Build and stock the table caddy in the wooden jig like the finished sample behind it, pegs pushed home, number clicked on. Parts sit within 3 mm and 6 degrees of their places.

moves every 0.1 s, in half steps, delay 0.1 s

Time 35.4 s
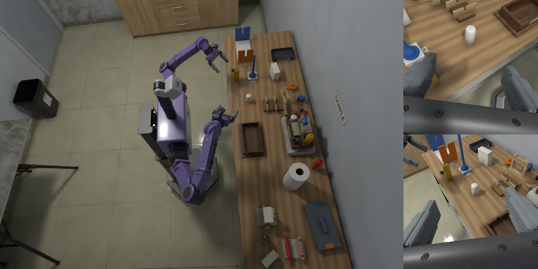C564 R497809435542542580590493457094e449795311 L492843542562561451435505424094e387852555

hold
R500494500 L500494500
R500482500e500482500 L500482500e500482500
R500464500e500464500 L500464500e500464500
R500446500e500448500 L500446500e501448502
R499438498e500446500 L499438498e504446502
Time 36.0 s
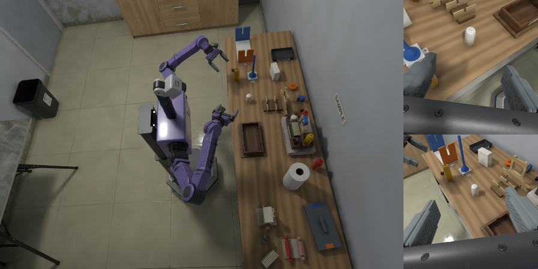C564 R497806435542542580590493457094e449792311 L492840542562561451435505424094e387850555

R499440498e500446500 L500440500e504446502
R500444500e500446500 L500444500e500446500
R500448500e500446500 L500448500e500446500
R500452500e500448500 L500452500e497448499
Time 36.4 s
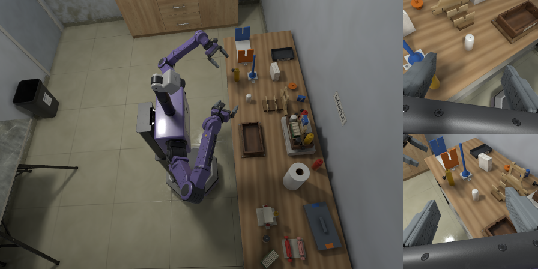C564 R497794435542542580590493457094e449780311 L492829542562561451435505424094e388838555

R500466500e499456498 L500466500e495456496
hold
R500496500
hold
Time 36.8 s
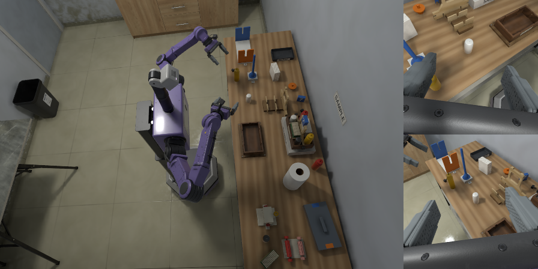C564 R496789435542542581590493457094e449774311 L492823542562561451435505424094e387832555

L500498500
hold
hold
B497500503
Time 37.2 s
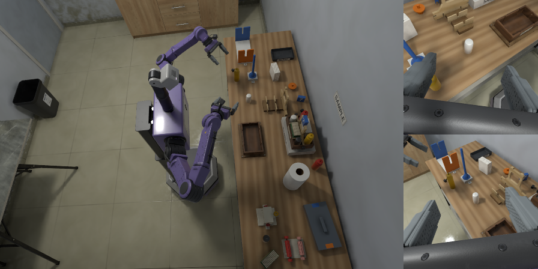C564 R497789435542542580590493457094e449774311 L492823542562561451435505424094e387832555

B486500515
B471499531
R489496502 L489496502 B459498545
L481494504 B457498546
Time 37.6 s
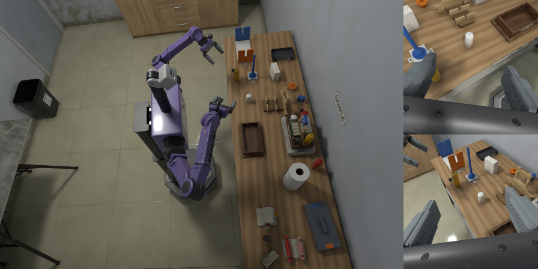C564 R491789440537543583592494462094e448774313 L481824546564562455439504421094e377832554

R485494502 B466499534
B484500517
B501500510
R530510496 L528506496 B513500518
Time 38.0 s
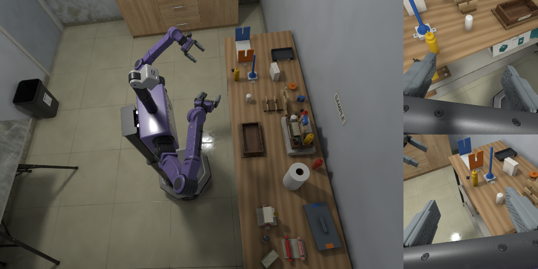C564 R473787446531542585595492470094e446774317 L454822551569560460447505416094e351832550

R519506501 B522500535
R499500505 L499502505 B529501550
B535502562
L494500506 B539503571
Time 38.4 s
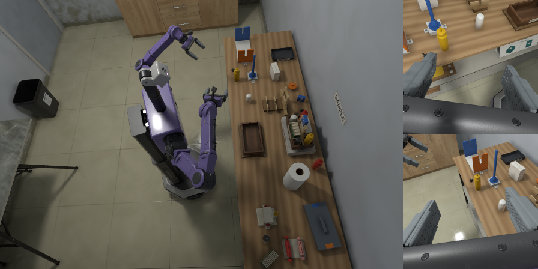C564 R483788461519542589598493482094e471774329 L451823562573561469458505410094e347832548

B543503576
R508502502 B545503577
B545503577
B543503575
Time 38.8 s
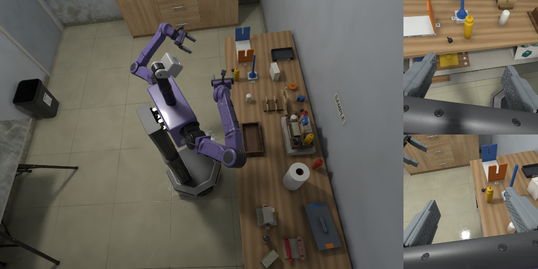C564 R492789484502542591600494501094e498774348 L440823577577562483475505403094e341832544

B540503569
B535502560
B528502548
R501500495 B520501534
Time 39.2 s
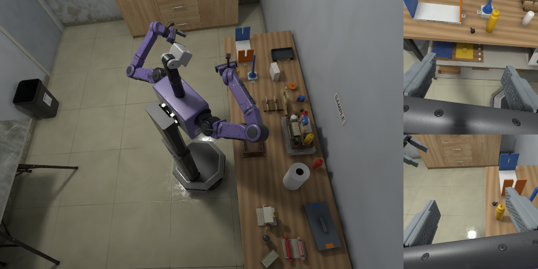C564 R493789509485542589598493520094e528774377 L425823591579561498494504400094e334832538

B511501519
L499498494 B504501504
R496496493 B500500493
L500498496 B500500481
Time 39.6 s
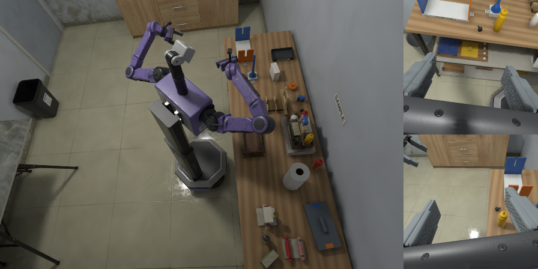C564 R494789514481542588597493524094e536774388 L422823593579561502499505400094e333832536

B500500470
R506502499 L506500503 B500500460
B500500451
B500500443
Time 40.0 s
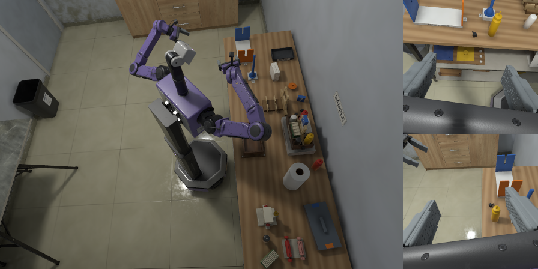C564 R499788507489542590599493516094e532774380 L435823593579561495490505401094e340832542

L501498497 B500500435
B500500428
B501500422
L502500499 B501500418
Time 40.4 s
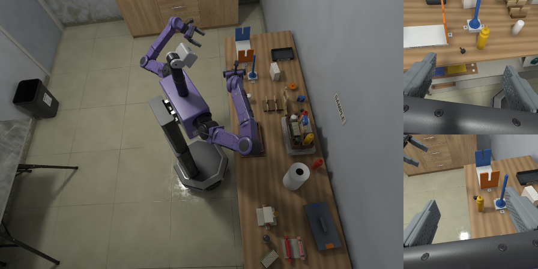C564 R509788491506542590600493497094e518775361 L462823587576561480471505404094e358832556

R502500499 B501501415
L501500497 B500501414
B500500413
B500500415
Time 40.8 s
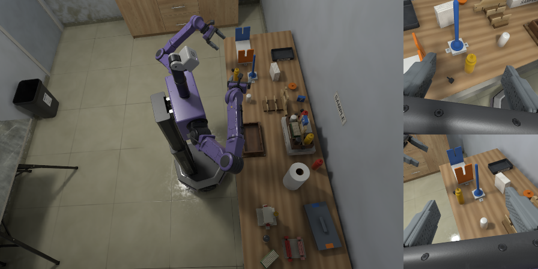C564 R517789470527542587596493473094e495775341 L495823574569561463450505414094e385832568

B501500417
B501501421
B501501426
B500501433
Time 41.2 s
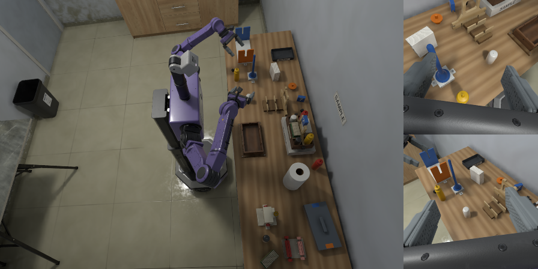C564 R520789448546542578587493452094e468775328 L522823554559561448431505428094e414832574

L498498501 B500501441
R498498501 B500501449
B501501458
L499500503 B501501468
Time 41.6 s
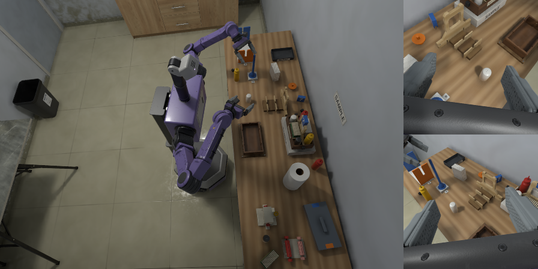C564 R518788432558542570578493438094e446775322 L537823537550561439420505440094e436832573

B500501478
R501500502 B500501489
R499500503 L497500502
hold
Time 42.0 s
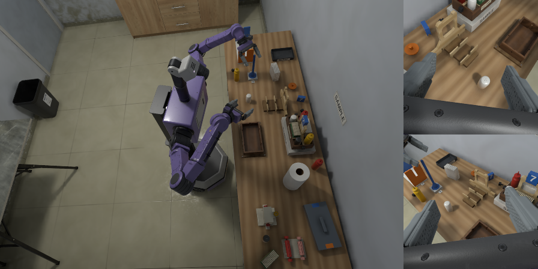C564 R517788427562542566575493434094e437775320 L542823530546561436417505444094e445832572

hold
hold
L500500500
hold
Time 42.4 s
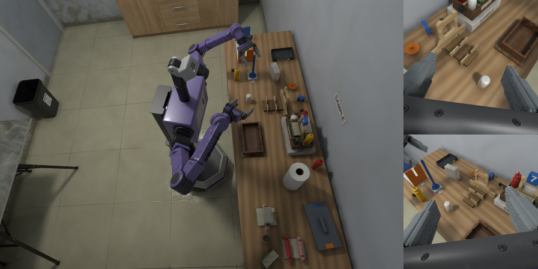C564 R518788427562542566575493434094e438774321 L542823531546561436417505444094e444832572

hold
hold
hold
R510504478499506503500 L512494481501500502500 B500500500
R522510455500512504500 L524488461505500504500
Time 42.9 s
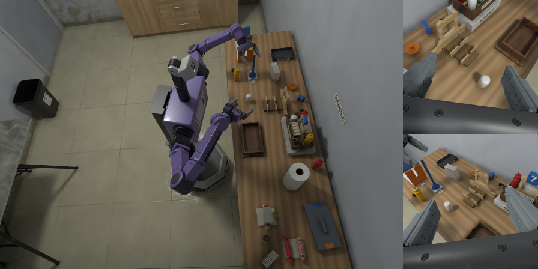C564 R517788427562542566575493434094e438774321 L542823531547561436417505444094e444832572

R535516424499522505500 L537484432508502507500
R542524404498526508500 L545482414509502508500
R543530390497532511500 L547484397510502510500
R540536382498534513500 L543484390510502510500
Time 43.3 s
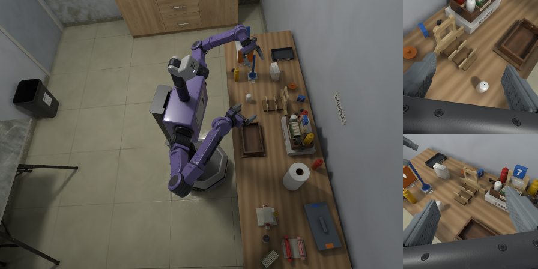C564 R523791417567545559568495427094e435778318 L547821522544565438417504445094e453826575

R535542381498536513500 L534488383510502510500
R528546377497536515500 L528494380509502508500
R521550377496536516500 L519500376509502508500
R516552375497536518500 L513506375509502508500
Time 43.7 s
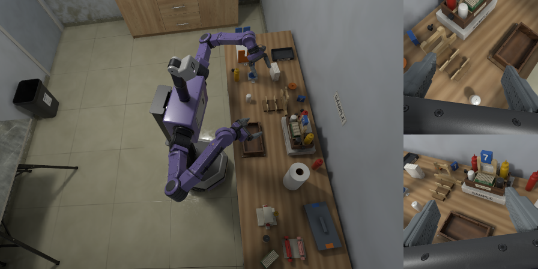C564 R529798396574551544552499414094e429786315 L554819502538572442416502446094e469813575

R508556378497536518500 L504512375509502508500
R502558379497536518500 L498518376508500507500
R494560381497538518500 L490524383508500507500
R488562382498538520500 L484528392508500507500
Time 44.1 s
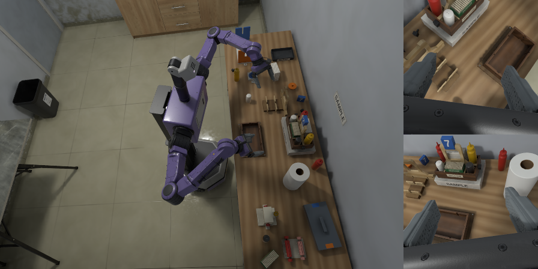C564 R531809372576560525530502405094e421798312 L556821477533578447415501447094e487795568

R477564384497538523500 L480526410507502505500
R471564385497536523500 L482522429505502504500
R463564388497536523500 L488514459
R457564393497538523500 L494506482501500502500
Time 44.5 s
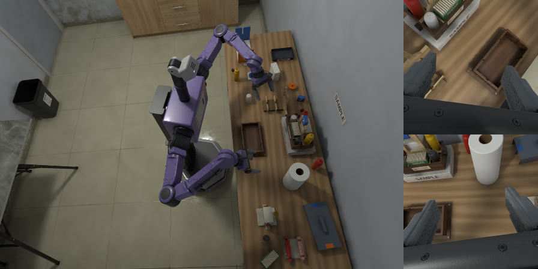C564 R528819353572569510510503401094e417805312 L553825463531582451415500448094e494788562

R451562399497536523500
R450558409497534523500
R453550423498528520500
R461538440498524517500
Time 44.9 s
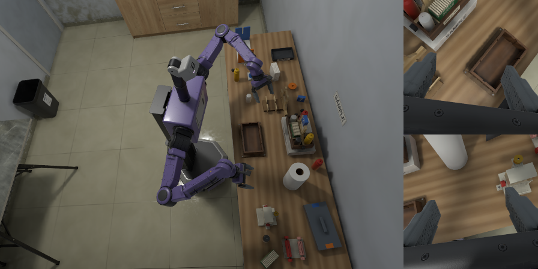C564 R520830335563578495489502401094e411815314 L553826461530582451415500447094e496787561

R475522464
R488510484
hold
R500500500
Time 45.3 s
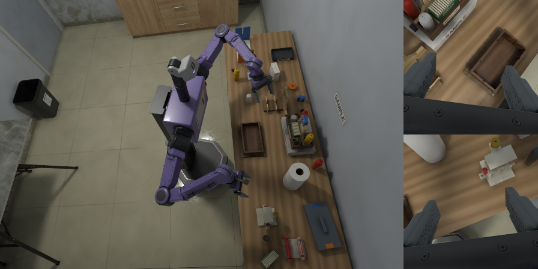C564 R515835327556582488478501402094e408819315 L553826460530582451415500448094e496787561

hold
L501502502500502500460
L504516511500504500460
L508536526500510500460
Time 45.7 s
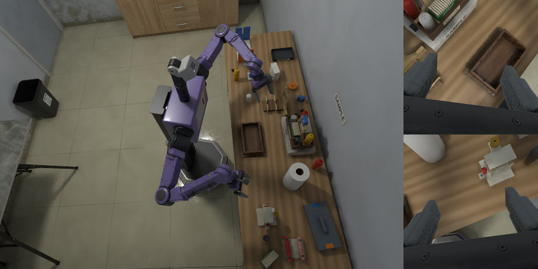C564 R515835327556582488478500402094e408819315 L553826461530582451415500448076e495787561

L514558540500514500472
L517574550500520500500
L520588558501522502500
L522594561501524502500
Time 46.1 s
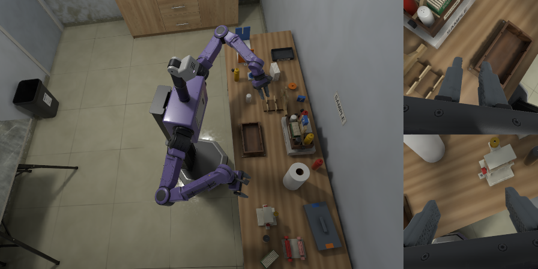C564 R515835327556582488478500402094e408819315 L555836468525582448410500456026e492794565

L523598563503524501500
L523600563502526499500
L523600563502526499500
L524598562502526499500
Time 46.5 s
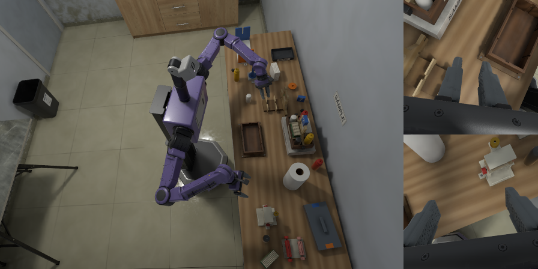C564 R515835327556582488478500402094e408819315 L559852477518583446405500469026e491799567

L525598564503526501500
L526596566502524499500
L525592564502524499500
L524584558502522499500
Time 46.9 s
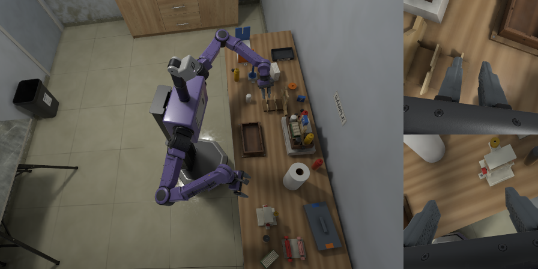C564 R515835327556582488478500402094e408819315 L563869489509583445401500484026e492802566

L519570545502520499500
L514556531500514500500
L507534517500508500500
L504516507
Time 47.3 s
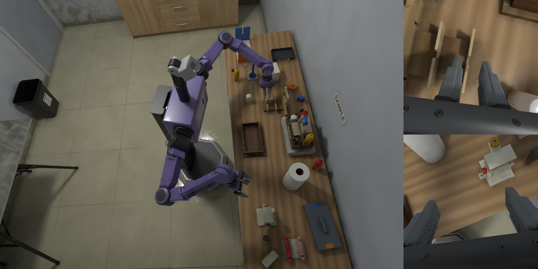C564 R515835327556582488478500402094e408819315 L567883497502583445400500496026e496804563

hold
hold
hold
L500508484
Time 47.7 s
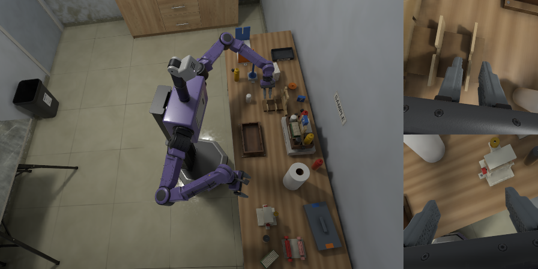C564 R515835327556582488478500402094e408819315 L567885498501583445400500498026e498805563

L499516470
L499526462
L499530466
L500532477502500499500
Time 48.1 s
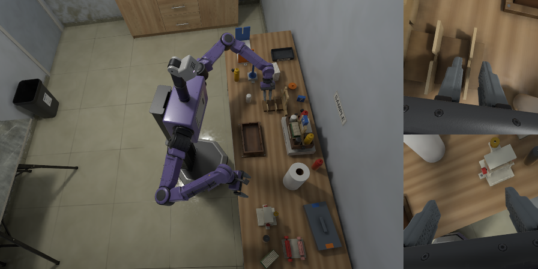C564 R515835327556582488478500402094e408819315 L567888494501583445400500498026e501806560

L501532486
L500530493
L499526494
hold
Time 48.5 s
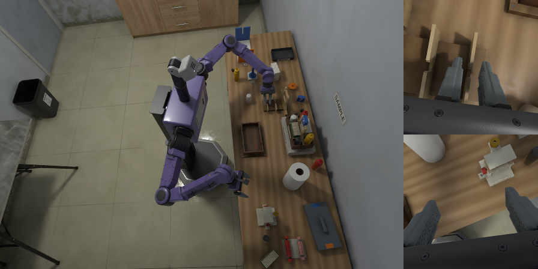C564 R515835327556582488478500402094e408819315 L567893491501584445400500498026e503807558

L499506498
hold
hold
L500500500500500500474
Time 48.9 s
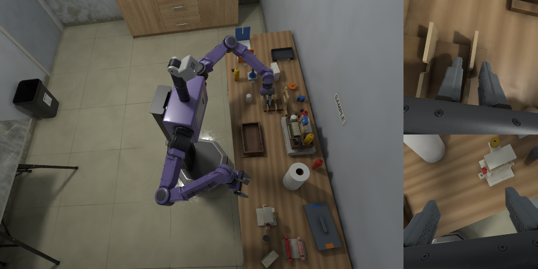C564 R515835327556582488478500402094e408819315 L567895490502584445400500498026e503807558

hold
hold
hold
L500490500
L500472500
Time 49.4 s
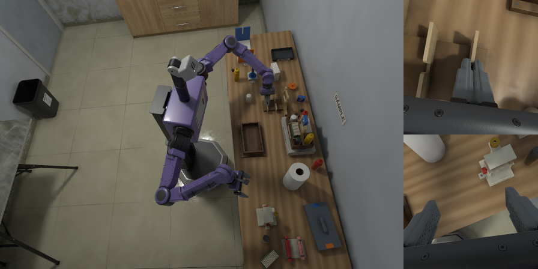C564 R515835327556582488478500402094e408819315 L567895490501584445400500498004e503807558

L496458493499494503500
L489458481499482503500
L480466470499470505500
L476474458500462504500
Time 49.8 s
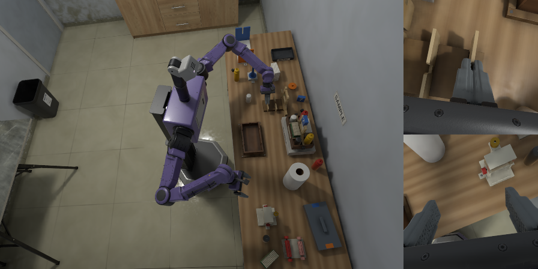C564 R515835327556582488478500402094e408819315 L566889489503584445400499494004e502805559

L473478453500458507500e481494515
L471480450499456505500e485490511
L471482450497456506500e493488504
L471480450497454506500e497484502
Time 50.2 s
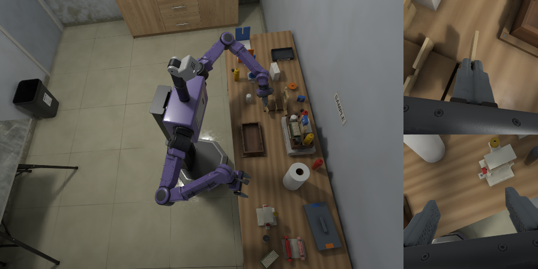C564 R515835327556582488478500402094e408819315 L562885482513584447405496470004e498804562

L470482448495454507500
L470482448495454507500
L470484448495456507500
L473486449495456507500
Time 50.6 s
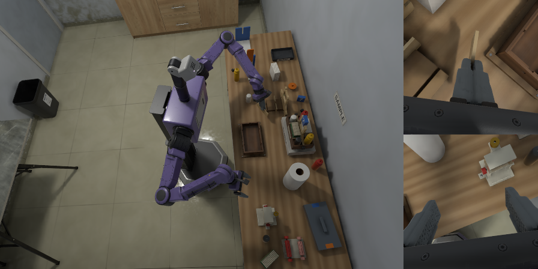C564 R515835327556582488478500402094e408819315 L556882471525583451419491443004e499800561

L471488450496454505500
L471490450496454505500
L469490451495454503500
L469492451493454504500
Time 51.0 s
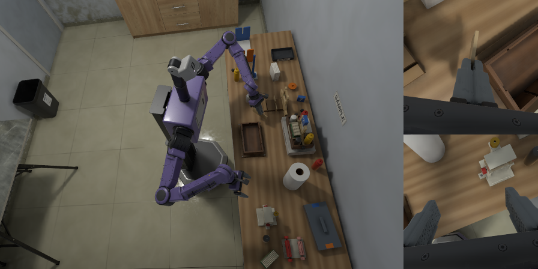C564 R515835327556582488478500402094e408819315 L552880463534583456435487425004e503799558

L468496452493454504500
L466496453492454502500
L466498453492454502500
L464500454492454502500
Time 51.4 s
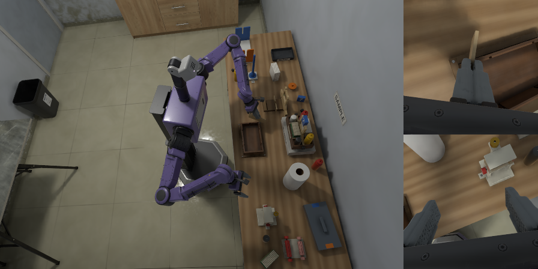C564 R515835327556582488478500402094e408819315 L546879455543583464458483411004e510800551

L462502455492456502500
L462504455494458501500
L465508460494460501500
L470512464496464500500
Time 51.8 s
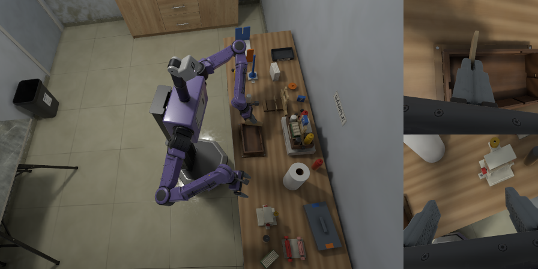C564 R515835327556582488478500402094e408818315 L539879446552582474487478403004e520801535

L479512475496472500500
hold
hold
hold
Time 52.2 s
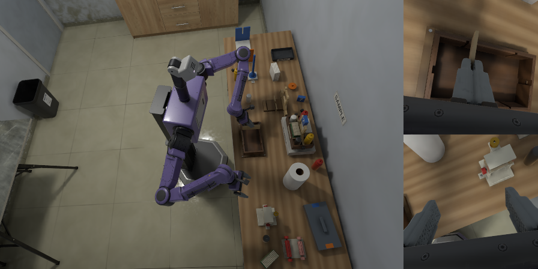C564 R515835327556582488478500402094e408818315 L535881441555581481502476403004e523802527

L499500503500500500500
hold
L500502500
L500506500
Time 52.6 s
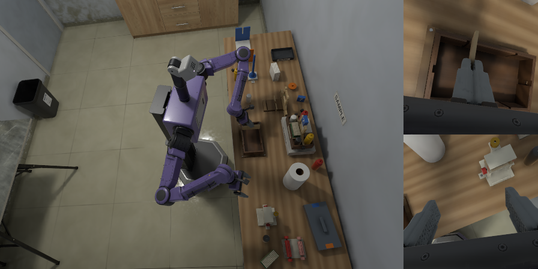C564 R515835327556582488478500402094e408819315 L535881442555581481502476403004e523803527

L499512503
L500514504
L500514504
L501512502500498500500
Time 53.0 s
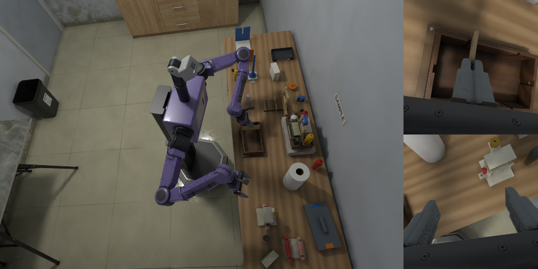C564 R515835327556582488478500402094e408819315 L535882442555581481502476403004e523803527

L501510502
hold
L499504503
L499504505
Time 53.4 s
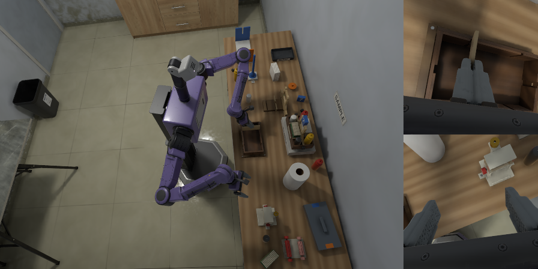C564 R515835327556582488478500402094e408819315 L535884442555581481503476403004e523804527

L499504505504500500500
L499504505512500500500
L501504502519500501500
L501502497523500500500
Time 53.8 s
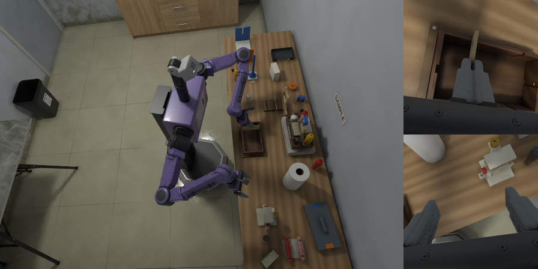C564 R515835327556582488478500402094e408819315 L535884443555581483503478403004e523804526

L501502495526500501500
L500504493523500500500
L500506493522500501500
L500506496516500500500
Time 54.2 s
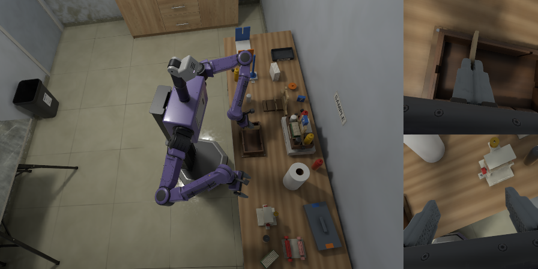C564 R515835327556582488478500402094e408819315 L535885442555583495503492400004e525801517

L500508496
L499510498504500500500
L499512498
L499512498
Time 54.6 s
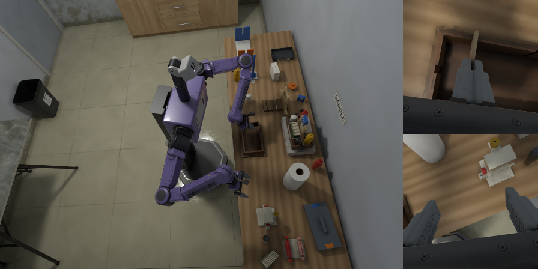C564 R515835327556582488478500402094e408819315 L535886441555584502503500400004e526801511

L500514500
L500514500
L500514500
L500514500
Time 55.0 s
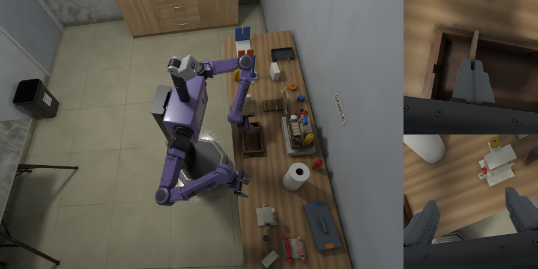C564 R515835327556582488478500402094e408819315 L535889441555584502503500400004e526803510

L500514500
L500512500
L500512500
L500512500
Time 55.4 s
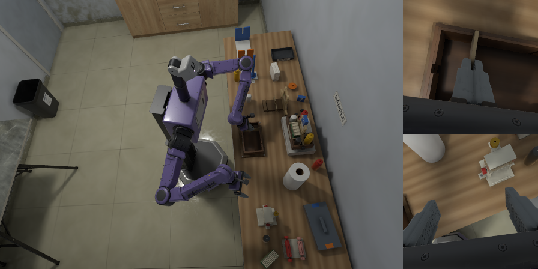C564 R515835327556582488478500402094e408819315 L535891441555584502503500400004e527804510

L500514500
L500514500
L500514500
hold
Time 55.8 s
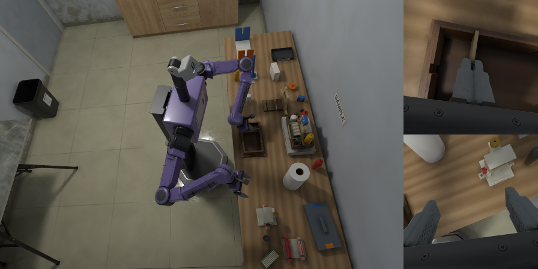C564 R515835327556582488478500402094e408819315 L535894441555584502503500400004e527805509

hold
hold
L500500500
hold
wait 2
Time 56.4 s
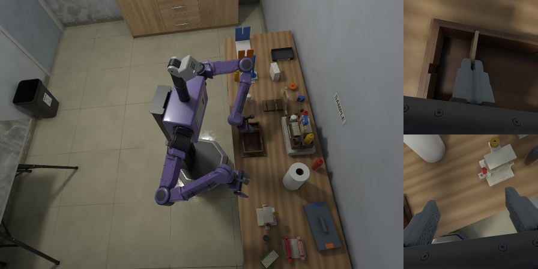C564 R515835327556582488478500402094e408819315 L536894441555584502503500400004e527806509

L502500499500500500522
hold
hold
hold
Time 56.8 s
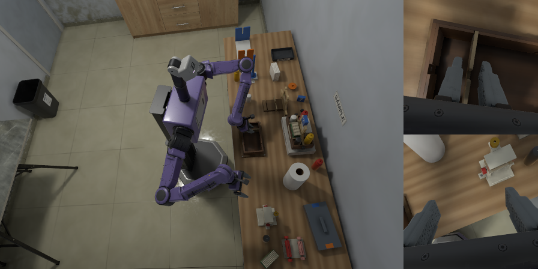C564 R515835327556582488478500402094e408819315 L536894441555584502503500400026e527806509

hold
L494488501
L485472502
L482458506500502500500
L487452510500508500500
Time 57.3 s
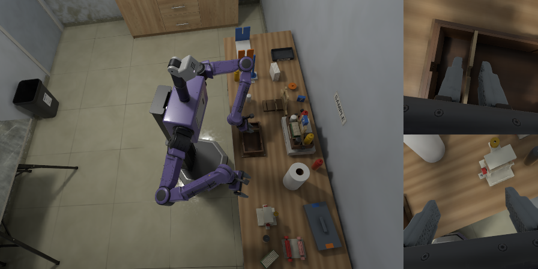C564 R515835327556582488478500402094e408819315 L534891441555583501503500400026e527804509

L506460522500518500500
L529472539500532500500
L548484551500540500500
L555492559500544500500
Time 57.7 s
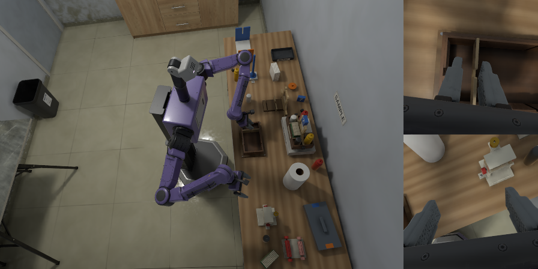C564 R515835327556582488478500402094e408819315 L536885445555584494490500401026e525799517

L555494559500546500500
L554496557499546498500
L553498555499546498500
L552500558499546498500
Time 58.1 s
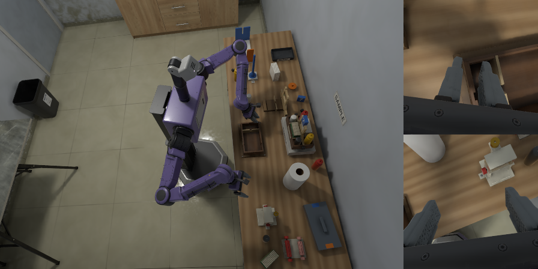C564 R515835327556582488478500402094e408819315 L546884455551583479462500407026e518798538

L555502559500546500500
L553502560500546500500
L552502558500546500500
L550502559499546498500
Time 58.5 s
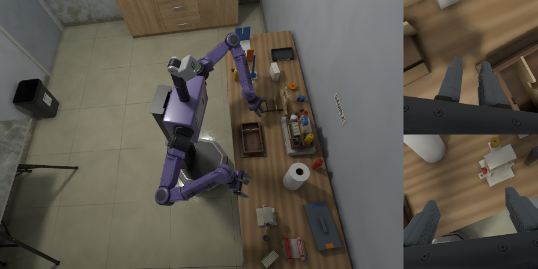C564 R515835327556582488478500402094e408819315 L556884467542583464435500424026e506797555

L550502559499546498500
L547500558499546498500
L550498559500544500500
L548498560500544500500
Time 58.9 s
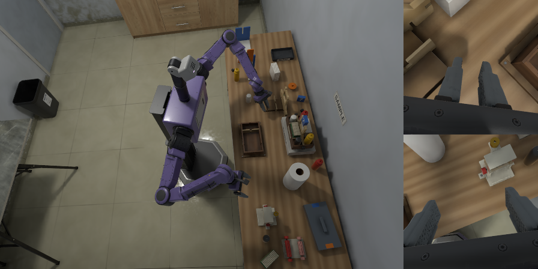C564 R515835327556582488478500402094e408819315 L564885476533583455419500442026e502795558

L548500560500546500500
L546500559497548499500
L546498559497548499500
L545496562497548499500
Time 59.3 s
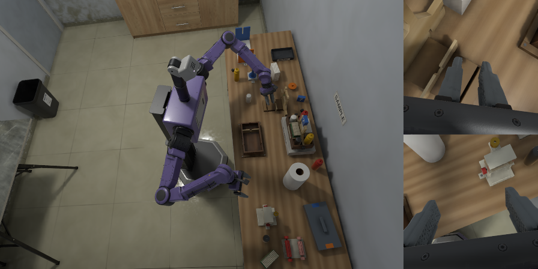C564 R515835327556582488478500402094e408819315 L573885489517583446405500469026e501801559

L545498557499546498500
L542502552499542498500
L532502535499532498500
L518502520
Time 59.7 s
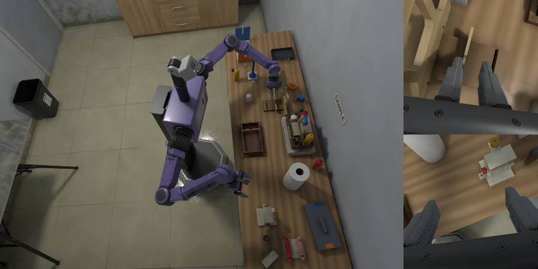C564 R515835327556582488478500402094e408819315 L580884498505582443400500492026e505804556

hold
hold
hold
hold
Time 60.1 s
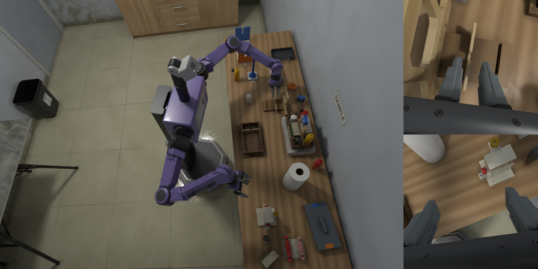C564 R515835327556582488478500402094e408819315 L581885499502582443400500497026e508805554

L499508487500502500500
L499518470501502502500
L500526461
L504530463
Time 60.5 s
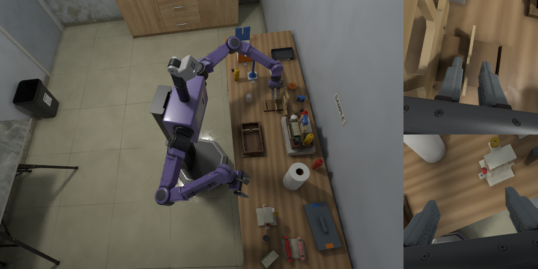C564 R515835327556582488478500402094e408819315 L581886496501582443400500498026e508805553

L504532475
L502534483
L499532491
L499526494
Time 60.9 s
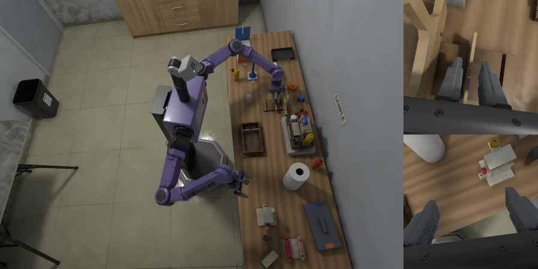C564 R515835327556582488478500402094e408819315 L582892491501582443400499498026e512807549

L501516497
hold
hold
hold
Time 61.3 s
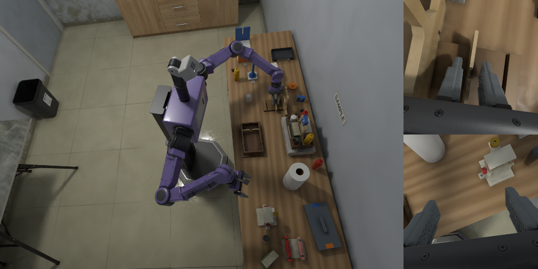C564 R515835327556582488478500402094e408819315 L582895491501582443400500498026e512809548

L500498500500500500474
hold
hold
hold
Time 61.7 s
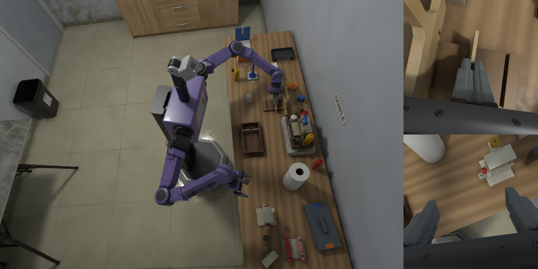C564 R515835327556582488478500402094e408819315 L582895491501582443400500498004e512809548

L500498500
L500482500
L498464497
L490454483501490497500
L479456464501480497500
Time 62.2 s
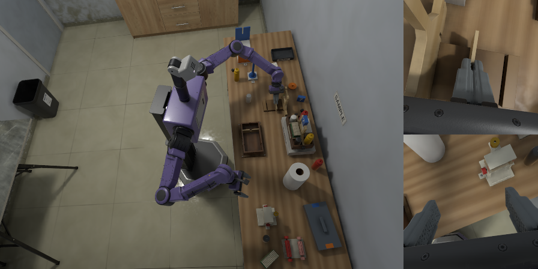C564 R515835327556582488478500402094e408819315 L582891491501582443400500497004e511806549

L468466445501468495500
L462470434501462495500
L459476425500458493500
L458476423500456493500e501434486
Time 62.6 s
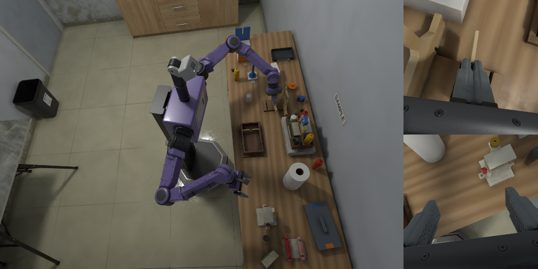C564 R515835327556582488478500402094e408819315 L577885481515583446402503478004e507800554

L461480428500460496500
L466484437500466496500e523402436
L469490446501470497500e527394411
L471492454502474499500e520428431
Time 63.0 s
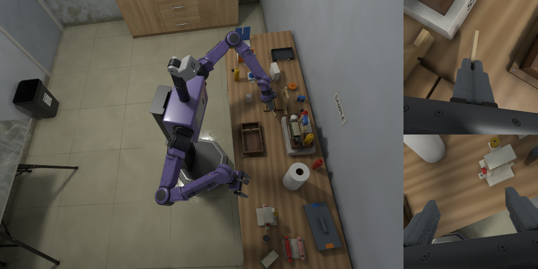C564 R515835327556582488478500402094e408818315 L571882470529582450409507459004e509789549

L474492459503476501500e509476472
L479492464502476499500
L482492464501476497500
L478492457501472495500
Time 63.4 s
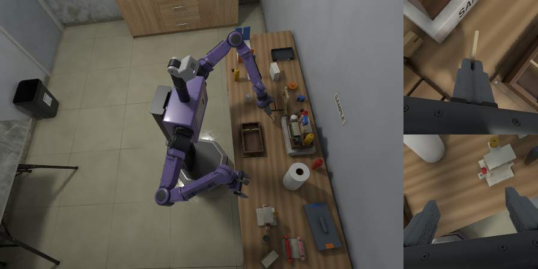C564 R515835327556582488478500402094e408819315 L566881462536583457416508446004e512781540

L469492442501464495500
L461492425503458494500
L457490418503456494500
L456492419506456494500
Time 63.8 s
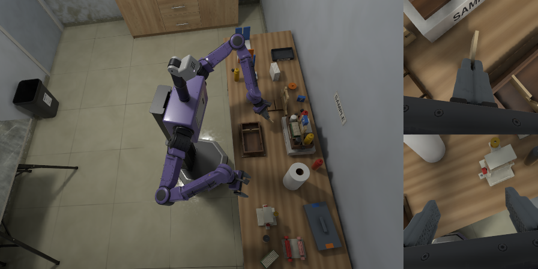C564 R515835327556582488478500402094e408818315 L561879453546582466429511430004e516785536

L455494422506456494500
L454498425505456497500
L454498425505456497500
L453500426505456497500
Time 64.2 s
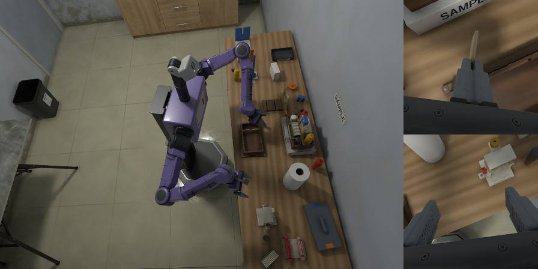C564 R515835327556582488478500402094e408818315 L553878438556581483451516415004e522785516

L452500424507456496500
L454502428506458499500
L456502431506460499500
L458504439504464500500
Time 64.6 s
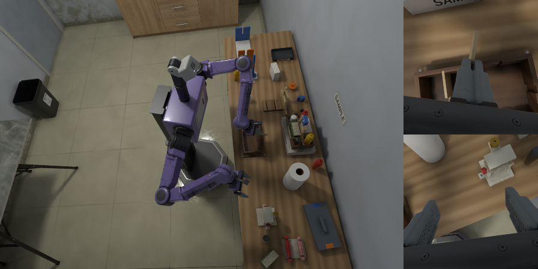C564 R515835327556582488478500402094e408818315 L545879425559580501475520405004e523786492

L462506446504470500500
L467508455504474500500
L475510464504478500500
L483510478502486499500
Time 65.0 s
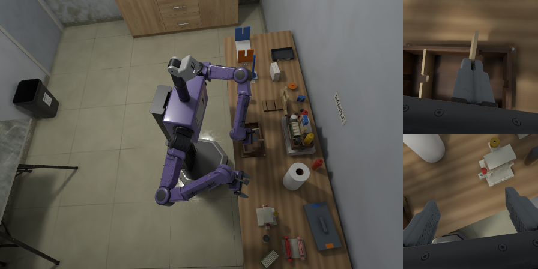C564 R515835327556582488478500402094e408818315 L538880415558580516495523403004e519790476

L491506489500492500500
hold
hold
hold
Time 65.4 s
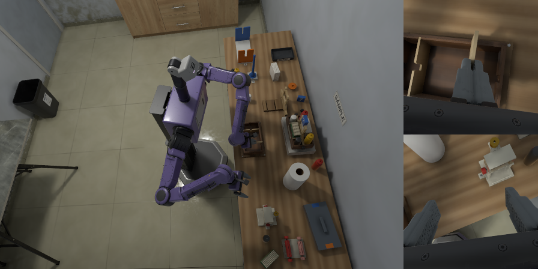C564 R515835327556582488478500402094e408818315 L536881412557580521502524403004e517792471

hold
L500502500
L501508502
L501512502
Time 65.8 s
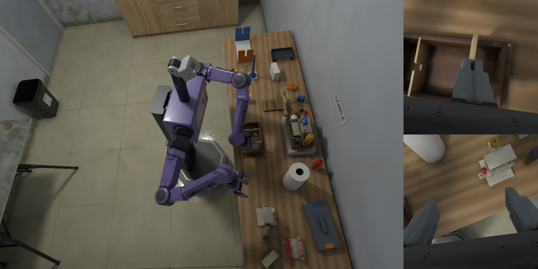C564 R515835327556582488478500402094e408818315 L536881412557580521502524403004e517792471

L501514502
L501514502
L501512502
L500510500
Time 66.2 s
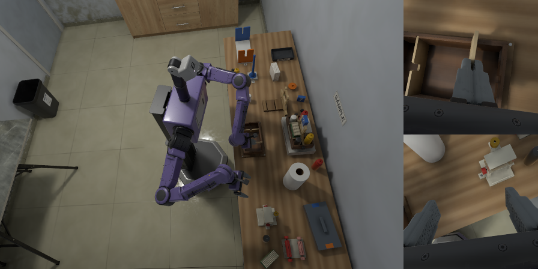C564 R515835327556582488478500402094e408818315 L536883412557580521502524403004e517794470

L500508500
L501506497
L500506496
L500506496497500499500
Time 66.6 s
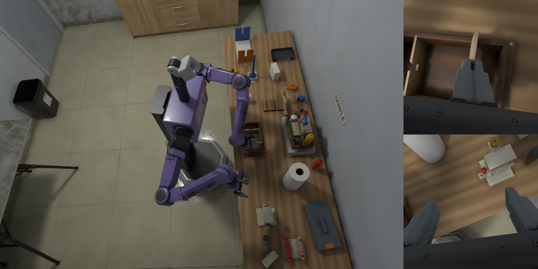C564 R515835327556582488478500402094e408818315 L536884412557580521502524403004e517795470

L500506496491500501500
L500506500484500500500
L501506502476500498500
L500504504474500499500
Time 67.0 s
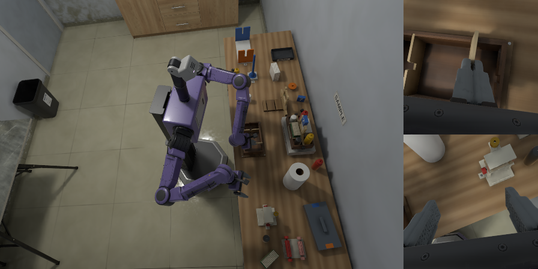C564 R515835327556582488478500402094e408819315 L536885411556581518502520402004e518795471

L500504507474500499500
L500504507477500500500
L500506507482500501500
L500508504489500502500
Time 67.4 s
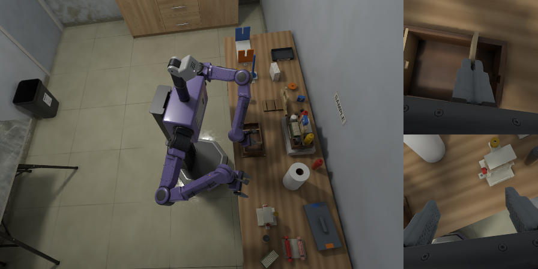C564 R515835327556582488478500402094e408819315 L536886413557582504502503400004e522796480

L500510504
L500512504
L499514503
L501516502
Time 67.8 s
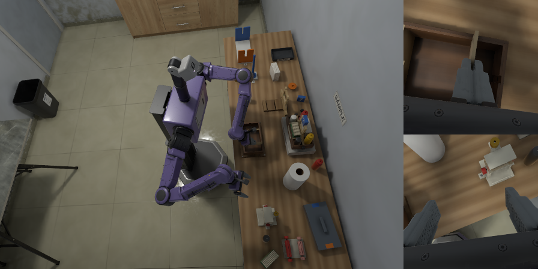C564 R515835327556582488478500402094e408818315 L536887413557582501502500400004e522797481

L501514502
L501512502
L500512500
L500514500
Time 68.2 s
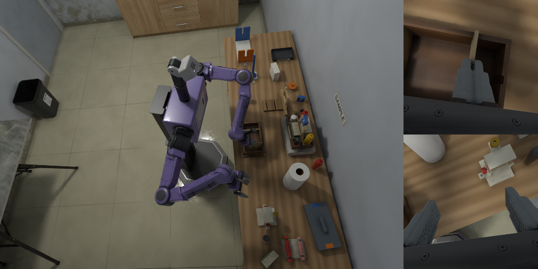C564 R515835327556582488478500402094e408818315 L536890413557582501502500400004e522799481

L500514500
L500514500
L500514500
L500514500
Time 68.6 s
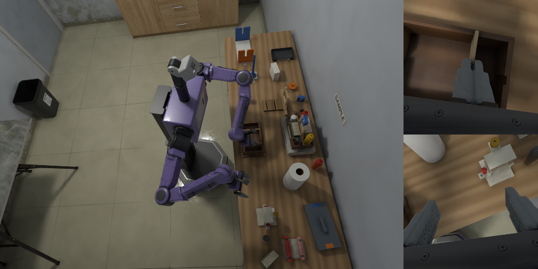C564 R515835327556582488478500402094e408818315 L536892413557582501502500400004e522800480

L500512500
L498512501
L498510501
hold
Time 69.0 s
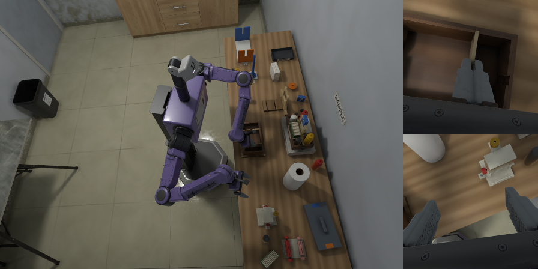C564 R515835327556582488478500402094e408818315 L536894413557582501502500400004e522802480

L499506503500500500500
hold
hold
L500500500
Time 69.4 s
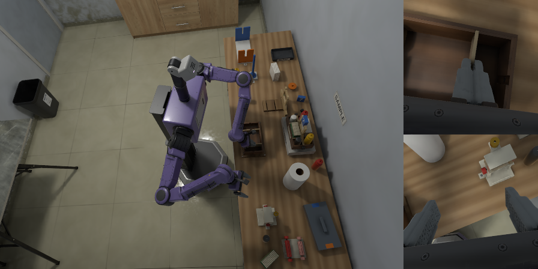C564 R515835327556582488478500402094e408818315 L536894413557582501502500400004e522802480

hold
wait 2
L500500500500500500532
hold
hold
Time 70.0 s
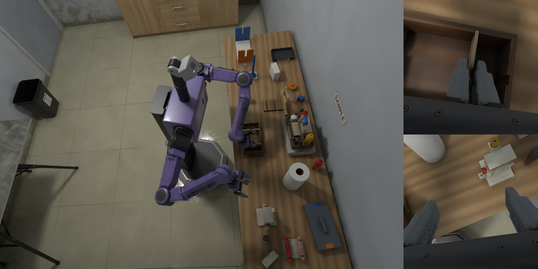C564 R515835327556582488478500402094e408819315 L536894413557582501502500400028e522802480

hold
hold
L496490500
L489472502
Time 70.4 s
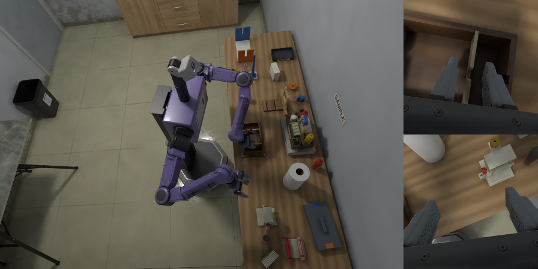C564 R515835327556582488478500402094e408818315 L536894413557582501502500400036e522802480

L486456504500502500500
L487448510500506500500
L504450528500516500500
L530452552500528500500
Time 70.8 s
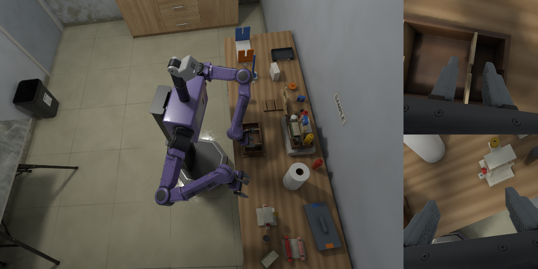C564 R515835327556582488478500402094e408818315 L534887414557582500500500400036e522798481

L550454570500538500500
L560456581500542500500
L561458582500544500500
L561460582499544498500
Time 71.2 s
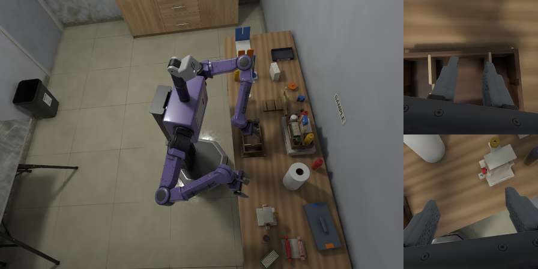C564 R515835327556582488478500402094e408819315 L542879426556582487477500403036e525790500

L561460582499544498500
L563460581500544500500
L563460581500542500500
L563460581500542500500
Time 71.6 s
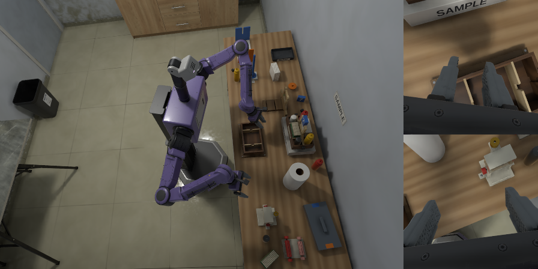C564 R515835327556582488478500402094e408819315 L553872440550582472452500412036e520786526

L561462582499544498500
L564462583499544498500
L565464585499544498500
L565466585500544500500
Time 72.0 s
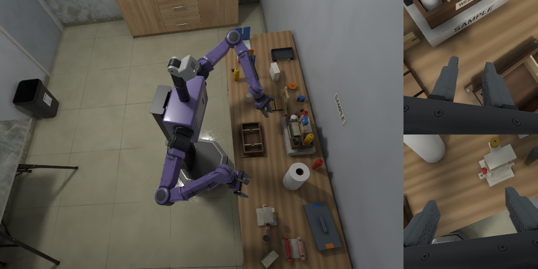C564 R515835327556582488478500402094e408819315 L566864457540581458428500430036e508785548

L565468585502546499500
L561472582500546500500
L562474584500546500500
L562476584500544500500
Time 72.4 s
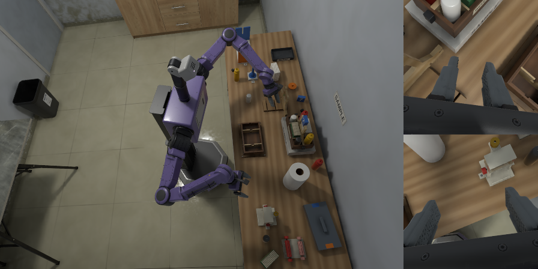C564 R515835327556582488478500402094e408819315 L577859472528581449412500452036e503791555

L563478586499544498500
L562480584499544498500
L561486582499544498500
L560488581501544497500
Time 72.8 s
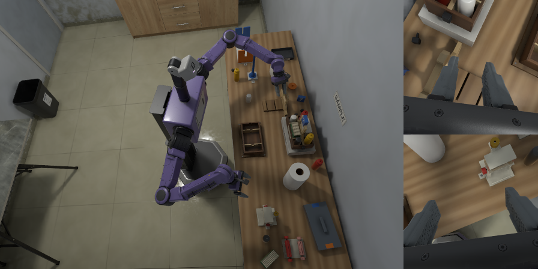C564 R515835327556582488478500402094e408819315 L588855488513581443403499477036e506794554

L555494572501538497500
L548498560500532500500
L532504539500522500500
L516502521
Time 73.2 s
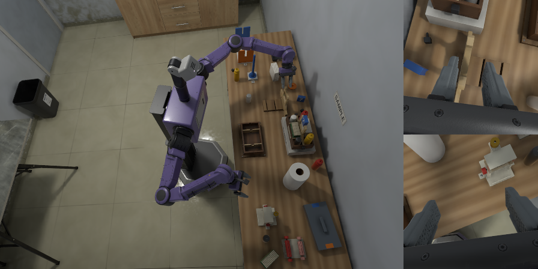C564 R515835327556582488478500402094e408819315 L596855498502581441400499496036e512796547

hold
hold
hold
L501502497
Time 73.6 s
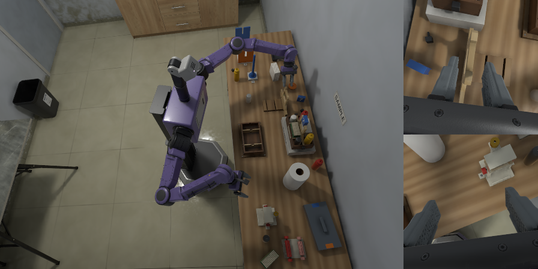C564 R515835327556582488478500402094e408818315 L597855500501581441400500499036e515797543

L500512484
L498522469500498500500
L496534461
L496538465
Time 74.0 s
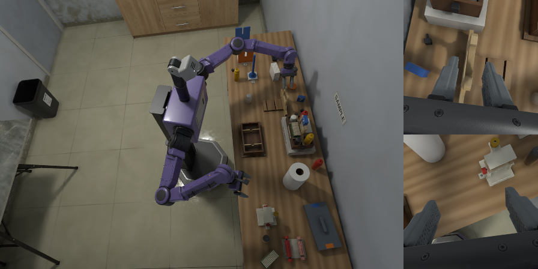C564 R515835327556582488478500402094e408818315 L597857496501581441400500498036e515798543

L498542476
L501540486
L501538490
L500530493
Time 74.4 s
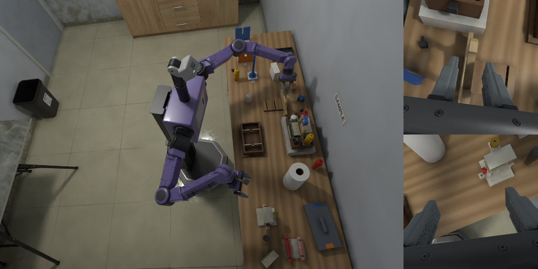C564 R515835327556582488478500402094e408818315 L597865492501581441400500498036e516801541

L500518496
hold
hold
hold
L500500500502500499464
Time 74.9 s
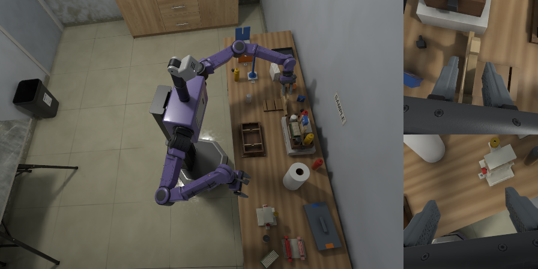C564 R515835327556582488478500402094e408818315 L597868491501581441400500498036e517802541

hold
hold
hold
L500488500
L500470500
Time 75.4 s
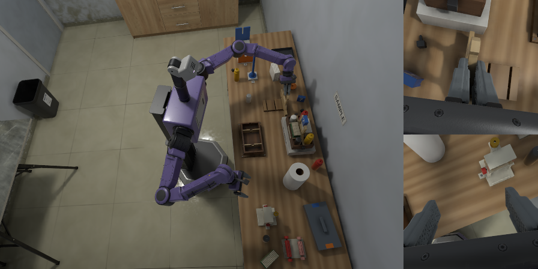C564 R515835327556582488478500402094e408818315 L597868491502581441400500498011e517802541

L488448503498500501500
L468436505499500505500
L439436498500500507500
L412444484501500509500
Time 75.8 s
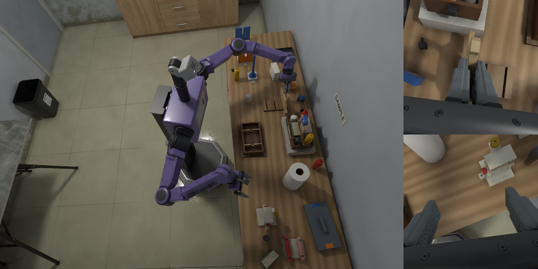C564 R516835327556582488478500402094e408818315 L595861491501581441400500498011e515799544

L398456460499500510500
L395468431498500513500
L403482408499500514500
L413492393499500514500
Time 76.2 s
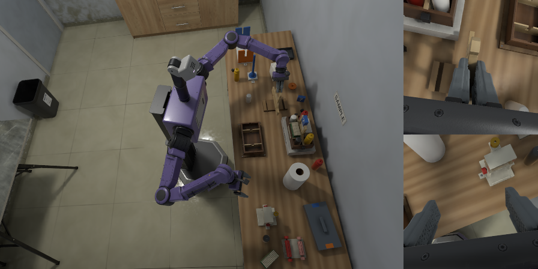C564 R515835327556582488478500402094e408818315 L579852486497581441400494497011e506794553

L422498385501500513500e512482481
L428500382500500512500e521480469
L431502380500502512500
L432502382498500513500
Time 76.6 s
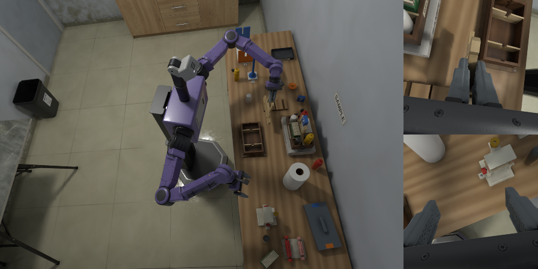C564 R515835327556582488478500402094e408818315 L565851466491580441401486497011e507791551

L437502386498500513500
L441502393499500510500
L446502402498500508500
L449502412500500507500
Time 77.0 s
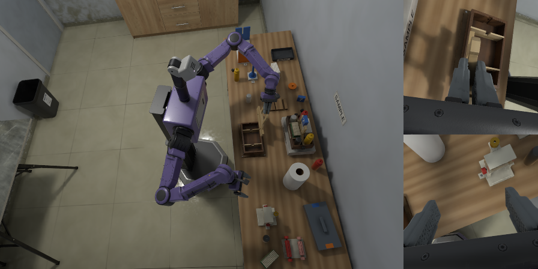C564 R515835327556582488478500402094e408819315 L553852444484579441402478497011e514788541

L453502423
L459502433
L466508446
L471512457
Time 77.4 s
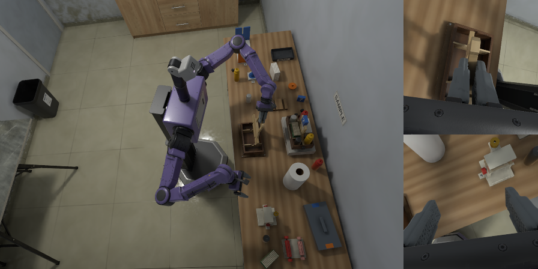C564 R515835327556582488478500402094e408819315 L546852432482579441403476497011e517787535

L479512471
L489506485
L497502495
hold
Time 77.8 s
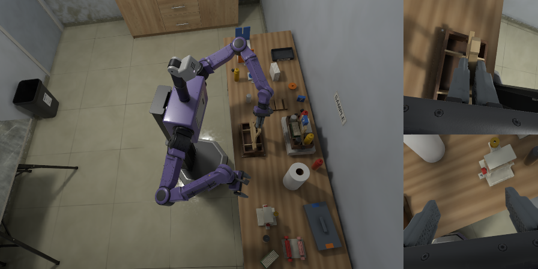C564 R515835327556582488478500402094e408819315 L542854425482579441403476497011e518787531

hold
L500500500
L499506498
L499510498498500501500
L501512497
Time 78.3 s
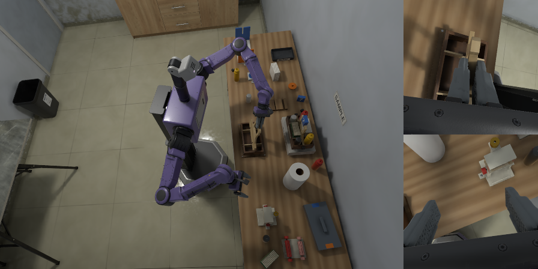C564 R515835327556582488478500402094e408819315 L542855425482579441403476497011e519788531

L501512497
L500512500e501498495
L500510500
L501506502
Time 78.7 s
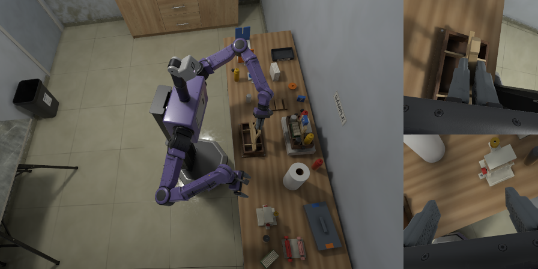C564 R515835327556582488478500402094e408819315 L542858425482578440403475497011e519789531

L503504501
L505502501
L507502500501500497500
L507502500500500496500
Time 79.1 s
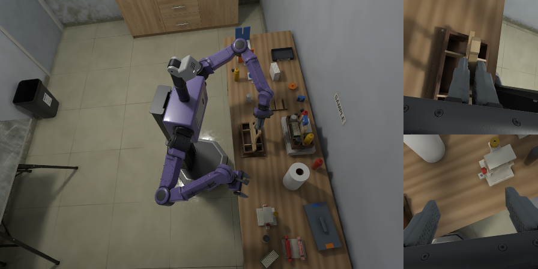C564 R515835327556582488478500402094e408819315 L542858425481578440403475497011e519788530

L503502501501500490500
L498500501500500488500
L494500501501500486500
L493502500501500486500
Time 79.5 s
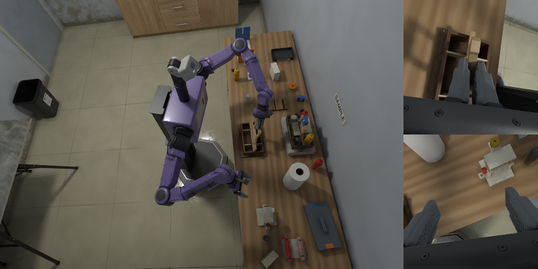C564 R515835327556582488478500402094e408819315 L542858425484579440402478497011e519788530

L493502500501502486500
L493504500499502487500
L491504501499502487500
L491506501499502487500
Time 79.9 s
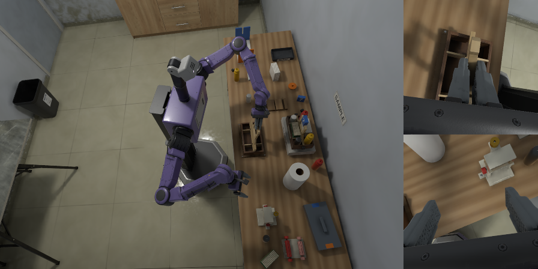C564 R515835327556582488478500402094e408819315 L540857424489580441401484497011e518785531

L491508501499502487500
L492508502500502488500
L490510503500502488500
L490510503500502488500
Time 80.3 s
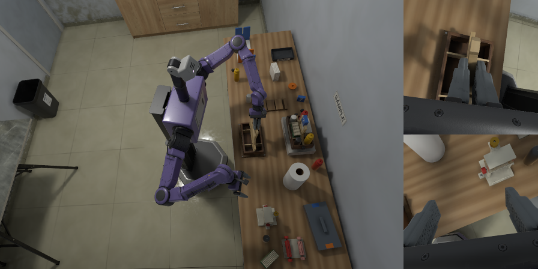C564 R515835327556582488478500402094e408819315 L538857424494580441400490497011e517783531

L489512502
L490514503499502491500
L490514503500502493500
L489516504500500493500
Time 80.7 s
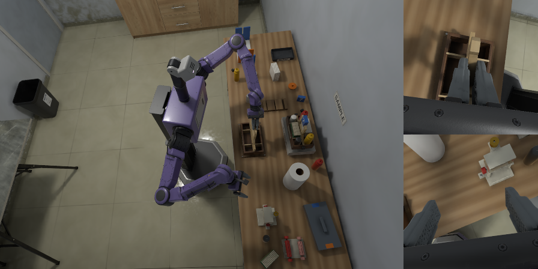C564 R515835327556582488478500402094e408819315 L536857424499580440400496497011e516779531

L489518504500502493500
L490522503501502495500
L505500501499500503500
hold
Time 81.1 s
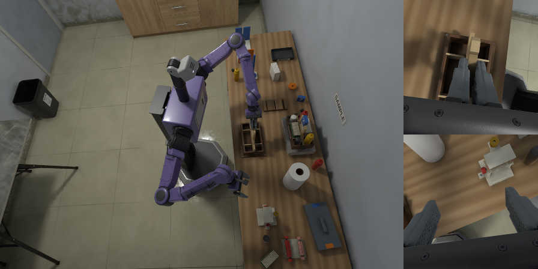C564 R515835327556582488478500402094e408819315 L534857424502580440400500497011e515777531

hold
hold
hold
L500498500
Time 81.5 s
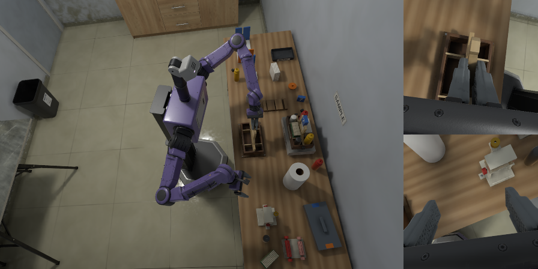C564 R516835327556582488478500402094e408819315 L535857424499580440400496498011e515779531

L504498500502498499500
L514498501501500509500
L526498501502500520500
L534496503501498530500
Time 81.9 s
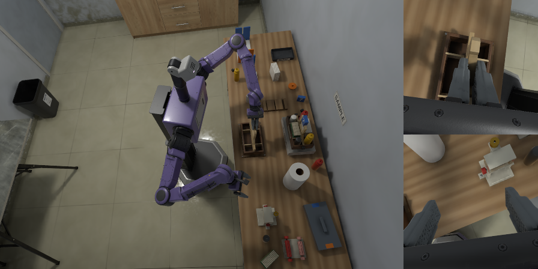C564 R515835327556582488478500402094e408819315 L537857424495580441400492498011e516782531

L533494502501498530500
L523486500500498521500
L510482501499500510500
hold
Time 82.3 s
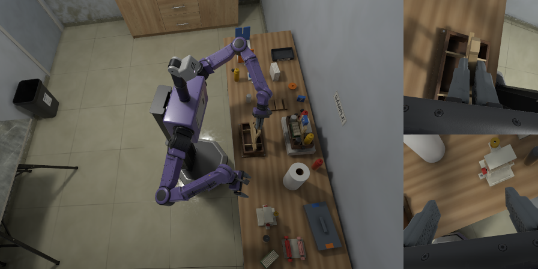C564 R516835327556582488478500402094e408819315 L542856424484579441402478497011e519786531

L498492501
hold
L500500500501500502500
hold
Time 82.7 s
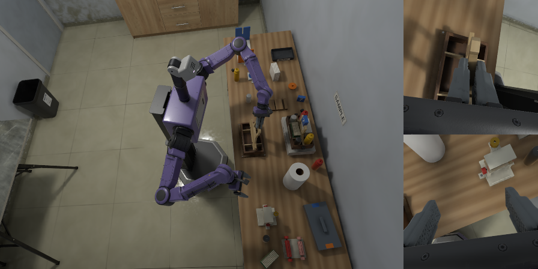C564 R515835327556582488478500402094e408819315 L542854425484579440403478497011e518786531

L500500500
hold
L500500500
L501504502498500501500
L501510502497502502500
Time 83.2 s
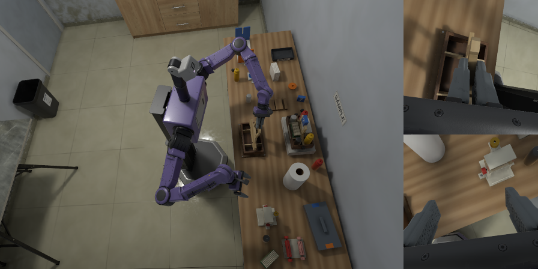C564 R515835327556582488478500402094e408819315 L542854424484579441403477497011e518786531

L501512502
L501512502497500502500
L503512501
L500512500
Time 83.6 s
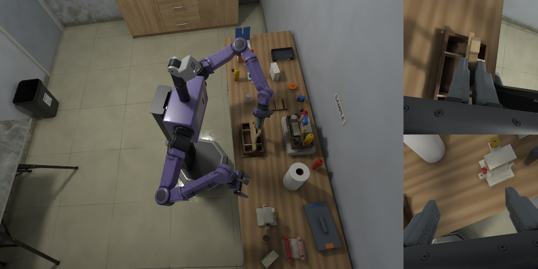C564 R515835327556582488478500402094e408819315 L542856425482578440403476498011e519788531

L500510500
L502506499
L505502501
L507502500
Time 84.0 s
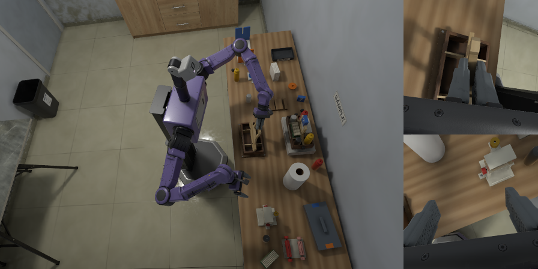C564 R515835327556582488478500402094e408819315 L542858425482577439403476498011e519790531

L510502501
L507500500501500497500
L503500501501500490500
L497498499501500486500
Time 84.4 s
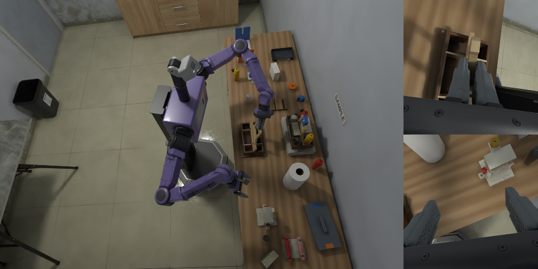C564 R515835327556582488478500402094e408819315 L543858425481577439403475498011e520790531

L494500501500500484500
L493500500500500484500
L493500500501500486500
L493502500501500486500
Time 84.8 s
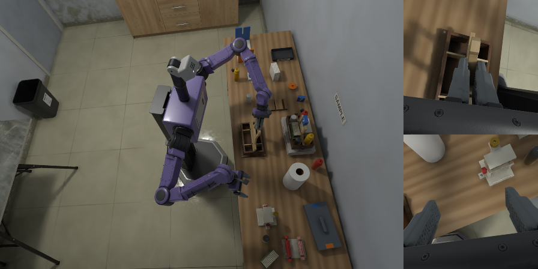C564 R515835327556582488478500402094e408819315 L541858425486578439402481497011e519788531

L493502500501502486500
L493504500500502488500
L493504500500502488500
L493504500500500488500
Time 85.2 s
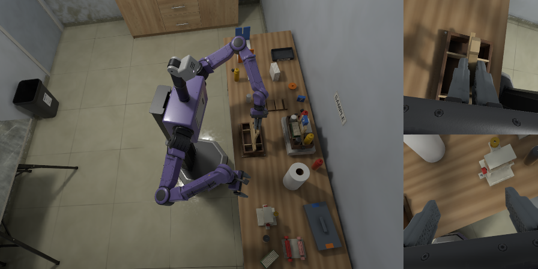C564 R515835327556582488478500402094e408819315 L539858425491579439401487497011e518786532

L490504499500500488500e493474495
L490506499501500490500
L491506496503502489500
L491508496
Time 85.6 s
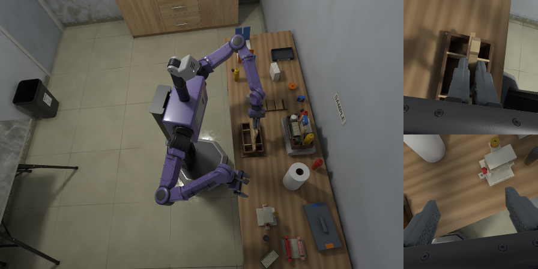C564 R515834328556582488478500402094e408819315 L537858425496579439400492497011e516782532

L489508497502500492500
L489510497502500492500
L489512497502500492500
L491514496
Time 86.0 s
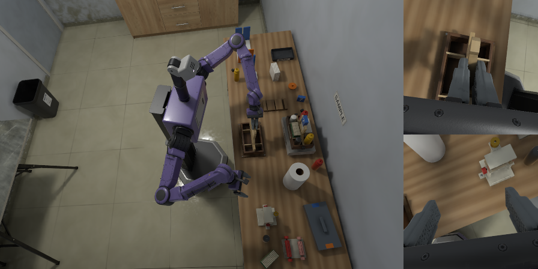C564 R515834328556582488478500402094e408819315 L535858425500579439400498497011e515779532

L493518495
L497522495
L499524494
L501528495
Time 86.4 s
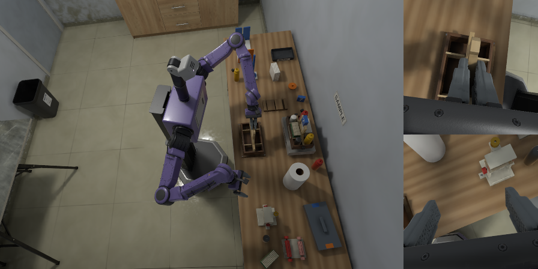C564 R515834328556582488478500402094e408819315 L534858425502578438400500497011e515778532

L503500494500500500500
hold
hold
hold
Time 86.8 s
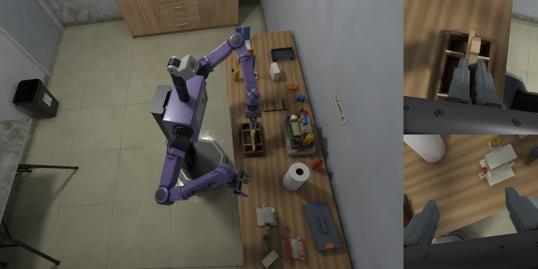C564 R515835327556582488478500402094e408819315 L534859425501579439400499497011e515778531

L501496497496500498500
hold
L510496497497500502500
L523494496496500509500
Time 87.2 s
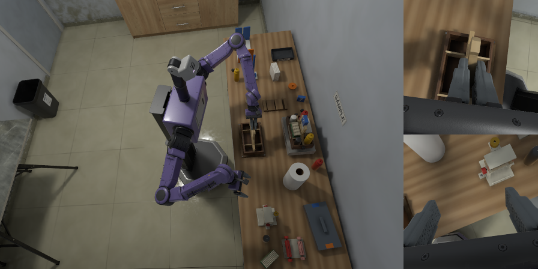C564 R515834327556582488478500402094e408819315 L534859425501579439400499497011e515778531

L538494494497500518500
L549494497496500525500
L545494497496498525500
L530492499496498521500
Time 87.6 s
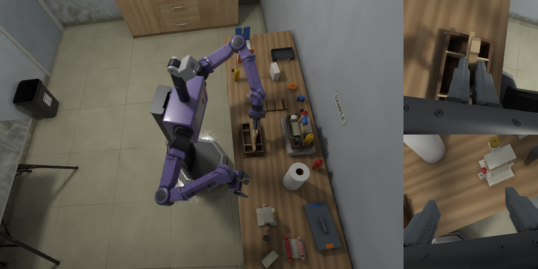C564 R515834327556582488478500402094e408819315 L539858425491579440401487498011e517785532

L513488499495498512500
L503478501
L496476500
hold
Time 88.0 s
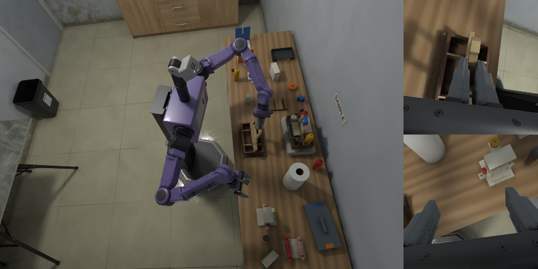C564 R516835327556582488478500402094e408819315 L543856424484576437403477497011e519789532

hold
L500498500
hold
hold
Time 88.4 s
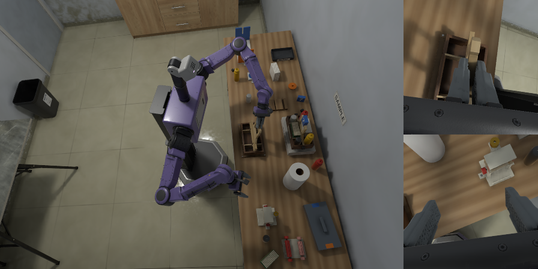C564 R515835327556582488478500402094e408819315 L542854424484576437403477497011e518788532

hold
L500500500501502502500
L498504501503502501500
L497510499504502502500
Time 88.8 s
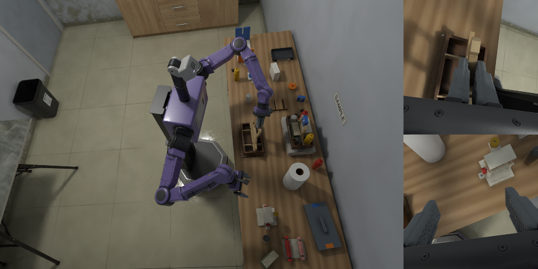C564 R515835327556582488478500402094e408819315 L542854424483577438403476498011e519788532

L496514500505502501500
L497514499
L497512499504502502500
L500512500
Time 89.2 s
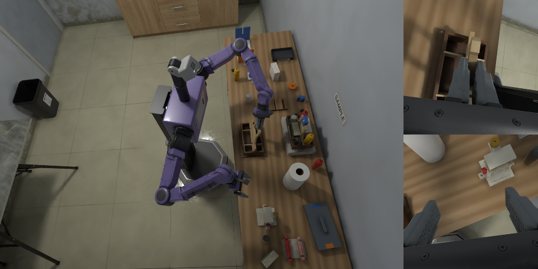C564 R515835327556582488478500402094e408819315 L542856424482578440403476498011e519788531

L500510500
L503506501
L503502501
L507502500
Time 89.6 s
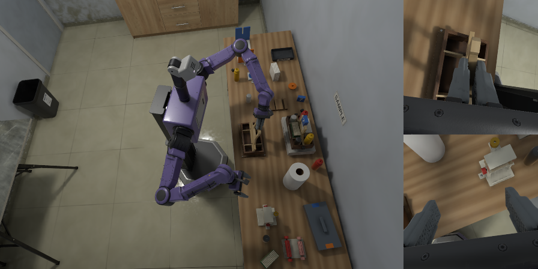C564 R515835327556582488478500402094e408819315 L542858424481578440403475498011e520789530

L507502500501500497500
L507502500501500495500
L500500500500500493500
L496500500500500488500
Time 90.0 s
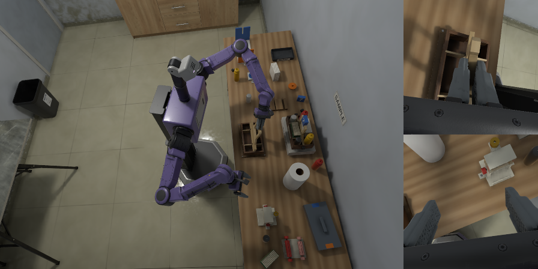C564 R515835327556582488478500402094e408819315 L543858424481578440403475498011e520789530

L491498501501500486500
L491498501501500486500
L493500500501502486500
L494500501500502488500
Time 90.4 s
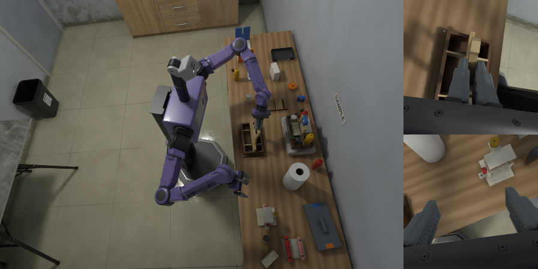C564 R515835327556582488478500402094e408819315 L541858424487579441402482497011e519787530

L491500501500502488500
L492500502499502487500
L491502501500500488500e492476498
L491502501500500488500
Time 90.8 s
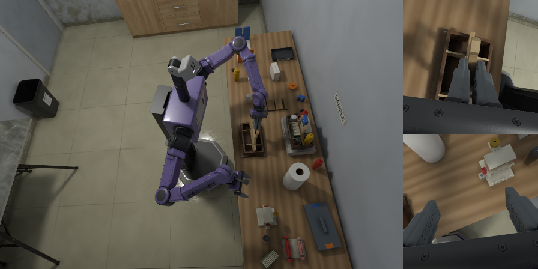C564 R515835327556582488478500402094e408819315 L539858424491580441401488497011e518785531

L491502501500500488500
L491500501
L491500501499500491500
L488502500500500493500
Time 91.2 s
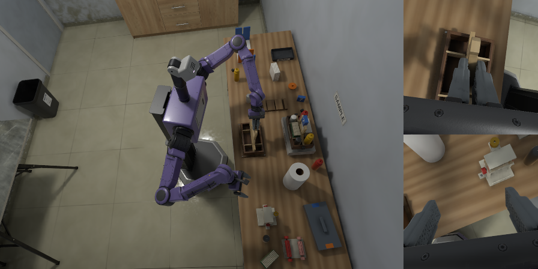C564 R515835327556582488478500402094e408819315 L537859424496581441400493497011e517781531

L487502501500500493500
L487502501500502493500
L488504500
L488506500500500496500
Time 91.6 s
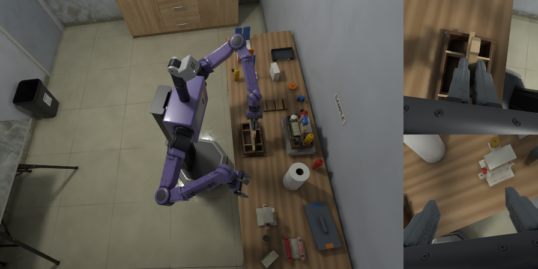C564 R515835327556582488478500402094e408819315 L535859424500581441400498498011e516779530

L491508501
L494510501
L498510501
L500514500
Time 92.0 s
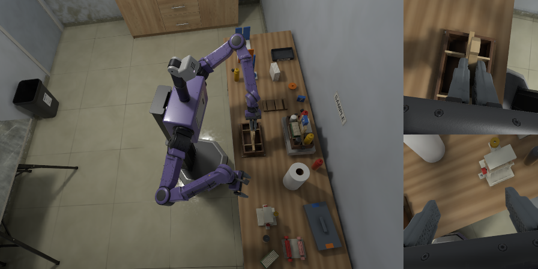C564 R515835327556582488478500402094e408819315 L534861424501581441400500498011e516777529

L502514499
L500514500
L501512502
L501512502
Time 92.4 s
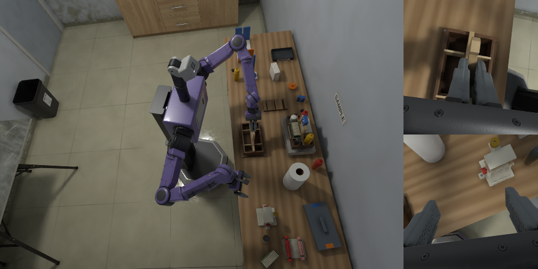C564 R515835327556582488478500402094e408819315 L534863424501581441400499498011e516778528

L500512500
L500512500
L498512501
L498512501
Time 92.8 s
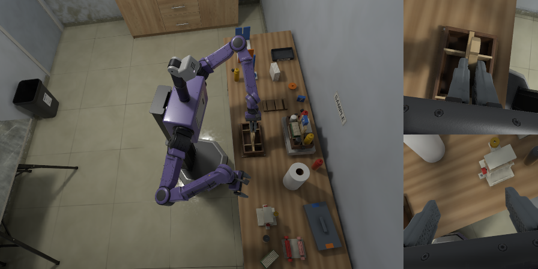C564 R515835327556582488478500402094e408819315 L534865424501581441400499498011e517779528

L498512501
L500510500
L500506500
hold
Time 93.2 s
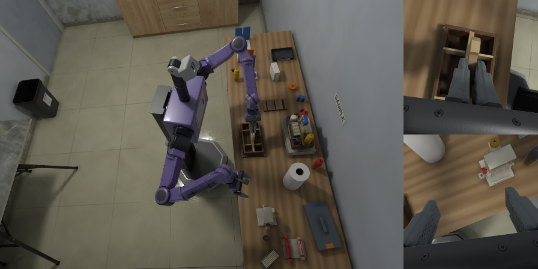C564 R515835327556582488478500402094e408819315 L534867424501581441400500498011e517780527

hold
hold
L500500500
hold
hold
L500500500
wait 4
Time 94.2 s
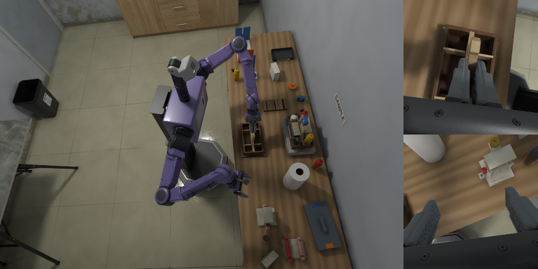C564 R515835327556582488478500402094e408819315 L534867424501581441400499498011e517780527

R500482500 L500500500500500500521
R500466500 L499498503
R500452500 L498482508
R500452500 L498464517
R498466501 L501446525
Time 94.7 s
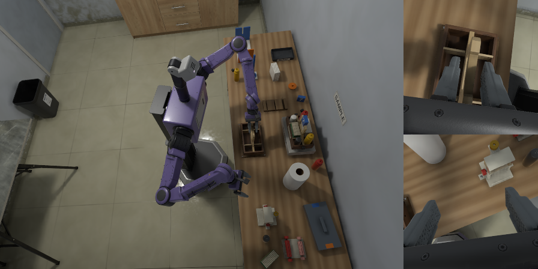C564 R515830327556582488478500402094e409817314 L534867425501581441400499498032e517780528

L502440536503496501500
L510448554503484501500
R500500500 L518458575503470501500
L525470592500460500500
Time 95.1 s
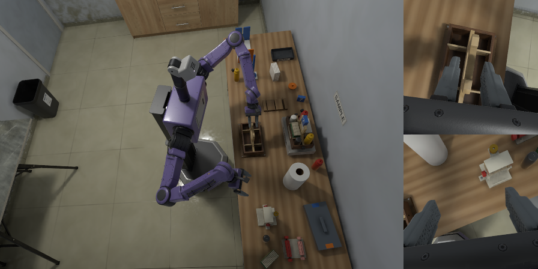C564 R515826327556582488478500402094e410815314 L534857430503581442400499495032e512777536

L527474600500456500500e429476573
L529476603500456500500
L532478604503456501500
L534478603503454501500
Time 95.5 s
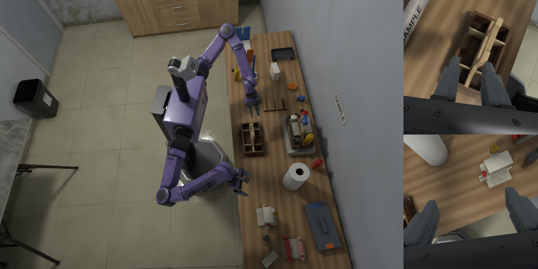C564 R515826327556582488478500402094e410815314 L539851450519581444406499467032e497773552

L534480603503454501500e429526569
L535478605502454499500e431562577
L536476606503454501500e439600579
L536474606503454501500e445632573
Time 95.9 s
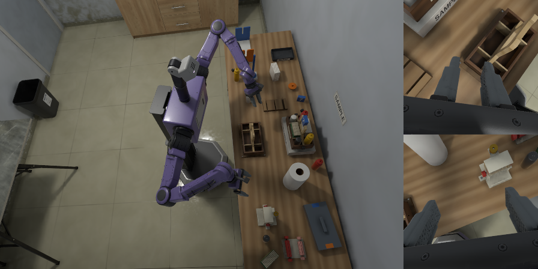C564 R515826327556582488478500402094e410815314 L544848465531581451416499446032e487778562

L535474605501454502500e453652555
L532476604501454502500e458660538
L530474605501454502500e462638518
L528474609503454501500e461596509
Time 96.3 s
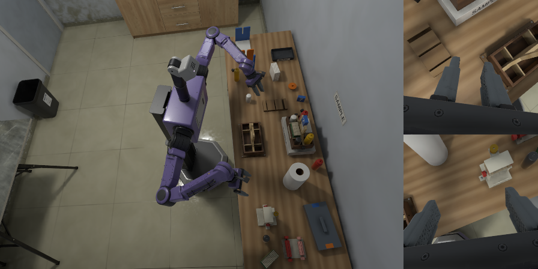C564 R515826327556582488478500402094e410815314 L550843484543581461434499425032e478804573

L527476611503454501500e460554507
L526478610503454501500e465528507
R500498500 L527480607503454501500e471516505
L524484594503458501500e479514503
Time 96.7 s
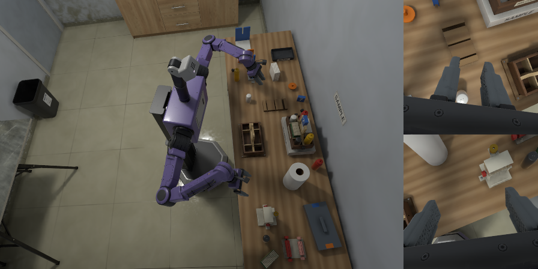C564 R515826327556582488478500402094e410815314 L555838502551582474456498410032e471818574

L520488579503466501500
L513492550503478501500
hold
hold
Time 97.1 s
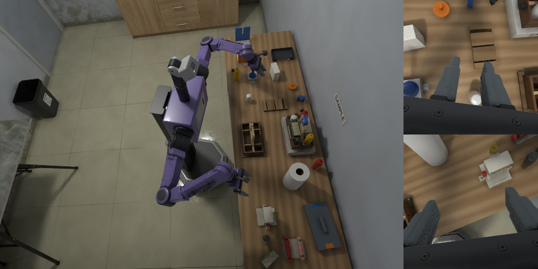C564 R515826327556582488478500402094e410815314 L558836516555582486476499403032e468821575

hold
hold
B500500504
B499500511
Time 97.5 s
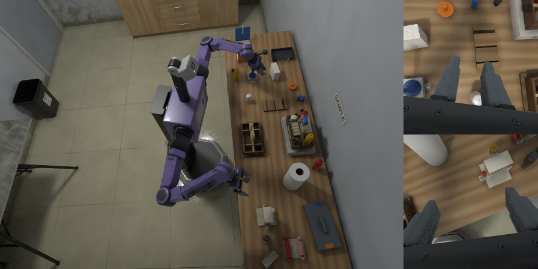C564 R515826327556582488478500402094e410815314 L558836517555582487478500403032e468820575

B498500521
L499500503 B497500530
R499498503 L498500504 B497500539
B496500546
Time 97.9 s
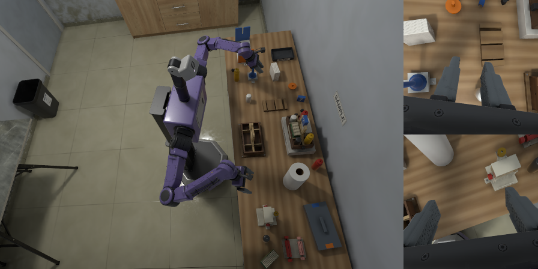C564 R522826333557582491484500401094e420815313 L553836526556582491484500401032e457820578

R502500503 B495500554
L498500501 B495500560
B494500567
B494500572
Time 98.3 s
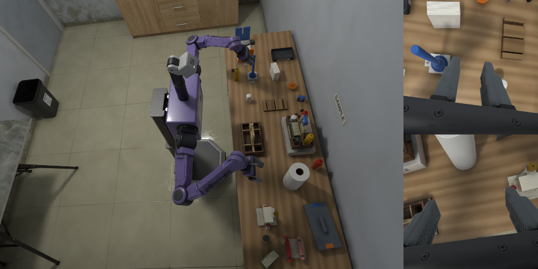C564 R537826351557582500500500400094e440815315 L537836545557582499499500400032e433821582

L499500503 B493500577
R501498502 B493499581
B492499585
B492499587
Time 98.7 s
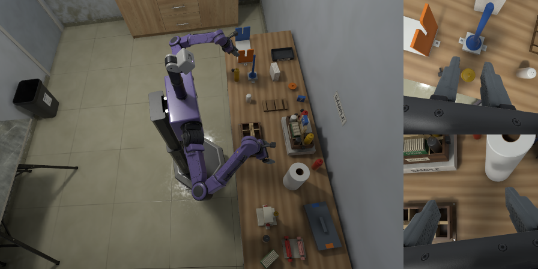C564 R551826374556582511519500402094e460815320 L514836566556582510518500402032e408821582

B493499588
B493499589
B492499589
B492499588
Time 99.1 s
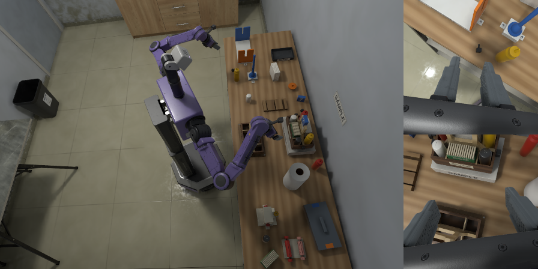C564 R562826409552582524542500409094e488814333 L479836585552582524542500409032e373821574

B492499585
B493499582
B493499578
B494499574
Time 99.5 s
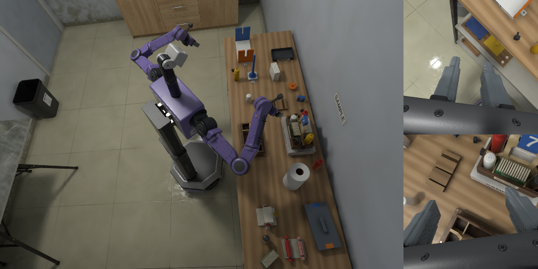C564 R564826444544582536563500422094e510814353 L441836595545582535563500422032e341821559

L502500499 B494499569
R499500498 B495499562
B495499555
R501500497 B496499548
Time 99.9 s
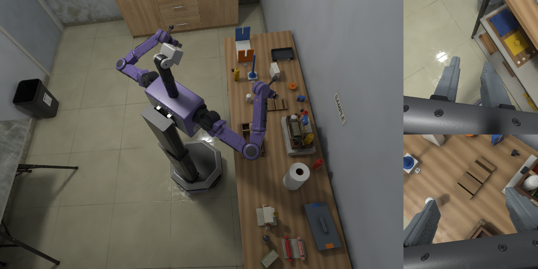C564 R559826475535582545578500438094e528814376 L407836596536582544578500438032e314821537

L502500499 B497500541
B498500533
R502500499 L504500500 B498500524
R501500497 B498500515
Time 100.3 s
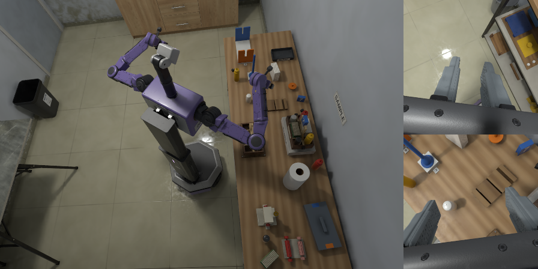C564 R555826488531582548584500446094e532815385 L391836593531582548584500446032e306821528

R501500495 B500500507
L502500499 B507500511
L503500501 B519500526
R502502508 L501502506 B533501546
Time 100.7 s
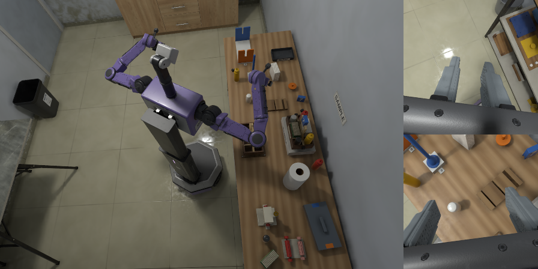C564 R553825492529582550586500449094e534815389 L386836592530582549586500448032e304821525

B544502562
R501504518 L498508513 B550503571
B550503572
R496498500 B546503566
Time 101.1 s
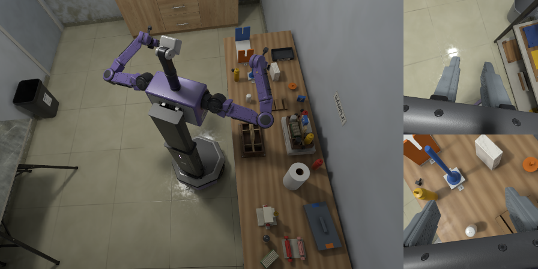C564 R551826535520582553593500465094e551815434 L369836604520582553593500464032e299821521

B538502554
B527501538
R500498493 L501496495 B513501519
R502498492
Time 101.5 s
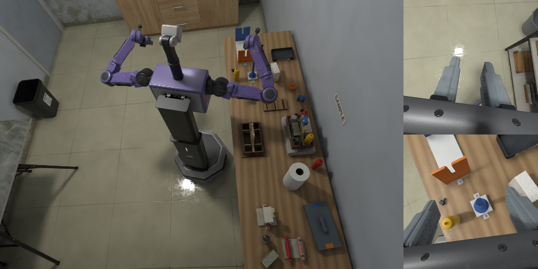C564 R544826564513582555597500477094e557814458 L354836609514582555597500477032e296821518

R502496487 L503494494
hold
hold
hold
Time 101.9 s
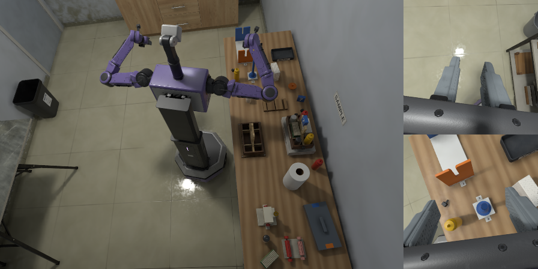C564 R543825564512582556598500478094e557815460 L354835608513582556597500478032e296820518

hold
hold
hold
R501500497
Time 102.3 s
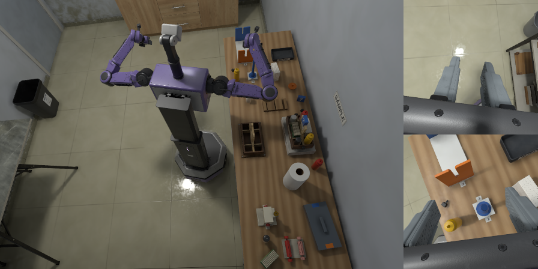C564 R544826565513582556598500478094e557815460 L354836609513582555597500477032e296820518

hold
hold
R514508485496498500460 B500500500
R532518463494496501460
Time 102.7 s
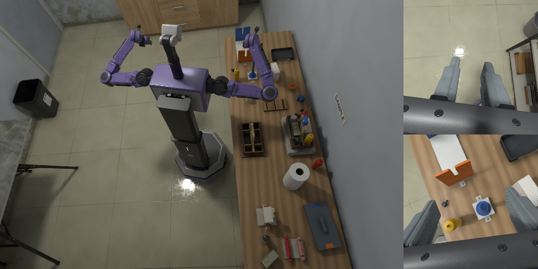C564 R544826565513582556598500478094e557815460 L354836609513582555597500477032e296820518

R551536440490492503468
R564550426488490503500
R570562418485490502500
R575566413483490503500
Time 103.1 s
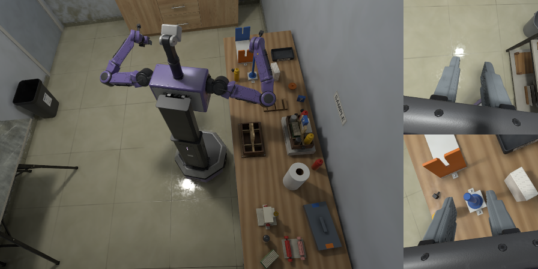C564 R551831557509585552598501482044e554823454 L354836609513582555597500477032e296820518

R575568410483488503500
R576566408482488501500
R578566407482488501500
R578564407482488501500
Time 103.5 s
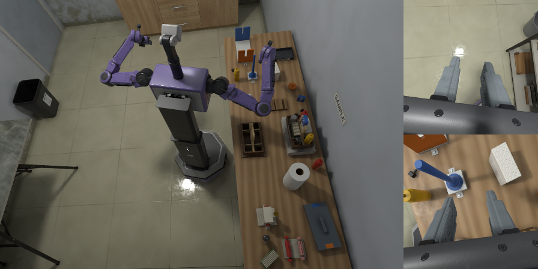C564 R564843541504589544599501489044e547832443 L354836609513582555597500477032e296820518

R580564407482488501500
R579562408481488499500
R581560409481488499500
R581558409481488499500
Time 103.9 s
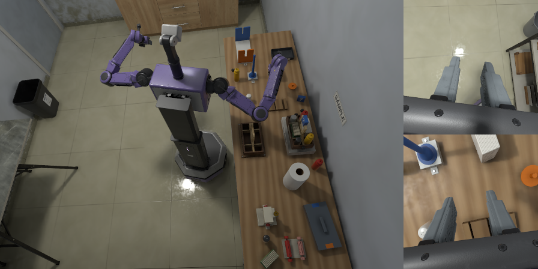C564 R580855523500594534600501497044e541831434 L354836609513582555597500477032e296820518

R584558410483488498500
R582560411483490498500
R582562411483490498500
R583562413483488498500
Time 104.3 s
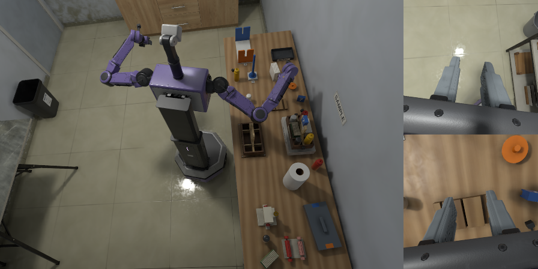C564 R593865509499597525600500504044e540829432 L354836609513582555597500477032e296820518

R583562413482488497500
R584562414482488497500
R585564416482488497500
R586568418482488497500
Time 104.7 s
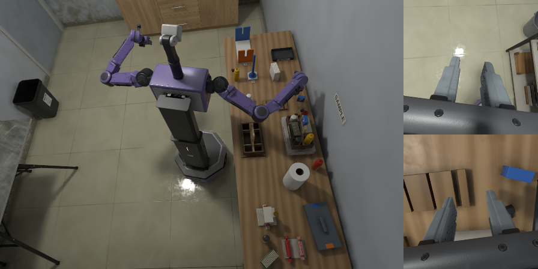C564 R608876494498599515599500511044e543825434 L354836609513582555597500477032e296820518

R583568424484488496500
R578566432485490495500
R564560447486492496500
R549550460488494495500
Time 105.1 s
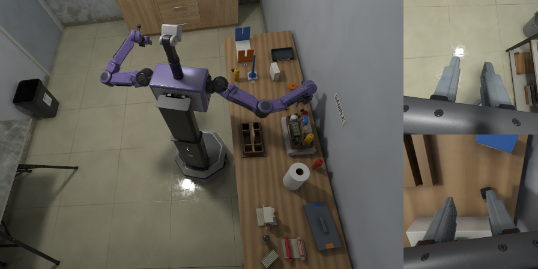C564 R622888480498600505598501518044e548823441 L354836609513582555597500477032e296820518

R529530479
hold
hold
hold
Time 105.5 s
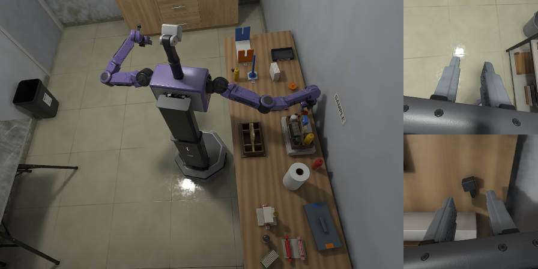C564 R629894474500600500598500521044e551823447 L354836609513582555597500477032e296820518

hold
R497508515500492500500
R495518528500486500500
R492526535500482500500
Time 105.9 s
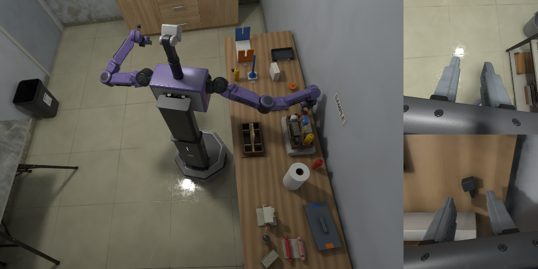C564 R629895475500600500598500521044e551823447 L354836609513582555597500477032e296820518

R494528529500484500500
R495530519
R499532510
R499530503500498500500
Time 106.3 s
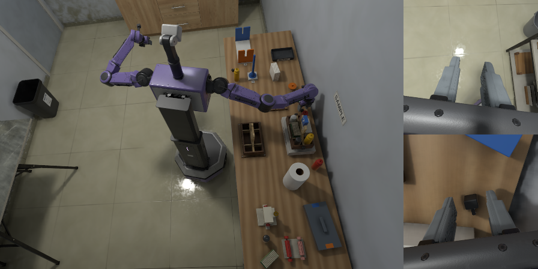C564 R628900480500600500595500531044e552824450 L354836609513582555597500477032e296820518

R500524500
R500514500
hold
hold
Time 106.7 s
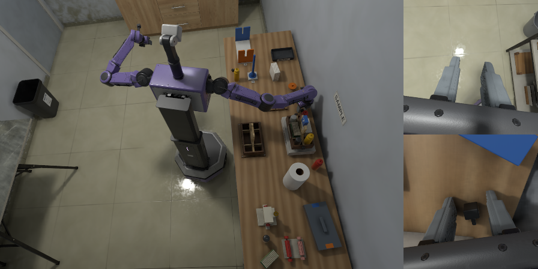C564 R628904480500600500595500532044e553825452 L354836609513582555597500477032e296820518

hold
R500500500500500500460
R500500500500500500460
R500500500500500500471
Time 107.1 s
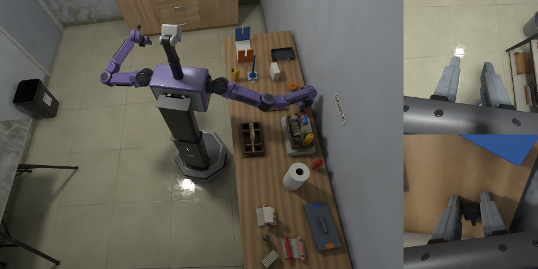C564 R628904480500600500595500532019e553825452 L354836609513582555597500477032e296820518

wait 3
R498498501
R495486503
R486470508
R466452517
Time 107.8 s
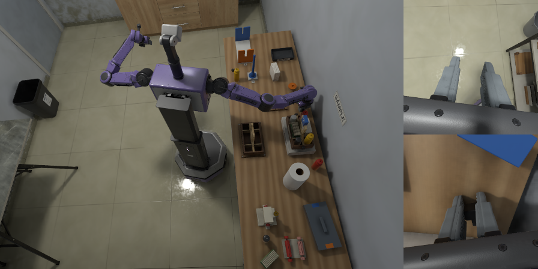C564 R627902481500600500595500532019e552824450 L354836609513582555597500477032e296820518

R445440529
R428430544504504502500
R419424556508506502500
R415424565512512505500
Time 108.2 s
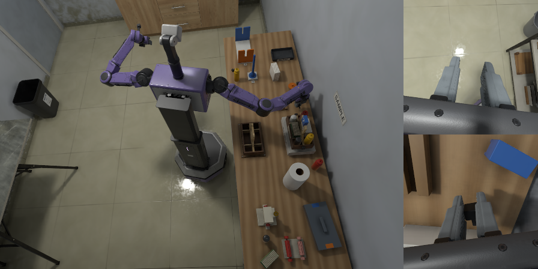C564 R618893486500600501595500531019e549823442 L354836609513582555597500477032e296820518

R414428571515514505500
R413430573517516506500e474518471
R413432578520516507500
R417432580520516507500
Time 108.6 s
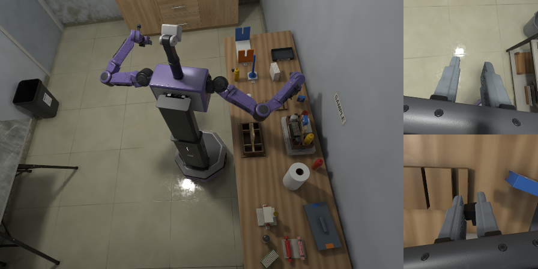C564 R603880498499600510597499523019e544824435 L354836609513582555597500477032e296820518

R419432584520516507500
R420432585519518505500
R419434588519518505500
R422434589518516503500
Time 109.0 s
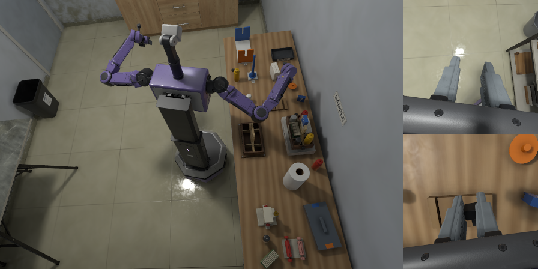C564 R589867513498598521599499512019e542827433 L354836609513582555597500477032e296820518

R425434590520516502500
R427432590520516502500
R429432589520516502500
R430432591519516501500
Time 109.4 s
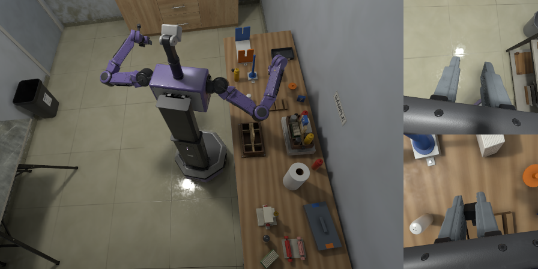C564 R575856528500595532600500502019e543830437 L354836609513582555597500477032e296820518

R432432590521516500500
R434432589520516498500
R435432584520516498500
R438434577518514499500
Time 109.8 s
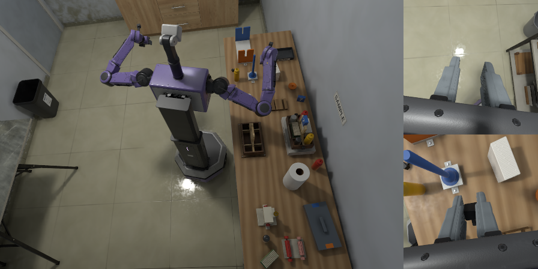C564 R563844544504590543600499492019e548829444 L354836609513582555597500477032e296820518

R443438572518514499500
R446446563515512498500
R451452556513510499500
R455458547511508498500
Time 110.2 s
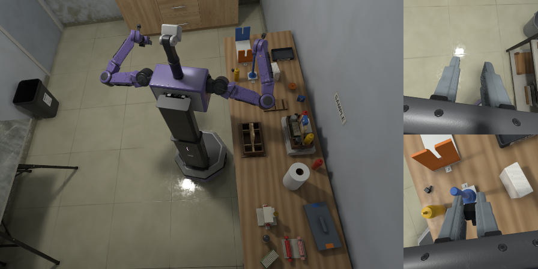C564 R552832557510585551598499483019e554822454 L354836609513582555597500477032e296820518

R461464541511508498500
R464472534509508499500
R470478529507506500500
R480488518504504500500
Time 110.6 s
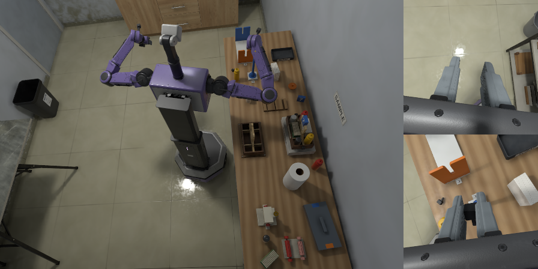C564 R546827563512583555598500478019e556817458 L354836609513582555597500477032e296820518

R491494508
hold
hold
hold
hold
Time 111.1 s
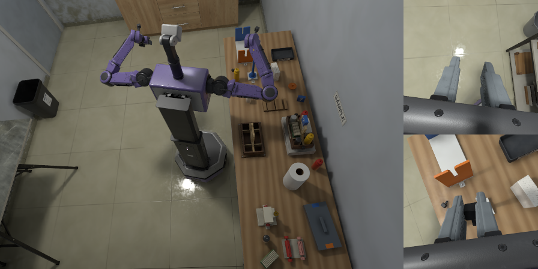C564 R544826565513582556597500477019e557815460 L354836609513582555597500477032e296820518

B495500494
B487500484
B477501471
R501496490 L502494492 B468501459
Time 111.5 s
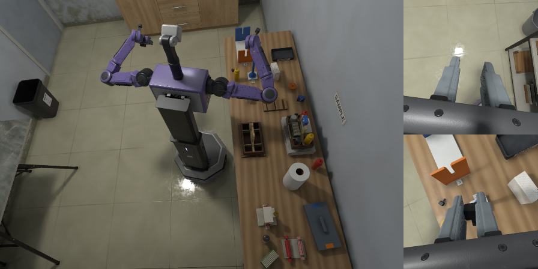C564 R546826560515582555597500474019e556815456 L357836609515583555597500475032e296820518

R502496487 B459502448
L501496495 B451503440
B445503431
R498498497 L499500498 B440504426
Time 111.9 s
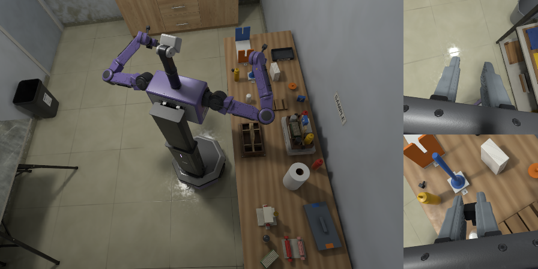C564 R553826522523582553592500460019e548815422 L374836600523582552592500460032e299820521

B437505420
R498498497 B434505416
L499498498 B434505418
B434505419
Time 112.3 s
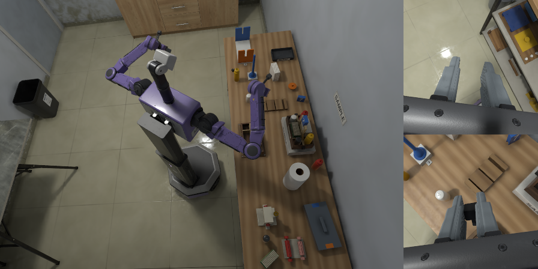C564 R552826467534582546580500440019e525815372 L395836583534582546580500441032e305820523

B436505420
B440505425
B445504432
B452503441
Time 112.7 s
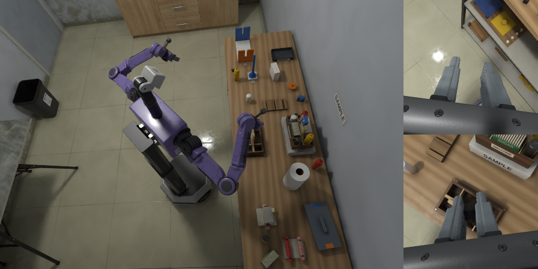C564 R538826413544582537565500424019e490815326 L412835562543582537565500424032e310820524

R501502506 B459502451
L500504504 B467502459
L500504504 B476501470
R503502505 L500502504 B486501483
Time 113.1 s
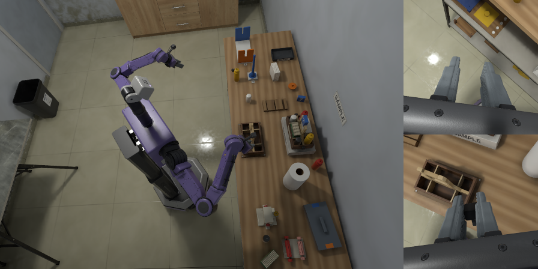C564 R524826383549582531554500416019e462815301 L419836547548582531554500416032e314820524

R504502507 L500502504 B496501492
B505501487
L503504505 B513501473
R504502500 L505502501 B520500456
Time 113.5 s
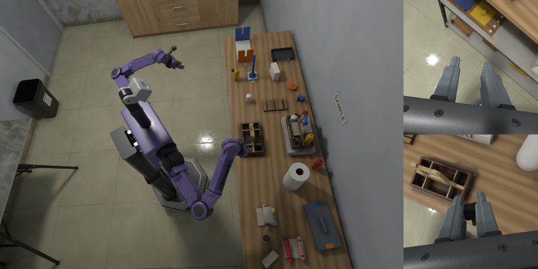C564 R522826379550582529551500414019e457815297 L421836546549582529552500414032e315820524

L508500498 B527499441
B532499430
R504502495 B535498422
B537497417
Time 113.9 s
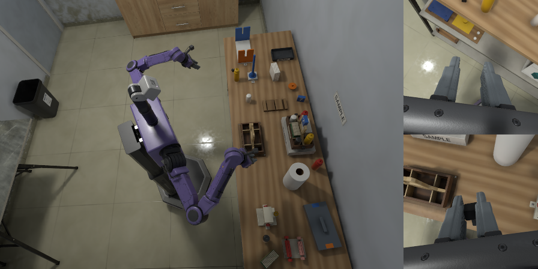C564 R527826361553582522538500407019e450815291 L453836542553582521538500408032e341820535

L502500499 B538497414
L501498497 B538497418
B535497424
B531498432
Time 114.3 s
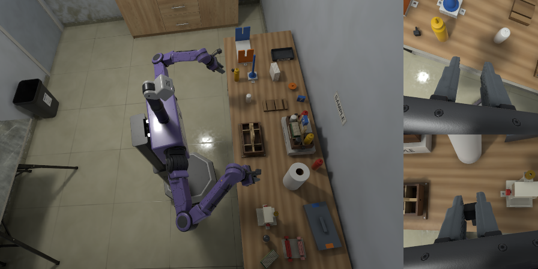C564 R528826331557582508514500401019e434815282 L501836524556582508514500401032e395820546

B526498444
R497498502 L494498501 B519499458
B512499474
R498498504 L493498504
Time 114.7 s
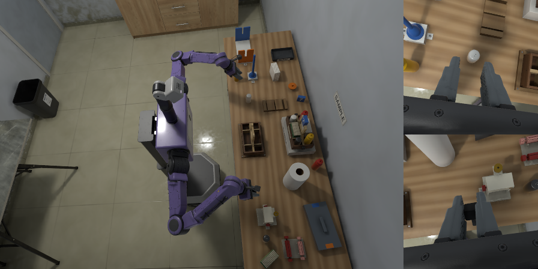C564 R525826317557582501502500400019e427815279 L522836512557582501502500400032e417819546

R496496505
hold
L497500502
hold
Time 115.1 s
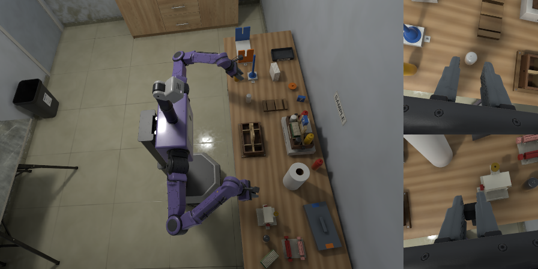C564 R525826317558582500501500400019e426815279 L522836512557582500501500400032e421820546

hold
hold
hold
R501514518500510504500
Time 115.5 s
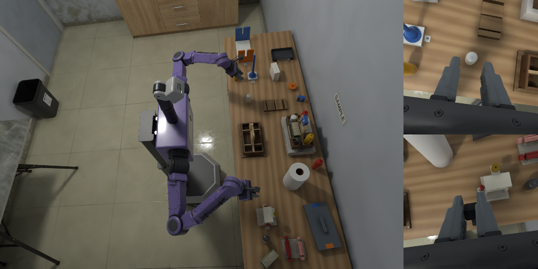C564 R525826317557582501501500400019e426815279 L522836512557582501502500400032e420820546

R505532536501522509500
R510550557501534513500
R512558565502540515500
R512560569503542517500
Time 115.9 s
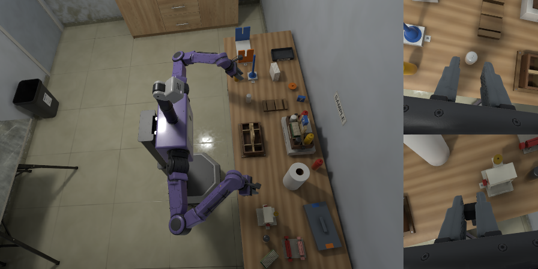C564 R526833325551586492484500401019e434805279 L522836512557582501502500400032e420820546

R509560568505542516500
R508560569506542515500
R508562569508542514500
R509562568509542516500
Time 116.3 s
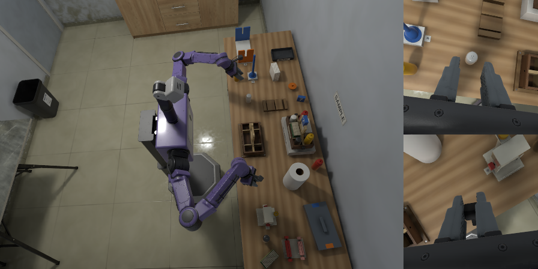C564 R528843335541590483462500408019e445793283 L522836512557582501502500400032e420820546

R509562568509542516500
R509560571511542515500
R509562571511542512500
R507562572513542511500
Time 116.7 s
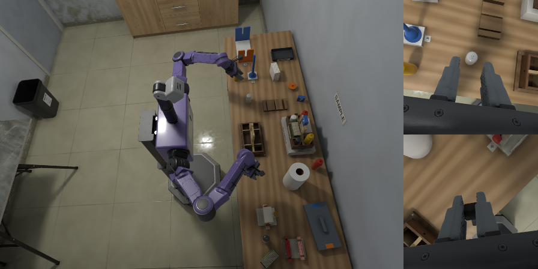C564 R529854348527594479439499420019e462785293 L522836512557582501502500400032e420820546

R507562572513542511500
R508562574513542511500
R511562575515542510500
R509562576515542510500
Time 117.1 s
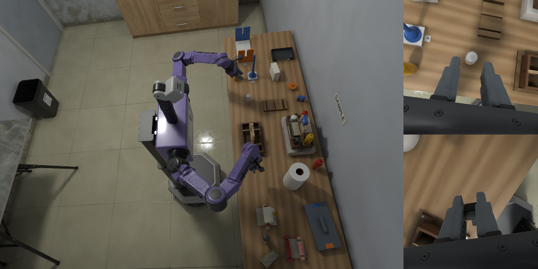C564 R531865361515597480421500439019e476787303 L522836512557582501502500400032e420820546

R508560574516542507500
R507558572516542507500
R507558572516542504500
R508558569516540504500
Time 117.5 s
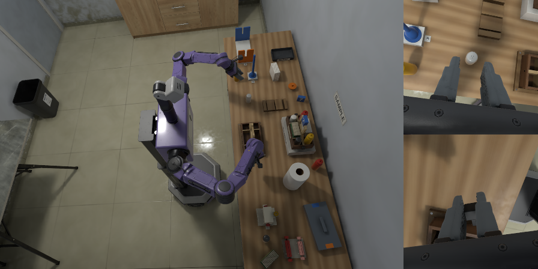C564 R532876374505599487408499461019e486794313 L522836512557582501502500400032e420820546

R508556567515540503500
R510552561515536503500
R508546553514532501500
R506540543512526500500
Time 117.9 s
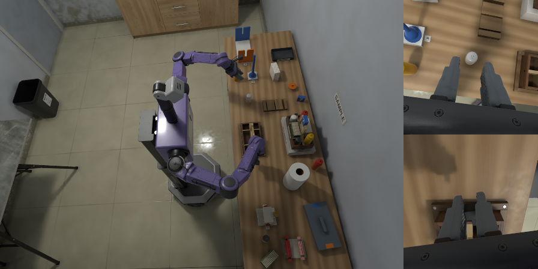C564 R533886386500600495401499484019e491803320 L522836512557582501502500400032e420820546

R505534532509520499500
R504522519506512499500
hold
R501502502502502499500
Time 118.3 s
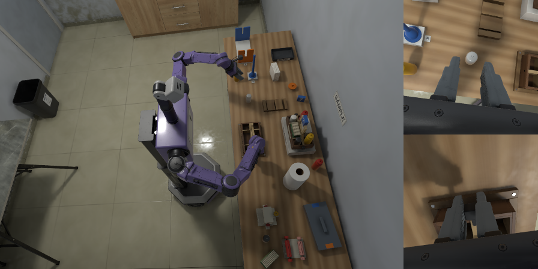C564 R534891392500600500400500496019e493809324 L522836512557582501502500400032e420820546

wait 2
R501500497
R501500495
R501502490
R500504488
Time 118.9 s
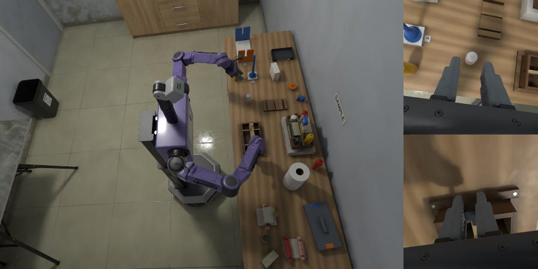C564 R534892391500600501400500496019e492809323 L522836512557582501502500400032e420820546

R499506487500502500500
R499506487
R499508491
R500512496
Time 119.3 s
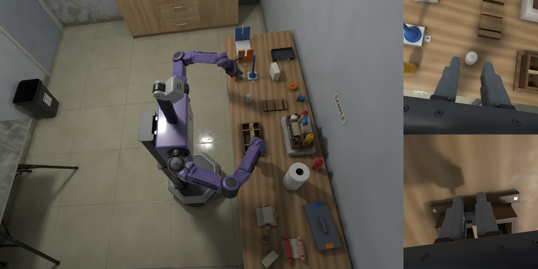C564 R534892389500600501400500497019e492810322 L522836512557582501502500400032e420820546

R500514500
R500514500
R500514500
R500514500
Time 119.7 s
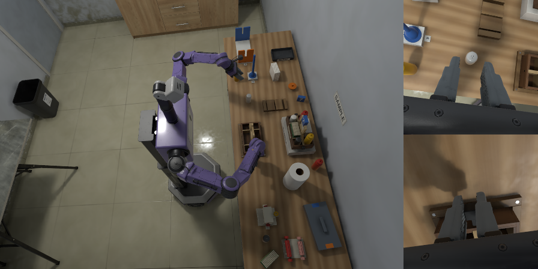C564 R534895389500600501400500497019e492811322 L522836512557582501502500400032e420820546

R500514500
R502510499
R500508500
R500504504
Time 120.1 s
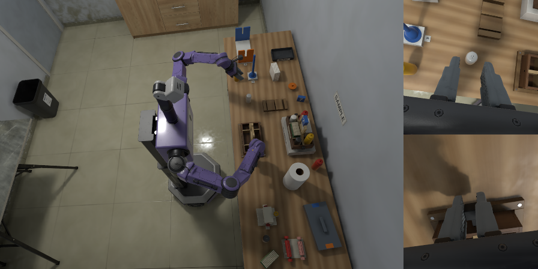C564 R535897389500600501400500497019e492812323 L522836512557582501502500400032e420820546

R498502508
R500500512
R500500512
R500500512
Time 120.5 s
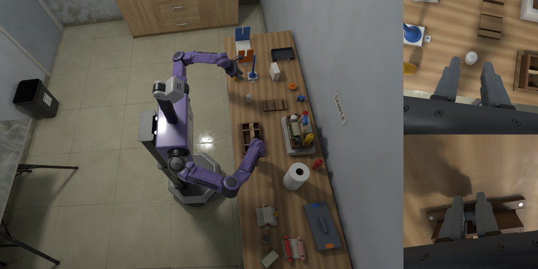C564 R534898390500600501400500497019e492812323 L522836512557582501502500400032e420820546

R499500514
R499500514
R500498516
R499498514
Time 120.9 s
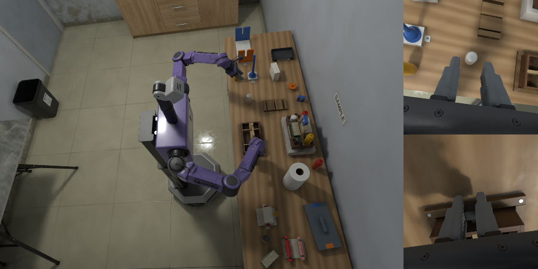C564 R534898392500600500400500497019e493813326 L522836512557582501501500400032e420820546

R499498514
R500498512
R500498512
R500498512
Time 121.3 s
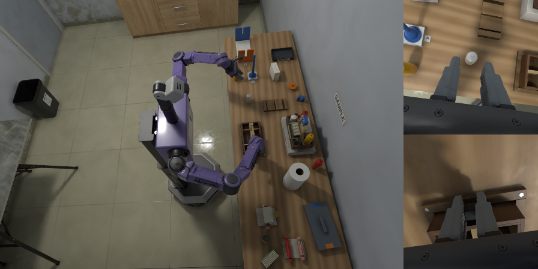C564 R534898394500600500400500497019e494813327 L522836512557582501502500400032e420820546

R499498510
hold
R500498507
hold
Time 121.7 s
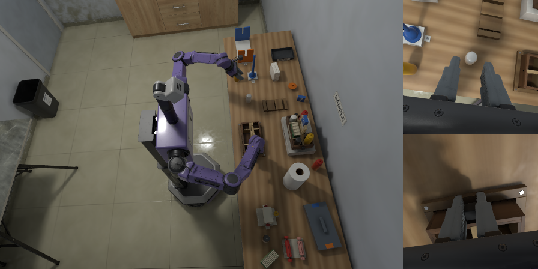C564 R534898395500600500400500497019e494813328 L522836511557582501501500400032e420820546

hold
R499498503500500500500
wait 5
R500500500
hold
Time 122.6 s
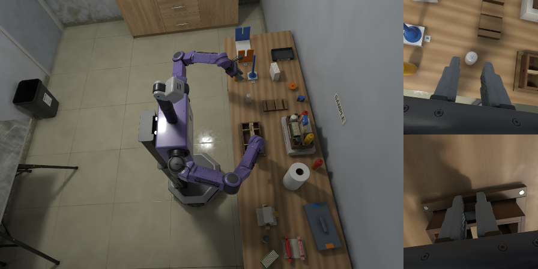C564 R534898395500600500400500497019e494813328 L522836512557582501502500400032e420820546

hold
hold
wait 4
R500500500500500500517 L492512518500500500512
R500496500 L485524541
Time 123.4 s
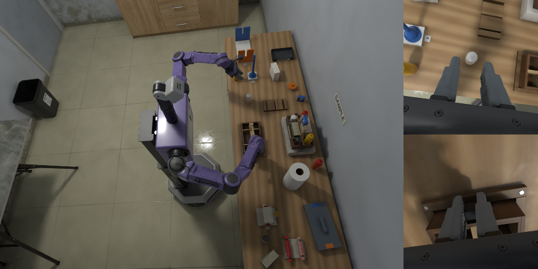C564 R534898395500600500400500497019e494813328 L522836512557582501501500400032e420821546

R500480496 L472544567500492500500
R499462491500498500500 L463554584500484500500
R500446479497492499500 L455566593501476502500
R499440466495486499500 L449568596501474502500
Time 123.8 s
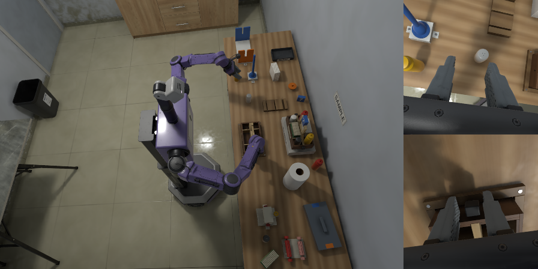C564 R534895395500600500400500497036e494811327 L518842521557582502505499400044e413829543

R496440449490476499500 L446572598502474503500
R494446434486466499500 L444572599499474503500
R492452426483460498500 L445572601499474503500
R491454424485458497500 L448572602499474503500
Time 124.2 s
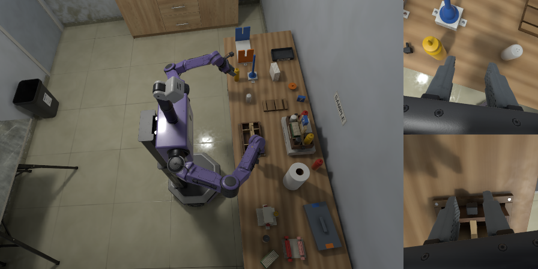C564 R534884385502600494402501481036e490801319 L507856541554583512522499403044e397840534

R490454423484460496500 L452574604502472503500
R488454424484460496500 L458576603502472503500
R487452425485460495500 L470580600501474502500
R486454427484458493500 L483586598499474503500e508526486
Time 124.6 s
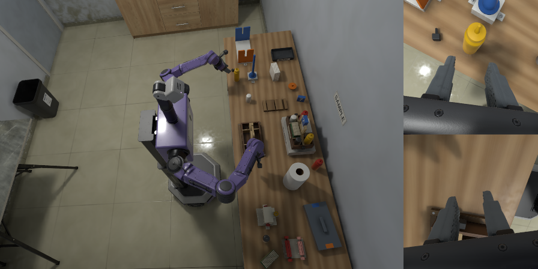C564 R532877373506599487408501460036e486796313 L500868557551584519536500407044e392843530

R487452429486458492500 L501590585499474503500
R487452429485458490500 L514592573501476502500
R487452429486460492500 L523582551501480502500
R487452429487460489500 L523566535500484500500
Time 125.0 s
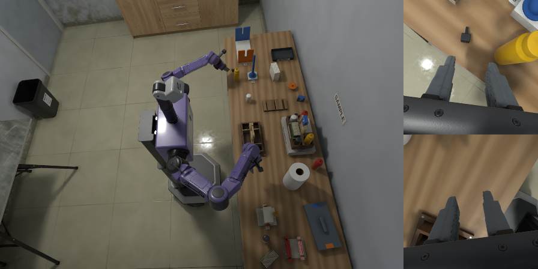C564 R530868360516597481422501438036e477789304 L498883573546585526550500413044e395847528

R487450429489460488500 L514538517e518502508
R489448428489458488500 L508516507502494499500
R490448430490458487500
R491448432490458487500
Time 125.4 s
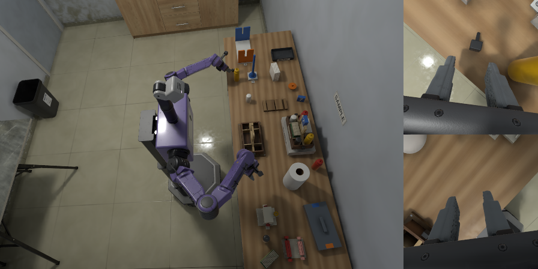C564 R528859348528594480440501420036e464787293 L501893577544585530556500417044e399849530

R493450432492460486500
R493450432492460486500
R494450434494460485500
R495450436494460485500
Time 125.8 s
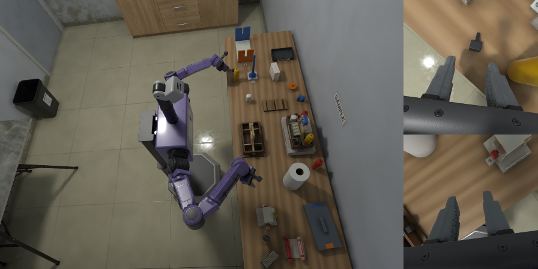C564 R526849334542590485465501406036e443797281 L501892577544585530557500418044e399848530

R494450434495460484500
R494450434495460484500
R497452439495462484500
R497460446496468486500
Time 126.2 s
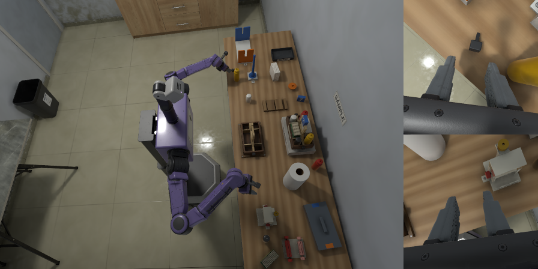C564 R525840323553585495489501401036e428814279 L501892577544585530557500418044e399848530

R499474466498478492500
hold
hold
R500500500
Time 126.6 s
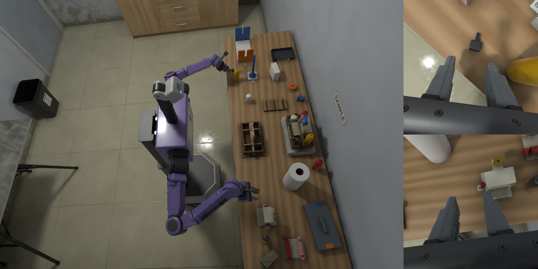C564 R525836317557582501502500400036e424819280 L501892577544585530557500418044e399848530

hold
L503500501500502500500
L516508507500506500500
L529516514500510500500
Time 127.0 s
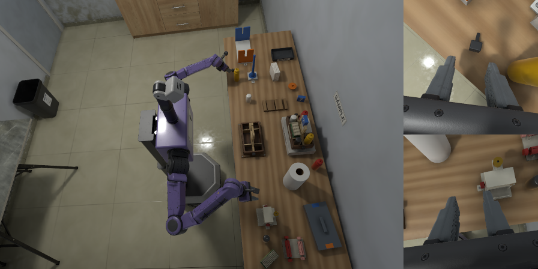C564 R525836317557582501502500400036e424820280 L501892577544585530557500418044e399848530

L539524519498512501500
L539526519498512501500
L529530514
L516534507
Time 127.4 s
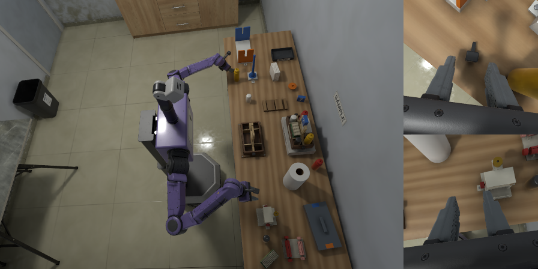C564 R525836317557582501502500400036e424820280 L507896580545585527551500414044e405848532

L509532504
L505526501
L504516502e503500501
Le499496503
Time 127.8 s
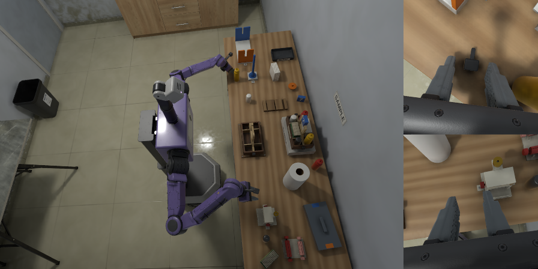C564 R525836317557582501502500400036e424819280 L510901581545585526550500413044e408849532

hold
hold
hold
hold
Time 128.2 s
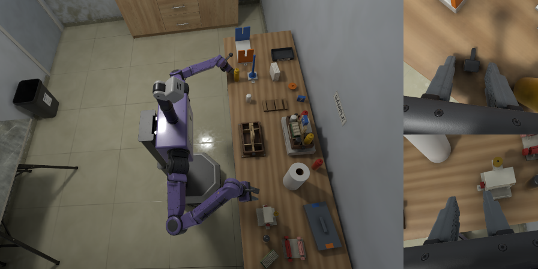C564 R525836317557582501502500400036e424820280 L510902581546585526550500413044e409848533

L500500500500502500460
L500500500500502500460
L500500500500500500465
hold
hold
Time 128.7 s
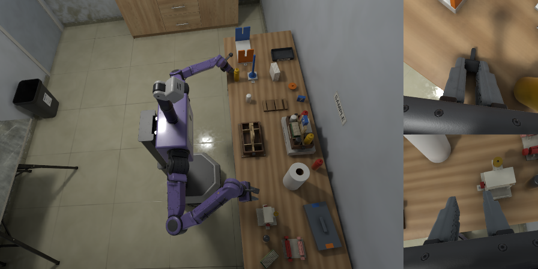C564 R525836317557582501502500400036e424820280 L510902582546585526549500413019e409848533

hold
Le496490505
Le494470517
Le493452527
Le496442533
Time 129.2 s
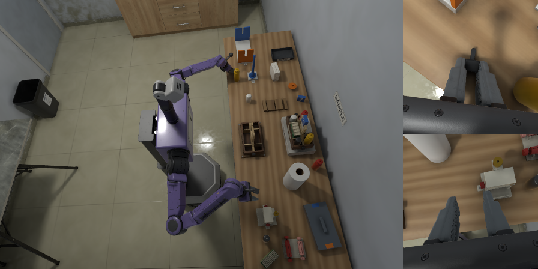C564 R525836317557582501502500400036e424819280 L510902582546585526550500413019e408844535

L494492497500504500500e490444527
L484482493500510500500e479456516
L470476480500518500500
L453478467500528500500
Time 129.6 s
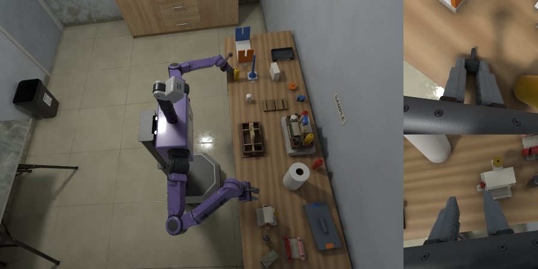C564 R525836317557582501502500400036e424819280 L509901581546585525548500412019e406837539

L442482448500536500500
L439484434500540500500
L447486420500542500500
L455488410498544501500
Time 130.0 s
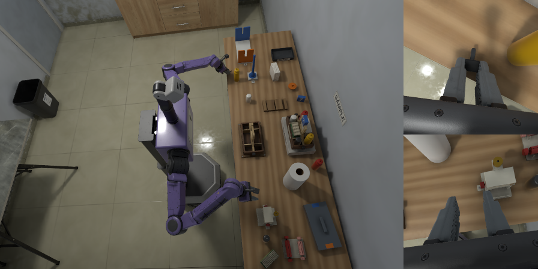C564 R525836317557582501502500400036e424820280 L500898573550585516530500405019e395836535

L469490402498544501500
L480492398497546499500
L492494394499546498500
L499496394500546500500
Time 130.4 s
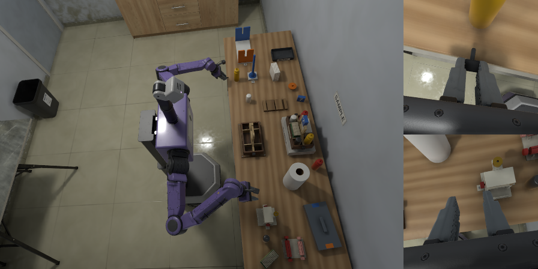C564 R525836317557582501502500400036e424819280 L494896557553585502504500400019e386834531

L509496396500544500500
L515496399498544501500
L521496400498544501500
L524496401498546501500
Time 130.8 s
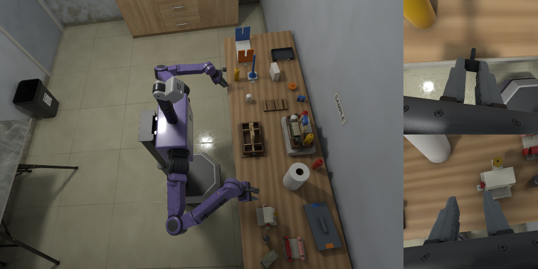C564 R525836317557582501502500400036e424820280 L495895536551585486474500404019e386831533

L528496401498546501500
L534496399500546500500e555494531
L538496402500544500500
L540498405499544498500
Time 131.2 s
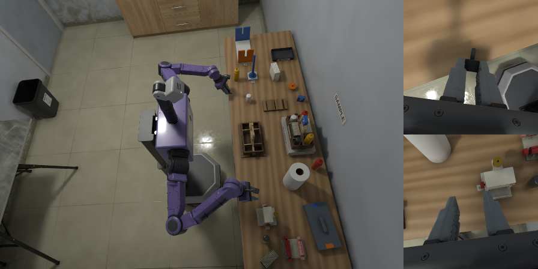C564 R525836317557582501502500400036e424820280 L500894519545585473448500415019e396829538

L539498408499544498500
L540498410499544498500
L543498410498544501500
L546498411498546501500
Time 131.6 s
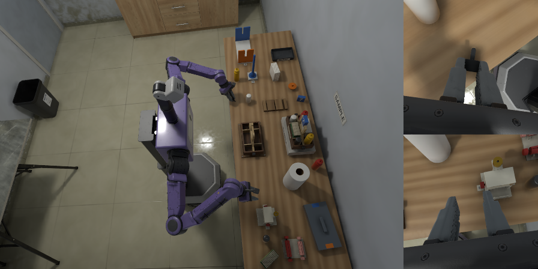C564 R525836317557582501502500400036e424820280 L506894504537585463429500429019e407826543

L549498416500546500500
L551498420500544500500e679364489
L553500421502542499500e665394465
L554502413499542498500e645444451
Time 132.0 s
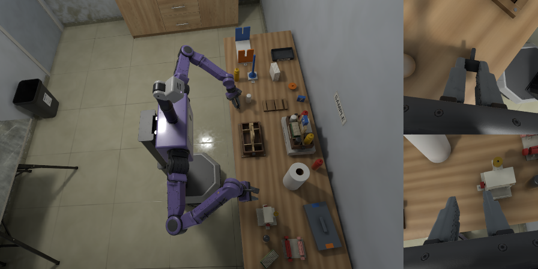C564 R525836317557582501502500400036e424819280 L516894488523585454411500454019e442802544

L553502416499542498500
L551500424497540499500
L546504432497536499500
L542504441497532499500
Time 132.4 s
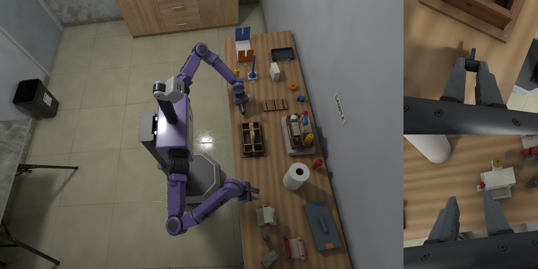C564 R525836317557582501502500400036e424820280 L524894475512585450403500476019e458798537

L535506449499528498500
L530506460499524498500
L519506473500516500500
L511504487500508500500
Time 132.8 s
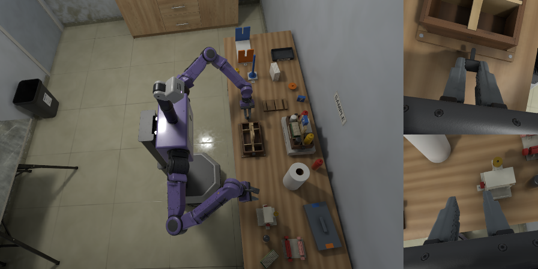C564 R525836317557582501502500400036e424820280 L531896465503585447400500494019e470801530

hold
hold
hold
hold
hold
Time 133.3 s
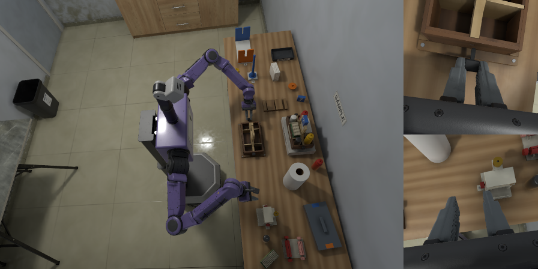C564 R525836317557582501502500400036e424820280 L532896464501585447400500498019e472802528

L503498501
L505498501
L503498498
L501500495
L501500490
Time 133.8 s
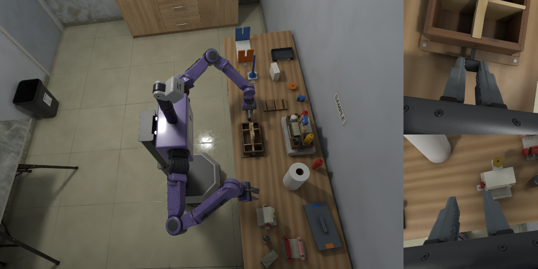C564 R525836317557582501502500400036e424820280 L533896464501585447400500498019e472802528

L500500488
L500500488
L499500487
L499500487
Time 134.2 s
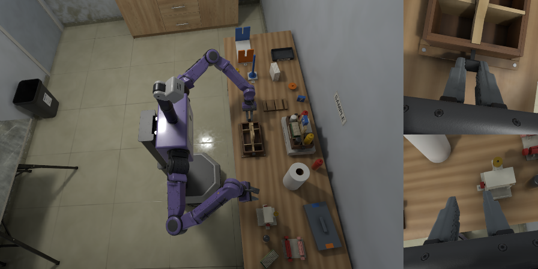C564 R525836317557582501502500400036e424820280 L533896462501585448400500498019e473801527

L499500487
L500498488
L500498488
L500500488
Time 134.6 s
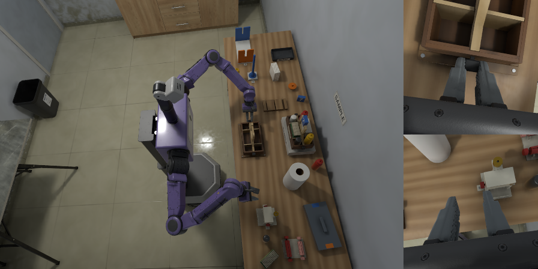C564 R525836317557582501502500400036e424820280 L533896459501585448400500498019e474801526

L500500488
L500500488
L500498488
L499498491
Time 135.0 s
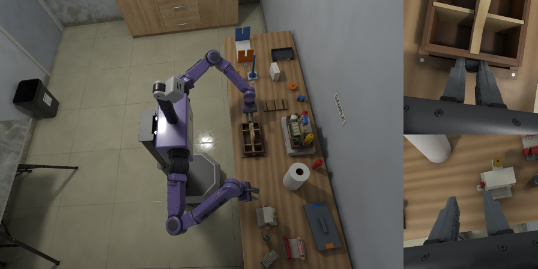C564 R525836317557582501502500400036e424820280 L533896458501585448400500498019e475801525

hold
hold
L501498497500500500500
hold
hold
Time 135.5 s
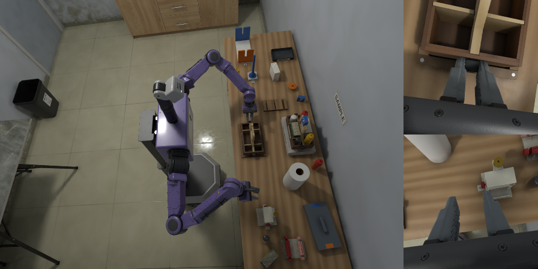C564 R525836317557582501502500400036e424820280 L533896458501585448400500498019e475801525

L500500496
hold
hold
L499500498500500500500
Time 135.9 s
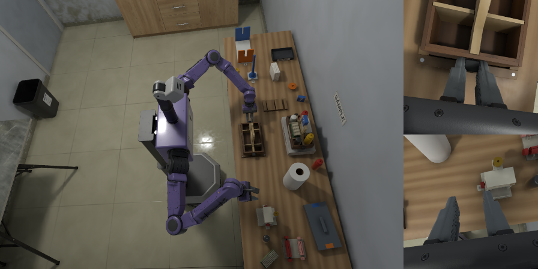C564 R525835317557582501502500400036e424820280 L533896458501585448400500498019e475801525

hold
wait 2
L500500500
hold
hold
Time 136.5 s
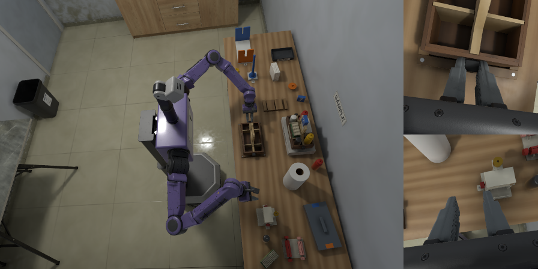C564 R525836317557582501502500400036e424820280 L533896458501585448400499498019e475801525

hold
L500500500500500500517
hold
hold
hold
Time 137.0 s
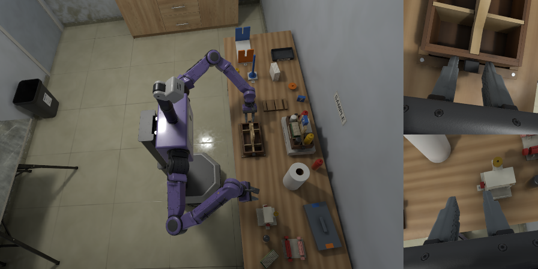C564 R525836317557582501502500400036e424820280 L533896458501585448400499498036e475801525

hold
L499490505
L499474514497500499500
L499460526497496499500
L499452535497488499500
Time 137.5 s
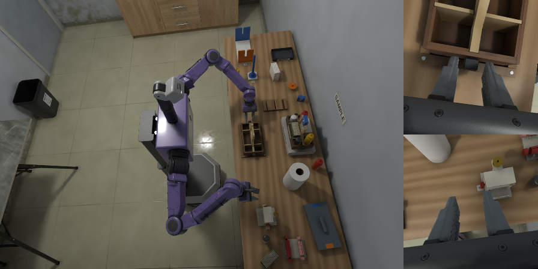C564 R525836317557582501502500400036e424820280 L533893459501585448400500497036e474800526

L498458540500478500500
L496468541500468500500
L495478540500460500500
L494484538498456501500
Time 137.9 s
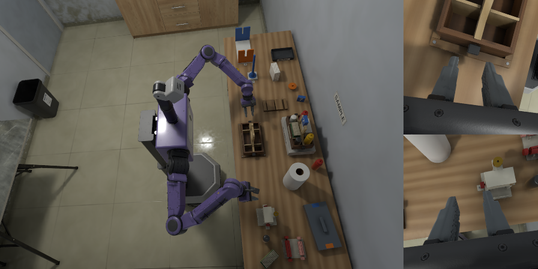C564 R525836317557582501502500400036e424820280 L532887466509585448401500483036e467797532

L494484538497454499500
L493484541497456499500
L493484541499456498500e454478520
L495484540499456498500e460476514
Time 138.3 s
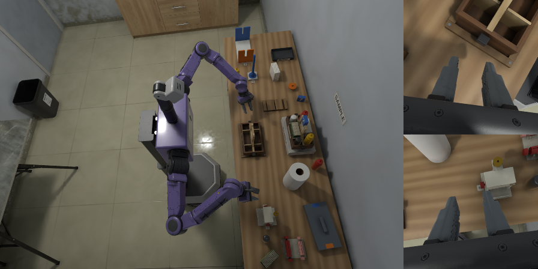C564 R525836317557582501502500400036e424820280 L531883474525584452411500454036e456794538

L495484540499456498500e460478514
L496484541498454501500e460480514
L496484541497456499500e464478509
L497486543497454499500
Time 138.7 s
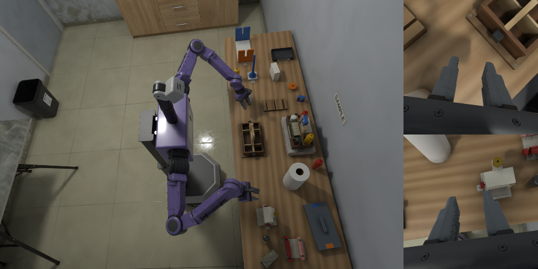C564 R525836317557582501502500400036e424819280 L530880481538583460427500432036e449790540

L497486543499456498500
L496486546500454500500
L496486546500454500500
L496488546500454500500
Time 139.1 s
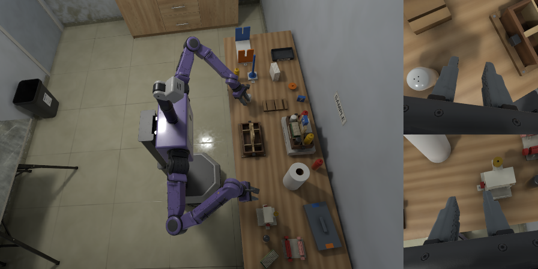C564 R525836317557582501502500400036e424820280 L530878488547583469445500416036e445786540

L497490548499454498500
L496492549499456498500
L496494549501454497500
L496496549501454497500e475516510
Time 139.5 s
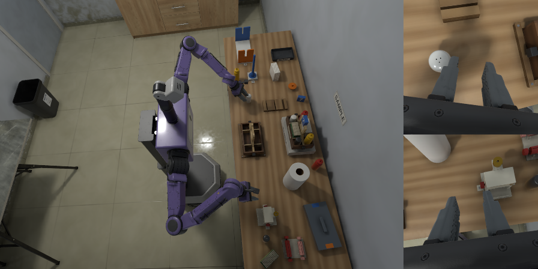C564 R525836317557582501502500400036e424820280 L529876497554582483470500405036e439785542

L497502548501454497500e487508505
L498506545499456498500e495508503
L499508535500466500500
L500506521500480500500
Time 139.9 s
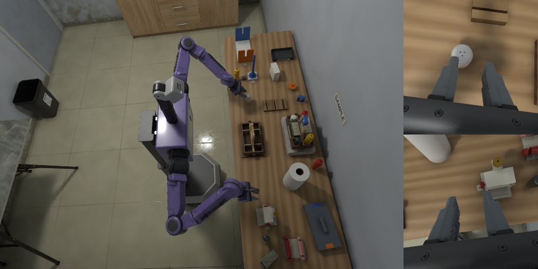C564 R525836317557582501502500400036e424819280 L529877505558581499500500400036e436788543

hold
hold
hold
hold
L502502499500500500526
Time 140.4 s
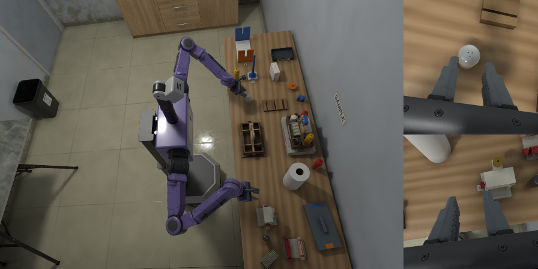C564 R525836317557582501502500400036e424819280 L529877507558581502503500400036e436789544

L519512501501500502500
L535524505
L541536504
L536544502501500502500
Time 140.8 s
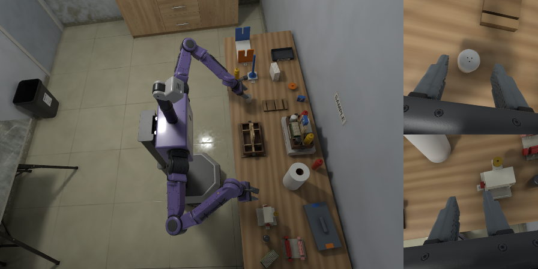C564 R525835317557582501502500400036e424819280 L532880507558582502503500400062e438791544

L525548499
L516546500
L509540499
L507530500
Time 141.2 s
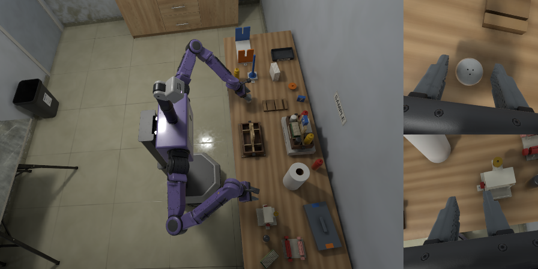C564 R525836317557582501502500400036e424819280 L537889507557582502503501400062e448794541

L504518500
L503508501
hold
hold
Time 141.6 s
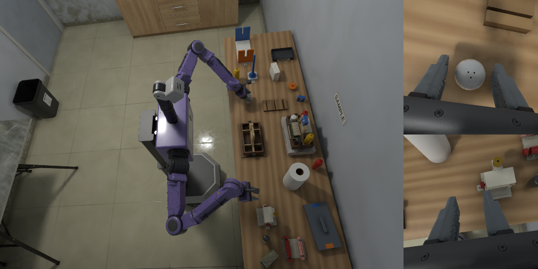C564 R525836317557582501502500400036e424819280 L538891507557582502503501400062e450794541

hold
L500500500500500500475
hold
hold
hold
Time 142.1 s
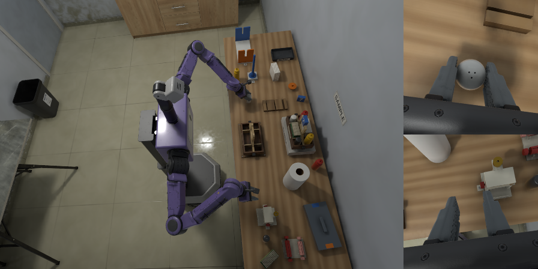C564 R525836317557582501502500400036e424819280 L538891507557582502503501400039e450794541

L499492494500502500500
L495480484500508500497
L490466462500516500500
L484460433500526500500
L479454408500536500500
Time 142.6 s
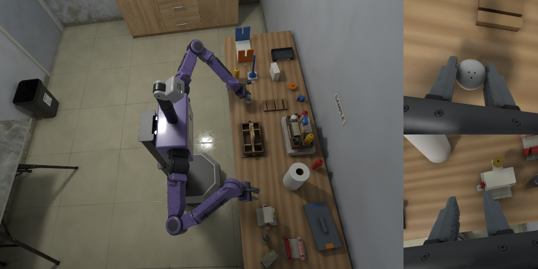C564 R525836317557582501502500400036e424819280 L537888503557582499497501400039e449793541

L480452389500542500500
L480450382500546500500
L483454378500546500500
L484458380500544500500
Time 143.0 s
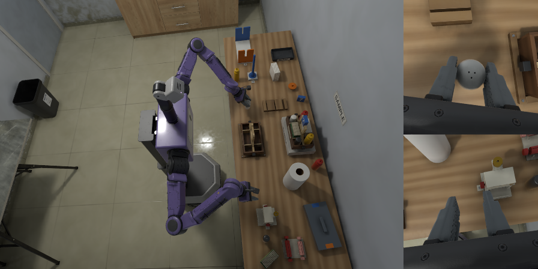C564 R525836317557582501502500400036e424819280 L533880484555582485472501404039e451787538

L483466383498542501500
L480474389498540501500
L478484397498538501500
L474494411500534500500
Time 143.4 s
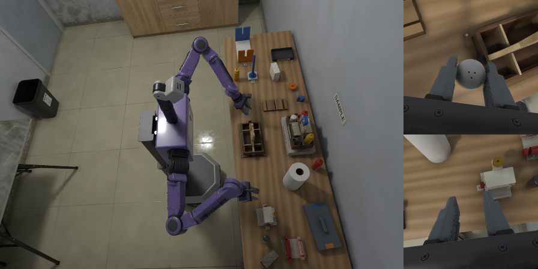C564 R525836317557582501502500400036e424819280 L530873462548582470446501416039e460778530

L474500423500528500500
L475504436499524498500
L479508448497520499500
L483508463498516501500
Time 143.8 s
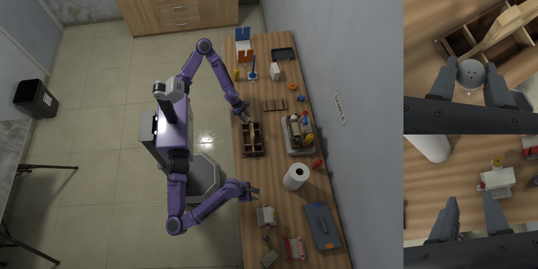C564 R525836317557582501502500400036e424819280 L526874450544582464435501424039e465777526

hold
hold
L499500498
hold
hold
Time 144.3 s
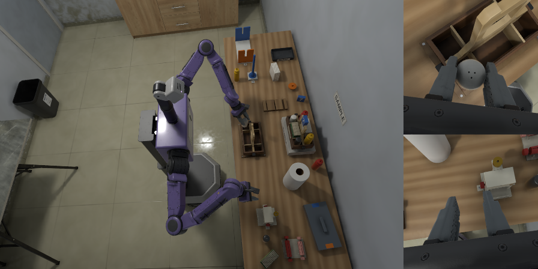C564 R525836317557582501502500400036e424819280 L524875447541582461431500428039e467777524

L509506495499500498500
L516514488
L516520488501500497500
L512522493
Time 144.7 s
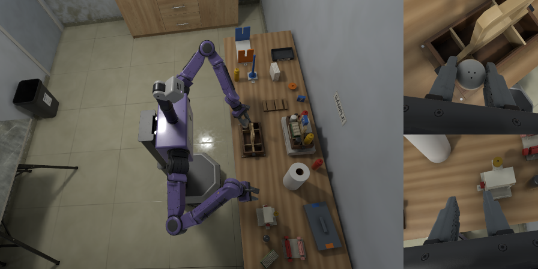C564 R525836317557582501502500400036e424819280 L526876445542582461431500428039e469778523

L505526497
L500530500
L498534501
L498536501
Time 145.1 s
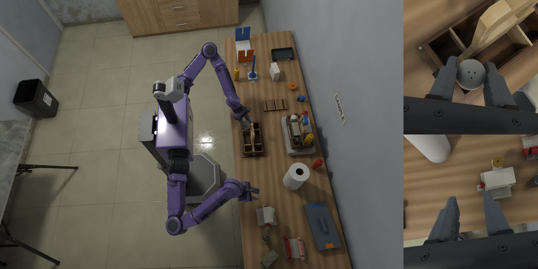C564 R525836317557582501502500400036e424819280 L527882445542582461431501428039e472784523

L500534500
L500530500
L500522500
L498516501
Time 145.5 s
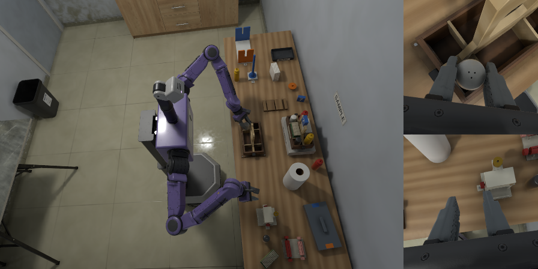C564 R525836317557582501502500400036e424819280 L527887445542582461431501428039e474788523

L498508501
hold
hold
L500502500500500500510
hold
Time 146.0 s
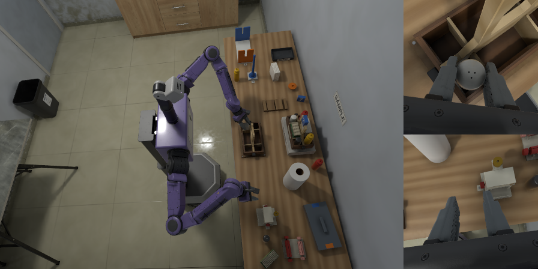C564 R525836317557582501502500400036e424819280 L527889445542582461431501428039e474790524

hold
hold
hold
Le494514510
Le489530520
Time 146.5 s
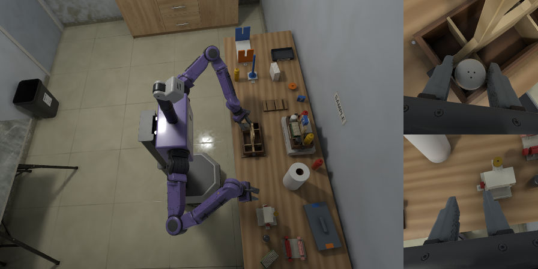C564 R525836317557582501502500400036e424819280 L527889445542582461431501428049e474791524

L500500500e481546532
L497494502e479540531
L492478507e473516529
L485456513e465488527
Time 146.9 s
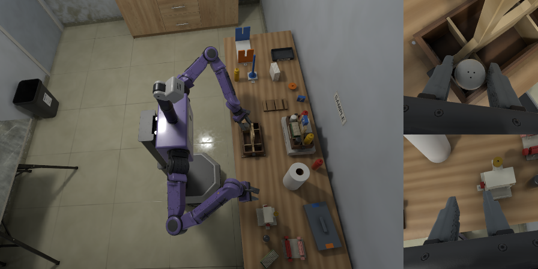C564 R525836317557582501502500400036e424820280 L527889445542582461431501428049e472796528

L479436519e456468528
L476432535500496500500
L479446560500488500500
L481466592500480500500
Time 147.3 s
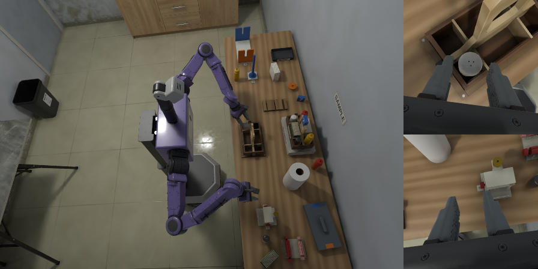C564 R525836317557582501502500400036e424819280 L523878449543582462432502427049e464793533

L485478617500472500500
L485484631499466503500
L487486634499462503500
L486486633501460502500
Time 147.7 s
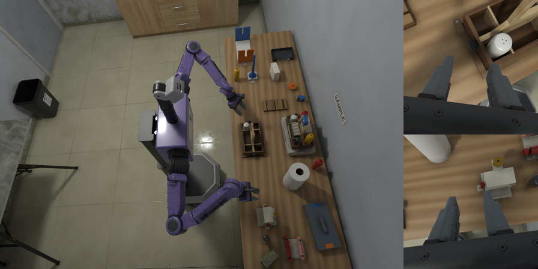C564 R525836317557582501502500400036e424819280 L521874470549582469445501416049e444798544

L486486633500460500500
L486486635500460500500
L486484640501460502500
L487484641501460502500
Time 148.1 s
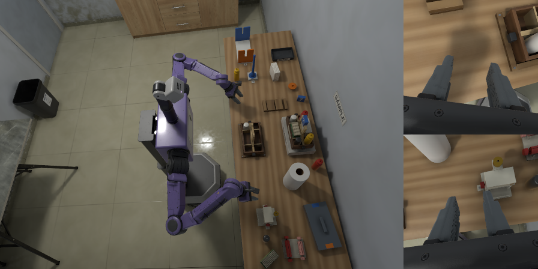C564 R525836317557582501502500400036e424819280 L518871493555581480466500406049e418823545

L486482640501458502500
L486482640501458502500
L483478639501458502500
L484476641501460502500
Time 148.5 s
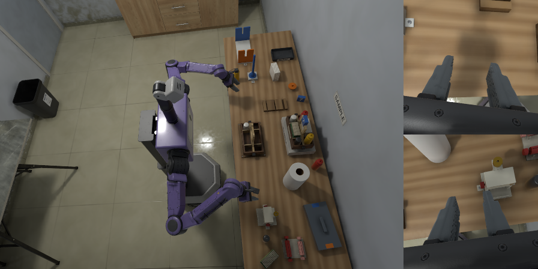C564 R525836317557582501502500400036e424819280 L516867516557582493489499401049e404832540

L483476639501460502500
L482476637503460501500
L484478632502462499500
L484482620502466499500
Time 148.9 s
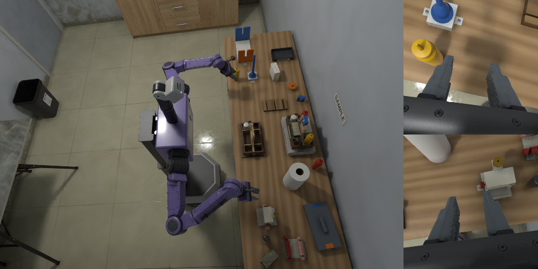C564 R525836317557582501502500400036e424819280 L512863540557582507513500401049e399833538

L488488599500472500500
L493494571501482502500
L498498540501490502500
hold
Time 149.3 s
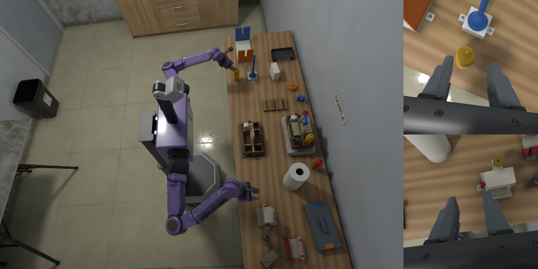C564 R525836317557582501502500400036e424819280 L510861557555582515528499404049e398833538

hold
hold
L510518501502500499519
L521538504
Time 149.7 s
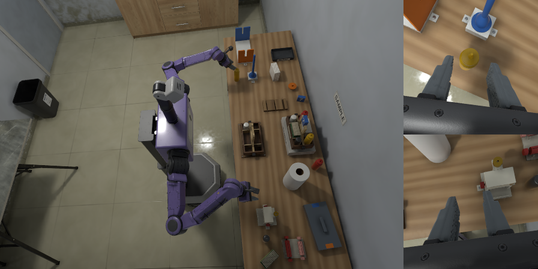C564 R525836317557582501502500400036e424819280 L510861558555582516529500404049e399833538

L530560508
L532568507
L525570507
L519564505
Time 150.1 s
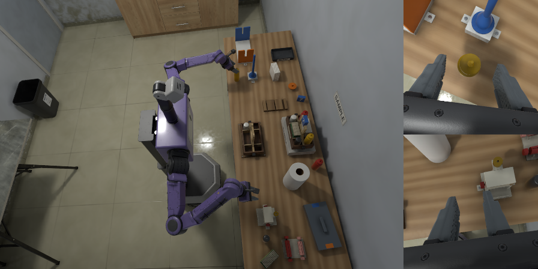C564 R525836317557582501502500400036e424819280 L516873559555582517529500404068e403833539

L514556504
L511548503
L508538502
L506530503
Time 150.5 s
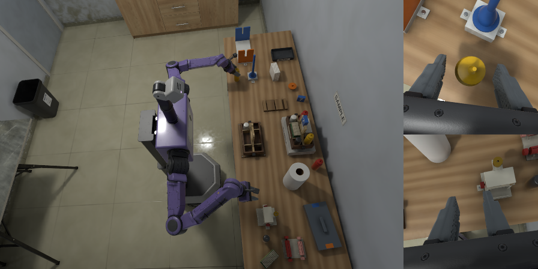C564 R525836317557582501502500400036e424819280 L518882560555582517529500404068e405834540

L504518500
hold
L500502500
hold
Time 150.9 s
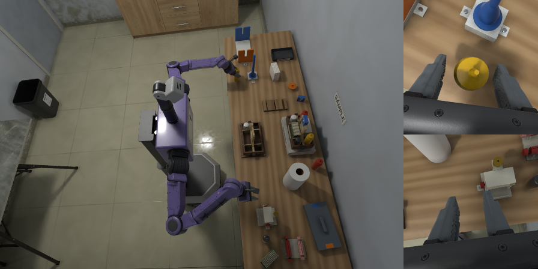C564 R525836317557582501502500400036e424819280 L519885560555582517529500404068e405834540

hold
L500500500500500500471
hold
hold
hold
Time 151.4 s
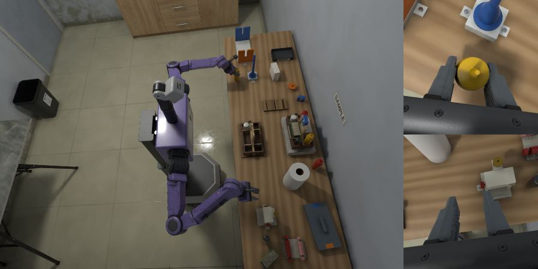C564 R525836317557582501502500400036e424819280 L519885560555582517529500404041e405834540

L501492495
L501480486500498500500
L505470465500496500500
L510470437500492500500
L519472408500490500500
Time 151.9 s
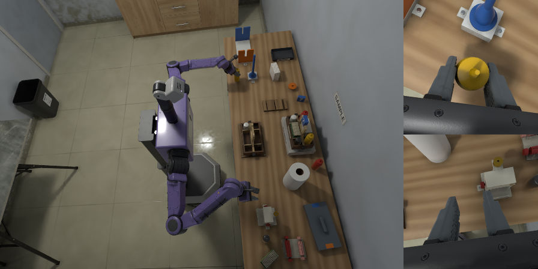C564 R525836317557582501502500400036e424819280 L519881555554582518531500405041e406833540

L524474389500490500500
L528474380500488500500e553472520
L530476376500488500500
L530478381499488498500
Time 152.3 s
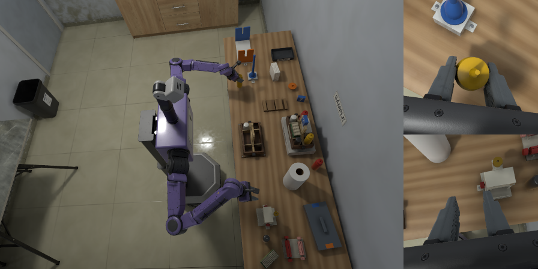C564 R525836317557582501502500400036e424819280 L524877537553582521537501407041e411830542

L528480389499490498500
L524482401500490500500e616338514
L526480402500488500500e638314487
L529482391500488500500
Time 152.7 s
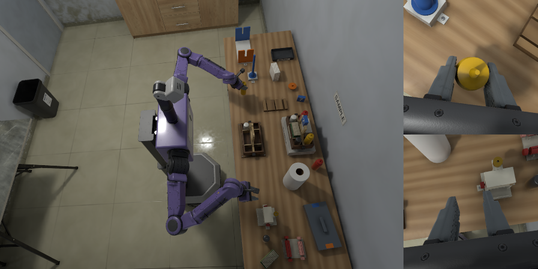C564 R525836317557582501502500400036e424820280 L529874518552581526543501410041e428813547

L534484374498488501500
L535484369498490501500
L536482371498488501500
L536482375497488499500
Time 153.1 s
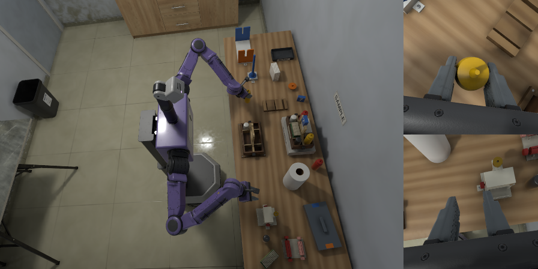C564 R525836317557582501502500400036e424819280 L535870495549582530551501414041e460785533

L535482376497488499500
L535482376499488498500
L534482374500488500500
L534484374500488500500
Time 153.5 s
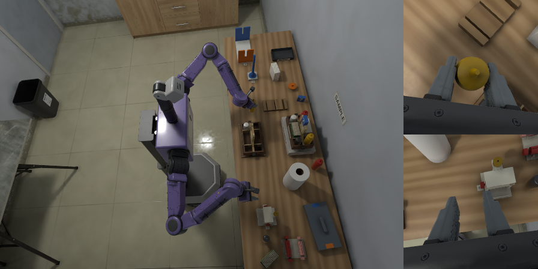C564 R525836317557582501502500400036e424819280 L542868473547582534557501418041e477781516

L532484375500488500500
L530486376499488498500
L529486375499488498500
L527488376497488499500
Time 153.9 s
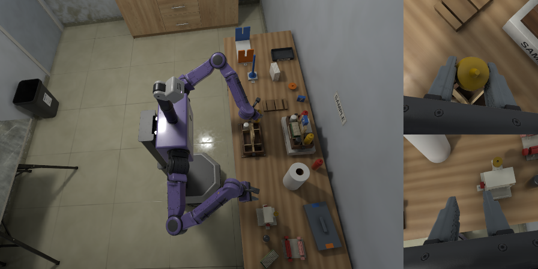C564 R525836317557582501502500400036e424819280 L547865453545582537563501422041e486781501

L525488375500488500500
L520490378500488500500
L514494384499490498500
L507496392499492498500
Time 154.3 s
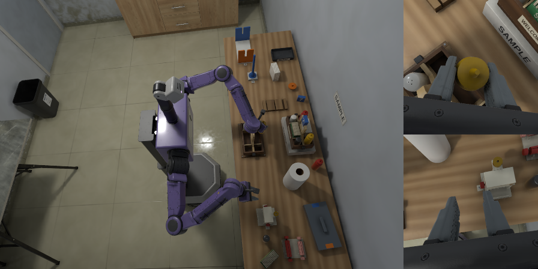C564 R525836317557582501502500400036e424819280 L551864431541582540569501428041e492784479

L500500403499492498500
L491504413
L483508427
L475512441
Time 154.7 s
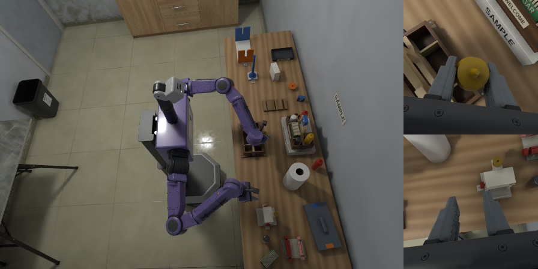C564 R525836317557582501502500400036e424819280 L551864414540582542572500431041e493789462

L470516460
L472520475
L480516489
hold
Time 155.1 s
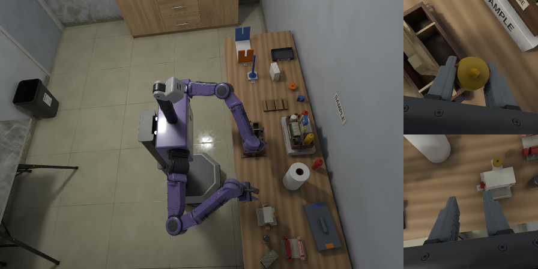C564 R525836317557582501502500400036e424819280 L546868406540582542572500431041e492792454

hold
L498500501
hold
L498500501500498500500
L493506504
L485514511
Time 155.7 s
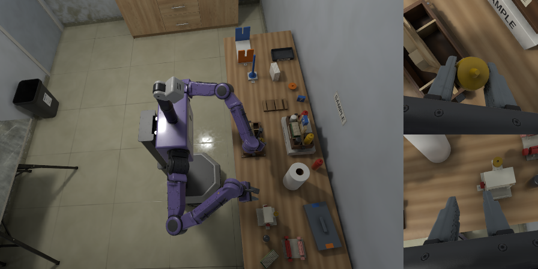C564 R525836317557582501502500400036e424819280 L546868406540582542572500431041e492792455

L484520512
L489522509
L495526503
L498528501
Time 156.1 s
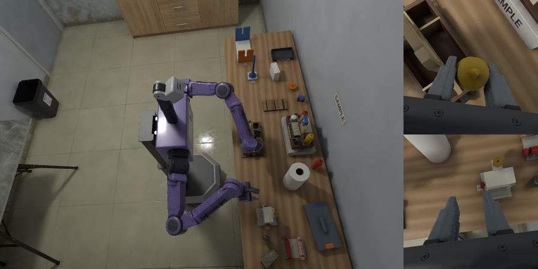C564 R525836317557582501502500400036e424820280 L543871408540582542573500431041e492793456

L499534498
L499536498
L500534500
L498530501
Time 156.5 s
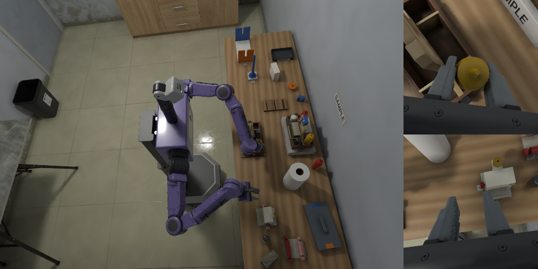C564 R525836317557582501502500400036e424819280 L543877408540582542573500431041e493796455

L501522502
L498518501
L500510500
hold
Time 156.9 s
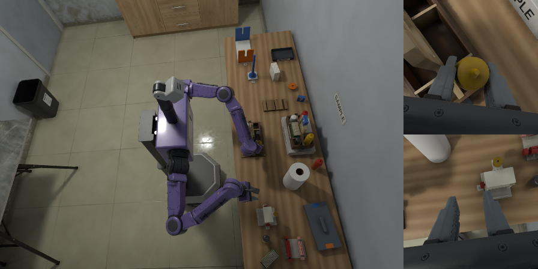C564 R525836317557582501502500400036e424819280 L543882408540582542573500431041e493799454

L500500500498500501500
hold
hold
R504514484500500500526 L500500500500500500512
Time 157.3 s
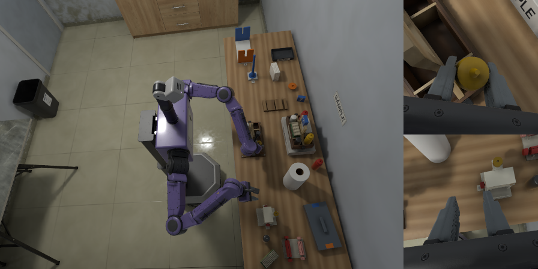C564 R525836317557582501502500400036e424819280 L543882408539582542573500431041e493800455

R508532465 L497498499
R510552441500508500500 L491486492
R510564425500514500500 L483466482
R510570409500524500500 L471440470
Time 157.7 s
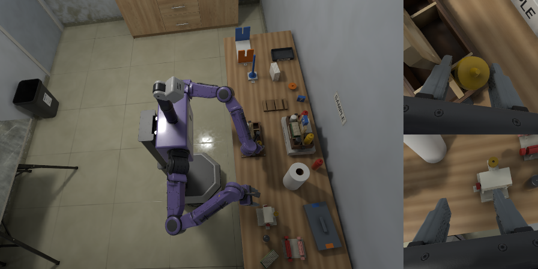C564 R526840312557582500501500400062e422822280 L543882408539582542573500431053e493799454

R507574401500530500500 L464422461
R506574395500534500500 L455410454
R505574393499534498500 L455410459
R508574394499534498500 L466424497500506500500e486438512
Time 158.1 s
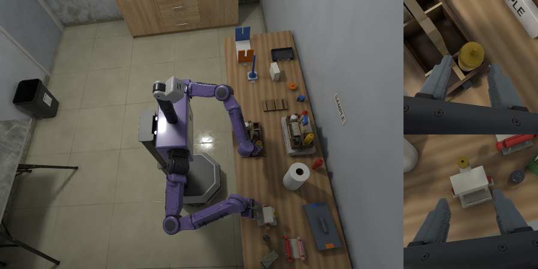C564 R528853295556582492485500401062e418827282 L537870401539582542573500431053e491792452

R510574397499534498500 L478446543500512500500
R516574408498532501500 L491462593500520500500
R522572423498530501500 L495470619501522502500
R527566447498526501500 L495474632501524502500
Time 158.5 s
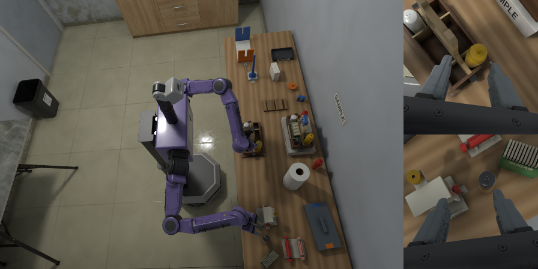C564 R530868275553582479463500407062e418828282 L532857408543582538567500425053e490779465

R527556466499520498500 L492474634501524502500
R518536483499512498500 L488476632501526502500
L485474631500526500500
L484476632500526500500
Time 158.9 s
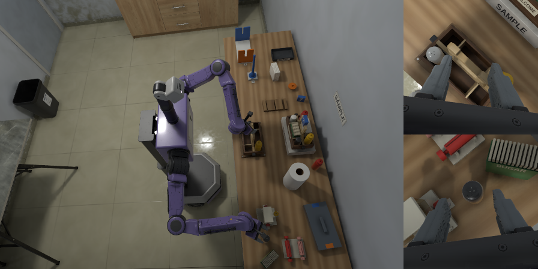C564 R535877269550582473453500412062e423826281 L531853428548582532556500417053e487774485

L482476633500524500500
L481476631501524502500
L480474629501524502500
L482472628503524501500
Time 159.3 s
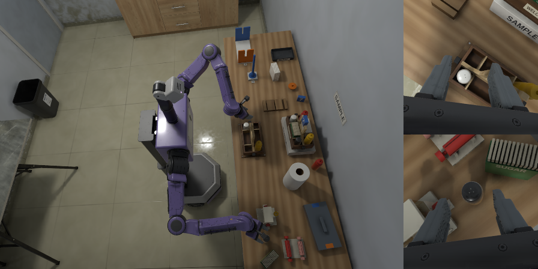C564 R535877269550582473453500412062e423826281 L528849451552582524542499409053e475771511

L482472628503524501500
L485472631502526499500
L487474630500526500500
L491474628500526500500
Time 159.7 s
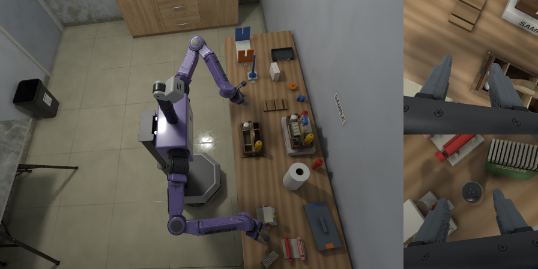C564 R535878269550582473453500412062e423826281 L525844473555582516528500404053e452779535

L491476625501526502500
L493476624501524502500e396670532
L493480620501522502500
L495484607503518501500
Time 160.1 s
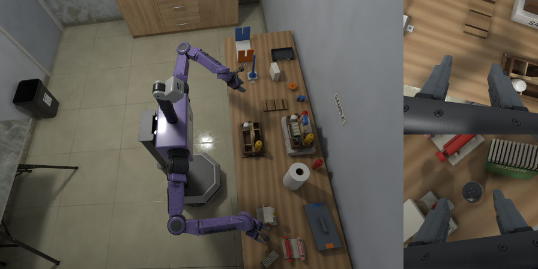C564 R535877269550582473453500412062e423826281 L523839495557582506511499401053e430806547

R500500500 L496486585503514501500
L498492552
hold
hold
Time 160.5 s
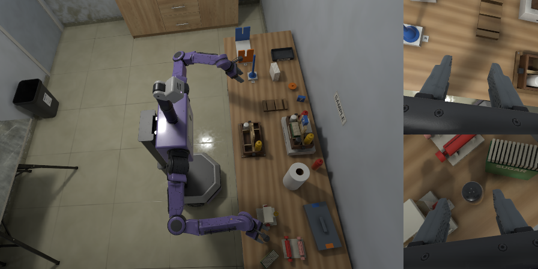C564 R535877269550582473453500412062e423826281 L522836511557582501501500400053e420821546

L501500502
L501500502500500500500
hold
L498500501
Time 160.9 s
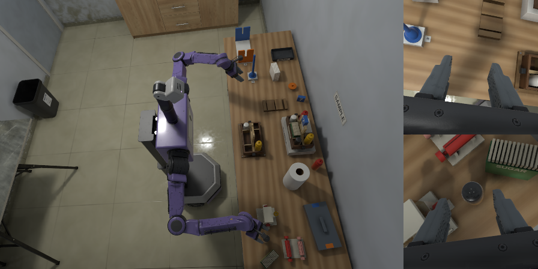C564 R535878269550582473453500412062e423826281 L522836512557582501502500400053e420821546

R502502499
R514512492
R528526484e538448490
R531538482e555416487
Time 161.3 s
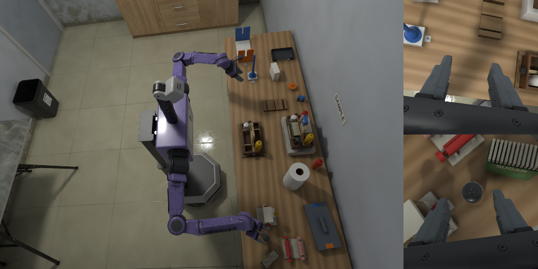C564 R535878268550582473453500412062e424825281 L522836512557582501501500400053e420821546

R525544483e564394491
R515546487e564400500
R509542492
R506538494
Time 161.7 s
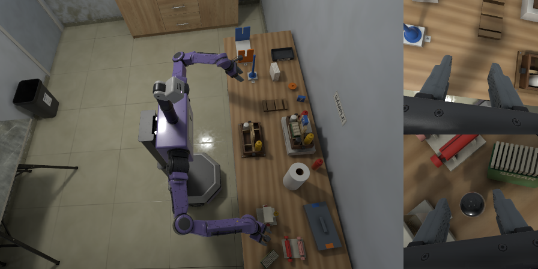C564 R540885265550582473453500412062e434809279 L522836512557582501501500400053e420821546

R506530499
R505518497
R503508501
R500502500
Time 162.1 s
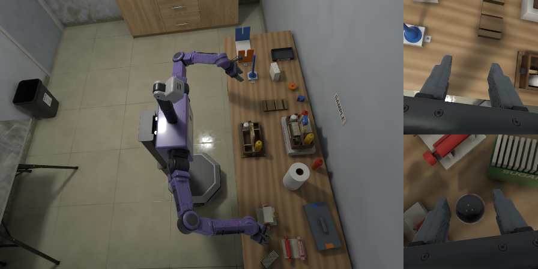C564 R541891265550582473453500412062e442802281 L522836512557582501501500400053e420821546

hold
hold
R500500500500500500475
hold
hold
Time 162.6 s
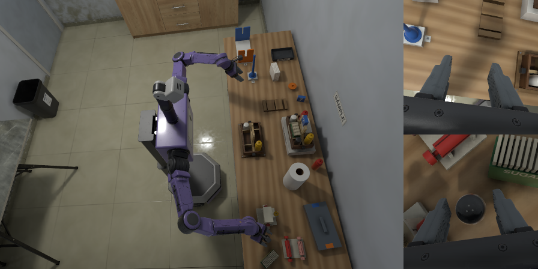C564 R541891265550582473453500412040e442802281 L522836512557582501501500400053e420821546

hold
R500488500
R500470500500496500497
R502442503500490500500e447542489 L500500500
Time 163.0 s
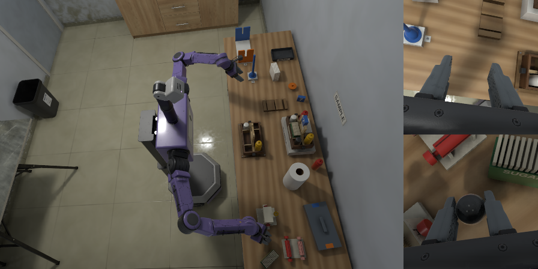C564 R541890265550582473453500412039e442802281 L522836512557582501501500400053e420821546

R503416510500482500500e430582490
R506394518500478500500
R507380528500474500500
R510376541500472500500
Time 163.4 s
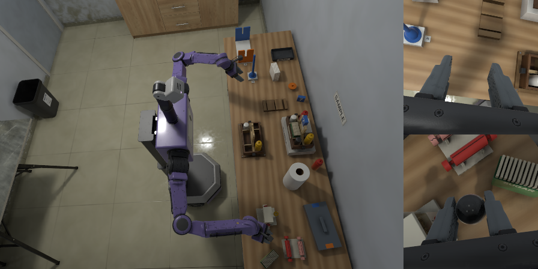C564 R542876267553582478462500407039e431813279 L522836512557582501501500400053e420821546

R510380557500470500500
R509392576500470500500
R505412596500470500500
R500436616500470500500
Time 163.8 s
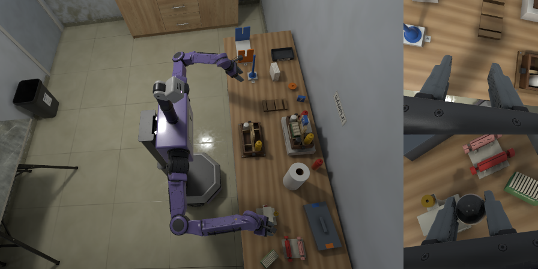C564 R543855277556582488479500402039e429817279 L522836512557582501501500400053e420821546

R496464629500470500500
R490488635500470500500
R487506637500470500500
R484518636502470499500
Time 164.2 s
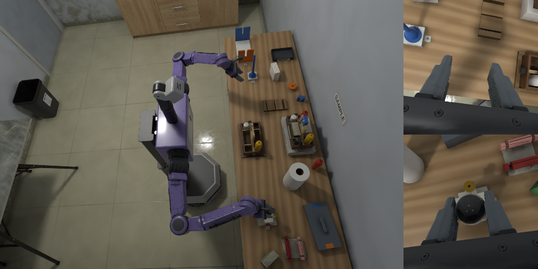C564 R542849299557582498497499400039e430814279 L522836512557582501501500400053e420821546

R481528636502470499500
R480534634502470499500
R478538633501470502500
R478540633501470502500e546438508
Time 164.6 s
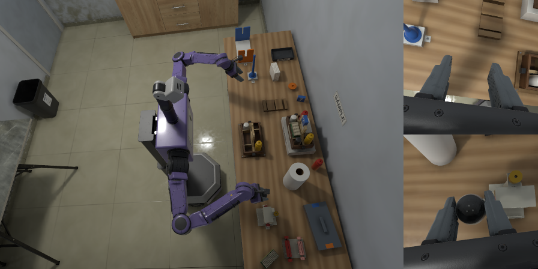C564 R539855326557582510517499402039e434807279 L522836512557582501501500400053e420821546

R478540633501470502500e556436514
R478542633502470499500
R478540633502470499500
R476540634502470499500
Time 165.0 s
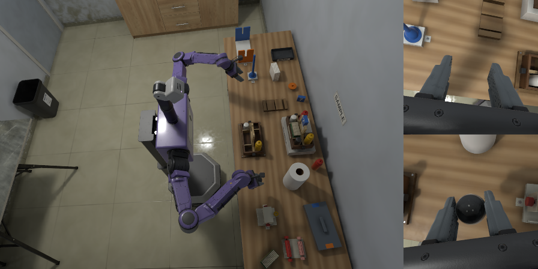C564 R535862349554582519535499406039e446795283 L522836512557582501501500400053e420821546

R476538634503470501500
R476538634501470502500
R478534633501470502500
R479530628500472500500
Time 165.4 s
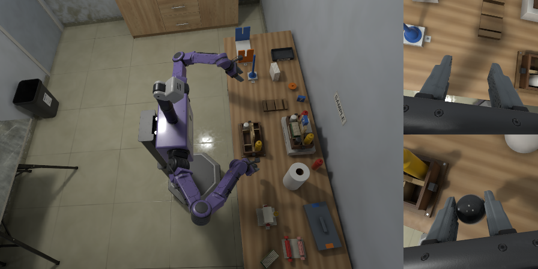C564 R531867369550582527549499413039e458789289 L522836512557582501501500400053e420821546

R480526622503472501500
R482522612503474501500
R485518601503478501500
R488514590502480499500
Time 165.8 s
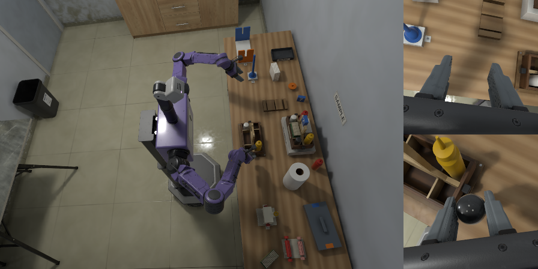C564 R528872392544582536564499423039e476786304 L522836512557582501501500400053e420821546

R490512579502484499500
R492510567502486499500
R493510555501488502500
R495508540501490502500
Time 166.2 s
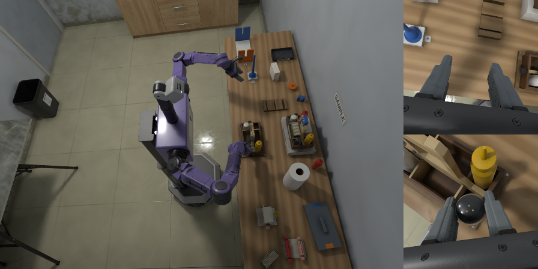C564 R526874404541582540570500429039e483787312 L522836512557582501501500400053e420821546

hold
hold
hold
hold
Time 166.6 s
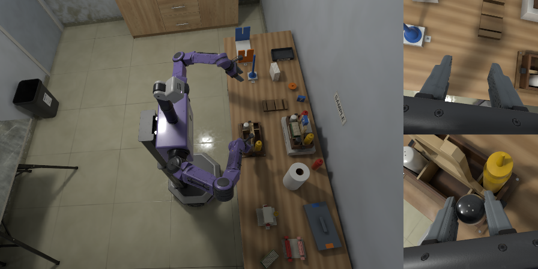C564 R526875407539582541572500431039e484787315 L522836512557582501501500400053e420821546

hold
R507506505
R512514509501498497500
R514520508
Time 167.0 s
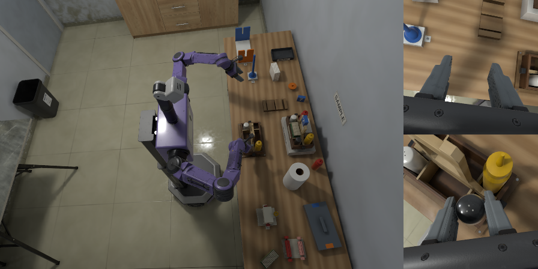C564 R527875407539582541572500431039e485787315 L522836512557582501501500400053e420821546

R509522504
R503524501
R500530500
R500534500
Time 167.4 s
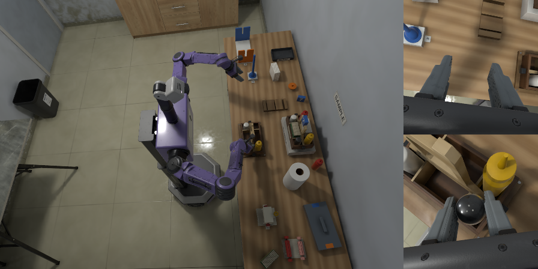C564 R528880408540582542573500431039e486790316 L522836512557582501501500400053e420821546

R500536500
R499534498
R499530498
R499524498
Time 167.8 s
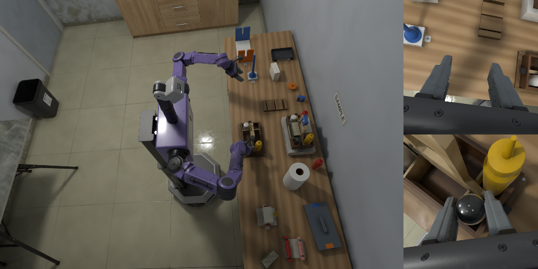C564 R528886408540582542573500431039e488795317 L522836512557582501501500400053e420821546

R500518500
hold
hold
hold
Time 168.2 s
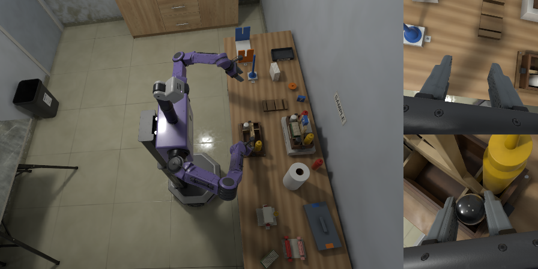C564 R528889408540582542573500431039e489797317 L522836512557582501501500400053e420821546

R499500498500500500510
hold
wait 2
R499498498
R493484492
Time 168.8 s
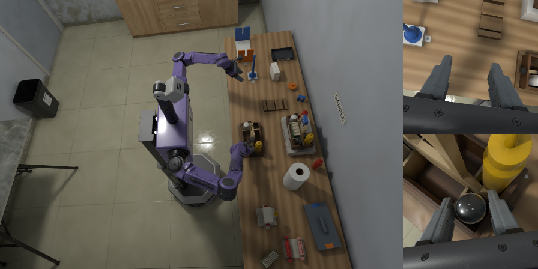C564 R528889408540582542573500431049e489797317 L522836512557582501501500400053e420821546

R484468484
R473446474
R467436463500502500500
R476442447498508501500
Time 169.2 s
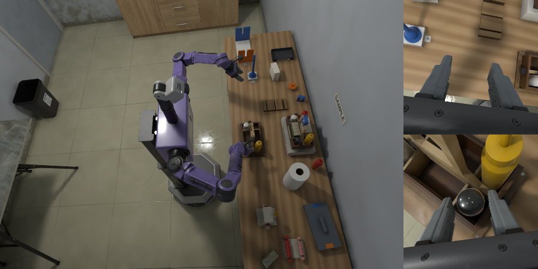C564 R525883405540581542573500431049e484792312 L522836512557582501501500400053e420821546

R489462428498516504500
R504480403496528505500
R510486386496534505500
R511486371496538505500
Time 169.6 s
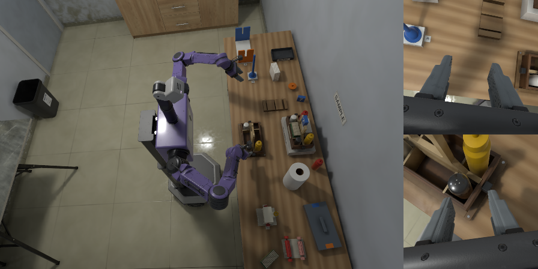C564 R523876394542582538567500426049e477788304 L522836512557582501501500400053e420821546

R507484369497538506500
R505482368497538506500
R503482369497538506500
R503480369497538506500
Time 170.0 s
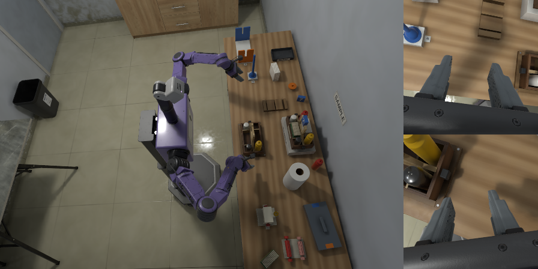C564 R525873371547584526548500412049e462789292 L522836512557582501501500400053e420821546

R502480367497540506500
R501480366497540506500
R500482364497540506500
R501482366497540506500
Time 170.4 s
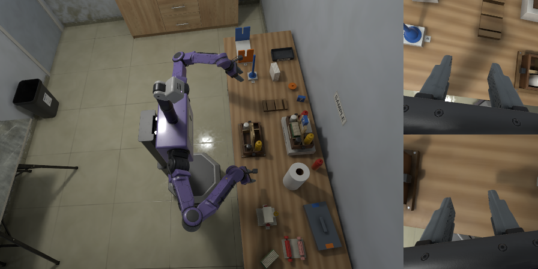C564 R525870348549586514527500404049e444797282 L522836512557582501501500400053e420821546

R501484366498540508500
R501488366498542508500e436590500
R502492363498542508500
R503496362498540508500
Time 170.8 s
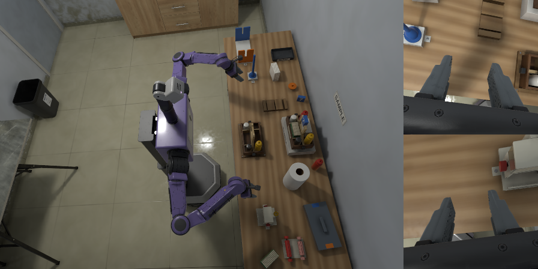C564 R526866322547588501500501400049e427819279 L522836512557582501501500400053e420821546

R507498360500540507500
R510502361500540507500
R511506362500542507500
R513510363500542507500
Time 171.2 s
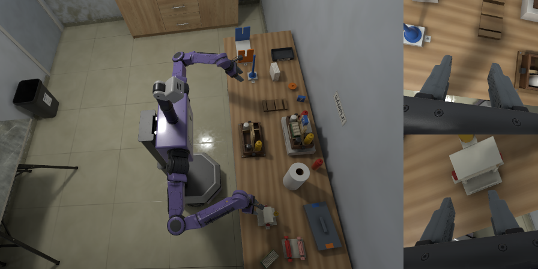C564 R527866301543590492479501402049e424822280 L522836512557582501501500400053e420821546

R516514364501542506500
R520518366501540506500
R521524368501540506500
R523530371501540506500
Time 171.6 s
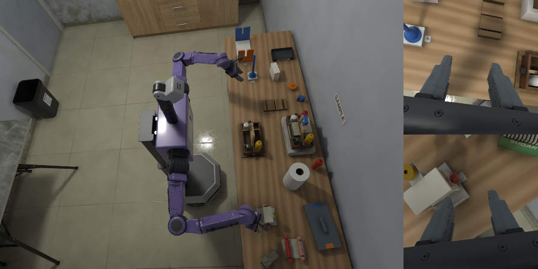C564 R530868278535592484456501410049e426819279 L522836512557582501501500400053e420821546

R524536373500540504500
R525538379500538504500
R526538388502536503500
R527538411501532502500
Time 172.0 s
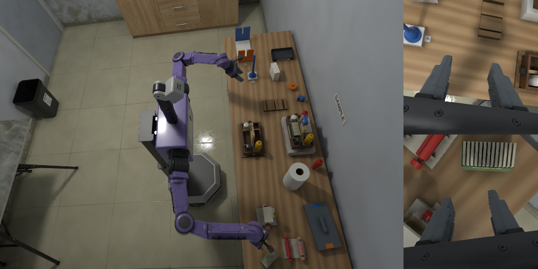C564 R534875256527594478436500423049e438804280 L522836512557582501501500400053e420821546

R525538435500524500500
R517526462500514500500
R509512483
hold
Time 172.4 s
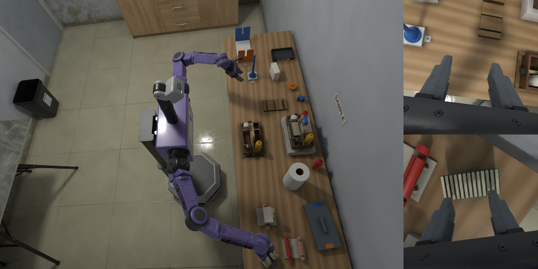C564 R538881243522594475425500434049e453799285 L522836512557582501501500400053e420821546

hold
hold
R510504490494504506540
R520510482488506511540
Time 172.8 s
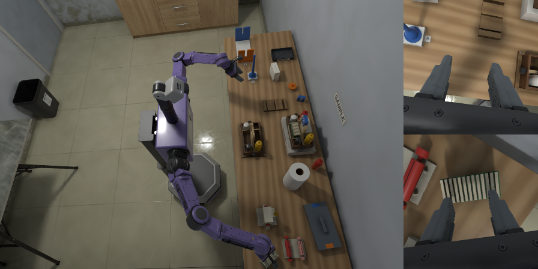C564 R538881243522594475425500434049e453799285 L522836512557582501501500400053e420821546

R526514481486506515524
R523514487486504512500
R515510494491502508500
hold
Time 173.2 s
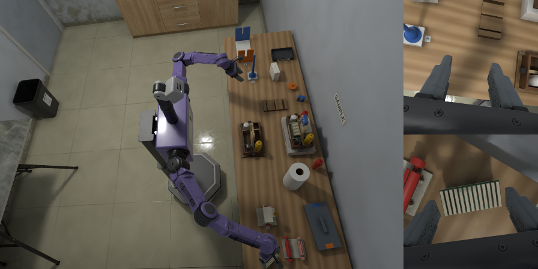C564 R542884241514594468423490437094e463799290 L522836512557582501501500400053e420821546

R500500500498500501500
hold
hold
R500500500
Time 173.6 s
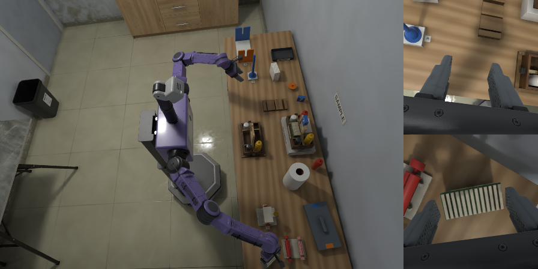C564 R542884240513593466423488438094e465800291 L522836512557582501501500400053e420821546

hold
hold
hold
R500502500
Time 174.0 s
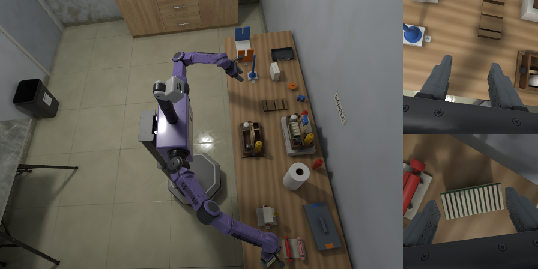C564 R543884240513593466423488438094e465800291 L522836512557582501501500400053e420821546

R500508500
R500512500
R498514501501500502500
R497512499
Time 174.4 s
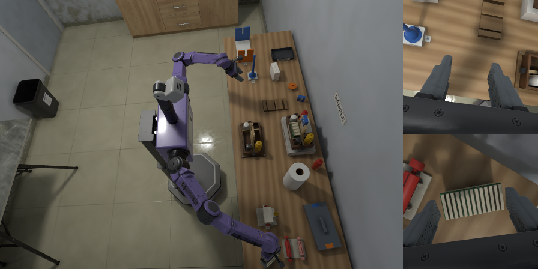C564 R543885240513593466423488438094e466801291 L522836512557582501501500400053e420821546

R497512499
R496508498
R495506496502500499500
R495502496502500496500
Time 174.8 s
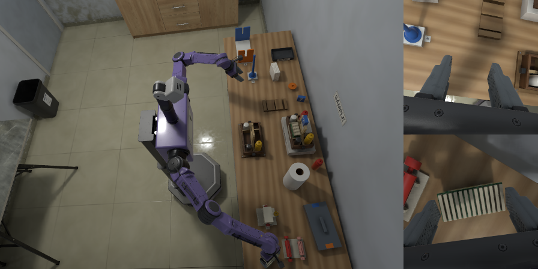C564 R542887240512593466423487437094e466802291 L522836512557582501501500400053e420821546

R495502496504500495500
R496504498507500492500
R496506498507500489500
R497508499509500488500
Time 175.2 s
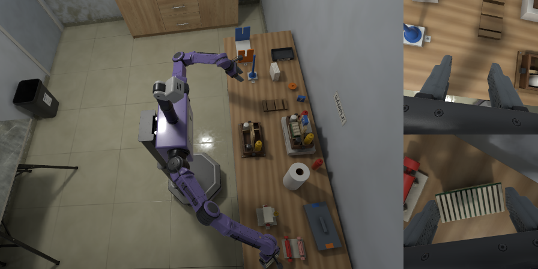C564 R541888239515594468423491437094e464802290 L522836512557582501501500400053e420821546

R499506498509500488500
R501504502
hold
R502500503
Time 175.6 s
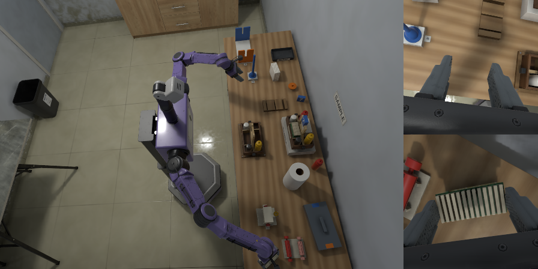C564 R541889239521594473422500437094e461803288 L522836512557582501501500400053e420821546

hold
hold
hold
R500500500500500500495
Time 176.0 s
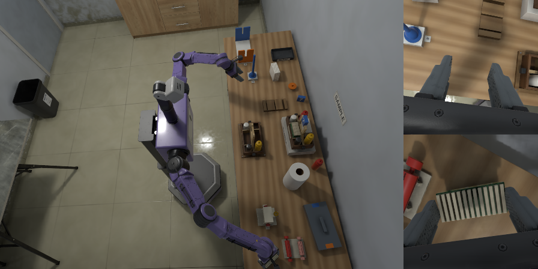C564 R541889240521594473422500437094e461803288 L522836512557582501501500400053e420821546

hold
hold
hold
R500490500500498500497
R498472501
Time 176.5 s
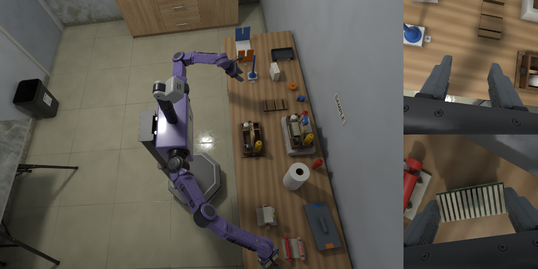C564 R541889240521594473423500437091e461803288 L522836512557582501501500400053e420821546

R497444506500494500500
R494418517500490500500
R487400538500486500500
R480394558500484500500
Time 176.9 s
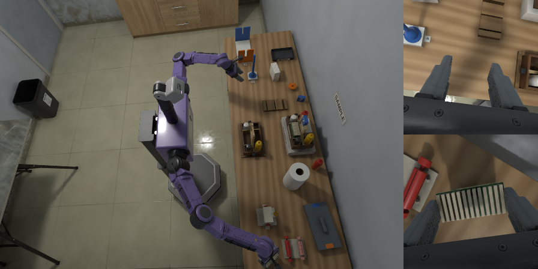C564 R540877242523594474426500433091e454798285 L522836512557582501501500400053e420821546

R473396578502482499500
R472408595503482501500
R471420609501480502500e427550478
R471430618501480502500
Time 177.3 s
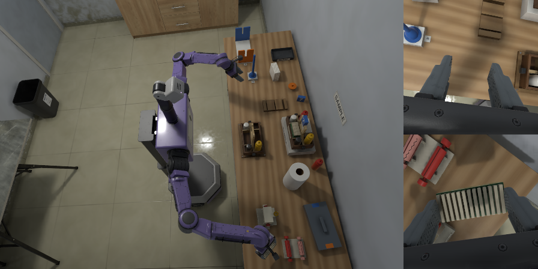C564 R536861255525594477433500426091e442797281 L522836512557582501501500400053e420821546

R471438621500482500500
R470444624500482500500e470548496 Le501500502
R469450626500482500500
R470456628501482502500
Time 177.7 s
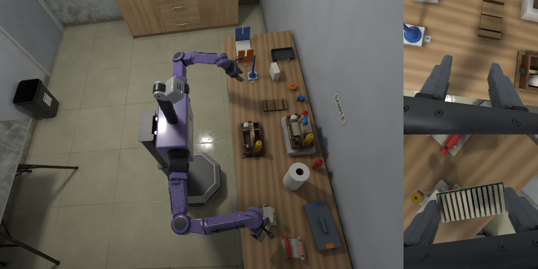C564 R531850276528594480442500419091e433809279 L522836512557582501501500400053e420821546

R473460633501482502500
R476466634501482502500
R477472636501480502500
R477474636500480500500
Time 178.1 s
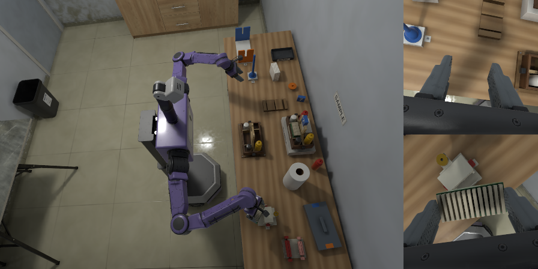C564 R526844299530594483451500413091e432809279 L522836512557582501501500400053e420821546

R478478638501480502500
R481480638502482499500
R481484638503482501500
R483488639503482501500
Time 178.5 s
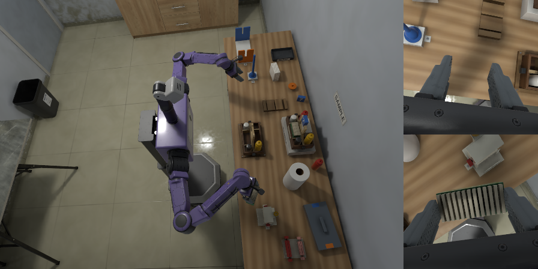C564 R522839326532594487462500407091e439797281 L522836512557582501501500400053e420821546

R484490641501480502500
R487494641501480502500
R488498643500480500500e574416556
R490502642503482501500e577424566
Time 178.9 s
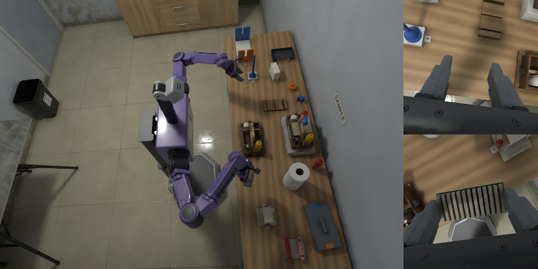C564 R520838347533594489471499404091e448786286 L522836512557582501501500400053e420821546

R491506641503482501500
R493508640503482501500
R496514641502480499500
R499518642502480499500
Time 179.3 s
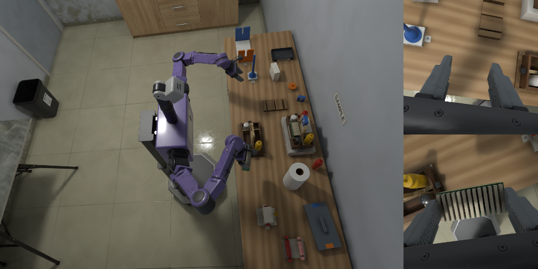C564 R518839371534594493482499402091e462773299 L522836512557582501501500400053e420821546

R500524641503480501500
R502530640503480501500
R505538636503480501500
R510548633503480501500
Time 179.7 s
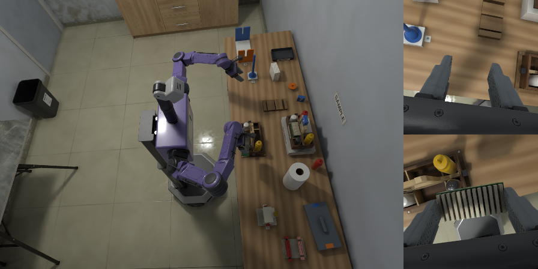C564 R519843395534594497494499400091e476769316 L522836512557582501502500400053e420821546

R514556624503484501500
R516562611
R515568593502494499500
R515572574
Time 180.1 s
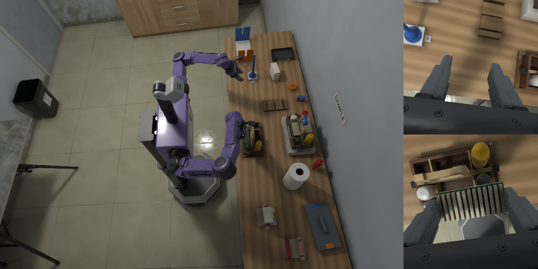C564 R521853416534594500502499400091e487773336 L522836512557582501501500400053e420821546

R513572555
R511570540
R508564526
R505558516
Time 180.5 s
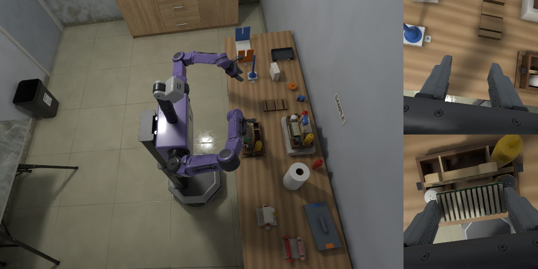C564 R523867426534594501503500400091e493782349 L522836512557582501501500400053e420821546

R502542508
R499524503
hold
hold
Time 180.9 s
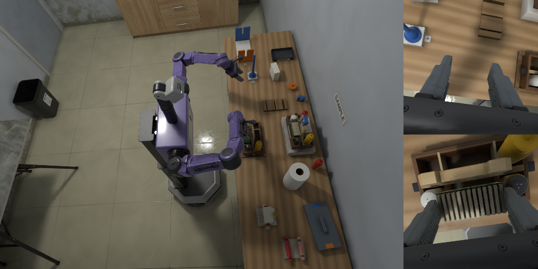C564 R524872427534594501503500400091e494785351 L522836512557582501501500400053e420821546

hold
R509506499
R515514498499500503500
R517522497
R511524498
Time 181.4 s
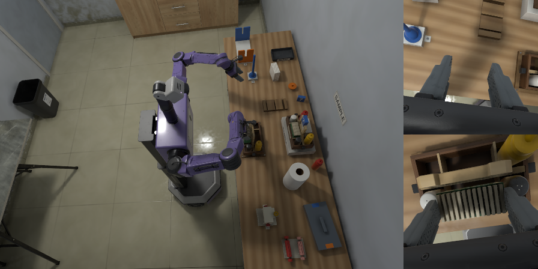C564 R525873427534594501503500400091e495786351 L522836512557582501501500400053e420821546

R504526500
R500528500
R498532501
R498536501
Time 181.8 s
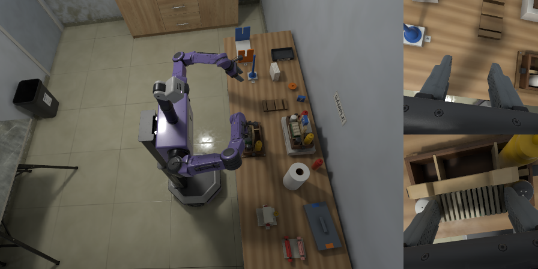C564 R526879427533594501503500400091e496790352 L522836512557582501501500400053e420821546

R500534500
R501532497
R499524498
R499518498
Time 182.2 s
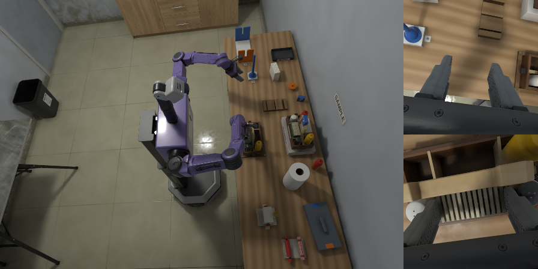C564 R527885427533594501503500400091e496793353 L522836512557582501501500400053e420821546

hold
R500504500
hold
hold
R500500500500500500503
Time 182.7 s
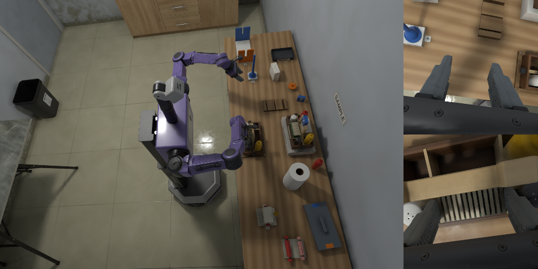C564 R526887427533594501503500400091e497794354 L522836512557582501501500400053e420821546

hold
hold
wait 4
R500496500
R496482500
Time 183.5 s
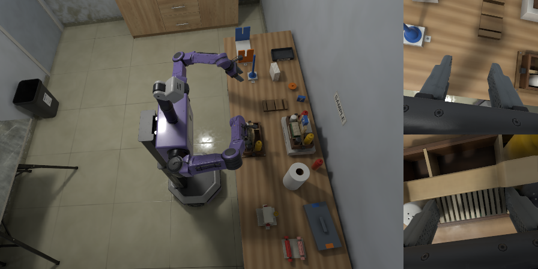C564 R526887427533594501503500400094e497794354 L522836512557582501501500400053e420821546

R493462495
R490450478501500497500
R490444455500502496500
R490446423500502493500
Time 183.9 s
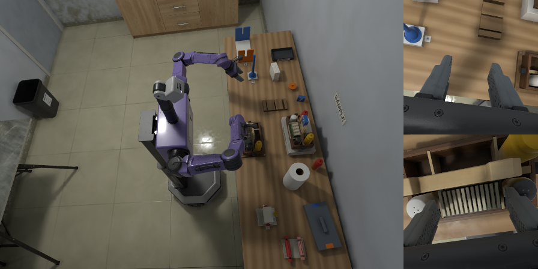C564 R525880425534594501503500400094e496790352 L522836512557582501501500400053e420821546

R494446397500502493500
R495450380500500493500e459448390
R497452375499500491500
R496454373499500491500
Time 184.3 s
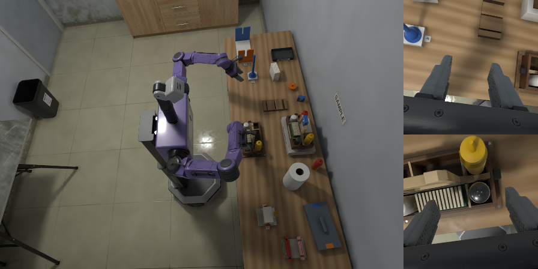C564 R524871407539592501502500400094e491782336 L522836512557582501501500400053e420821546

R499454374499500491500
R499454371498500492500
R501454370498502492500
R502456372499502491500
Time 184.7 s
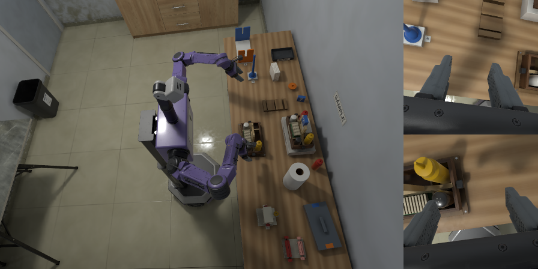C564 R524863385544590501503500400094e479776315 L522836512557582501501500400053e420821546

R502456372499502491500
R503454373499500491500
R503452373498500492500
R503452373499502491500
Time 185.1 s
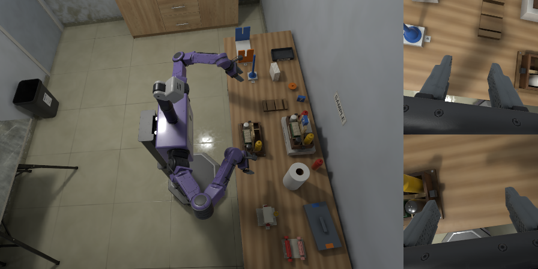C564 R525854362549587502502501400094e461779295 L522836512557582501501500400053e420821546

R503450373498502489500e379612427
R504450375498502489500e391646443
R502450376498500492500e406658464
R501452377499502494500e420636486
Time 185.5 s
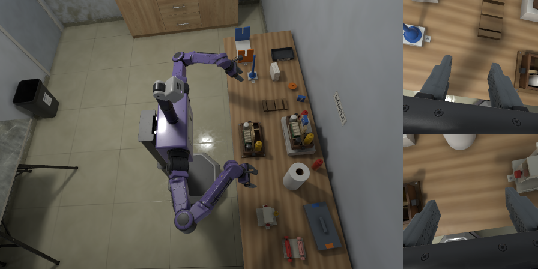C564 R526844338555584502502501400094e435804279 L522836512557582501501500400053e420821546

R499454383499502494500
R497462398
R497472419
R497484451
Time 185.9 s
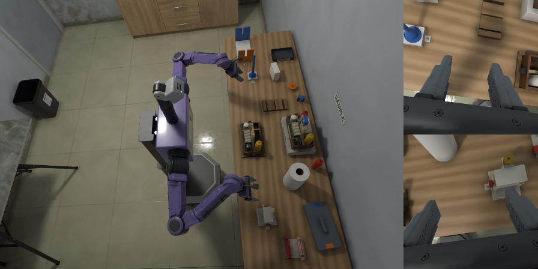C564 R525837322557582502501501400094e426818279 L522836512557582501501500400053e420821546

hold
hold
hold
hold
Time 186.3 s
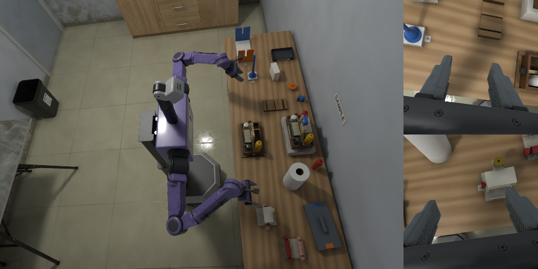C564 R525836317557582501501500400094e424821280 L522836512557582501501500400053e420821546

hold
B500500496
B501500489
B502500479
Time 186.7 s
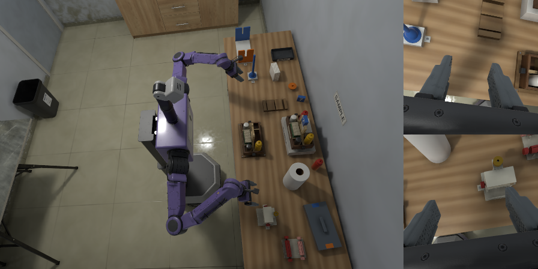C564 R524836316557582500500500400094e423821279 L523836510557582500500500400053e422821546

R501500497 L502500499 B504500471
B504500464
R500500496 L502500496 B505500457
B505500450
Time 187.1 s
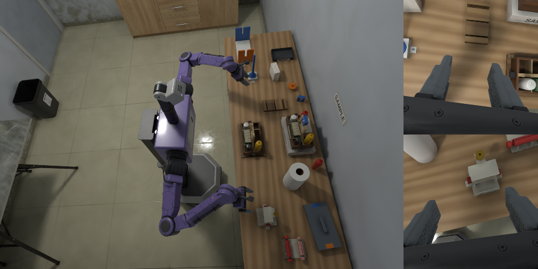C564 R517836306557582495492500400094e415821279 L532836500557582496492500400053e432821544

B506500442
R497500499 B506500436
B507499430
L501500497 B508499425
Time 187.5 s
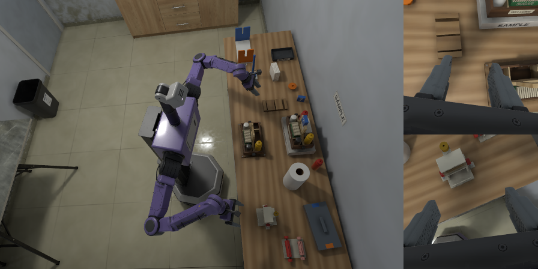C564 R500836289555582486475500403094e396821279 L548836478555582486475500403053e455821539

B508499422
B508499419
R499500498 B508499415
B509499412
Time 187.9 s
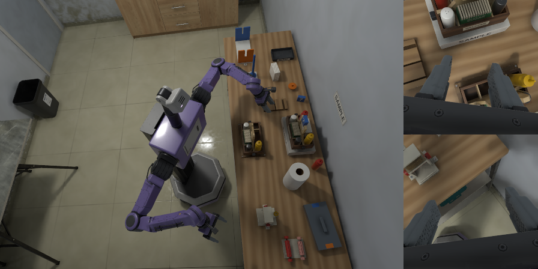C564 R473836271551582474454500411094e370821284 L563836444551582474454500411053e485821525

B509499412
B509499412
B509499412
B509499413
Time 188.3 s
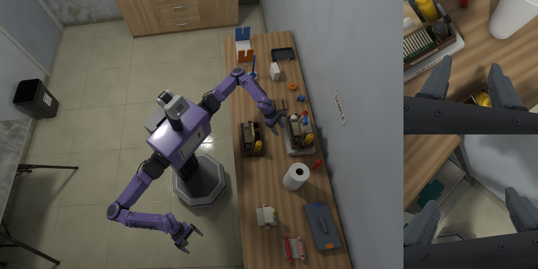C564 R440836258543582462433500426094e344821297 L569836403543582462433500425053e515821501

B508499415
B508499419
B507499422
B507499427
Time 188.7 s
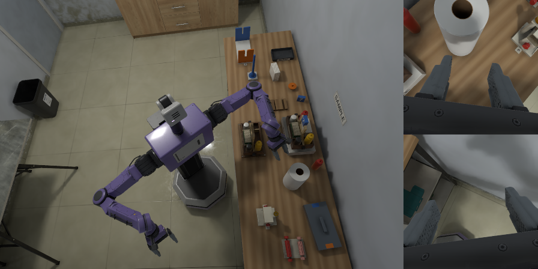C564 R406836254533582453418500443094e322821315 L566836365533582453418500443053e537821472

B506499432
R501500502 B506499438
B505499444
L501500502 B505499451
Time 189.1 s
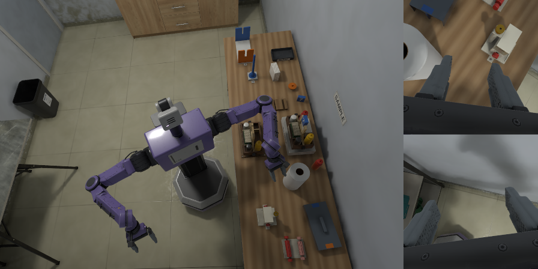C564 R379836257523582448408501460094e307821334 L557836336523582448409500459053e549821446

B504499459
B503499467
R503498501 L501500502 B502499475
R503498501 L502498503 B501499482
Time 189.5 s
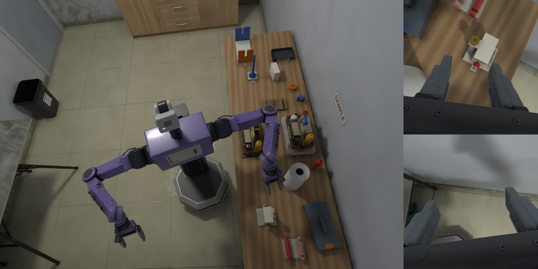C564 R364836261517582446405500470094e300821346 L550836320517582446405500470053e554821429

R504498500 L502498503
hold
hold
R500500500
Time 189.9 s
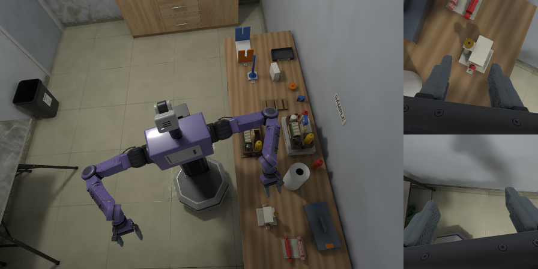C564 R362836262516582445404500472094e299821349 L548836317516582445404500472053e554821424

L500500500
hold
hold
hold
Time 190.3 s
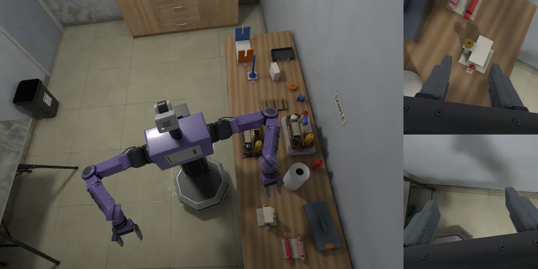C564 R362836262516582445404500472094e299821349 L548836317516582445404500472053e554821424

hold
L521498516500492500515 B500500500
L544498532500482500500
L574502552500472500500
L595508565500466500500
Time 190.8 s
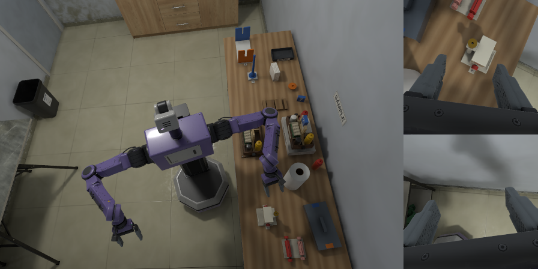C564 R362836262516582445404500472094e299821349 L551836319518582446405500468068e553823426

L611510572500462500500
L617510575500458500500
L620506576502456499500
L621504578502456499500
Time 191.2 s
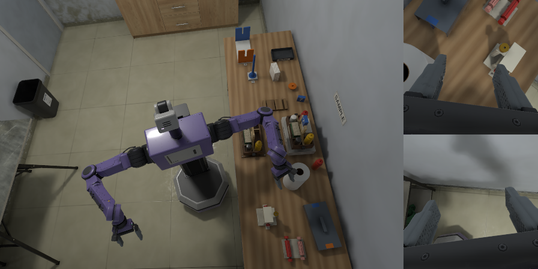C564 R362836262516582445404500472094e299821349 L569837331529582450414499448068e548831433

L619500579502456499500
L619498582500456500500
L618498584500456500500
L616500585502456499500
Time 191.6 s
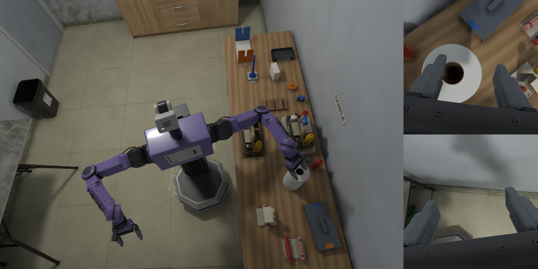C564 R362836262516582445404500472094e299821349 L590837345541582460431500428068e545833437

L611508588502456499500
L603518591501456497500
L593538594501456497500
L581556592501456497500
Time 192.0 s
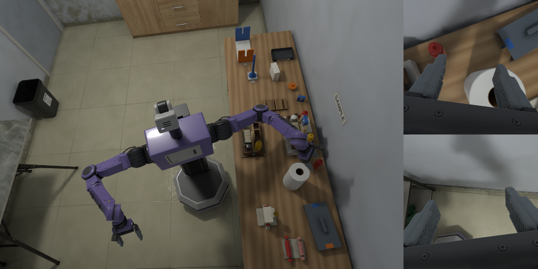C564 R362836262516582445404500472094e299821349 L612839363551582474455500411068e543834440

L565578580500460500500
L549592564500466500500
L535590540500478500500
L525576520e484532496
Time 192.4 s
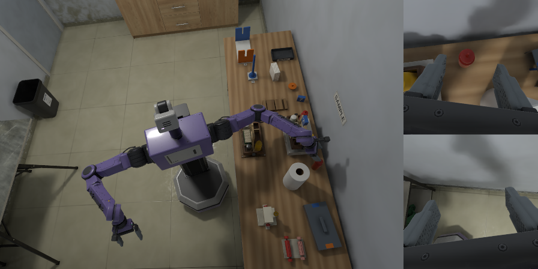C564 R362836262516582445404500472094e299821349 L622851375555582485475499403068e540838441

L516546507
L505522501
hold
hold
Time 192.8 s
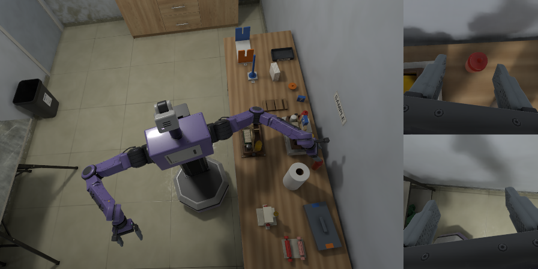C564 R362836262516582445404500472094e299821349 L625861378556582488479500402068e538842441

hold
hold
Le503484510
Le507466519
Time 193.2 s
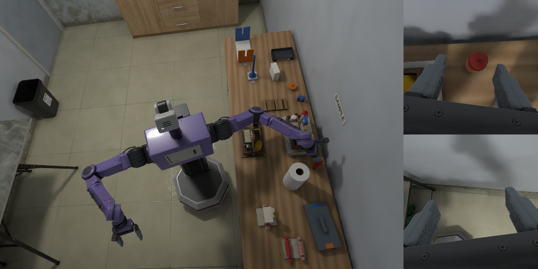C564 R362836262516582445404500472094e299821349 L625861378556582488479500402068e538841441

Le508452526
L500498500e510448525
Le508450521
hold
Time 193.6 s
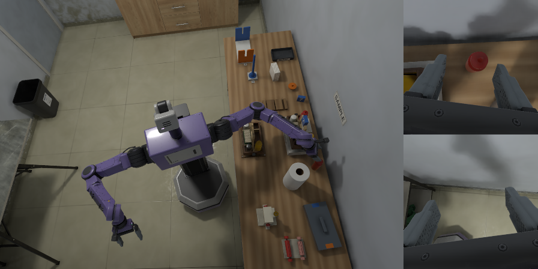C564 R362836262516582445404500472094e299821349 L625861378556582488479500402068e539833446

hold
hold
hold
L506518487
L513538474502502499500
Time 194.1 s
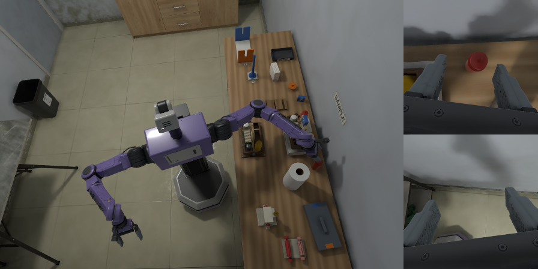C564 R362836262516582445404500472094e299821349 L625861378556582488479500402068e539831446

L520556467
L521564469502504499500
L519568480
L516566488
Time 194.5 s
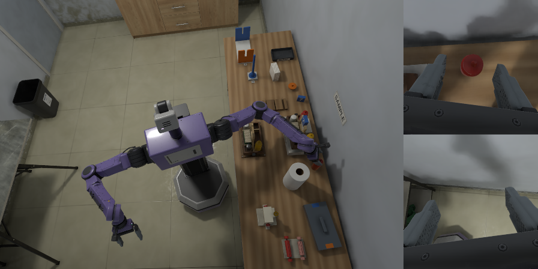C564 R362836262516582445404500472094e299821349 L628869373556582488478501402068e542831443

L513560495
L512550497
L508542498
L508532498
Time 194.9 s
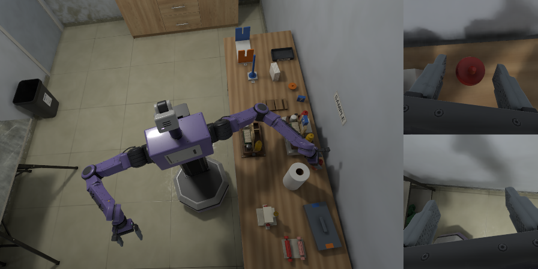C564 R362836262516582445404500472094e299821349 L631880372556582488477501403068e543833440

L504520500
hold
hold
hold
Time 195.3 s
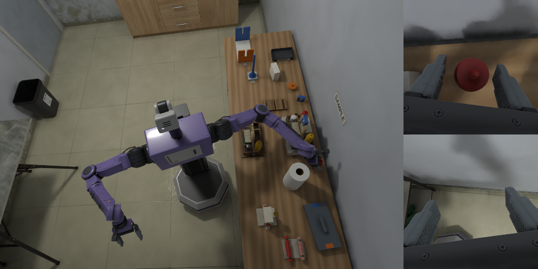C564 R362836262516582445404500472094e299821349 L632884372556582488477501403068e543834439

L500498500500500500471
hold
hold
L500500500
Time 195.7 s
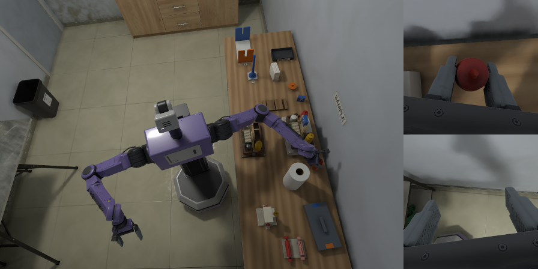C564 R362836262516582445404500472094e299821349 L632884372556582488477501403041e543834439

L499490498500502500500
L498472497500506500500
L498446489498512501500
L495422480498520501500
L492404466500526500500
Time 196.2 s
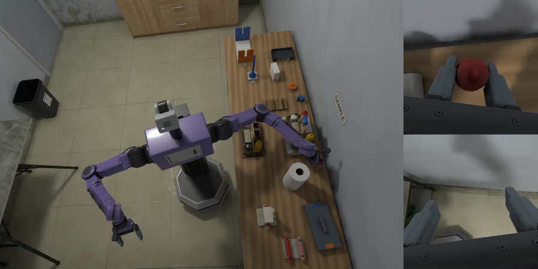C564 R362836262516582445404500472094e299821349 L632879371555582485473500404041e543833440

L488392451499532498500
L487388441500534500500
L484386433500536500500
L481390428500534500500
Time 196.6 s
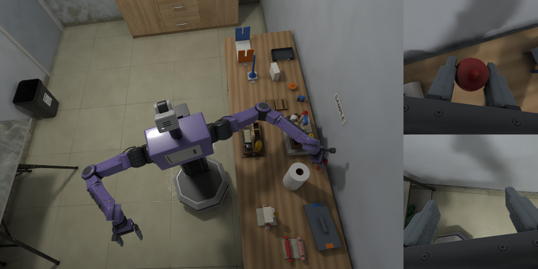C564 R362836262516582445404500472094e299821349 L630858361550582473453500412041e547827437

L477396423500536500500
L469400419500536500500
L462406414500536500500
L451416411499536498500
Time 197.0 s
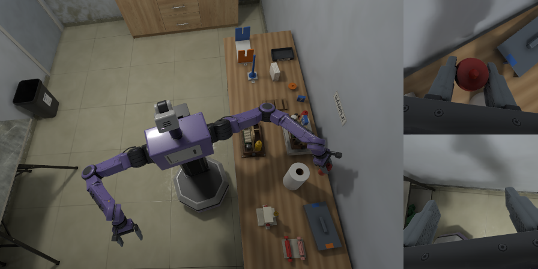C564 R362836262516582445404500472094e299821349 L625840346543582463434500425041e552819431

L441428409497536499500
L426442411498536501500
L413458417498534501500
L397474426500534500500
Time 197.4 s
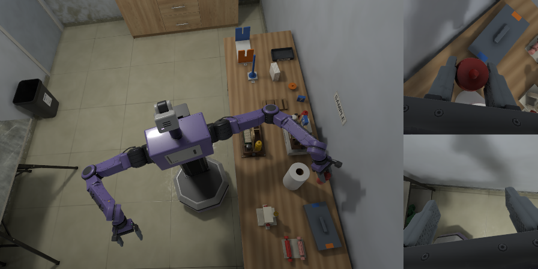C564 R362836262516582445404500472094e299821349 L615830332535582455421500438041e555814426

L388490438500534500500
L379502450500536500500
L374510462500536500500
L371516473498534501500
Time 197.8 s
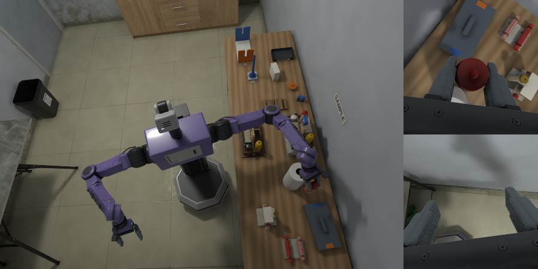C564 R362836262516582445404500472094e299821349 L595828321525582449410500456041e556813423

L373518481498528501500
L380518488499518503500
L388518493501510502500
L399516496
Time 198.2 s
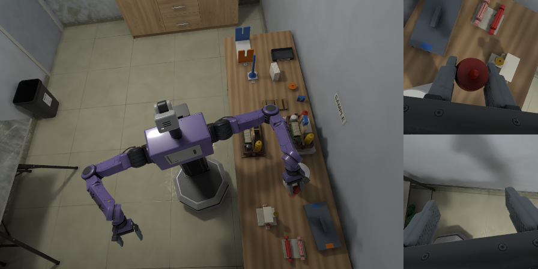C564 R362836262516582445404500472094e299821349 L573831317517582445404500471041e555815426

L408516497
L421514499
L429514502
L441512502
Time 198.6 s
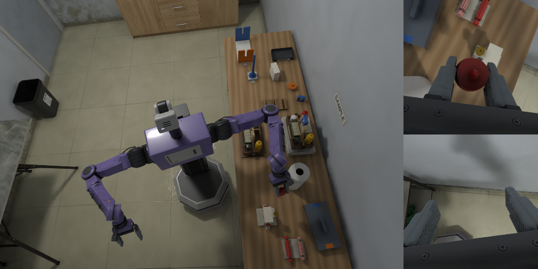C564 R362836262516582445404500472094e299821349 L557834317516582445404500472041e554816426

L450510501
L463506500
L479504500
hold
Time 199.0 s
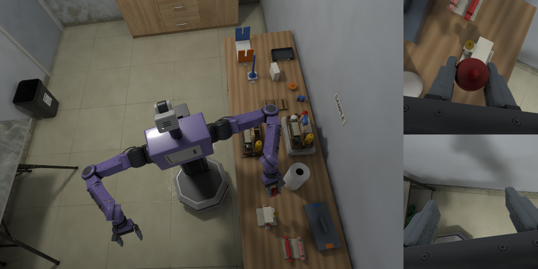C564 R362836262516582445404500472094e299821349 L549835317516582445404500472041e555816426

hold
hold
B499500499
B492500493
B480500481
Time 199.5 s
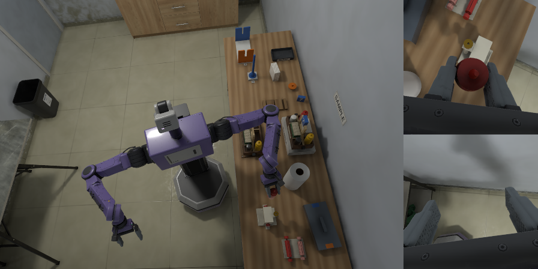C564 R361836263516582445404500473094e298821351 L548836317515582445404499472041e554816426

L498496504 B464501466
R494494513 B451502452
R492494514 L493492511 B442503444
R493496511 B437504441
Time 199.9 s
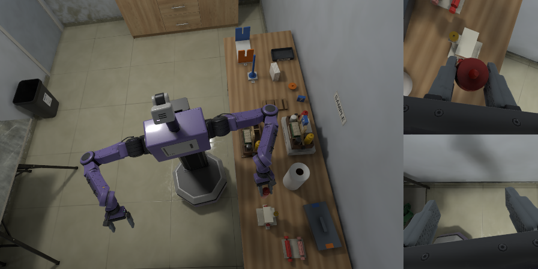C564 R345836283510582444402500482094e292821371 L536836319510582444402499482041e553816427

L498498501 B436504441
B440503445
B449503453
L503502498 B460502463
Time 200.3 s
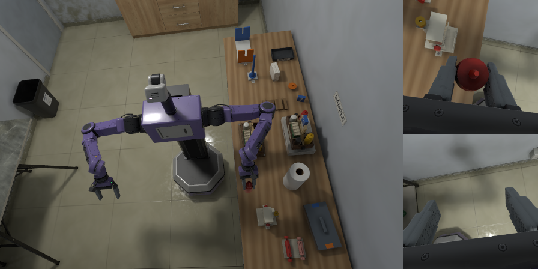C564 R321836323502582443400501498094e284821418 L515835327501582443400500498041e550815430

R503502494 B474501477
L503504494 B488501494
R505504488 L505504493 B494501507
B489500521
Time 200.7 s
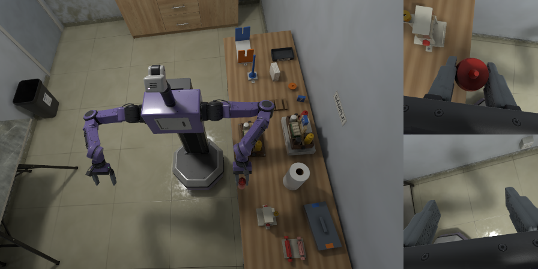C564 R314836339498582442400501504094e282821440 L509835332498582443400500503041e549815432

R502500496 B480500537
R503494510 L503494512 B471499551
B465499562
R502496508 L503494512 B459498572
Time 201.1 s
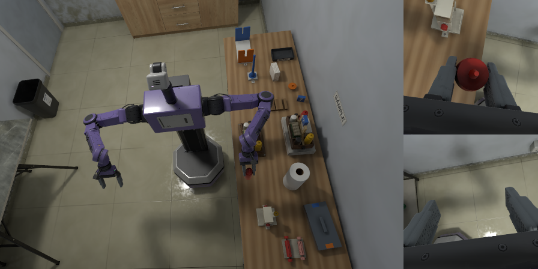C564 R327836335504582443400500493094e284821435 L521836350504582443400500493041e550816451

R502500499 B456497578
B454497583
L498498501 B454497582
B455497579
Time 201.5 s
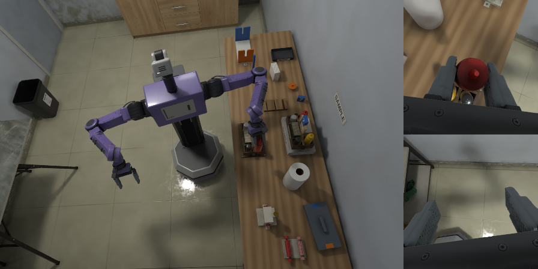C564 R353836337516582445404500472094e289820425 L540836393516582445404499472041e546816496

B458497575
L499498498500498500500 B463497567
L500500496 B469498555
R499504494 B476498541
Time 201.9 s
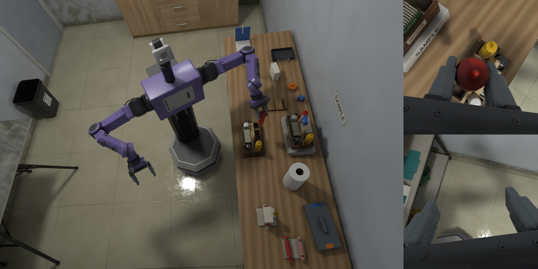C564 R378835345528582450412500452094e297820415 L548835440528582450413499451041e529816547

L499500494 B484499526
R497502495 L499500494 B493499512
R496502498 L498500492
hold
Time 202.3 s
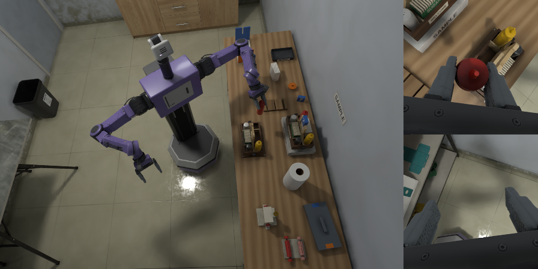C564 R383835347530582451415500447094e299820413 L548835451530582451416499446041e524816557

hold
L498498501500502500500
hold
hold
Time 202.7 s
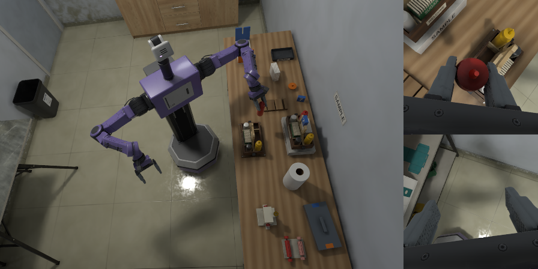C564 R383836347530582451415500448094e299821414 L548836449530582451415499447041e525816556

hold
L502500499
hold
hold
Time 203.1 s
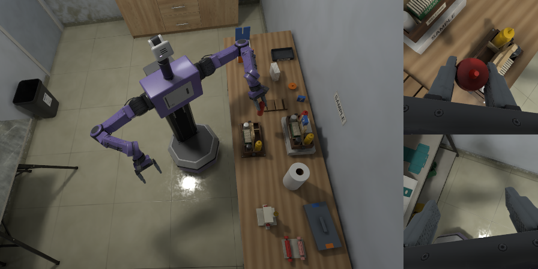C564 R383836346530582452415500448094e299821414 L548836449529582451415499447041e525816556

hold
L495522499500512500500 B500500500
L487550494500524500500
L482578492500536500500
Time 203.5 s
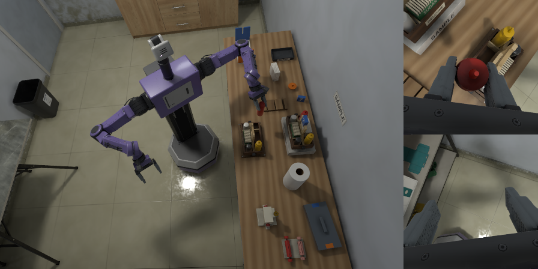C564 R383836347530582451415500448094e299821414 L548838449528582450413499450041e525816556

L482588492499540498500
L483590494499542498500
L483586494499542498500
L482578492499538498500
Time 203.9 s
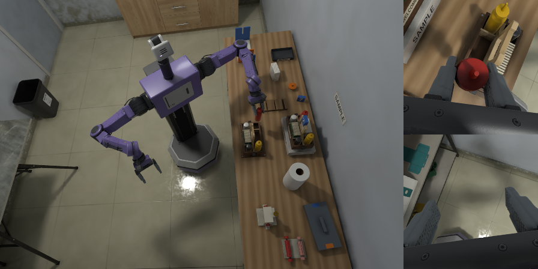C564 R383836347530582451415500448094e299821414 L545853448516582445404500473041e522820559

L482570492499534498500
L487558494499528498500
L491546496500522500500
L495528499500514500500
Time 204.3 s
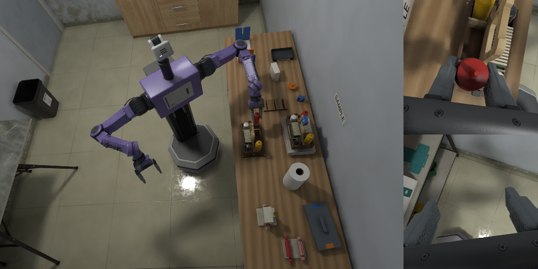C564 R383836347530582451415500448094e299821414 L542865446505582442400501493041e521821560

hold
L498502501
hold
hold
L500506496
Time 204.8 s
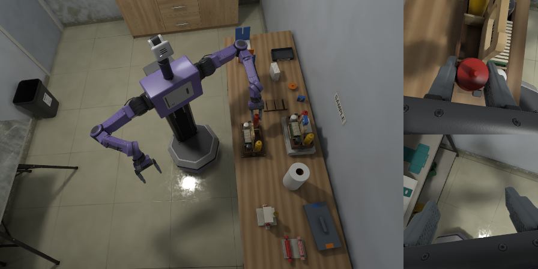C564 R383836347530582451415500448094e299821414 L541868446502582442400501497041e521821560

L500514493
L499520491503500501500
L497522495
L496524498
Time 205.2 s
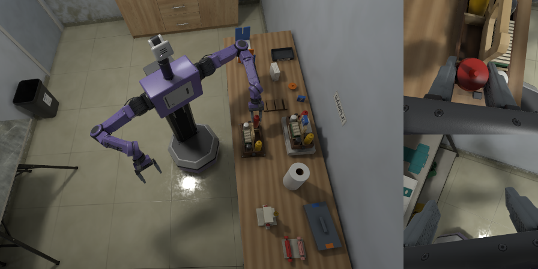C564 R383836347530582451415500448094e299821414 L541871445502582443400501497041e523819558

L498530501
L498534501
L500536500
L500534500
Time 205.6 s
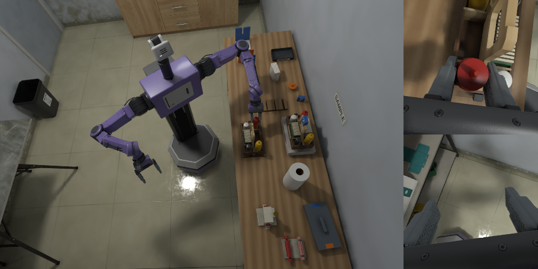C564 R383836347530582451415500448094e299821414 L541877445502582443400501497041e523819557

L501530502
L499522503
L498516501
L498508501
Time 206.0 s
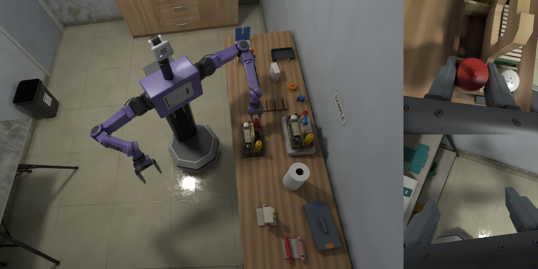C564 R383836347530582452415500448094e299821414 L541881445502582443400501497041e524819557

L500504500
hold
hold
L500500500
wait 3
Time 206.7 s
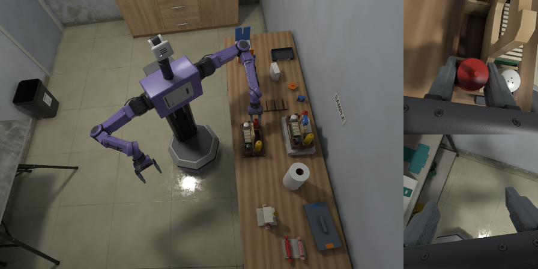C564 R383836347530582451415500448094e299821414 L541882445502582443400501497041e524818556

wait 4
L500500500500500500512
hold
hold
hold
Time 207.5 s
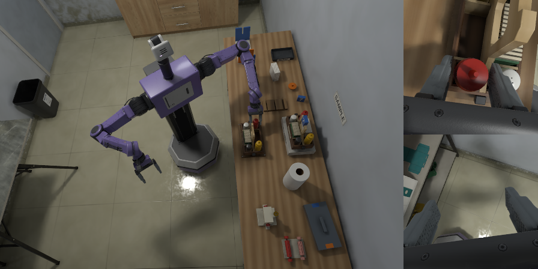C564 R383836347530582451415500448094e299821414 L541882445502582443400501497053e524818556

hold
L500490507
L500476516
L498454533
L497434548
L497418559
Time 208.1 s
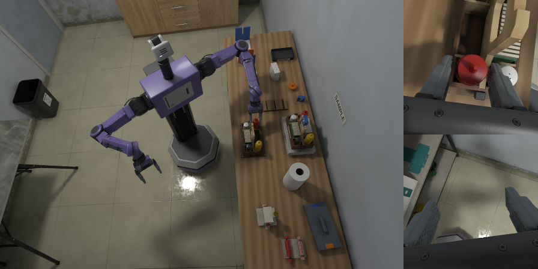C564 R383836347530582452415500448094e299821414 L541878447502582443400501497053e521821560

L499408565
L505424573
L518452580503498501500
L535484593507498500500
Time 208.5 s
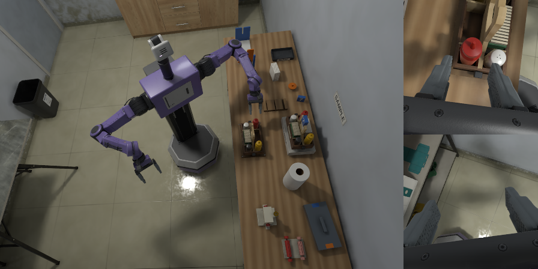C564 R383836347530582452415500448094e299821414 L541862460502582443400501497053e508827570

L549504605510496501500
L555514616513496502500
L556516620513496502500
L555516623513496502500
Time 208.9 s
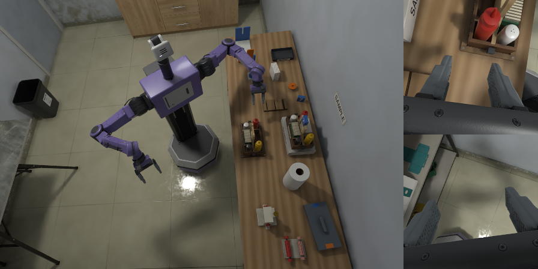C564 R383836347530582452415500448094e299821414 L548862476503585447400501495053e501828575

L553516624513494502500
L554516626514494501500
L554516626514496501500
L554514626514496501500
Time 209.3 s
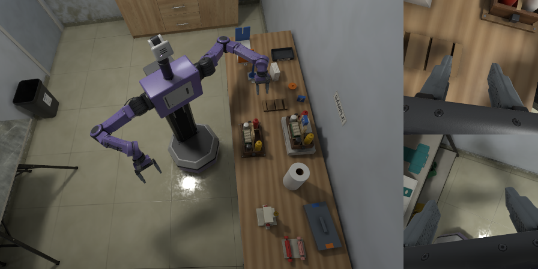C564 R383836347530582452415500448094e299821414 L557865498504588453400500492053e493827579

L553514624513496502500
L551512625513494502500
L551512625513494502500
L551512625513494502500
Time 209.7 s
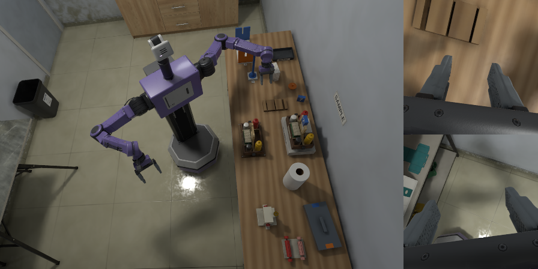C564 R383836347530582451415500448094e299821414 L566867520504592460401500490053e490823581

L553512624514496501500
L555514623514496501500
L555514623514496501500
L555514619512494500500
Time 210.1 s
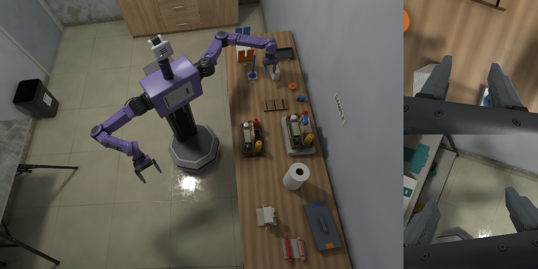C564 R383836347530582451415500448094e299821414 L575869542504594467401500487053e492818582

L553516615512494500500
L547516598509496499500
L539518579
L526514549
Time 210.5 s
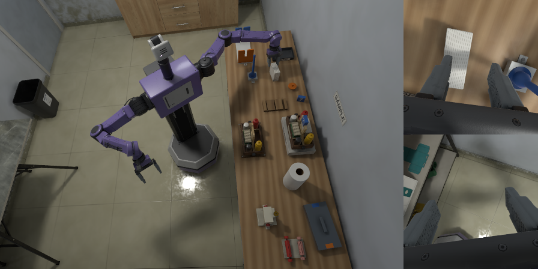C564 R383836347530582451415500448094e299821414 L585872564504596473401500484053e500815578

L515508526
hold
hold
hold
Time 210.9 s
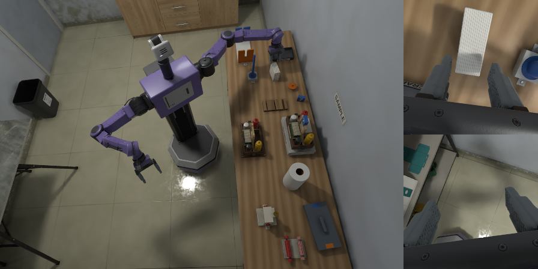C564 R383836347530582451415500448094e299821414 L588873569504596474401500484053e502815577

L500502496500500500511
L503510482501500502500
L506518466
L508524458
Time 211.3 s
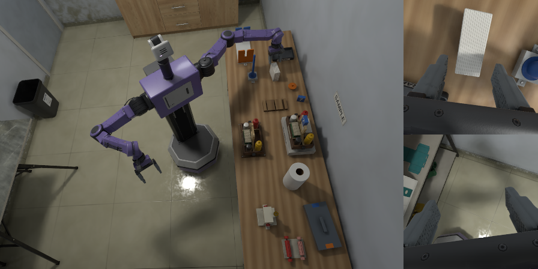C564 R383836347530582451415500448094e299821414 L588874568504597474401500484064e502815577

L508528461
L505532472
L503534482
L501532490
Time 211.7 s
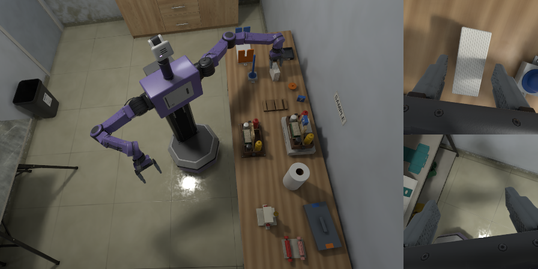C564 R383836347530582452415500448094e299821414 L589879561504597475401499484064e504817576

L501528495
hold
L501508497
hold
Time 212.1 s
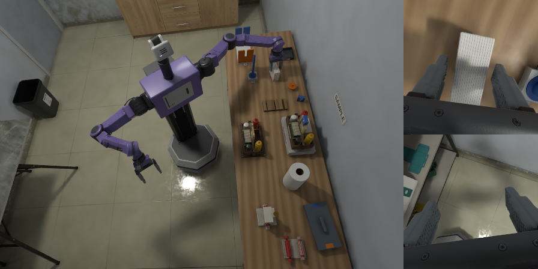C564 R383836347530582451415500448094e299821414 L589884560504597475401499484064e504819575

L500500500
hold
L500498500500500500473
hold
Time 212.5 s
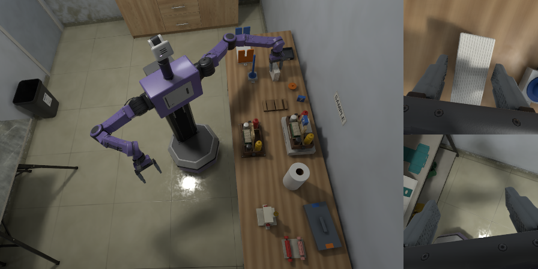C564 R383836347530582451415500448094e299821414 L590884560504597475401500484063e504819575

L500500500
hold
L500498500
L498482497
L496462489
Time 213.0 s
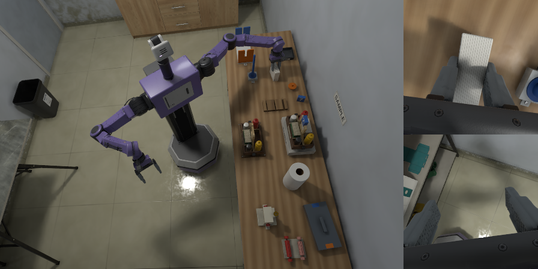C564 R383836347530582451415500448094e299821414 L590884559504597475401500484037e504819575

L491444464
L484438436501502502500
L477442405501504502500
L473450386499504503500
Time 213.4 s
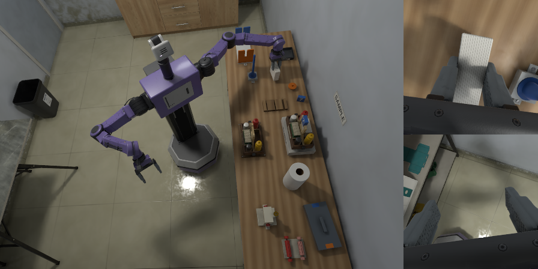C564 R383836347530582451415500448094e299821414 L588876554504597475401500484037e503816576

L473460377499504503500
L475466373
L476472371499504503500e527494482
L477476368e534490478
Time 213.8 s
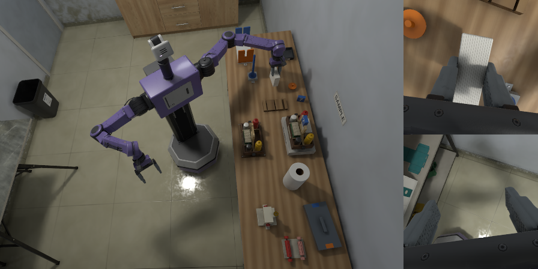C564 R383836347530582451415500448094e299821414 L584868534502597475401498486037e504815576

L479480367498504504500
L480486369
L484486368499504503500
L484490368499504503500
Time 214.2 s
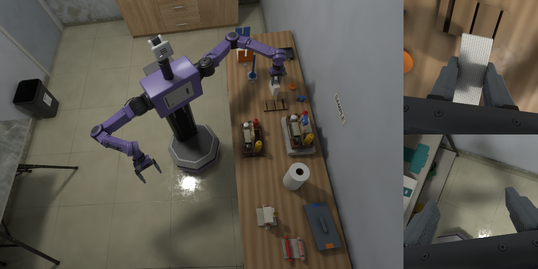C564 R383836347530582451415500448094e299821414 L580864510500597475401497488037e511814571

L486492367
L485494366498504501500
L485496366499504503500
L486498367
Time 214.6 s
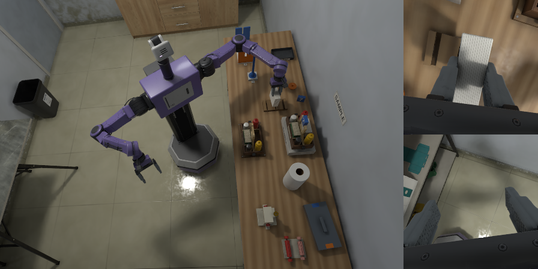C564 R383836347530582451415500448094e299821414 L578863487498597475401495490037e521812561

L487502369499502503500
L486504367498504501500
L485504366498504501500
L481506368498504501500
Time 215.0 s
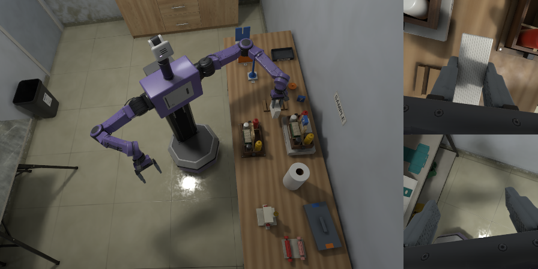C564 R383836347530582451415500448094e299821414 L575863463496597475401493492037e531808547

L473508373
L462510379498502501500
L446510395498502501500
L434510413499504503500
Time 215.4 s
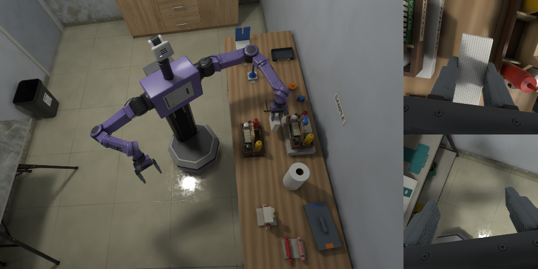C564 R383836347530582451415500448094e299821414 L571865440494597475400493494037e537804529

L424508440
L420504461
L424502480498502501500
L431500489
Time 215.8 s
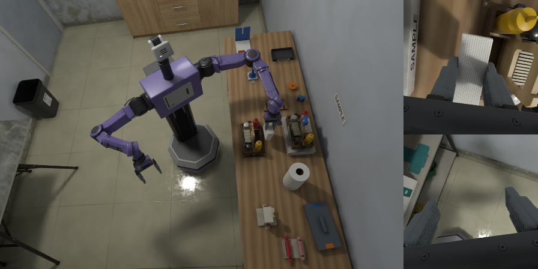C564 R383836347530582452415500448094e299821414 L556866427493597475400491496037e538803521

L441502495
L452506497
L470506501
hold
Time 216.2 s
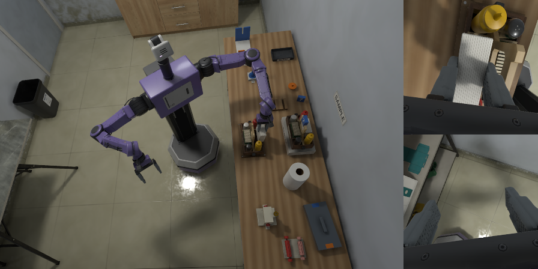C564 R383836347530582451415500448094e299821414 L547867425492596474400491497037e538803522

L498500501
hold
hold
L495508499501502502500
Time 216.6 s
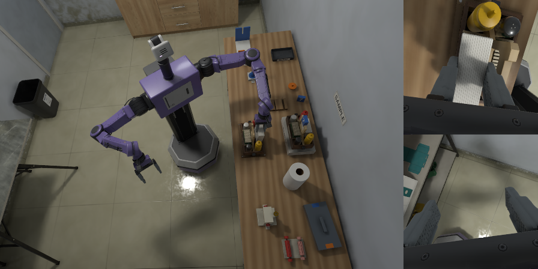C564 R383836347530582451415500448094e299821414 L545867426492596474400491497037e538804522

L489516497499504503500
L487524498
L492524498
L496528500
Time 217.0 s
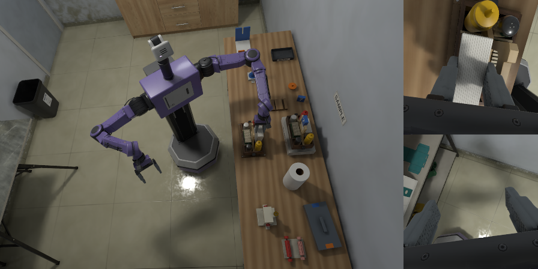C564 R383836347530582451415500448094e299821414 L544869425491596474401490498037e538804522

L500530500
L500534500
L500536500
L500534500e502516496
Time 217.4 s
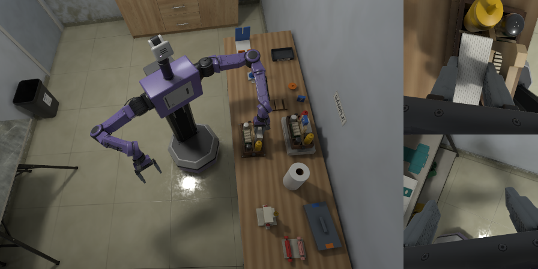C564 R383836347530582451415500448094e299821414 L544876425491596474401490498037e538806520

L501530502
L501524502
L501518502
hold
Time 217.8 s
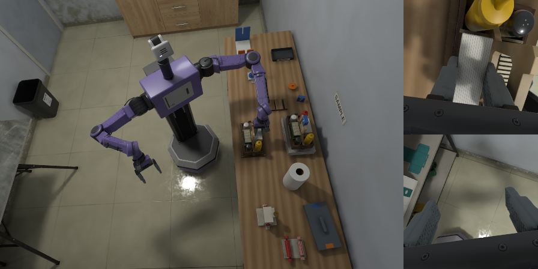C564 R383836347530582451415500448094e299821414 L544881425490596474401490498037e538808520

L500504500
hold
hold
L500502500500500500508
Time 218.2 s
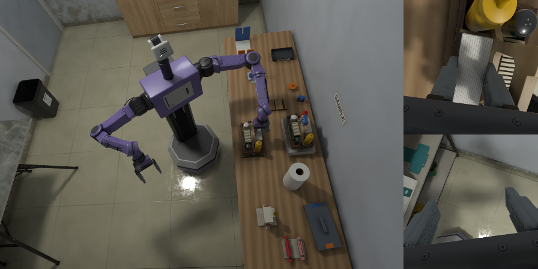C564 R383836347530582451415500448094e299821414 L544881425491596474401490498037e538808520

hold
hold
hold
L500496500
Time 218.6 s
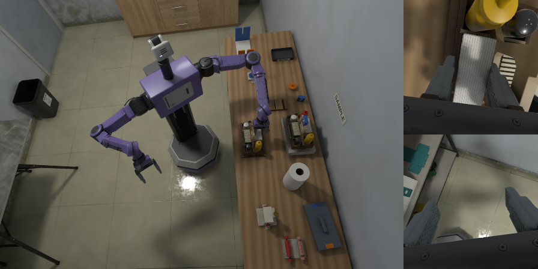C564 R383836347530582452415500448094e299821414 L544882425491596474401490498045e538808520

L502480503
L507462508
L513446511
L521442516500498500500
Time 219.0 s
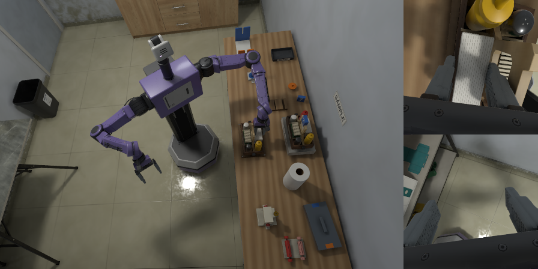C564 R383836347530582452415500448094e299821414 L544878426491596474401490498045e538807521

L536456530497488499500
L551476549494476497500
L566496566491466496500
L575504577490460494500
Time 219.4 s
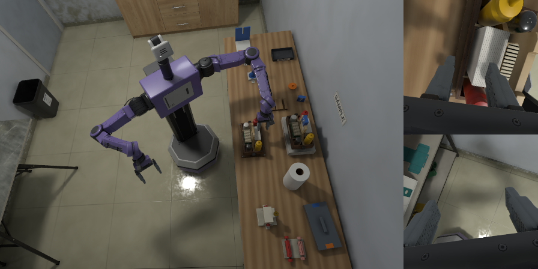C564 R383836346530582452415500448094e299821414 L551871432494596471401491490045e537806527

L581510580490458494500
L581514580490458494500
L584516581489458493500
L584518581491456492500
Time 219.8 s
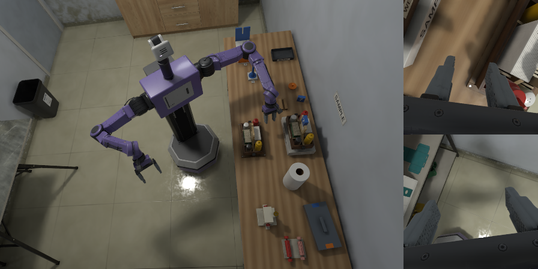C564 R383836347530582452415500448094e299821414 L567873448507593464407493463045e532809544

L585518583491456492500
L584518581491456492500
L584518581491458489500
L584518581493458488500
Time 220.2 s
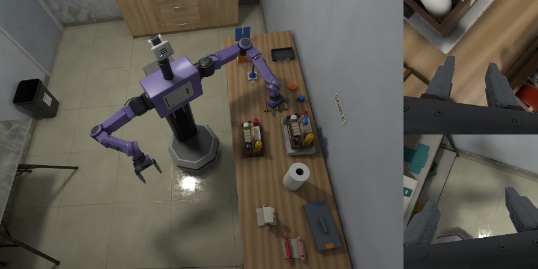C564 R383836347530582451415500448094e299821414 L580876460520590462418494442045e528810551

L585516580493458488500
L586516582494456490500
L587516583496456489500e492498514
L587516583496456489500
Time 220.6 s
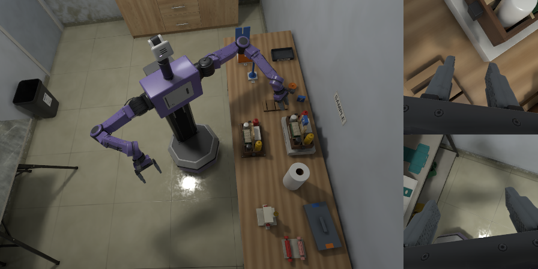C564 R383836347530582451415500448094e299821414 L595879475535587466436496423045e525812557

L587516583496456486500
L586514582496456486500
L585512583498458485500
L583512579499460487500
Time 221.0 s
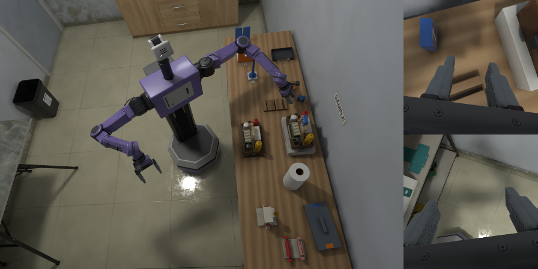C564 R383836347530582451415500448094e299821414 L610882490550583475458498409045e524811558

L573514566500464488500
L560514551499472491500
L536510530499482494500
hold
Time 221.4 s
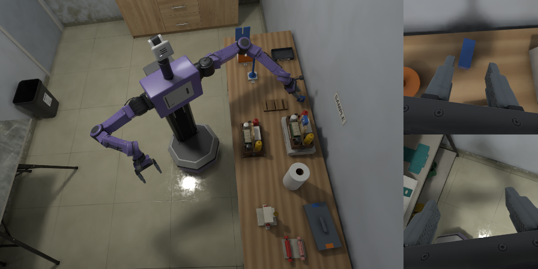C564 R383836347530582451415500448094e299821414 L623884501559579486478500403045e526811555

L503500501
L499498498502500499500
hold
hold
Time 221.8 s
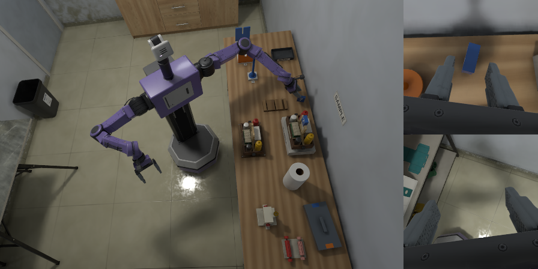C564 R383836347530582451415500448094e299821414 L624884502560579487480500402045e526811554

L516510495500506500500
L530518492501512502500
L538526490500516500500
L533530490500514500500
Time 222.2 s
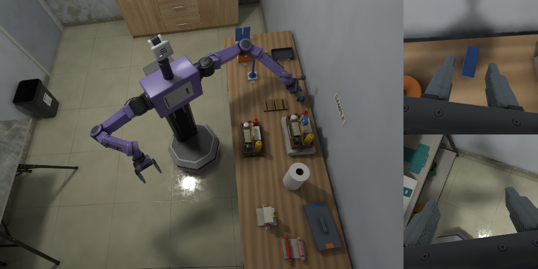C564 R383836347530582451415500448094e299821414 L628887501559579484474500403045e529811550

L524534493500510500500
L516532495
L508530498
L506524499
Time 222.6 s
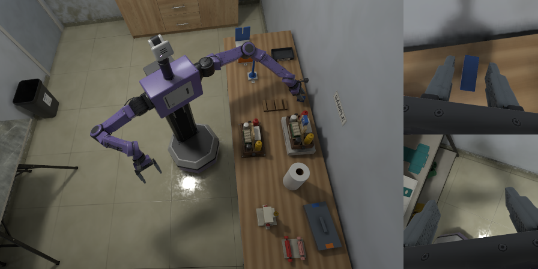C564 R383836347530582451415500448094e299821414 L631892500558579482470500405045e532811545

L503516498
hold
hold
hold
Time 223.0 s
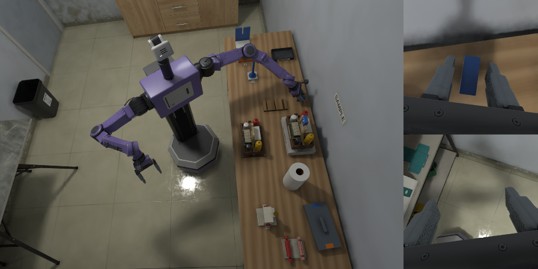C564 R383836347530582451415500448094e299821414 L632895500558579482470500405045e533812542

L498498501500500500460
L500500500500500500460
L500500500500500500473
hold
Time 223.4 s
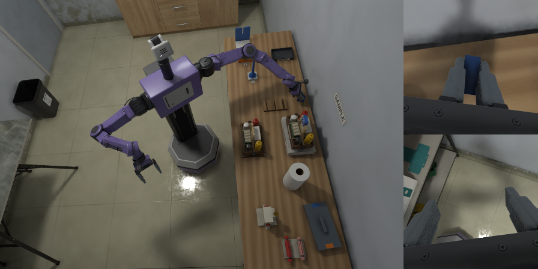C564 R383836347530582451415500448094e299821414 L632895500558579482470500405020e533812542

L498498501
L493488495500502500500
L481474488500506500500
L461460472500516500500
L438454460500524500500
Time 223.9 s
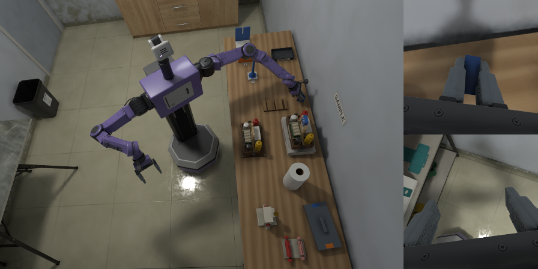C564 R383836347530582451415500448094e299821414 L631893499558579481469500405020e532811544

L418446446500530500500
L406444437500534500500
L402440430498536501500
L399440429498536501500e469498546
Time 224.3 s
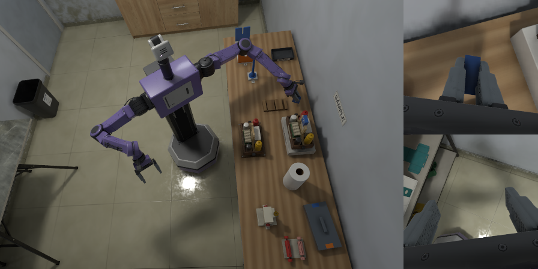C564 R383836347530582451415500448094e299821414 L618884491555579472454501411020e526812555

L399442429498536501500
L399442429500538500500
L399442429500538500500
L399442429501538502500
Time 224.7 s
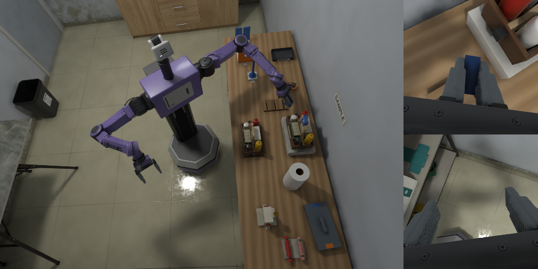C564 R383836347530582451415500448094e299821414 L600874478548579461436501423020e521812562

L398442427499536503500
L400444426499536503500
L399444425498536501500
L400444424500538500500
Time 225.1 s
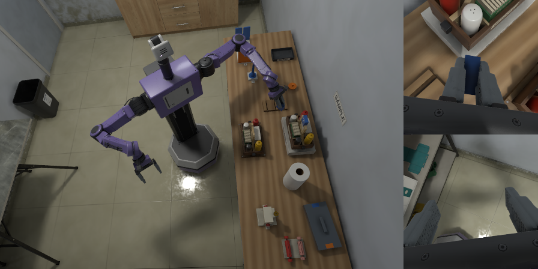C564 R383836347530582451415500448094e299821414 L581862464536579451419500441020e519812563

L399448422501538502500
L401450421501536502500
L405456419501536502500
L406462418498534501500
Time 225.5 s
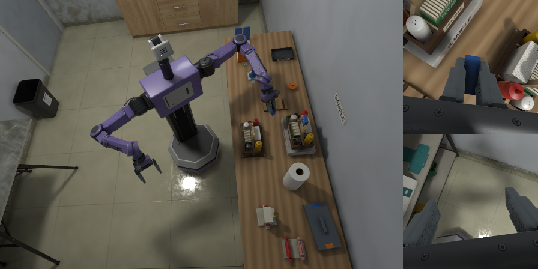C564 R383836347530582451415500448094e299821414 L563853450524579444408501461020e523811559

L413472421498534501500
L418482425498530501500
L426490432500528500500
L430494439500524500500
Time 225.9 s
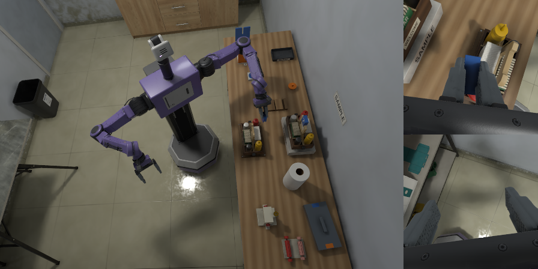C564 R383836347530582451415500448094e299821414 L550848438514579440403500477020e527809553

L438498448500522500500
L446502455498520501500
L457506465498516501500
L465510472500514500500
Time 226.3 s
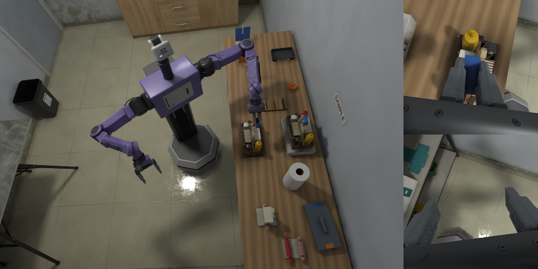C564 R383836347530582451415500448094e299821414 L537848427505579439400500493020e532807544

L478508485500508500500
L489504493
hold
hold
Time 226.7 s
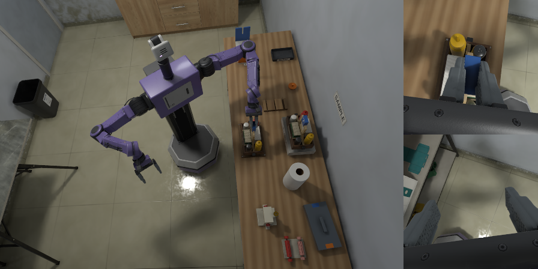C564 R383836347530582452415500448094e299821414 L534849424502579439400500498020e533806542

hold
L501504502
L501510502
L501514502
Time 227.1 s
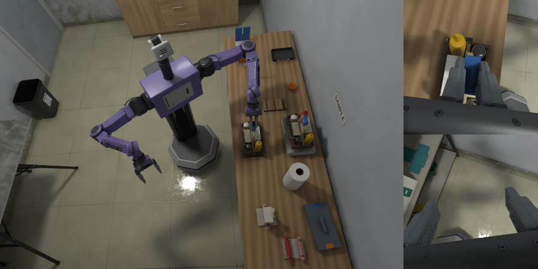C564 R383836347530582451415500448094e299821414 L534850424502579439400500498020e533806542

L500514500
L500512500
L500512500
L500512500
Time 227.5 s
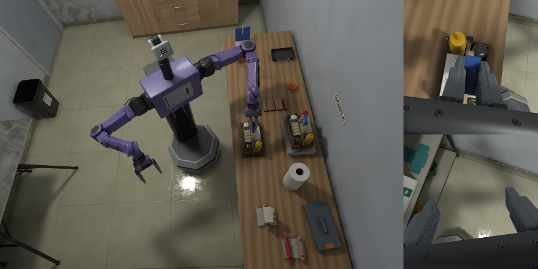C564 R383836347530582451415500448094e299821414 L534852424502579439400500498020e533807542

L500512500
L500512500
L500512500
L500512500
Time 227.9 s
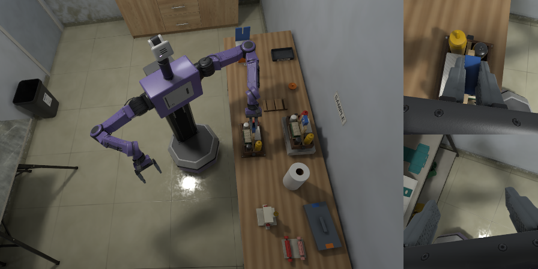C564 R383836347530582451415500448094e299821414 L534854424502579439400500497020e533807542

L500510500
L500510500
hold
hold
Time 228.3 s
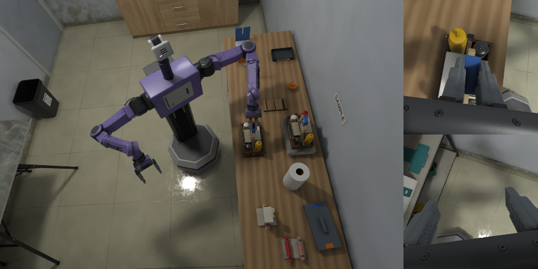C564 R383836347530582451415500448094e299821414 L534856424502579439400500497020e533807541

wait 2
L500504500
L501508502
L501512502
L500512500
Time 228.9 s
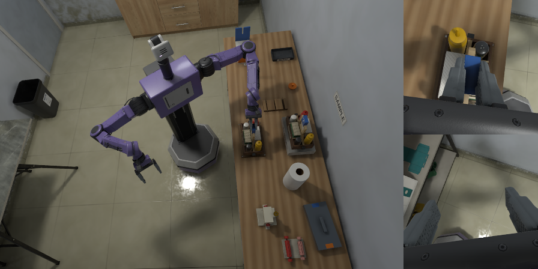C564 R383836347530582451415500448094e299821414 L534857424502579439400500498020e533807541

L500516500
L500520500
L501524502503500501500
L503528501
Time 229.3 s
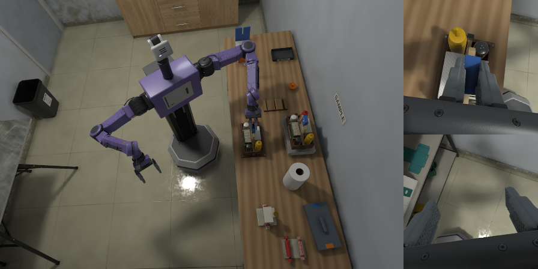C564 R382836347530582451415500448094e299821414 L534857424502578438400501498020e533807541

L503532501
L503536501
L503538501
L506504499500500500500
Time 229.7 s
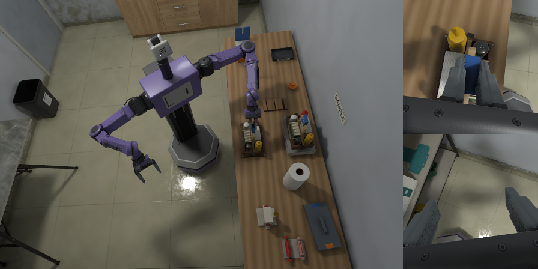C564 R382836347530582451415501448094e299821414 L533857424502579439400501498020e533807541

L506504499501500502500
hold
hold
hold
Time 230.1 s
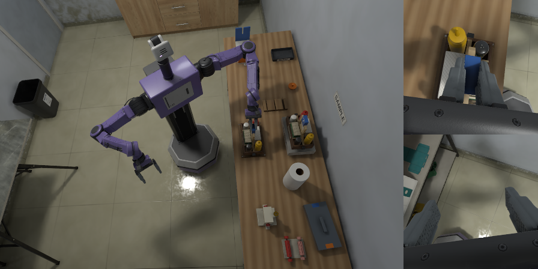C564 R383836347530582451415500448094e299821414 L534857424501579439400500498020e533807541

hold
L501504502500500500540
L503504501500500500540
L501504502500500500540
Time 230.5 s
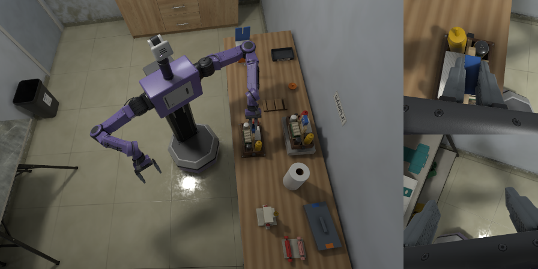C564 R383836347530582451415500448094e299821414 L534857424501579439400500498041e533807541

L500502500500500500538
L498500501
hold
hold
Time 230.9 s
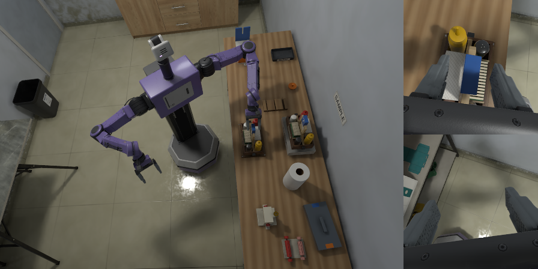C564 R383836347530582451415500448094e299821414 L534858424501579439400500498060e533807541

hold
hold
L499486505
L498470513
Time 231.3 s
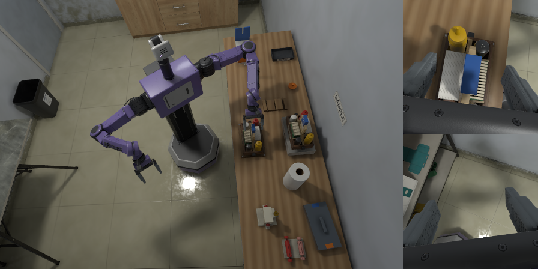C564 R383836347530582451415500448094e299821414 L534858424501579439400500498094e533807541

L499450522500494500500
L498440529502488499500
L491436528503478501500
L483440526503468501500
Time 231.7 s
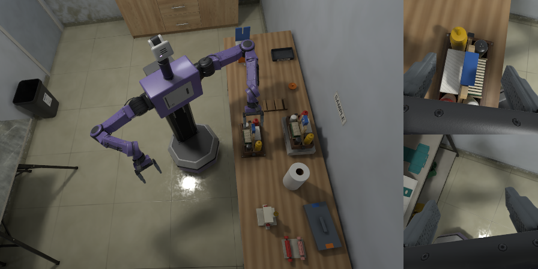C564 R383836347530582452415500448094e299821414 L534851427503579439400500495094e532807545

L478444522503460501500
L475448521503458501500
L474448519503456501500
L474446519503456501500
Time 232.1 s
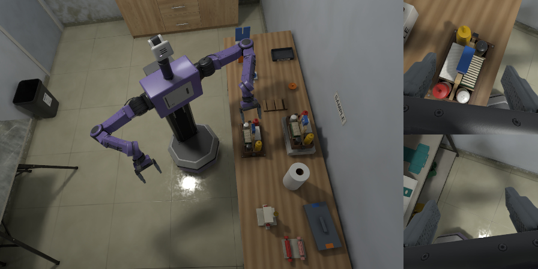C564 R383836347530582451415500448094e299821414 L530839432517580443404500471094e531806546

L477444520503456501500
L475446521504458502500
L476448523504460502500
L475452521504462502500
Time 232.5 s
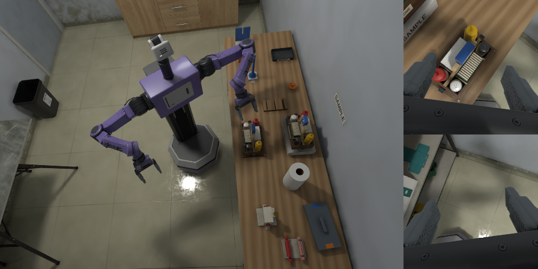C564 R383836347530582451415500448094e299821414 L526831435530581450414500449094e533803542

L484466516503472501500
L491482508
hold
hold
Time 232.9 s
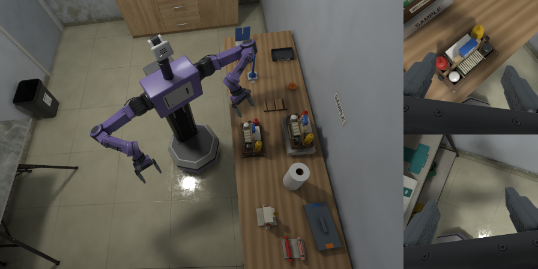C564 R383836347530582451415500448094e299821414 L523824438538582457425500434094e534799537

hold
L514518501500508500460
L530536504500516500460
L545562511500524500460
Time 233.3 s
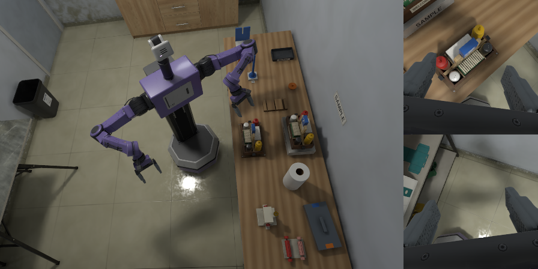C564 R383836347530582451415500448094e299821414 L523824438537582457424500435092e534799537

L552576523500530500460
L552590537500536500460
L546596547500540500484
L534600554499540498500e437542594
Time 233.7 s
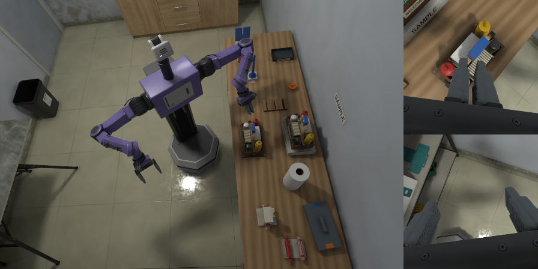C564 R383836347530582452415500448094e299821414 L533839443528582450413500451002e527810554

L523604556499540498500
L512606557500540500500
L503608558500540500500
L497610555500540500500
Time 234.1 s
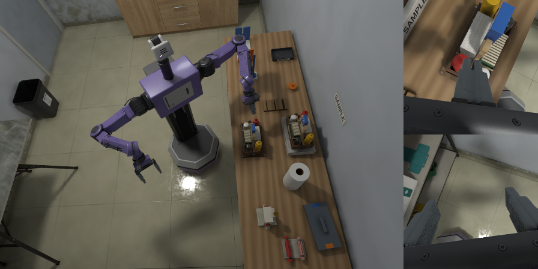C564 R383836347530582452415500448094e299821414 L537858452515582445403500474002e516815567

L491612552500538500500
L486610547500530500500
L485604541500518500500
L485588530
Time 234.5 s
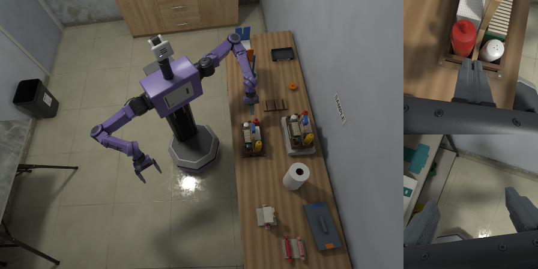C564 R383836347530582451415500448094e299821414 L535875460504582443400500494002e510816571

L488570519
L492542509
L498520504
hold
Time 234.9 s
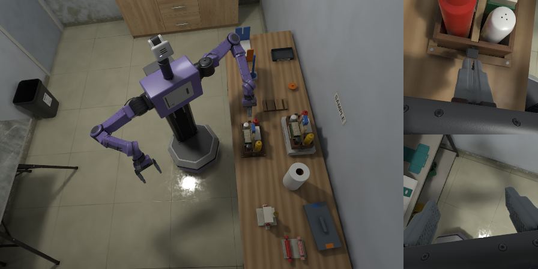C564 R383836347530582451415500448094e299821414 L533889465502582443400500497002e509816572

hold
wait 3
L500504500
L500510500
L500514500500502500500
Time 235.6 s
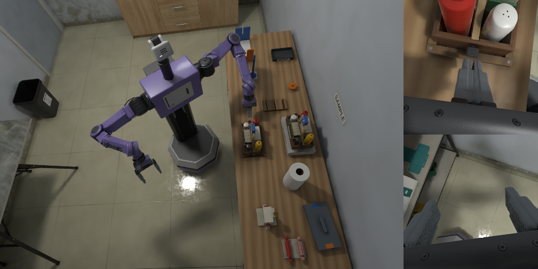C564 R383836347530582451415500448094e299821414 L533889465502582443400500497002e509816572

L500514500
L498514501
L498514501
L498514501
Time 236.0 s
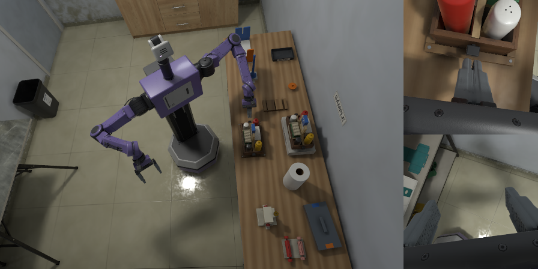C564 R383836347530582451415500448094e299821414 L533892465501582443400500498002e510816571

L500514500
L500514500
L500514500
L500514500
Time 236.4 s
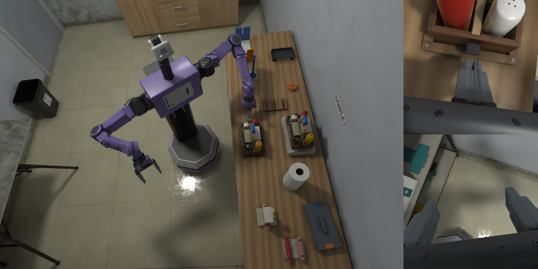C564 R383836347530582451415500448094e299821414 L533894465501582443400500498002e511817571

L502512499
L501512497
L500512496
L499508491
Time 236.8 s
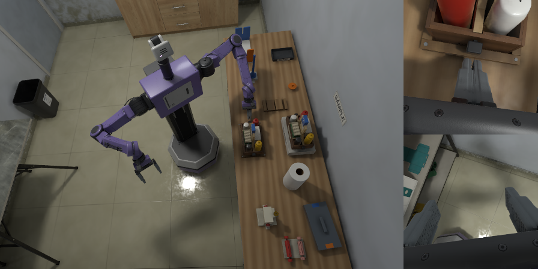C564 R383836347530582451415500448094e299821414 L533896465501582443400500498002e512817570

L501504490
L500500488
L500500488
L500500488
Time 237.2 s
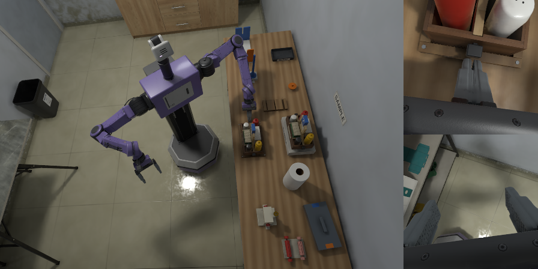C564 R383836347530582451415500448094e299821414 L533898463501582443400500498002e514817568

L500500488
L499500487
L500500500
hold
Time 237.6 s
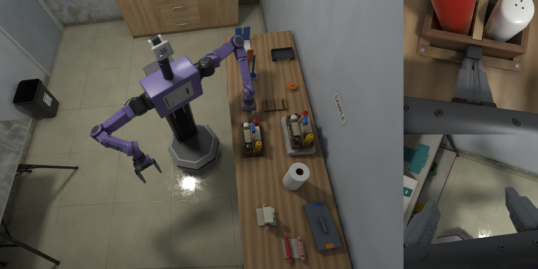C564 R383836347530582451415500448094e299821414 L533898462501582443400500498002e515817567

hold
hold
hold
hold
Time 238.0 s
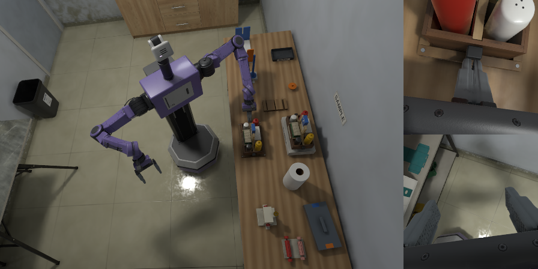C564 R383836347530582451415500448094e299821414 L533898462501582443400500498002e515817567

L500490507
L499478514
L498454517
L499434510
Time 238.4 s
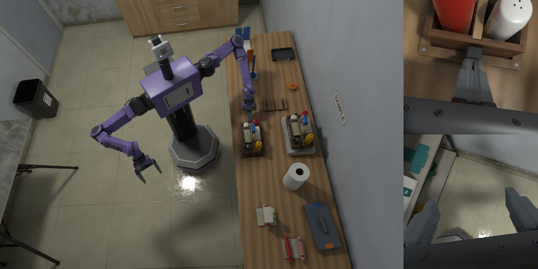C564 R383836346530582452415500448094e299821414 L533896463502582443400500498002e512817570

L500428504
L500438500
L500460500501500502500
hold
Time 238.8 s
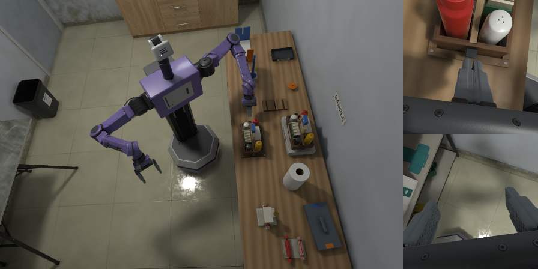C564 R383836347530582451415500448094e299821414 L533885464502582443400500498002e508817573

hold
hold
L507478489500490500540
L515456478500478500540
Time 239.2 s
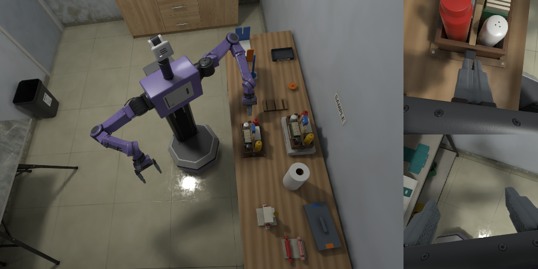C564 R383836347530582451415500448094e299821414 L533883464501582443400500498002e508816573

L522430466499464498539
L527422459499458498500
L526418453500454500500
L523420448498454501500
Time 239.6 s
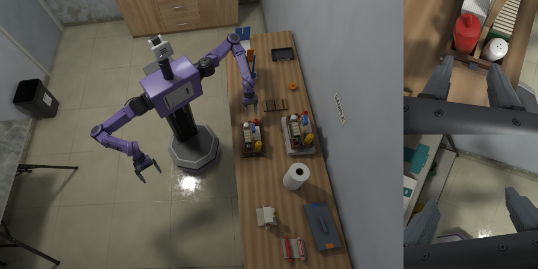C564 R383836347530582451415500448094e299821414 L536873460511582444402500480050e510817571

L514422441498454501500
L503424438499454498500
L486430436499454498500
L467438436499454498500
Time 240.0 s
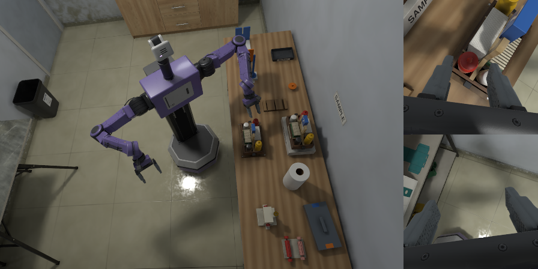C564 R383836347530582451415500448094e299821414 L539859450526582449411500454050e521814561

L454450436500454500500
L446458434500454500500
L449464432500454500500
L455470427500454500500
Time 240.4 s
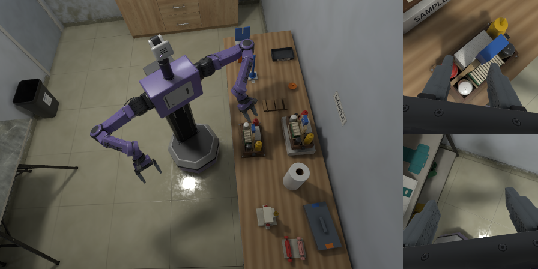C564 R383836347530582451415500448094e299821414 L532849438540582458428500431050e533806542

L466476429500458500500
L476480438500466500500
L486486460500478500500
hold
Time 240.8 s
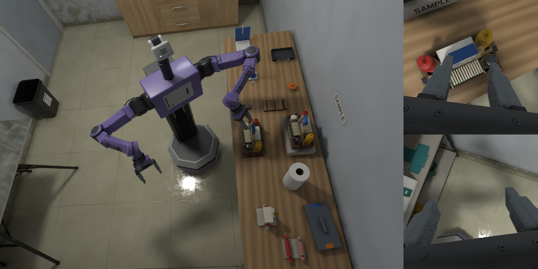C564 R383836346530582452415500448094e299821414 L526844425550582471450500413050e537794514

hold
hold
hold
L487486501500502500540e501502497
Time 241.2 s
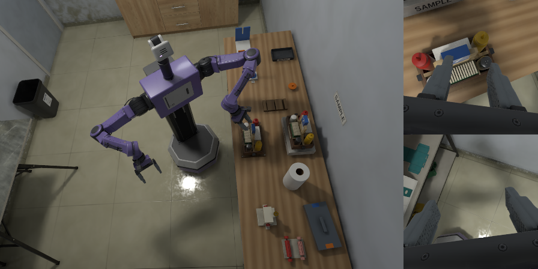C564 R383836347530582451415500448094e299821414 L525843424550582473452500412050e537794513

L472472500500500500540
L455452503500500500539
L444442507
L438434508
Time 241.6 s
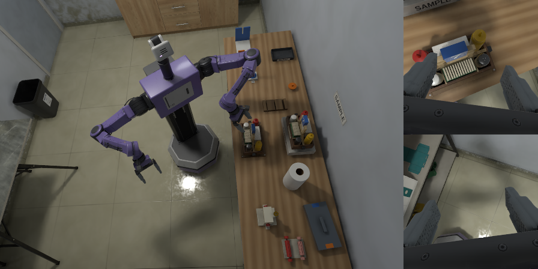C564 R383836347530582452415500448094e299821414 L521839424550582472452500412094e536792511

L439436510
L447444508
L457456506500500500500
L474474503
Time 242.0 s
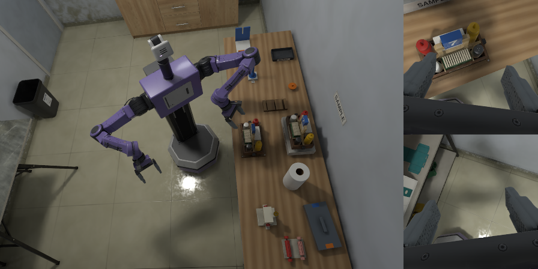C564 R383836347530582451415500448094e299821414 L511828425550582472452500412094e534785507

hold
hold
hold
hold
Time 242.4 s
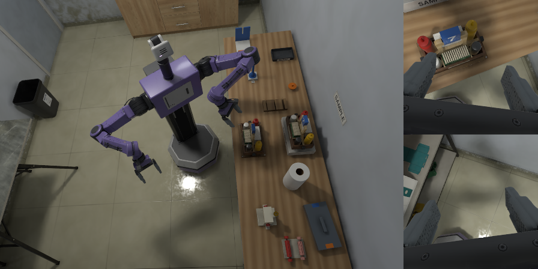C564 R383836347530582451415500448094e299821414 L507825426551582472452500412094e533783506

hold
hold
hold
hold
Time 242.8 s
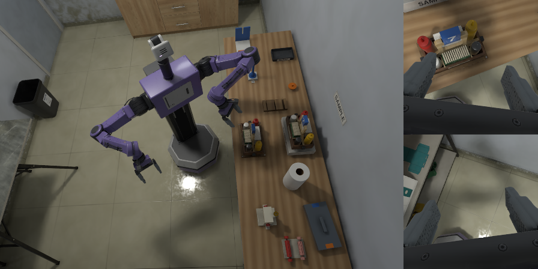C564 R383836347530582451415500448094e299821414 L507825426550582472452500412094e533783506

hold
hold
hold
hold
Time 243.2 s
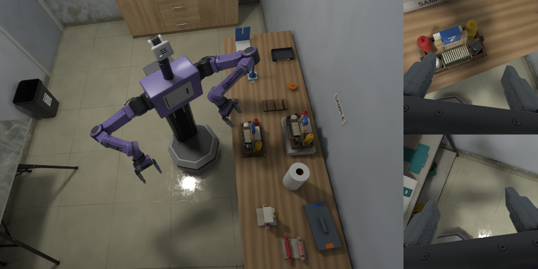C564 R383836347530582451415500448094e299821414 L507825426550582472452500412094e533783506

done
